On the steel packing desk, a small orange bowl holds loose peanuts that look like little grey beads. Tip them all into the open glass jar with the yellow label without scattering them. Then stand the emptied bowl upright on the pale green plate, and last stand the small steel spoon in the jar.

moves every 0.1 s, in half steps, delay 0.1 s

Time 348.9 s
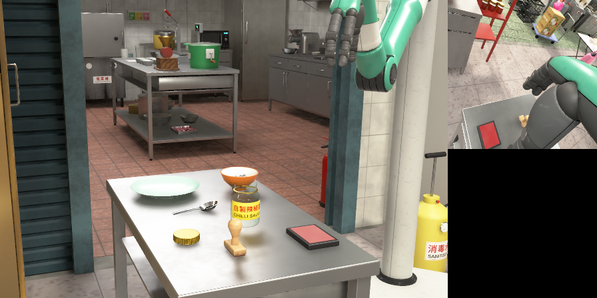C513 R568519564500600500460500408119t521486652i530630654m506630655

hold
Rt500498500i500503499m500501500
Rt500490496i500512494m500507496
Rt499481490i500522486m500514491
Rt500476485i500525480m500523483
Rt500479483i500518483m500523482
Rt500487488m500514487
Ri500505495m500507493
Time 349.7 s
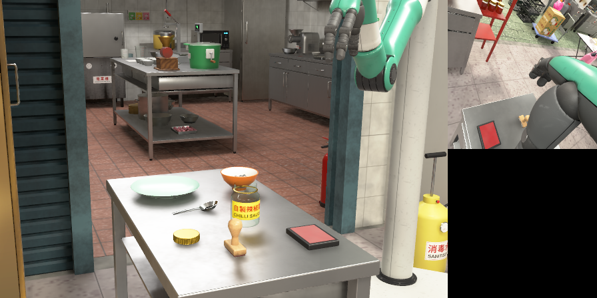C513 R568519564500600500460500408119t521461637i530655635m506653638

Rt499498497
Rt500500499i500499501m500501500
R496504506t501507504i500492507m500494506
R487510514499502498500t501510509i500487511m500488511
R471522530496506495500t500512510i500487511m500488511
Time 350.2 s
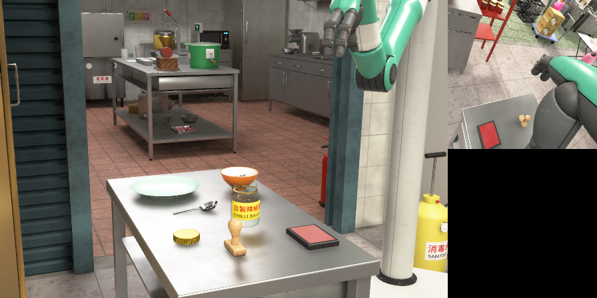C513 R568519565500600500460500408119t521457631i530657633m506659633

R458534548495510493500t500511509i500488510m500488510
R444542563494512492500t500510507i500488509m500488509
R438548568492512492500i500489507m500488508
R437552572494514492500t500504502i500493504m500494503
R438550574494514492500t500502501m500496502
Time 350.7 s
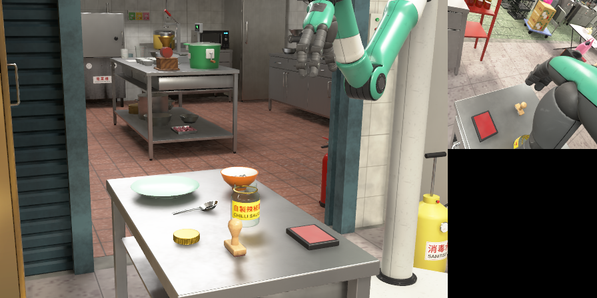C513 R556529578506600494452498412119t521474645i530637649m506639650

R438550574494512492500t500503502
R439550576494512492500t500504503i500499500m501500500
R439550576494514492500t500503500i500495502m500497501
R440548578492514492500t500503501i500500501m500499500
R442550579492512492500t500506502i500498501m500498501
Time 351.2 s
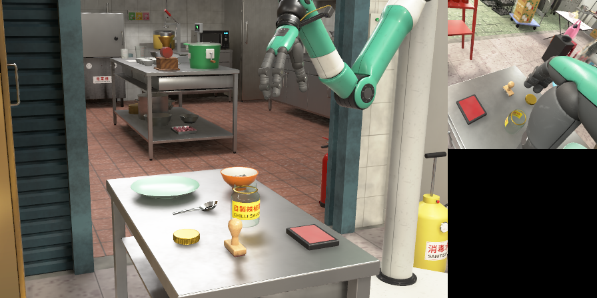C513 R539543599513598487441497419119t521479648i530633651m506635652

R444550578494512492500t500512504i500494501m500497500
R444548578494514492500t500500501i500501499m500501500
R446548582494514492500
R448550583494512492500
R449550580495512493500
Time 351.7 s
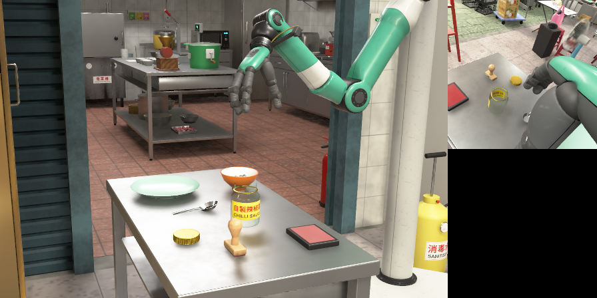C513 R523557621519596478431497428119t521484650i530632652m506634652

R448550583495514493500
R451548584494514492500
R455550584494514492500
R457552583494514492500
R464554568495510493500
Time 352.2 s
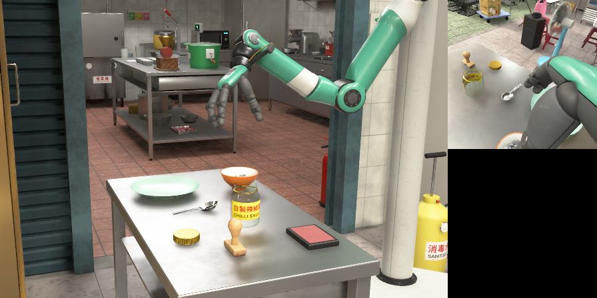C513 R510571644524592469422499437119t521482650i530634651m506634652

R475558548496508495500
R490564522499506498500
R506566498500504500500
R510554487
R509536490
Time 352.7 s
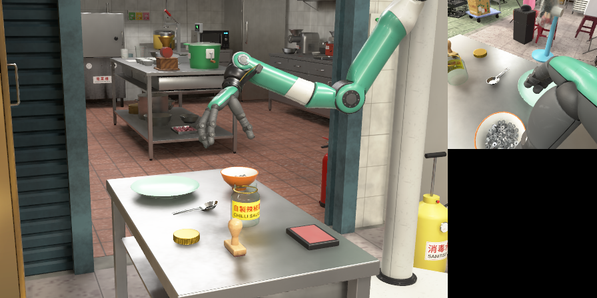C513 R505588654526590464418500443119t521482650i530634651m506634652

R504516494
R503506497
hold
hold
R500500500
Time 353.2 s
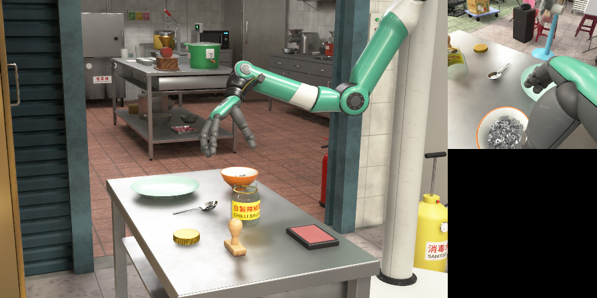C513 R506593653525590464418500443119t521482650i530634651m506634652

R503506497
R508516494
R516532491
R518542486
R519546483
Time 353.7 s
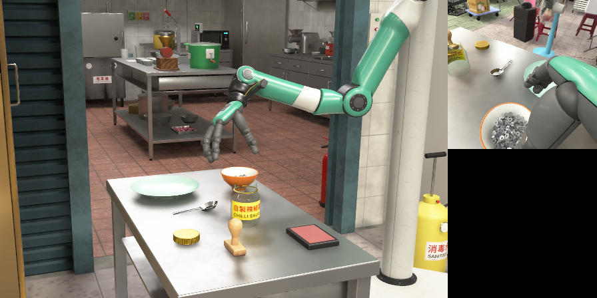C513 R509598651525590464418500443119t521482650i530634651m506634652

R517548484
R514544483
R511536485
R507524491
R504516494
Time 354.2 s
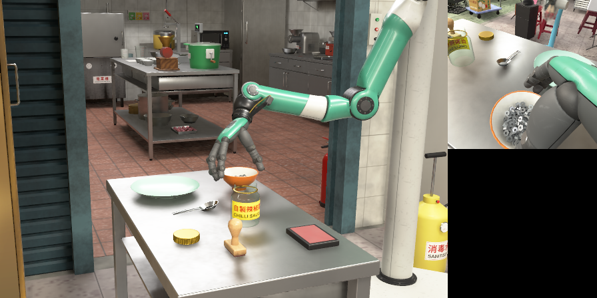C513 R513610647525590464418500443119t521482650i530634651m506634652

hold
R502502499
hold
hold
R500498500t500504502i500498502m500497502
Rt500509503i500492503m500492502
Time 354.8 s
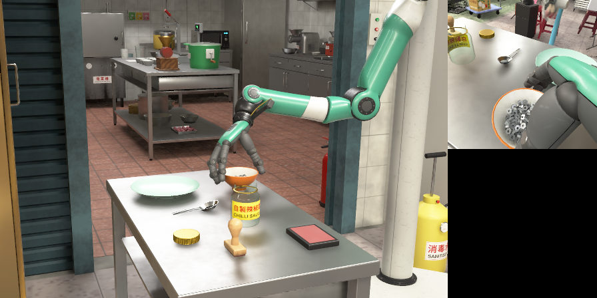C513 R513611646525590464418500443119t521482650i530634651m506634652

Rt500513503i500488503m500488502
Rt500512502i500489502m500488501
Rt500506500i500492500m500488500
Rt500501500i500490500m500488500
Rt500503500i500501500m500488500
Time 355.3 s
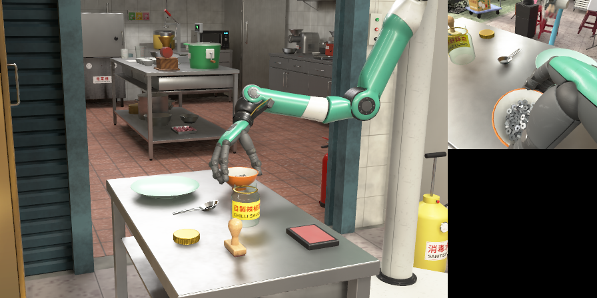C513 R513611646525590464418500443104t521496653i530620655m506619655

Rt500506501i500497501m499500500
Rt500517502i500492501m500501500
Rt500525501i500483501m500496499
Rt501527501i500482501m501492499
Rt501526500i499481501m500491499
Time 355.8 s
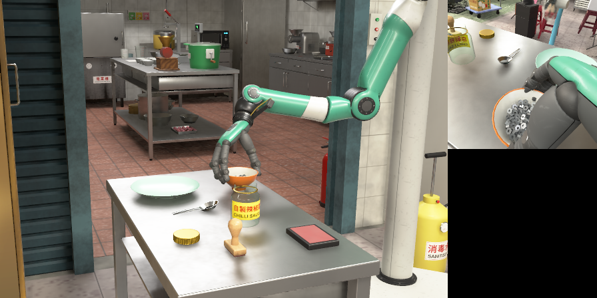C513 R513611646525590464418500443097t521499653i530618654m506614655

Ri499480501m500491500
hold
hold
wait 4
R500496500
hold
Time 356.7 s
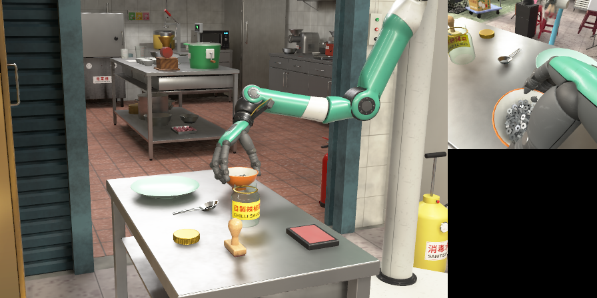C513 R513611646525590464418500443095t521499653i530617654m505612654

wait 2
R498494501
R498492501
R500488500
R500484500
R500486500
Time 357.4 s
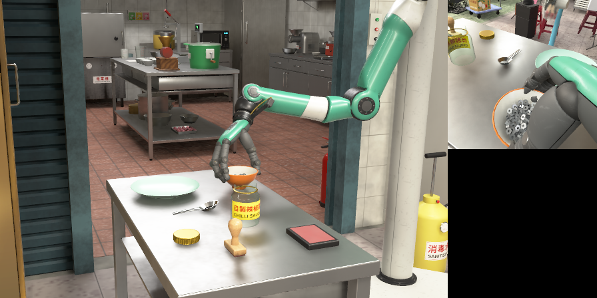C513 R513610646525590464418500443095t521499653i530617654m505612654

R498488501
hold
hold
hold
hold
R500490500
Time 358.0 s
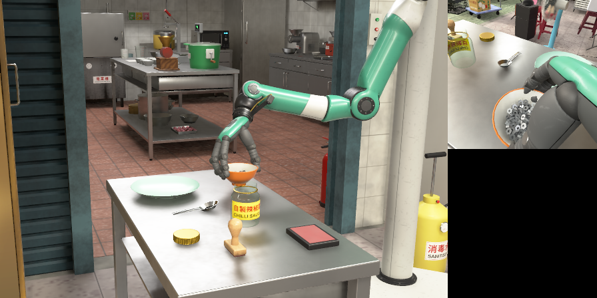C513 R513608646525590464418500443095t521499653i530617654m505612654

R500480500
R499470492501494502500
R499464483502488504500
R497462468501482508500
R496466456503474512500
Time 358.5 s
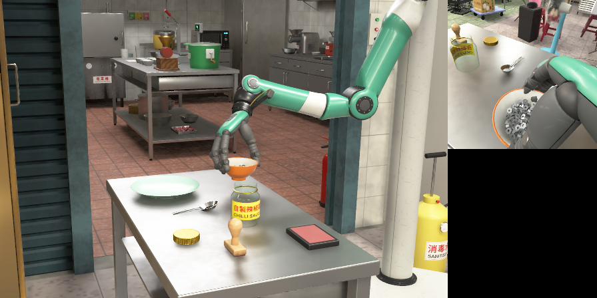C513 R513602644525590466421499439095t521499653i530617654m505612654

R495468448503468512500t502527501i499482501m501493500
R496470445501468513500
R496472445502468514500
R498476444504468514500
R498480444503466512500
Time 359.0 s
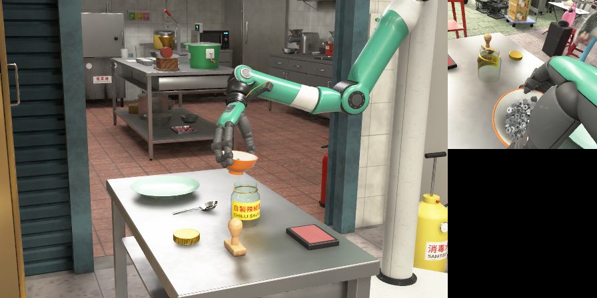C513 R512595631523594475442493419095t521499653i530617654m506613655

R498482444501466513500
R498482444502468514500
R499482446502468514500
R499482446502468514500
R499484446502468514500
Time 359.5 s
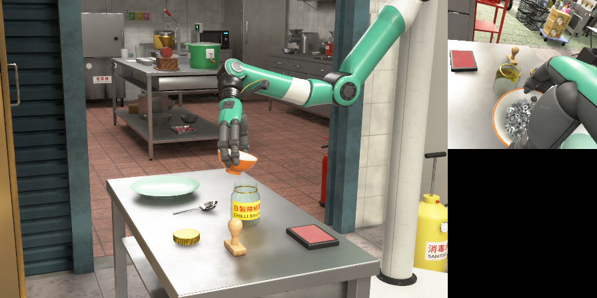C513 R511590615517597485472490405095t521499653i530617654m506613655

R500486448504468514500
R500486448503468512500
R499486446501468513500
R499488446502466514500
R501492447502466514500
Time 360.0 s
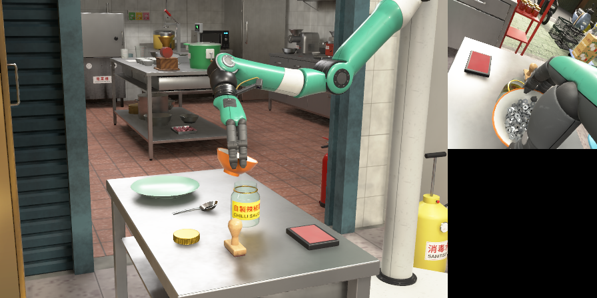C513 R510587601509599491505491401095t521499653i530617654m506613655

R501494447502468514500
R500496448502468514500
R500496448502468514500
R499496451502470514500
R497496451501474517500
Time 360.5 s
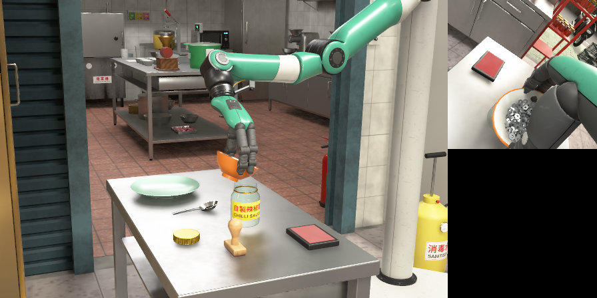C513 R510587586497600495537496407095t522499653i530617654m506613655

R491492454495482519500
R484490457490490522500
R478490464486496523500t501528500i500480501m500492499
R480490467486500523500
R485492476490500517500
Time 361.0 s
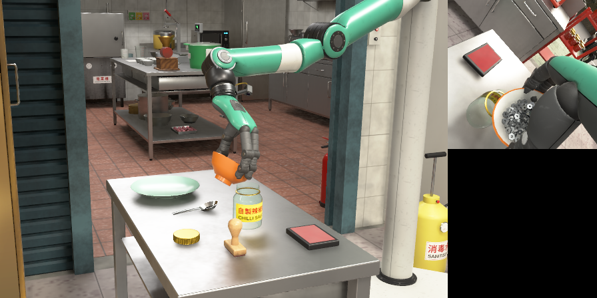C513 R505585574480597488551500414095t522499653i530617654m506613655

R491494484493500509500
hold
hold
hold
hold
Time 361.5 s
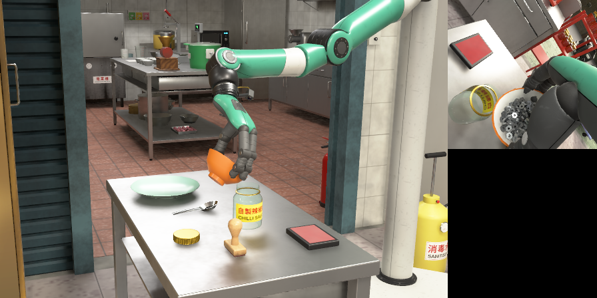C513 R503585570472594483551500414095t522500653i530617654m506612654

hold
hold
R500498500499500503500
R502498495500498504500
R514502483499496509500
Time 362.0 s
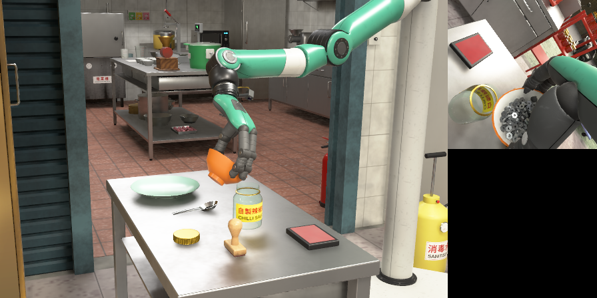C513 R503585570471594483551500414095t522500653i530617654m506612654

R520502476498492516500
R520504481504486520500
R513498490509484522500
R511496495512482523500
R511496495513480521500
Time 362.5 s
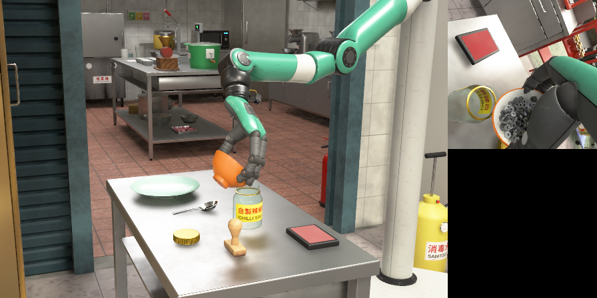C513 R506585565459590483558511420095t522500653i530617654m506612654

R508496494515482520500
R507496495516484517500
R507498497514486513500
R506498498513490510500
R504498498509492507500
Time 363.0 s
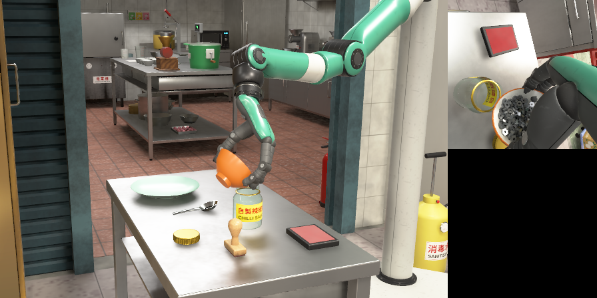C513 R508585564446583487567533434095t522500653i530617654m506612654

R500496500504496505500
hold
R499498503497502499500
R498498505492506497500
R495496509487510495500
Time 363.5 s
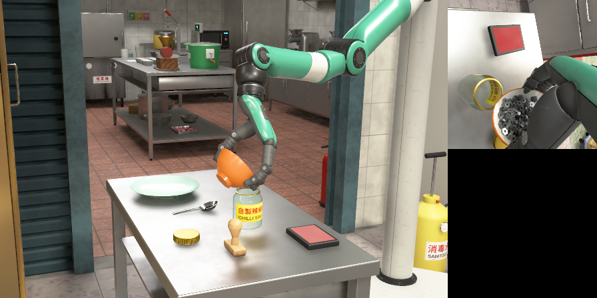C513 R508585564444582488568537437095t522500653i530617654m506613654

R495498509484510494500
R494498507483512492500
R495498509480516489500
R494496511477518488500
R494498511476518489500
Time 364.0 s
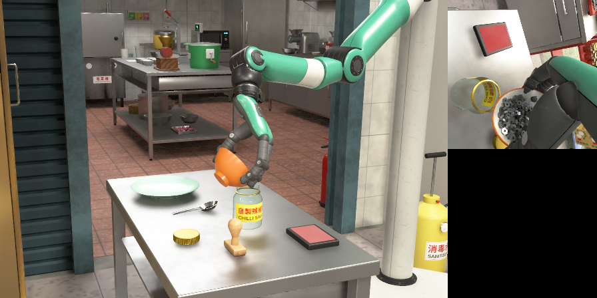C513 R507585566449584482562522425095t522500653i530617654m506613654

R495498509475518487500
R496498510475518487500
R496498510473518488500
R496498510473518488500
R496498510475518487500
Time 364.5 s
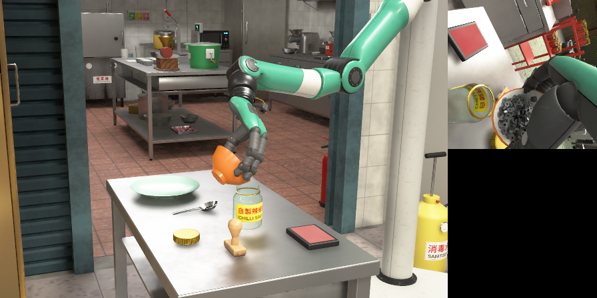C513 R506585569455584470548495413095t523500653i530617654m506612654

R498498510476518489500
R499498507476516490500
R498498505481514491500
R498498505483512492500
R500498504484510494500
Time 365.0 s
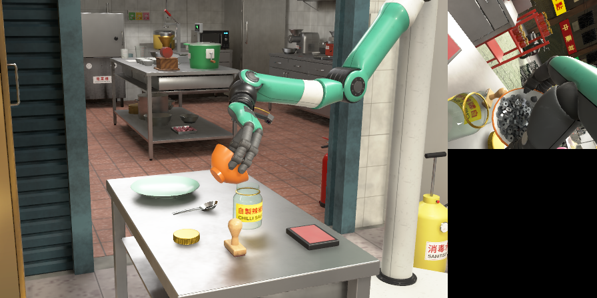C513 R505584570459581459532470410095t523500653i530617654m506612654

R501500502487508495500
R502496499492504497500
R502498499496502500500
hold
hold
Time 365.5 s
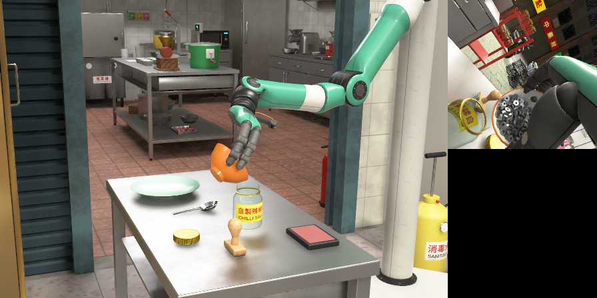C513 R505584570460579454525461411095t523500653i530617654m506612654

hold
hold
hold
hold
hold
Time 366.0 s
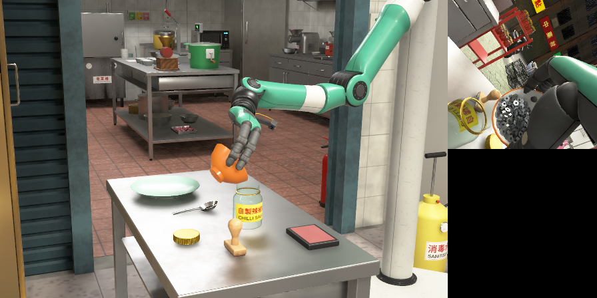C513 R505584570459579453524460412095t523500653i530617654m506612654

hold
R503498497502498499500
R505498496504496500500
R504498494508494503500
R503496492509492507500
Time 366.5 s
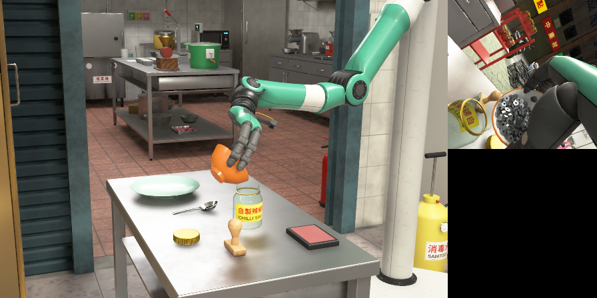C513 R506585570460579454526462411095t523500653i530617654m506612654

R506496489513490510500
R507496491515488511500
R507498491521486513500
R506498489521486515500
R510496487523484514500
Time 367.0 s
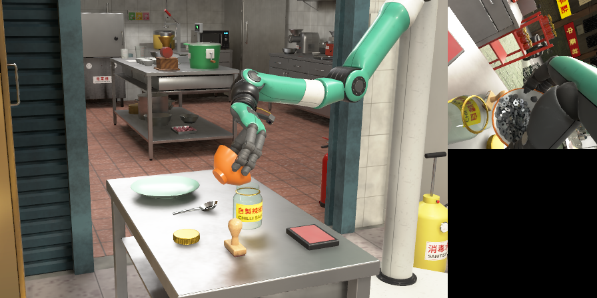C513 R507585568457582461538478410095t523500653i530617654m506612654

R509496490524482516500
R507494491525482518500
R509496492524484516500
R508496492524484516500
R508498492523484514500
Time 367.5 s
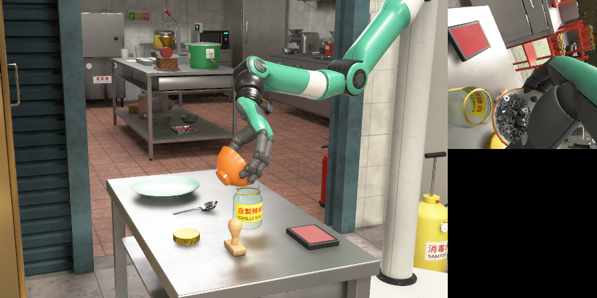C513 R508585565450582472553503415095t523500653i530617654m506612654

R504496494521486513500
R505496496518488512500
R504496498515490511500
R503498501512492508500
R500498500507496506500
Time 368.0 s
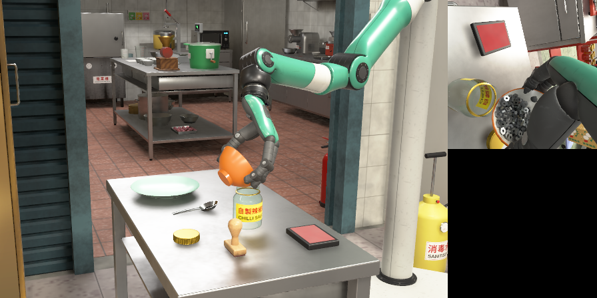C513 R510584564442580481562528427095t523500653i530617654m506612654

R498496501504498505500
hold
hold
hold
hold
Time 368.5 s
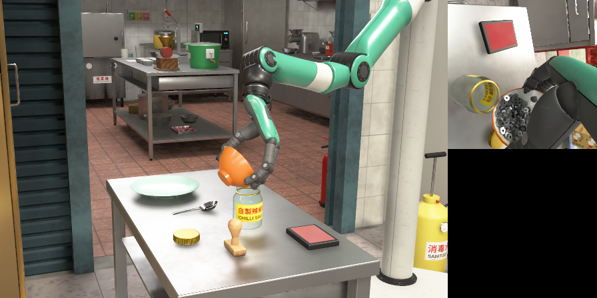C513 R509584564440578483563533430095t523500653i530617654m506612654

hold
R499496503497500499500
R496496506495500498500
R494498507492502497500
R494498507490506496500
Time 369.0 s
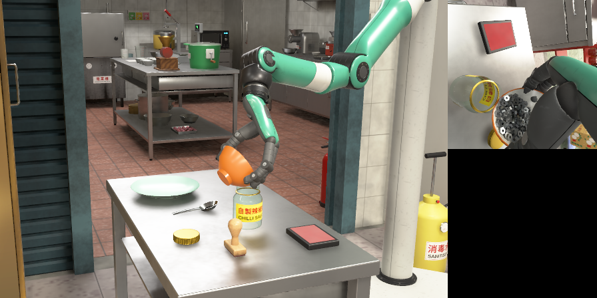C513 R509584565441579482563531429095t523500653i530617654m506612654

R495498509486508493500
R495498513483510492500
R493498514480512489500
R492498512477514488500
R492498512477514488500
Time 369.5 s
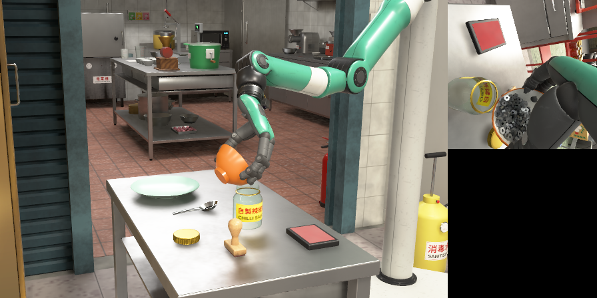C513 R507584567445580475559515420095t523500653i530617654m506612654

R495498513475514487500
R495498513475516487500
R495498513475516487500
R496498510477514488500
R496500510478512490500
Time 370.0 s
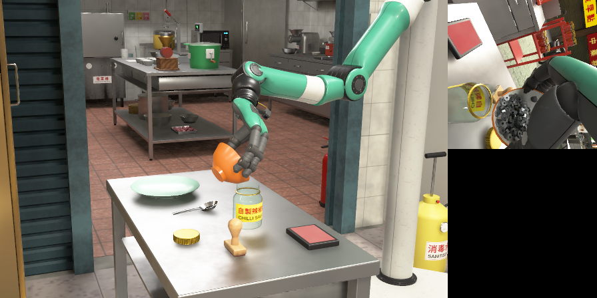C513 R506584570451580464546488412095t523500653i530617654m506612654

R499498507480512489500
R499498507483510490500
R499498503484508494500
R501498502487508495500
R502498499491506495500
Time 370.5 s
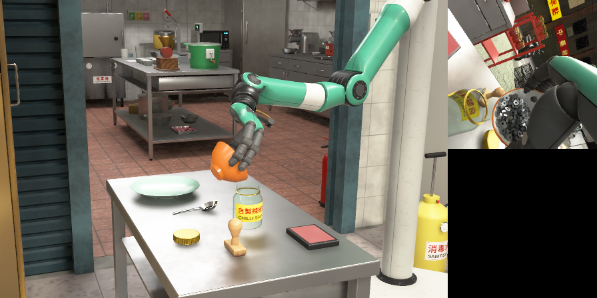C513 R505584572454577455534469412095t523500653i530617654m506612654

R501498497495502498500
hold
hold
hold
hold
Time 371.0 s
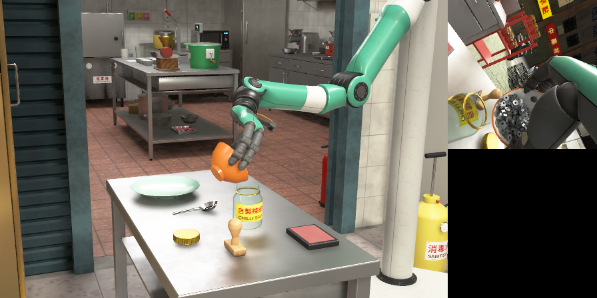C513 R505584571455576453531464412095t523500653i530617654m506612654

hold
hold
R500496500
R501496497
R502498495502498504500
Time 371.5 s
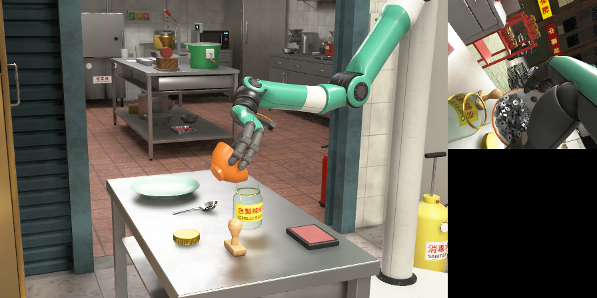C513 R505584571455576453532464412095t523500653i530617654m506612654

R504498494507496506500
R506496493509494507500
R507496491512492508500
R506498489515492509500t499529500m500492500
R506496489518490512500
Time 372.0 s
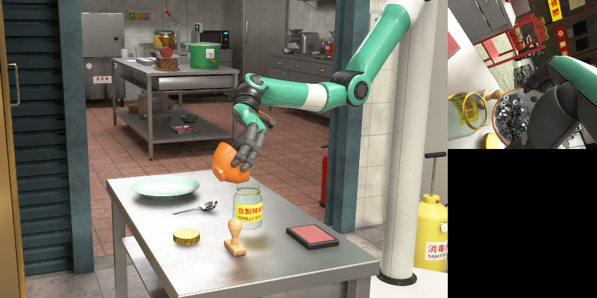C513 R506584569453577456537472412095t523500653i530617654m506612654

R509496490521488513500
R508496488521486513500
R509498490523486514500
R507498491524486516500
R509496490523486514500
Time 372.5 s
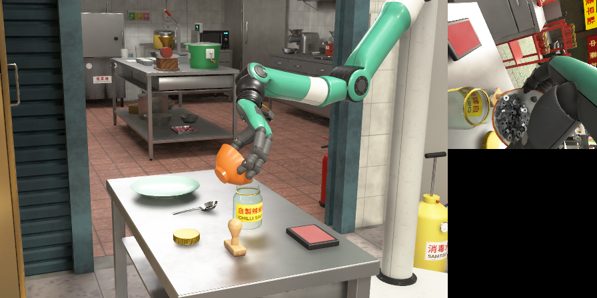C513 R508584567448578466550495413095t522500653i530617654m506612655

R507496491523486514500
R509496490524486516500
R508498492523488514500
R506498493521488513500
R505496496518490512500
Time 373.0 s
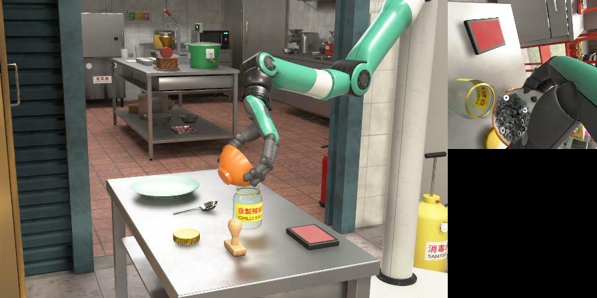C513 R510584564441577476560522423095t522500653i530617654m506612655

R505496496515492511500
R504498498512492508500
R501498502511494506500
R499496503509496505500
R500496500
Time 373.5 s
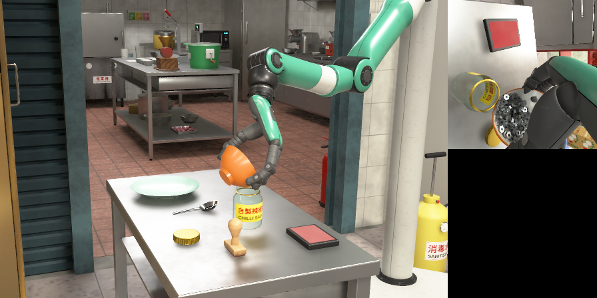C513 R510584564436574482563538432095t522500653i530617654m506612655

R500498500501498502500t501528500
hold
hold
hold
hold
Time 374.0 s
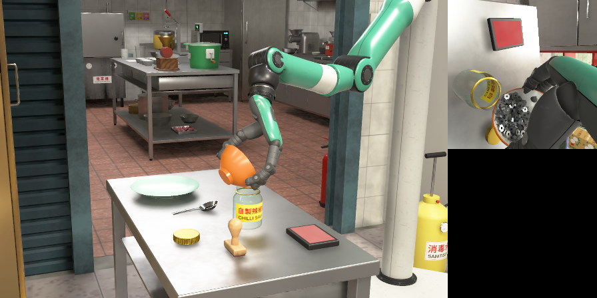C513 R510584564435574482563541434095t522500653i530617654m506612655

hold
R501498502499502498500
R499498503497502497500
R497498503492504497500
R496498506490506496500
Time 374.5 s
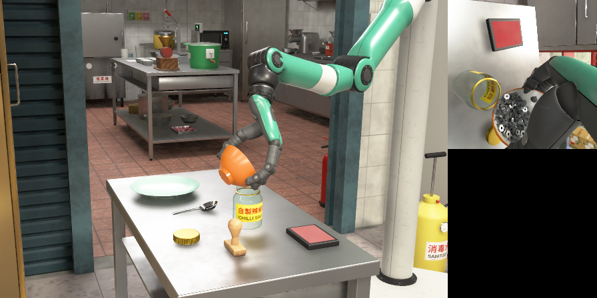C513 R510584564435574482563539433095t522500653i530617654m506612655

R496496506486508493500
R495496509483510492500
R494498511480510489500
R492498512477510488500
R490498513477512486500
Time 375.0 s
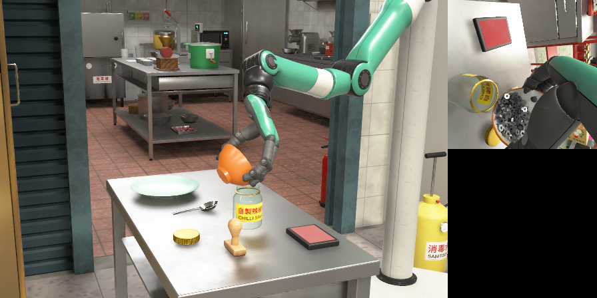C513 R509584566439576476560524423095t523500653i530617654m506612655

R493500514477514486500
R493498514475514487500
R494500516474514485500
R493498514474514485500
R493496514475514487500
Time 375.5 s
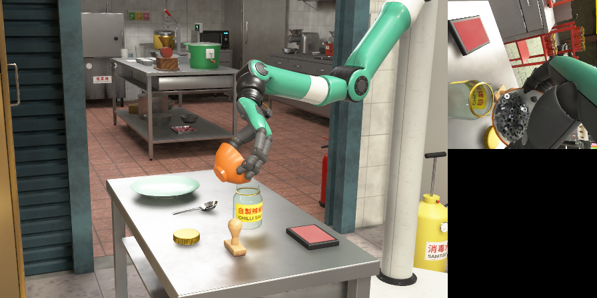C513 R507584569446577466550497414095t523500653i530617654m506612655

R495498513475514487500
R496500510477512488500
R499498507480510489500
R499498507481510491500
R498498505484508494500
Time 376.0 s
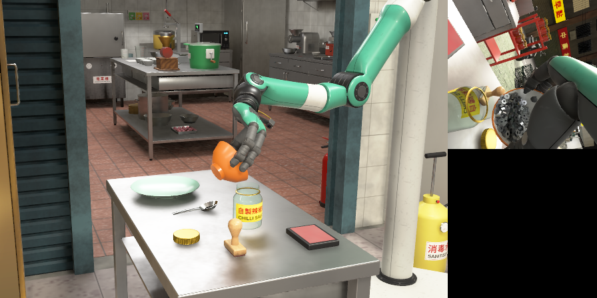C513 R505584572451575456538473412095t523500653i530617654m506612655

R500500504489506494500
R499498503492504497500
R499498503495502498500
hold
hold
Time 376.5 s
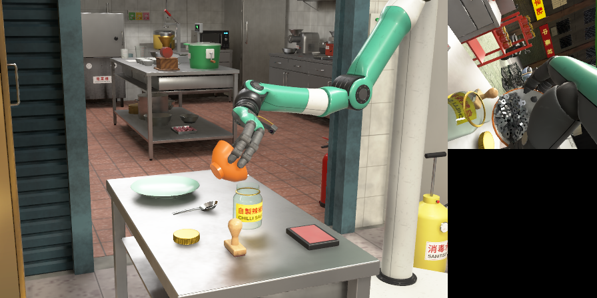C513 R505584573453572450531460414095t523500653i530617654m506612655

hold
hold
hold
hold
R501496502501500502500
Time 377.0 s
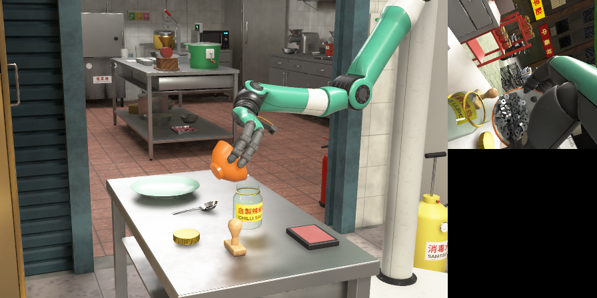C513 R505584573453572450531460414095t523500653i530617654m506612655

R501496502503498503500
R502498499508496503500
R501498497511494506500
R502498495515492509500
R503496492517490510500
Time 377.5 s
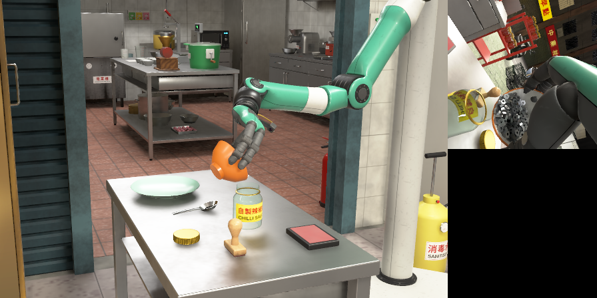C513 R505584573452574453534466412095t523500653i530617654m506612655

R507496491521488513500
R506496489523488514500
R507496486524486516500
R507498486526486515500
R509496485528486514500
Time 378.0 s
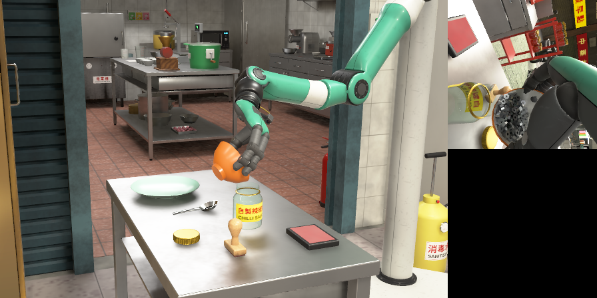C513 R506584570447576462548490413095t523500653i530617654m506612655

R509496485529486516500
R511496485527484517500
R509498485527484517500
R508496488526486515500
R509498490523488514500
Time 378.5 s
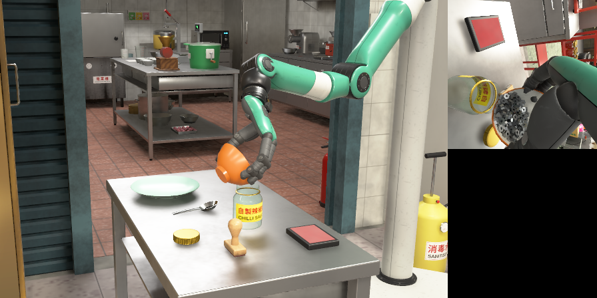C513 R508584567439575474559521422095t523500653i530617654m506612655

R506496493521490513500
R507498495520490511500
R505498496515492509500
R503498497511494506500
R504498498509496505500
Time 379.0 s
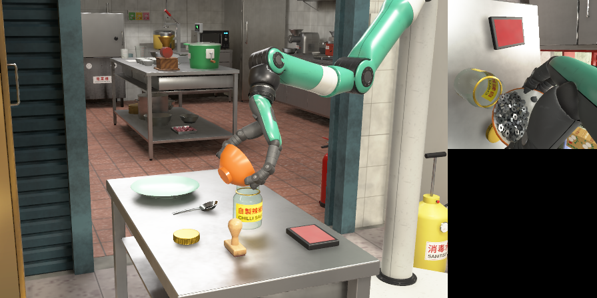C513 R509584565433572482563542434094t523500653i530617654m506612655

R501496497506498504500
hold
R500498500
hold
hold
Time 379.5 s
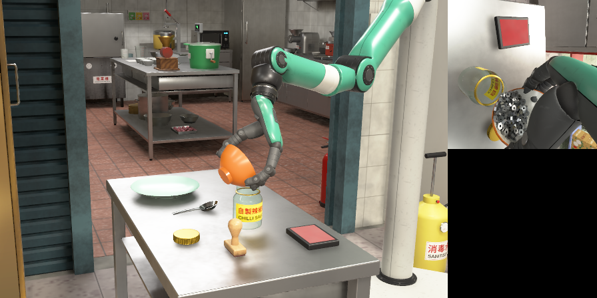C513 R510584565432571484563547438094t523500653i530617654m506612655

hold
hold
hold
R502496499497500499500
R503496497
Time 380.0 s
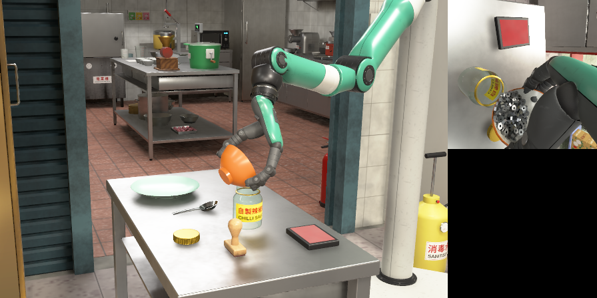C513 R510584565432571484563546438094t523500653i530617654m506612655

R502498499494504496500
R502498499491506495500
R499498503488506492500
R499498503485508491500i499479501m501491499
R496498506483510490500
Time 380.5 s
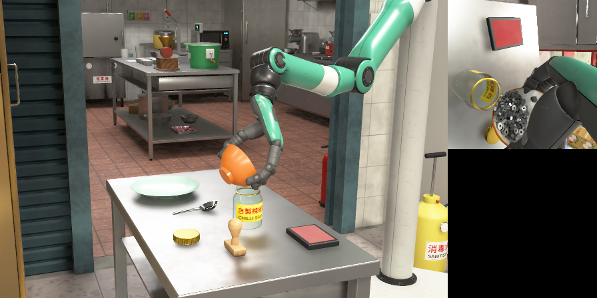C513 R510584564434573481562539432094t523500653i530617654m506612655

R495498509480510489500
R490498513477512488500
R492498512474512485500
R492498512474514485500
R491496515474514485500
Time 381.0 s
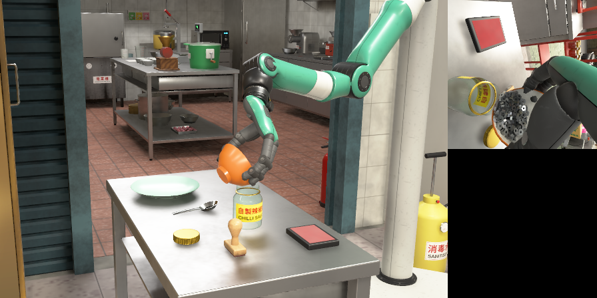C513 R509584566441576473558516420094t523500653i530617654m506612655

R492500517471514484500
R491498515471514484500
R491500515474514485500
R493498514474514485500
R495500515474514485500
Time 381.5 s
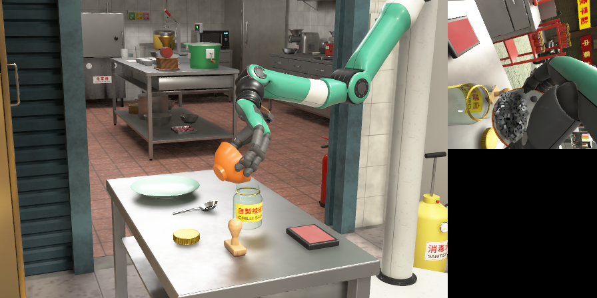C513 R506584570448576461546486412094t523500653i530617654m506612655

R497498512474514485500
R496498510477512486500
R496498506478512490500
R500500504481510491500
R500498504483508492500
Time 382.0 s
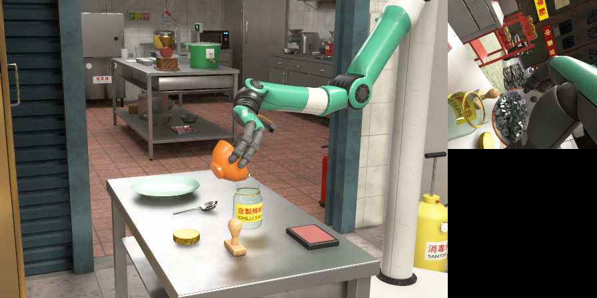C513 R505584572453572450531460414094t523500653i530617654m506612654

R498498505486508493500
R500500504491506493500
R501498502494504496500
R500496500495502498500
hold
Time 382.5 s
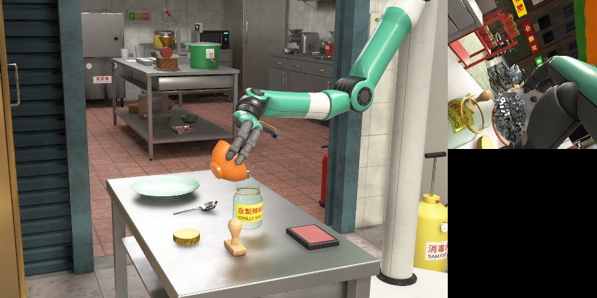C513 R505584573454570445522449417094t523499653i530617654m506612654

hold
hold
hold
hold
hold
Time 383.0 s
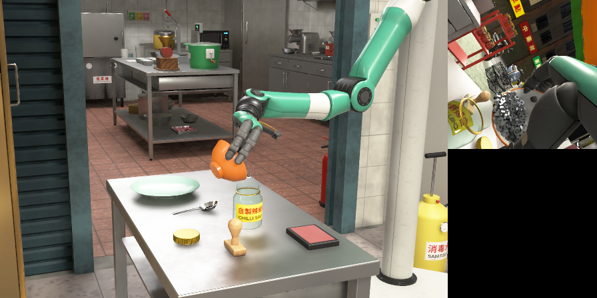C513 R505584573454569444522448418094t523499653i530617654m506612654

R499498503502500499500
R498500505504498498500
R499500507507496501500
R499498507509496505500
R498496505509494507500
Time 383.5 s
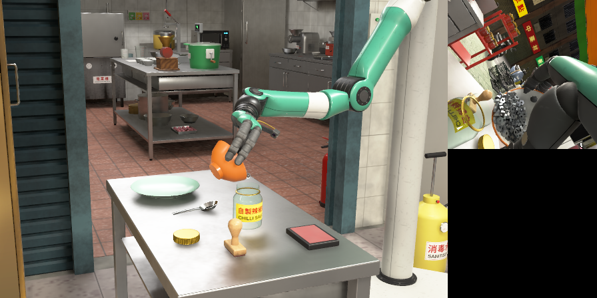C513 R505584574455571445522450417094t523499653i530617654m506612654

R499496503512492508500
R501496497517492508500
R503496492517492510500
R504498490521490513500
R504496490523488514500
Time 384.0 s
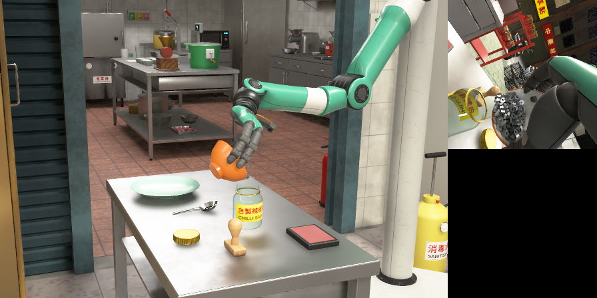C513 R505584574453574452532464412094t523500653i530617654m506612654

R504496490523486514500
R506498489523486514500
R507496486526486515500
R507496486527486517500
R507496486527486517500
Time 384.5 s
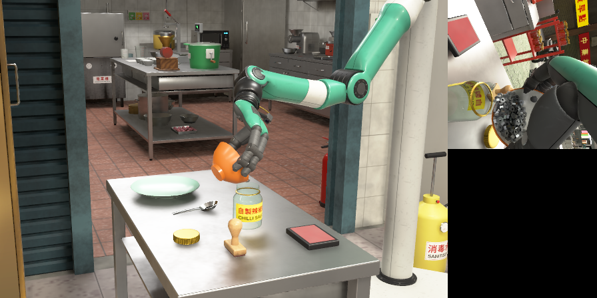C513 R506584571447577464547491412094t523500653i530617654m506612654

R510498487528486514500
R509496485526486515500
R509496485527486517500
R509498485526486515500
R510498487526486515500
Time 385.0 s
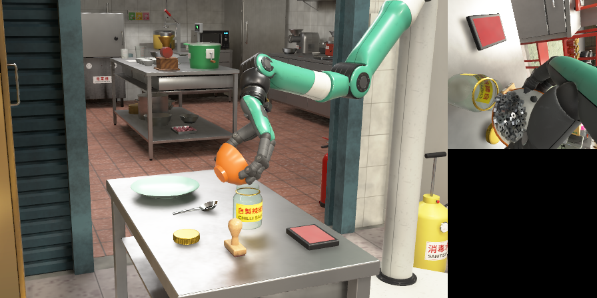C513 R507584568440576474557518420094t523500653i530617654m506612654

R507496491523488514500
R506498493521488515500
R505498496521490513500
R506498498520490511500
R503496497517492510500
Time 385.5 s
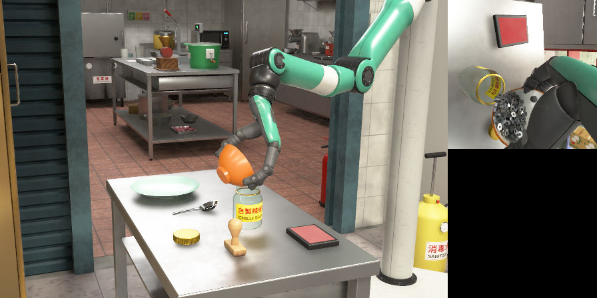C513 R509584566431571485562546436094t523500653i530617654m506612654

R503496497515494509500
R504498498511494506500
R502498499509494505500
R499498498506498504500
R502498499503500503500
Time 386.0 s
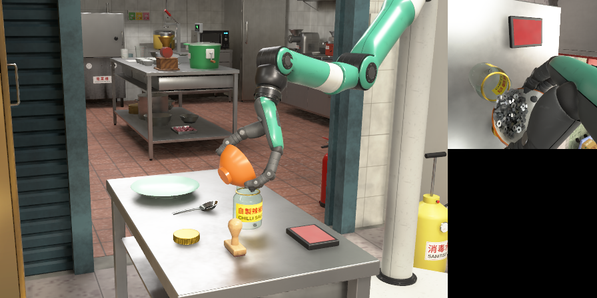C513 R509584565427568489562558448094t523500653i530617654m506612654

hold
hold
hold
hold
hold
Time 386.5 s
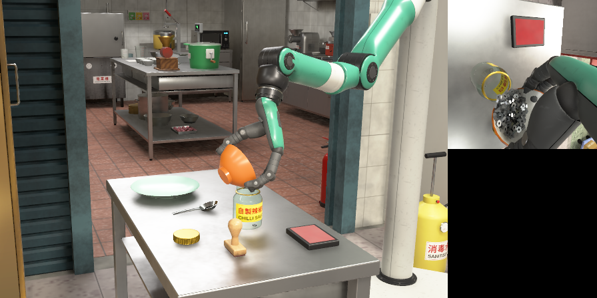C513 R509584565426567490562560449094t523500653i530617654m506612654

hold
R500498500503498501500
R499498503503498503500
R497498503504498505500
R499498503506496504500
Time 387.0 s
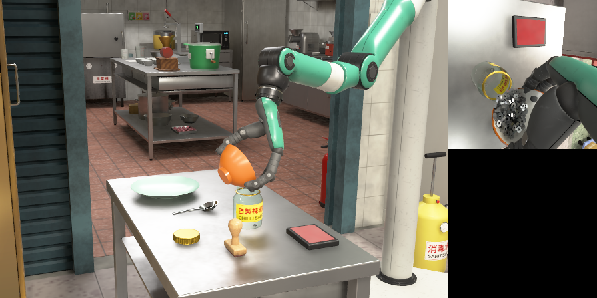C513 R509584565426566490561561450094t523500653i530617654m506612654

R501496502507496506500
R501496502505496507500
R501498502504496505500
R498498501506498504500
R500498500
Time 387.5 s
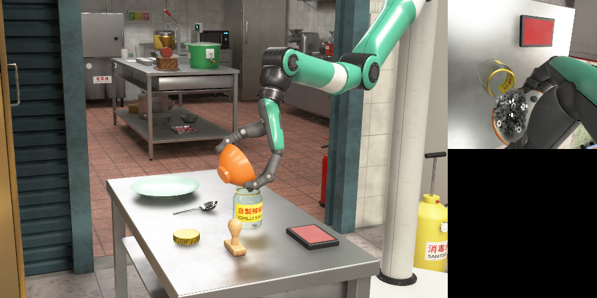C513 R509584566423563490560566455094t523500653i530617654m506612654

R502498499501500502500
hold
R501498502501498502500
hold
hold
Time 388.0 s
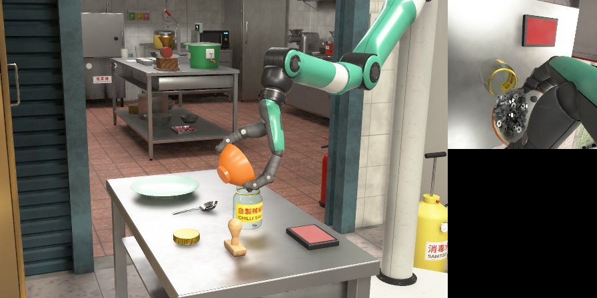C513 R509584566422562491559568458094t523500653i530617654m506612654

R500496496496502495500
R502496495492506491500
R498496496486508487500
R496498500481512482500
R493498505478514479500
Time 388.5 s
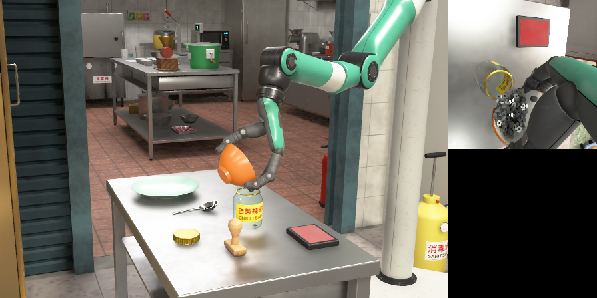C513 R509584565426566489562562451094t523500653i530617654m506612654

R491498508475514478500
R488498514475516478500
R488498514474516480500
R490498513474516480500
R490498513474516480500
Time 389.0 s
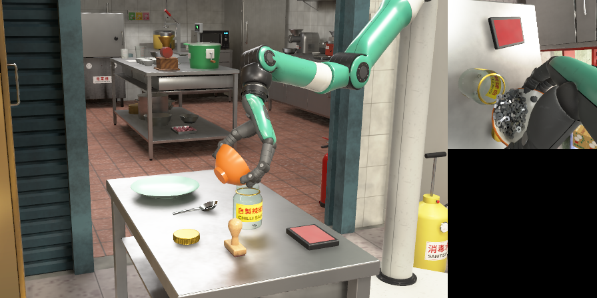C513 R507584567437576484563538432094t523500653i530617654m506612654

R491498515474516480500
R493498514475518482500
R492498512475518482500
R496500510475516482500
R495498509473518483500
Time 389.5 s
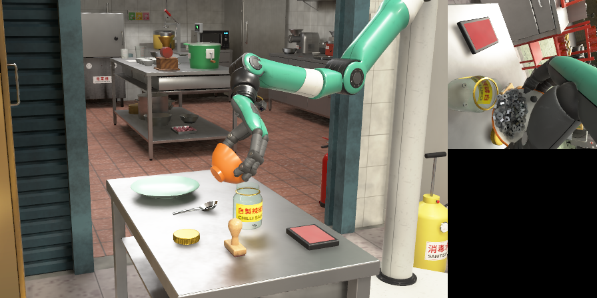C513 R505584570450582473553505416094t523500653i530617654m506612654

R497500508474518485500
R498498505474516485500
R500498504474516485500
R500498504474518485500
R501500502474518485500
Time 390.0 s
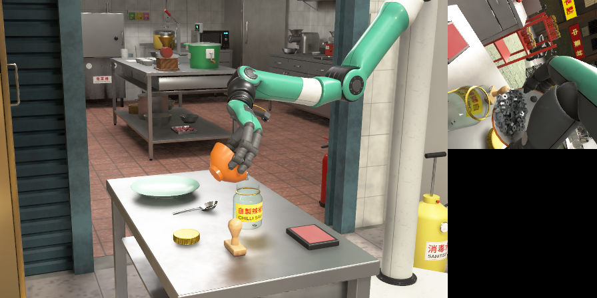C513 R504584572457581460537475410094t523500653i530617654m506612654

R502498499475516487500
R500498500477514488500
R501500502478514490500
R500500500478514490500
R502500499481512491500
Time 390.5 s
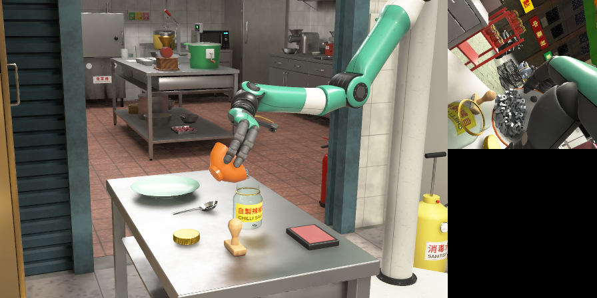C513 R504584571460576449518452414094t523500653i530617654m506612654

R502498499483510492500
R504498498483510492500
R502498499484510494500
R502498499490506496500
R502498499492504497500
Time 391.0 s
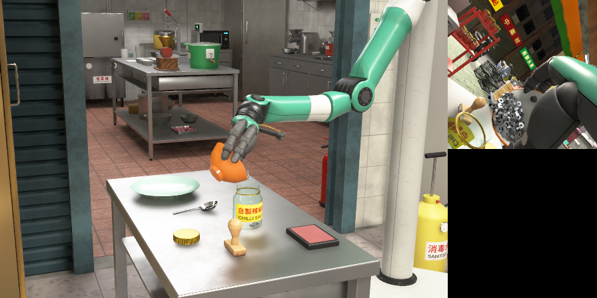C513 R505584571460570441505437423094t523500653i530617654m506612654

hold
hold
hold
hold
hold
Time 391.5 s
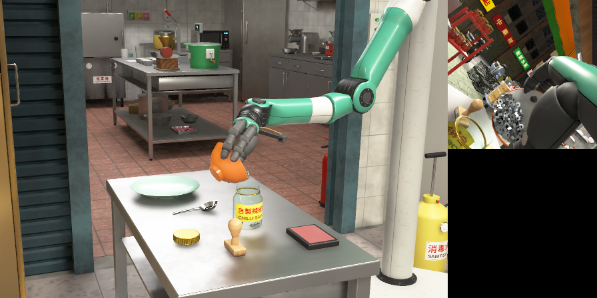C513 R505584570460568439502434425094t523499653i530617654m506612654

hold
hold
R497498499
R495498498501498502500
R497498499504496505500
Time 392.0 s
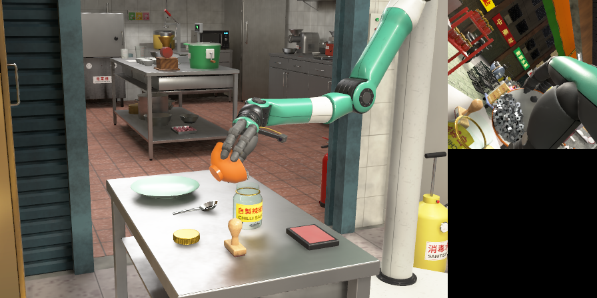C513 R505584570460568439503434425094t523499653i530617654m506612654

R502498499507496506500
R504496498510494509500
R503496497511492511500
R503496497513490510500
R502496495517488510500
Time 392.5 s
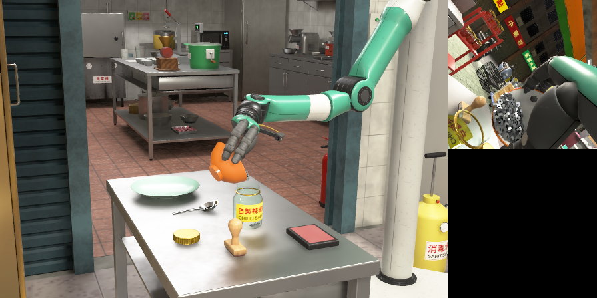C513 R505584570458570442511441420094t523499653i530617654m506612654

R504496494519488514500
R505498491521488515500
R507496491524486516500
R506494489524484516500
R509498490525484518500
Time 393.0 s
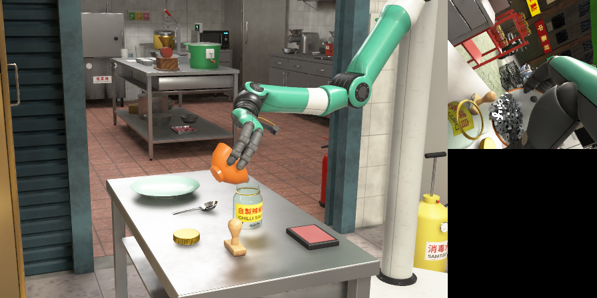C513 R506584568455575451528460413094t523500653i530617654m506612654

R507498491525484518500
R509496490527484517500
R509494490529484518500
R509496490530484520500
R507498491528484519500
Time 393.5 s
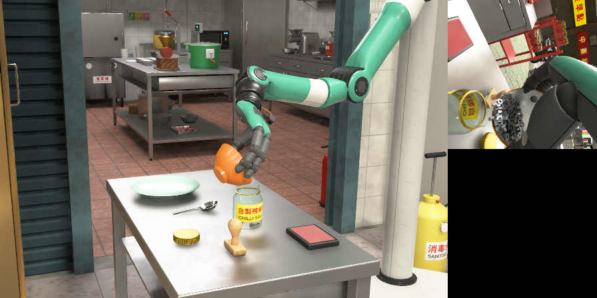C513 R507584566449578463547490412094t523500653i530617654m506612654

R508498492528484519500
R508496492528484519500
R508496492527486517500
R508496492524488516500
R508496494524488516500
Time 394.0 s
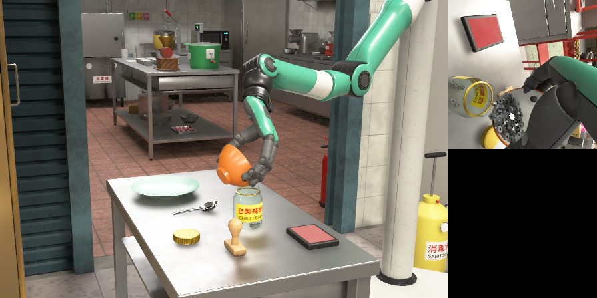C513 R509584564439576475559522422094t523500653i530617654m506612654

R507498495522488517500
R505498496520488516500
R505498496518490512500
R505498496517492510500
R504496498515494509500
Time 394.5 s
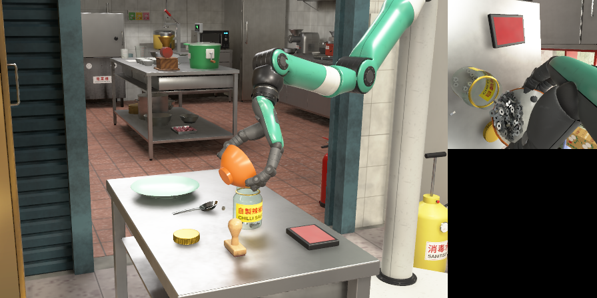C513 R510584563431570483562545436094t523500653i530617654m506612654

R504496498510494509500
R503498501508496508500
R501500502505498507500
R501498502504498505500
hold
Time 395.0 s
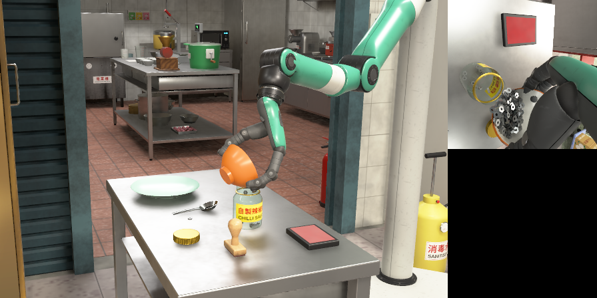C513 R510583563426566486561556444094t523500653i530617654m506612654

hold
R500498500
hold
hold
hold
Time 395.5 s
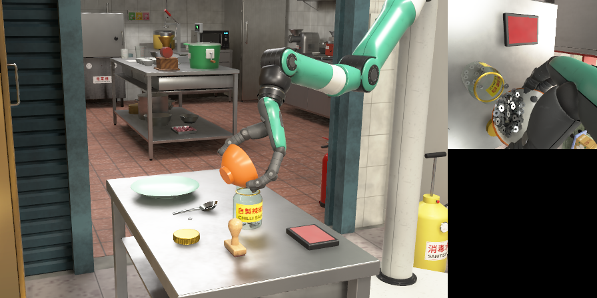C513 R510583563426566486561557445094t523500653i530617654m506612654

hold
hold
R501498502497500499500
R500498504497502499500
R496498506495502498500
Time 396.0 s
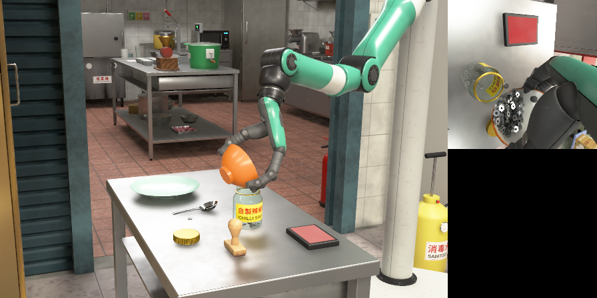C513 R510583563426566486561556444094t523500653i530617654m506612654

R496496506491504495500
R495498509489506494500
R495498509486506493500
R493498509483508490500
R493498509482508488500
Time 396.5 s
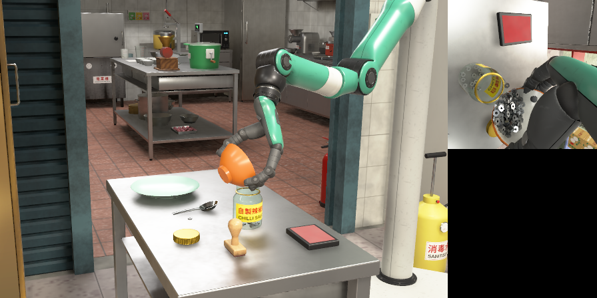C513 R509583565429568483561548437094t523500653i530617654m506612654

R493498509480510489500
R493498509477512488500
R494498511477512486500
R492498512474512485500
R494498511471512484500
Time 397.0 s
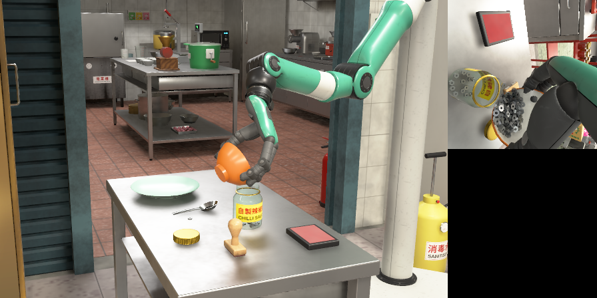C513 R508584567435572476558526423094t523500653i530617654m506612654

R494498511471512484500t501529500i499480501m500492499
R494498511471512484500
R494498511471512484500
R495500513471514484500
R496500510471514484500
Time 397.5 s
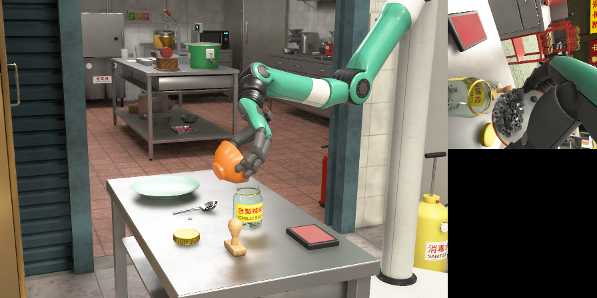C513 R506583570443574463549495413094t523500653i530617654m506612654

R496498510474512485500
R496498510474512485500
R497500508474512485500
R499502507477510486500
R498498505478510490500
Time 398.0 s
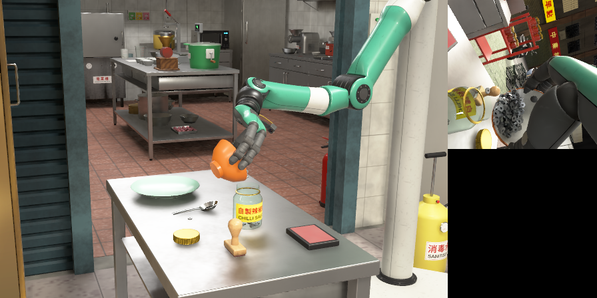C513 R505584572449571451535465413094t523500653i530617654m506611654

R499498507480510489500
R500498504483508490500
R499498503486506493500
R501498502489506494500
R501500502490504496500
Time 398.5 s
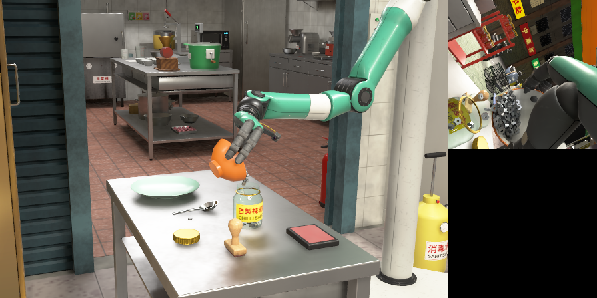C513 R505583573452567444524448418094t523500653i530617654m506611654

R502500499492502497500
R501498497
hold
Rt499529500
hold
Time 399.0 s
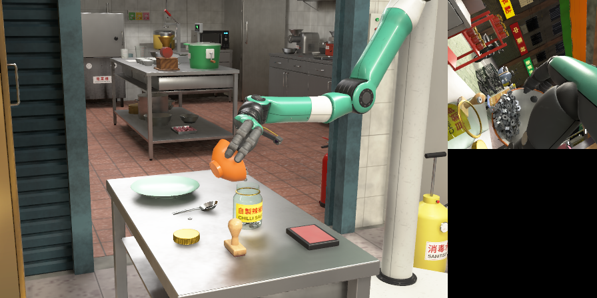C513 R505583572452565440520442421094t523500653i530617654m506611654

hold
R500498500497500499500
hold
hold
hold
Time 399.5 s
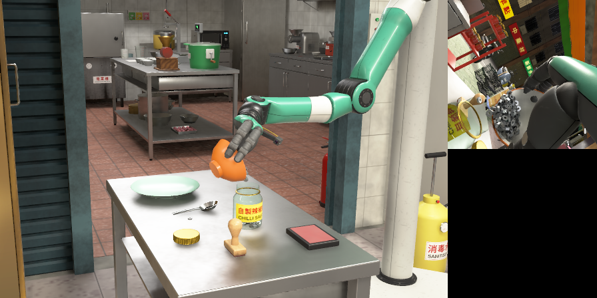C513 R505584572452564440520441421094t522500653i530617654m506612654

hold
hold
hold
hold
hold
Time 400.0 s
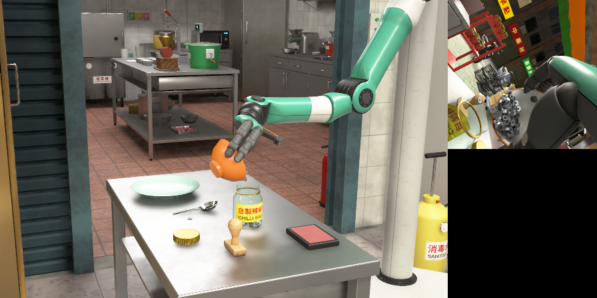C513 R505583572452564440520441422094t522500653i530617654m506612654

R502498499503500501500
R503498497503500503500
R502498495506498504500
R502498495509496505500
R504496494509494507500
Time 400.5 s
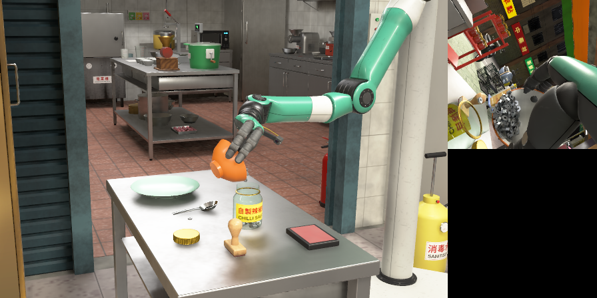C513 R505584572452565441521443420094t522500653i530617654m506612654

R506498493512494508500
R503498492517492510500t501529500
R505498491520492511500
R504496490521490513500
R506496489523488514500
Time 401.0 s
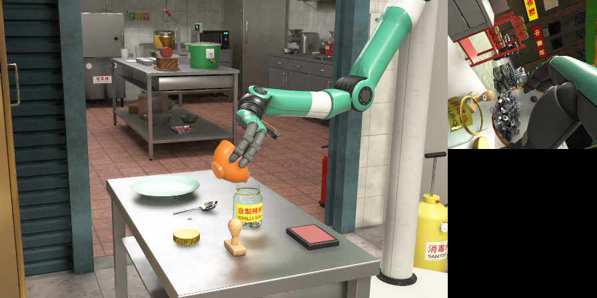C513 R506584570449569448531458415094t522500653i530617654m506612654

R506496489523488514500
R507498491526488515500
R509498490527488517500
R509498490527488517500
R507496491529488516500
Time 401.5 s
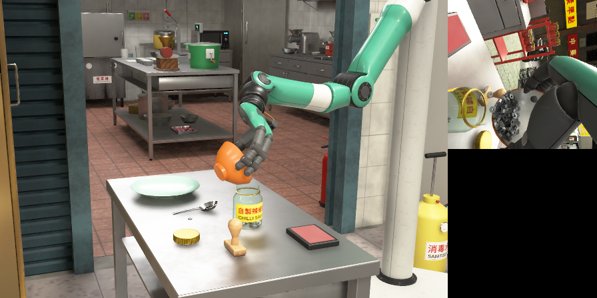C513 R508584567444572459546485412094t523500653i530617654m506612654

R507496491529488518500
R507496491529486518500
R507496491529486516500
R507498491529488516500
R508498492526488515500
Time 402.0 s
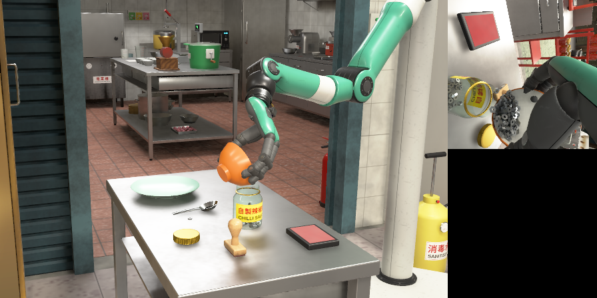C513 R509583565437572471557518419094t523500653i530617654m506612654

R506498493523490514500
R506498493523490514500
R507498495523490514500
R505496496521492513500
R503498497517494510500
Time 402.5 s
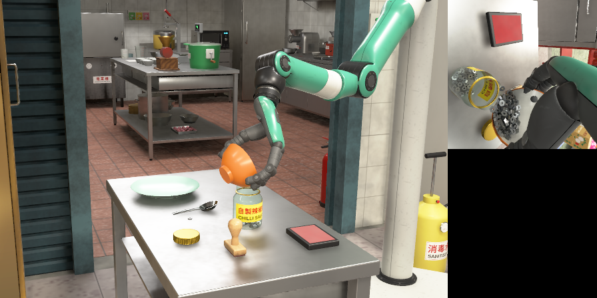C513 R510583563429568481560544433094t523500653i530617654m506612654

R503500497515494509500
R502498499512494508500
R501498502509496505500
R500498500506498504500
R500498500503498503500
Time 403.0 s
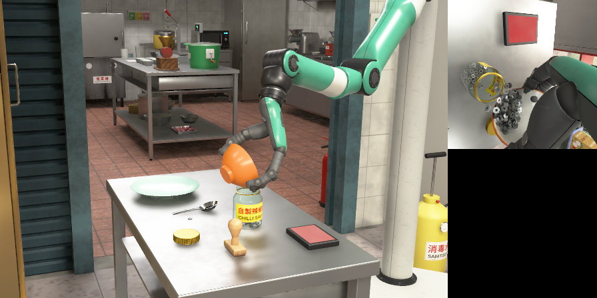C513 R510583563425564485559556443094t523500653i530617654m506612654

hold
hold
hold
hold
hold
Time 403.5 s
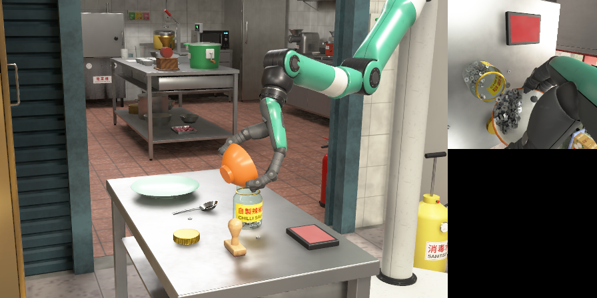C513 R510583563424563486559559445094t523500653i530617654m506612654

R501498502
R498498505
R493498509497502499500
R491498510494502496500
R491498510491504495500
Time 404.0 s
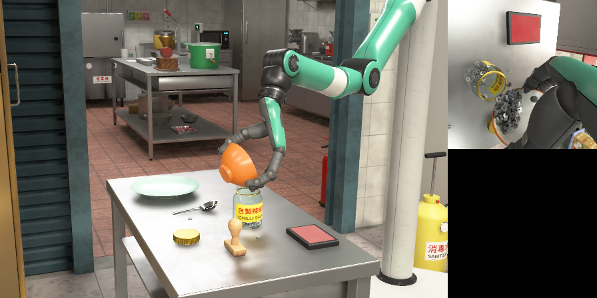C513 R510583564424563486559558444094t523500653i530617654m506612654

R492498512489506494500
R492498512488506492500
R492498512483506490500
R492498512480508489500
R493500514479510487500
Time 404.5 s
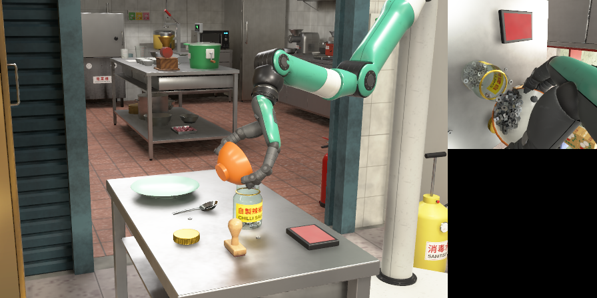C513 R508583567428567481560546434094t523500653i530617654m506612654

R492496512477510486500
R493498514476510484500
R493500514474512485500
R493498514472512486500
R494498516471512484500
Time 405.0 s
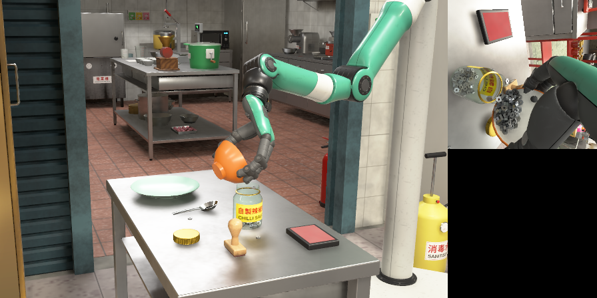C513 R506583570435571473557521420094t523500653i530617654m506612654

R495498513471512484500
R496500510471512484500
R498500505471512482500
R500500504471512484500
R499500503471512484500
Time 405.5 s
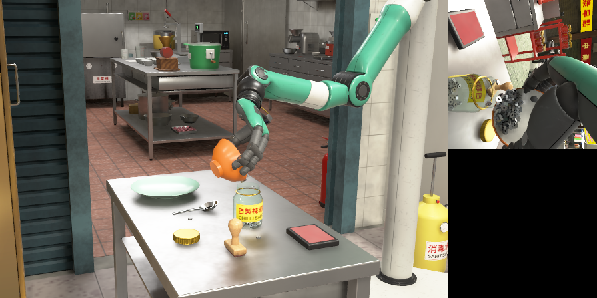C513 R505583573443572460547489413094t523500653i530617654m506612654

R499498503471512484500
R501498502474512485500
R501498502477512488500
R501500502478510490500
R500500500478508490500
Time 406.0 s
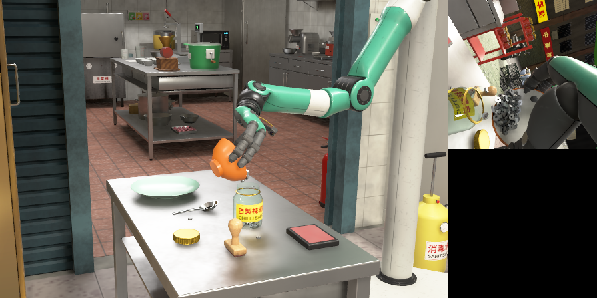C513 R505583573448568449533461414094t523500653i530617654m506612654

R500500500483506490500
R502500499485506491500
R502498499486506493500
R502498499490504496500
R500498500494502496500
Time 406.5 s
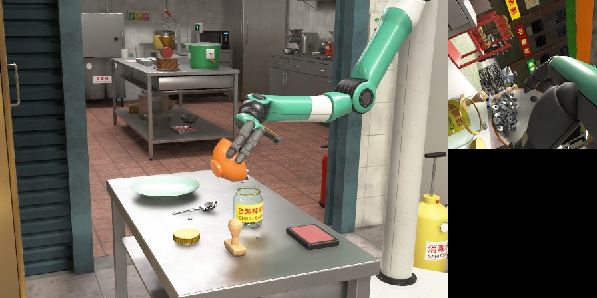C513 R505583573451564441523444420094t523500653i530617654m506612654

R502498499497502497500
hold
hold
R500500500
hold
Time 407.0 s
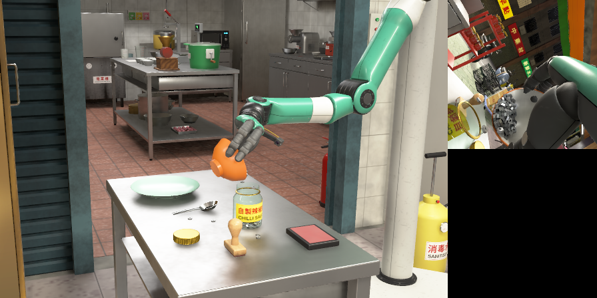C513 R505583572451563440521441422094t523500653i530617654m506612654

hold
hold
R500498500
hold
R504498500501498502500
R506498498503498503500
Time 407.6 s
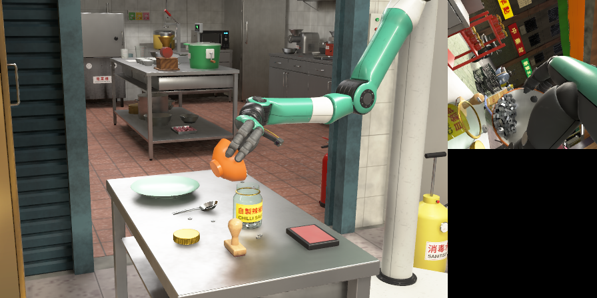C513 R505583572451563440521441422094t523500653i530617654m506612654

R503498497506498504500
R502498495509496507500
R504498494512494508500
R504496494515492509500
R503496492517492510500
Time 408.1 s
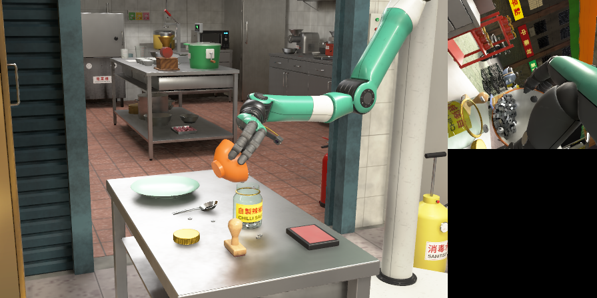C513 R506584571450565443527449419094t523500653i530617654m506612654

R505496491520492511500
R507498491523490514500
R507498491524490516500
R506496489526490515500
R506498489528488514500
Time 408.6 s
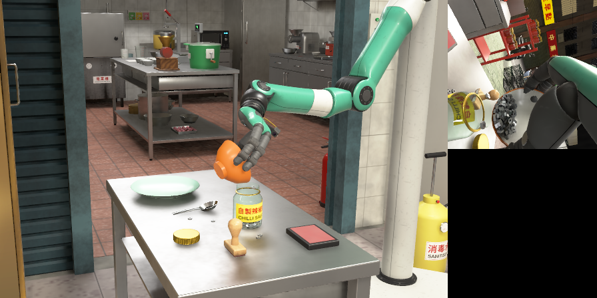C513 R507584569446569452539470413094t523500653i530617654m506612654

R506498489529488516500
R507498491527488517500
R509496490529488516500
R507496491529488518500
R507496491529488518500
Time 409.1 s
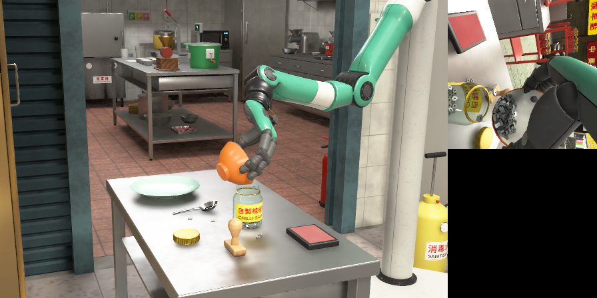C513 R509584567439571464552501414094t523500653i530617654m506612654

R507498491529488516500
R507498491527488517500t499529500
R508498492526490515500
R506498493525490513500
R504498494523490514500
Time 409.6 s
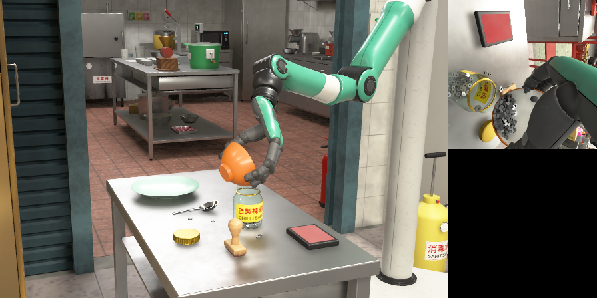C513 R510583565431568476558532425094t522500653i530617654m506612654

R504498494521492513500
R507498495518492512500
R506498498515494511500
R503496497514494507500
R502498499511496506500
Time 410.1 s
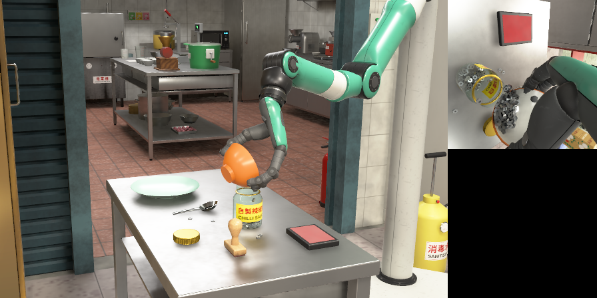C513 R511583564425564483559553439094t522500653i530617654m506612654

R500500500509498505500
R501500502505498502500
hold
R500498500501500502500t502529500
hold
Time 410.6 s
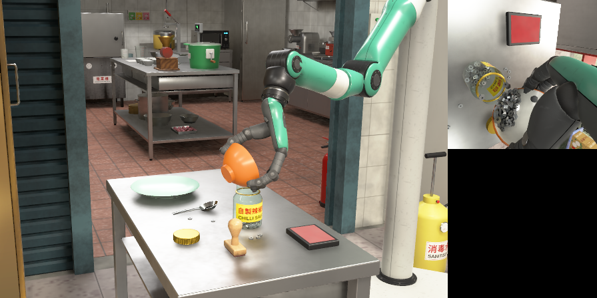C513 R511583564423562485558559444094t522500653i530617654m506612654

hold
hold
hold
hold
hold
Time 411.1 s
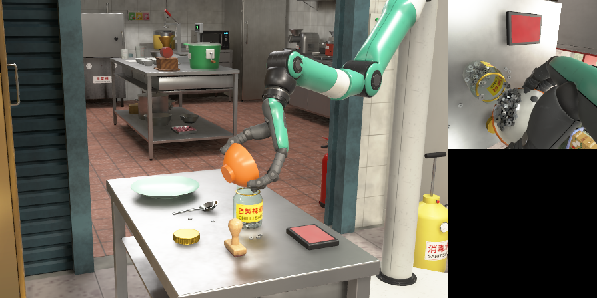C513 R511583564423562485558559444094t523500653i530617654m506612654

R501498502501502497500
R499496503499504494500
R497496503495504493500
R496498506491504495500
R496498506489504494500
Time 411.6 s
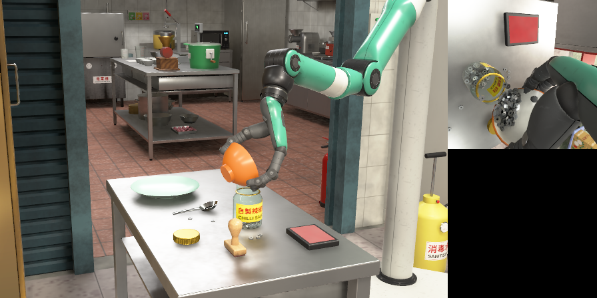C513 R511583564425564486559557442094t523500653i530617654m506612654

R494498507486504493500
R493498509483506490500
R496500510482508488500
R495498509479510487500
R493498509477510486500
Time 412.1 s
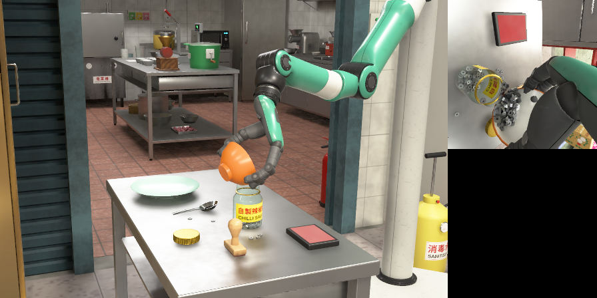C513 R510583566429568481559543432094t523500653i530617654m506612654

R493498509474510485500
R494498511472510486500
R496498510472510486500
R494500511471512484500
R493498509471512482500
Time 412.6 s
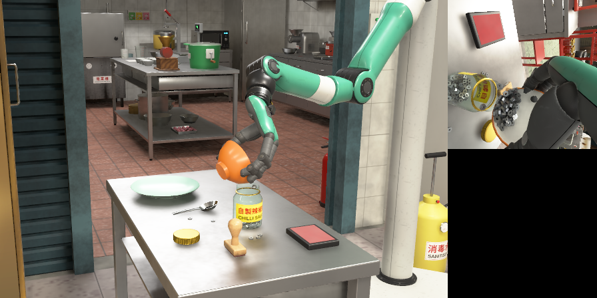C513 R508583568437571470556515418094t523500653i530617654m506612654

R496500510471512482500
R495500509471512484500
R495502509471510484500
R495500509471510484500
R498498510471510484500
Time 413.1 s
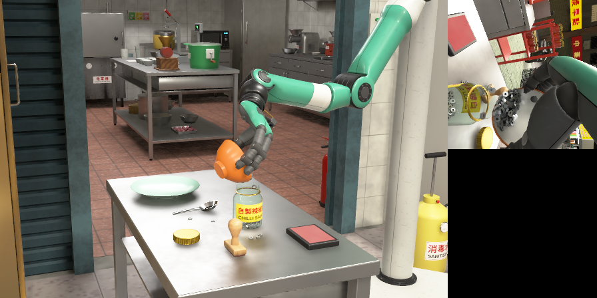C513 R507583570445571457545482413094t523500653i530617654m506612654

R498498510474510485500
R495498509475510487500
R498500505477510488500
R498500505480508489500
R500500504483506490500
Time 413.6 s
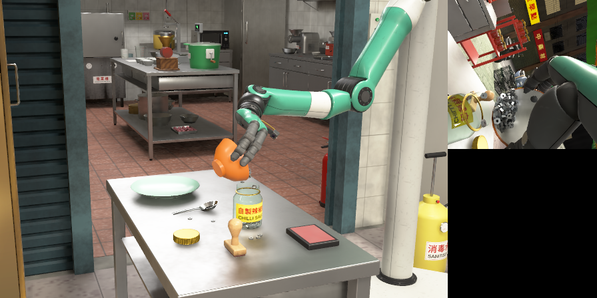C513 R506583572450567445532455417094t523500653i530617654m506612654

R500502504485506491500
R501500502487506495500
R500498500490504496500
R500498500494502496500
R500498500497502497500
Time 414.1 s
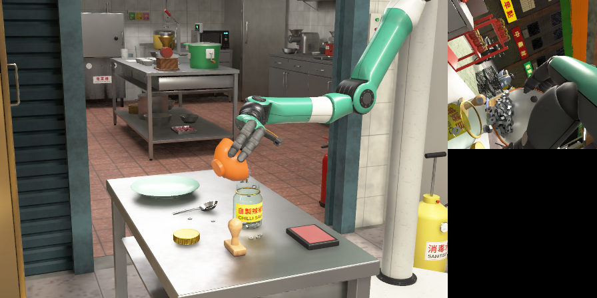C513 R506583572451562439524442422094t523500653i530617654m506612654

hold
hold
hold
hold
hold
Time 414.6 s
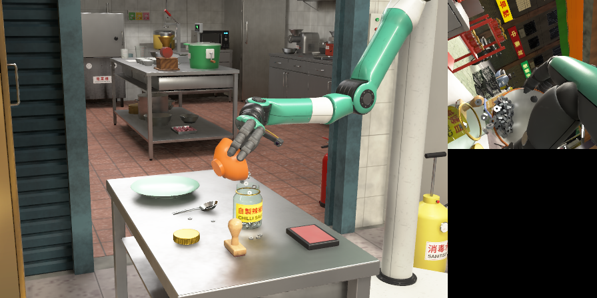C513 R506583572452562438522440423094t523500653i530617654m506612654

R502500499
hold
hold
R500500500
hold
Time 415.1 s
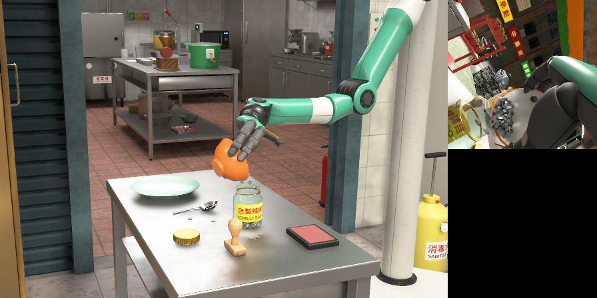C513 R506583572452562438522440423094t523500653i530617654m506612654

hold
hold
R502498499501500502500
R501498497502498504500
R503498497506498504500
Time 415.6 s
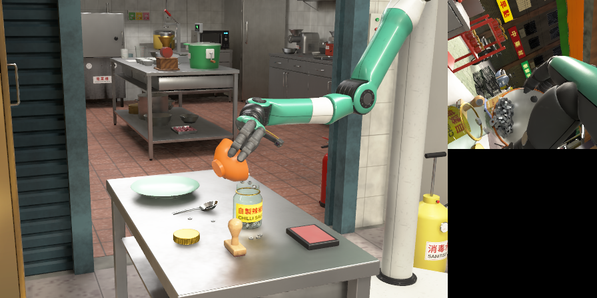C513 R506583572451562438523441423094t523500653i530617654m506612654

R502498495509496505500
R504498494511496506500
R502498495512496508500
R503496492515494511500
R503496492520492511500
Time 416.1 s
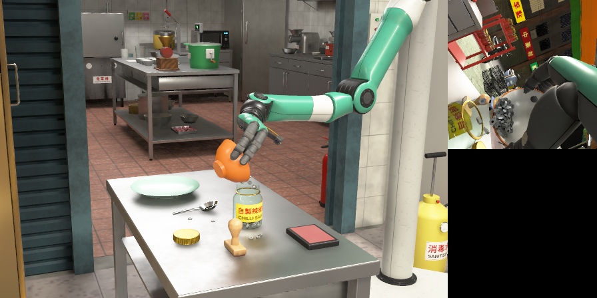C513 R507583571450564442529449419094t523500653i530617654m506612654

R505498491521490513500
R506500493523490514500
R507498491526490515500
R505494491526490515500t500529500
R505498491527490517500
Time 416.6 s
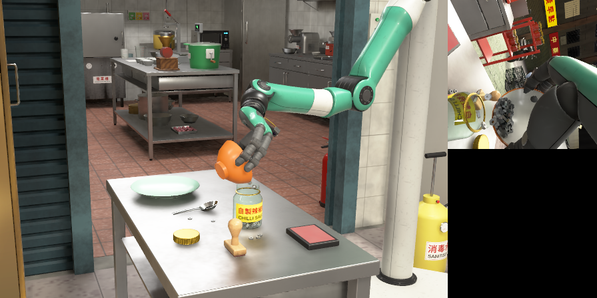C513 R508584569446569452542472413094t523500653i530617654m506612654

R507498491527490517500
R507498491529490516500
R505498491529488518500
R505496491529488518500
R508498492529490516500
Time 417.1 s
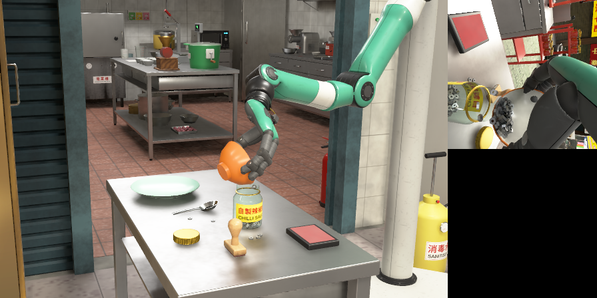C513 R509583567438570465553504415094t523500653i530617654m506612654

R506498493529490516500
R506498493527490517500
R506498493524490516500
R506498493523492514500
R504498494523492512500
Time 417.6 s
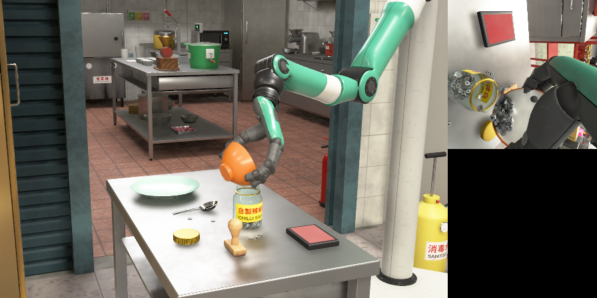C513 R510583565430567476558534426094t523500653i530617654m506612654

R505500496520492511500
R503498497517494510500
R504498498515496509500
R503498497512496508500
R502500499509496507500
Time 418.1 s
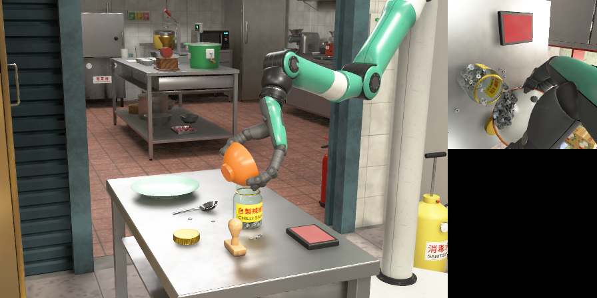C513 R511583565425564483558552437094t523500653i530617654m506612654

R500498500506498504500
R501498502503498503500
R500498500
hold
hold
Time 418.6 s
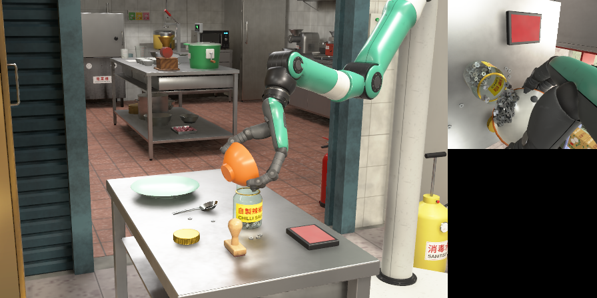C513 R511583565422561485557559442094t523500653i530617654m506612654

hold
hold
hold
hold
R498498501499502498500
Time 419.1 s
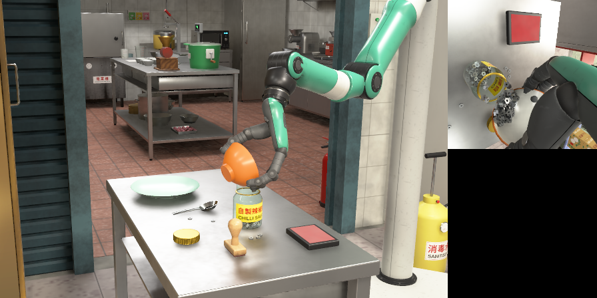C513 R511583565422561485557558442094t522500653i530617654m506612654

R496498502497502499500
R497498503495502498500
R498500505491502495500
R498498505489504494500
R496498506485506491500
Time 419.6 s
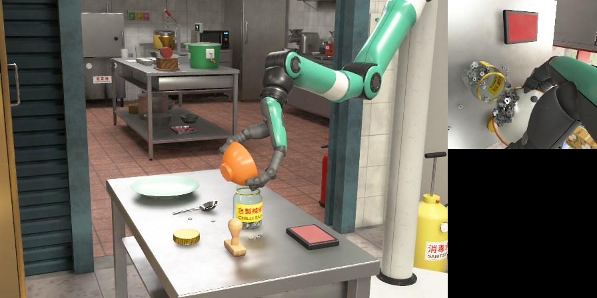C513 R510583565423562484557555439094t522500653i530617654m506612654

R496498506483506490500
R494500507481506491500
R495500509479508487500
R495498509477508486500
R495498509475508487500
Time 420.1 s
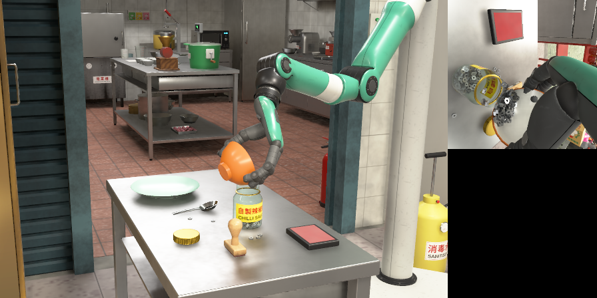C513 R509583567429567478557537427094t523500653i530617654m506612654

R495500509474510485500
R493498509473510483500
R494498511471510484500
R496500510470510485500
R497500508471510484500
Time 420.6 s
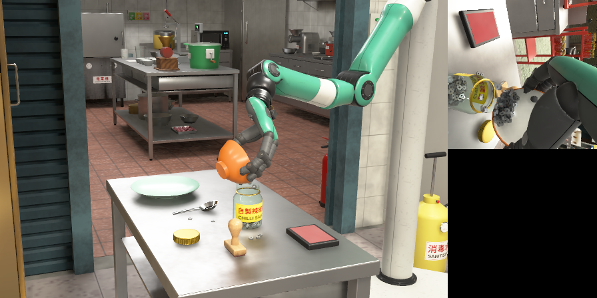C513 R508583569436569467553508416094t522500653i530617654m506612654

R495500509471510484500
R495500509471508484500
R498502510471508484500
R497498508472510486500
R497500508474510485500
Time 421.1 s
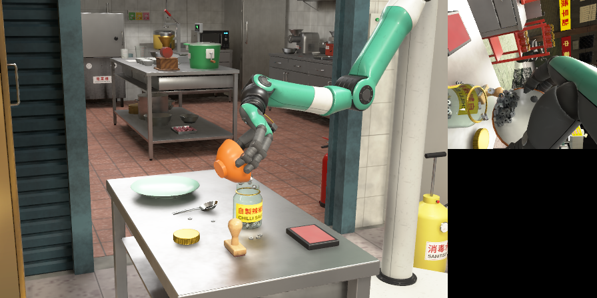C513 R507583570444568453544476413094t522500653i530617654m506612654

R494500507477508486500
R496500506477508488500
R500500504480508489500
R500500504483506492500
R499498503484504494500
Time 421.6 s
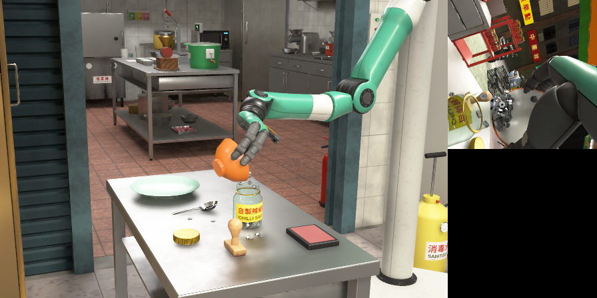C513 R507583572448563443532452418094t522500653i530617654m506612654

R501500502486504493500
R501500502491504493500
R501500502494502496500
hold
R502500499498500501500
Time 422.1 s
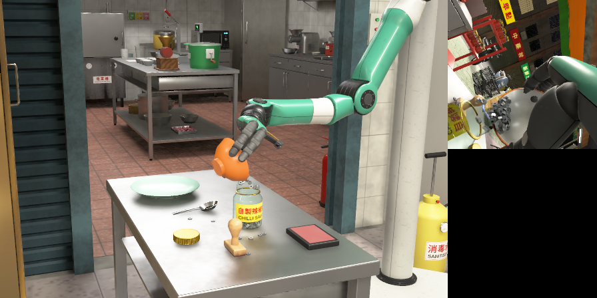C513 R507583572449560438526441423094t522500653i530617654m506612654

hold
hold
hold
hold
hold
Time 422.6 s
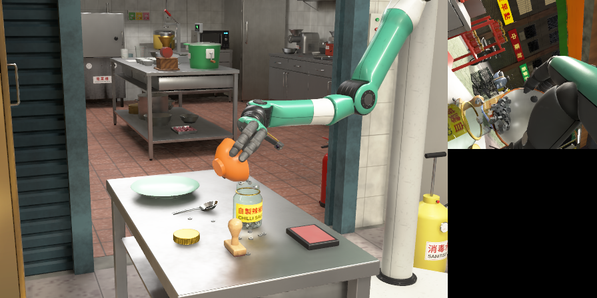C513 R507583572449559437526441424094t522500653i530617654m506612654

hold
R502498499
R504498498503500501500
R503498497506498504500
R503498497509496505500
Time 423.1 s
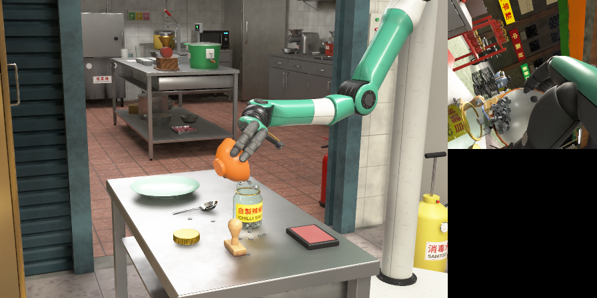C513 R507583572449559438526442423094t522500653i530617654m506612654

R502498495511496506500
R502498495513496510500
R502498495515494511500
R504498494520494511500
R505496491523494512500
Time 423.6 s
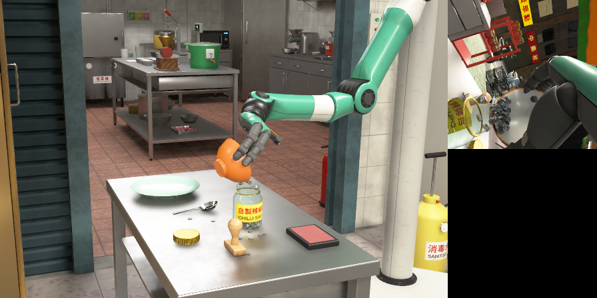C513 R508583571447563443535455418094t522500653i530617654m506612654

R505496491523492514500
R505498491524490516500
R507500491526490515500
R507498491527492517500
R507496491527492517500
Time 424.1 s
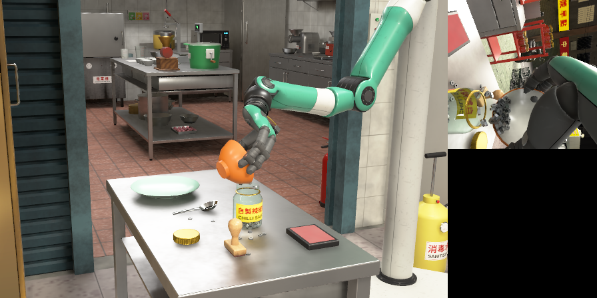C513 R509583568441567455546482413094t522500653i530617654m506612654

R507498491529490516500
R507498491529490518500
R505498491529490518500
R508498492529490516500
R506496493527492517500
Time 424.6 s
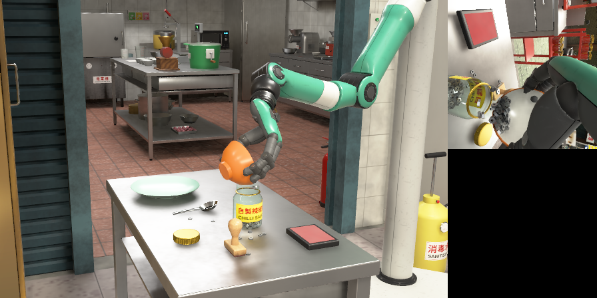C513 R510583567433567467555515418094t522500653i530617654m506612654

R506498493527492517500
R504500494526492515500t502529500i498480501
R506498493523492514500
R504498494521494513500
R504500494520494511500
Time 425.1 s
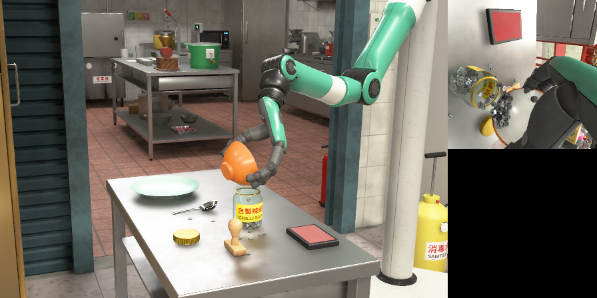C513 R511583565426563478557542429094t523500653i530617654m506612654

R503498497517494510500
R504498498515496509500
R502500499512498508500
R502500499509498507500
R502498499506498504500
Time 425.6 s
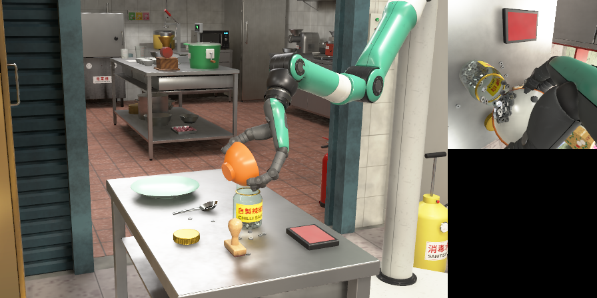C513 R511583565421559483555557439094t523500653i530617654m506612654

R500498500503498503500t500529500
hold
hold
hold
hold
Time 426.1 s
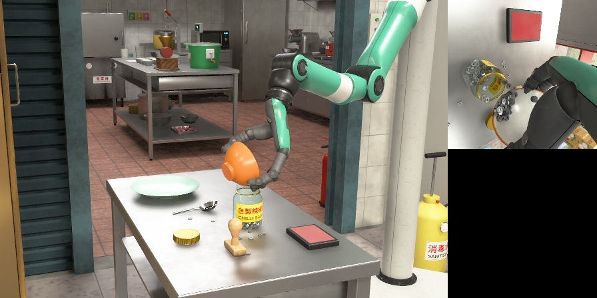C513 R512583565420558484555559441094t523500653i530617654m506612654

hold
hold
hold
R501498502
R502498504497502499500
R500498504494502496500
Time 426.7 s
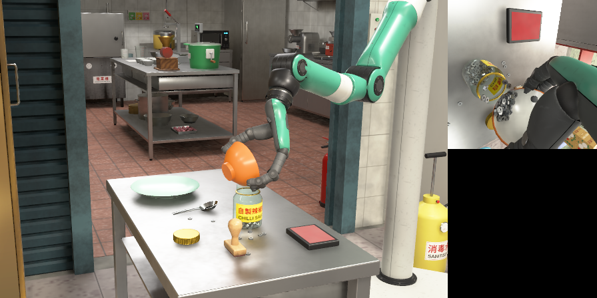C513 R512583565420558484555559441094t523500653i530617654m506612654

R497500503491502495500t499529500i500480501
R496500506489504494500
R497500508485504491500
R497498508483504490500
R494498507480506489500
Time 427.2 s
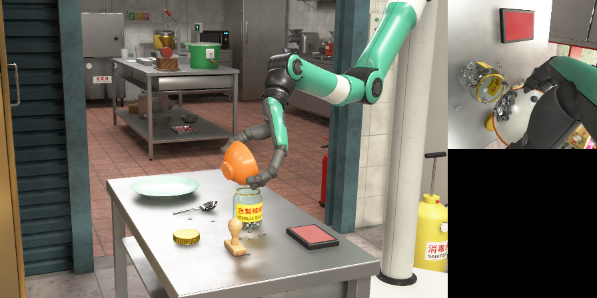C513 R511583566423560481556550434094t522500653i530617654m506612654

R494498507477506488500
R495500509477506486500
R495498509475508487500
R493498509474508485500
R496500510471508484500
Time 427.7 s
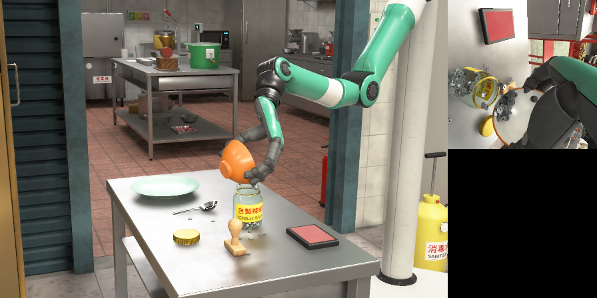C513 R510583568429564472556527421094t522500653i530617654m506612654

R496500510471508484500
R495500509471508484500
R493500509471508482500
R496500510471508482500t502529500
R496500510471510484500
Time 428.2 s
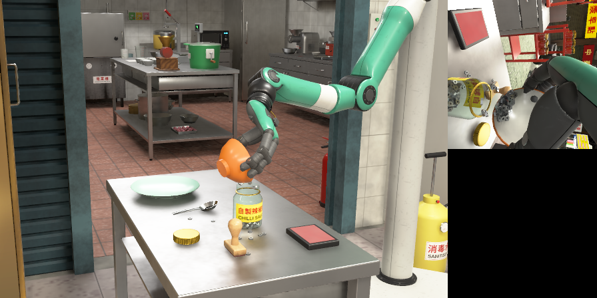C513 R509583570437566459551495414094t522500653i530617654m506612654

R495500509471510484500
R494498507472508486500
R497500508475506487500
R497502508475506487500
R498500505477506488500
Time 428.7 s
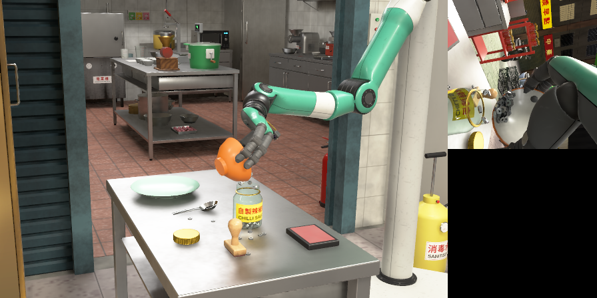C513 R508583572443563447540465415094t522500653i530617654m506612654

R498500505480506489500
R500500504483506490500
R499500503483504492500
R499498503487504495500
R499500503491504495500
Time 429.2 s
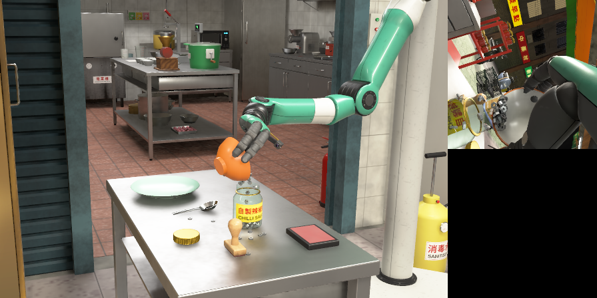C513 R508583573446558439532447421094t522500653i530617654m506612654

R502500499494502496500
R501500497495500498500
hold
hold
hold
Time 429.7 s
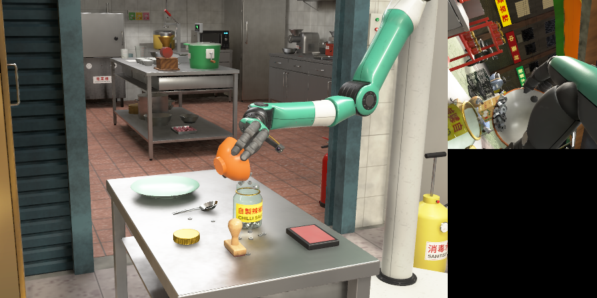C513 R507583573447555436528440425094t522500653i530617654m506612654

hold
hold
R502498499501500502500
R504498498503500503500
R503500497506498504500
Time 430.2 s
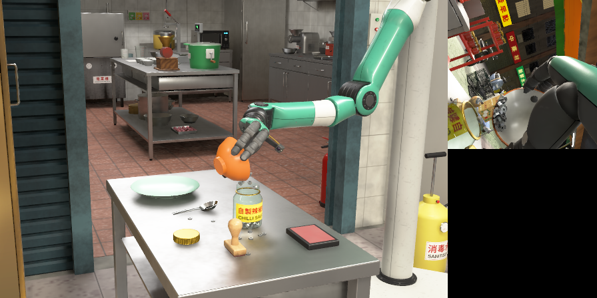C513 R507583573447555436529440425094t522500653i530617654m506612654

R502498495509498507500
R502498495512496508500
R504498494517496508500
R504498494520494511500
R505496491521494515500
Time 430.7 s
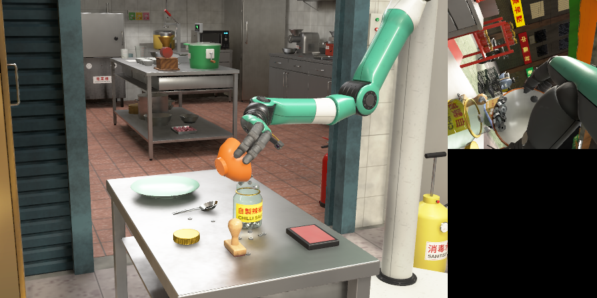C513 R508583572445558439534449421094t522500653i530617654m506612654

R507498491524494516500
R509498490526492515500
R505498491527492517500
R505498491529492518500
R506496489529492518500
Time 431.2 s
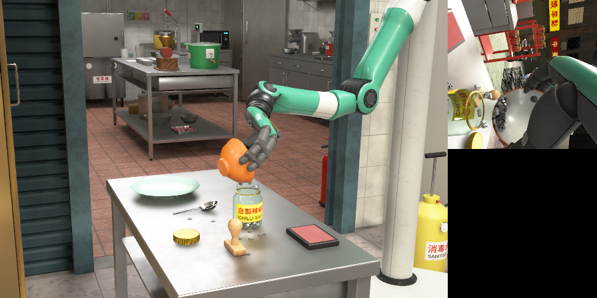C513 R509583569439562451546477414094t522500653i530617654m506612654

R506498489530492520500
R509500490532492519500
R507496491532492519500
R507498491531492517500
R506500493529492518500
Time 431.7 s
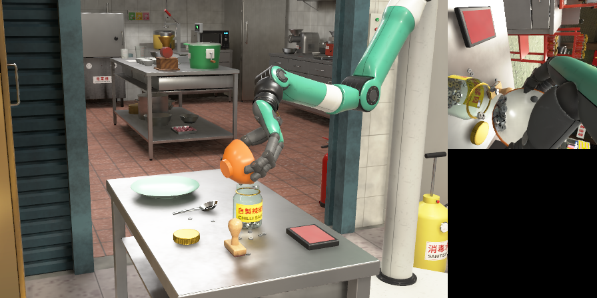C513 R511583567431563465554512416094t523500653i530617654m506612654

R506498493528492519500
R506498493527494517500
R506498493525494513500
R506498493523494512500
R503500497521496513500
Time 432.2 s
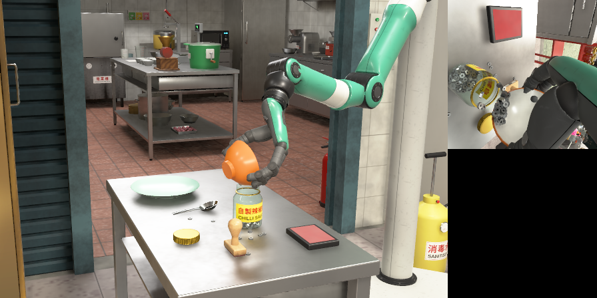C513 R512583566423559476555542428094t523500653i530617654m506612654

R503500497518496512500
R501498497513496510500
R502498499509498507500
R503500501506498504500
R502500499505500502500
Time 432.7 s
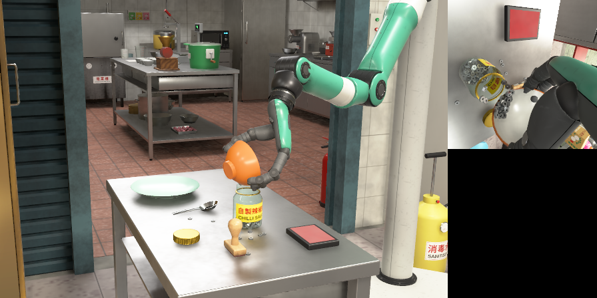C513 R512583565418554481552557437094t523500653i530617654m506612654

R500500500503500501500
hold
hold
hold
hold
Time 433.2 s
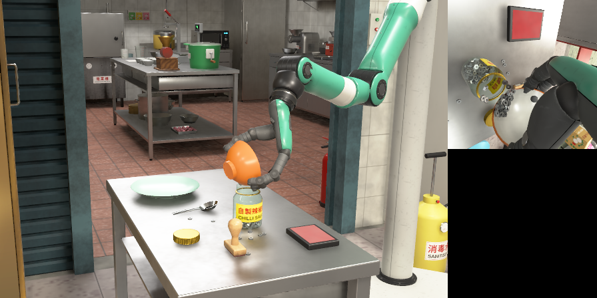C513 R512583565417553482552560439094t523500653i530617654m506612654

hold
hold
R501500502
R500500504497500499500
R498498505492502497500
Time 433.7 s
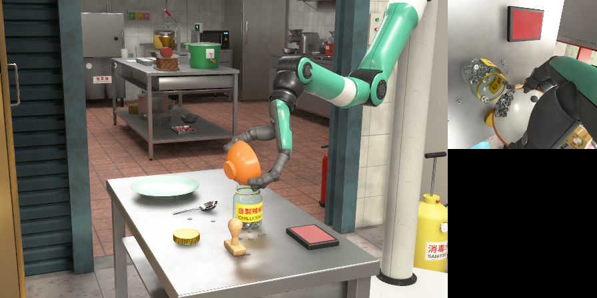C513 R512583565417554482552560439094t523500653i530617654m506612654

R498498505489504494500
R496498506486504493500
R496498506483504492500
R495498509480504489500
R495500509477504488500
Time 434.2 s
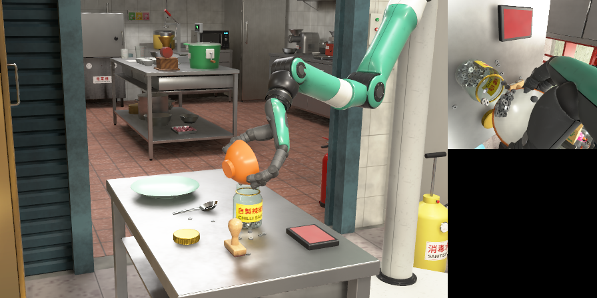C513 R512583567420557478553548430094t523500653i530617654m506612654

R495500509475504487500
R493498509474506485500
R494498511471506484500
R494500511469506483500
R494500511468508481500
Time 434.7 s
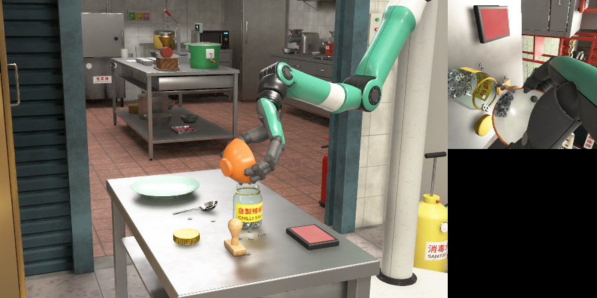C513 R511583569428561467554520418094t523500653i530617654m506612654

R494500511468508481500
R493498509469506483500
R495500509469506483500
R496502510469506483500
R496500510469506483500
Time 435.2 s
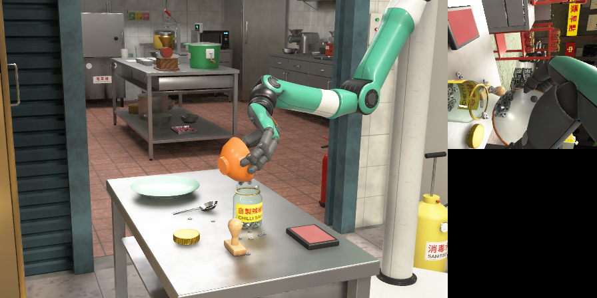C513 R509583571436561453548484414094t523500653i530617654m506612654

R497500508470506485500
R497502508472506486500
R496500506475506487500t502529500i498480501m501492500
R498498505477506486500
R498502505479504487500
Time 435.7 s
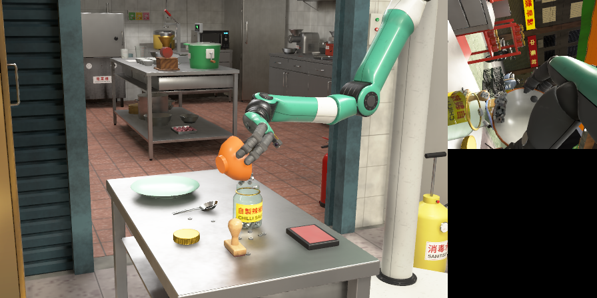C513 R508583573442555441539455420094t523500653i530617654m506612654

R498500505481504491500
R499500503486504493500
R502500499490502496500
R502500499492502497500
hold
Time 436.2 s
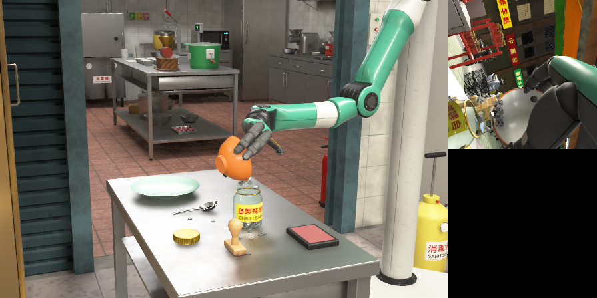C513 R508583573444551435532441426094t523500653i530617654m506611654

R500498500498500501500
hold
hold
hold
hold
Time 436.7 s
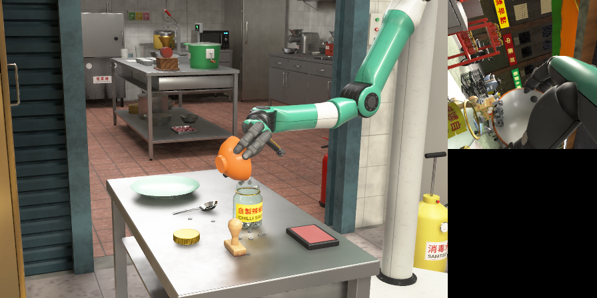C513 R508583573444550434532440427094t523500653i530617654m506611654

Rt500529500
R501498497
R503498497503498501500
R503500497506498504500
R503500497509498507500
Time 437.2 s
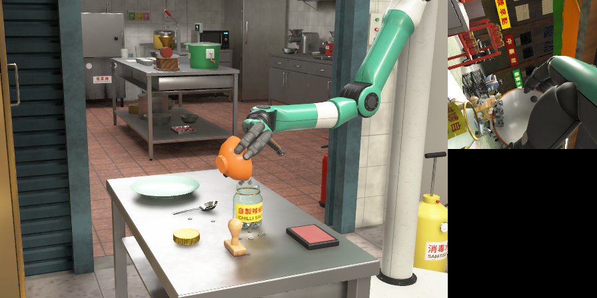C513 R509583573444550435533441426094t523500653i530617654m506611654

R502498495513498510500
R504498494515498511500
R506498493520496511500
R505498491523496514500
R505498491524494516500
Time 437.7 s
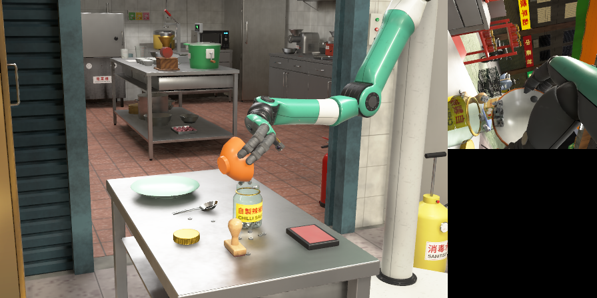C513 R510583571440554441540457419094t523500653i530617654m506612654

R507498491526494515500
R507498491527496517500
R507498491529496518500
R507498491532494519500
R506498489532494519500t499529500i499480501
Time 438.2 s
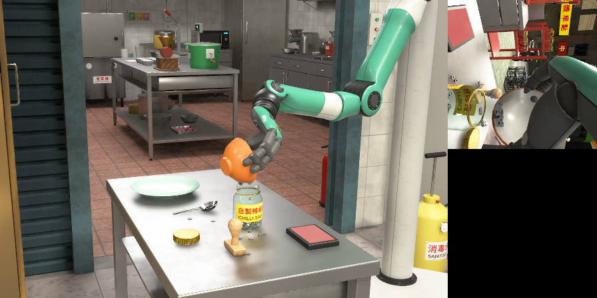C513 R511583569433558453549487414094t523500653i530617654m506612654

R508498488530494520500
R507498491530494520500
R507498491532494519500
R507498491532494519500
R506500493529496518500
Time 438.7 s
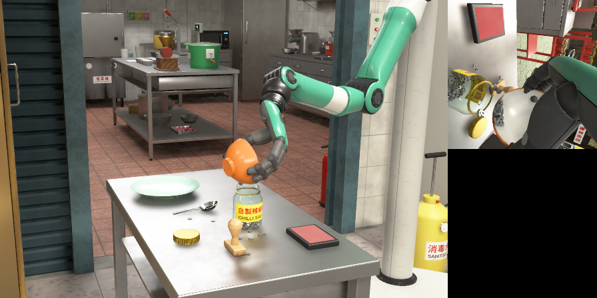C513 R512583567425556467553523419094t522500653i530617654m506612654

R506498493527496517500
R506500493524496516500
R506500493521496513500
R505500496520496511500
R503498497517498510500
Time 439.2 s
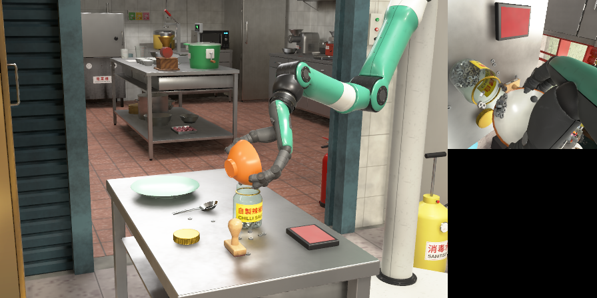C513 R513582566418551476551549430094t522500653i530617654m506612654

R501500497515498509500
R502500499512498508500
R503500501507500506500
R500498500503500503500
R500500500
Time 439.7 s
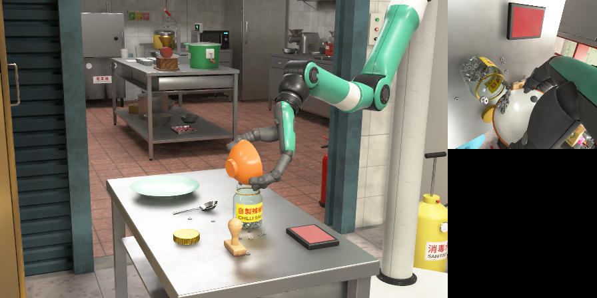C513 R514582566414547481548561437094t522500653i530617654m506612654

hold
hold
R500498500
Rt502529500m500492499
hold
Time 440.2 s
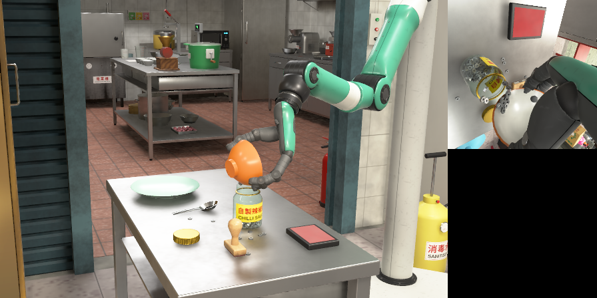C513 R514582566414547481548561437094t522500653i530617654m506612654

hold
R499500503498500501500
R499500503496500500500
R498498505492500497500
R496498506491502495500
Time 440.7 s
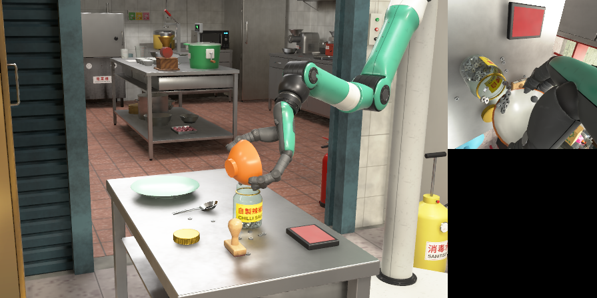C513 R513582566414547480548560436094t522500653i530617654m505612654

R496500506486502493500
R497500508483502490500
R495498509480502489500
R493498509477504488500
R493500509475504487500
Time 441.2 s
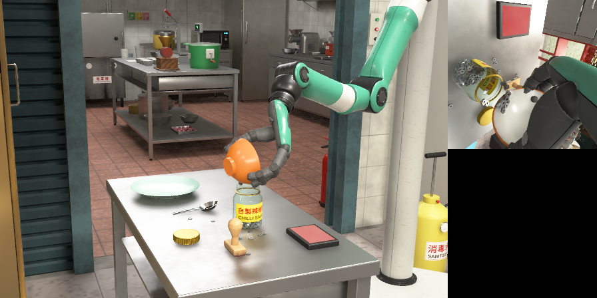C513 R512582568418551474551544426094t523500653i530617654m505612654

R495500509474504485500
R495500509472504486500
R494500511471504484500
R494500511469502483500
R494498511467502484500
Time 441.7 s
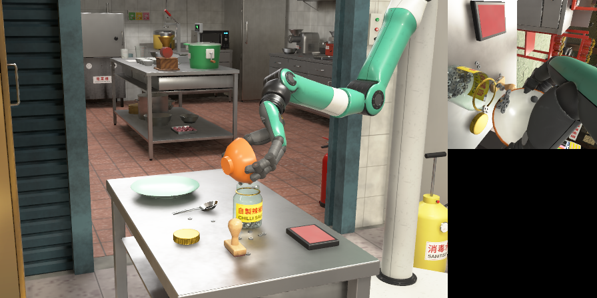C513 R511582570425555463552515416094t523500653i530617654m505612654

R494500511469504483500
R496500510469504483500
R496500510469504483500
R495502509469504483500t500529500i500480501
R494500507471502484500
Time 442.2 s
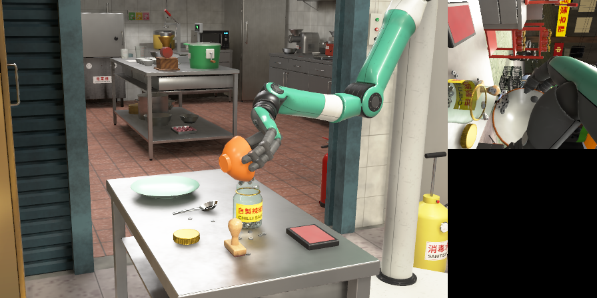C513 R510582572433553449548479415094t523500653i530617654m505612654

R497500508472502486500
R497500508475504487500
R498500505477504488500
R500500504480502489500
R500502504483502490500
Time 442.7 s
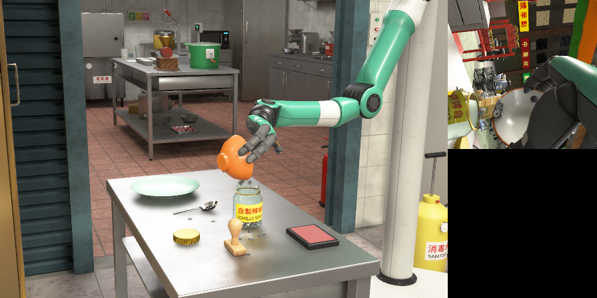C513 R509582574438548438541453422094t522500653i530617654m506612654

R499500503484502494500
R498500501487500495500
R500500500492500497500
hold
R502500499498500501500
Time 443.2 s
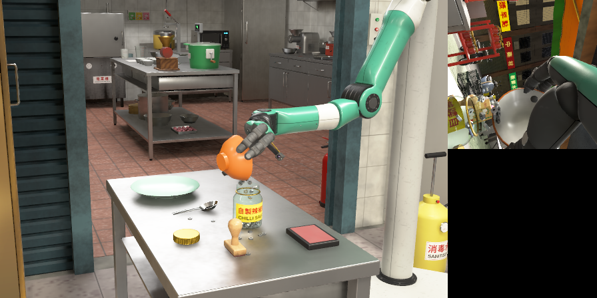C513 R509582574440544433538442428094t522500653i530617654m506612654

hold
hold
hold
hold
R502498499
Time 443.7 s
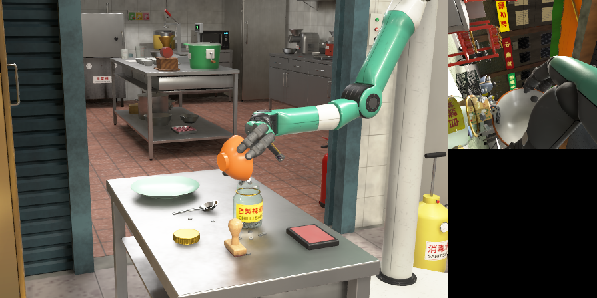C513 R509582574440543433538442428094t522500653i530617654m506612654

R503498497506500504500
R504500494510500509500
R507498491517498514500
R508500488525498518500
R510498487528498521500
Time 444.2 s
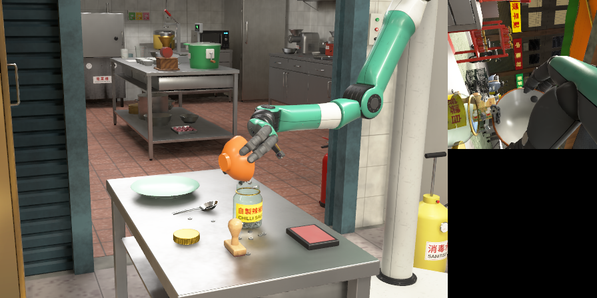C513 R510582572437545437543453423094t522500653i530617654m506612654

R512498486526498521500
R509498490520498516500
R505498496514500512500
R504498498504500509500
R505500502497500508500
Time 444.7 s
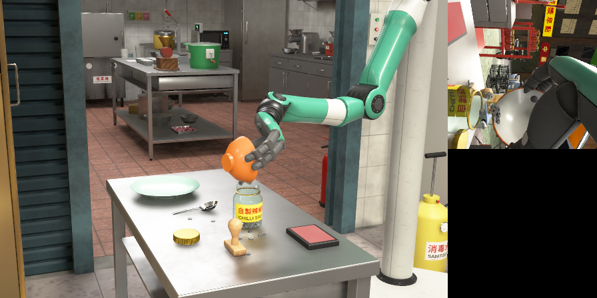C513 R512582570430546445549476416094t522500653i530617654m506612654

R504500505493500509500
R506500504494500511500
R506502504493500509500
R505500502493500509500
R503500503494500511500
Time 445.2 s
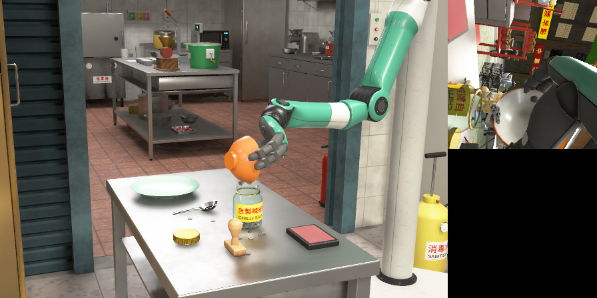C513 R513582571427537443551476418094t522500653i530617654m506612654

R505502502495500509500
R506502504495500509500
R505502502494500511500
R505502502493500509500
R505502502493500509500
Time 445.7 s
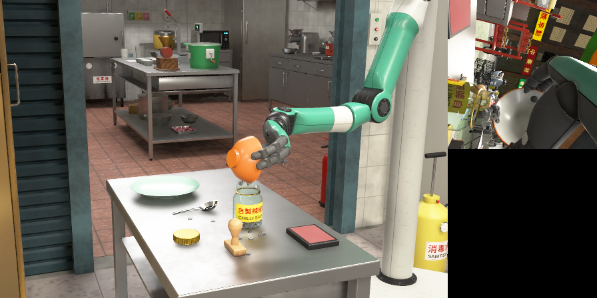C513 R515582571423526441554476419094t522500653i530617654m506612654

R506502504494500511500
R504502505495500509500
R503500501498500505500
Rt502529500i499480501
hold
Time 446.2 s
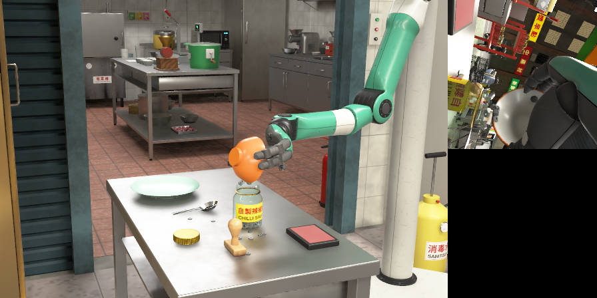C513 R516582572422518440556477420094t522500653i530617654m506612654

hold
hold
hold
R503500501500500504500
R504500500502502510500
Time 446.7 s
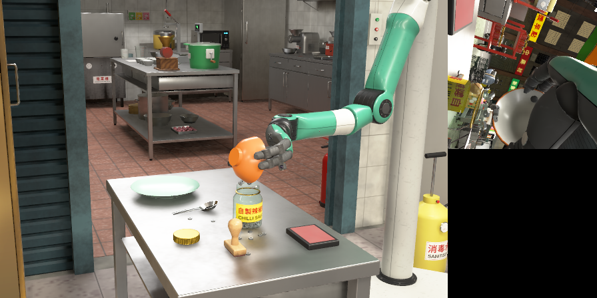C513 R516582572422518440556477420094t523500653i530617654m506611654

R507502497506504515500
R507500495511506515500
R507500495513506514500
R507502495513506516500
R507502497516508517500
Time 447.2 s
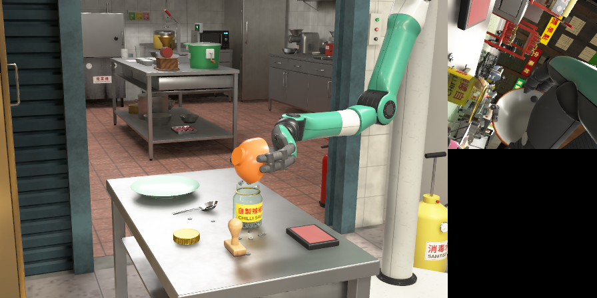C513 R517582571417512445554492416094t523500653i530617654m506611654

R507502497519510518500
R506500498517510519500
R506502498517510519500
R504502500519512518500
R504502500516512517500t500529500m501493500
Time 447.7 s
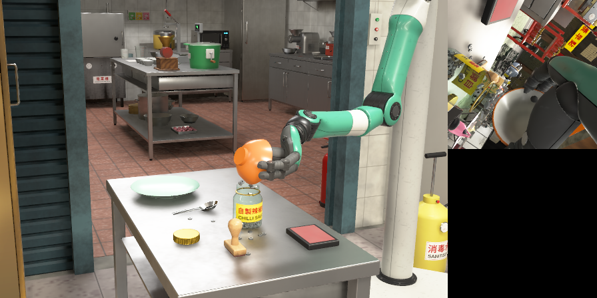C513 R518583571411505455545516412094t523500653i530617654m506611654

R503500501513510516500
R502500499512506512500
R500498500507504506500
hold
hold
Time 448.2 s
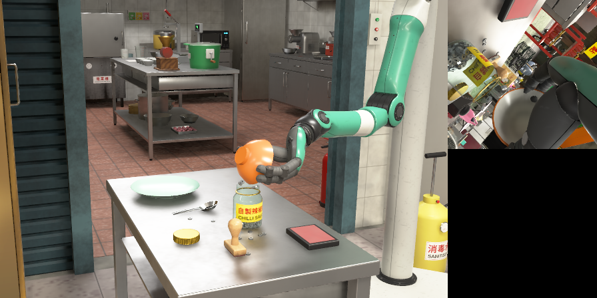C513 R519583571408499461537529412094t522500653i530617654m506612654

hold
R497498499498500496500
R493494499498498490500
R488488497497496482500
R481480495495494474500
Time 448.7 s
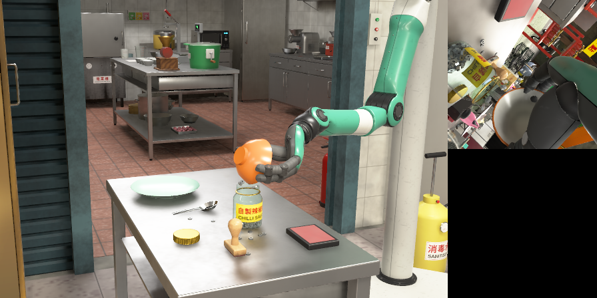C513 R518582571408504461539526412094t522500653i530617654m506612654

R476478495493494468500
R473478494492494466500
R474478496492494466500
R475478498493496468500
R476482506491502469500
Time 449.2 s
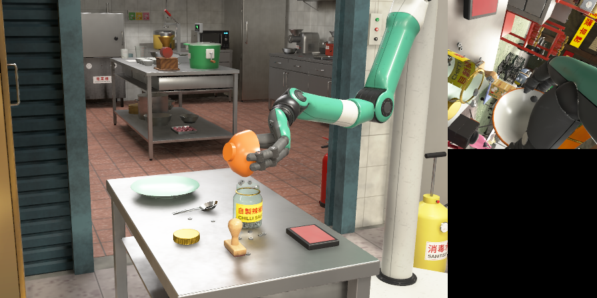C513 R511577570415528454549506413094t522500653i530617654m506612654

R476486515487508471500
R477488523487514475500
R478490529488520477500
R478492531485522476500
R478494531485522476500
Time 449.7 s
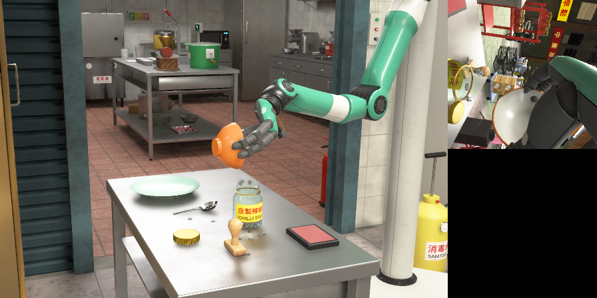C513 R505575575420544460537484408094t522500653i530617654m506612654

R481492532486522478500
R479492533486524478500
R482496534486524478500
R488500533486522478500
R494506533485522476500
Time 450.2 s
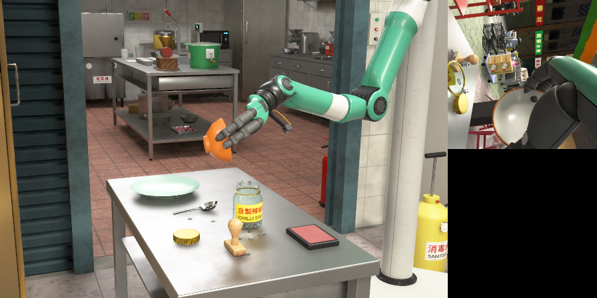C513 R500574585424557470510465407094t522500653i530617654m506612654

R499510533487522475500
R502514536488522477500t502529501
R504516535486522478500
R504516535485522476500
R504516535485522476500
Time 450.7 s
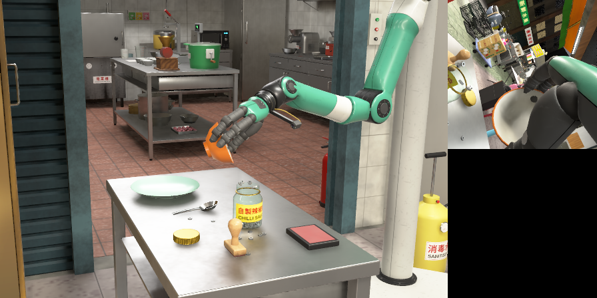C513 R501578595434571476482454413094t523500653i530617654m506612654

R505516537486522478500
R507518536488522477500
R504514535487522475500
R504516535487522475500
R503516538486522478500
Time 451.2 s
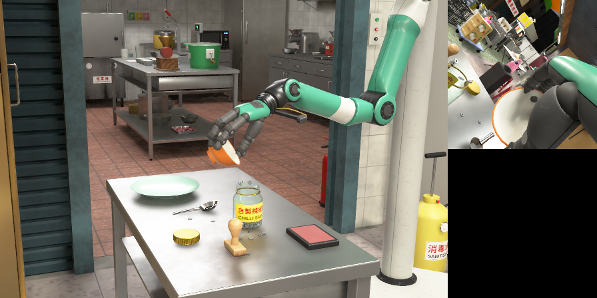C513 R503583605447582479453451427094t523500653i530617654m506612654

R503518538486522478500
R505518537487522475500
R505516537487522475500
R503516538488522477500
R505518537488522477500
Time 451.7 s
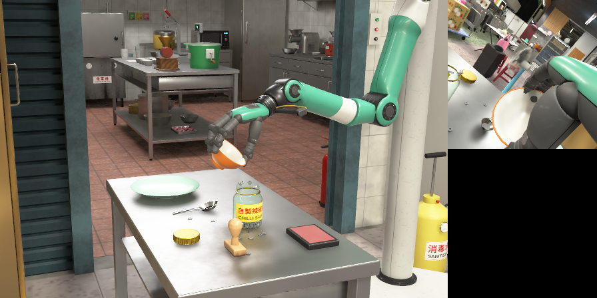C513 R504589616463590476428456446094t523500653i530617654m506612654

R506518539485522476500
R506518539485522476500
R503518538488522477500
R503518538488522477500
R504522540487522475500
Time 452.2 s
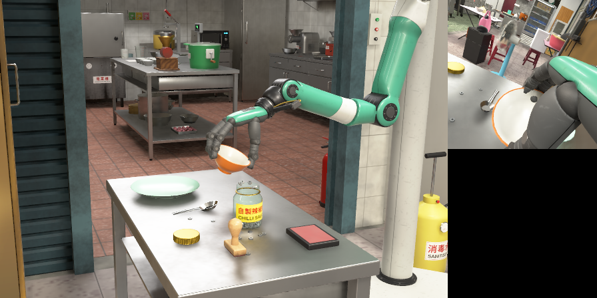C513 R506594625477593471412467467094t523500653i530617654m506612654

R506524539487522475500
R506524541488522477500
R506524539488522477500
R505526537488520477500
R506528534489518479500
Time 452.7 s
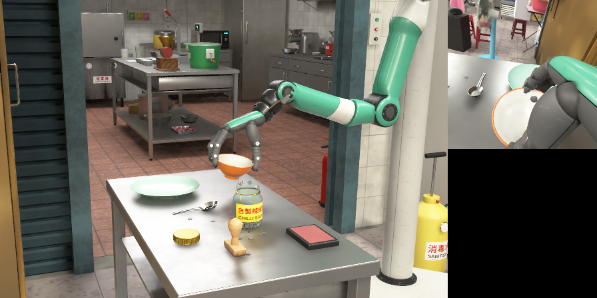C513 R509601637493592461401489492094t523500653i530617654m506612654

R505532526491514484500
R503538516496510491500
R501534508498506496500
R502526504
R500518500
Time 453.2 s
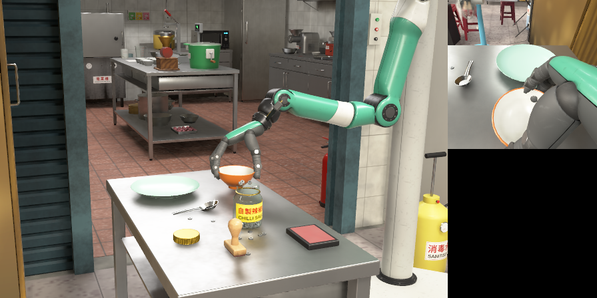C513 R510610642498590455400499503094t523500653i530617654m506612654

R500508500
hold
R500502500
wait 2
Rt500515501i499490501m500496500
Rt501500500i500499500m500499500
Rt500499500i500501500m500501500
R500502500t500499500i500501500m500502500
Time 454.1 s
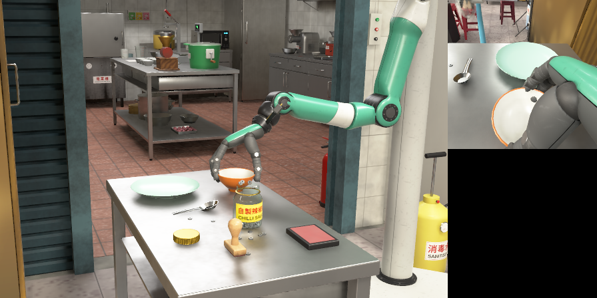C513 R510612642498590456400499503097t524498653i530618654m506612655

Rt499499500i500502500m500503500
Rt500498500i500502500m500503500
Rt499494500i500507500m500511500
Rt499488498m500516500
Rt499487496i500512497m500517497
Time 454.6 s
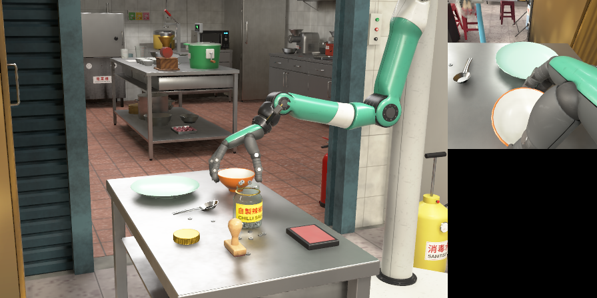C513 R510612642498590456400499503110t523492653i530625654m506621655

Rt499492497i499508497
Rm500505498
hold
hold
hold
R500490504
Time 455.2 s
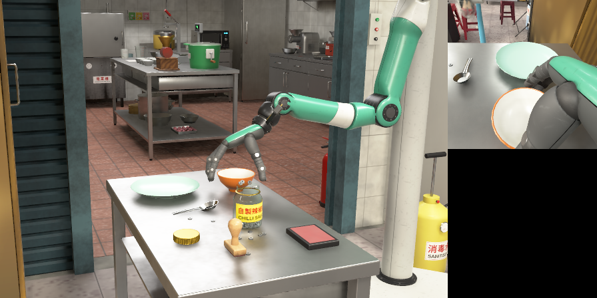C513 R510612642498590456400499503119t522482650i530634651m506635652

R499478509
R501458517499500498500
R501440523
R501434528
R500438526
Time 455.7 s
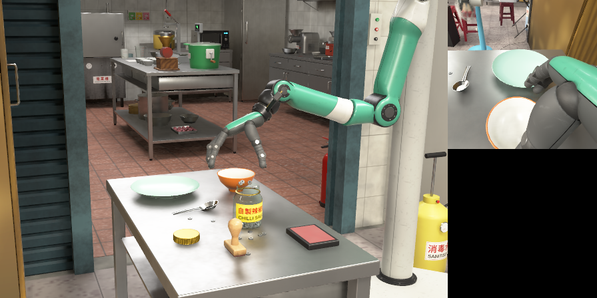C513 R510601646498589455400499503119t522482650i530634651m506635652

R500452520
R501470513
R500486504
hold
hold
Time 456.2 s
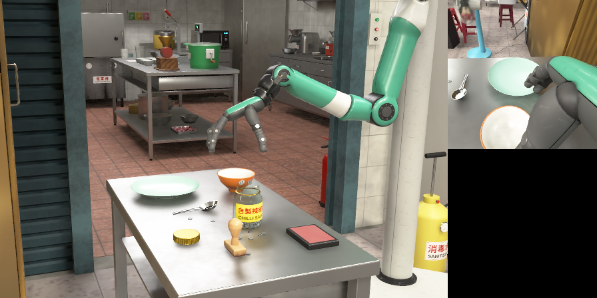C513 R510592650499589455400500503119t522482650i530634651m506635652

R500500500
hold
Ri499499500m500492501
Rt500501501i496498501m500461495
Rt500503502i494497502m501433472
Rt500504502i494496502m502435453
Rm503462454
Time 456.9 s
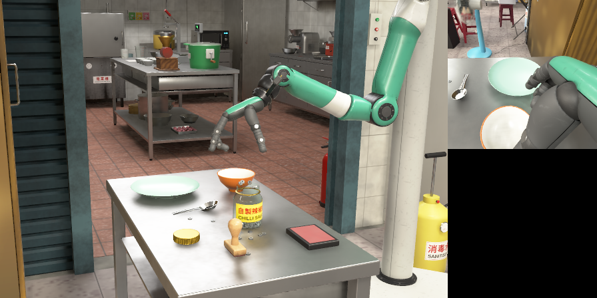C513 R510592650499589455400500503110t521483650i526633652m505593645

hold
Ri499499500m501496490
Rm500499492
Rt500507502i500498501
R501504491503496501500t500513502i500493502
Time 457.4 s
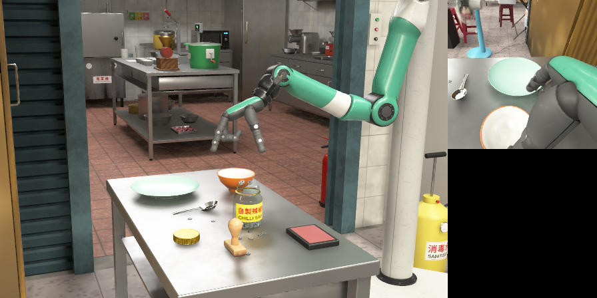C513 R510592650499589455400500503085t522486652i522629653m508554595

R500508478505492502500t500515501i500487502
R497512458508486503500t500511500i500485501
R497518441513478505500t500509500i500489500
R498522429516474506500t500510499i500490499
R500524424516472506500t500511495i500489495
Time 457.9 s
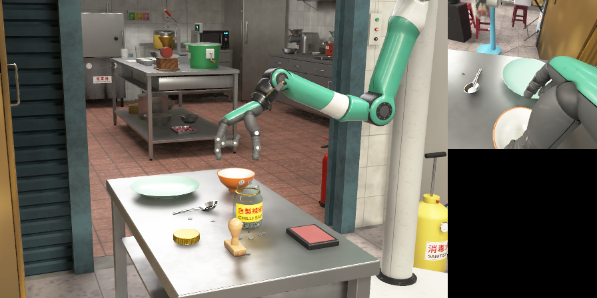C513 R510596640501593463401497488057t522505654i522611655m508554593

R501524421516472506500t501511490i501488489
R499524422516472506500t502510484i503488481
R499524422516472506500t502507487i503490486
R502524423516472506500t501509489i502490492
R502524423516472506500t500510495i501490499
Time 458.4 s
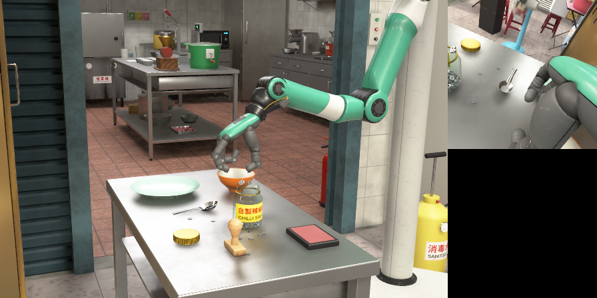C513 R510603619504598480408496461030t524522637i525591636m508554593

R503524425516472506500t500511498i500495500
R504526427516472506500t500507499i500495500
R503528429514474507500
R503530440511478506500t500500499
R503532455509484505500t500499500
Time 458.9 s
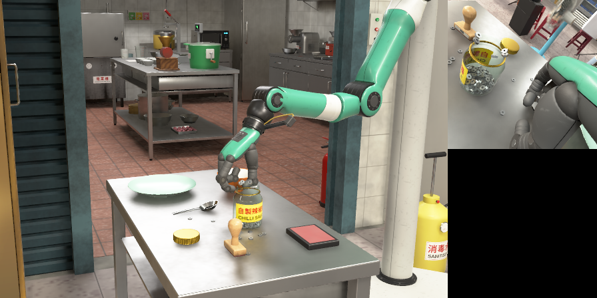C513 R510611599502600496421499438014t524534633i526582635m508554593

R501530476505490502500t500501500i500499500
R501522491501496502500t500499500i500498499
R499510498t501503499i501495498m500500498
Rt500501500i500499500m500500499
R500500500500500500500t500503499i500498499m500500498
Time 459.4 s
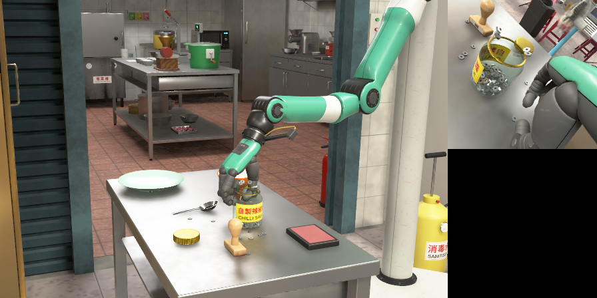C513 R510617594500600500426500433011t524535633i526578634m508554592

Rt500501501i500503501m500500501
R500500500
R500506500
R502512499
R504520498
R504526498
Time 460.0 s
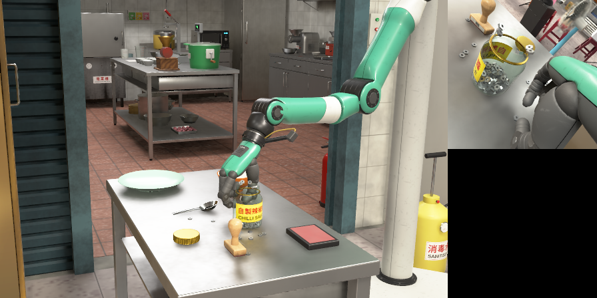C513 R510618594500600500426500433011t524536633i526581635m508554593

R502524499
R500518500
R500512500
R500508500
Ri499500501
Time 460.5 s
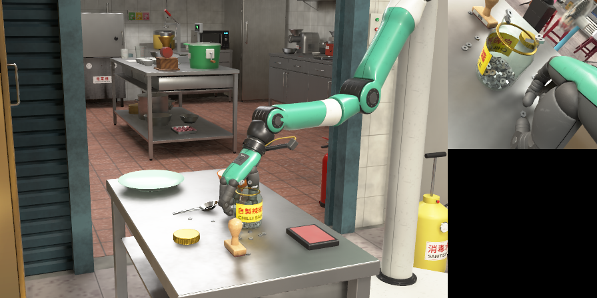C513 R511624593500600500426500433011t524536633i527580634m508554593

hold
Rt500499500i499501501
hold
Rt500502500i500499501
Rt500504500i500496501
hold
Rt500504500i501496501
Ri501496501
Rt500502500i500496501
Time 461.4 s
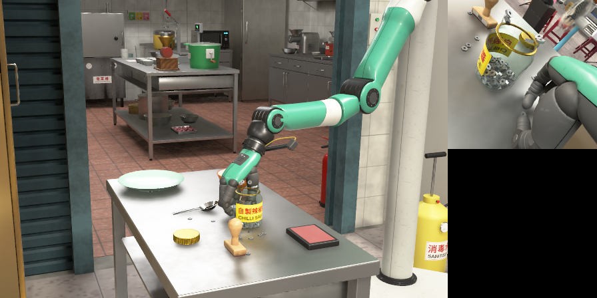C513 R510624593500600500426499433005t524540633i527575634m508554593

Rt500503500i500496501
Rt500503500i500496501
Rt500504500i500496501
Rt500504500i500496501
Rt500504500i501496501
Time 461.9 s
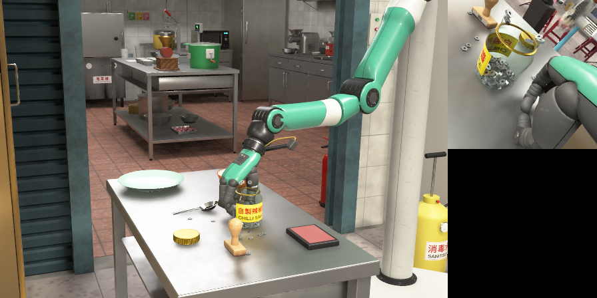C513 R510624593500600500426499433000t524544633i527569635m508554593

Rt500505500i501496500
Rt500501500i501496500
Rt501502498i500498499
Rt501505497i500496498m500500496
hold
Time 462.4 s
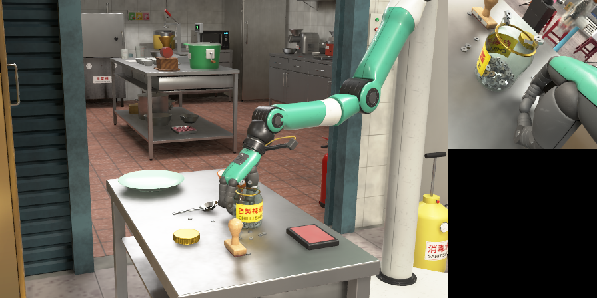C513 R510623593500600500426499433000t524545634i528566636m508554593

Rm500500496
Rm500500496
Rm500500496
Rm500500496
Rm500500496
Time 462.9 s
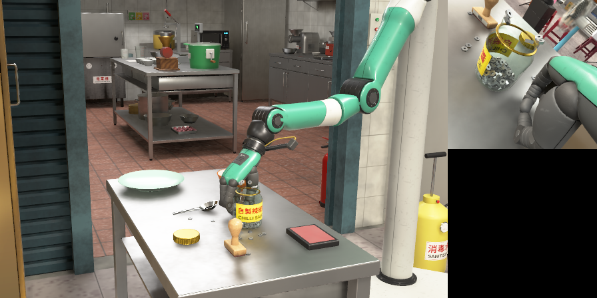C513 R510624593500600500426500433000t524546634i528566635m508555586

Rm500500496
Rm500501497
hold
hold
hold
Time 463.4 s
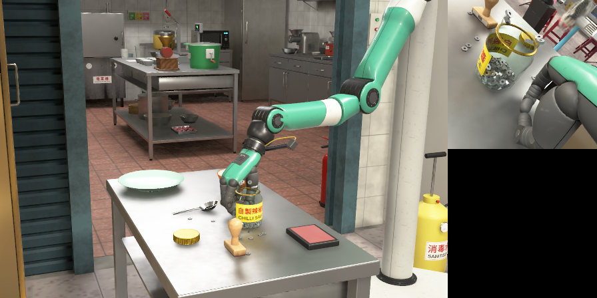C513 R510624593500600500426500433000t524546634i528566635m508555581

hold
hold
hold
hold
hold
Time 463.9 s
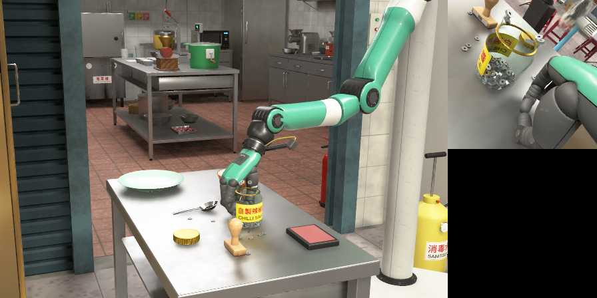C513 R510624593500600500426500433000t524546634i528566635m508556581

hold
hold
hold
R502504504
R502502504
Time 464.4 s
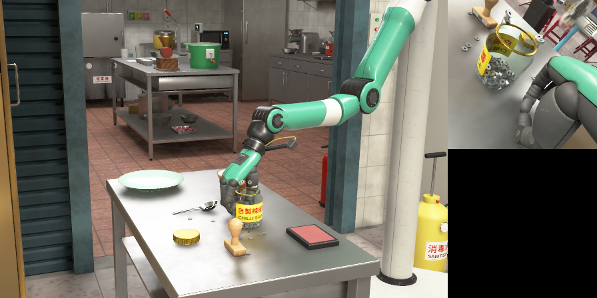C513 R511624593500600500426500433000t524546634i528566635m508556581

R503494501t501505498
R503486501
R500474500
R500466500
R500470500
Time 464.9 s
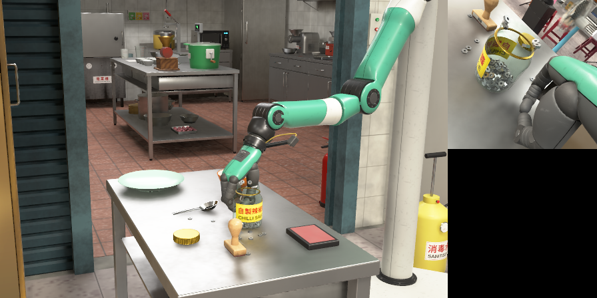C513 R511621594500600500426500433000t524546634i528567636m508556581

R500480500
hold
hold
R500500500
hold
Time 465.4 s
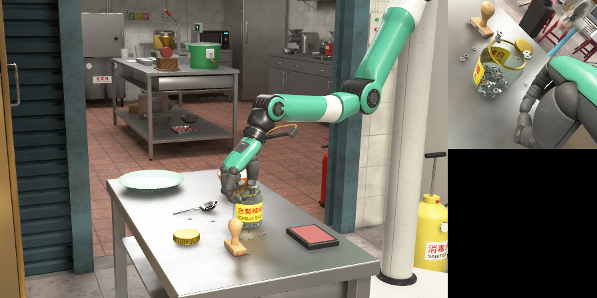C513 R511616594500600500426500433000t524546634i527567636m508556581

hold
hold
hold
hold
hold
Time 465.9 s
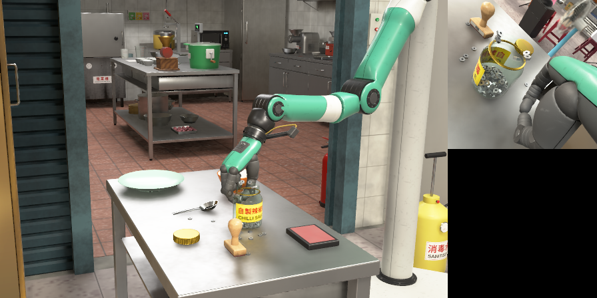C513 R511616594500600500426500433000t524546634i528567636m508556581

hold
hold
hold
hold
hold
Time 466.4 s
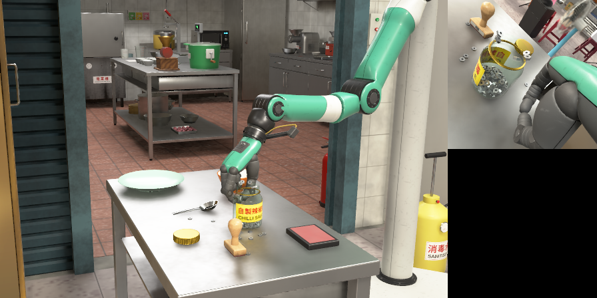C513 R511616594500600500426500433000t524546634i527567636m508556581

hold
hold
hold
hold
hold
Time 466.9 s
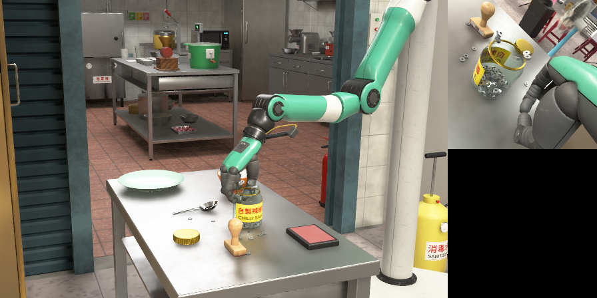C513 R511616594500600500426500433000t524546634i527567636m508556581

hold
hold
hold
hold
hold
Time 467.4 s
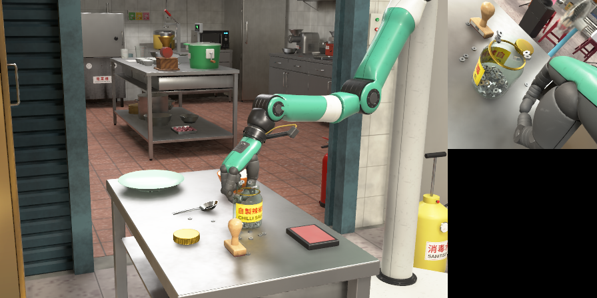C513 R511616594500600500426500433000t524546634i527567636m508556581

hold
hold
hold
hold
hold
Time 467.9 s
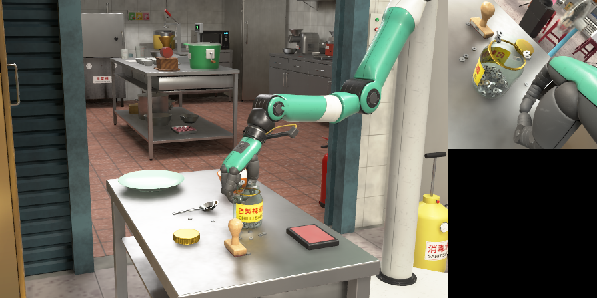C513 R511616594500600500426500433000t524546634i527567636m508556581

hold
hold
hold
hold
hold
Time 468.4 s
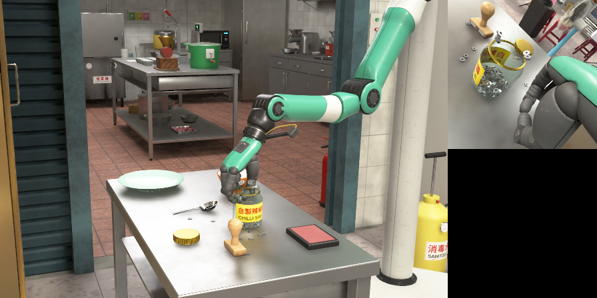C513 R511615594500600500426500433000t524546634i527567636m508556581

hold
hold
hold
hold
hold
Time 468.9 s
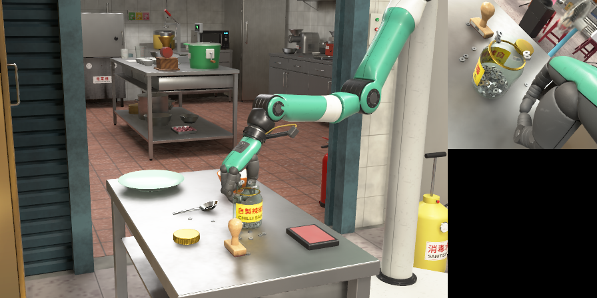C513 R511615594500600500426500433000t524546634i528567636m508556581

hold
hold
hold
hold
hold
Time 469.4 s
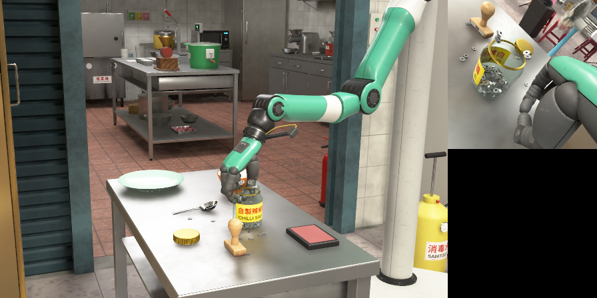C513 R511616594500600500426500433000t524546634i527567636m508556581

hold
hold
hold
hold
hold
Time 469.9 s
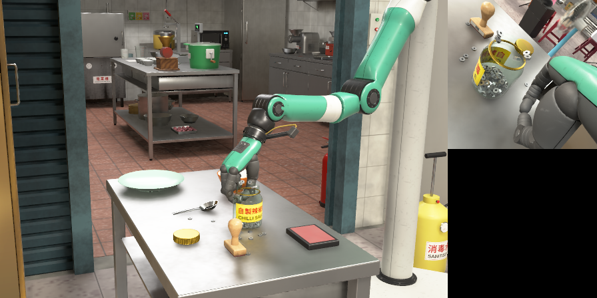C513 R511616594500600500426500433000t524546634i527567636m508556581

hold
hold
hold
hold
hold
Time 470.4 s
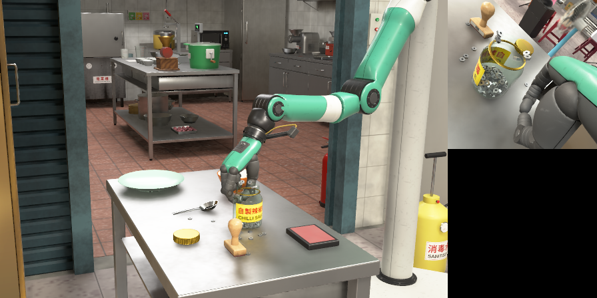C513 R511616594500600500426500433000t524546634i527567636m508556581

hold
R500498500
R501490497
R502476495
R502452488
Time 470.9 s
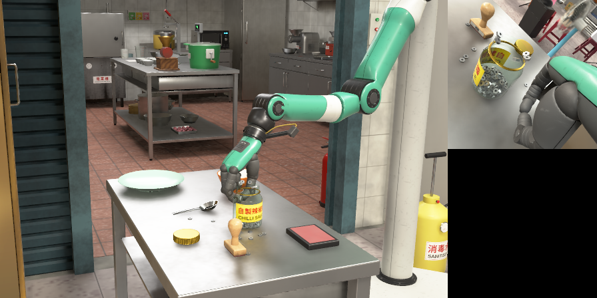C513 R511615593500600500426500433000t524546634i527567636m508556581

R503432481
R504420474
R506416469
R507422460
R508438453
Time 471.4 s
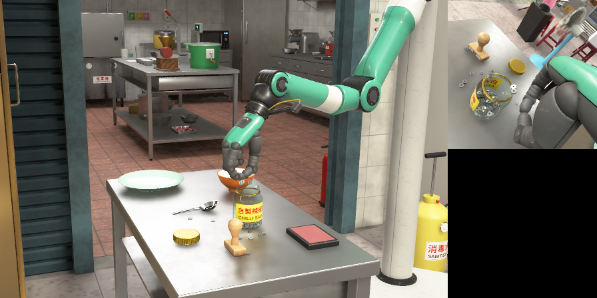C513 R512596588500600500426500433000t524546634i527567636m508556581

R510468448
R510500452
R510526461
R506534473
R503530486
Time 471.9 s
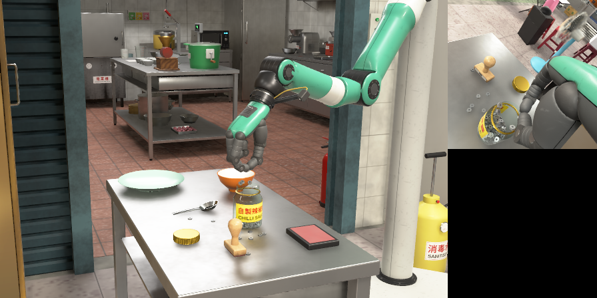C513 R514590575500600500426500433000t524546634i527567636m508556581

R500518496
R500508500
hold
hold
R500500500
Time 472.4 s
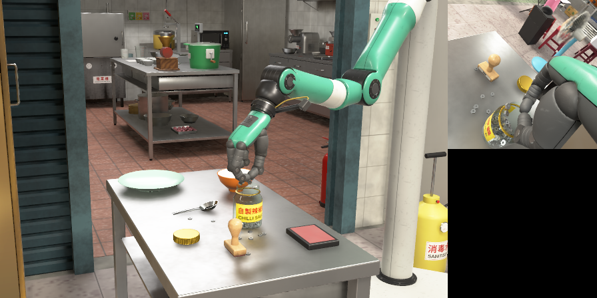C513 R515595573500600500426500433000t524546634i527567636m508556581

hold
hold
Rt501503498i501498498m500499501
Rt500498499i499504499m500501504
Rt500493499i498511499m500499508
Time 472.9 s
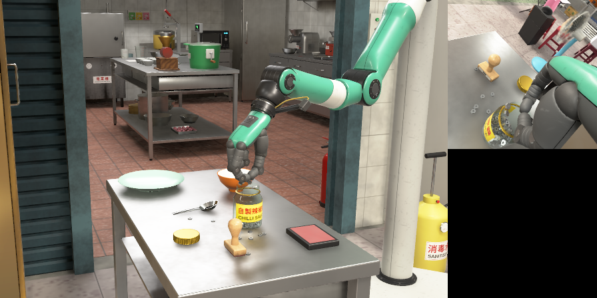C513 R515595573500600500426500433000t524546634i528567636m508555581

Rt500491500i498512500m500500508
Rm500501505
Rm500500503
Ri500501500m500500502
hold
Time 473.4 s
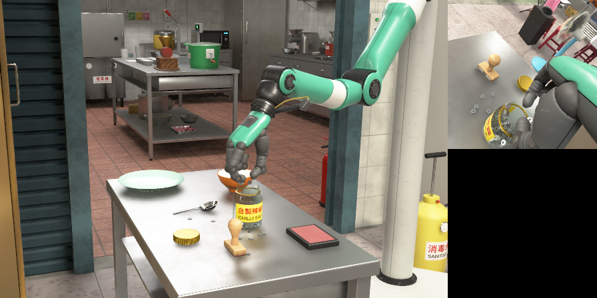C513 R515595573500600500426500433010t524537633i526580635m509556590

Rm500500502
Rm500499502
hold
hold
R500496500501496502500
R500490500501492502500
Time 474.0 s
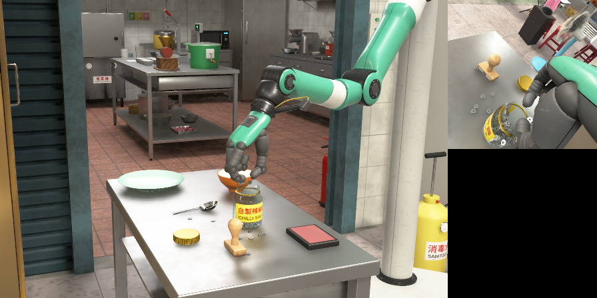C513 R515595573500600500426500433010t524536633i526580635m509554593

R502486499502484504500
R501484497505478507500
R504486498506474508500
R504486498504472509500
R504490498506470508500
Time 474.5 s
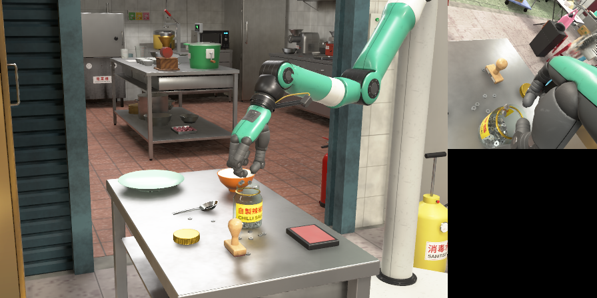C513 R515591573493600503440499420010t524536633i526580635m509554593

R503492497506470508500
R504492498506472508500
R502492499505472507500
R502492499503472507500
R502492499503476507500
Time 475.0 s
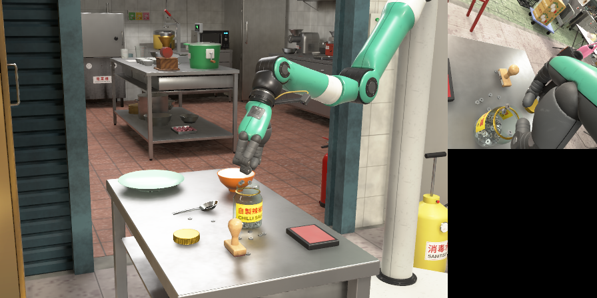C513 R515589572484599505465499406010t524536633i526580635m509554593

R502496499504484505500
R500498500503490503500
R502498499
hold
hold
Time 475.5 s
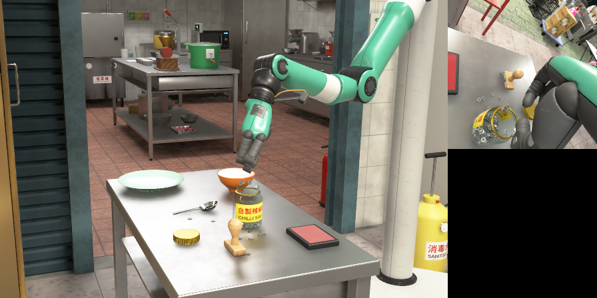C513 R516588572479598505476500403010t524536633i526580635m509554593

hold
Rt500500501i499502502
Rt501493509i498511512
Rt501479518i496530519
Rt499462518i497541514
Rt500462510i499534504
Rt498472501i500516499
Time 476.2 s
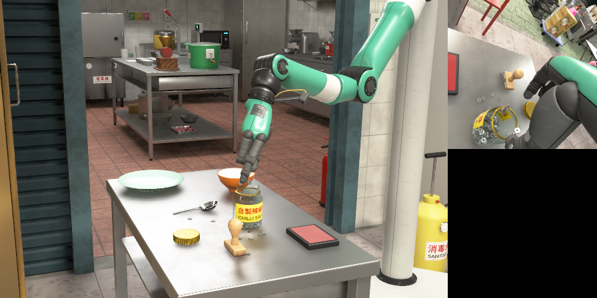C513 R516588572480598505476500403059t524507654i522618655m509554593

Rt498487498i500507499
Rt498494498
hold
hold
R497502493
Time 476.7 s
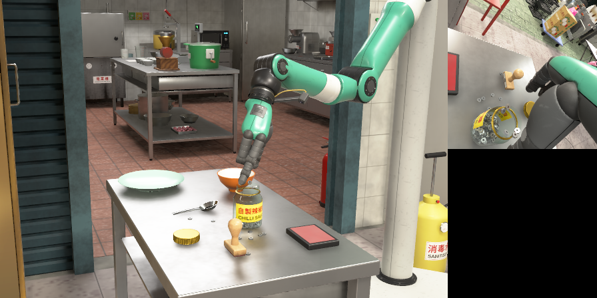C513 R516588572480598505476500403084t522486652i522627654m509554593

R496504484
R494510476
R493514473
R494516476
R497516482
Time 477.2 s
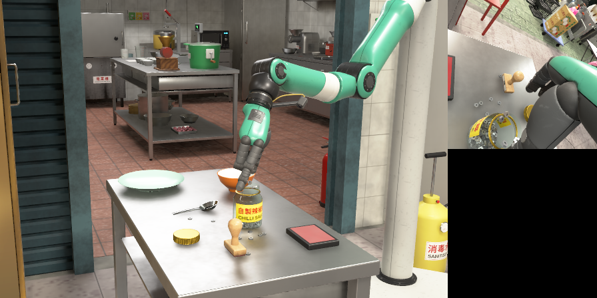C513 R514590567480598506476501403085t522486652i522627654m509554593

R498512486
R497506488
R497502488
R496498486
R496500486
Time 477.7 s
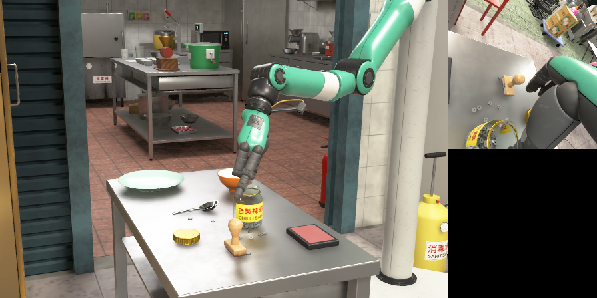C513 R513593563480598505476500403085t522486652i522627654m509554593

R497500488
R497500488
R497498488
R499500492t500502501
R498500496
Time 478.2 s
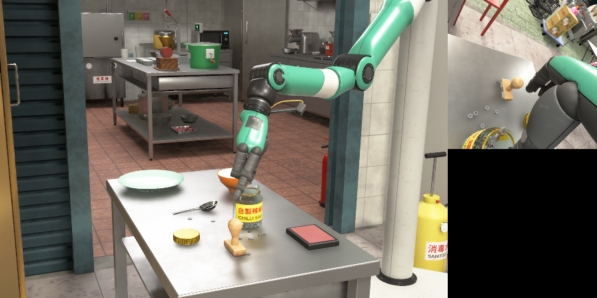C513 R512593559480598506476501403085t522485651i522627654m509554593

R499500498t500501500
hold
hold
hold
hold
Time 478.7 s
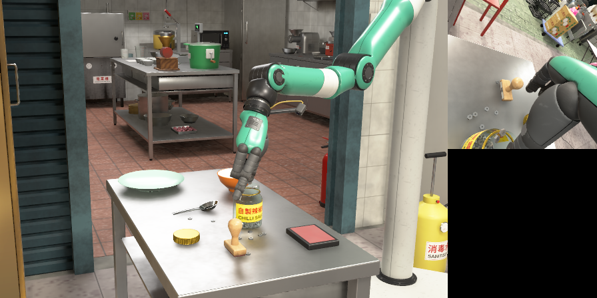C513 R512593559480598505476500403084t522486652i522627654m509554593

hold
hold
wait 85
R501502502
R503504501
R502506499
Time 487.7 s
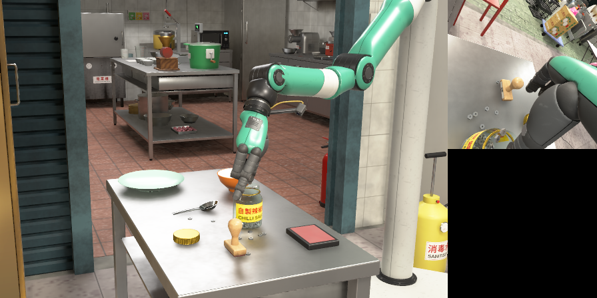C513 R512593559480598505476500403084t522486652i522627654m509554593

R500508496
R499508494
R499508494
R499504494
R499502494
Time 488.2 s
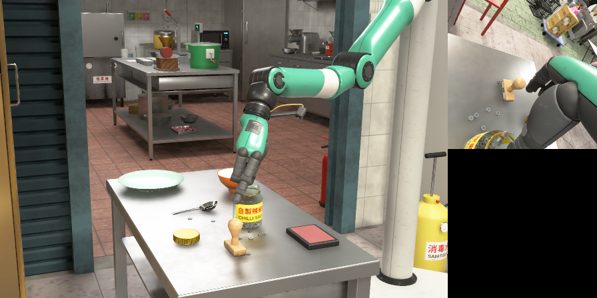C513 R512595558480598506476501403085t521486651i522627654m509554593

hold
hold
R500502500
hold
Rt501503500
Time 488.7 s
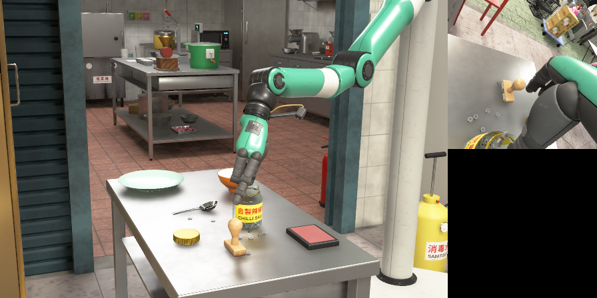C513 R512595557480598506476501403085t521485651i522627654m509554593

hold
Rt501501500
Rt501498499
Rt501495498
Rt500496498
Rt500495498
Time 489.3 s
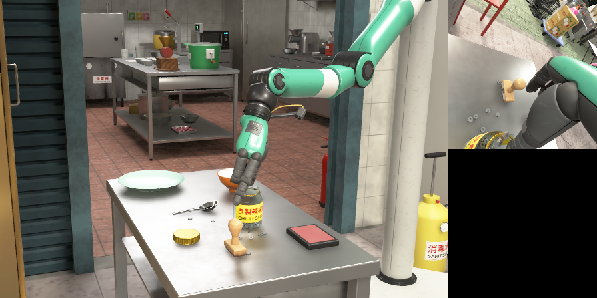C513 R512595557480598505476500403085t522486650i522627654m509554593

hold
Rt500497499
hold
R500498500
R500494500
R498486501t500502501
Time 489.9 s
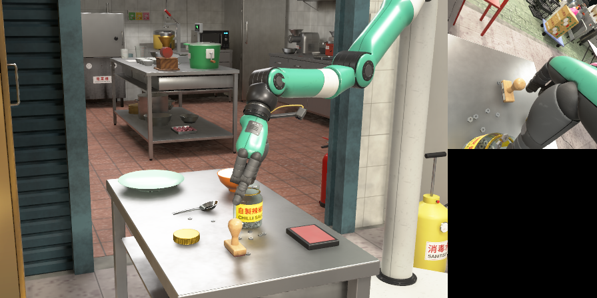C513 R512595557480598505476500403090t521480648i522627654m509554593

R492480506t500505503
R483478512
R475486517t500504502
R470496521
R477506518t500501501
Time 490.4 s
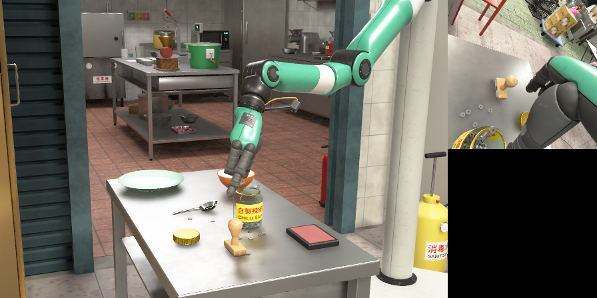C513 R508591560480598505476500403085t522485651i522627654m509554593

R491510508
R499510498
R504506494
R507502491
R509502490
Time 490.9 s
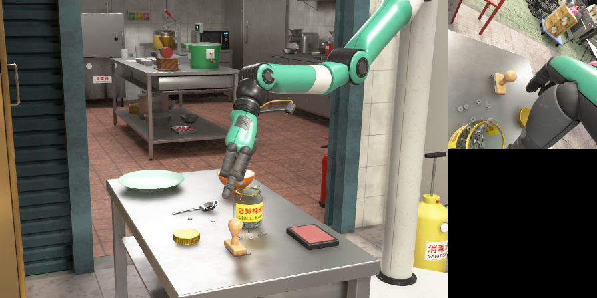C513 R506593561480598505476500403084t521486652i522627654m509554593

R511502489
R511504489
R511506489
R509506490
R506504493
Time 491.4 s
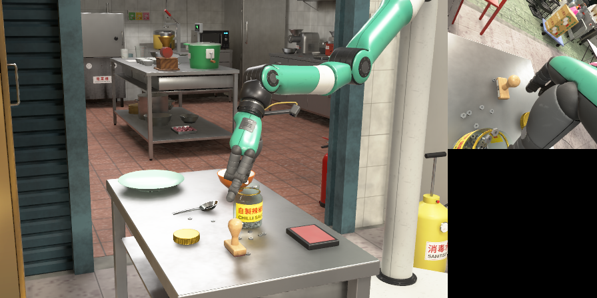C513 R509594558480598506476501403085t521485651i522627654m509554593

R504502494
hold
hold
hold
hold
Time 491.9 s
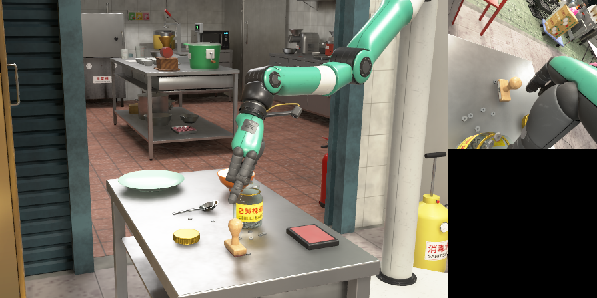C513 R510594557480598505476500403085t521486652i522627654m509554593

R499494503
R497490503
R492488506
R486490508
R487498505
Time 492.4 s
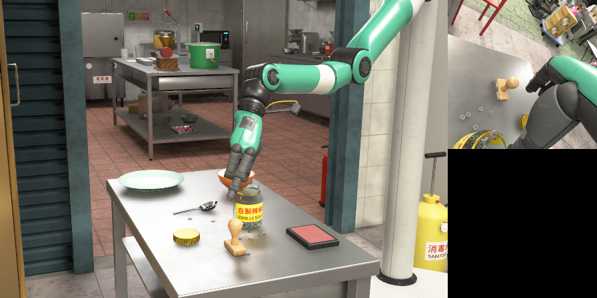C513 R508592558480598505476500403085t521486652i522627654m509554593

R496508500
R503510497
R507508495
R508508494
R510504493
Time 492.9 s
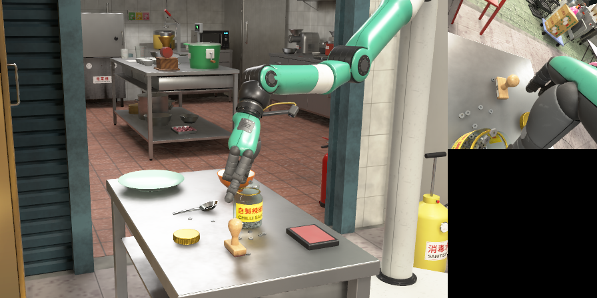C513 R508594558480598506476501403085t522486652i522627654m509554593

R510500493
R510494498
R512488508
R513486516
R512490519
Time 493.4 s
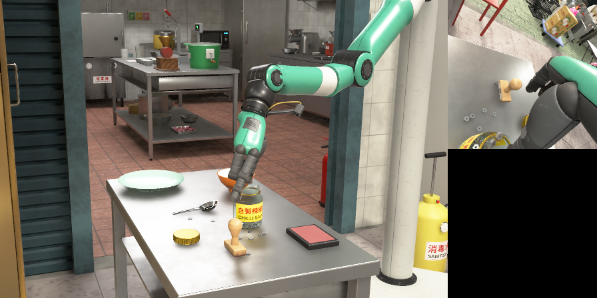C513 R511592558480598505476500403085t522486652i522627654m509554593

R512502517
R505508507
R500510496
R498510490
R498510490
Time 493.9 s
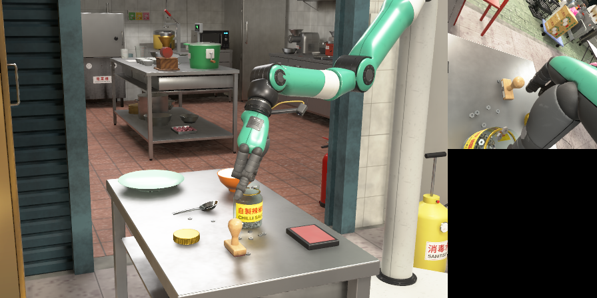C513 R513593560480598505476500403085t521486652i522627654m509554593

R496504491
R496506491
R499504492
R499504494t500502501
hold
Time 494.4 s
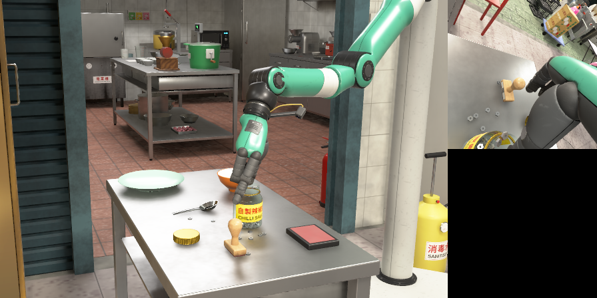C513 R512595557480598506476501403086t521484651i522627654m509554593

Rt501504501
hold
Rt501505502
Rt501506502
hold
Rt502506502
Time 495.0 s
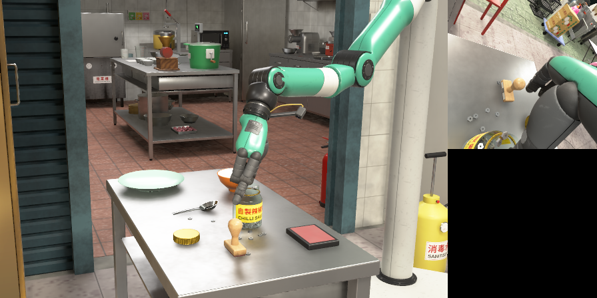C513 R512595557480598506476501403086t521484651i522627654m509554593

Rt502506502
Rt502506502
Rt502506502
hold
hold
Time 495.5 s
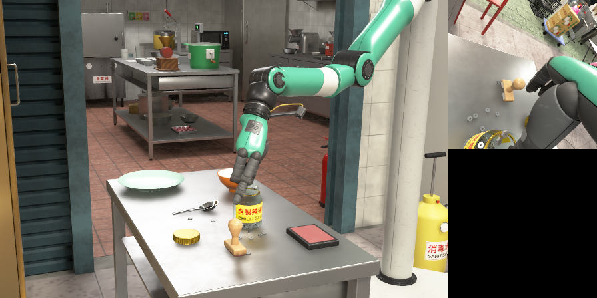C513 R512595557480598506476502403084t521486652i522627654m509554593

Rt503505502
hold
R500500500
R500496500
R502488504
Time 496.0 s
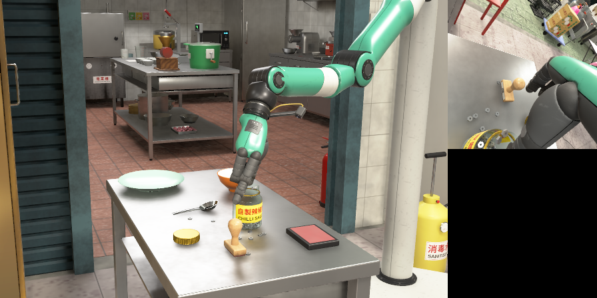C513 R512594557480598506476501403082t522488652i522627654m509554593

R505480511t501502501
R512480528t499498499
R519482544t499496498
R527490563t499496498
R533494577t499497499
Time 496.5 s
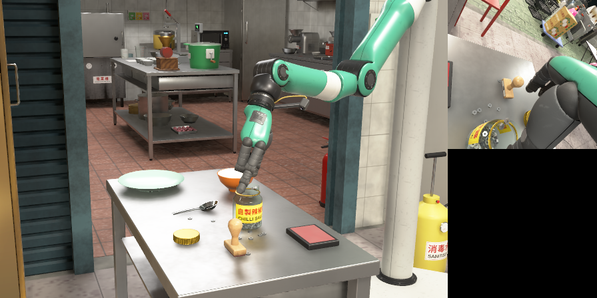C513 R516590565479598505476500403082t523489652i522627654m509554593

R534498581
R532498575
R524498557
R516500537
R508500518
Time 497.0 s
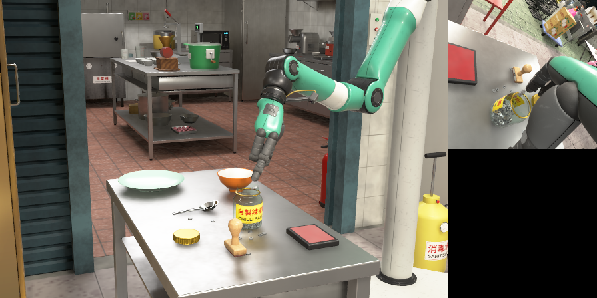C513 R524589583479598504476499403084t522486652i522627654m509554593

R501500508
hold
hold
hold
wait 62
R501506497
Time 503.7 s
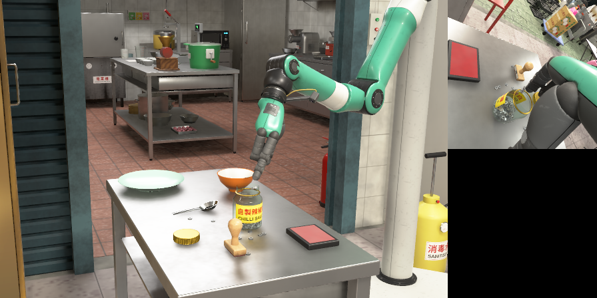C513 R524589585480598505476500403084t522486652i522627654m509554593

R503512497
R501516497
R498518501
R494514502
R492508506
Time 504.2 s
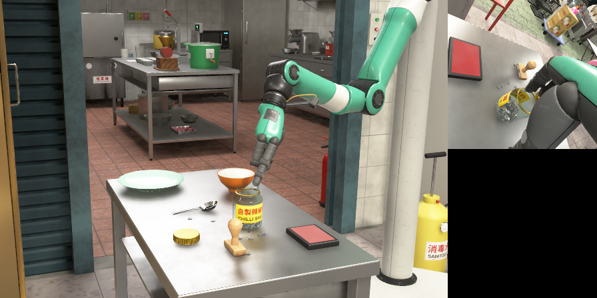C513 R524593585480598505476500403084t522486652i522627654m509554593

R490508507i500503499
R490506507
R493496503i500503499
R495488498i500501500
R502486488
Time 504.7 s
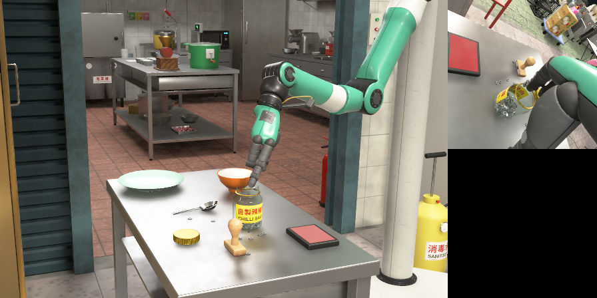C513 R522593586480598505476500403086t522486652i522630652m509554593

R507488480i500499500
R508496479
R505504485
R500508496
R498508505
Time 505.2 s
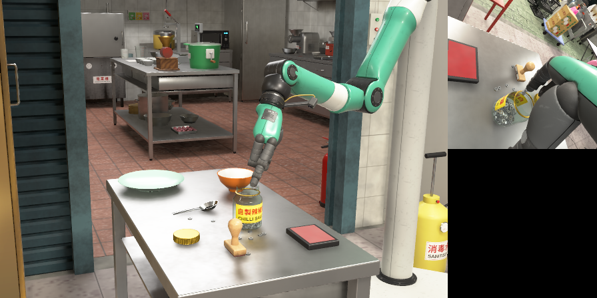C513 R523592582480598506476501403085t522486652i522629653m509554593

R496508510
R492506512
R492506512
R494504511
R493496509
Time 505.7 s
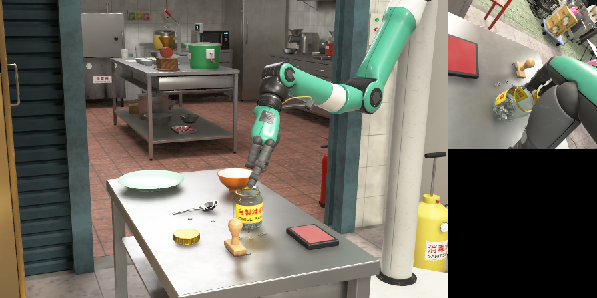C513 R521594585480598505476500403086t522486652i521630652m509554593

R495488509
R496484506
R497486503
R498492501
R500496500
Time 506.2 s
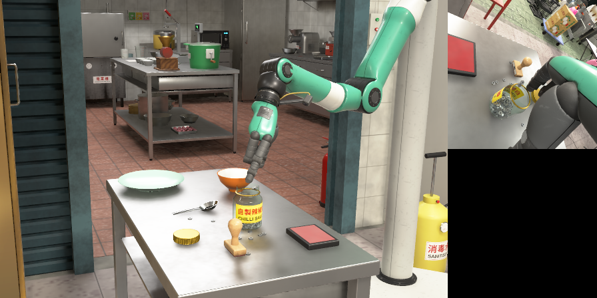C513 R520591586480598505476500403086t522486652i522630652m509554593

hold
hold
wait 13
R510500498
R519500494
R529502487
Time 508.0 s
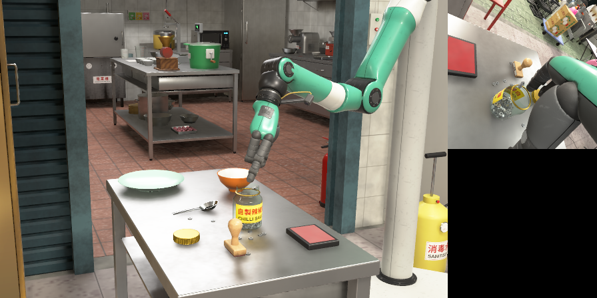C513 R522591586480598505476500403086t522486652i522630652m509554593

R534506483
R527514486
R512516493
R500512500
R492504506
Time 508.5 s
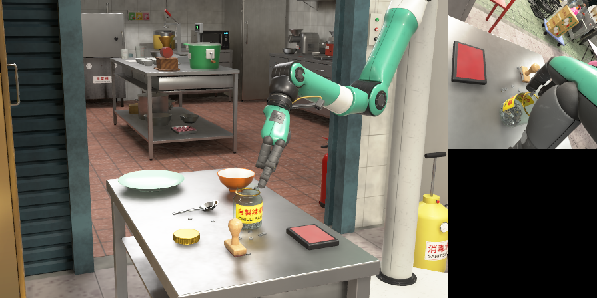C513 R528594583480598505476500403086t522486652i522630652m509554593

R488498507
R488498507
R489500509
R488502507
R488504507500500500500
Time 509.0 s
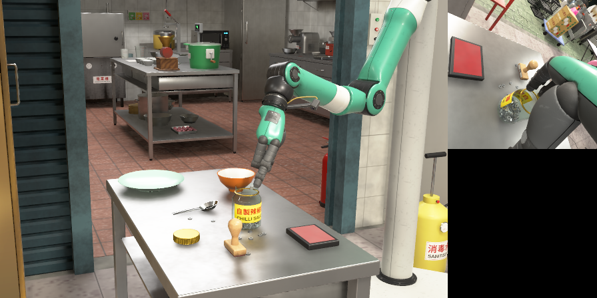C513 R525594585480598505476500403086t522486652i522630652m509554593

R490506507
R490510507
R492512506
R493514505i500496501
R497514503
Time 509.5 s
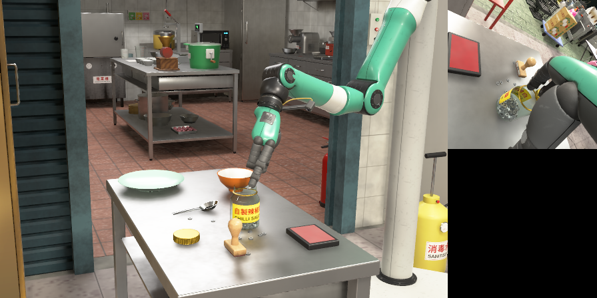C513 R522595586479598503477499403087t522486652i521633651m509554593

Ri500492502
Ri501490503
R500512504i501488504
Ri502485505
Ri502483505
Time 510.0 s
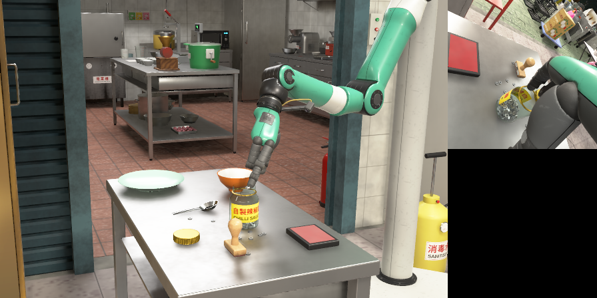C513 R522595586479598502477497403087t522486652i521632651m509554593

Ri502483504
Ri502483504
hold
hold
hold
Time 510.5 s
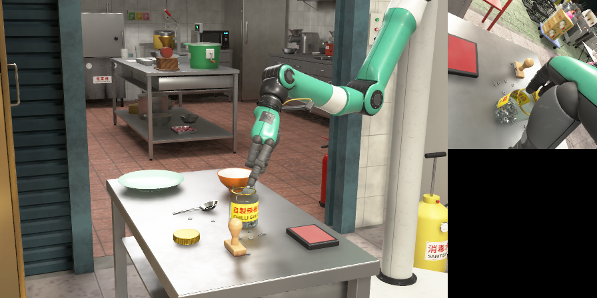C513 R521594586478598501477496403083t522486652i521625654m509554593

hold
hold
Ri503487503
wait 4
R502516506
R503512503
R503504501i503488503
R503498501
R503490501i502491502
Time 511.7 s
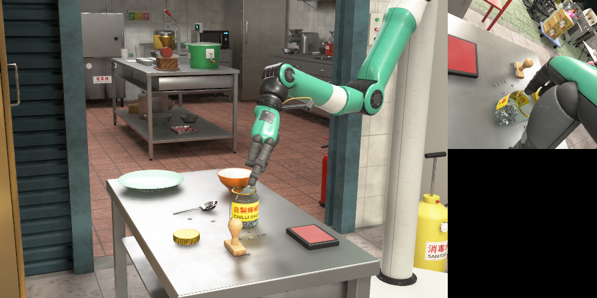C513 R522594586479598502476497403081t522486652i522621655m509554593

R500486500
R499484498i500500501
R502488499i498513497
R502494499i498515496
Ri498512496
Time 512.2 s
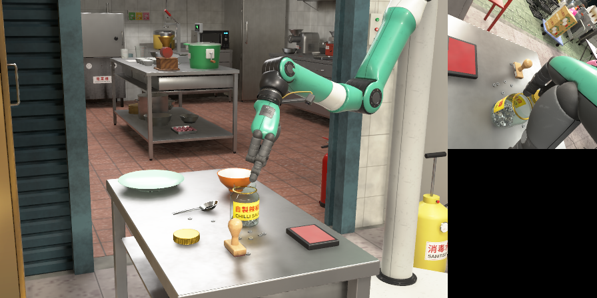C513 R522590586480598505476500403081t522486652i523620655m509554593

Ri499506498
hold
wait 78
R501502493
R505506485
R505512485
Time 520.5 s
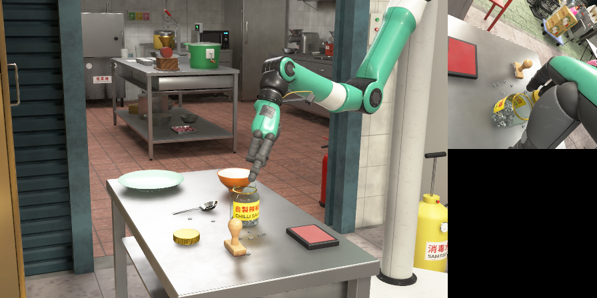C513 R522590585480598505476500403085t522486652i522630653m509554593

R503516488
R498514496
R496508506
R496502510
R496498510
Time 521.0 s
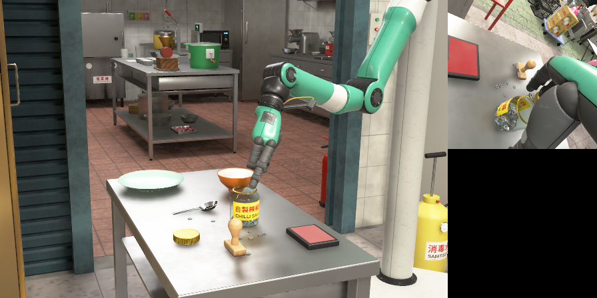C513 R522594583480598505476500403085t522486652i522630653m509554593

R494496511
R494496511
R496496510
R496496510
R493496509
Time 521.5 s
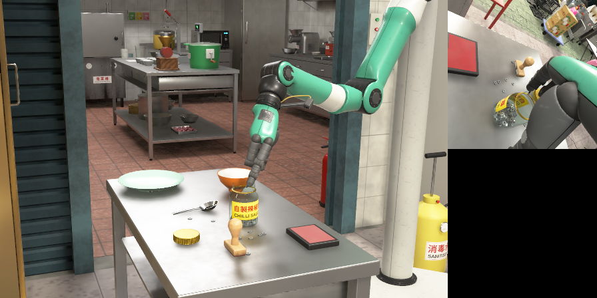C513 R521593586480598505476500403086t522486652i522630652m509554593

R495494509i500498500
R496492506i500499500
R497494503
Ri500501500
R500498500
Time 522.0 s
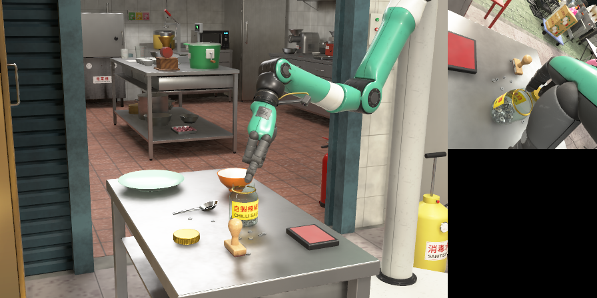C513 R520591588480598505476500403085t522486652i522629652m509554593

hold
hold
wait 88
R500504500
R499508498
R498510501
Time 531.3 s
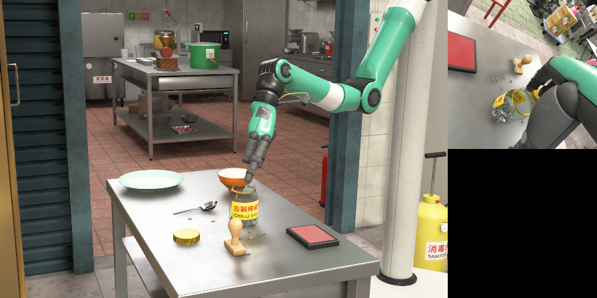C513 R520592588480598505476500403085t522486652i522629653m509554593

R497510503
R497510508
R498508510
R496506510
R494504511
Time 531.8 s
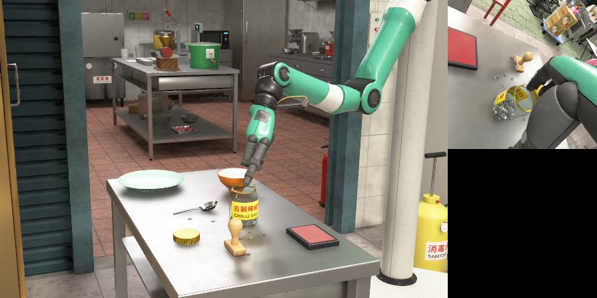C513 R519594590480598505476500403086t522486652i522631652m509554593

R495494513
R496482510
R497478508
R497482503
hold
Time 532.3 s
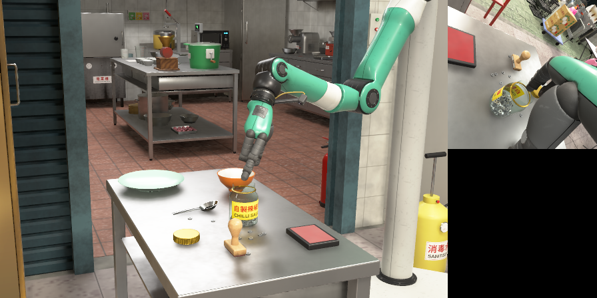C513 R518591593480598505476500403085t522486652i522630652m509554593

R500496500
hold
hold
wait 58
R501500493t500511501i500488502
R504500483501498502500t500516501i500482502
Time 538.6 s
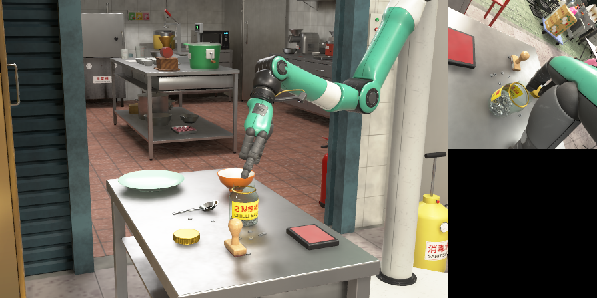C513 R518590593480598505476500403085t522486652i522630652m509554593

R505500470501498506500t500516501i500483501
R508498457501498508500t499514500i499487500
R510498448501496508500t499514500i499487500
R510498446501496508500t500514500i500487500
R511498443501496508500t500512500i500487500
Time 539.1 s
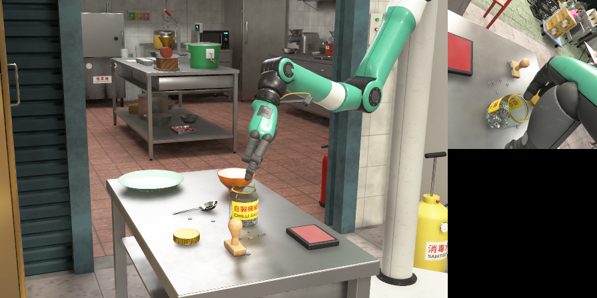C513 R519590583475597506478500402050t521509653i521605654m509554593

R511498443500496511500t500510500i501488500
R509498444500496511500t500509500i501488500
R511500443499496509500t500509500i501489500
R511498443500496511500t500509500i500496500
R511498445502496510500t500509500i500496500
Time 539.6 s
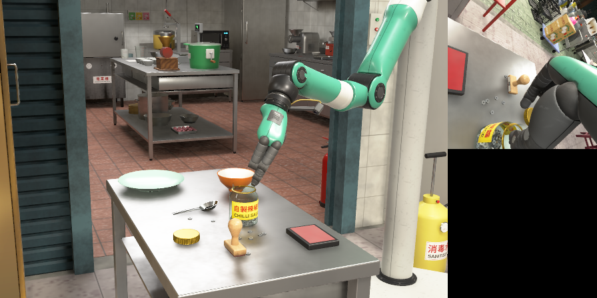C513 R521590567466594506482500402024t521526653i522586655m509554593

R511498443501496508500t501500500i500497500
R510500446499498509500t501506499i502488498m500500497
R511506454500498511500t500502500i500498500m500501500
R510512461501496508500t500506499i500496499m500500499
R509522475501496506500t501514497i502490497m500500497
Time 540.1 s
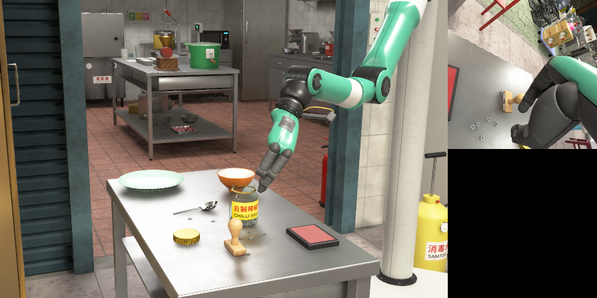C513 R524590552458590507485500401011t522534653i524576654m509554591

R512532486499496507500t500499500i500501500m500500501
R512542497499498507500t500503500i500498500m500500499
R509542501501498506500t499493502i498509502m500500503
R504540500
R500538500500498504500
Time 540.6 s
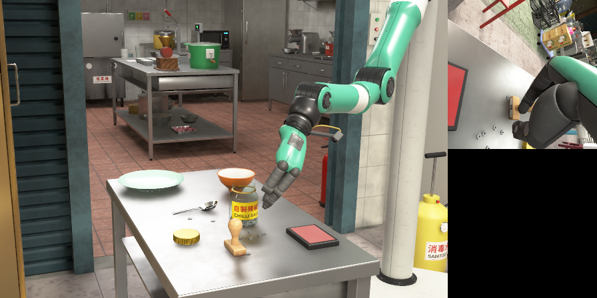C513 R526599549452587506487500401006t522539652i524575654m509554591

R494534501i500502501
R488532503
R484528503
R486524502
R489516500
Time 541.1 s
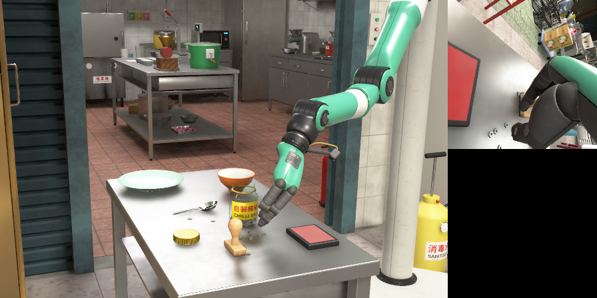C513 R524609549450587506488500401012t521535653i523581655m509554593

R494510501
hold
hold
hold
hold
R496504502
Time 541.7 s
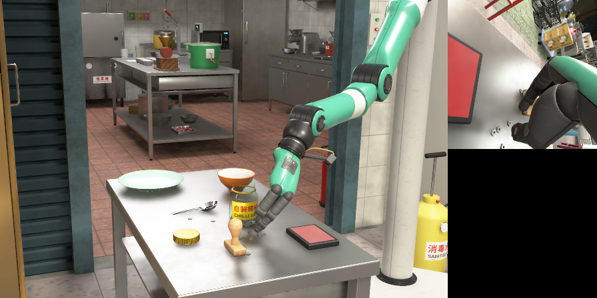C513 R522611549450587506488500401012t521535653i523581655m509554593

R494508501
R487514501497502499500
R484518503496502500500
R484520503496502502500
R490520502
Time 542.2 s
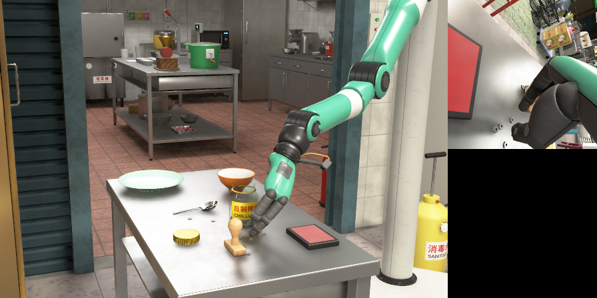C513 R519615549450587505487498401012t521535653i523581655m509554593

R494518501
R496514500
R496508502
R499508503
hold
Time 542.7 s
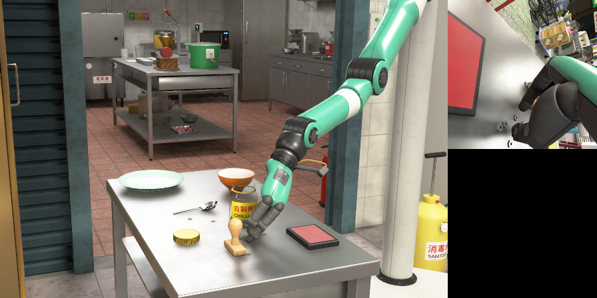C513 R517618549450586504487497401012t521535653i523580655m509554593

hold
Rt501503500i500497500
Rt500505500i500495500
Rt501505500
Rt501505500i501494500
Rt501504500i501493500
Rt500504500i501492499
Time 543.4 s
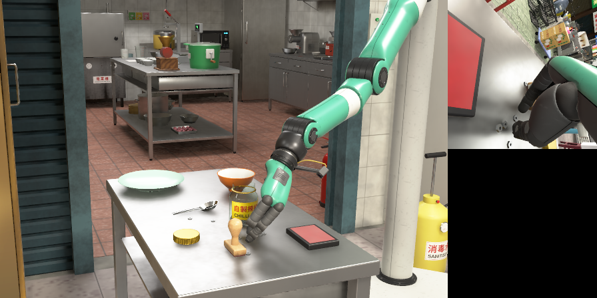C513 R517618549450586504487497401007t521539653i523578655m509554593

Rt500504500i501491499
Rt500504500i501491499
Rt500504500
Rt500504500i501493499
Rt500504500
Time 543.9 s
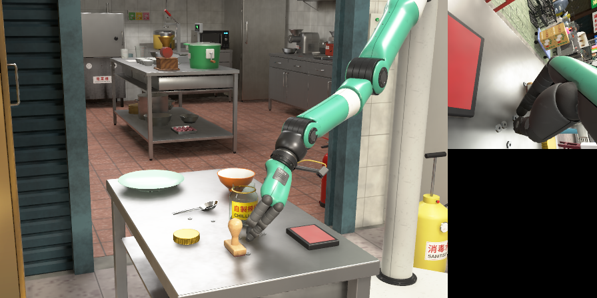C513 R517618549449586504487496401000t522546653i524570656m509554593

Rt500504500
Rt500502499i501494498m500500499
Rt501505498i502490497m500500496
Ri502490497
Rt500505499m500500496
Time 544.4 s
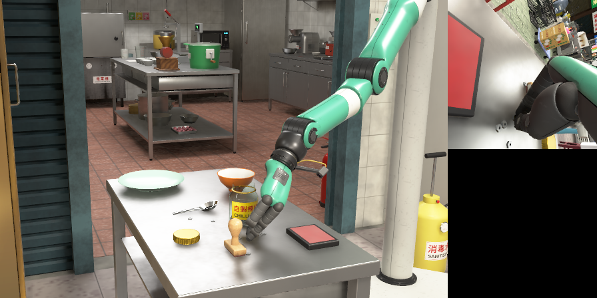C513 R517618549449586504487496401000t522550653i525566655m509554592

Rm500500496
Rm500500496
Rm500500496
Rm500500496
Rm500500496
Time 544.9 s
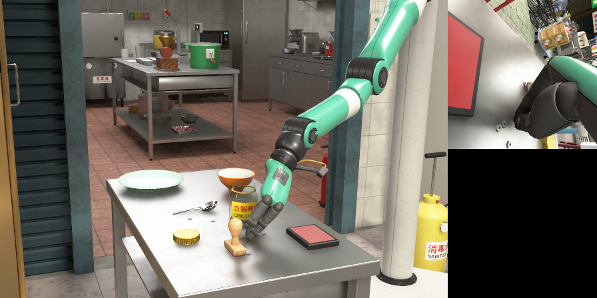C513 R517618549449586504487497401000t521550653i525566655m509554585

Rm500501497
hold
hold
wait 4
R502506506
R502502506
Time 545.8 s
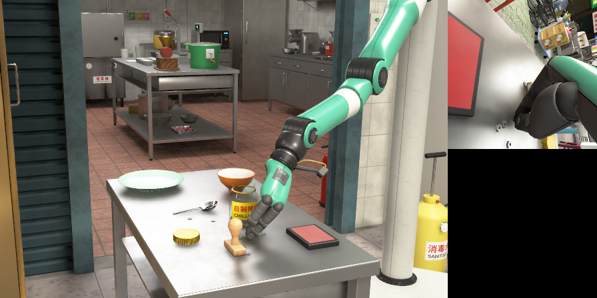C513 R517618549449586504487497401000t521550653i525565655m509555581

R502494504
R501482502
R500468500t501505498
R500462500
R500468500
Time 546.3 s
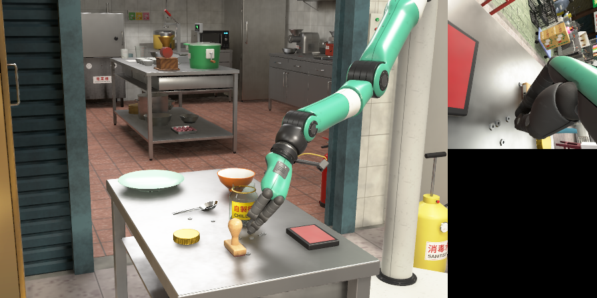C513 R517613550450586504487497401000t521549653i525565655m509555581

R500480500
R500490500
hold
Rt501503499i500496499m500500501
Rm500499502
Rt501503499i500498499m500499503
Rt514507499i499511502m500500507
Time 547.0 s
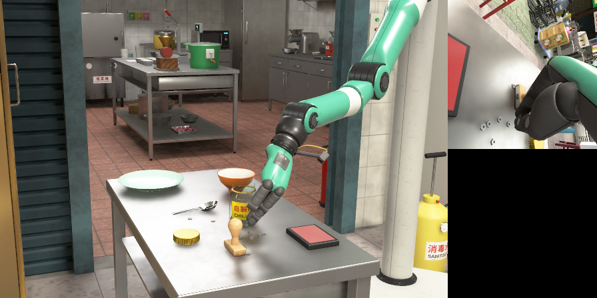C513 R517609550450586504487497401000t521549653i525565655m509555582

Rt543523489i498554501m498506540
Rt558541473i502588485m497553570
Rt545554456i510590468m501620545
Rt511558448i510566462m504620502
Rt493541461i509529476m498578472
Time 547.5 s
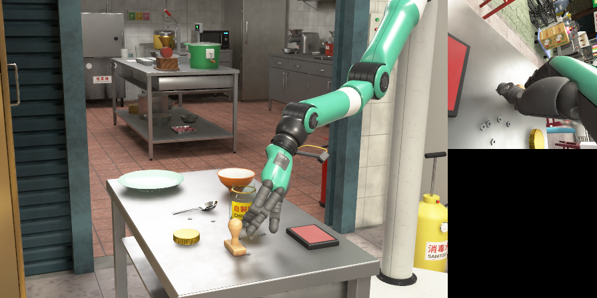C513 R517609550450586505487497401021t581587628i528648645m509609656

Rt492519481i505504496m497516489
Rt495503500i503494505m496492506
Rt497490513i502484514m499434525
Rt489482520i503475519m501383493
Rt477475520i502470519m501387443
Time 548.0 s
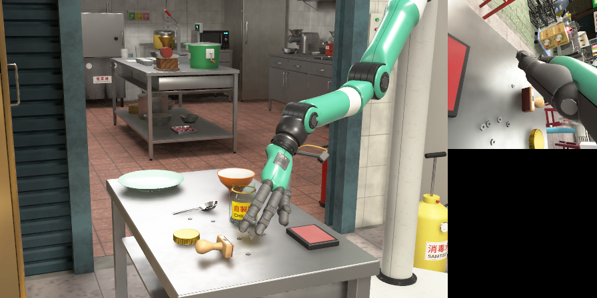C513 R517609550450586505487497401020t574624597i538667630m506662647

Rt473479514m500438426
Rt481488505i500488506
Rt492496501i500496502
Rt498497500m500500496
R500500500497500499500m500500498
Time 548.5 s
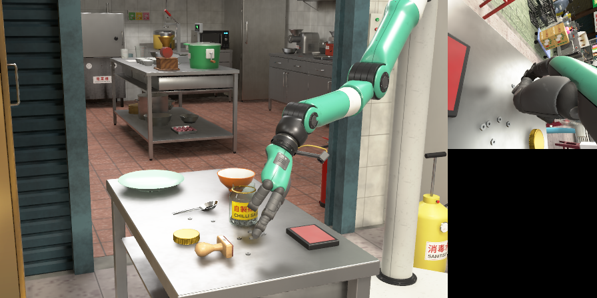C513 R517609550450586505487497401000t545598617i540637649m508550582

R493510499495500498500
R484522498493500494500
R479532496492500492500
R481536495491500493500
R488526498493500494500
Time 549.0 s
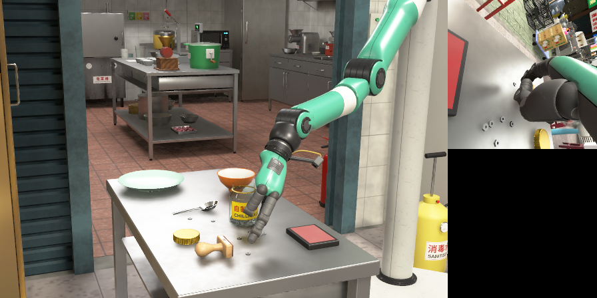C513 R515614549453588501486493401000t544595617i540636650m508550580

R496514502
R502510499
R502508499
R501504502
R502502504
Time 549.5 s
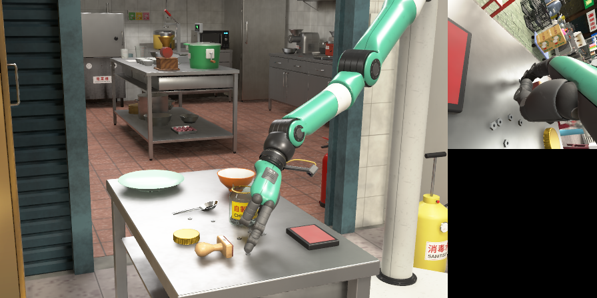C513 R513619549456590498486491401000t544595617i540636650m508550580

R505500507
R507500512
R510502519
R515500524
R515500526
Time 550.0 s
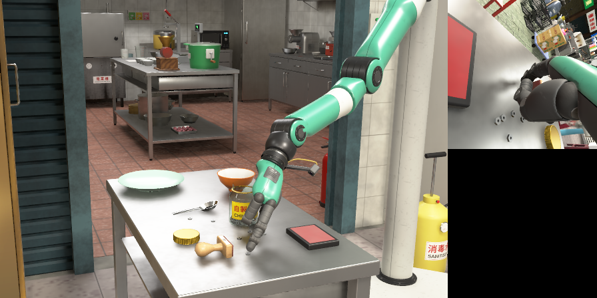C513 R515619551456590498486491401000t544595617i540636650m508550580

R515500526
R515500526
R514500527
R513500525
R515500524
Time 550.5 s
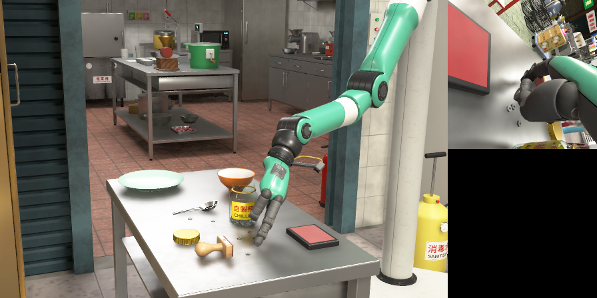C513 R519619559456590498486491401000t544595617i540636650m508550580

R515500526
R513500525
R510500519
R508498514
R504494509
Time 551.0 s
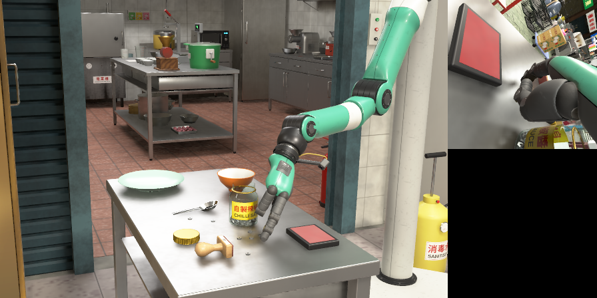C513 R523619565455590498486490401000t544595617i540636650m508550580

R501484502
R499478498
R500476500
R500484500
hold
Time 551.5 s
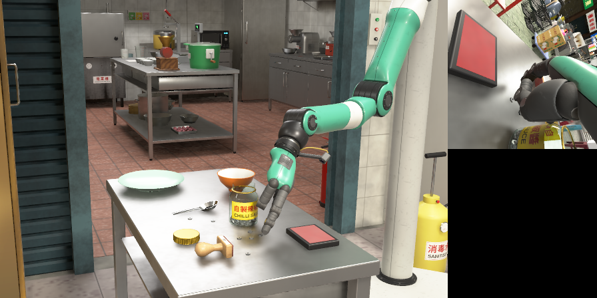C513 R524615566455590498486491401000t544595617i540636650m508550580

hold
hold
R492500486
R482502468
R469502448
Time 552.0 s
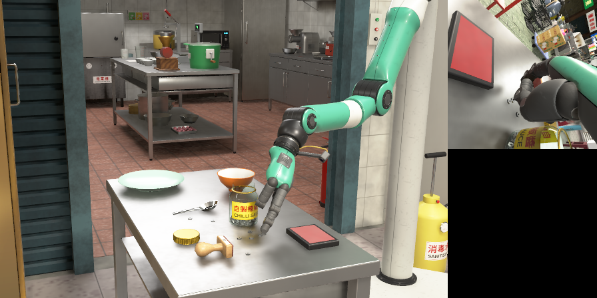C513 R522614564455590498486491401000t544595617i540636650m508550580

R460502432
R464506435
R472510449
R486516471
R495518489
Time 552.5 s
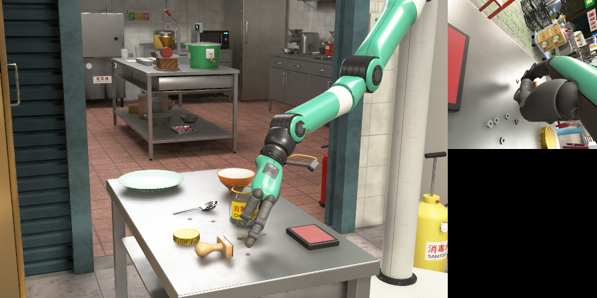C513 R514616550456590498486491401000t544595617i540636650m508550580

R501516497
R500508500
hold
hold
hold
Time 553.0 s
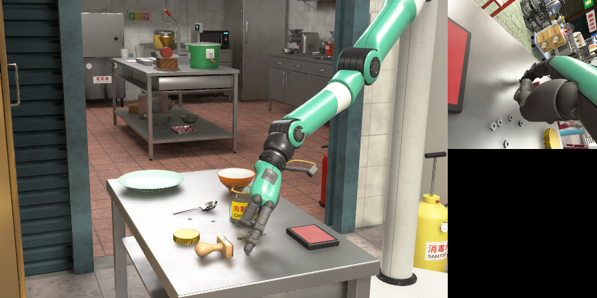C513 R513619548455589498486490401000t544595617i540637649m508550580

hold
hold
Ri501499500
Ri501498500
hold
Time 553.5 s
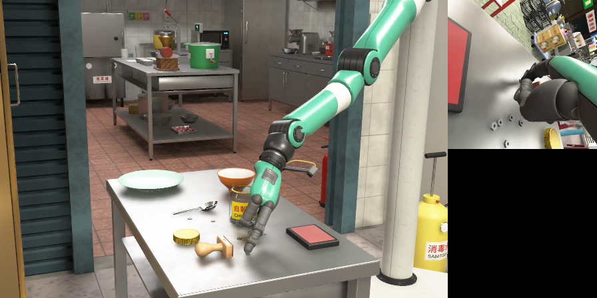C513 R513619548455590497486490401000t544595617i540637649m508550580

hold
Ri500499501
hold
hold
hold
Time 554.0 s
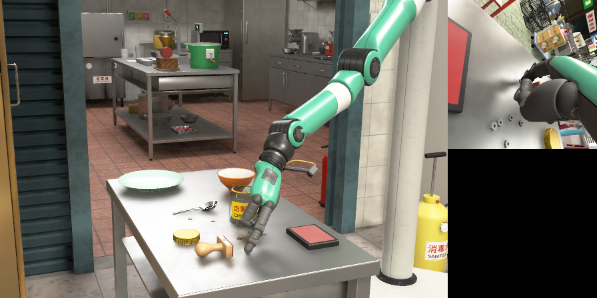C513 R513619548456590497486490401000t544595617i540636650m508550580

R502502504
R502502506i501498501
R506500508
R508500514
R510502519
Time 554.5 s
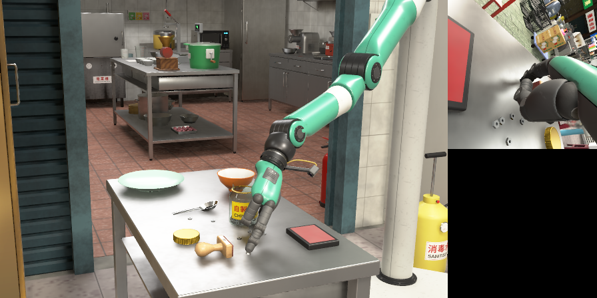C513 R514619550456590497486490401000t544595617i540636650m508550580

R511502521
R510498519i499501499
R510498519
R508498514
R507500510
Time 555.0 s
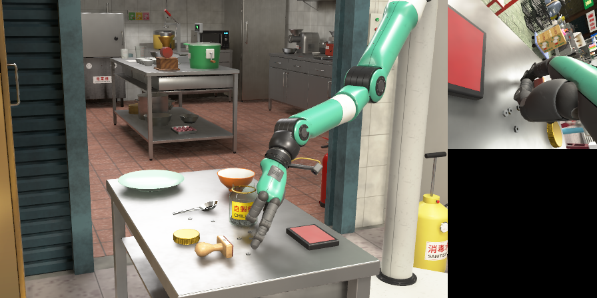C513 R517619555456590498486491401000t544595617i540635650m508550580

hold
R501500502
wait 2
Ri498504498
hold
Ri498504498
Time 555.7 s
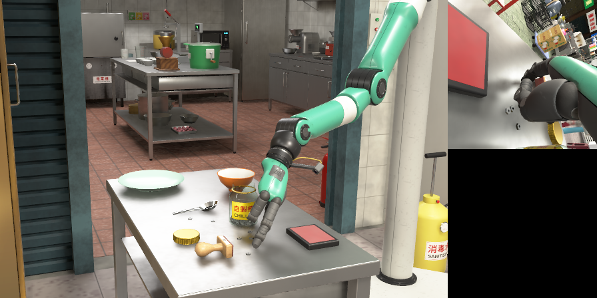C513 R518619556456590498486491401000t544595617i539638648m508550580

Ri498504498
Ri498504498
Ri498504498
Ri498504498
Ri498504498
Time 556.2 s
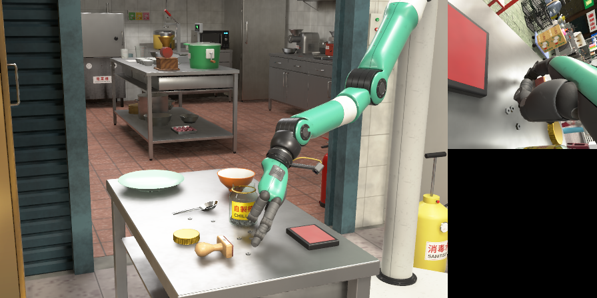C513 R518619556456590498486491401000t544595617i536644645m508550580

Ri498504498
Ri499504498
Ri499504498
Ri500504498
R499498498i500503498
R499496487503504503500i500503498
R497494473507510506500
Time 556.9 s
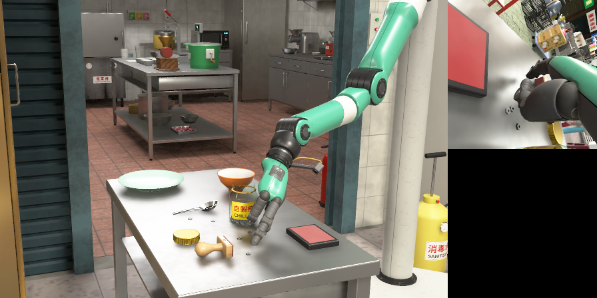C513 R518619556456590498486491401000t544595617i533652641m508550580

R494494461509514507500i500501500
R494498459509516507500
R498502470507510506500i500501500
R501506487i500502499
R500510496i500503498
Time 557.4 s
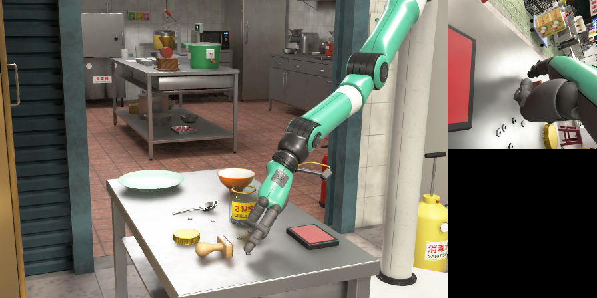C513 R517619548451587510476497403000t544595617i534654640m508550580

R500512500i500503498
R501508506
R500502511
R501500517i500501499
R500500522
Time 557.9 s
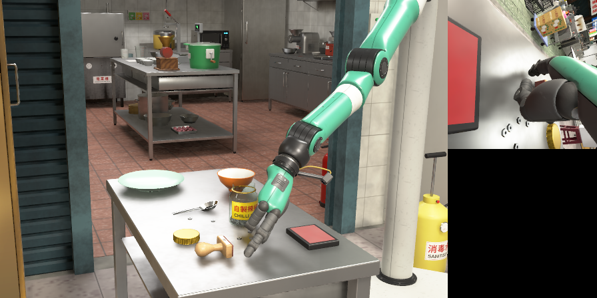C513 R517621548451587510475497403000t544595617i534658638m508550580

R501500523
R501500523i500499501
R501500523
R501500523i500499501
R502500519i500501499
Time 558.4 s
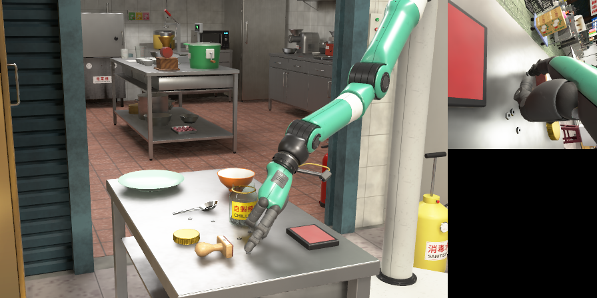C513 R517621555451587510476497403000t544595617i534658638m508550580

R502500514
R500492504
R500486500i500499501
R499482498
R499482498i500499501
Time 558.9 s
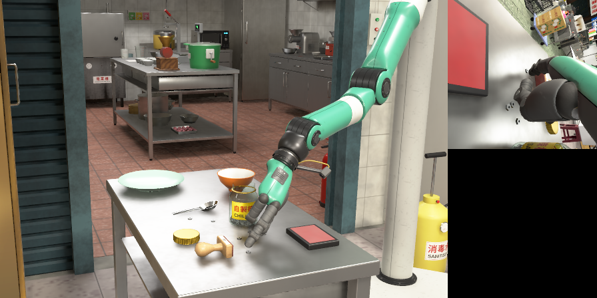C513 R517619558451587510476497403000t544595617i534659637m508550580

Ri500501499
R500496500
hold
Ri500500501
R501500497i500499501
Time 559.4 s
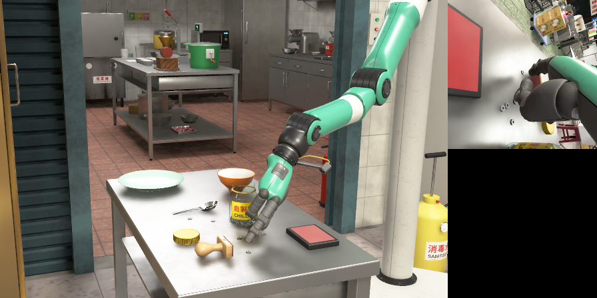C513 R517617558451587510476497403000t544595617i534659637m508550580

R501500491500504496500i501500500
R501502482502508490500i501502498
R501506476503510488500i500502499
R500508474502510488500
R501508482501506491500
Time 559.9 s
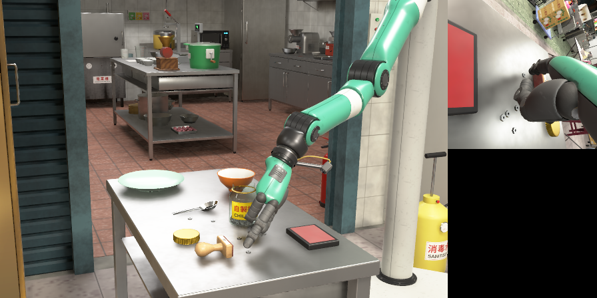C513 R518618554458590514470501405000t544595617i534661636m508550580

R501510491i500501499
R500512496
R500512500
R502506504i500502499
R504502509
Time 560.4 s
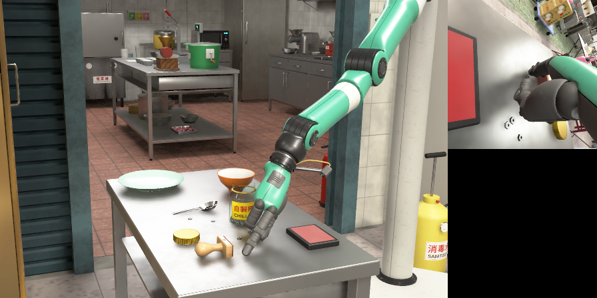C513 R518621552461591515468502405000t544595617i534659638m508550580

R505502513
R507500517i500501499
R508500518
R508500518i500499500
R506500519
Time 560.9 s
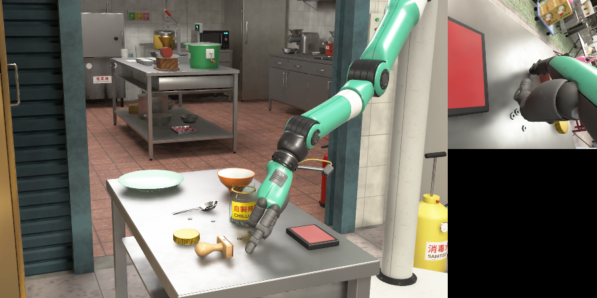C513 R519621556461591515468502405000t544595617i534662636m508550580

R509500520i500499501
R508500518i500499501
R508500518
R504498516i501500500
R504498509i501500500
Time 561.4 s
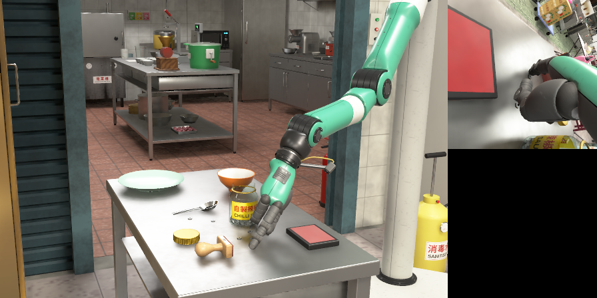C513 R522621561461591515468501405000t544595617i534660637m508550580

R501492502
R499486498
R499482498i499500500
R500484500
R500490500
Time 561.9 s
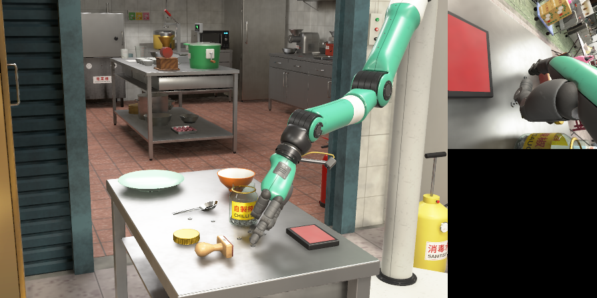C513 R522618562461591515468502405000t544595617i534660637m508550580

hold
hold
hold
R504500500499508498500
R509498501500514496500
R514494503501522493500
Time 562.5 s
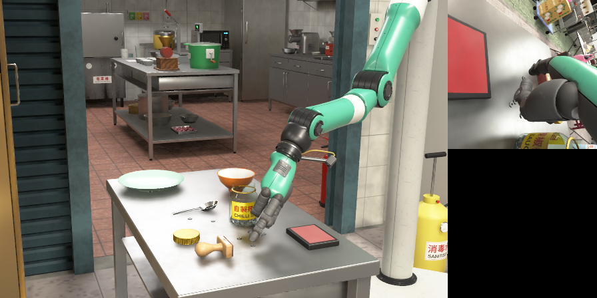C513 R522617562462591515466502406000t544595617i534660637m508550580

R519492503500528489500
R522494501500532489500
R520494502500534489500
R520492502499534487500
R521492504501532487500
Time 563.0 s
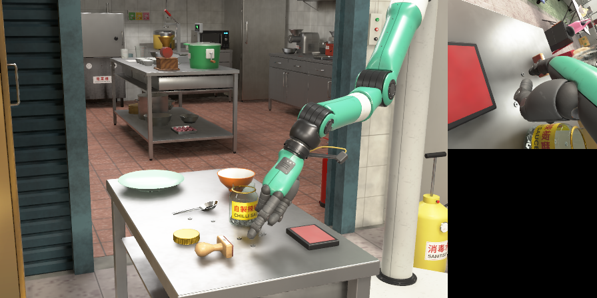C513 R528616563476594524442506419000t544595617i534660637m508550580

R521494504502532488500
R521494504500532489500
R521492504499534487500
R521492504501534487500
R519494505501532487500
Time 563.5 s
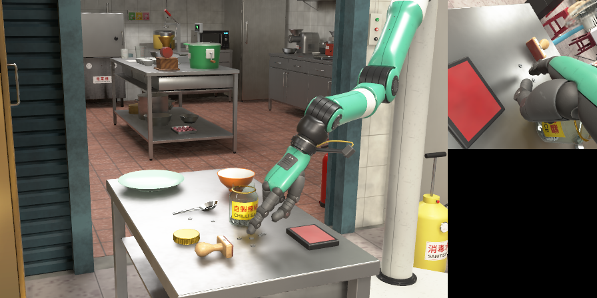C513 R534614564493596527422512438000t544595617i534660637m508550580

R519494505501532487500
R521494504502532488500
R519494505500532489500
R516500506500528489500
R509506507501520491500
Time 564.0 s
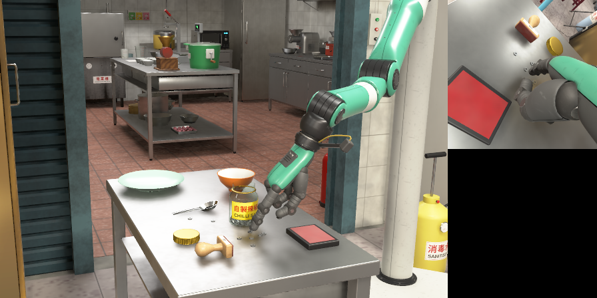C513 R541613565516595525408523468000t544595617i534660637m508550580

R504510505500510496500
R499508503
R498512501
R500512500
R505506496
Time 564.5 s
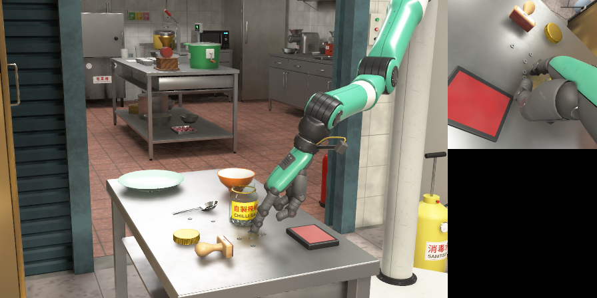C513 R543615566522595524406527477000t544595617i534660637m508550580

R510502493
R517502488i501499501
R520502485i502499501
R516500487
R511498491i502499501
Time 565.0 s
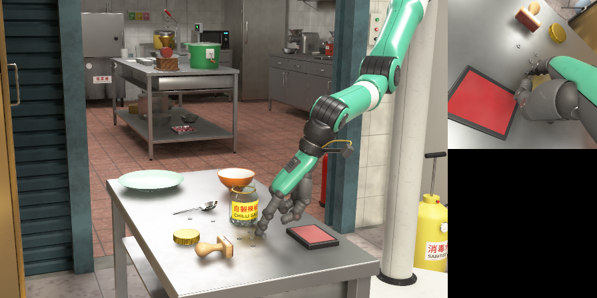C513 R546616564521595524406527477000t544595617i534660637m508550580

R505494496i502500500
R500488500i501500500
R499484503i499501499
R501486502
R498494501
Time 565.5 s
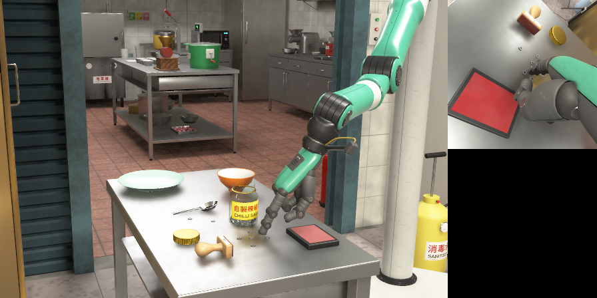C513 R547614563521595524406527477000t544595617i536660637m508550580

R496502500
R497506499
R498510496
R498512496
R500512500
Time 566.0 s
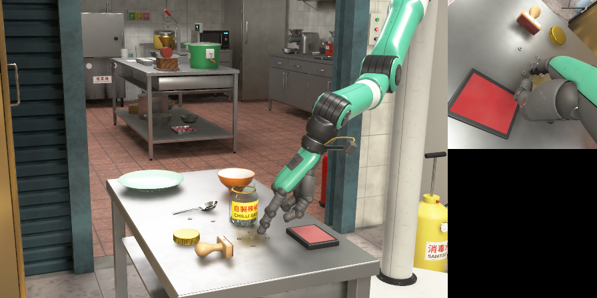C513 R547614563522595524406527477000t544595617i535661636m508550580

R502506506
R504502509
R506502515i499499501
R509502520
R509500522i498499501
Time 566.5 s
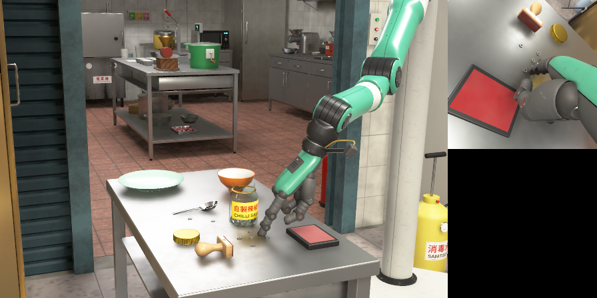C513 R547616564521595524406527477000t544595617i535661636m508550580

R511500521i499499501
R512500523i499500500
R509500522i501501499
R509502522
R511500521i503501499
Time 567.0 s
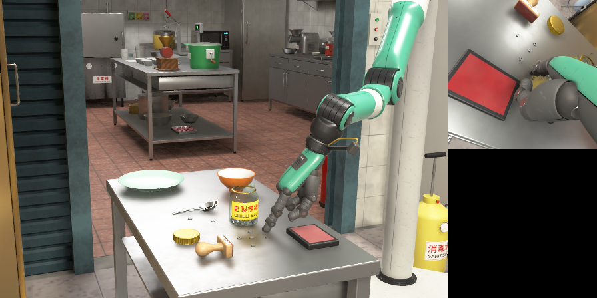C513 R550616570521595523406527477000t544595617i533660637m508550580

R508500518
R505500511
R502494504i500502499
R500490500i498502499
R499484498
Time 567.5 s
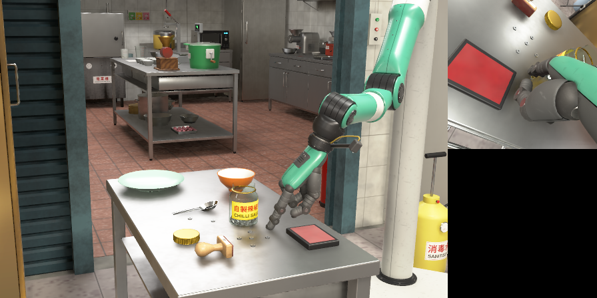C513 R552615574521595523406527477000t544595617i536659638m508550580

R499484498i499501499
R499490498
Ri500502499
hold
hold
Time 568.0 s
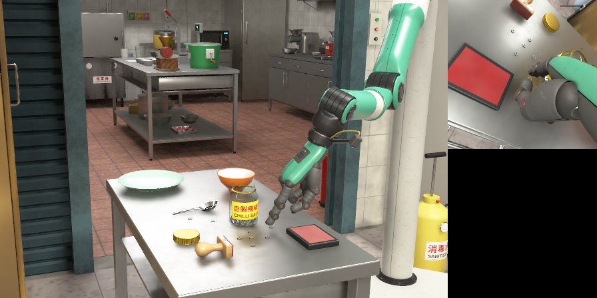C513 R552613574522595524406527477000t544595617i534660637m508550580

R497498488i500501499
R494498470
R491496447
R490498435
R489500437
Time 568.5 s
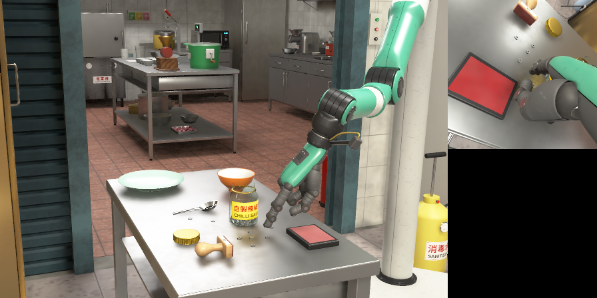C513 R551613569522595524406527477000t544595617i534661636m508550580

R491506454
R495508474
R497510488
R498512496
R500512500
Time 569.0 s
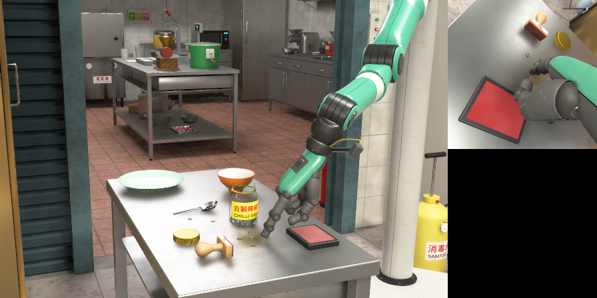C513 R549614557522595524407527477000t544595617i534661636m508550580

R502506504
R502502510
R504502516
R509502520
R509500522
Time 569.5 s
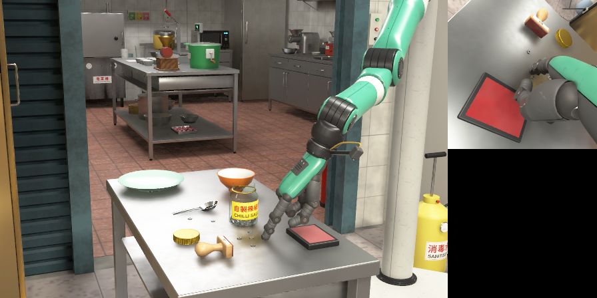C513 R549616559522595524406527477000t544595617i534661636m508550580

R508500523
R507500521
R509500520
R507500517
R505498511
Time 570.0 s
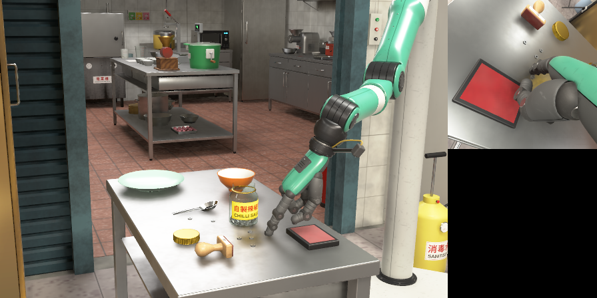C513 R552616565521595523406527477000t544595617i534661636m508550580

R502492504
R499488498
R499486498
R499484498
R495492498498506501500
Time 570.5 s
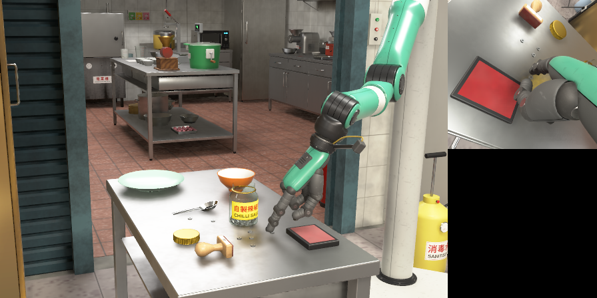C513 R552614566522595524406527477000t544595617i534661636m508550580

R489500494494512502500
R482504488489522505500
R477504482484530509500
R474506480482532510500
R473508483482532510500
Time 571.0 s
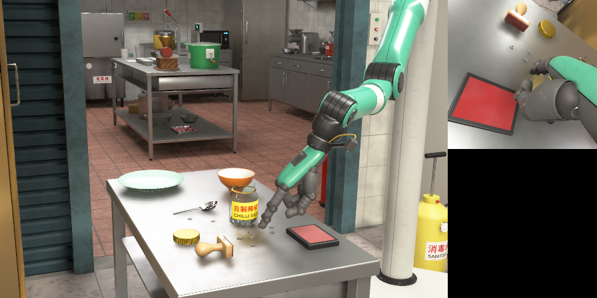C513 R548613563521597513403522491000t544595617i534661636m508550580

R473508483482532510500
R474508480484532509500
R478512483485528506500
R481514486488520507500
R486512493493510505500
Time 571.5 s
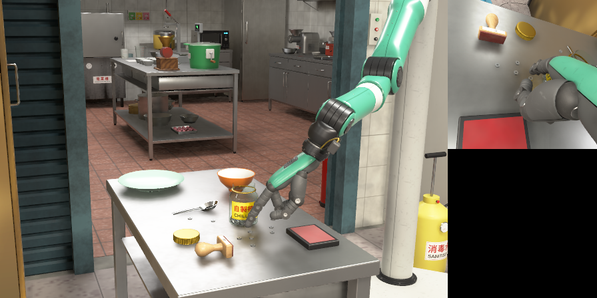C513 R541616557514599492403515518000t544595617i534661636m508550580

R494512496498504501500
R497512499
R500512500
R505508502
R510502504
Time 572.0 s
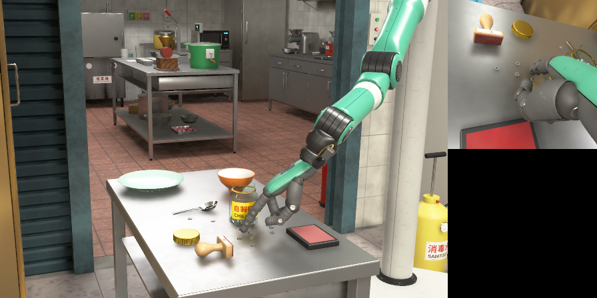C513 R539620556512599488404514522000t544595617i534661636m508550580

R518500507
R521500508
R524500510
R524500510
R519500509
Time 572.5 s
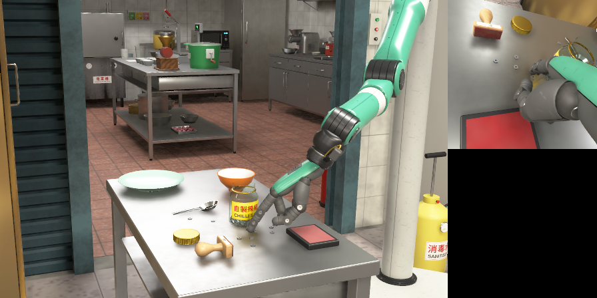C513 R543620557512599488403514522000t544595617i534661636m508550580

R513498505
R504492500
R499488498
hold
hold
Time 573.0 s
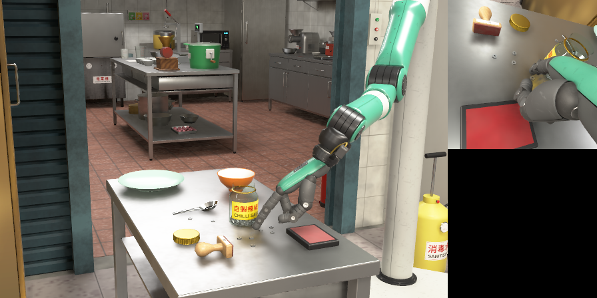C513 R546618558512599488403514522000t544595617i534661636m508550580

hold
R500492500
R499486498
R495488493497496497500
R488490488493490494500
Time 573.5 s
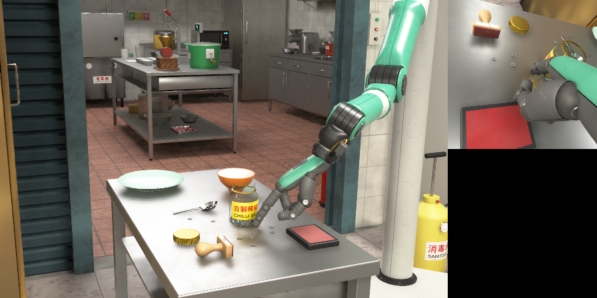C513 R546617558512599488403514522000t544595617i534661636m508550580

R480488478491484489500
R472486471489478485500
R473490472488480488500
R480498478490486491500
R487506486494492496500
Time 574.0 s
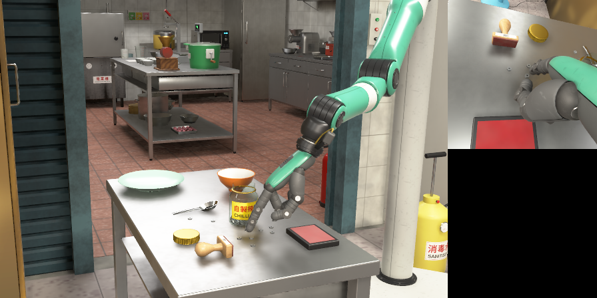C513 R541614552524596483403525505000t544595617i534661636m508550580

R491508495
R497512499
R500510500500500500500
R506508504
R509502507
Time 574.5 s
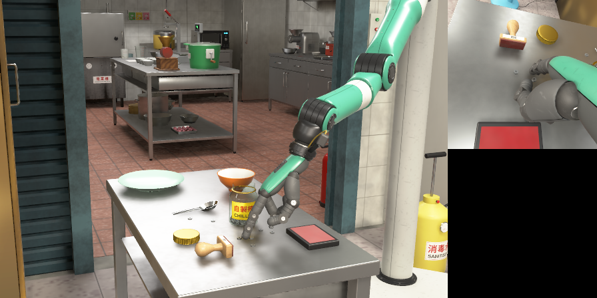C513 R539616550526595482404527501000t544595617i534661636m508550580

R514500512
R518500516
R521500519
R519500518
R515502515
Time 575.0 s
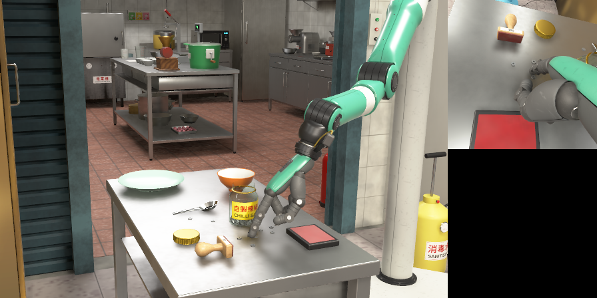C513 R543617554526595482404527501000t544595617i534661636m508550580

R511500511
R503494503
R499486498
R499484498
R497486499
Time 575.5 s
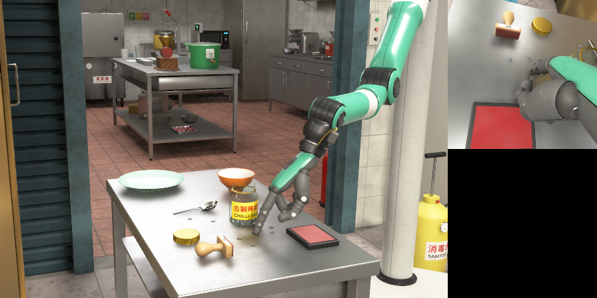C513 R546615556526595482404527501000t544595617i534661636m508550580

R490492491496504502500
R480500484491510504500
R467504473486516508500
R456508462482522510500
R458512463482520510500
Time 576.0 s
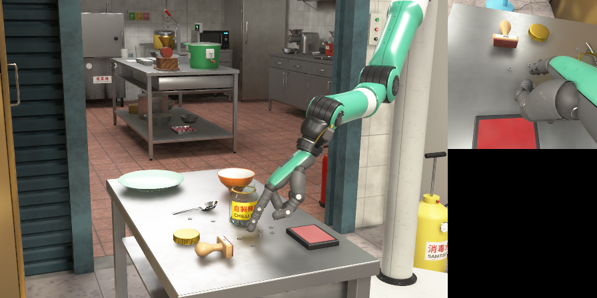C513 R541614552522594474403524507000t544595617i534661636m508550580

R466514471486516508500
R480512483492510506500
R492512491
R499512498
R500510500
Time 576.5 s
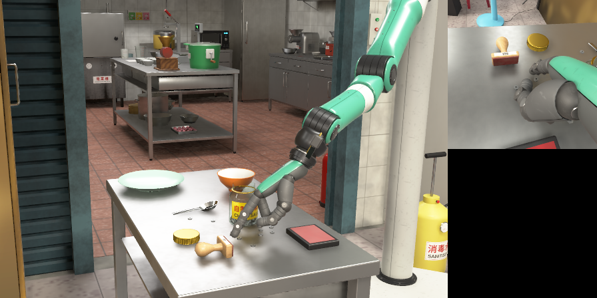C513 R533618545513592463403520516000t544595617i534661636m508550580

R504508505
R508502509
R513500516
R518500521
R520500522
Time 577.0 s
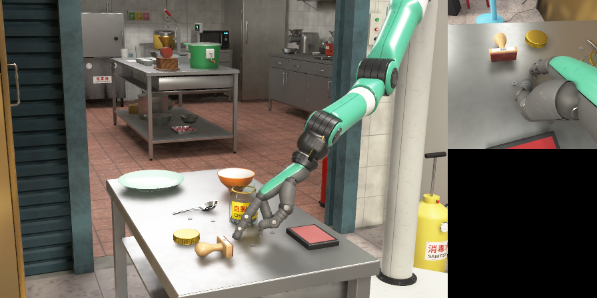C513 R535619547512592463403520516000t544595617i534661636m508550580

R520500522
R518500521
R518502521
R515500515
R511500511
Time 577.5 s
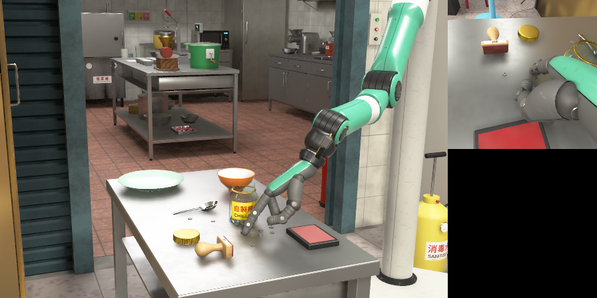C513 R540619553512592462403519516000t544595617i534661636m508550580

R504494505
R500488500
R498482496
R499484498500498500500
R499490498502494499500
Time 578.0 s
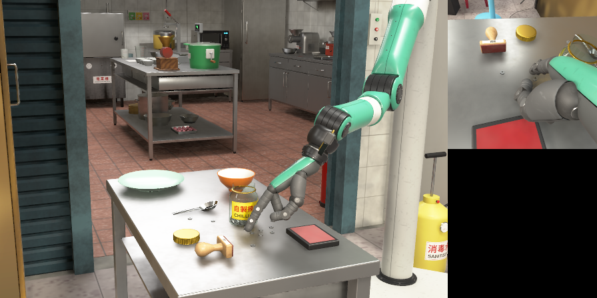C513 R541617554512592463403520516000t544595617i534661636m508550580

R496496495502488499500
R493496490503478497500
R493494488505468496500
R490492487505466496500
R492494486505468496500
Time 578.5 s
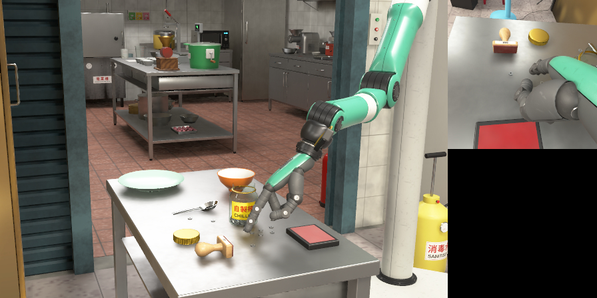C513 R540615552520593468402521500000t544595617i534661636m508550580

R494496492504480498500
hold
hold
hold
R497496493501484497500
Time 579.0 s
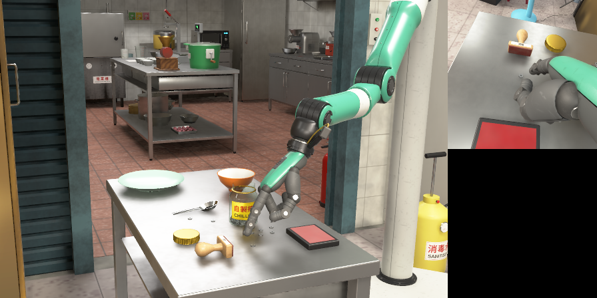C513 R539614551526593474404523486000t544595617i534661636m508550580

R495496487505470496500
R492498486505472496500
R493504488504480498500
R494508492502488499500
R498510494
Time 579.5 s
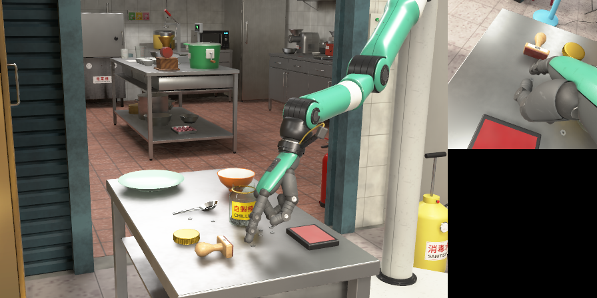C513 R538615548533593484409526467000t544595617i534661636m508550580

R497512499
R500512500
R504508505
R508502509
R512500519
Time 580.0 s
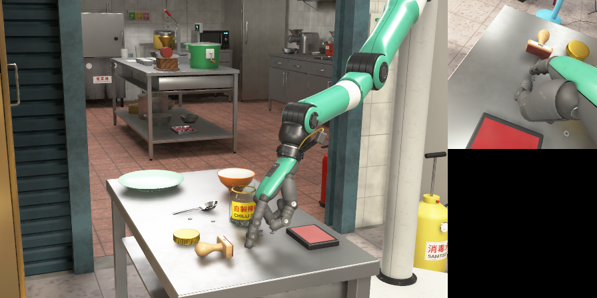C513 R538617548534593484410527466000t544595617i534661636m508550580

R516498522
R518500523
R518500523
R516500523
R516502523
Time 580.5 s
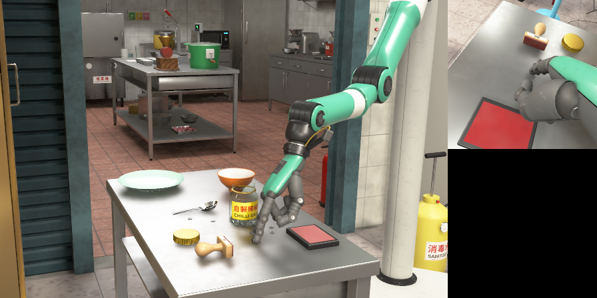C513 R543617554533593484410526466000t544595617i534661636m508550580

R516502523
R516500522
R514500518i500499501
R510500513
R504492505
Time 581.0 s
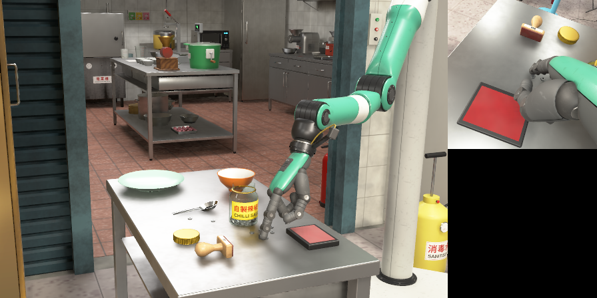C513 R547617560533593484410526466000t544595617i534661636m508550580

R500488500i501500500
R498484496i500501499
R499486498
R500490500i499500500
Ri500499501
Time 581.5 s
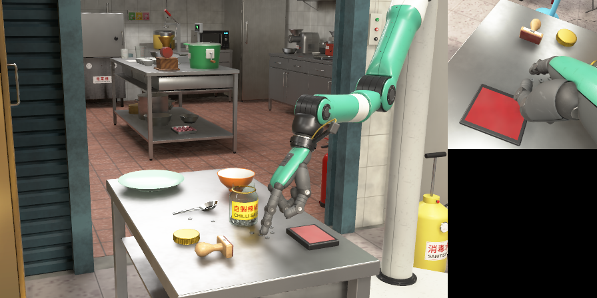C513 R547614560533593484410526466000t544595617i534662636m508550580

hold
Ri501500500
R497500499i500501499
R490498491496500506500
R478496483492502512500i499500500
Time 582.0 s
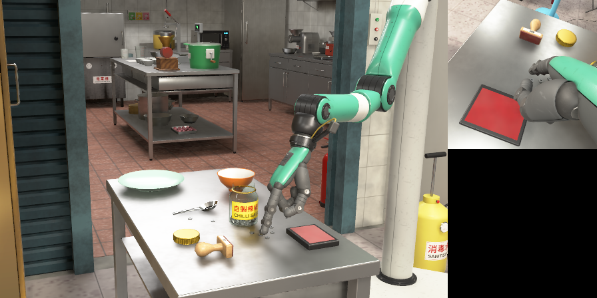C513 R547614560533593483410526466000t544595617i534661636m508550580

R461492471486504519500i500499501
R446490460480506526500
R440492460482506525500i501500500
R439494463486504519500i500501499
R438496468491504510500
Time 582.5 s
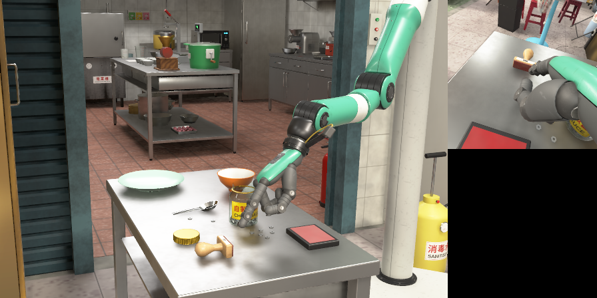C513 R535612551516595471406506467000t544595617i534661637m508550580

R443500472
R457508481i500499501
R472514490i500499501
R488514497499500503500
R496512500i500501499
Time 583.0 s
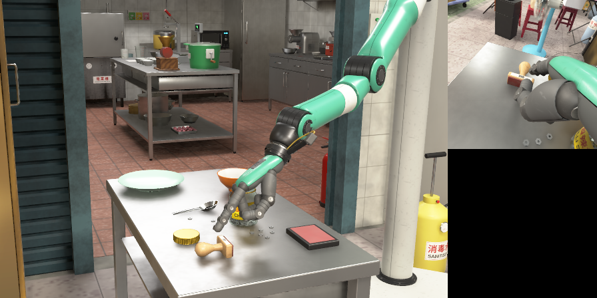C513 R521614545512594468405501468000t544595617i534661636m508550580

R500512500
R500510500
R503508501i500502499
R503504501
R504500500
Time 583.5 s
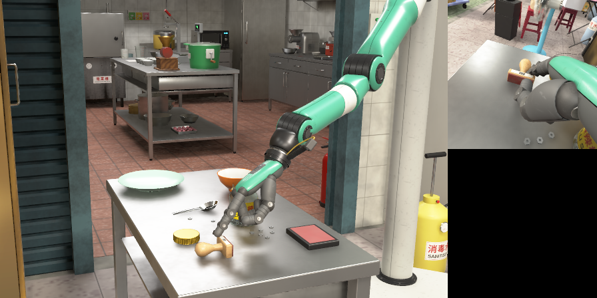C513 R521617545511594468405500468000t544595617i534661636m508550580

R507498501
R508500503i500499501
R508500503
R508500503i500499500
R508500503i500501499
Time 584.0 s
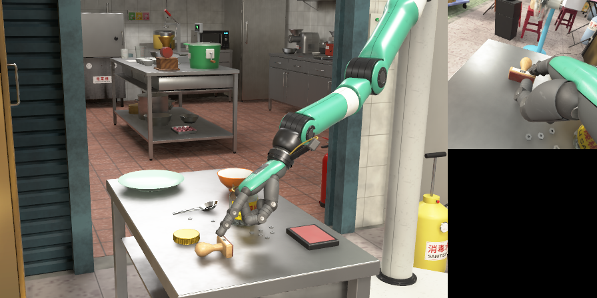C513 R523617545510594468405500468000t544595617i534661636m508550580

R508502503
R508502503i500502499
hold
Ri500501499
Ri500501499
hold
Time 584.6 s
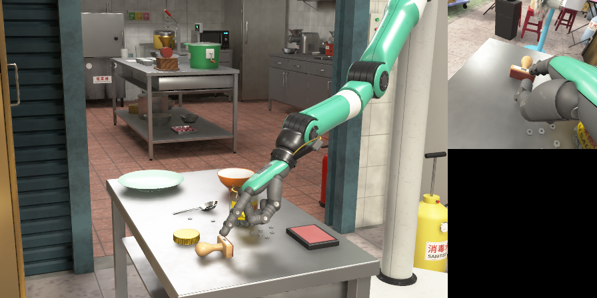C513 R525617546510594468405500468000t544595617i534661636m508550580

R498498501i500499500
R495494498i500499501
R490490496
R484494494i500499501
R482500493i500501500
R490504496
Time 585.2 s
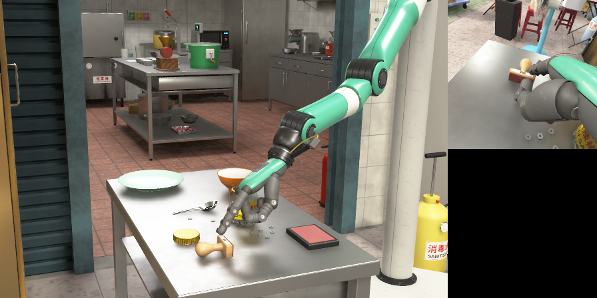C513 R523616545511594468405500468000t544595617i534661637m508550580

R497506499
R500508500i500501499
R500504500
R503504501
hold
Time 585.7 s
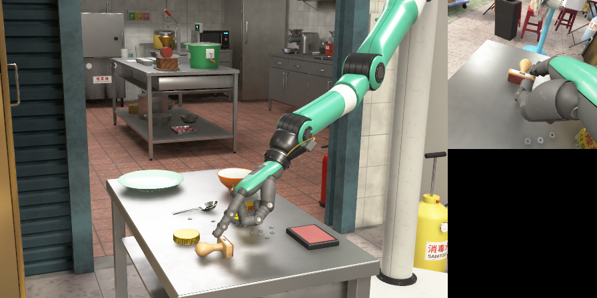C513 R521617544510594467405499468000t544595617i534661636m508550580

hold
R503502501
R505504502
R508502503
R510502502
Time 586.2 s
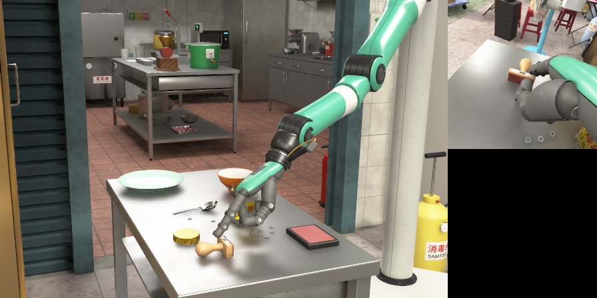C513 R522617545510594467405499468000t544595617i534662636m508550580

R510502502
R508502503
R509502505
R509504505
R508504503i499501499
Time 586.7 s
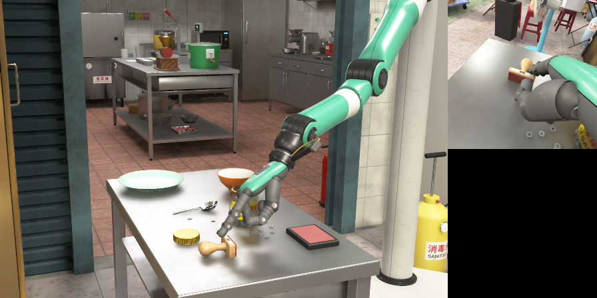C513 R524617545510594467405499468000t544595617i535662636m508550580

R507504501i499501499
hold
hold
R501502502
hold
hold
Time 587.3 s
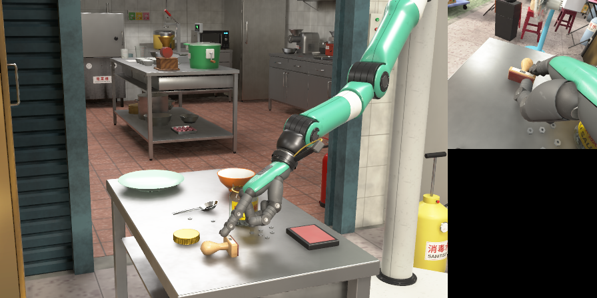C513 R525618546510594467405499468000t544595617i534662635m508550580

R500496500
R500492500
R504490500i500501499
R507492501
R507494501
R508498503
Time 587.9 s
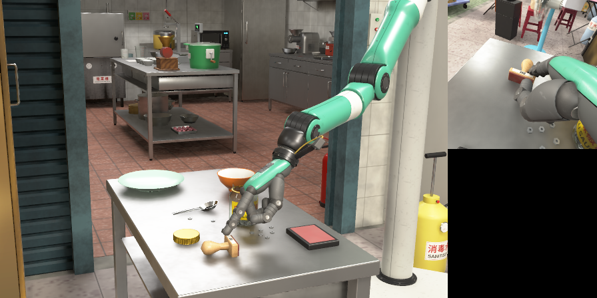C513 R526616546510594468405500468000t544595617i534660637m508550580

R505504502
R503508501
R502506499
R503506501
R503506501i500502498
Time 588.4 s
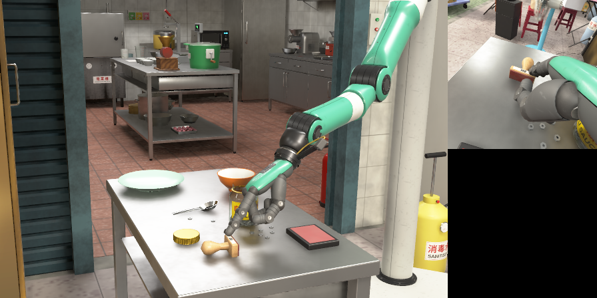C513 R527617546510594467405500468000t544595617i534660637m508550580

R503506501i500501499
R505506502
R508504503
R510504504
R510504504
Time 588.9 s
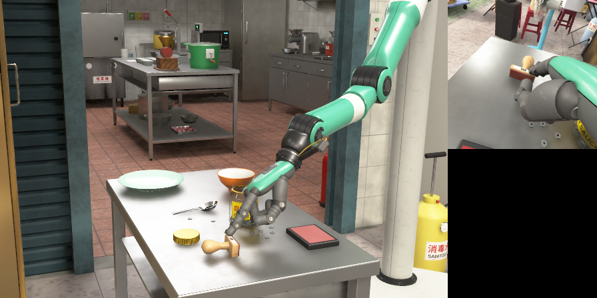C513 R528617547509594467405499468000t544595617i535661636m508550580

R510504504
R510504502
R508504503
R508504503
hold
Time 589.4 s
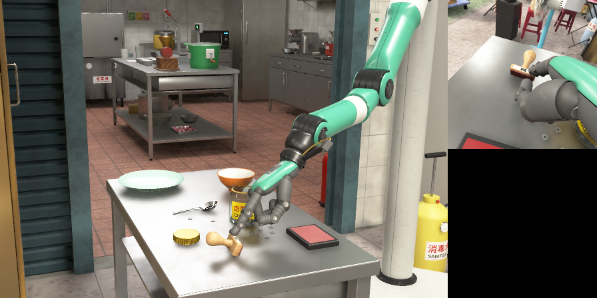C513 R530618548509594467405498468000t544595617i535660637m508550580

hold
hold
R503504501
R505506502
R508506503
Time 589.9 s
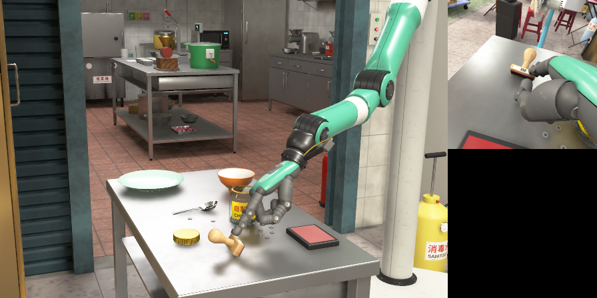C513 R531618548509594467405498468000t544595617i535660637m508550580

R509506505
R508506503
R506506504
R506508504i500501499
R508508503
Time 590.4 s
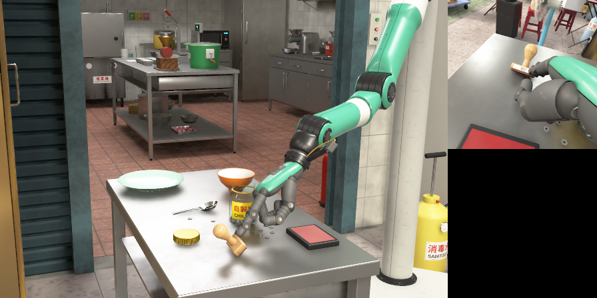C513 R533618549510594467405499468000t544595617i535660637m508550580

R509508505
R506506504
R505502502
R507502501
R508502503
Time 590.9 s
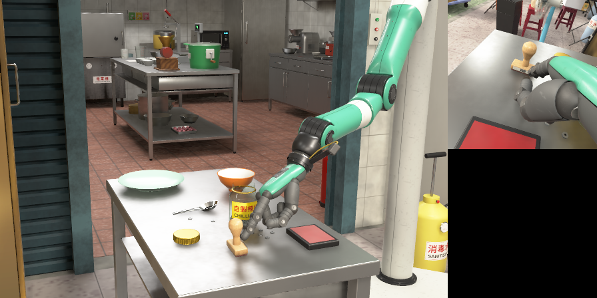C513 R535620550510594468405500468000t544595617i535657639m508550580

R508500503
R508502503
R508502503
R508500503
R510500502
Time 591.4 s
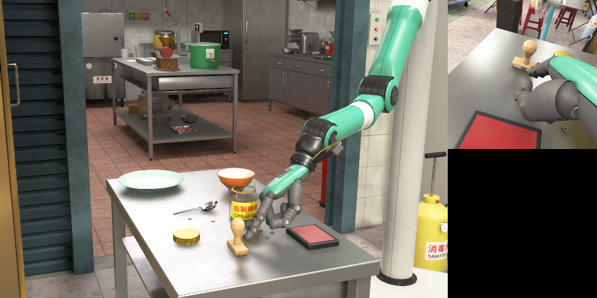C513 R537621550510594468405500468000t544595617i535657639m508550580

R512496503
R513492505
R513490505
R513492505
R507494501
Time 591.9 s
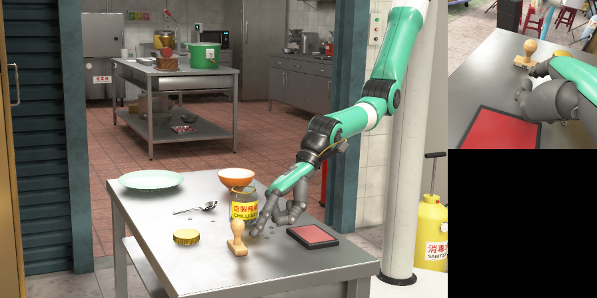C513 R541619552510594468405500468000t544595617i534657639m508550580

hold
hold
hold
R500484504502496499500
R501464508504492500500
R502438510507488501500
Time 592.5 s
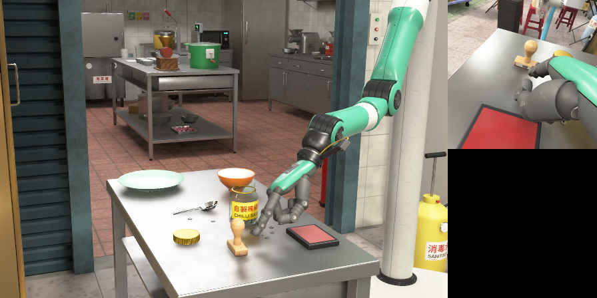C513 R542617552511594468406500467000t544595617i534657639m508550580

R502420514511484500500
R490416524513480501500
R475422534513476501500
R457430547515474500500
R441440555518472501500
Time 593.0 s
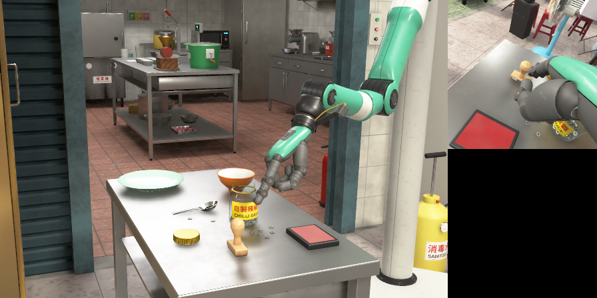C513 R540598559514597479412502452000t544595617i534657639m508550580

R430456560518472501500
R424472563518472501500
R421486564516474502500
R421496564516474502500
R426512566518472501500
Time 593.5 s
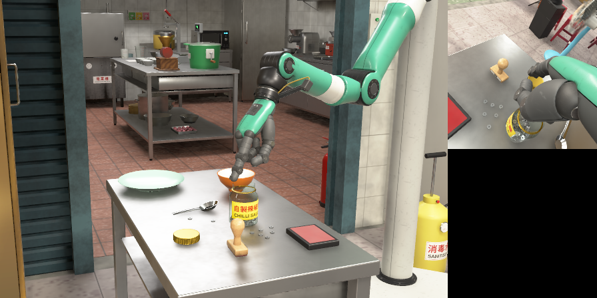C513 R523588574515599497426510434000t544595617i534657639m508550580

R432528566516472502500
R445546560514478503500
R460562554512482502500
R480576539
R495586528501496502500
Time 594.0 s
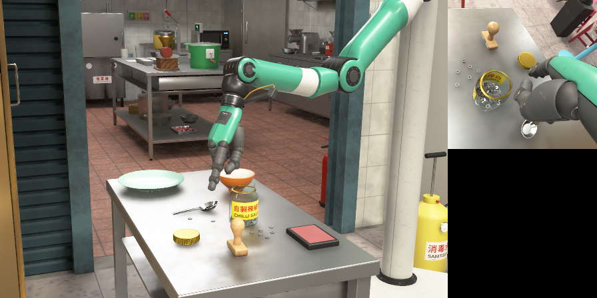C513 R505595593513598515444520420000t544595617i534657639m508550580

R501578513
R498562501
R498536494501502502500
R498518496
R499512498
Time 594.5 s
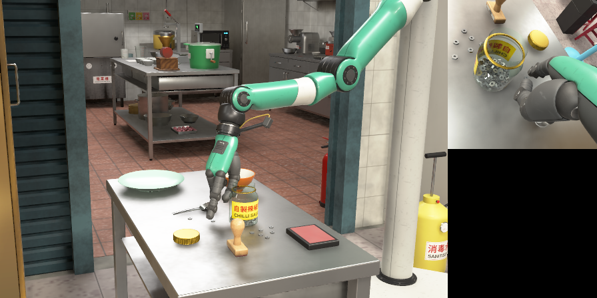C513 R503615598512598517446521418000t544595617i534657639m508550580

R500512500
R503506503
R508502509
R513502514
R514502518
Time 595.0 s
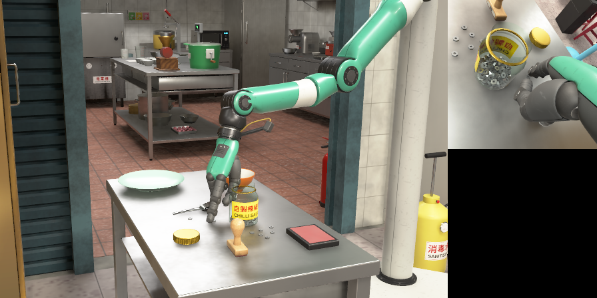C513 R503618598511598517446521419000t544595617i534658639m508550580

R515502520i500503498
R518500521
R518502521
R517500519
R513500514
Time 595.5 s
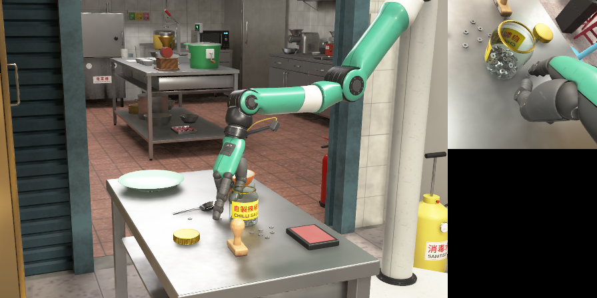C513 R507618603511598517446520419000t544595617i534660637m508550580

R508500509
R502492504
R499484498
R498480496
R497482497
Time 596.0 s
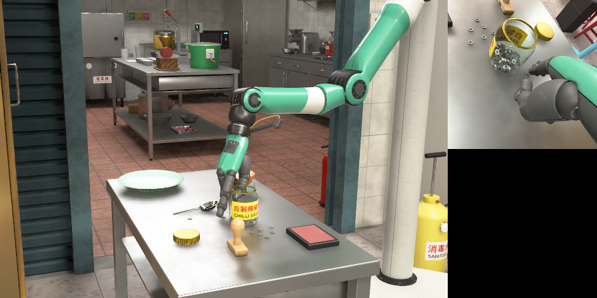C513 R510617606511598517446521419000t544595617i534661636m508550580

R487490495502504504500
R472496490505508507500
R449498483509514511500
R432498477513520514500
R436502477511518515500
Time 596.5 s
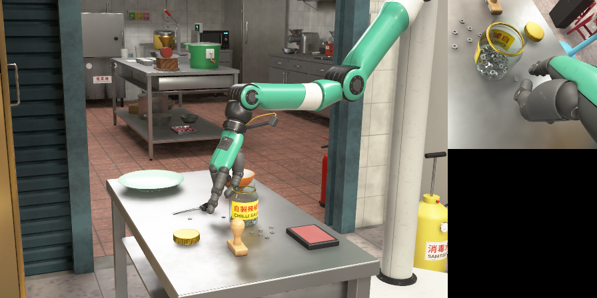C513 R503614603508598521440521423000t544595617i534661636m508550580

R451506482508514514500
R471510488
R487510495
R496512500501500502500
R500512500501500502500
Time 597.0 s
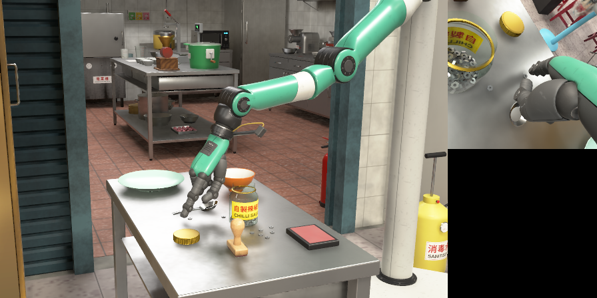C513 R491616600503596526430521432000t544595617i534661636m508550580

R505508502
R511502506
R518502507
R523500508
R524500511
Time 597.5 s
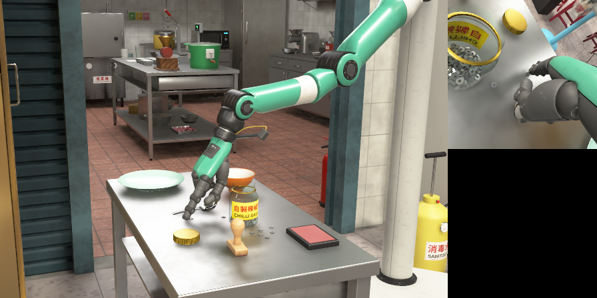C513 R493617601502596527430520432000t544595617i534661636m508550580

R524500511i500501499
R526502511
R526502511
R524500510
R524500510
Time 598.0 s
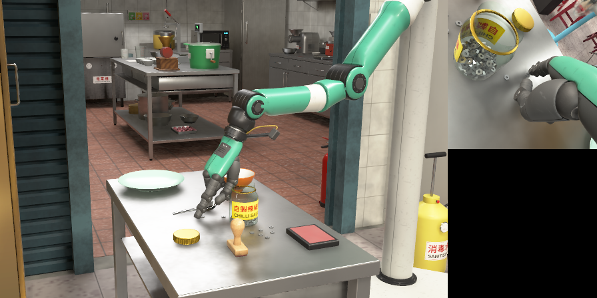C513 R500618603502596526430520432000t544595617i534660637m508550580

R521500508i500502499
R515500505
R507500501
hold
hold
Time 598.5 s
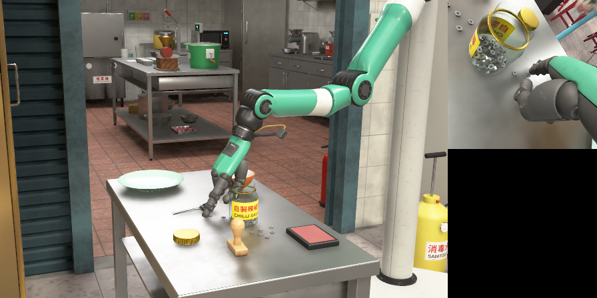C513 R505617605502596527430520432000t544595617i534661636m508550580

hold
R498490501
R496480500
R497476499
R500478500
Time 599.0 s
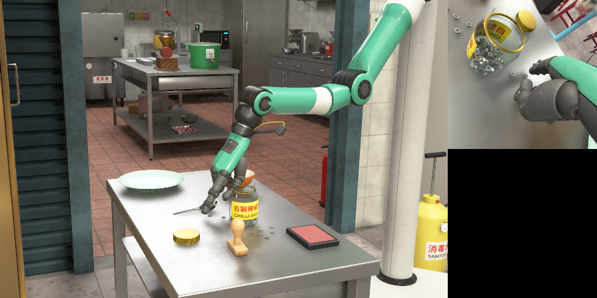C513 R505615605502596527430521432000t544595617i534661636m508550580

R500488500
hold
hold
hold
R500490500
R500478500498502501500
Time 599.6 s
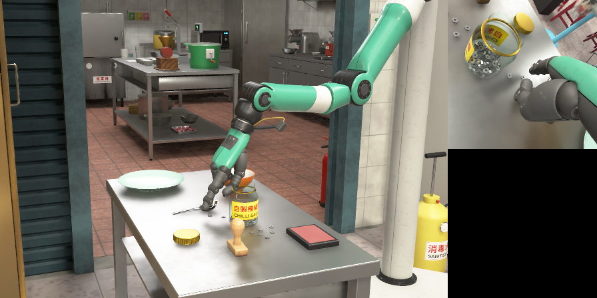C513 R505613605502596527430521432000t544595617i534661636m508550580

R500462500494504502500
R497452499492508501500
R492446492489510500500
R489446485487512501500
R482452477484516503500
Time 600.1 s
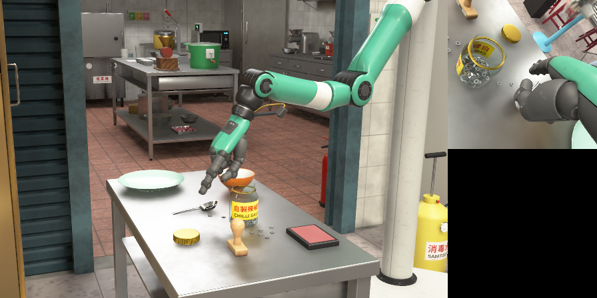C513 R504602604502598521426515434000t544595617i534661636m508550580

R477458471482518503500
R476462469480518504500
R479468472482516503500
R485478480488510503500
R491486489493506503500
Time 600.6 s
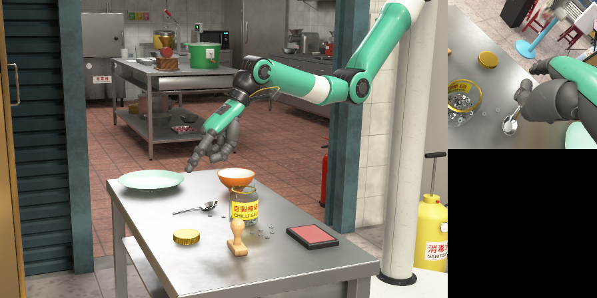C513 R498590596501600504416503445000t544595617i534661636m508550580

R495494493
R499498498
hold
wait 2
Rt500492509i498495503m500500501
Rt496470527i493486510m500501504
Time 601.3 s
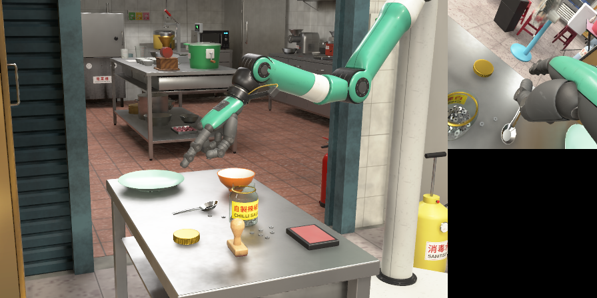C513 R497589594500600500415500448000t544595617i534661636m508550580

Rt489426538i490478513m501501507
Rt483416527i491474513m501503510
Rt483425508i494482508m500503508
Rt487457496i498490504m500503506
Rt493479495
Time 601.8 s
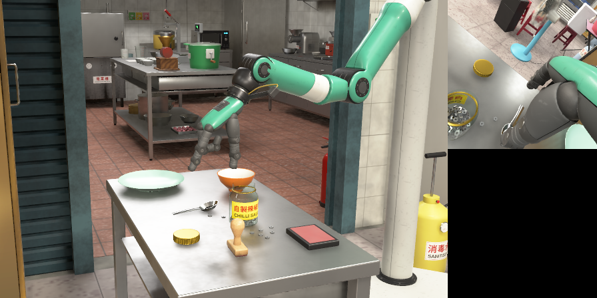C513 R497589594500600500415500448064t529508657i522632652m509553590

Rt497491497i500499500m500501501
R499502498t499503500i500497501
R502510495t499511501i499492502
R504520490t499516501i499488501
R509542481t500513500i500485501
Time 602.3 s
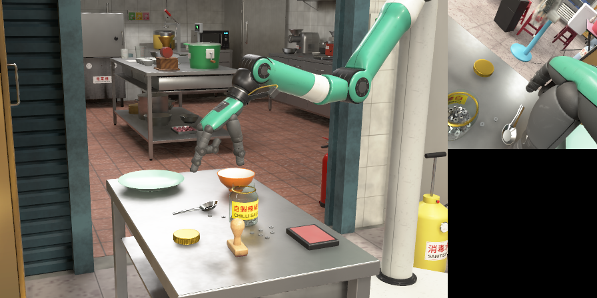C513 R497589594500600500415500448080t522491653i522628653m508554593

R512560471t500512500i500489500
R513572469t500510498i500488500
R511572474t501513490i500488494
R507570482t503513481i501489489
R502560490498500501500t502509483i503489482
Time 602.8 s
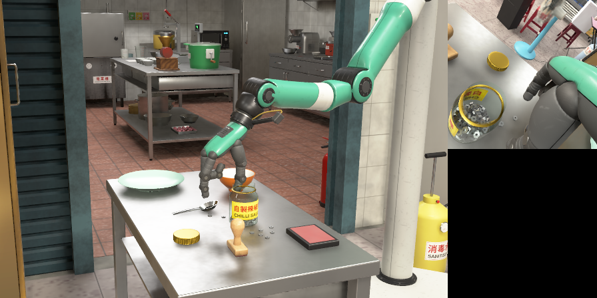C513 R500606587500600501415501448044t522515651i521603653m508554593

R501542497t501507489i503490486
R502526499t500510497i502490492
Rt500512499i501490498
R500504500t500504500i501495500
Rt500503500i500495500
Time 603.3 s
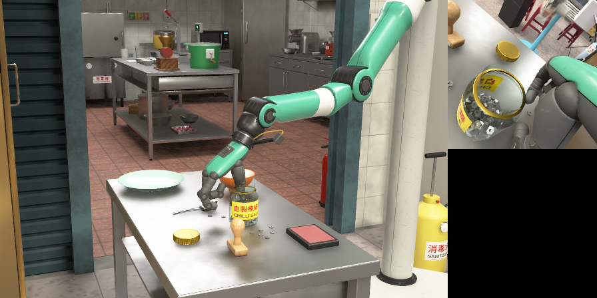C513 R500617585500600500415500448018t524531633i525586635m508554593

Rt500499500i500497500
Rt500501500
Rt500502500
Rt500500499i500498499
R500502500t500501500i500499500
R500508500t500501499i500498499
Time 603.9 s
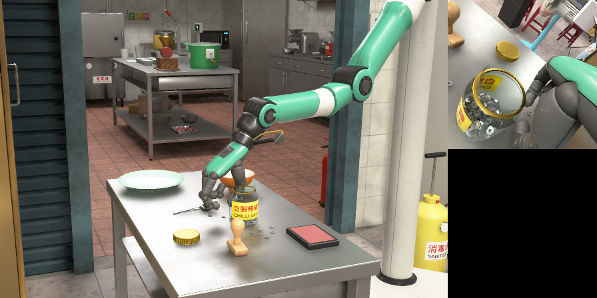C513 R500617585500600500415500448013t524535633i526581635m508554593

R500516500t501504499i501496499m500500497
R500524500t500501500i500501500m500500501
R500524500m500500501
R500520500
R500514500
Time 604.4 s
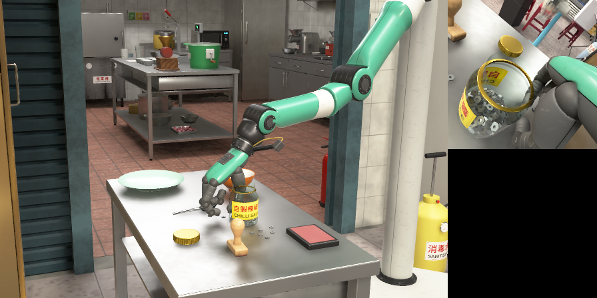C513 R500622586500600500415500448010t524537633i526580635m508554593

R500510500
hold
Ri500500501
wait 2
Rt500505500i500496501
hold
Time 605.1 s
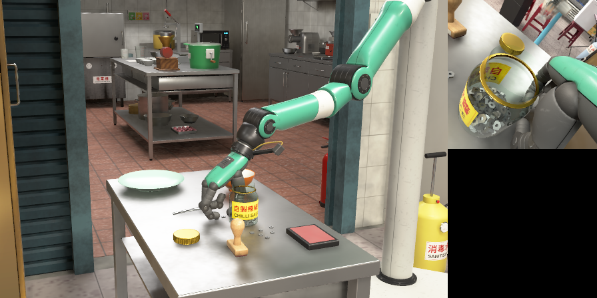C513 R500624585500600500415500448011t524536633i526580634m508554593

Ri500496501
Rt500502500i500496500
Rt500502500i500496500
Rt500502500i500496501
Rt500503500i500496501
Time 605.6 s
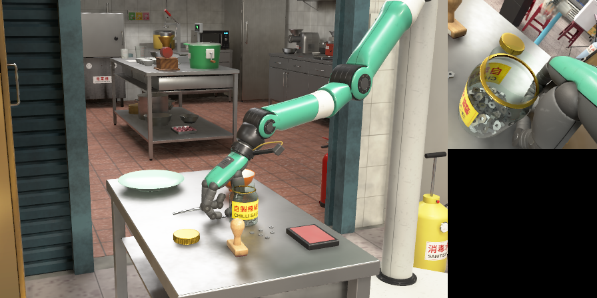C513 R500624585500600500415500448002t524542633i527573635m508554593

Rt500504500i500496501
Rt500504500i501496501
Rt500504500i501496501
Rt500504500i501495500
Rt500505499i500495499
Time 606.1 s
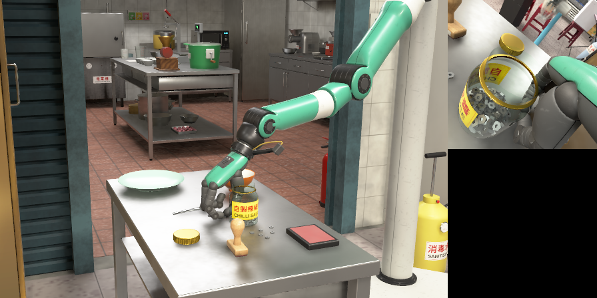C513 R500623585500600500415499448000t524545634i528568635m508554593

Rt500501499i499499500
Rt501504498i500497499m500500498
Rt502505497i501496498m500499496
Rt501505497
Rm500500496
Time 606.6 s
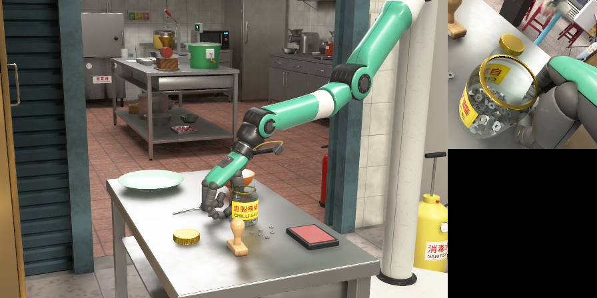C513 R500623585500600500415500448000t524546634i528566636m508554591

Rt501505498m500500496
Rm500500496
R503502501m500500496
R503496501m500500496
R503484501
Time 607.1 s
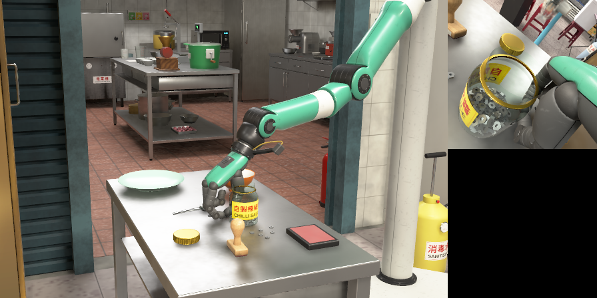C513 R500623585500600500415500448000t524546634i528566636m508554584

R500466500m500501497
R500444500
R504428498
R508418494
R517418488
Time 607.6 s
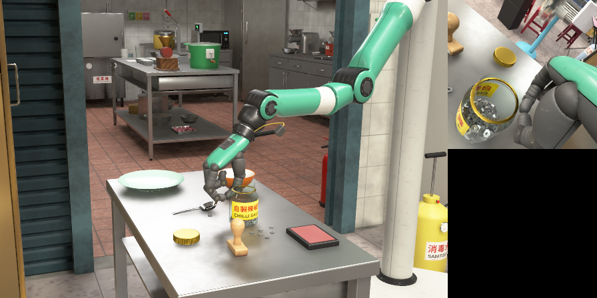C513 R501609585500600500415499448000t524546634i528566636m509555581

R527430482
R536448476
R538472473
R538490473
R528498479
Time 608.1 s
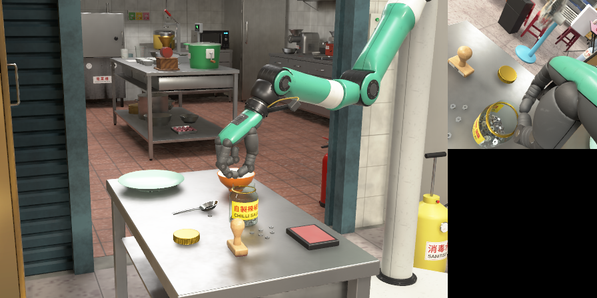C513 R509595579500600500415500448000t524546634i528566636m509555581

R517500488
R507500495
R502500499
hold
hold
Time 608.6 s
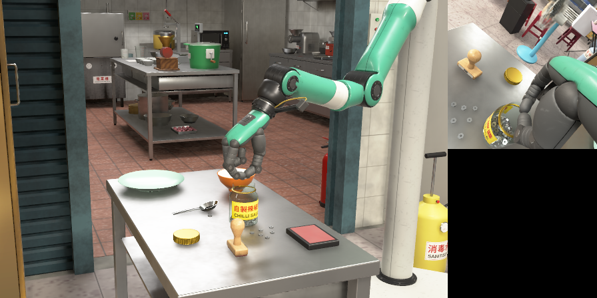C513 R512595577500600500415500448000t524546634i528566636m509555581

hold
hold
hold
hold
hold
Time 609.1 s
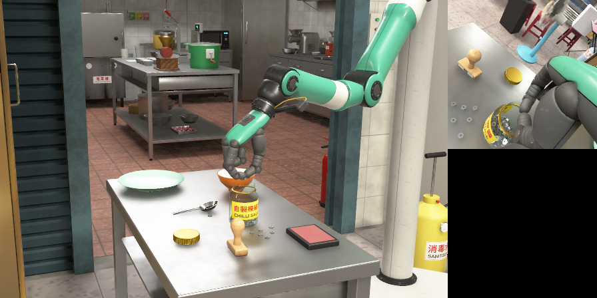C513 R512595577500600500415500448000t524546634i528566636m509555581

hold
hold
hold
hold
hold
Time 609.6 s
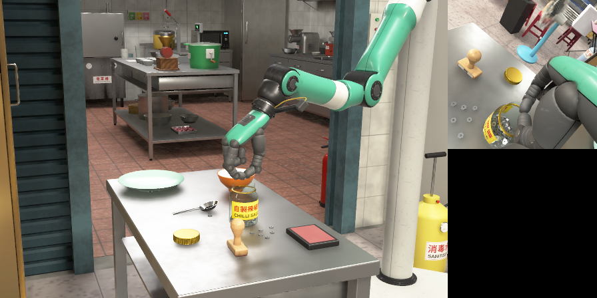C513 R512595577500600500415500448000t524546634i528566636m509555581

hold
hold
hold
Rt500504498i500498498m500500501
Rt500498499i499504499m500499505
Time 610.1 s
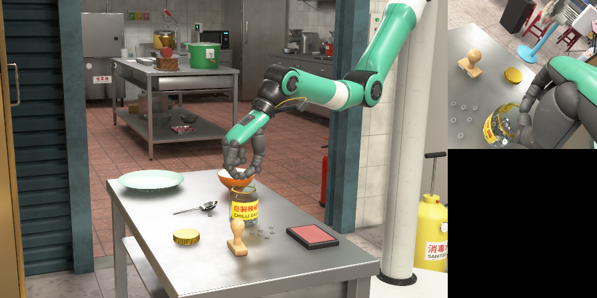C513 R512595577500600500415500448000t524546634i528566636m509555581

Rt500492499i498511499m500498509
Rt501490500i499513500m500500506
Ri499510500m500500503
Rt500496500m500501505
hold
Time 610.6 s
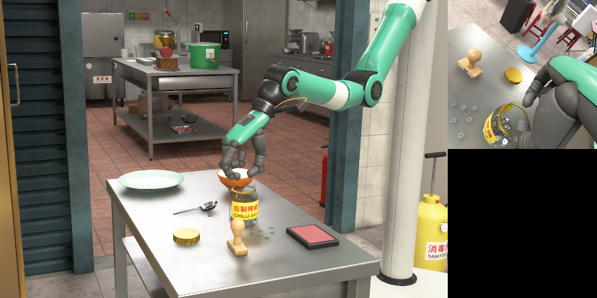C513 R512595577500600500415500448010t524537633i526580635m509554589

hold
R496500502500502500500
R487500505
R469500515500504500500
R451502523500508500500
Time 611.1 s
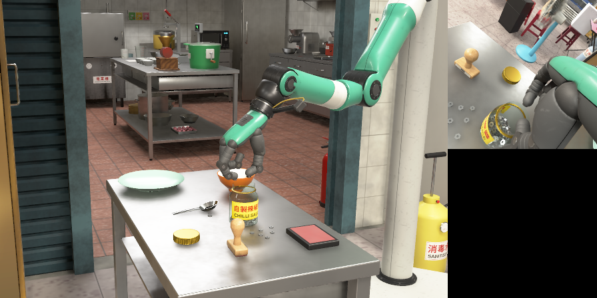C513 R510595578500600500414500449012t524536633i526581635m509554593

R444512526500508500500
R444528526500508500500
R452546525
R459560522499504503500
R468566516
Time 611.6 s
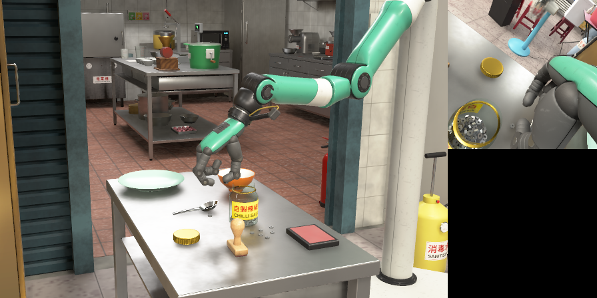C513 R496603585501600500411501454012t524536633i526581635m509554593

R476564510
R485552506
R496536502
R500520500
R502508499500500500500
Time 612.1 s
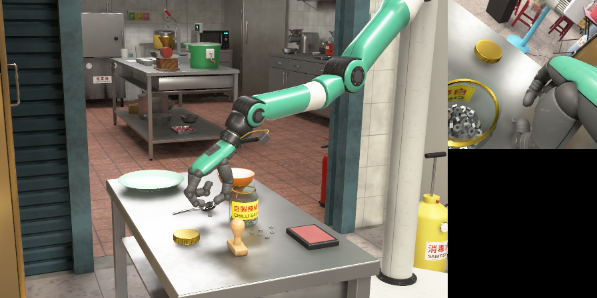C513 R491617587500600500411500455012t524536633i526581635m509554593

hold
hold
hold
R500506500
R500512500
R500520500
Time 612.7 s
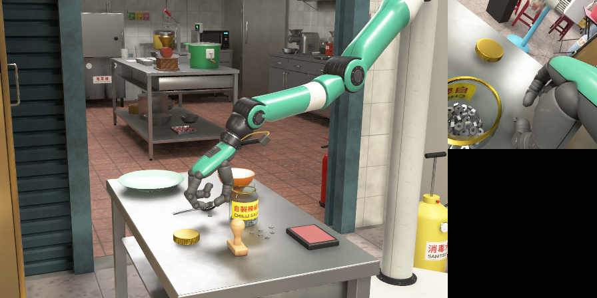C513 R491618587500600500411500455012t524536633i526581635m509554593

R500524500
R500520500
R503516501
R503512501
R500506500
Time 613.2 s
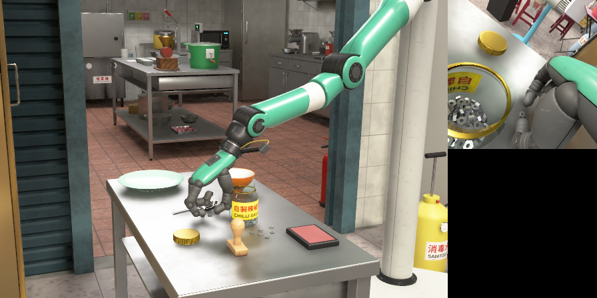C513 R492623587500600500411500455012t524536633i526581635m509554593

R500504500
R500504500i499500501
hold
Ri499501502
Rt500503500i500499501
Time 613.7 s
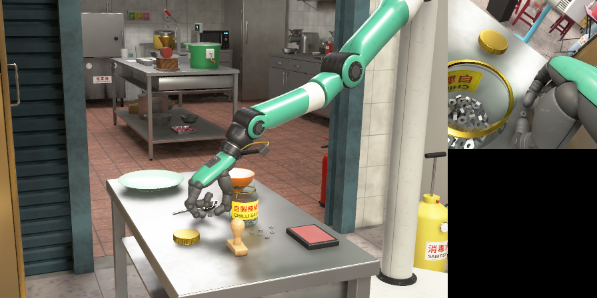C513 R491624587500600500411500455011t524536633i526579634m509554593

Rt500505500i500496501
hold
Rt500503500i500496501
Rt500502500i500496501
Rt500502500i500496501
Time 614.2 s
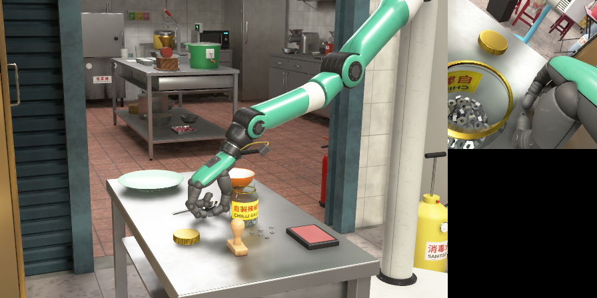C513 R491624587500600500411499455004t524540633i527575635m509554593

Rt500503500i500496501
Rt500504500i500496501
Rt500504500i500496501
Rt500504500i500496501
Rt500504500i500496500
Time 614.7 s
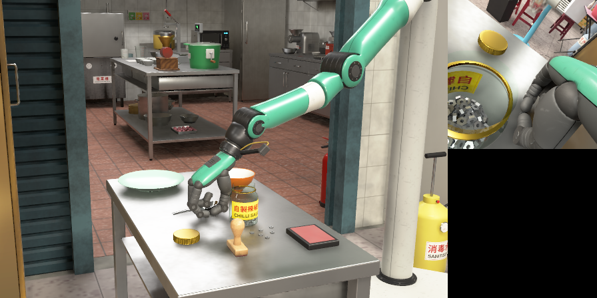C513 R491623587500600500411499455000t524545633i527568635m509554593

Rt500505500i500495500
Rt501502499i501495499
Rt501503498i500498499m500500499
Rt501505497i501496498m500500496
hold
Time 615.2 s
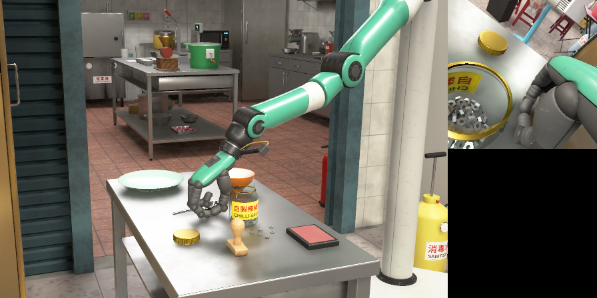C513 R491623587500600500411500455000t524545634i528566635m509554592

Rm500500496
Rm500500496
Rm500500496
Rm500500496
R503502501m500500496
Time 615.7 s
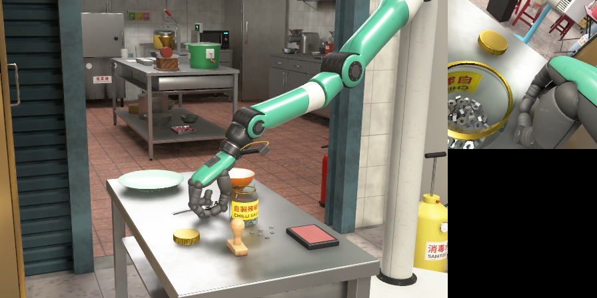C513 R491623587500600500411500455000t523546634i528566635m509555586

R503494501m500500496
R503482501m500501497
R500462500
R500442500
R506428498
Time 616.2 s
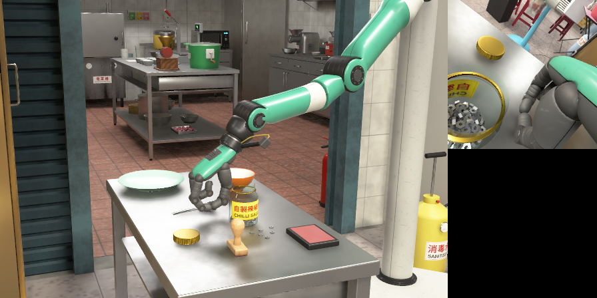C513 R491617587500600500411500455000t523546634i528566636m509556581

R515422494
R525424487500498500500
R536432483502494499500
R545448479501494497500
R551468476501494497500
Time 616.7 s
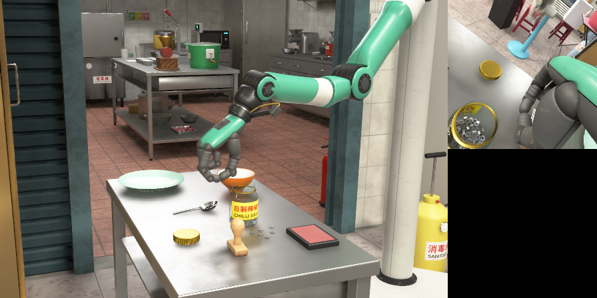C513 R498597584499600500412499453000t523546634i528566636m509556581

R552486474502494499500
R550498474500494500500
R545502479500494500500
R529502487
R516502491
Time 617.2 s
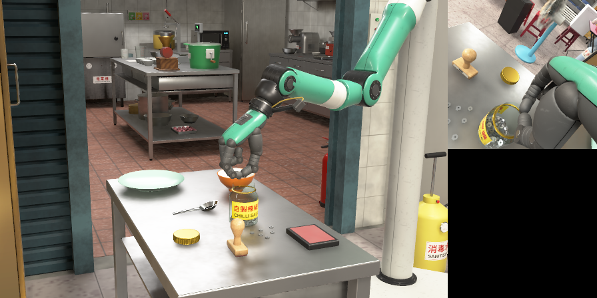C513 R511595578499600500414499448000t523546634i528566636m509556581

hold
Rt501505498
hold
hold
hold
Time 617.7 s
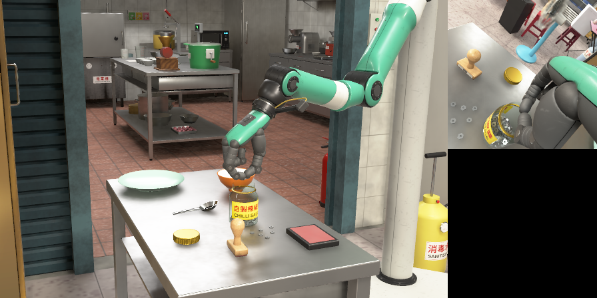C513 R512595577500600500414500448000t524546634i528566636m509556581

hold
hold
hold
hold
hold
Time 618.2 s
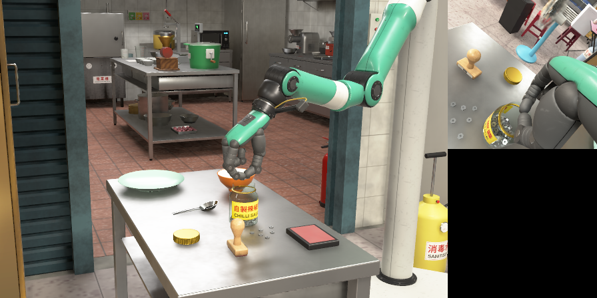C513 R512595577500600500414500448000t524546634i528566636m509556581

hold
hold
hold
hold
hold
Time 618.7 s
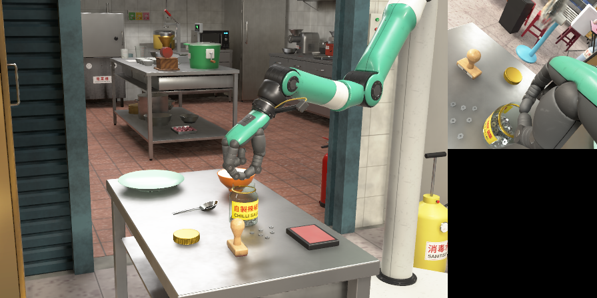C513 R512595577500600500414500448000t523546634i528566636m509556581

hold
hold
hold
hold
hold
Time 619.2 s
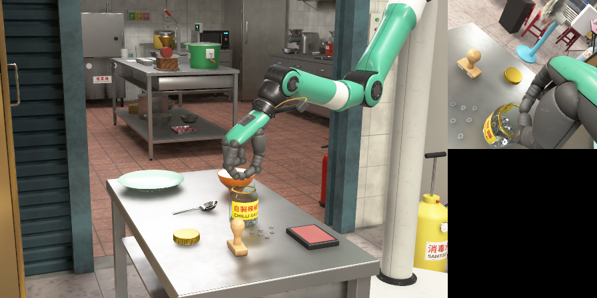C513 R512595577500600500414500448000t523546634i528566636m509556581

hold
hold
hold
hold
hold
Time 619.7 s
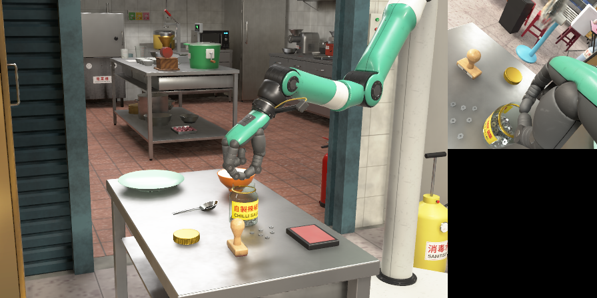C513 R512595577500600500414500448000t523546634i528566636m509556581

Rt501501498i500500498m500499503
Rt501495499i499508499m500499508
Rt500490500i498513499m500498510
Ri498513500m500500509
Rt500494500i499507500
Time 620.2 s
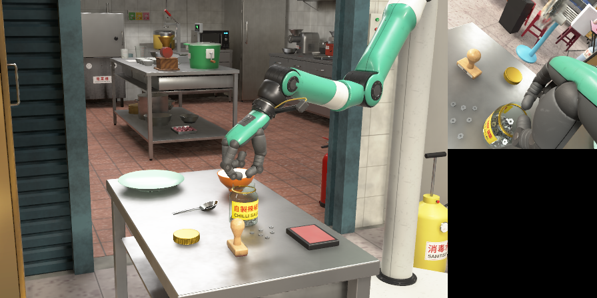C513 R512595577500600500414500448002t524542633i527574635m509554588

hold
hold
R502498499500498500500
R508498492500494500500
R513500486500490500500
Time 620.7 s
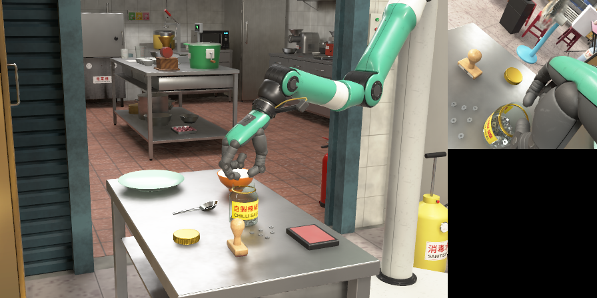C513 R513595577500600500415500448011t524536633i526581635m509555593

R526502474499482498500
R538504462499476498500
R544514455500474500500
R542528456500476500500
R537550460500482500500
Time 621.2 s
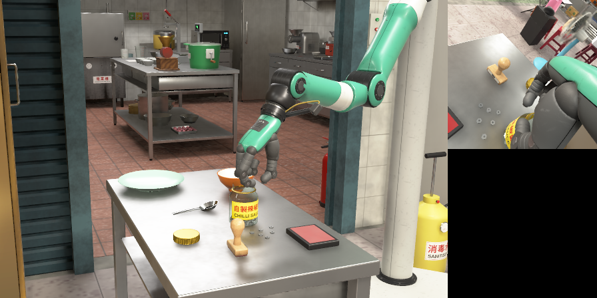C513 R522597567500600500427500431011t524536633i526581635m509555593

R533566464498488501500
R526572474498494501500
R519566483499496498500
R509548492
R504530498498500501500
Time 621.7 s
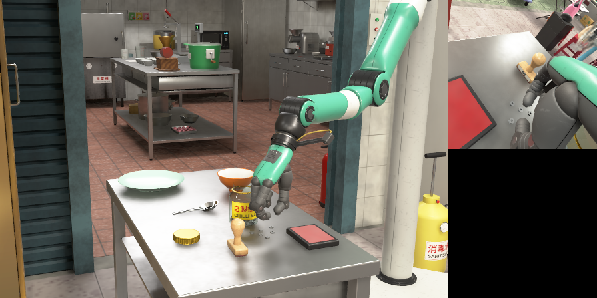C513 R529614560501600501434501425011t524536633i526581635m509555593

R500514500
hold
hold
hold
R501506502
R501512502
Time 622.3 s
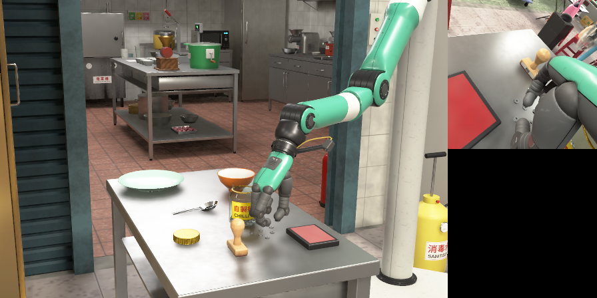C513 R529617560500600500434500425011t524536633i526581635m509555593

R500520500
R500522500
R500522500
R500516500
R500510500
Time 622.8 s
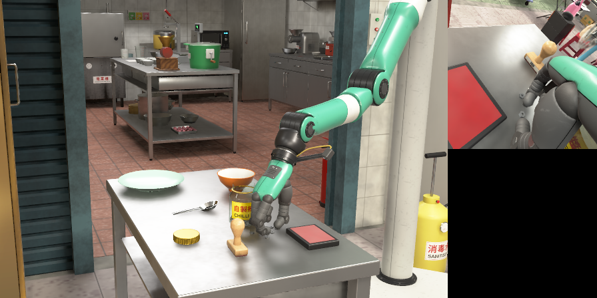C513 R529623560500600500433500425011t524536633i526581635m509555593

R500506500
Ri500500501
hold
hold
hold
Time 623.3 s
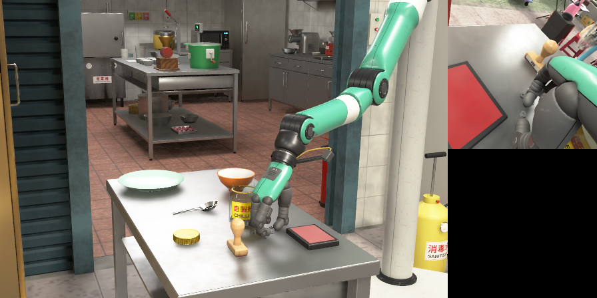C513 R529624560500600500433500425011t524536633i526580635m509555593

Rt500503500i500498501
Rt500505500i500496501
hold
Rt500503500i501496500
Rt500502500i501496500
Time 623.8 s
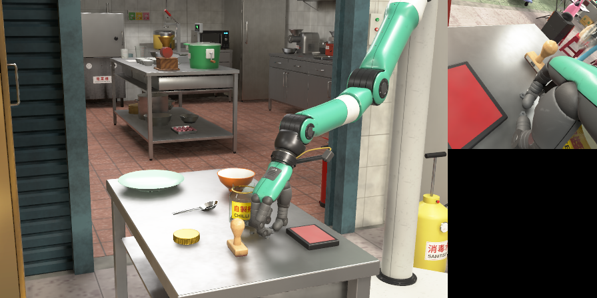C513 R529624560500600500433500425005t524540633i526576635m509555593

Rt500502500i500496501
Rt500503500i500496501
Rt500504500i500496501
Rt500504500i500496501
Rt500504500i500496501
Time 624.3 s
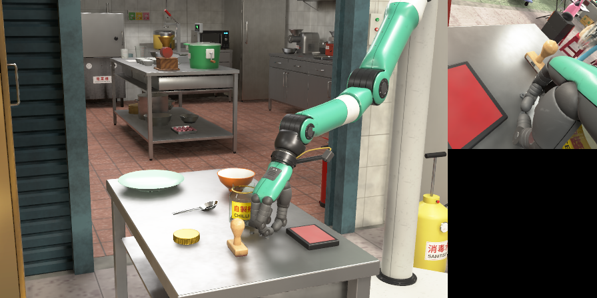C513 R529624560500600500433500425000t524543633i527570635m509555593

Rt500504500i501496500
Rt500505500i501496500
Rt500505499i500495499
Rt501502498i500498499
Rt501505497i501496498m500500496
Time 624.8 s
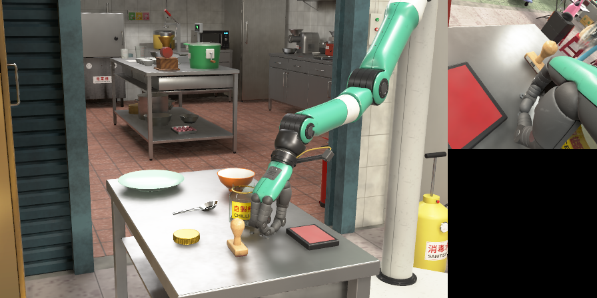C513 R529623559500600500433500425000t524546635i528567636m509555593

hold
Rm500499496
Rm500500496
Rm500500496
Rm500500496
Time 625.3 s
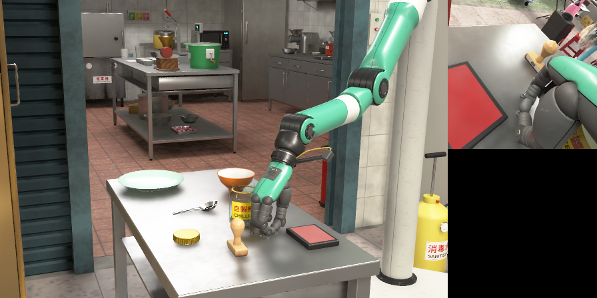C513 R529624560500600500433500425000t524548633i528565635m509554587

R501500502m500500496
R501490502m500500496
R500476500i500498499m500501497
R500456500
R500436500
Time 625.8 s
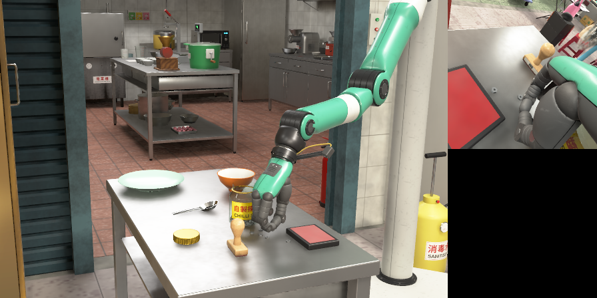C513 R529620560500600500433500425000t524548633i528565635m509555581

R494424507
R487420514502504499500
R477426523502508499500t501501500i500499500m500500501
R469434529500508500500m500499502
R463452535500510500500t500501499m500499503
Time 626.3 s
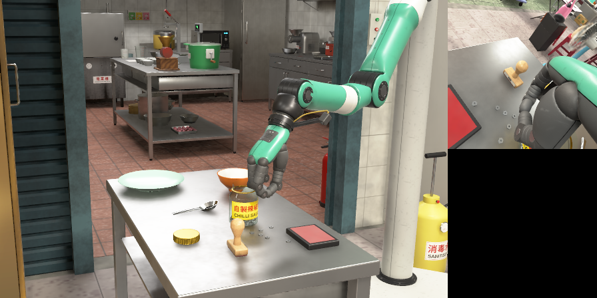C513 R526602563500600500431500427000t524548633i528565635m509555581

R459472541502512499500
R457490542502510499500m500500502
R458498540500510500500
R468500531500508500500
R481500521500506500500t501502499
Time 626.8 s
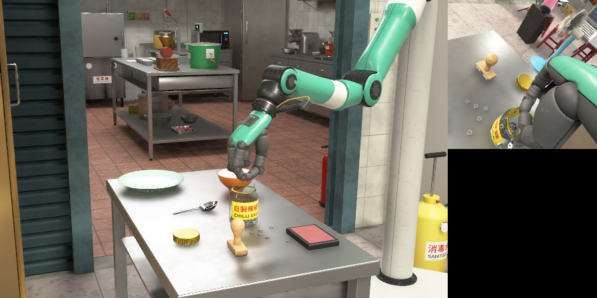C513 R514595575500600500424500435000t524548633i528565635m509554585

R489500511
hold
hold
R501500497
R505500491500502500500t500501500i500501500m500500501
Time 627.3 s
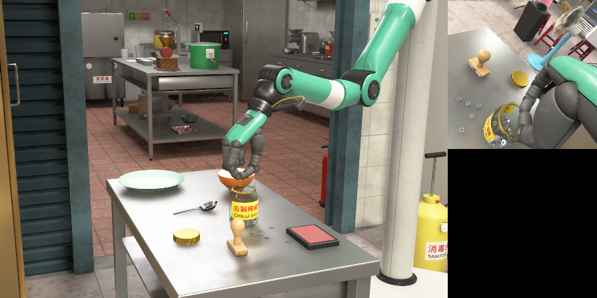C513 R512595577500600500423500437000t524548633i528565635m509554585

R511500480500504500500t500495500i499507500m500500503
R518502462500508500500t500489502i498513500m500501505
R525506446500512500500t500489501i498513500
R528520443501512502500i499509500m500500503
R527536447501508502500t500497499m500500502
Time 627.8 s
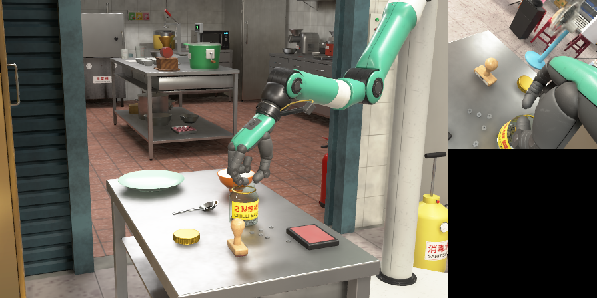C513 R517596567500600500418500442008t524538634i526578635m509555590

R522554456500506500500m500499503
R517564462
R512566473498502501500
R510560483
R505544491
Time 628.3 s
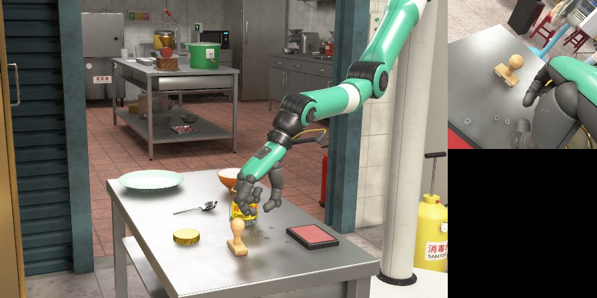C513 R522612557500600500416500446011t524536633i526580635m509554593

R501528497
R500512500
hold
hold
hold
R500506500
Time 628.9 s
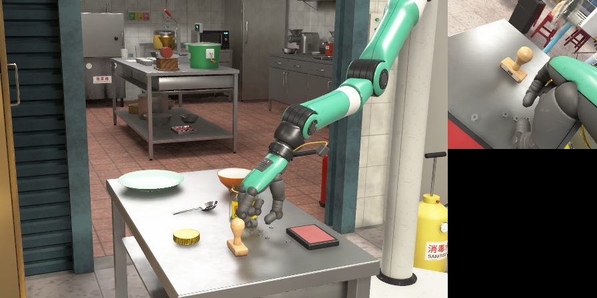C513 R522617556500600500416500446011t524536633i526580635m509554593

R500512500
R500518500
R500524500
R501524502
R501516502
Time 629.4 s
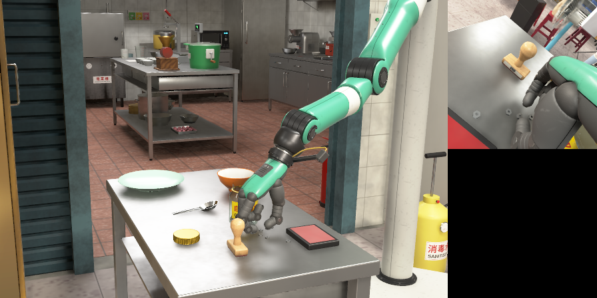C513 R522620556500600500416500446011t524536633i526580635m509554593

R500510500
R499506498
hold
R501504502
Ri499502501
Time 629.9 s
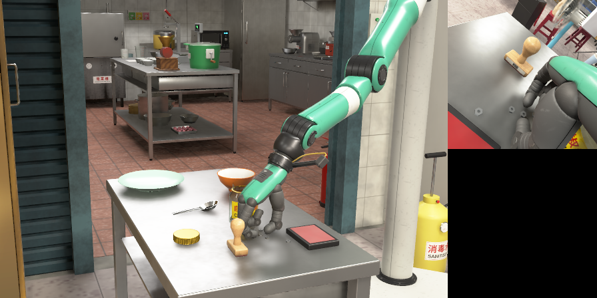C513 R522624556500600499416499446010t524536633i526579634m509554593

hold
Rt501503500i500499501
Rt500505500i500496501
hold
Rt500503500i501496501
Rt500502500i500496500
Rt500502500i500496500
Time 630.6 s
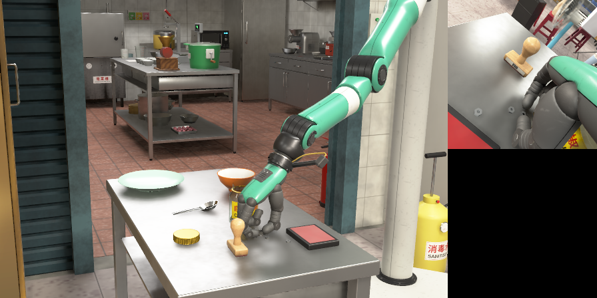C513 R522624556500600499416499446004t524541633i527576635m509554593

Rt500503500i500496501
Rt500503500i500496501
Rt500504500i500496501
Rt500504500i500496501
Rt500504500i500496500
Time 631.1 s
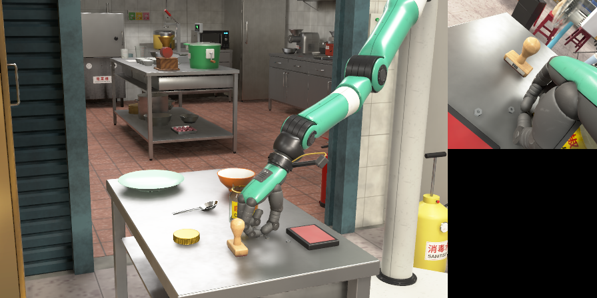C513 R522624556500600499416499446000t524545633i527569635m509554593

Rt500505500i500495500
Rt500501499i500499500
Rt501503498i501497499m500500499
Rt501505497i501496498m500499496
hold
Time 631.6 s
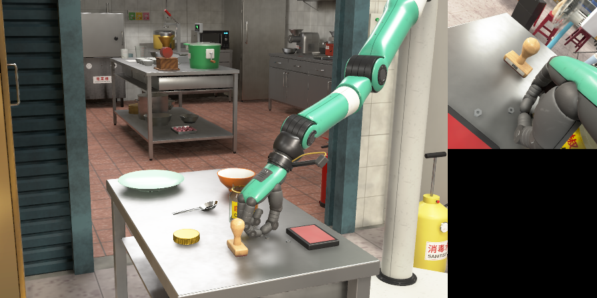C513 R522623556500600499416499446000t524546634i528567635m509554593

Rm500500496
Rm500500496
Rm500500496
R503504501m500500496
R503500501m500500496
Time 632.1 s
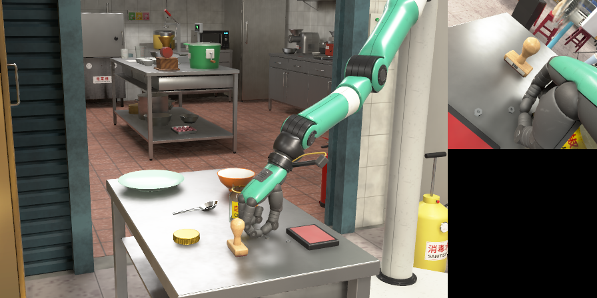C513 R522623556500600499416499446000t523546634i528567635m509553586

R501490502m500501497
R501478502m500501498
R500456500m500502498
R499436503m500501499
R497426508502498499500
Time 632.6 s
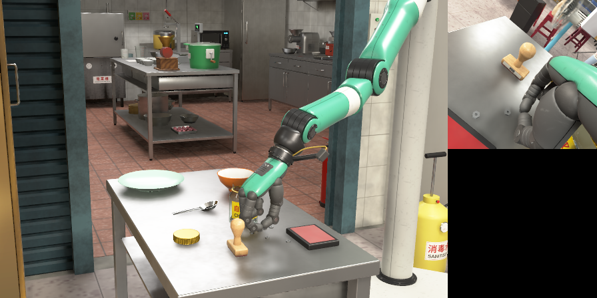C513 R522618556500600499416500446000t524546634i528567636m509555581

R492422517502494499500
R486426528500488500500
R482434538500484500500
R478456546502480499500
R474474550502480499500
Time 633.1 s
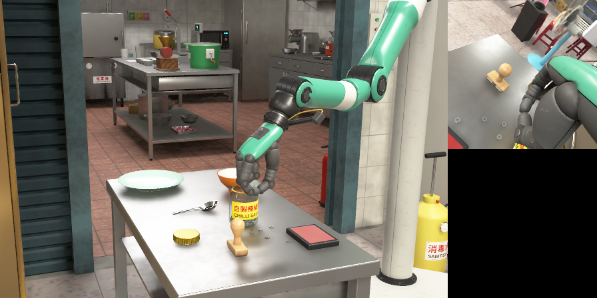C513 R520598562499600499420499439000t524546634i528567636m509555581

R473490553501480497500
R475498550501482497500
R480502539500486500500
R487502525500492500500
R495502513
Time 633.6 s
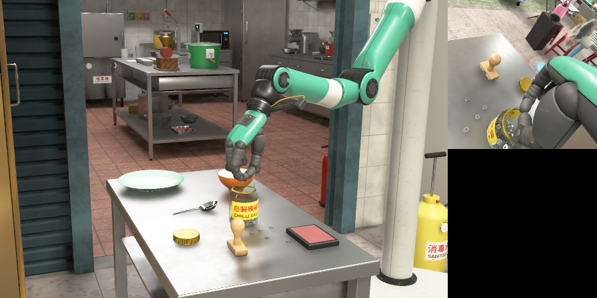C513 R513594575499600500432499426000t524546634i528567636m509555581

R500500504500498500500
hold
hold
hold
hold
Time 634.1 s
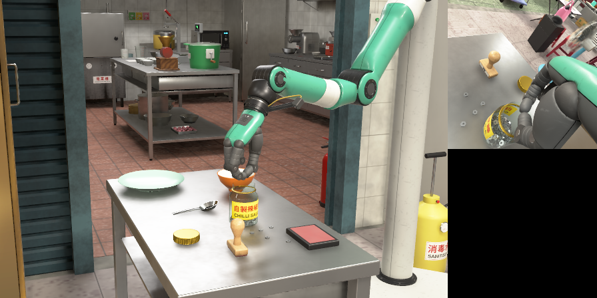C513 R512595577500600500434499425000t524546634i528567636m509555581

hold
hold
hold
hold
hold
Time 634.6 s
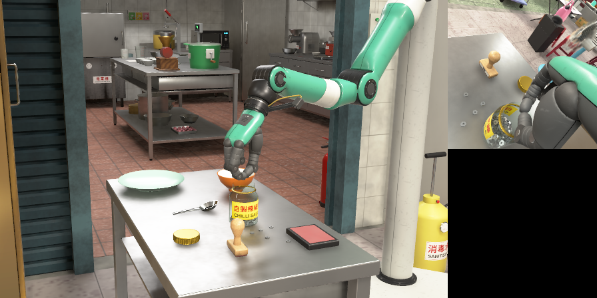C513 R512595577500600500434499425000t524546634i528567636m509555581

hold
hold
hold
hold
hold
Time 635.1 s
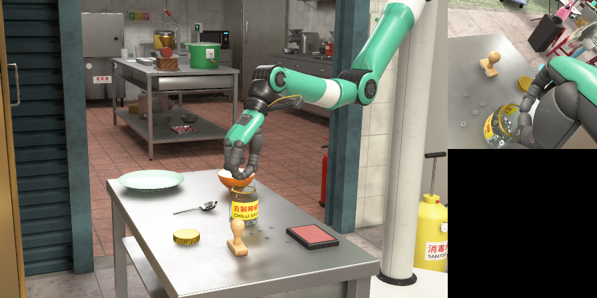C513 R512595577500600500434499425000t524546634i528567636m509555581

hold
hold
hold
hold
hold
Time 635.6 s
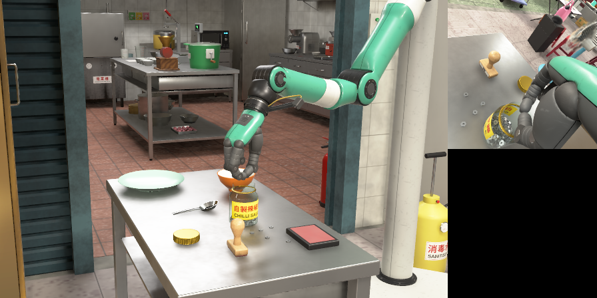C513 R512595577500600500434499425000t524546634i528567636m509555581

hold
hold
hold
hold
hold
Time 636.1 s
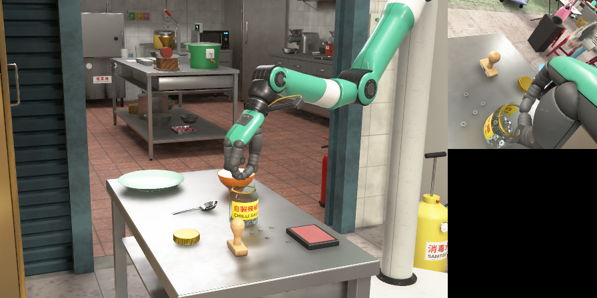C513 R512595577500600500434499425000t524546634i528567636m509555581

hold
hold
hold
hold
hold
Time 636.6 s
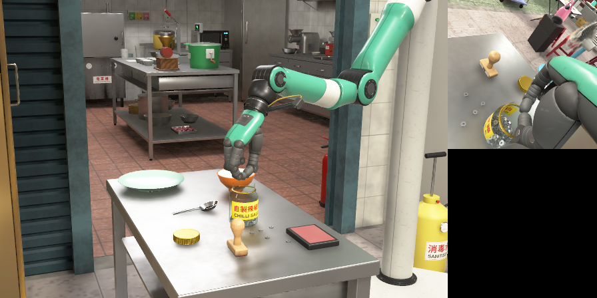C513 R512595577500600500434499425000t524546634i528567636m509555581

hold
Rt501503498i500497498m500500501
Rt500498499i499504499m500499505
Rt501492499i499511499m500498509
Rt500490501i498513500m500499509
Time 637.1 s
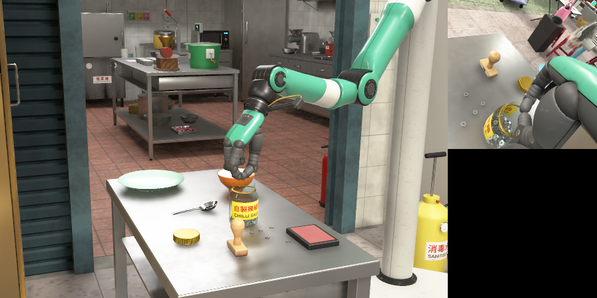C513 R512595577500600500434499425000t524546633i527568636m509555582

Rt500492500m500500506
Rt500496500m500501504
Ri500501500
hold
R502500499500498500500
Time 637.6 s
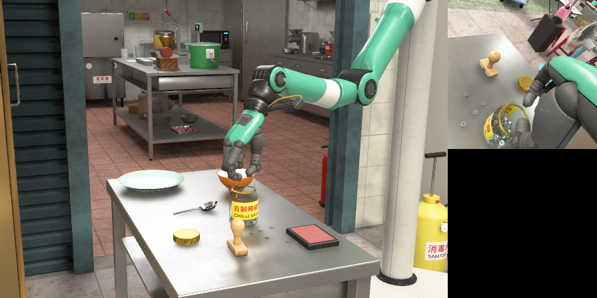C513 R512595577500600500434500425011t524536633i526581636m509554593

R505500496502494499500
R514500492503488501500
R523498488502480504500
R529500486502472506500
R532502482502468506500
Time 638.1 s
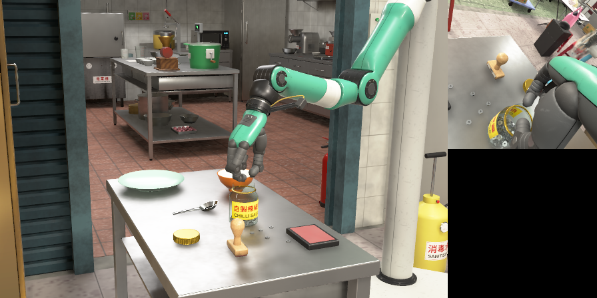C513 R515595575498600501441500419011t524536633i526581636m509554593

R535508481502470506500
R536522483502474504500
R534540483503480503500
R532560484503484501500
R529570486501488502500
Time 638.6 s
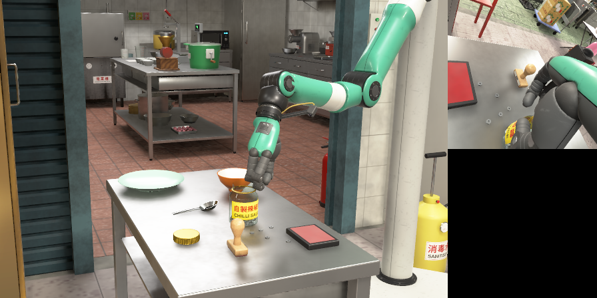C513 R524598571493600502463500407011t524536633i526581636m509554593

R521570489499492503500
R514556492498494501500
R507538497
R502520499
hold
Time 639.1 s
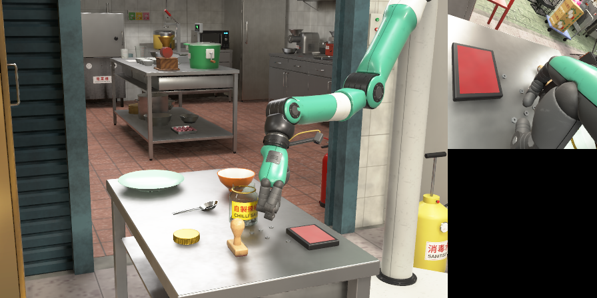C513 R530616567492600502472500404011t524536633i526581636m509554593

hold
hold
hold
R500506500
R498512501
R499518503
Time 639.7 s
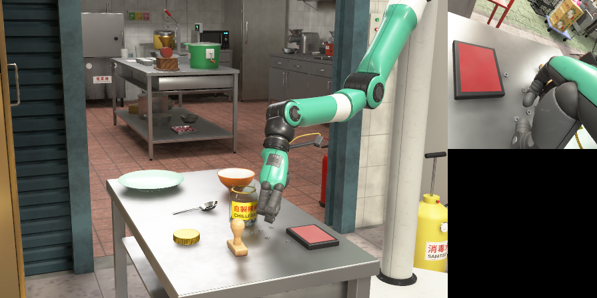C513 R530618567492600502472500404011t524536633i526581636m509554593

R499522503
R498522501
R498518501
R498512501
hold
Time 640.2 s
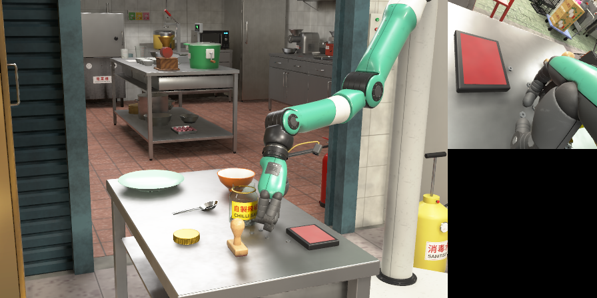C513 R529623568492600502472500404011t524536633i526581635m509554593

R499506503
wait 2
Rt500505500i500496501
hold
Ri500496501
Rt500502500i500496501
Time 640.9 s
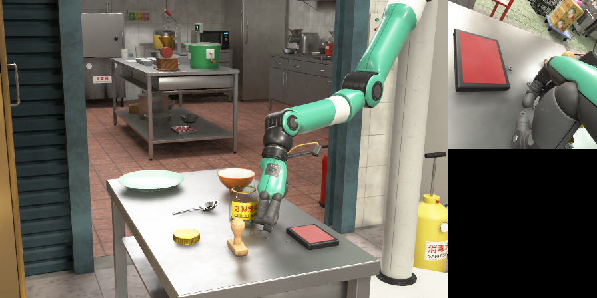C513 R529623568492600502472499404008t524538633i526578635m509554593

Rt500502500i501496501
Rt500502500i501496501
Rt500503500i501496501
Rt500504500i500496501
Rt500504500i500496501
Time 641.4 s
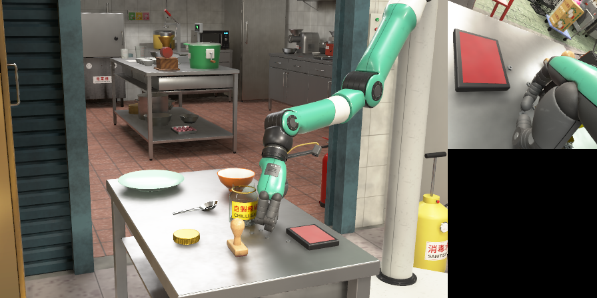C513 R529623568492600502471499404000t524543633i528571635m509554593

Rt500504500i500496501
Rt500504500i500496501
Rt500505500i500496500
Rt500503498i500498499m500500499
Rt501505497i501496498m500500496
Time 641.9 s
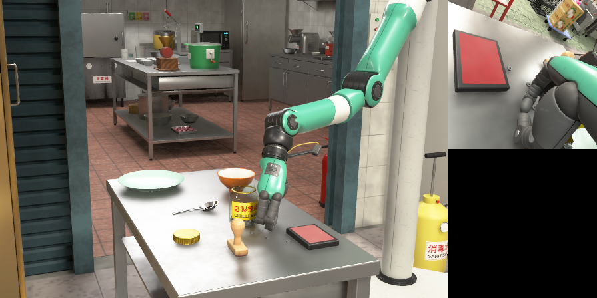C513 R529623567492600502471499404000t524545635i528567636m509554593

Rt501505497
Rm500500496
Rm500500496
Rm500500496
Rm500500496
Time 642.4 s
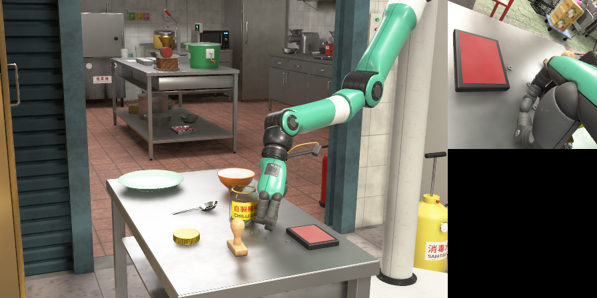C513 R529623568492600502471499404000t524546634i528567635m509555588

R503504501m500500496
R503500501m500500496
R503488503m500501497
R504472500
R504450498
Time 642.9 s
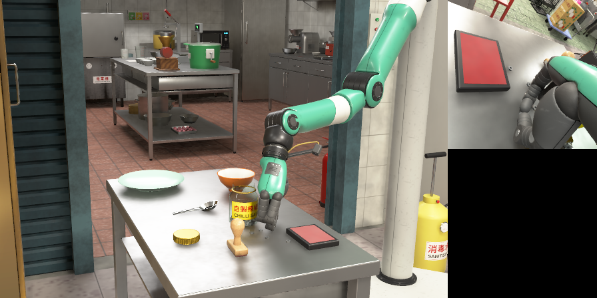C513 R529622568492600502472500404000t524546634i528567636m509555581

R502436499
R497426503501504497500
R490422507501510497500
R476426510498514496500
R466438517498518494500
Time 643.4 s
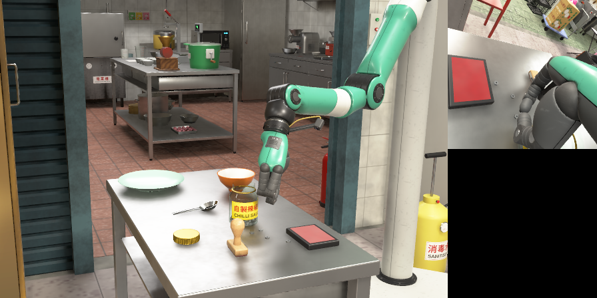C513 R529607568492600502469500405000t524546634i528567636m509556581

R455458521499520494500
R451478523499522494500
R451492523498522494500
R456498523496518495500
R468504518498512496500
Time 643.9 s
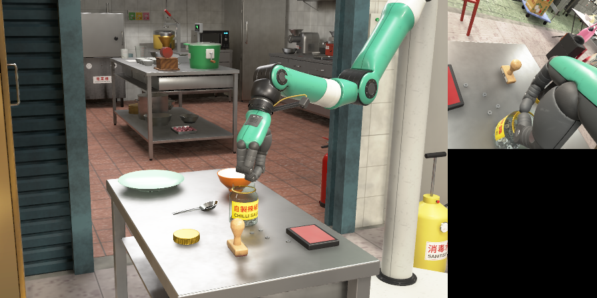C513 R517594574498600501450500413000t524546634i528567636m509556581

R481502510499508498500
R491500504
hold
hold
hold
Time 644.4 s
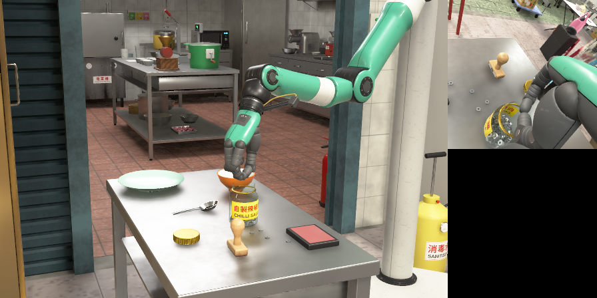C513 R512595577500600500445500417000t524546634i528567636m509556581

hold
hold
hold
hold
Rt501501498i500500498m500499504
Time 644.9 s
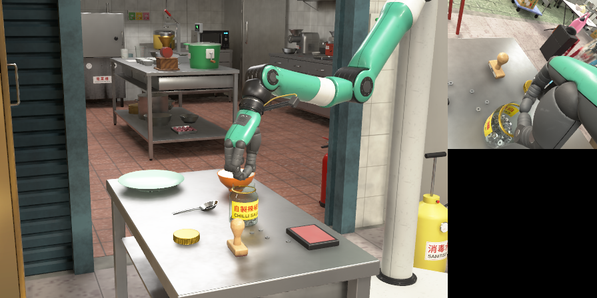C513 R512595577500600500445500417000t524546634i528567636m509556581

Rt500497499i499506499m500500507
Rt500494500i499509500m500500507
Rt500494500i499508500m500500507
Rt500497500m500499506
Rt500499500
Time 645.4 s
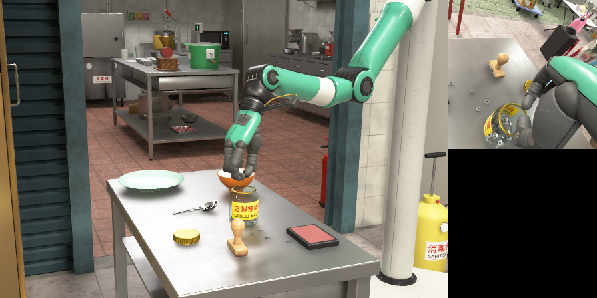C513 R512595577500600500445500417004t524541633i527575635m509555589

hold
R501500497501502502500
R507500491503504503500
R514498483505508507500
R524498470509514511500
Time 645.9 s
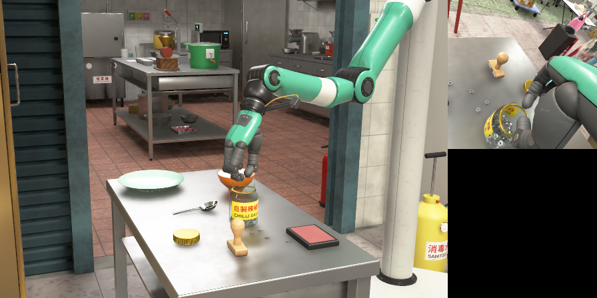C513 R513595576499600501444500417005t524540633i527577635m509554593

R534504462513518514500
R538514456513520516500
R536530457513520516500
R530552463510514513500
R522568471507510510500
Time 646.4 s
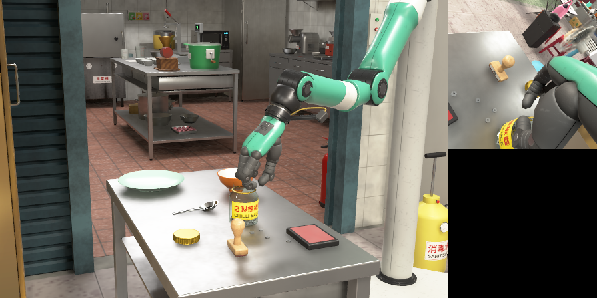C513 R521598566488598513430501428005t524540633i527577635m509554593

R514574483505506507500
R507568491503504503500
R502550499
R499528503
R499512503
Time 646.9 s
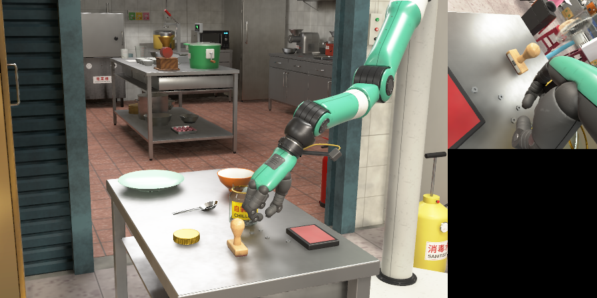C513 R524616562484597518426501433005t524540633i527577635m509554593

hold
hold
R499506503
R500512504
R500518504
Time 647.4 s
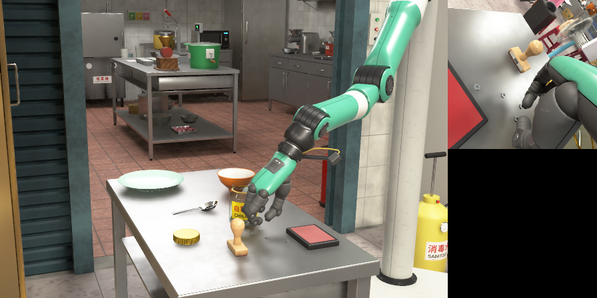C513 R524618562484597518426500432005t524540633i527577635m509554593

R498522505
R496520506
R497516503
R499510503
R499506503
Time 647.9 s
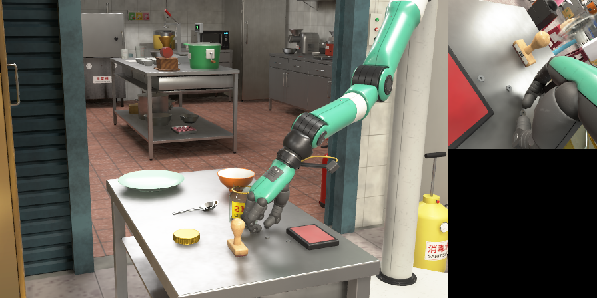C513 R523622564484597518426500433005t524540633i527577635m509554593

Ri500500501
hold
hold
Ri499501502
Rt500503500i500498502
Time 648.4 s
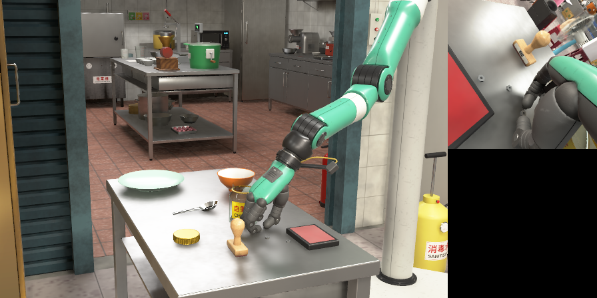C513 R523623564484597518426500432004t524540633i527576634m509554593

Rt500505500i500496501
Ri500496501
Rt500504500i500495500
Rt500503500i500496501
Rt500503500i500496501
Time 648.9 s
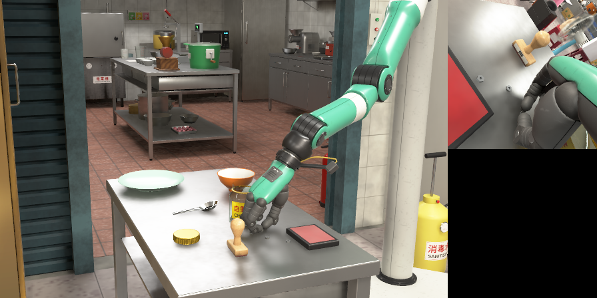C513 R523623564484597517426500433000t524546633i527570635m509554593

Rt500504500i500496501
Rt500505499i500495500
Rt501505499i501495500
Rt501503498i500498499m500500499
Rt502505497i501496498m500500496
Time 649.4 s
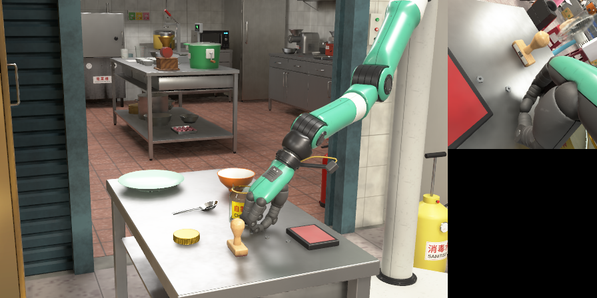C513 R523623563484597517426500433000t523547635i528566636m509554593

Rt502506497
Rm500500496
Rm500500496
Rm500500496
R503504501t501504498m500500496
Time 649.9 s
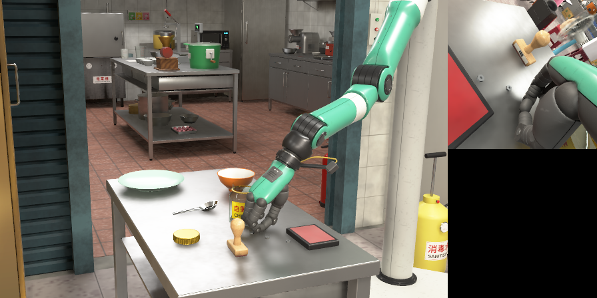C513 R523623564484597518426500433000t523549634i528564634m509554587

R503500501m500500496
R504490498m500500496
R505478496m500501497
R506458493
R509440490
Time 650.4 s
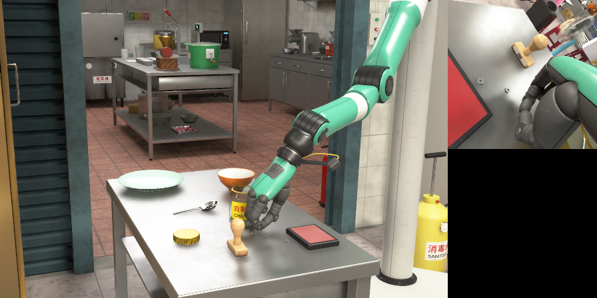C513 R524620563484597518426500432000t524549633i528565635m509555581

R506426493497502499500
R500422500496504495500
R488424514492504492500
R479434526490506491500
R470454537488508488500t501502499i500499500m500500501
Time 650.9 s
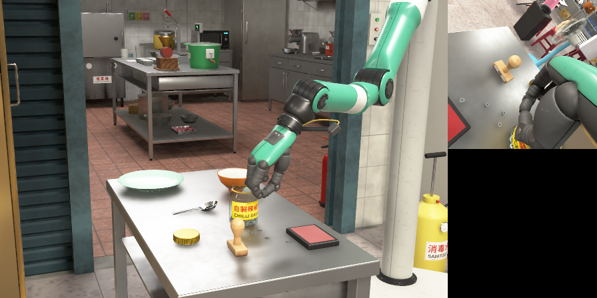C513 R523599564488598513425499434000t523549633i528565635m509555581

R463474542488508488500m500499502
R460488545489508489500t501501499m500499503
R462498544487506490500i500499499
R471502534490504491500m500500502
R481500521496504495500
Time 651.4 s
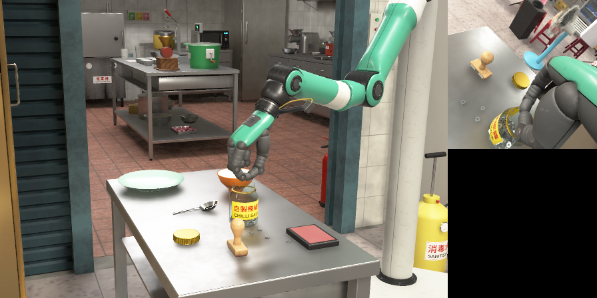C513 R514595575498600502420500440000t524549633i528565635m509554584

R491500510497502499500m500500501
hold
R498500501i501500500
hold
hold
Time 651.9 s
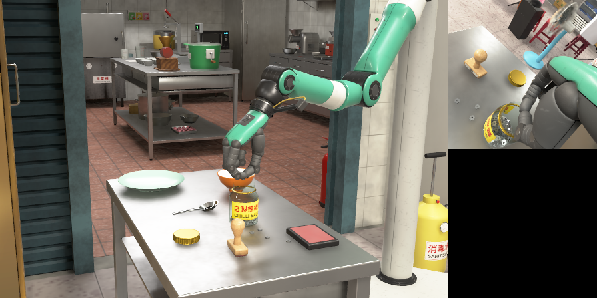C513 R512595577500600500420500440000t524549633i528566635m509554585

R504492498502500499500i500499500
R508482499504498498500
R523470497504494500500
R538460493509490501500
R551462491511486500500
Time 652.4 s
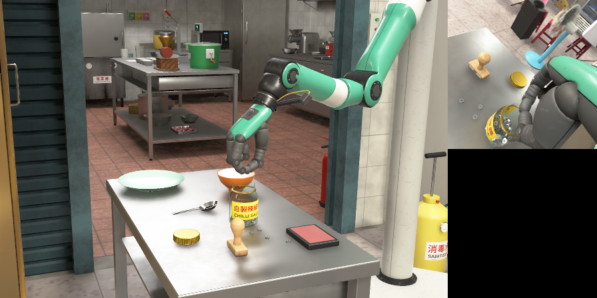C513 R516590577500600503422501438000t524549633i529566635m509554585

R561470489511486500500
R555482492511490500500
R536492493508492499500
R518496497
hold
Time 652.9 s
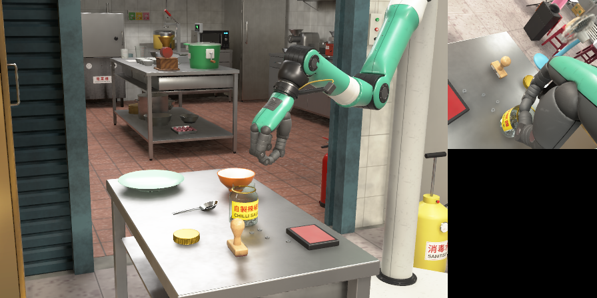C513 R529584575499599511428507431000t524549633i529566635m509554585

hold
hold
Rt502502500i500501501m500500501
Rt519510501i497518509m499498512
Rt543526496i497555514m498515549
Rt553543483i504587499m496571568
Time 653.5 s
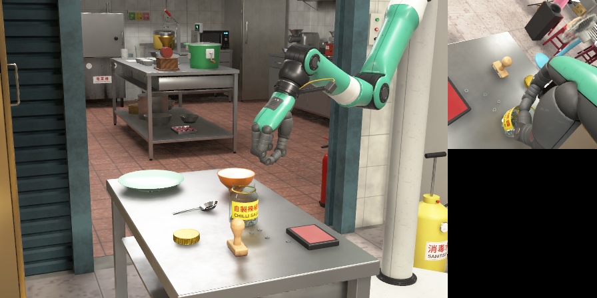C513 R529584574499599511428507431000t529551634i528570638m509553588

Rt539554468i508587476m498626533
Rt509555461i510551475m500617491
Rt494537472i507520485m501565471
Rt496516485i504506493m501512490
Rt498500501i503497503m500482512
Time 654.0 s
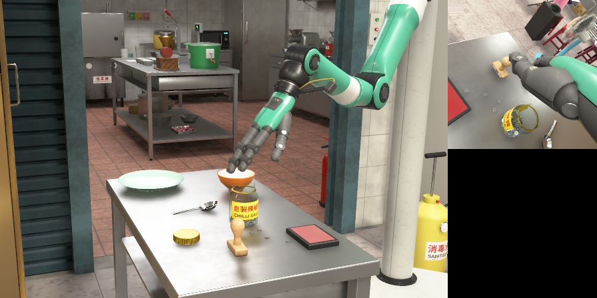C513 R529584574499599511428507431036t581622595i535672625m506684633

Rt493489514i503485513m500418524
Rt482480522i503469523m501376483
Rt471476519m501394441
Rt474483511m501450429
Rt483492504i500490505
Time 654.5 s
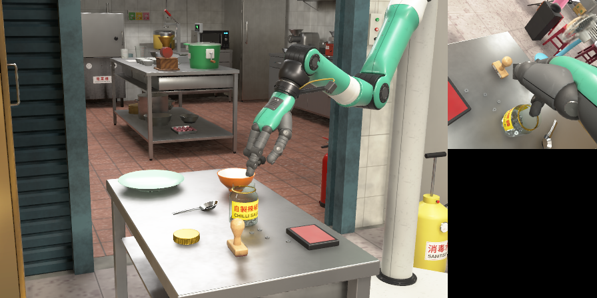C513 R529584574499599511428507431000t566610611i540651642m507574639

Rt493496502i500493503m500500486
Rt499497502m500500495
R502502499501502502500t500497500i500498501
R506506498503506503500m500500499
R509512496507510506500
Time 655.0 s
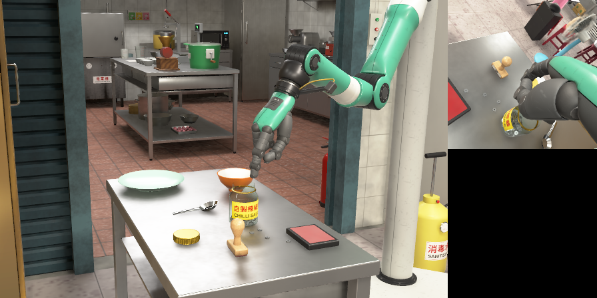C513 R529584574499599511428507431000t545596618i540636649m507550580

R515522494511518511500
R520528491514526513500
R524530490517528514500
R521530489517528514500
R521532489517528514500
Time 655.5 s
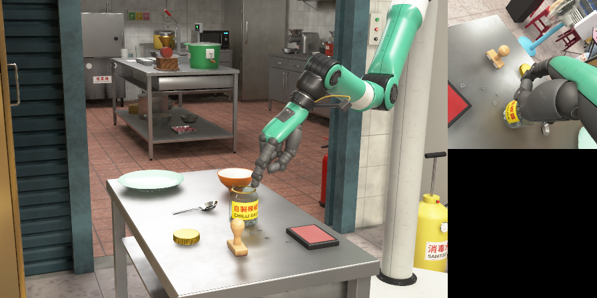C513 R533590573493597523415506447000t544595617i540636650m507550580

R522534491517526514500
R520536491514524513500
R515546494512520512500
R507560497508512508500
R501572502
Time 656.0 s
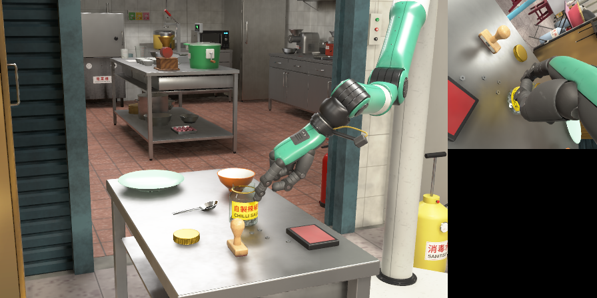C513 R538600571489591539405501470000t544595617i540636650m507550580

R496568502
R494554501
R494534501498500501500
R496518500
R499512498
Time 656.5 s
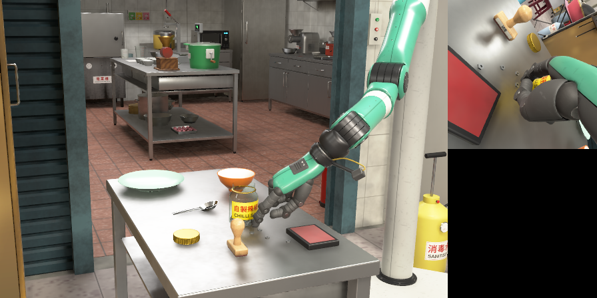C513 R537616572488591541404500472000t544595617i540636650m507550580

R500510500
R505506502
R510504504
R518502506
R521502508
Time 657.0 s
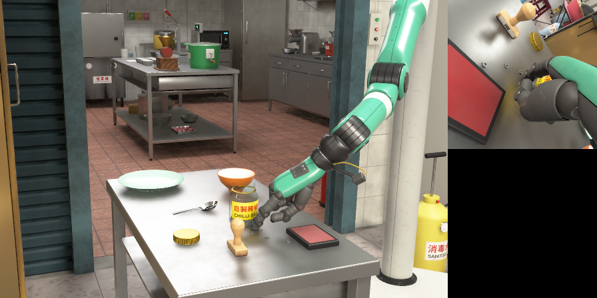C513 R538618572488591540404500472000t544595617i540638649m507550580

R523502508i501498501
R520502507i501497501
R517500504
R510498504
R503492503i500497501
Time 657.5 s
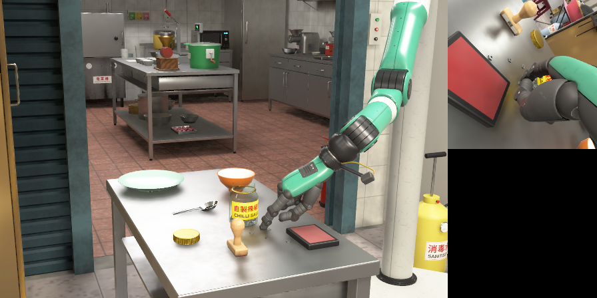C513 R543618573487591540404499472000t544595617i540637649m507550580

R498486501
R497482499i499500500
R500482496499500498500i500502500
R500490485494500496500
R501496471488502492500
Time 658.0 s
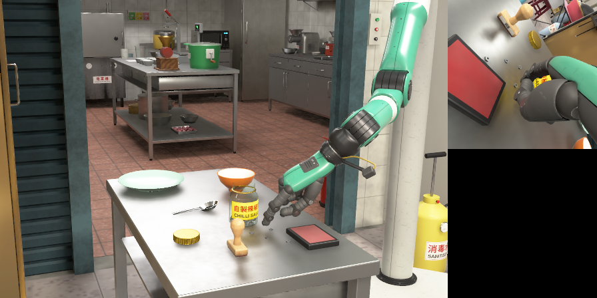C513 R544615573488591540404500472000t544595617i540635650m507550580

R502496454479502487500
R503498445474502485500
R501504447477502486500
R504508457483502490500
R502508475490500496500
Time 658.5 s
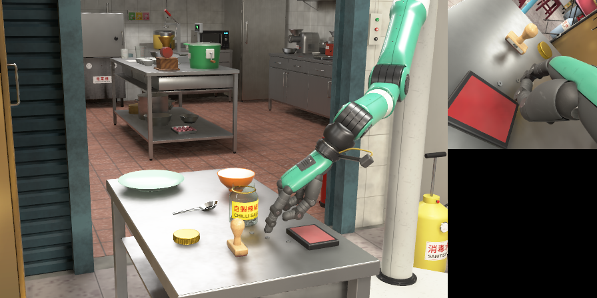C513 R544615562498597525404505473000t544595617i540636650m507550580

R501512491495500498500
R500512500
R500510500
R500506504
R498502512i500502499
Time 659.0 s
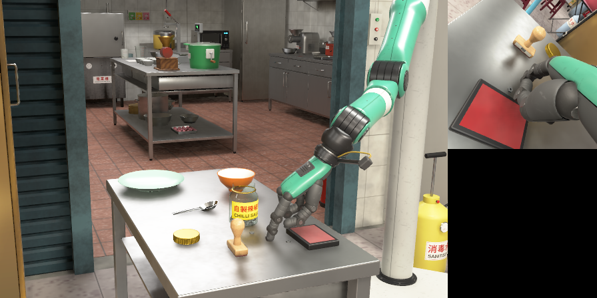C513 R545618557502598518404507473000t544595617i540636650m507550580

R497502519
R498502520
R498500516
R498498510i500499500
R499492503i500498500
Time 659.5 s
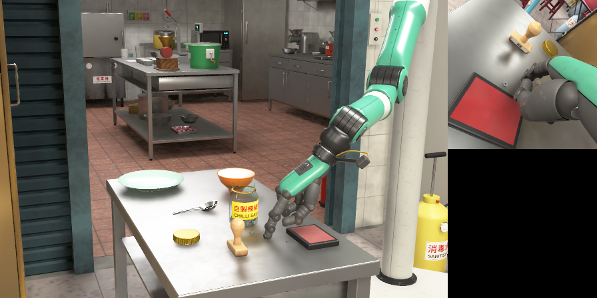C513 R544618561502598518404507473000t544595617i540639649m507550580

R501484497i499498500
R501482497i500498500
R502484499i500499500
R500490500
hold
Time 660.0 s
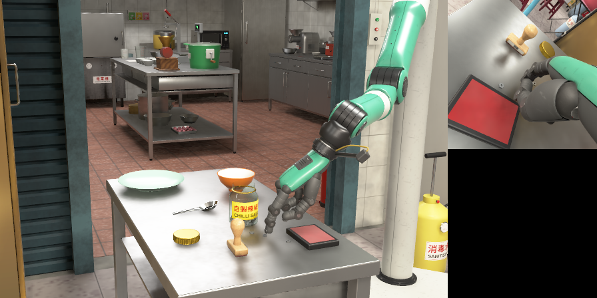C513 R544615561502598518404507473000t544595617i540636649m507550580

hold
hold
R512500493
R524500485
R541500474
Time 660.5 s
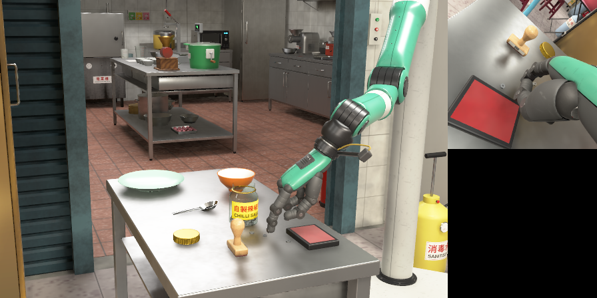C513 R546614560502598518404507473000t544595617i540636649m507550580

R551500467
R548504469
R534510477
R518512486
R508510492
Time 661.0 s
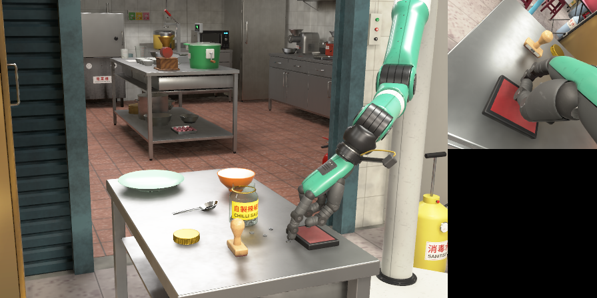C513 R557616553502598519404507473000t544595617i540636649m507550580

R501510497
R501512502
R498506505
R495502513i500499501
R492502521
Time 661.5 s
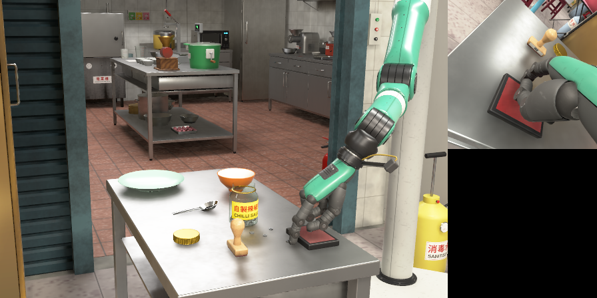C513 R557618553502598518404507473000t544595617i540636649m507550580

R490502524
R489502526i499500500
R488502527
R488502527
R489502526
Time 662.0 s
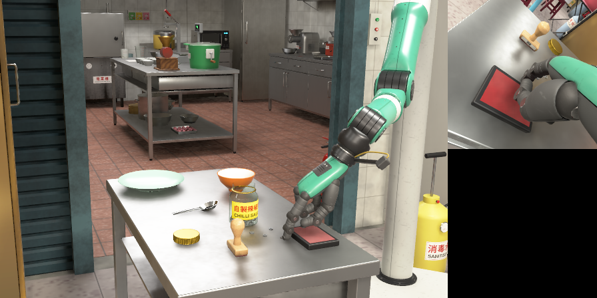C513 R554618559501598518404506473000t544595617i540636649m507550580

R489502526
R489502526i500499501
R492502521
R493498514
R498482505
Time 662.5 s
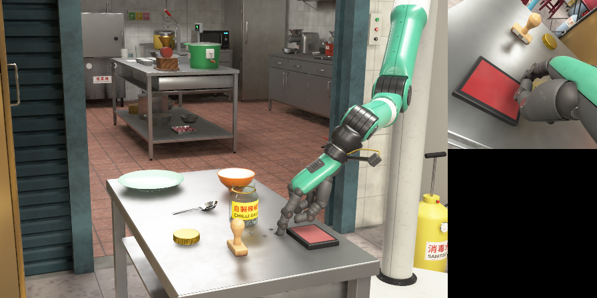C513 R552618566501598518404506473000t544595617i540637650m507550580

R502464499i500499500
R501454497
R499458498
R500474500i500501500
hold
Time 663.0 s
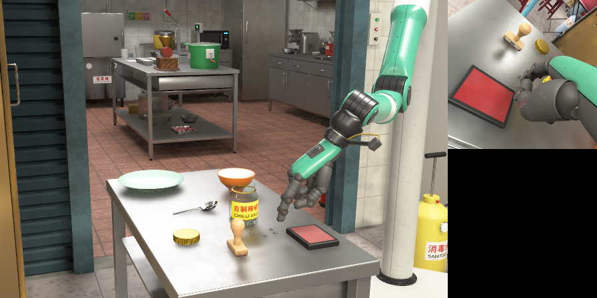C513 R552609566502598518404507473000t544595617i540635650m507550580

hold
hold
R497496499500496500500
R493492499498492501500
R487484499496486502500
R482478499496478500500
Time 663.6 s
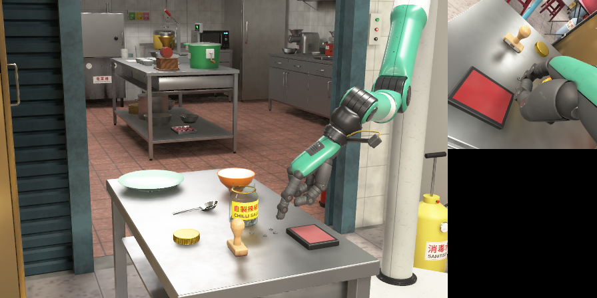C513 R551607566501598518405506470000t544595617i540636650m507550580

R478476499496474500500
R475474498494472501500
R475472498494470501500
R474472500496470500500
R476474499496470500500
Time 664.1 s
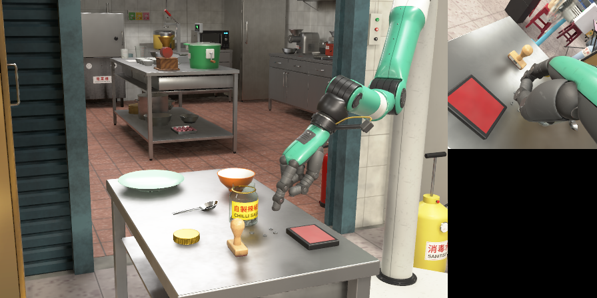C513 R545601565497599513415504447000t544595617i540636650m507550580

R476474499494472501500
R476476499494474501500
R480478498496476500500
R484484498496482500500
R491490499497490499500
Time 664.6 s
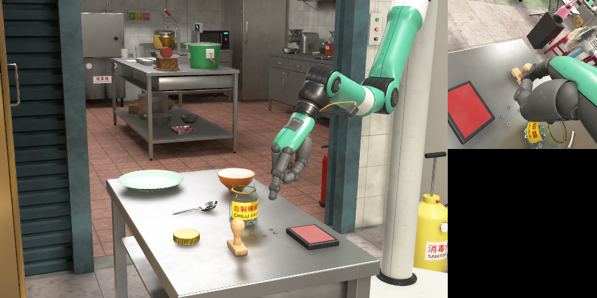C513 R538594564493600507433501426000t544595617i540636650m507550580

hold
R500498500
hold
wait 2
Rt499492509i497499500m500500501
Rt496470527i491497502m501501504
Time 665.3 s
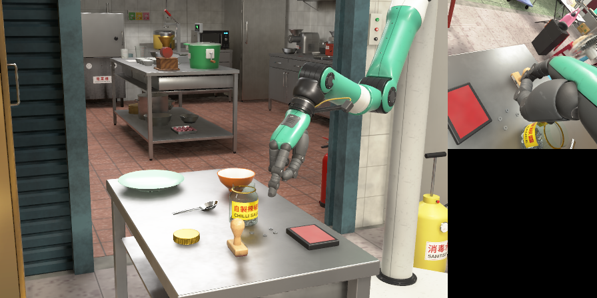C513 R537592564494600506436500423000t544595618i540636650m507550580

Rt489426538i487495503m501501507
Rt483416528i490492504m501503510
Rt484425508i492495501
Rt487457496i494498500m500503505
Rt493478495m500502503
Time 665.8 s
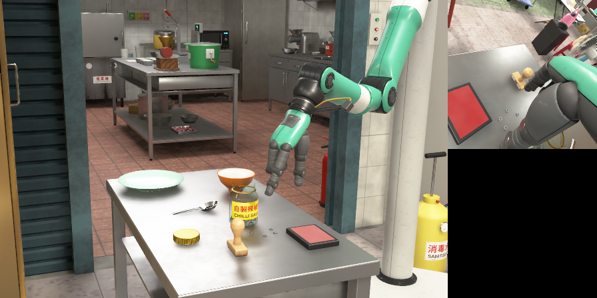C513 R537592564494600506436500423069t527501656i525626654m509553591

hold
hold
R496506500500496500500t500504501i500497501
R491514499500494500500t500510501i500491501
R485528500497490499500t500513501i500488501
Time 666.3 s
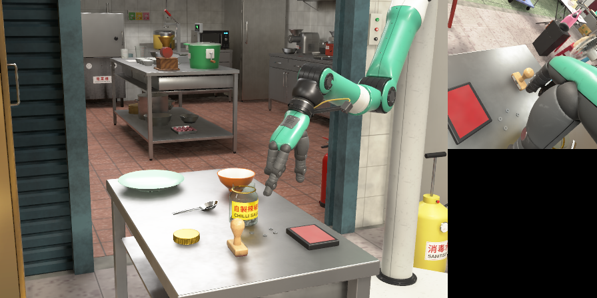C513 R536594564493600506437500422080t522489653i522626654m508554593

R478538500497484499500t500512500i500488500
R475546502499482498500t499511500i499489500
R477550501499484498500t499511499i499489498
R482552503498490501500t500511496i500489493
R488550503498494501500t501512489i502489486
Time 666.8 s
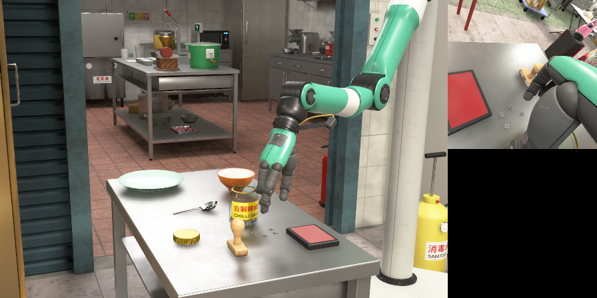C513 R530606565494600504449501414050t521509653i521605654m508554593

R494546502t502511484i503489483
R496542502t502508485i503490488
R498530501t502508490i502490494
R498518501t501510496i502491499
Rt500510498i501495500
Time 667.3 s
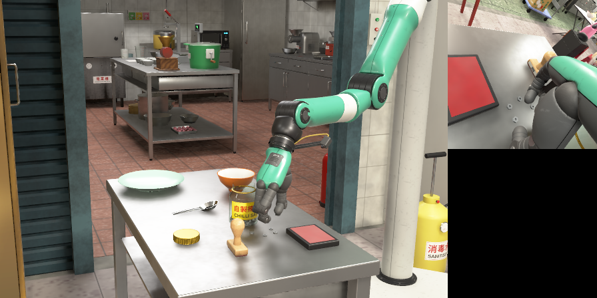C513 R529616565494600504450500413025t524525634i525587635m508554593

Ri501495500
Rt500502500i500497500
R500500500
Rt500501500
R500500500t500499500
R500506500t500501499i500497499m500500498
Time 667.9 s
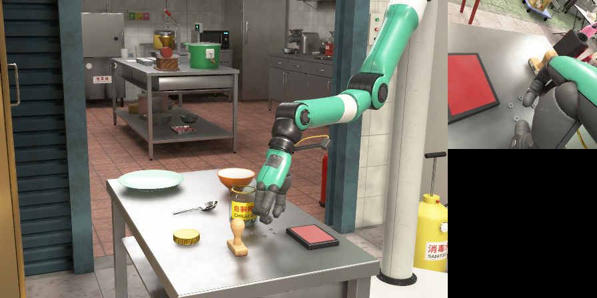C513 R529617565494600503450500413014t524533634i526580635m508554593

R500512500t500502500i499500500m500501500
R498518501t500502499i500499499m500500499
R499524503t500502500i500501500m500500501
R499522503
R498518501
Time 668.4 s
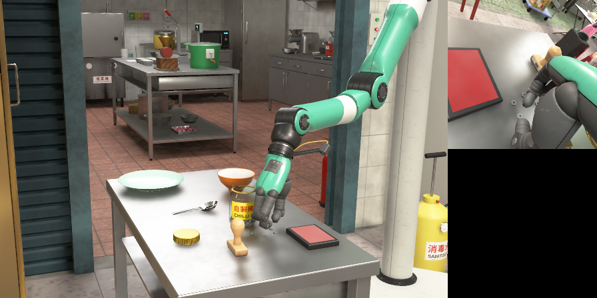C513 R529621565494600503450500413011t524536633i526579635m509554592

R498510501
R500506500
Ri500501501
hold
Ri499502502
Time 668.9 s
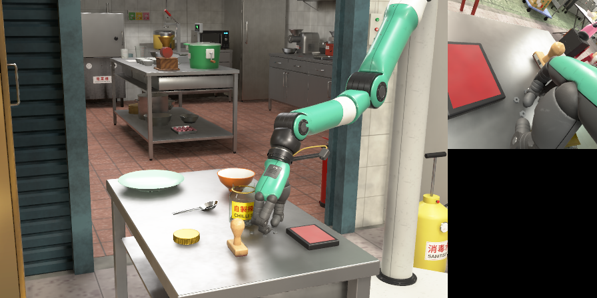C513 R528624565494600503450500413011t524536633i526579634m509554593

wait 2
Ri499503502
Rt500504500i500496501
hold
Rt500504500
Rt500503500i501496500
Ri501496500
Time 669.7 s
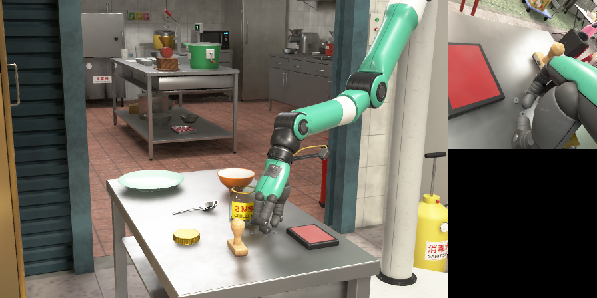C513 R528623565494600503450499413005t524540633i527576635m509554593

Rt500503500i501496501
Rt500503500i500496501
Rt500504500i500496501
Rt500504500i500496501
Rt500504500i500496501
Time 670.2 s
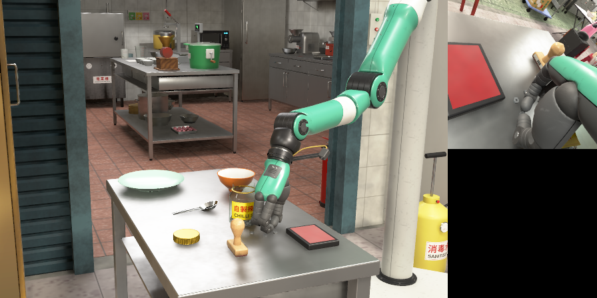C513 R528623565494600503450500413000t524544633i528569635m509554593

Rt500505500i500496501
Rt500505499i501495499
Rt500503498i500498499m500500499
Rt501505497i501495498m500500496
hold
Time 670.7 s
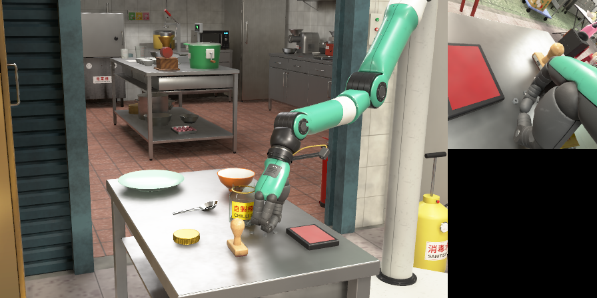C513 R528623565494600503450499413000t524546635i528567636m509554593

Rm500500496
Rm500500496
Rm500500496
Rm500500496
R503504503m500500496
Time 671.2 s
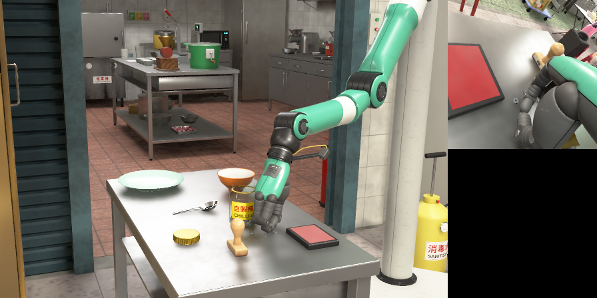C513 R528623565494600503450499413000t524546634i528566636m509555586

R503500503m500500496
R503488501m500501497
R502472499
R504450498
R502436499500498500500
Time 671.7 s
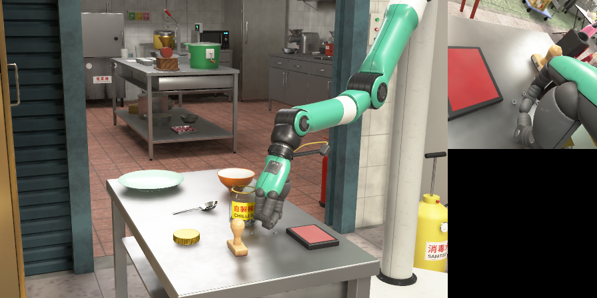C513 R529620565494600503450500413000t524546634i528566636m509555581

R494424502499496498500
R486422508501494497500
R477428516500490496500
R466438523498488494500
R456460530498488494500
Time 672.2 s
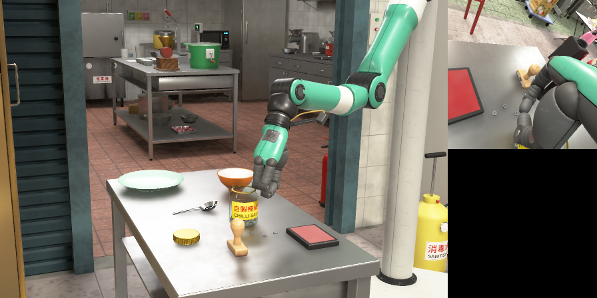C513 R526600567495600502455500411000t524546634i528566636m509556581

R453478528499486494500
R454492530499486494500
R456498530498488496500
R470502521499492498500
R481502512499496498500
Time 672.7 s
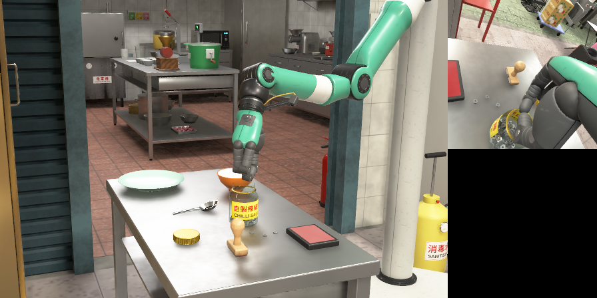C513 R515594575499600500466500406000t524546634i528566636m509556581

hold
hold
hold
hold
hold
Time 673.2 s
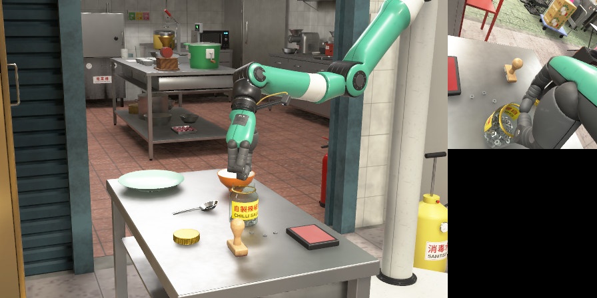C513 R512595577500600500468500405000t524546634i528566636m509556581

hold
hold
hold
Rt500503498i500499498m500499502
Rt500496499i499507499m500499507
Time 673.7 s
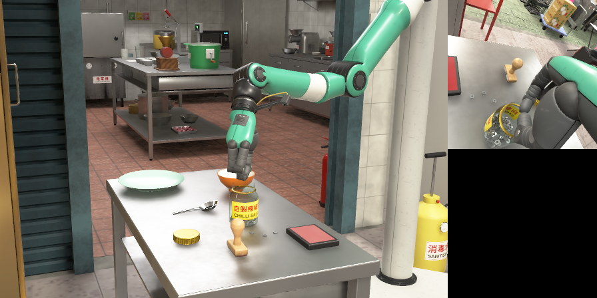C513 R512595577500600500468500405000t524546634i528566636m509556581

Rt500491500i498513499m500498510
Rt500490500i498513500m500500508
Ri499508500m500500506
Rm500501503
hold
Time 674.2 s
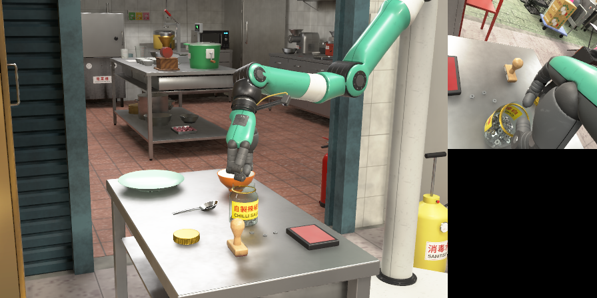C513 R512595577500600500468500405010t524537633i526580635m509554591

hold
R505500496500496500500
R511500491501492502500
R523498482500486504500
R536500472501480506500
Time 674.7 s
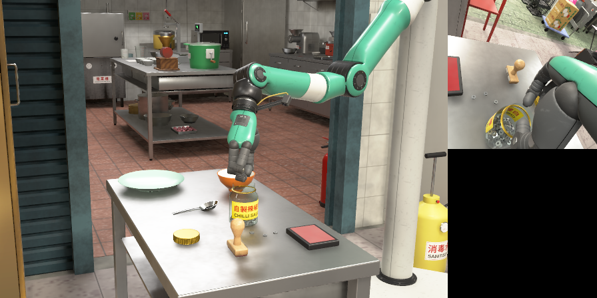C513 R513595576500600500470500405012t524536633i526581635m509554593

R542502465502474506500
R545506463501472506500
R543518464501476506500
R540536466502482504500
R534550468499486503500
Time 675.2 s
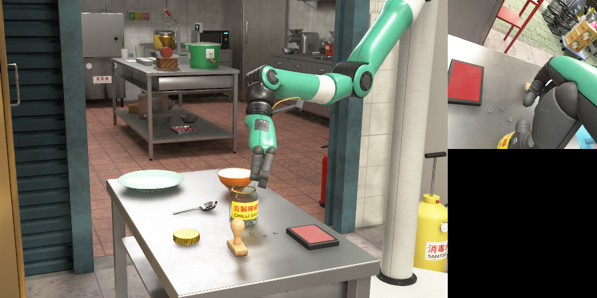C513 R524597566493600500493500400012t524536633i526581635m509554593

R529562472499490503500
R525566476501494502500
R514560483500496500500
R506544493498498501500
R501528497
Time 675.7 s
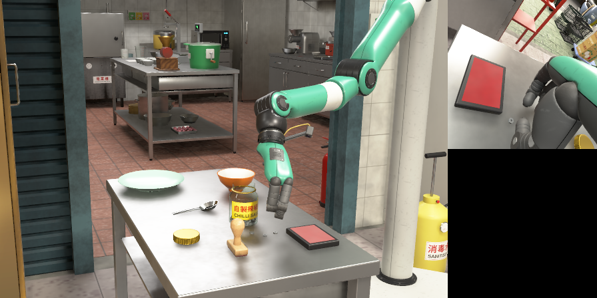C513 R531613559492600501502501400012t524536633i526581635m509554593

R502516499
R500504500
hold
hold
R498506501
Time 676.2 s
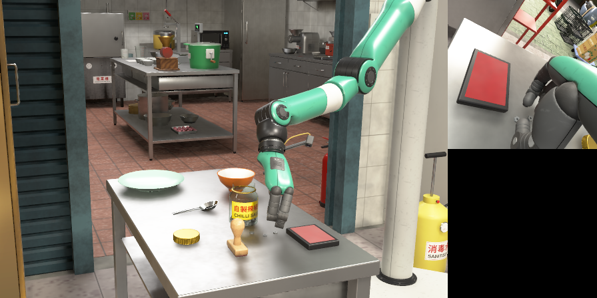C513 R532617559491600500502500400012t524536633i526581635m509554593

R498512501
R497518499
R497522499
R496522500
R498518501
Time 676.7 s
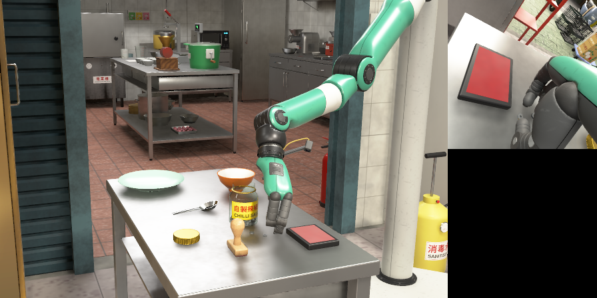C513 R531621559491600500502500400012t524536633i526581635m509554593

R498510501
R500506500
R501506502i500500501
hold
hold
Rt500505500i500496501
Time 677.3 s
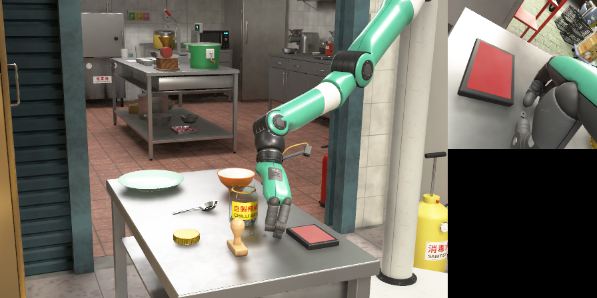C513 R531623558491600499502500400012t524535633i526580634m509554593

hold
Ri500496501
Rt500503500i500496501
Ri500496501
Rt500503500i500496501
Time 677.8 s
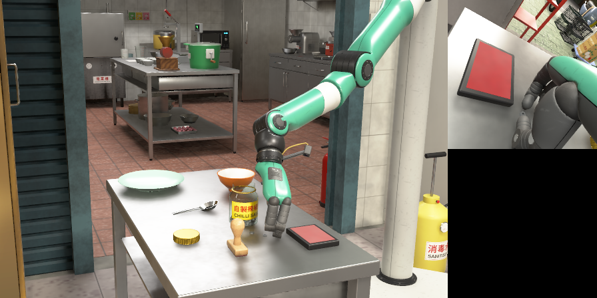C513 R531623558491600499502499400003t524541634i527574635m509554593

Rt500503500i500496501
Rt500504500i500496501
Rt500504500i500496501
Rt500504500i500496501
Rt500505499i500496500
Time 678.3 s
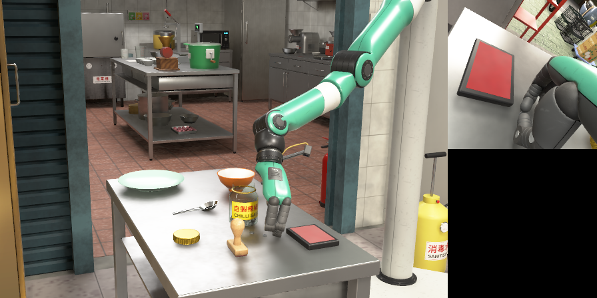C513 R531623558491600499502500400000t524545634i527569635m509554593

Ri501495500
Rt501502498i500499499
Rt501504497i501497498m500500497
Rt501505497i500496498m500499496
Ri501496499
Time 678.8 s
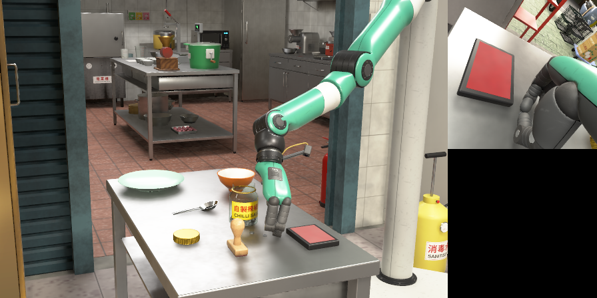C513 R531623558491600499502500400000t524546634i528568635m509555591

Rm500500496
Rm500500496
Rm500500496
Rm500500496
Rm500500496
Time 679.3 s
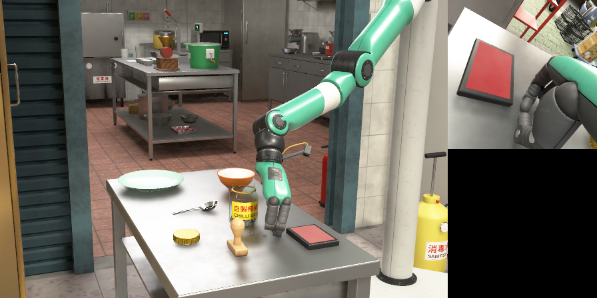C513 R530623558491600499502500400000t524546634i528568635m509554586

R503504503
R503498503m500501498
R503484503
R503466501m500501499
R503442501
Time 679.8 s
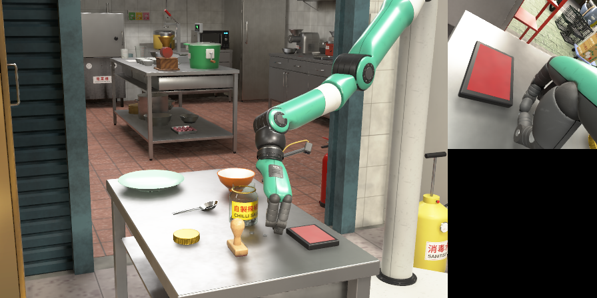C513 R531621559491600500502500400000t524546633i528568636m509555581

R502426504499502498500
R492418512501506497500
R481420521500512496500
R468432531499516494500
R457448538501520493500
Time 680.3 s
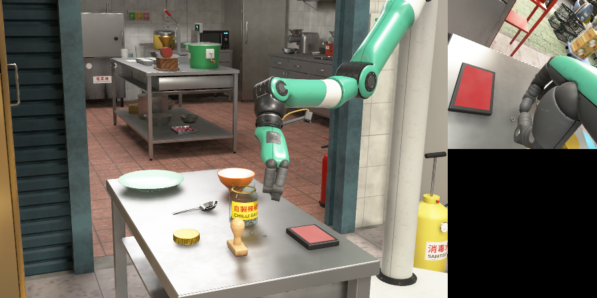C513 R529600562493600499496499400000t524547633i528568636m509555581

R450468541501520493500
R448486542499520494500
R451496538500518496500
R457500536500516496500
R468502527499512498500
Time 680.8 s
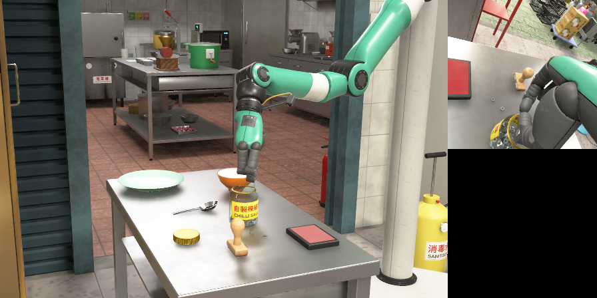C513 R516594573499600500478500402000t524547633i528568636m509555581

R482502514499506498500
R493500505
hold
hold
R500500500
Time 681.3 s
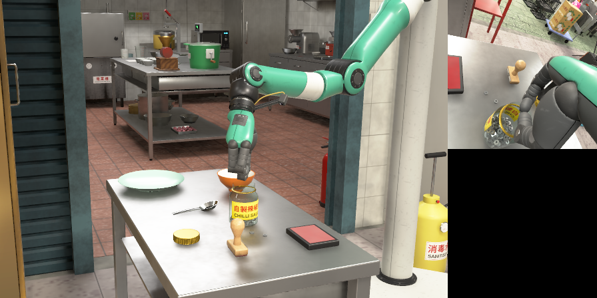C513 R512595576500600500474500404000t524547633i528568636m509555581

hold
hold
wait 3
Rt500500499i499501498m500499504
Rt500493500i498508499m500499509
Rt500490500i498512499m500499511
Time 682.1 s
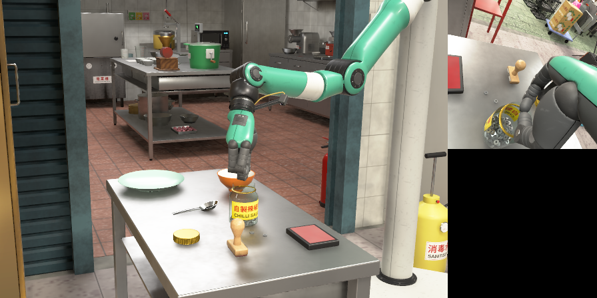C513 R512595576500600500474500404000t524546633i528568636m509555582

Rt500490500m500500507
Rt500495500
Rm500501501
hold
R501500497501502502500
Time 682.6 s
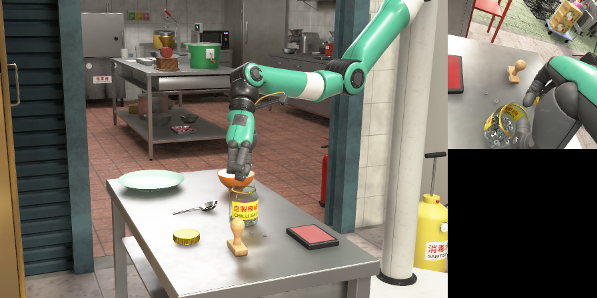C513 R512595576500600500474500404011t524536633i526580635m509554592

R507500491501506502500
R516500476501508502500
R528502458502514506500
R537506443503518507500
R540520442502518506500
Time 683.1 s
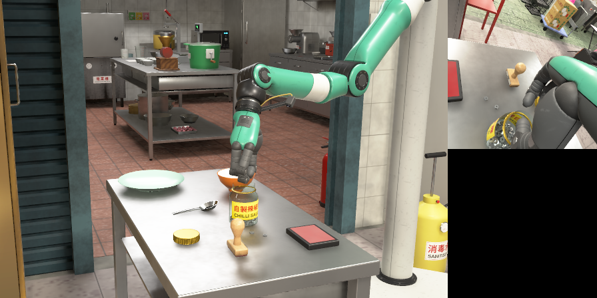C513 R515595571498600501467500406011t524536633i526580635m509555593

R535536444501516506500
R530556453500512504500
R523566462501508502500
R514568472501504502500
R510560483499502503500
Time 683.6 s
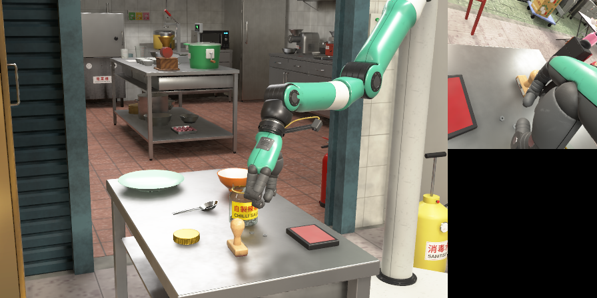C513 R524607557495600504454501411011t524536633i526580635m509555593

R504542494
R499524498
hold
hold
R500502500
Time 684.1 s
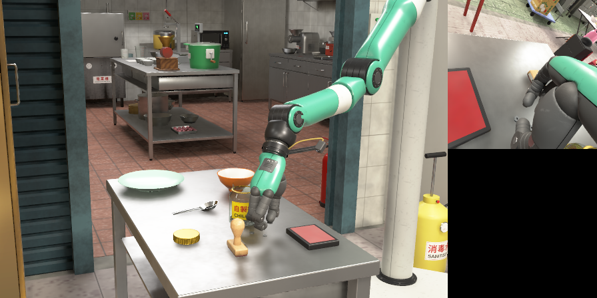C513 R525617555494600503454500411011t524536633i526580635m509555593

R500502500
hold
R501500502
R500506500500502500500
R498514501500504500500
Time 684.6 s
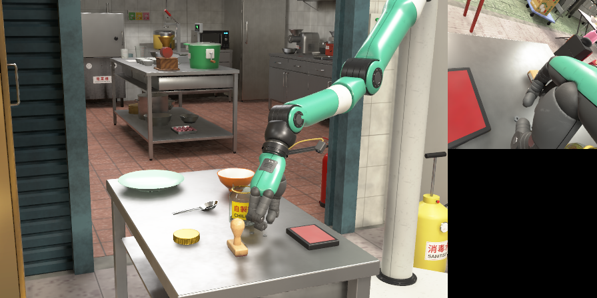C513 R525617555494600503454500411011t524536633i526580635m509555593

R498520501500506500500
R499524503500506500500
R498520501500504500500
R498516501
R500510500
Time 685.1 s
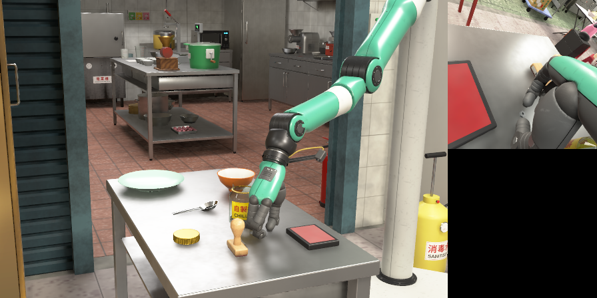C513 R525622555494600504450500413011t524536633i526580635m509555593

hold
Ri500501501
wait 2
Rt500504500i500497501
Rt500505500i500496501
hold
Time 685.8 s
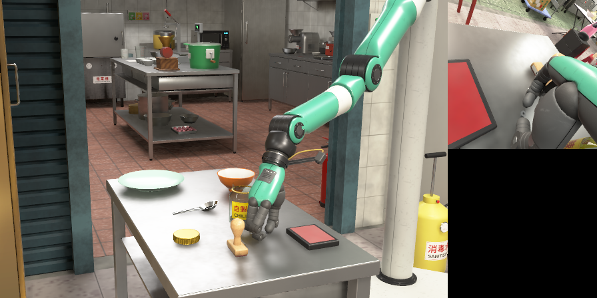C513 R524623555494600503449500414008t524538633i526579635m509555593

R501506502t500503500i500496500
Ri500496500
Rt500502500i500496501
Rt500503500i500496501
Rt500504500i500496501
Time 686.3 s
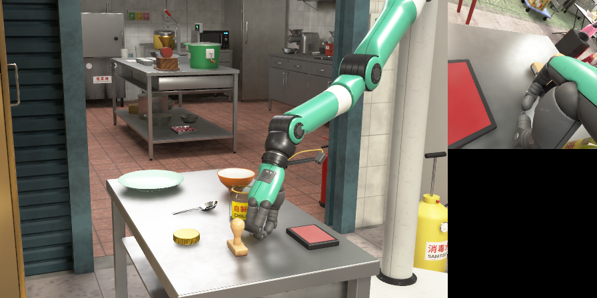C513 R524623555494600503449500414001t524542633i527572635m509555593

Rt500504500i500496501
Rt500504500i500496501
Rt500504500i500496501
Rt500505499i500496500
Rt500502499i500499500
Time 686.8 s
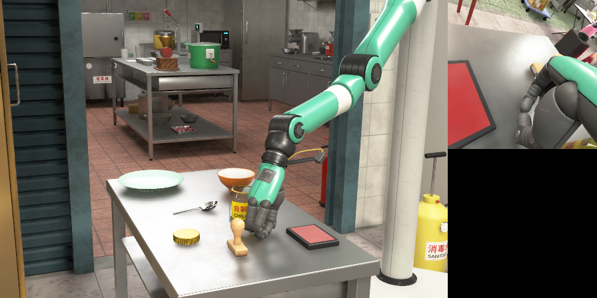C513 R524623555494600503449499414000t524546634i527568636m509555593

Rt501505497i501496498m500500498
Rm500499496
hold
Rm500500496
Rm500500496
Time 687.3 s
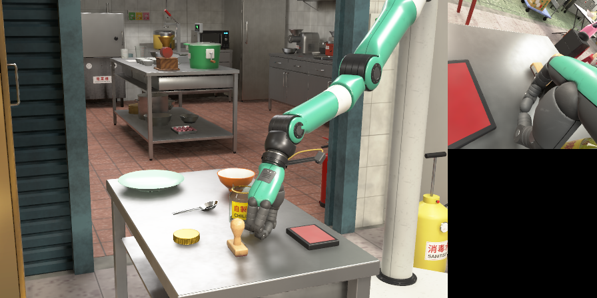C513 R524623555494600503449500414000t524546634i528567635m509554589

R503506503m500500496
R503504503m500500496
R503500503m500500496
R503488503
R503472501m500501498
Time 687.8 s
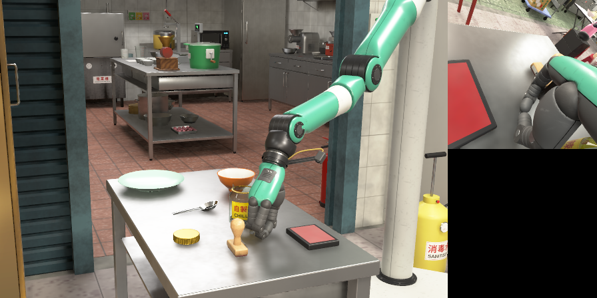C513 R525623555494600503450500414000t524546634i528567636m509554582

R502450499500502500500
R502430499m500501499
R498420510500506500500
R491418519499510498500
R482428534498516496500
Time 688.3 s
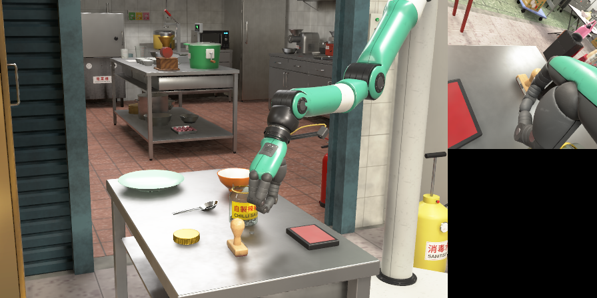C513 R524606556494600503446499416000t524549632i528565635m509555581

R473440544498520496500
R468462553498520494500
R465482556498522494500
R465496556498522496500
R466500549498518496500
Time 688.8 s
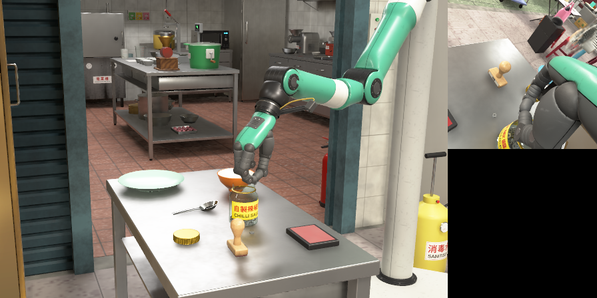C513 R517594570498600500431499427000t524549632i528565635m509555581

R475502539501514497500
R486502523501508497500
R494500511500504500500
hold
R500500500
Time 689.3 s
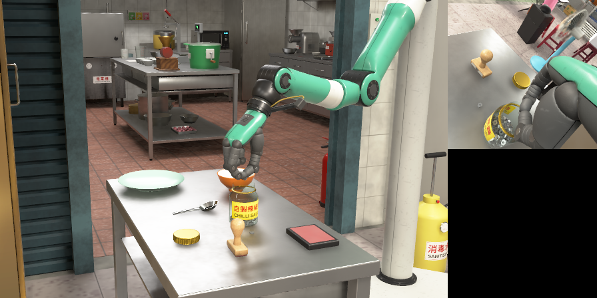C513 R512595577500600500425500434000t524549632i528565635m509555581

hold
hold
hold
hold
hold
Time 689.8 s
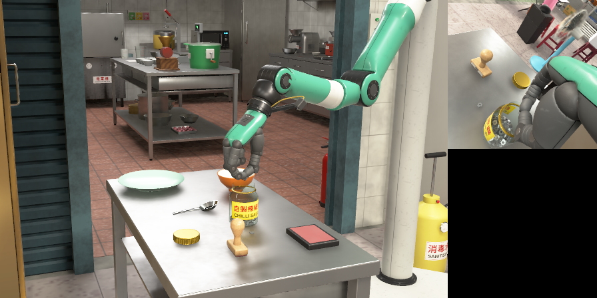C513 R512595577500600500425500434000t524549632i528565635m509555581

hold
hold
hold
hold
hold
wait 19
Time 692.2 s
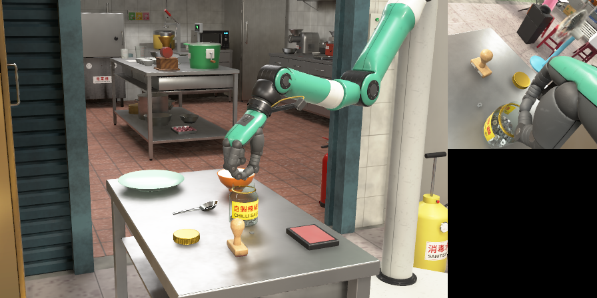C513 R512595577500600500425500434000t524549632i528565635m509555581

hold
hold
hold
hold
hold
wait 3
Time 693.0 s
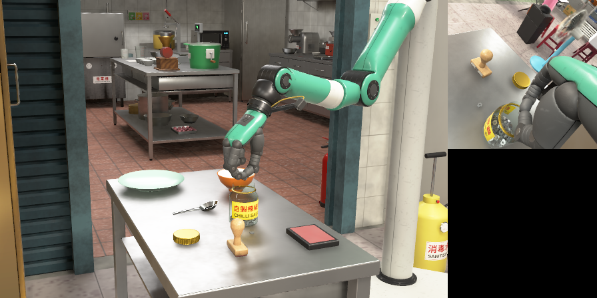C513 R512595577500600500425500434000t524549632i528565635m509555581

hold
hold
hold
hold
hold
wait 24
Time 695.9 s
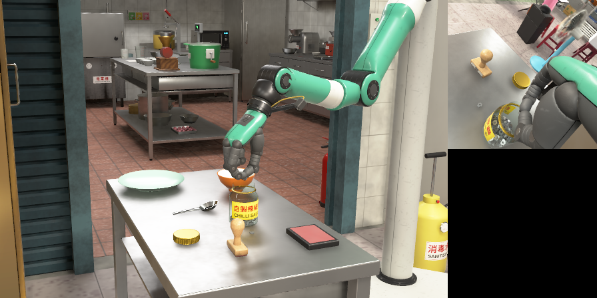C513 R512595577500600500425500434000t524549632i528565635m509555581

hold
hold
hold
hold
hold
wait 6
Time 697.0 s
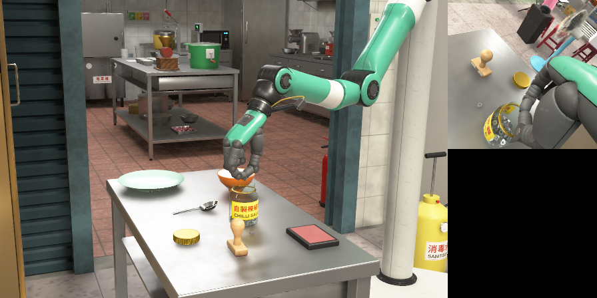C513 R512595577500600500425500434000t524549632i528565635m509555581

hold
hold
hold
hold
hold
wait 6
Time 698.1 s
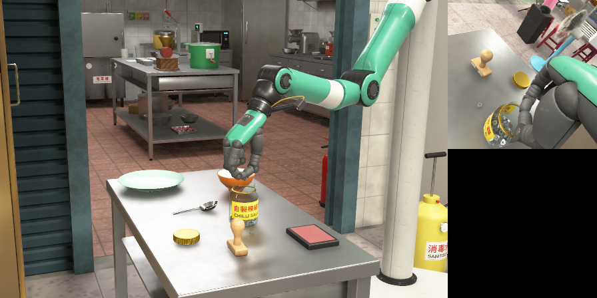C513 R512595577500600500425500434000t524549632i528565635m509555581

hold
hold
hold
hold
hold
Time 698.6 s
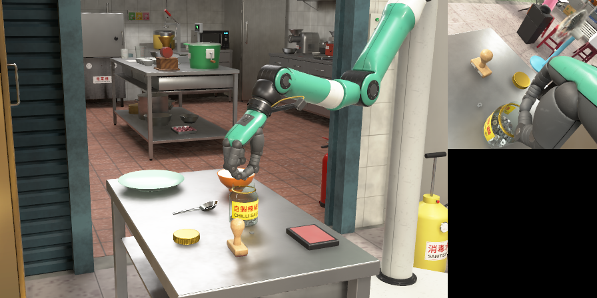C513 R512595577500600500425500434000t524549632i528565635m509555581

hold
hold
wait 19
Rt500498500i499503500m500499503
Rt500492500i498510500m500499509
Rt500488501i498514500m500499511
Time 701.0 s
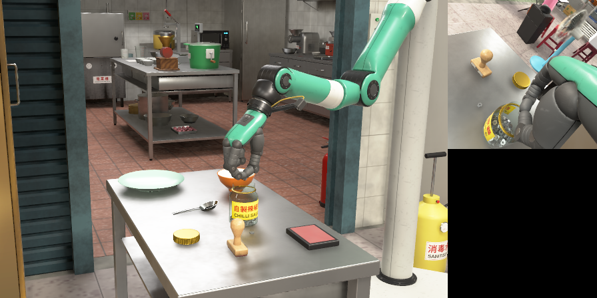C513 R512595577500600500425500434000t524548633i528566635m509555581

Rm500498506
Rm500500504
hold
Rt500499500
R501500497
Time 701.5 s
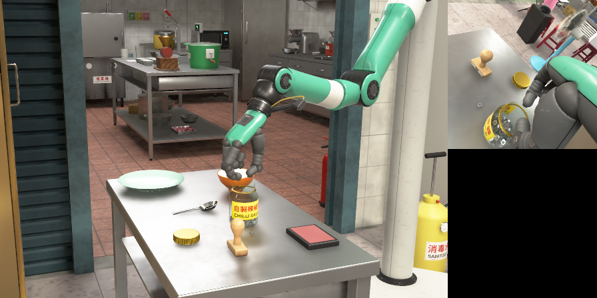C513 R512595577500600500425500434010t524537633i526580635m509554592

R503500492501504502500
R507500482502510504500
R515500468502516506500
R518504455503522507500
R518518451504524509500
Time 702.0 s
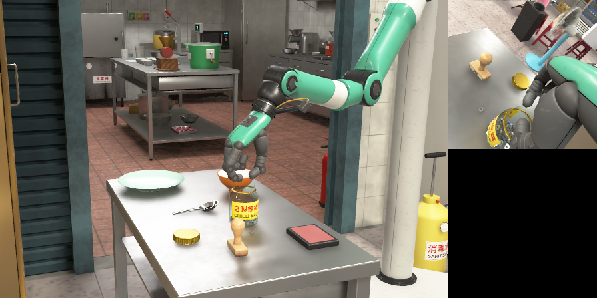C513 R514595573498600501421499439011t524536633i526580635m509554593

R518532451504520509500
R515552459502514506500
R509568466502510504500
R505570476502506504500
R505564485
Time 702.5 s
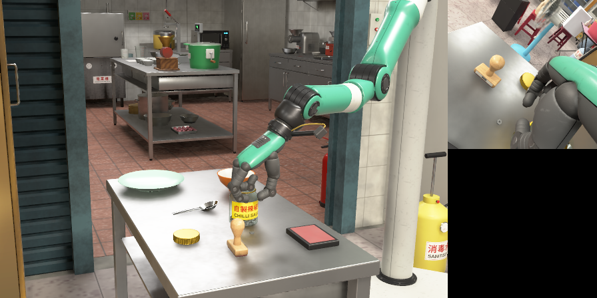C513 R518606561493600505411496454011t524536633i526580635m509554593

R501548493498502501500
R499528498
hold
R500502500
hold
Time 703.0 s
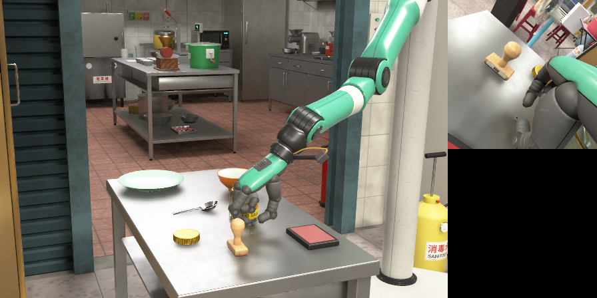C513 R518617559492600506411495455011t524536633i526580635m509554593

hold
R498506501
R498512501
R496518502
R499524503
R499522503
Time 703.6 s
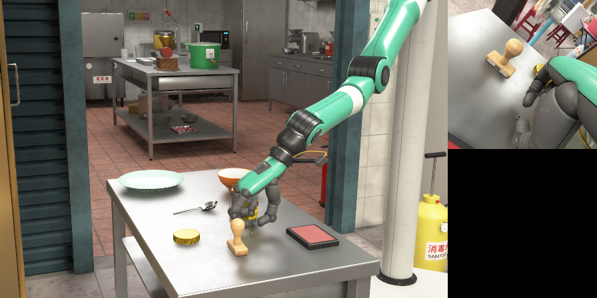C513 R518620559492600505411495455011t524536633i526580635m509554593

R499518503
R498510501
R500506500
hold
hold
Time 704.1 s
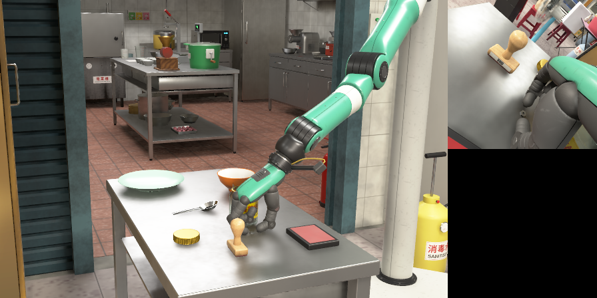C513 R517623559492600505411495455011t524536633i526580635m509554593

Rt500503500i500498500
Rt500505500i500496500
hold
Ri500496501
Ri500496501
Rt500502501i500496501
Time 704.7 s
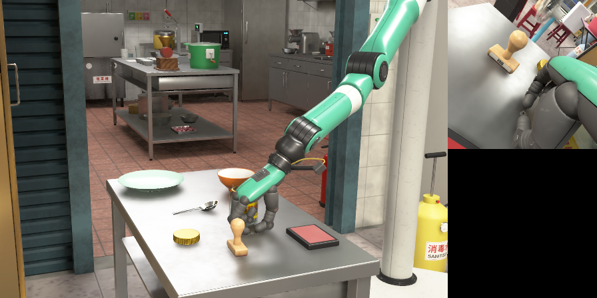C513 R517623559492600505411495455004t524541633i526576635m509554593

Rt500503500i500495500
Rt500504500i500495500
Rt500504500i500495500
Rt500504500i500496501
Rt500504500i500496501
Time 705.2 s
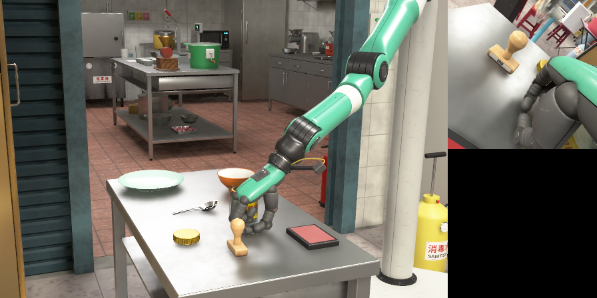C513 R517623559492600505411495455000t524545633i527569635m509554593

Rt501505500i501496500
Rt500502500i500498500
Rt501503498i501497499m500500499
Rt501505497i501495498m500500496
hold
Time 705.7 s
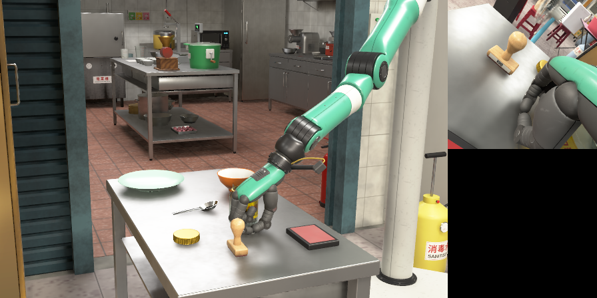C513 R517623559492600505411495455000t524546634i528567636m509554593

Rm500500496
Rm500500496
Rm500500496
Rm500500496
Rm500500496
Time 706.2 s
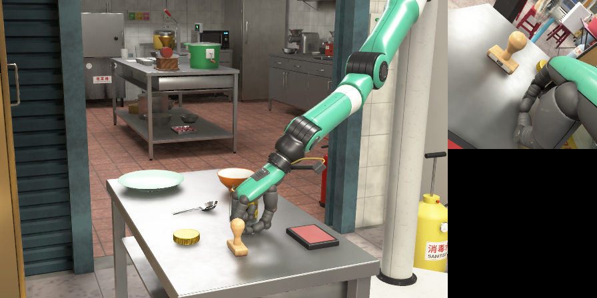C513 R517623559492600505411495455000t524546634i528567636m509554586

hold
R503504503m500501498
R505496502m500501498
R504484500m500501499
R504466498
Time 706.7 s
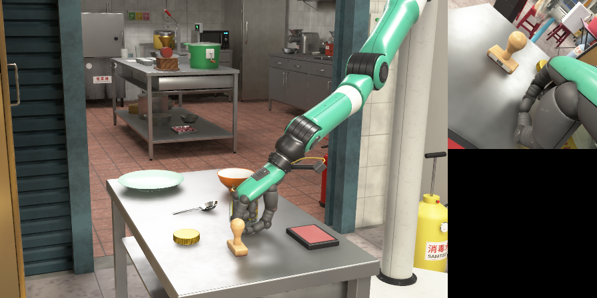C513 R517623559492600505411495455000t524547633i528567636m509555581

R506446498
R504432500t500503499
R501424506
R496424517498502496500
R493430529498502494500i500497499
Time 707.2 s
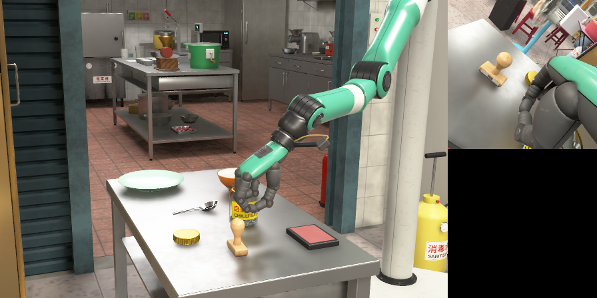C513 R518607559491600505411494455000t524549633i528565635m509555581

R489444540498502494500t501503499
R484466548497502493500
R480482550497504493500i501497498
R480496550497504493500t501504498
R483500542498502494500
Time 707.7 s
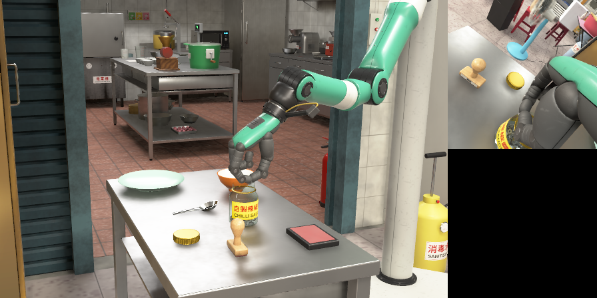C513 R516595569496600502410497457000t524549633i528564635m509555581

R488502529
R495502513499500498500
hold
hold
hold
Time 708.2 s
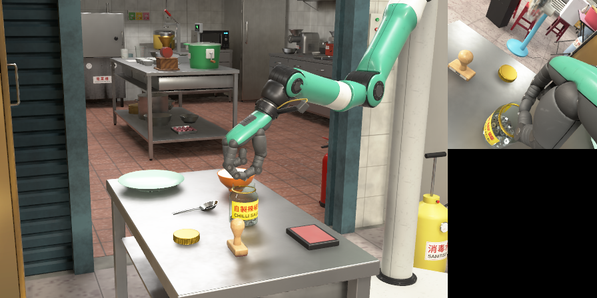C513 R513595577500600500409500458000t524549633i528564635m509555581

hold
hold
hold
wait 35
Rt500503499i500498499
Rt500497500i499505500m500499504
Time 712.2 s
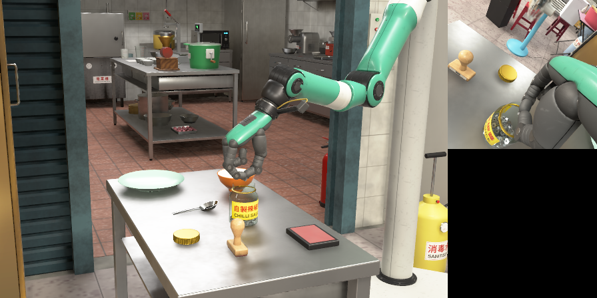C513 R513595577500600500409500458000t524549633i528564635m509555581

Rt500489502i498513500m500499509
Rt500485501i498517500m500498510
Rm499500508
hold
Rt500498499
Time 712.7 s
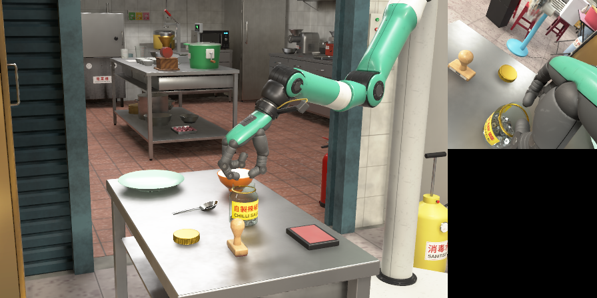C513 R513595577500600500409500458013t524535634i526581635m508554592

hold
R500496504500502500500
R500490511497502499500
R502482521495504498500
R503472538492508497500
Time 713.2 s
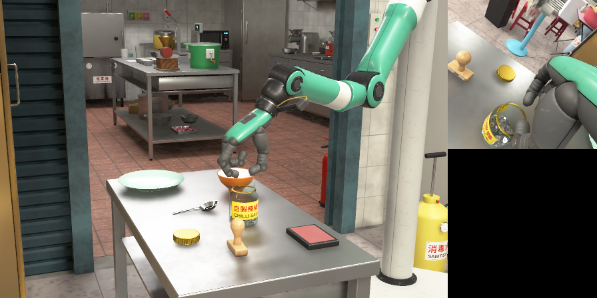C513 R513593579500600498409499460014t524534633i526582635m508554593

R503464553488512497500
R502460566486516497500
R503464573483518496500
R502470575482518494500
R501476565485516495500
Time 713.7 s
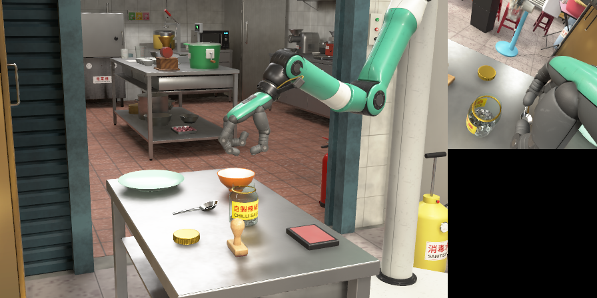C513 R514583595501599484404497473014t524534633i526582635m508554593

R502482545490512498500
R502490525495506498500
R500498511
hold
hold
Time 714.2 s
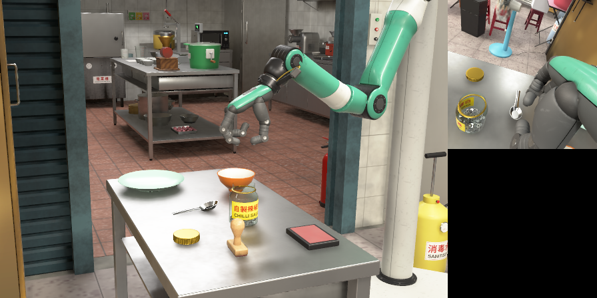C513 R514580603502597477402497480014t524534633i526582635m508554593

hold
Rt500499501i499502501
Rt500489510i498516505m500505508
Rt500464517i498541507m498525535
Rt498440508i502555501m497571546
Rt497437489i505550494m498593528
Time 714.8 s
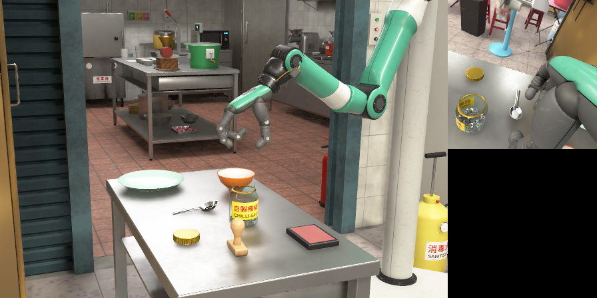C513 R514580603502597477402497480058t524511648i523611643m507567618

Rt495458482i506531491m500574504
Rt498481486i504521491
Rt500493493m500516493
Rt502498497
Rt501499498
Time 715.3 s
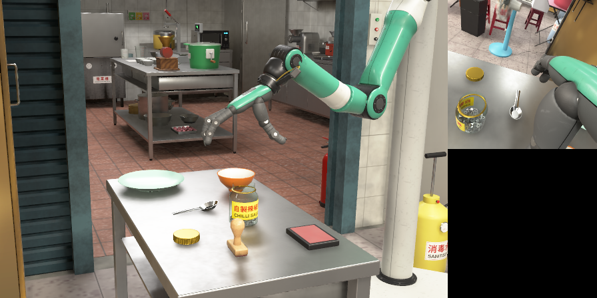C513 R514580603502597477402497480119t521456632i530659631m506658633

R501500502t501504503i500496503m500499502
R498498512499502498500t500512510i500491508m500492508
R497498528497504499500i500487511m500488511
R494500553493506499500t500511508i500488511m500488511
R493500575490508498500t500509506i500487510m500488510
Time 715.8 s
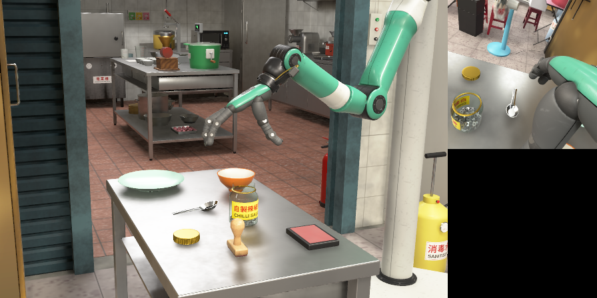C513 R514580608502597476402497482119t521466640i530649640m506651640

R490498593488512498500i500487509m500487509
R491498602488512498500t500504503i500493505m500489507
R493500605488512497500t500503501i500494503
R492500603488512497500t500502501
R493500601490512496500t500505503
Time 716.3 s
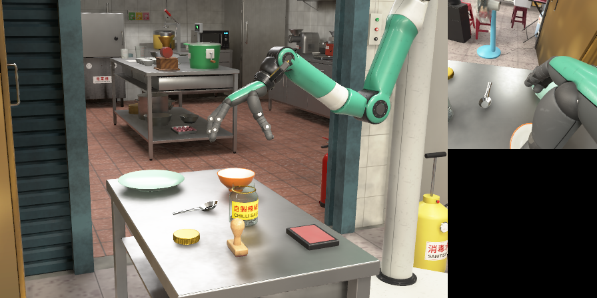C513 R512579634501593464400498493119t521476646i530635651m506635652

R494504598490512498500t500502501i500498501m500498500
R496518573492510497500t500505501i500494502m500496501
R497532545495508498500t500503502i500501500m500499500
R497548514497504499500t500506502i500498500m500499500
R499556492t500512504i500494502m500497501
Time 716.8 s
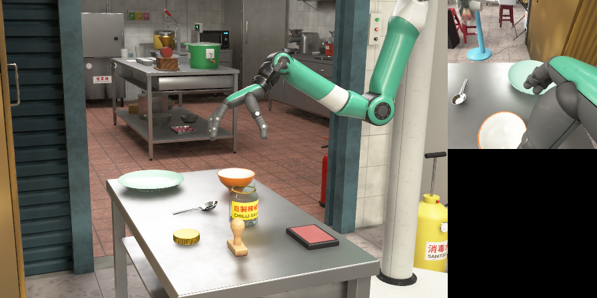C513 R510584654499590456400500502119t521481649i530632652m506633653

R500546485t500499500i500501500m500501500
R502530488t500496499i500504499m500503500
Rm500503499
R501504497
hold
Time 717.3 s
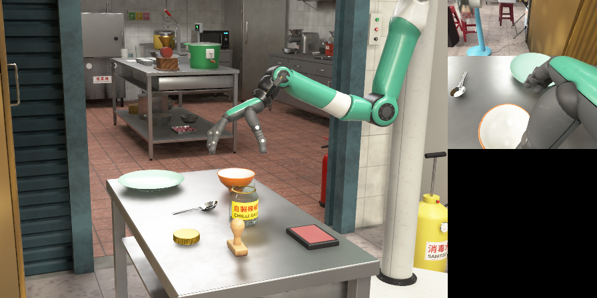C513 R510593651499590456400500502119t521483650i530633652m506634652

hold
R498504496
R499512494
R499526487
R501538482
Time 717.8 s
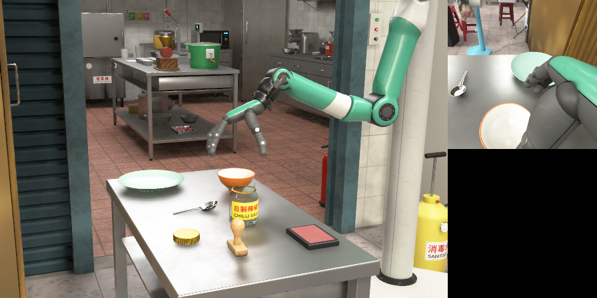C513 R510595650499590456400500502119t521482649i530634651m506634652

R500544478
R500546478
R500546478
R500540480
R500528485
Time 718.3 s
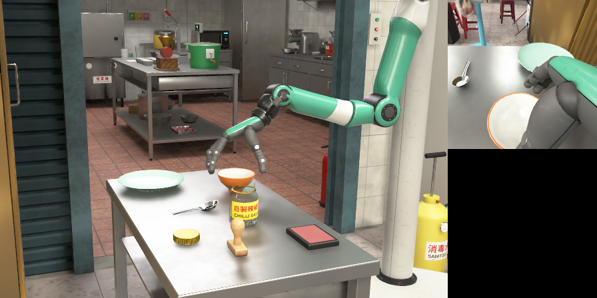C513 R510608644499590456400500502119t521482649i530634651m506634652

R501518491
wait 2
R500500500
hold
Rt500501501i500497501m500498501
Rt500507503i500492503m500492502
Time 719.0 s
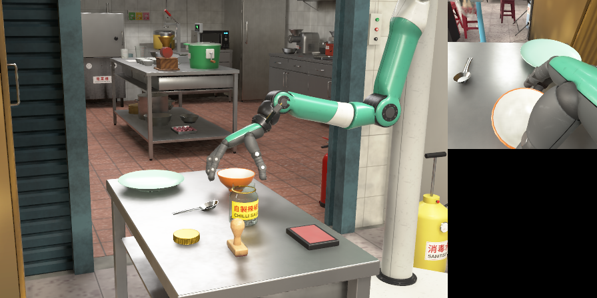C513 R510611642499590456400500502119t521482649i530634651m506634652

Rt500511504i500489503m500489502
Rt500510503i500491502m500490501
Rt500507502i500491501m500490501
Rt500504500i500489500m500488500
Rt500506500i500488500m500488500
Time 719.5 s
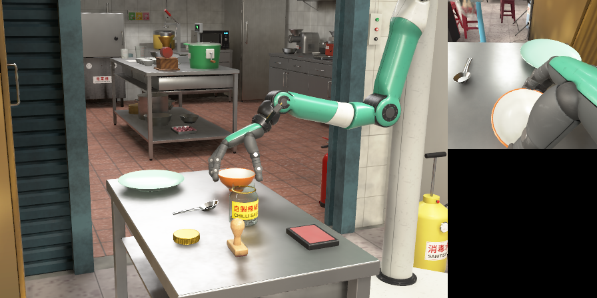C513 R510611642499590456400500502107t522493653i530621655m506621654

Rt500499500i500503500m500488500
Rt500509502i500498501m500501500
Rt500520503i500490501m500501500
Rt501529503i500482501m500498500
Rt501525502m500494500
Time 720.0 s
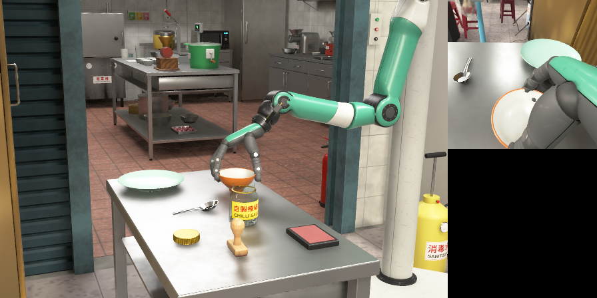C513 R510611642499590456400500502097t521497654i530617655m506612654

Rt502524501i499481501m500492500
hold
Rm500493499
R500498500
R500496500
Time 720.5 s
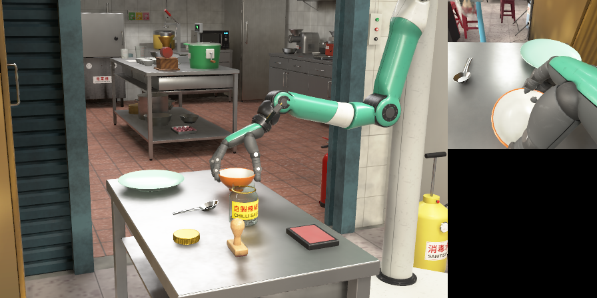C513 R510611642499590456400500502095t521498654i530616655m505611654

R500490500
R494480501500502500500
R484470503
R468460503500504500500
R454456504500506500500
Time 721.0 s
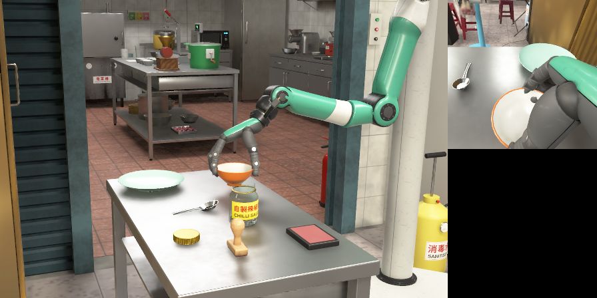C513 R508607642499590456400500503095t521498654i530616655m505610654

R440462506500508500500
R424470506500510500500
R414478508500514500500
R408484509500516500500
R404490510500516500500
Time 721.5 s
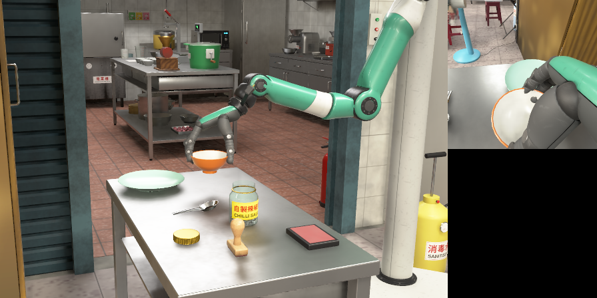C513 R487598644495590456401501514095t521498654i530616655m505610654

R403494511503516501500
R404500508501516502500
R405504508501516502500
R413510509501514502500
R421514509501510502500
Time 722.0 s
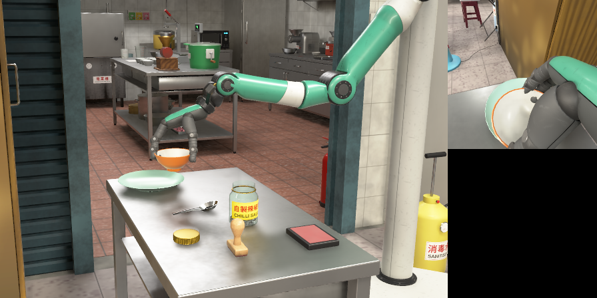C513 R460598647489590458404501528095t521498654i530616655m505610654

R436518508501506502500
R452520505501504502500
R470516502
R483510501
hold
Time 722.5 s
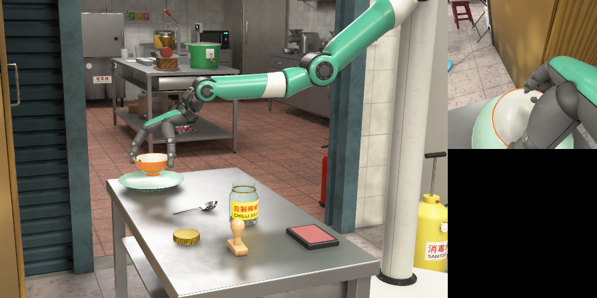C513 R446602649488590458405501531095t521498654i530616655m505610654

R498502501
hold
hold
R502504499
R500510500
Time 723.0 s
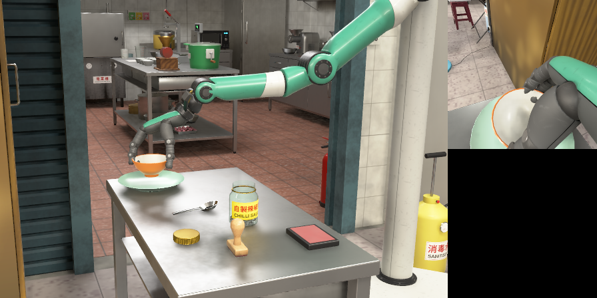C513 R446603649487590458405501532095t521498654i530616655m505610654

R500518500
R500522500499500503500
R500522500
R500516500
R498508501
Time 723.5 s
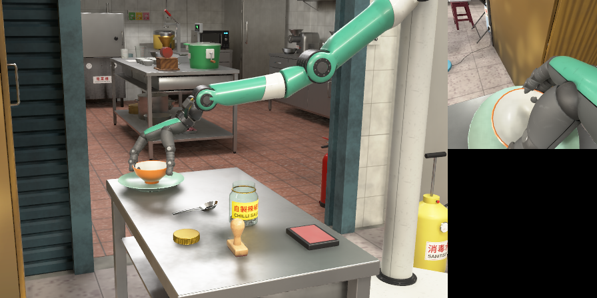C513 R446608649486590458405500531095t521498654i530616655m505610654

hold
R500500500
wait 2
Rt500517502i499486501m501496500
Rt500506501i500495501m500499500
Rt500499500i500501500m500501500
hold
Rt500499500i500501500m500502500
Rt500499500i500502500m500503500
Rt500495500i500505500m500508500
Rt500488497i500511499m500517500
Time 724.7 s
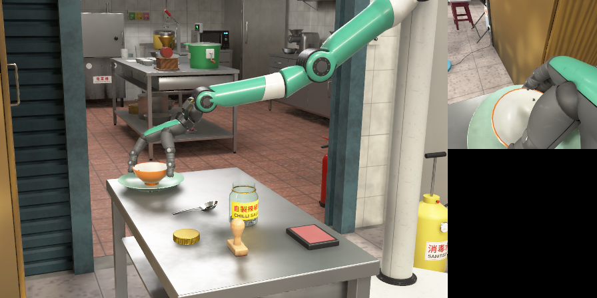C513 R446609649486590458405500532101t521495653i530619654m505613654

Rt500485495i500513497m500519498
R500500500t500490496
Rt500497498i500504498
Rt500501500i500504498
hold
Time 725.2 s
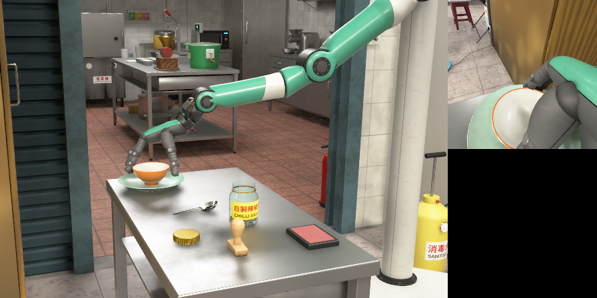C513 R446609649486590458405500532119t521482649i530629654m505634652

hold
R502492504
R503480507
R504464516
R506450519
R513442514500498500500
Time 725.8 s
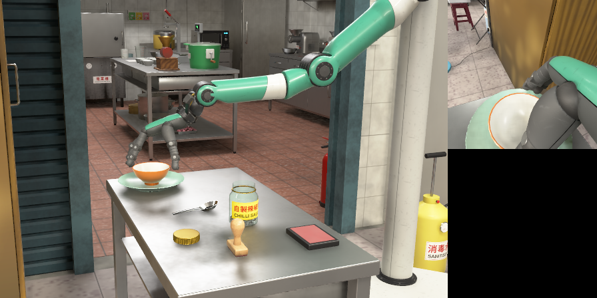C513 R447603651486590458405500532119t521482650i530629654m505634652

R521442504503494501500
R531450480507486501500
R540460457511480500500
R547466443513476499500
R550466438512474502500
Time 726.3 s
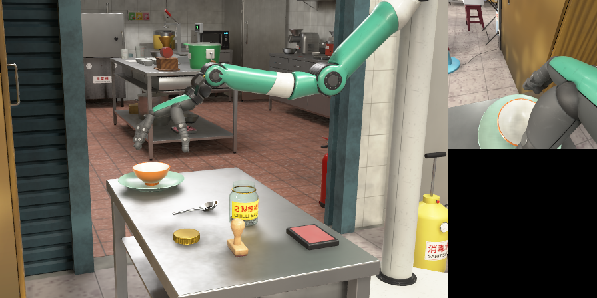C513 R455590647489592462402497521119t521482650i530629654m505634652

R548470438512474502500
R544474444511476500500
R531480461508484499500
R520488474504490500500
R508496488
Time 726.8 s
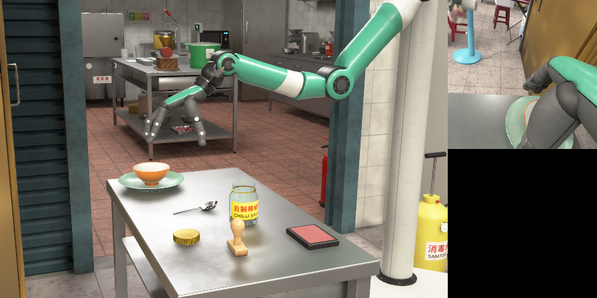C513 R466583634495595470400495502119t521482650i530629654m505634652

R503500497
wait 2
Ri500506497m500499500
Rt500501501i497504498m500482500
Rt500502502i495502499m501443484
Rt500505502i493501499m502428456
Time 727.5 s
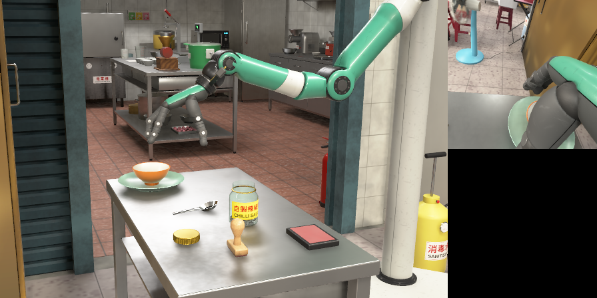C513 R467582632495595470400495499119t521482650i529629654m505629653

Rt500504501i495501499m503448447
Rt500503501m502477460
Ri499500500
Rm500497493
hold
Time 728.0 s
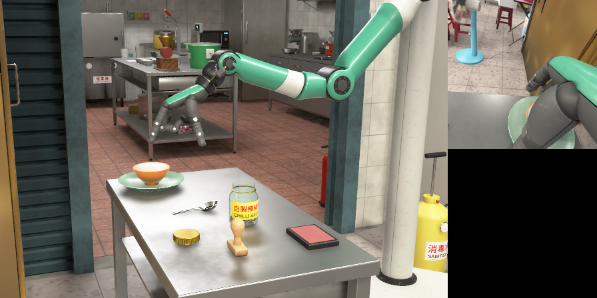C513 R467582632495595470400495499085t521487652i522630653m508555596

Rm500500498
R503502497502496499500t500509501i499495501
R505504491503492501500t500515501i499489502
R507508482504486500500t500514501i500489502
R514516472507478501500t500505500
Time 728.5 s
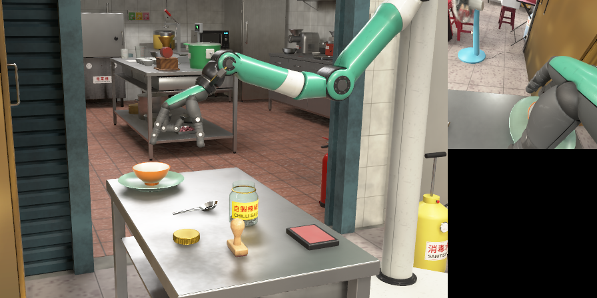C513 R467583631496596471400495496073t521495653i521624654m508554593

R519520464510472502500t500503500i500496500
R521522458512468502500t500501500i500497500
R521522456512466502500i500497500
R522522456512466502500t500503500i500499500
R523524458512466502500t500508501i500495501m500500498
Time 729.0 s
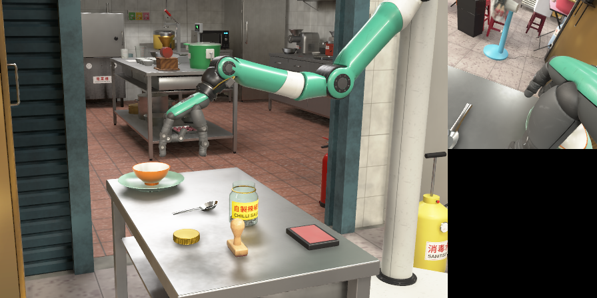C513 R472589622501598480405495469062t521502653i521615655m508554593

R523524458512466502500t500501500i500501500m501500500
R523524458512466502500t500504500i500496500m500500499
R523524458513466501500t500496499i500502499m500500501
R521530458512468502500t500499500i500501500
R521538458510470502500t500496500i500502500
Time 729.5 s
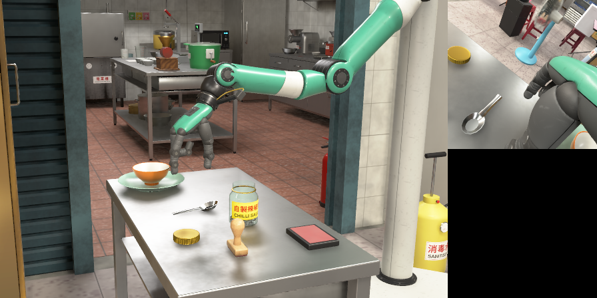C513 R479596610504600494421500439056t522507653i521611655m509554592

R519546464509474501500
R518552471507478501500
R514546477504482500500
R509532485503490501500
R505516491501496502500
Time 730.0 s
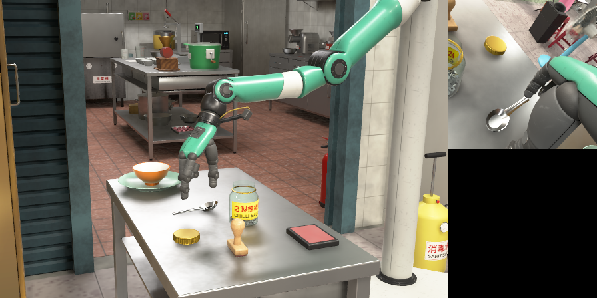C513 R484609601504600503437505422060t521503653i521614655m509554593

R503506497500498500500
hold
hold
hold
R503510497
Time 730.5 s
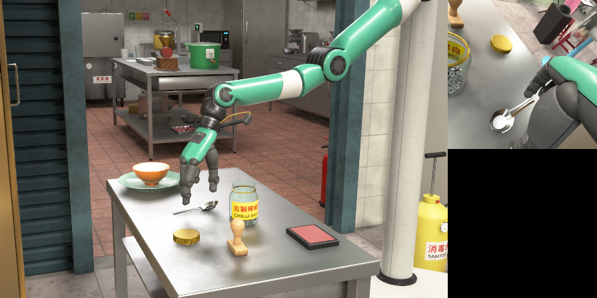C513 R485611600503600504439505421060t521503653i521614655m509554593

R506520493
R506522493
R507520495
R504518498
R501514502
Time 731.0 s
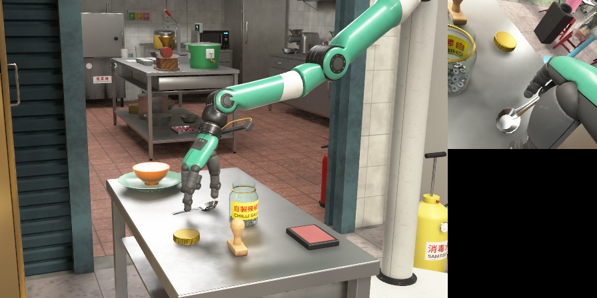C513 R486615599503600504439505421060t521503653i521614655m509554593

R496506506500502500500
R494502511500504500500
R494500516500506500500
R494500516500508500500
R494500518500512500500
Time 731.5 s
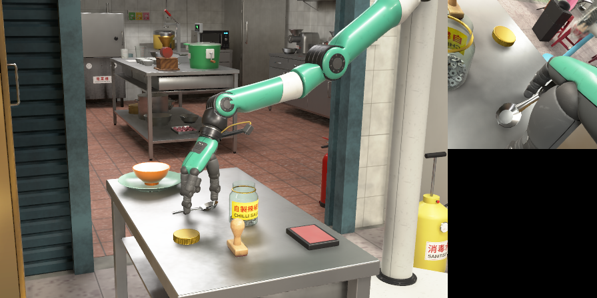C513 R485617601504600504437505423060t521503653i521614655m509554593

R496500521500514500500
R498500527500514500500
R501500528500516500500
R505500528501516502500
R509500527501516502500
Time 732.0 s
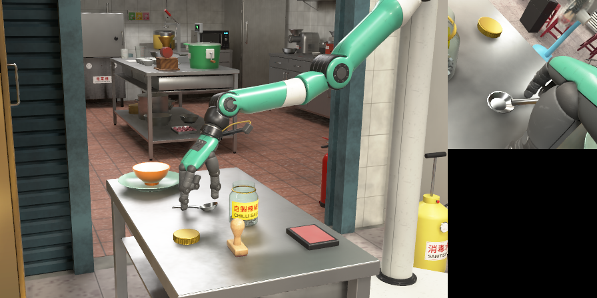C513 R484617607504600503427505432060t521503653i521614655m509554593

R513500525500516500500
R515500524502514499500
R518502523502514499500
R520502517500514500500
R519500514500512500500
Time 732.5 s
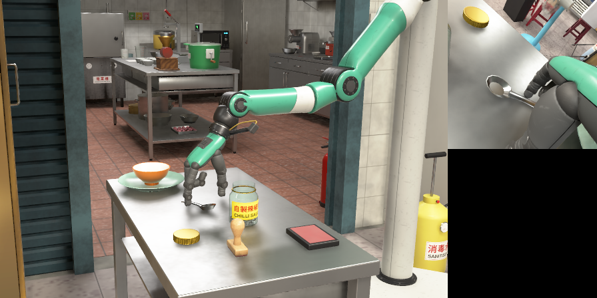C513 R488618614504600503418505443060t521503653i521614655m509554593

R516498513502510499500
R507492506
R497484499
R494478496
R497476497
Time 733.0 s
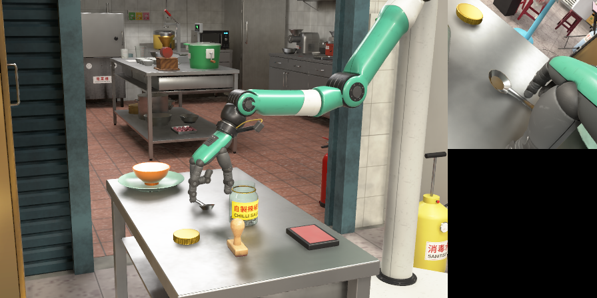C513 R491616617504600503414505449060t521503653i521614655m509554593

R497484499
hold
R500500500
hold
Rt500502500
R497500499498502501500t500508500i500494500
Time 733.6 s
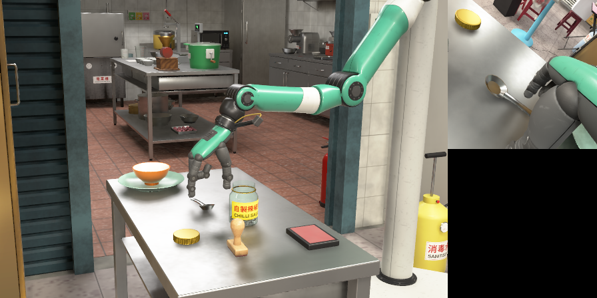C513 R490613616505600503414505449060t521503653i521614655m509554593

R496502500497502499500t500510497i500490499
R491504499495502498500t501511492i500491497
R484504498493504499500t502511485i501490489
R482504499491506499500t502510483i503489482
R482506499491506499500t502508488i503489484
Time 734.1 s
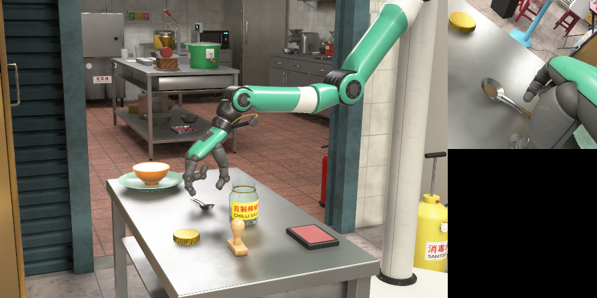C513 R488613616505600498413504451036t523520642i522598648m509554593

R482506499491506499500t500510494i502490491
R481504497491506499500t500506498i501490498
R484504498491504499500t500505499i501495500
R484506498494504501500t500499501i500500499
R488504498494504501500t501501499i501495498m500500499
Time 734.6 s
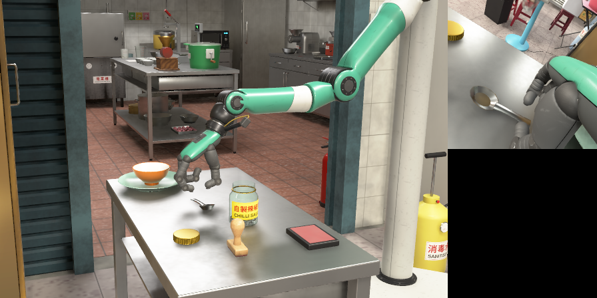C513 R483615615506599490411501455019t524530633i525584635m509554593

R495502498t500499500i500498500m500500501
Rt500502500i500500501m500500501
Rt500507498i500497499m500500498
Rt500502500i500500501m500500499
Rt500501500i500498500
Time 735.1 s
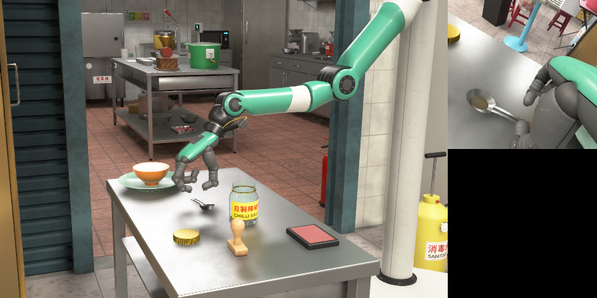C513 R482616615506599488410500457016t524532633i526582635m509554593

R500500500t500499501i500502501m500500501
R500504500m500500501
R500512500
R500522500
R500528500
R500526500
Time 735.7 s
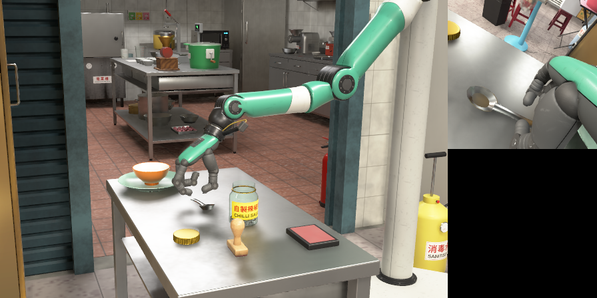C513 R482618615506599488410500457015t524534633i526583635m509554593

R500522500
R500516500
R500508500
R500502500
hold
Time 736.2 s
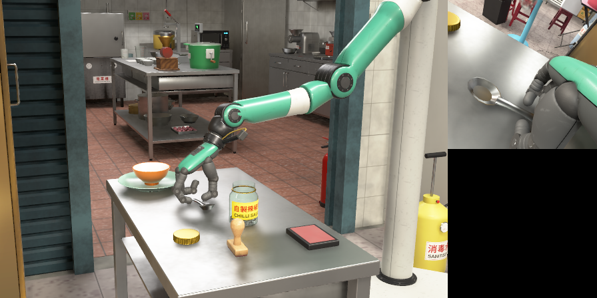C513 R482624615506599488410500457015t524534633i526583635m509554593

hold
Rt500505500i500495500
hold
Ri501495500
Ri501495500
Ri501495500
Rt499501500i500495500
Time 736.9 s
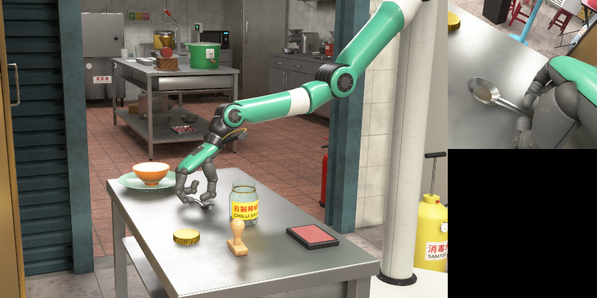C513 R482624615506599488410500457006t525539633i527576635m509554593

Rt500503500i500495500
Rt500504500i500495500
Rt500504500i501495500
Rt500499500i500499500
Rt500502499i500498498m500500498
Ri500498498m500499496
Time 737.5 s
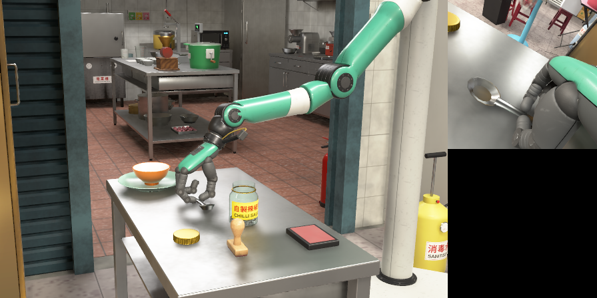C513 R482623615506599487410500457001t524541633i527570636m509554593

Rt500504499i500497499
Rm500500496
Rm500500496
Rm500500496
Rm500500496
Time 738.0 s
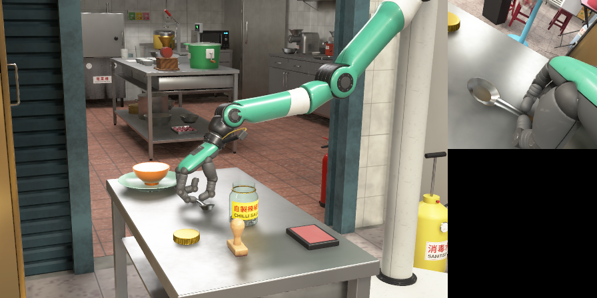C513 R482623615506599487410500457000t524541633i527569635m509554587

hold
R500500500m500501497
R500496500
R500492500
R500486500
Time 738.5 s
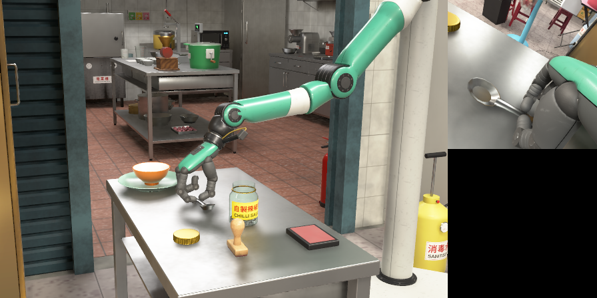C513 R482623615506599488410500457000t524542633i527569635m509555582

R500484500
R500480500
R500474500
R500470500
R500466500
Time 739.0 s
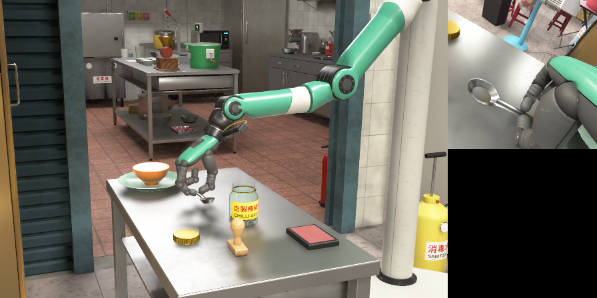C513 R482617615506599488410500457000t524542633i527570636m509555582

R500468500
R500476500
R500488500
hold
hold
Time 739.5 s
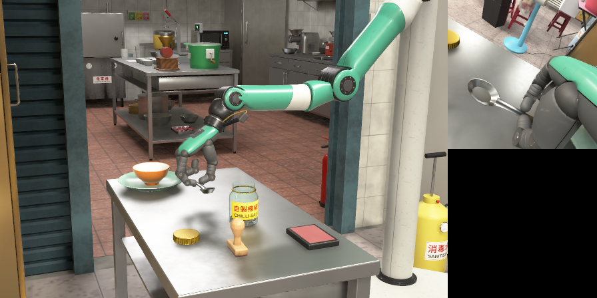C513 R482611615506599488410500457000t524542633i527570636m509555582

R503490497503500501500t501504499i501496498m500501499
R507478491507498506500t501506498i501494497
R512460482512494512500t501506497m500501498
R518446477518492516500t501507497i501492496
R522436471524492520500
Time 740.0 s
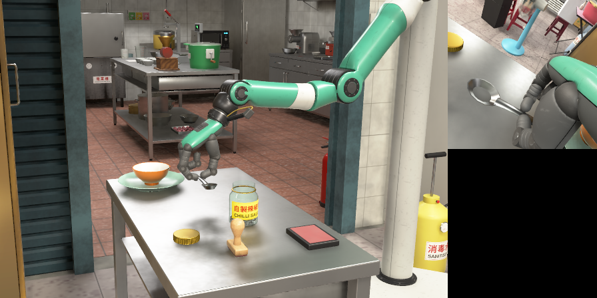C513 R483605612499600494411497454000t524542633i527570636m509556580

R522430471525492522500m500500499
R524432470525492522500
R523434468525490522500
R523440468526490521500
R524450470525492522500
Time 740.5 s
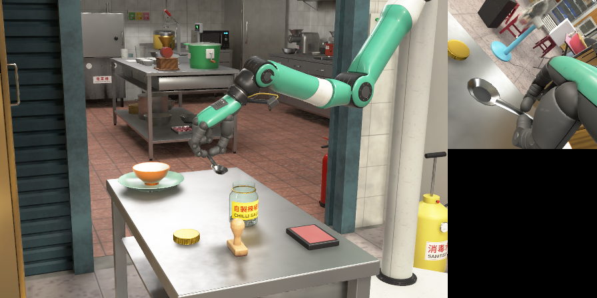C513 R488588606480597514416490446000t524542633i527569636m509556579

R526458469525490522500
R524462470525490522500
R524464470525492524500
R524466470525492524500
R524468470525490522500
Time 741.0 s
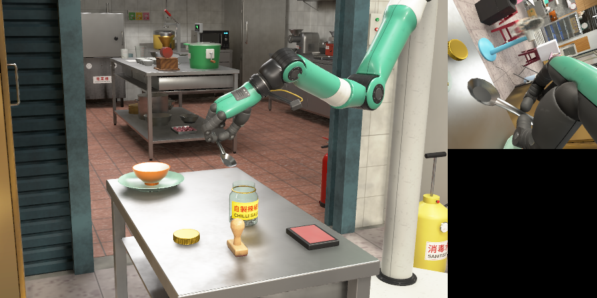C513 R495574597455582535425487436000t524542633i527569636m509556579

R525472472525490522500
R525476472525492522500
R525478472525492522500
R524480475525490522500
R524482475525490524500
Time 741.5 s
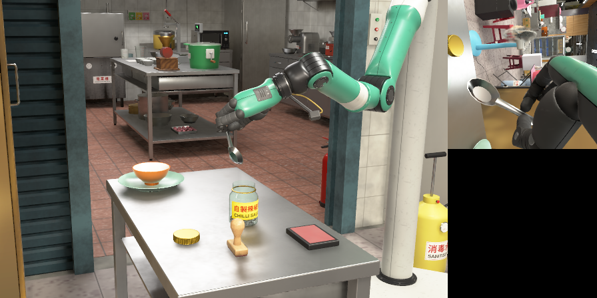C513 R501566590436561548434488426000t524542633i527569636m509556579

R525486472525492524500
R525490472525490522500
R523498477525490522500
R523506477523492523500
R522512475523492523500
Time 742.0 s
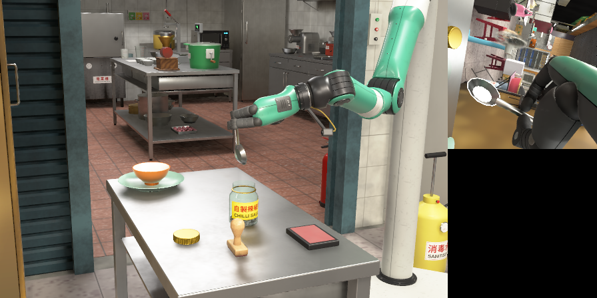C513 R507562583421533553443493418000t524542633i527569636m509556579

R523514477525490522500
R523516477524490520500
R520518481519492520500
R513522486515494515500
R509524492510496509500
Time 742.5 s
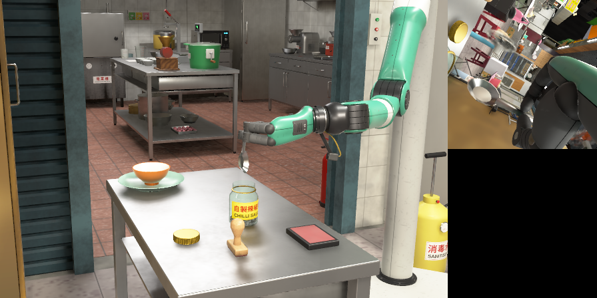C513 R512565577414505550450500413000t524542633i527569636m509556579

R505518496
R500514500
hold
hold
R500500500
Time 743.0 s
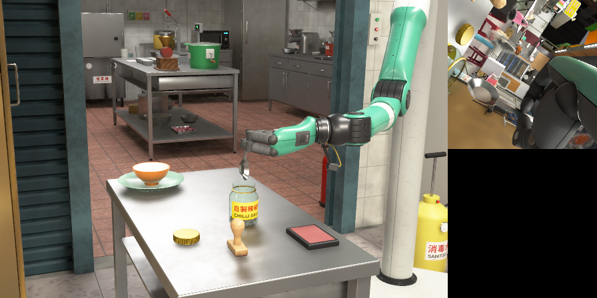C513 R513569576413501549451502413000t524542633i527569636m509556579

hold
hold
R499502498
R499506498501500497500
R499512498502500495500
R498518496
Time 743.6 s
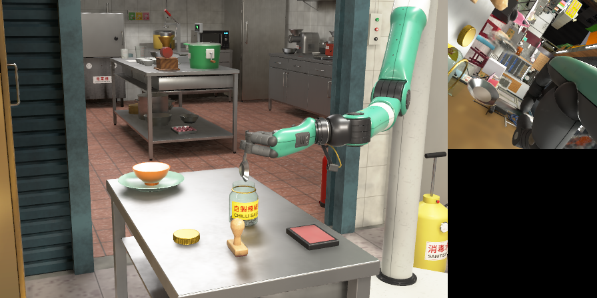C513 R513570576413502549451503413000t524542633i527569636m509556579

R498526496501500497500
R500530500
R501530502
R500530500
R500532500
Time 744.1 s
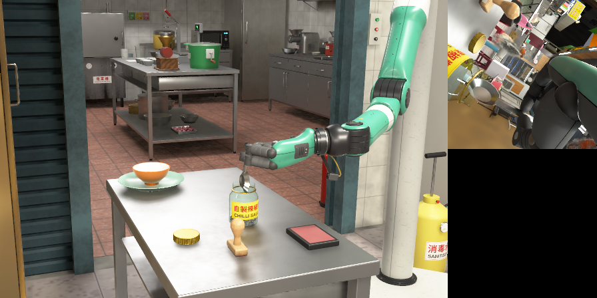C513 R513578575413503549451505413000t524542633i527569636m509556579

R500532500
R500532500
R500532500
R500532500
R500528500
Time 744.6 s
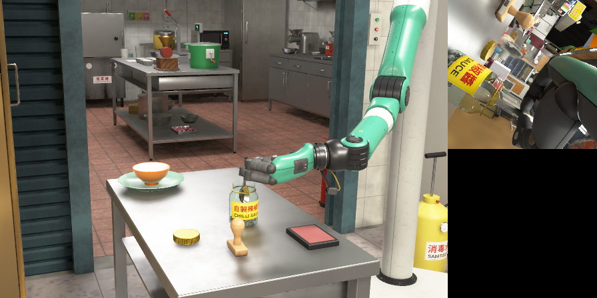C513 R513587575413503549451504413000t524542633i527569636m509556579

R500520500
R500512500
hold
hold
hold
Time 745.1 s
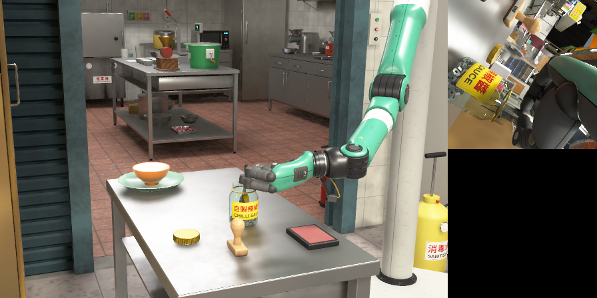C513 R513591575413503549451504413000t524542633i527569636m509556579

hold
hold
hold
hold
hold
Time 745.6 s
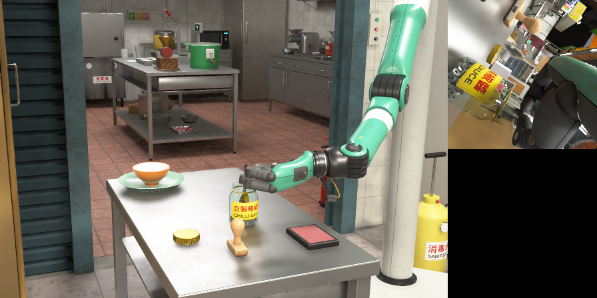C513 R513591575413504549451505413000t524542633i527569636m509556579

hold
hold
hold
hold
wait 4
Rt501504499i501495498
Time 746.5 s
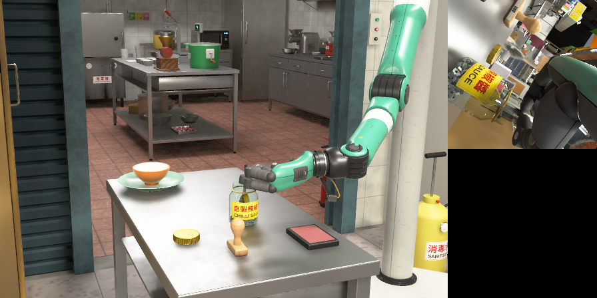C513 R513591575413504549451505413000t524542633i527569636m509556579

Rt500501500i500499500
Rt500499500i500501500
Rt500498500i500502500
Rt500497500i500503500
Rt500496500i499507500m500499503
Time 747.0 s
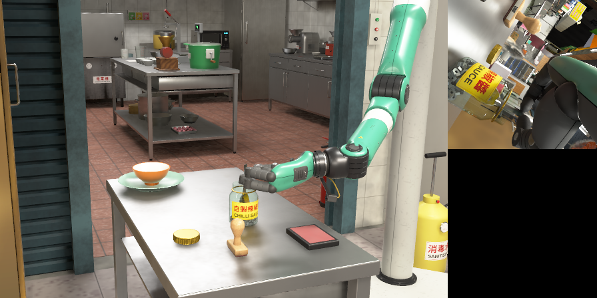C513 R513591575413504549451505413002t524541633i527570636m509556579

Rt500491499i498511499m500499507
Rt500491501i498511499m500500507
Rt500495500m500500508
Rt500499500m500500507
Ri500501500
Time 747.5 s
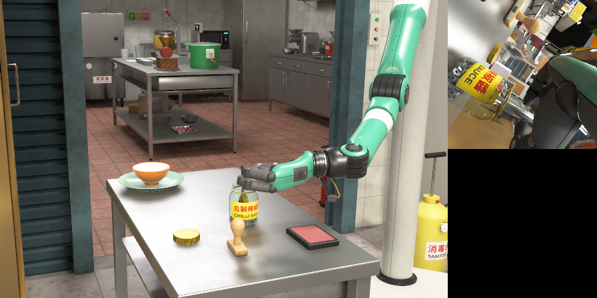C513 R513591575413504549451505413018t524531634i525584635m509555588

Rm500500503
hold
hold
hold
R505498496t500497500i500503500
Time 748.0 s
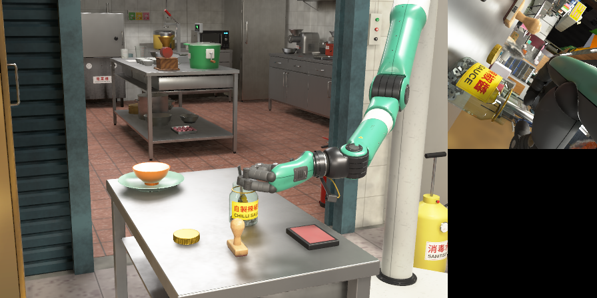C513 R513591575413504549451505413017t524532633i526584635m509555592

R512494493t500491502i499508500
R523488488t497487509i497513509
R533480481t497486515i496516518
R546470474t498486516i497515517
R553464471t502489511
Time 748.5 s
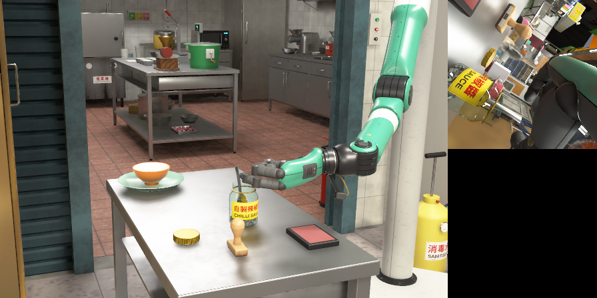C513 R519588572413504549451505413041t521517645i522602650m509555593

R555462470t502494505i500504502
R551462472
R537470480t499499500
R523482488
R508492494t498499500
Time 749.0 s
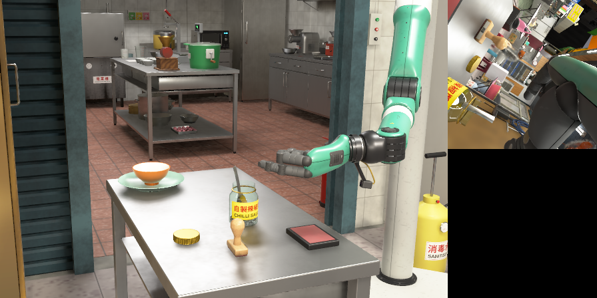C513 R531578565413504549451505413053t522508653i521608654m509555593

Rt499499500
R500500500
hold
hold
hold
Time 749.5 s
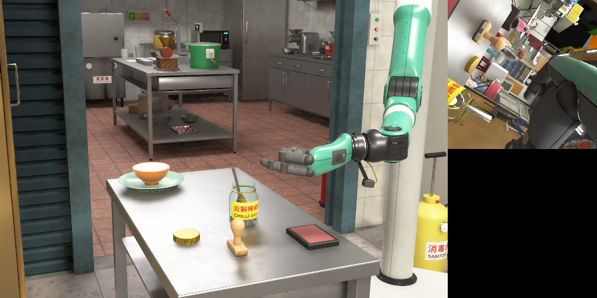C513 R532578564413504549451505413054t521508653i521608654m509555593

hold
hold
hold
hold
hold
hold
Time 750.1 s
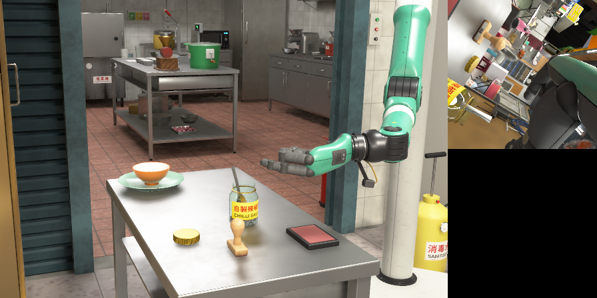C513 R532578564413504549451505413054t521508653i521608654m509555593

hold
hold
hold
hold
hold
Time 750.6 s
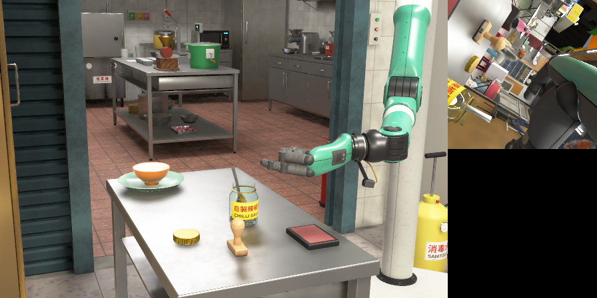C513 R532578564413504549451505413054t521508653i521608654m509555593

hold
hold
hold
hold
hold
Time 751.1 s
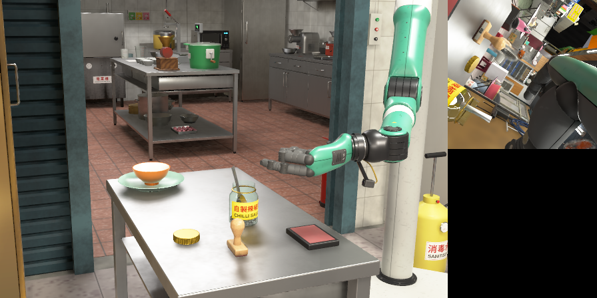C513 R532578564413504549451505413054t521508653i521608654m509555593

done
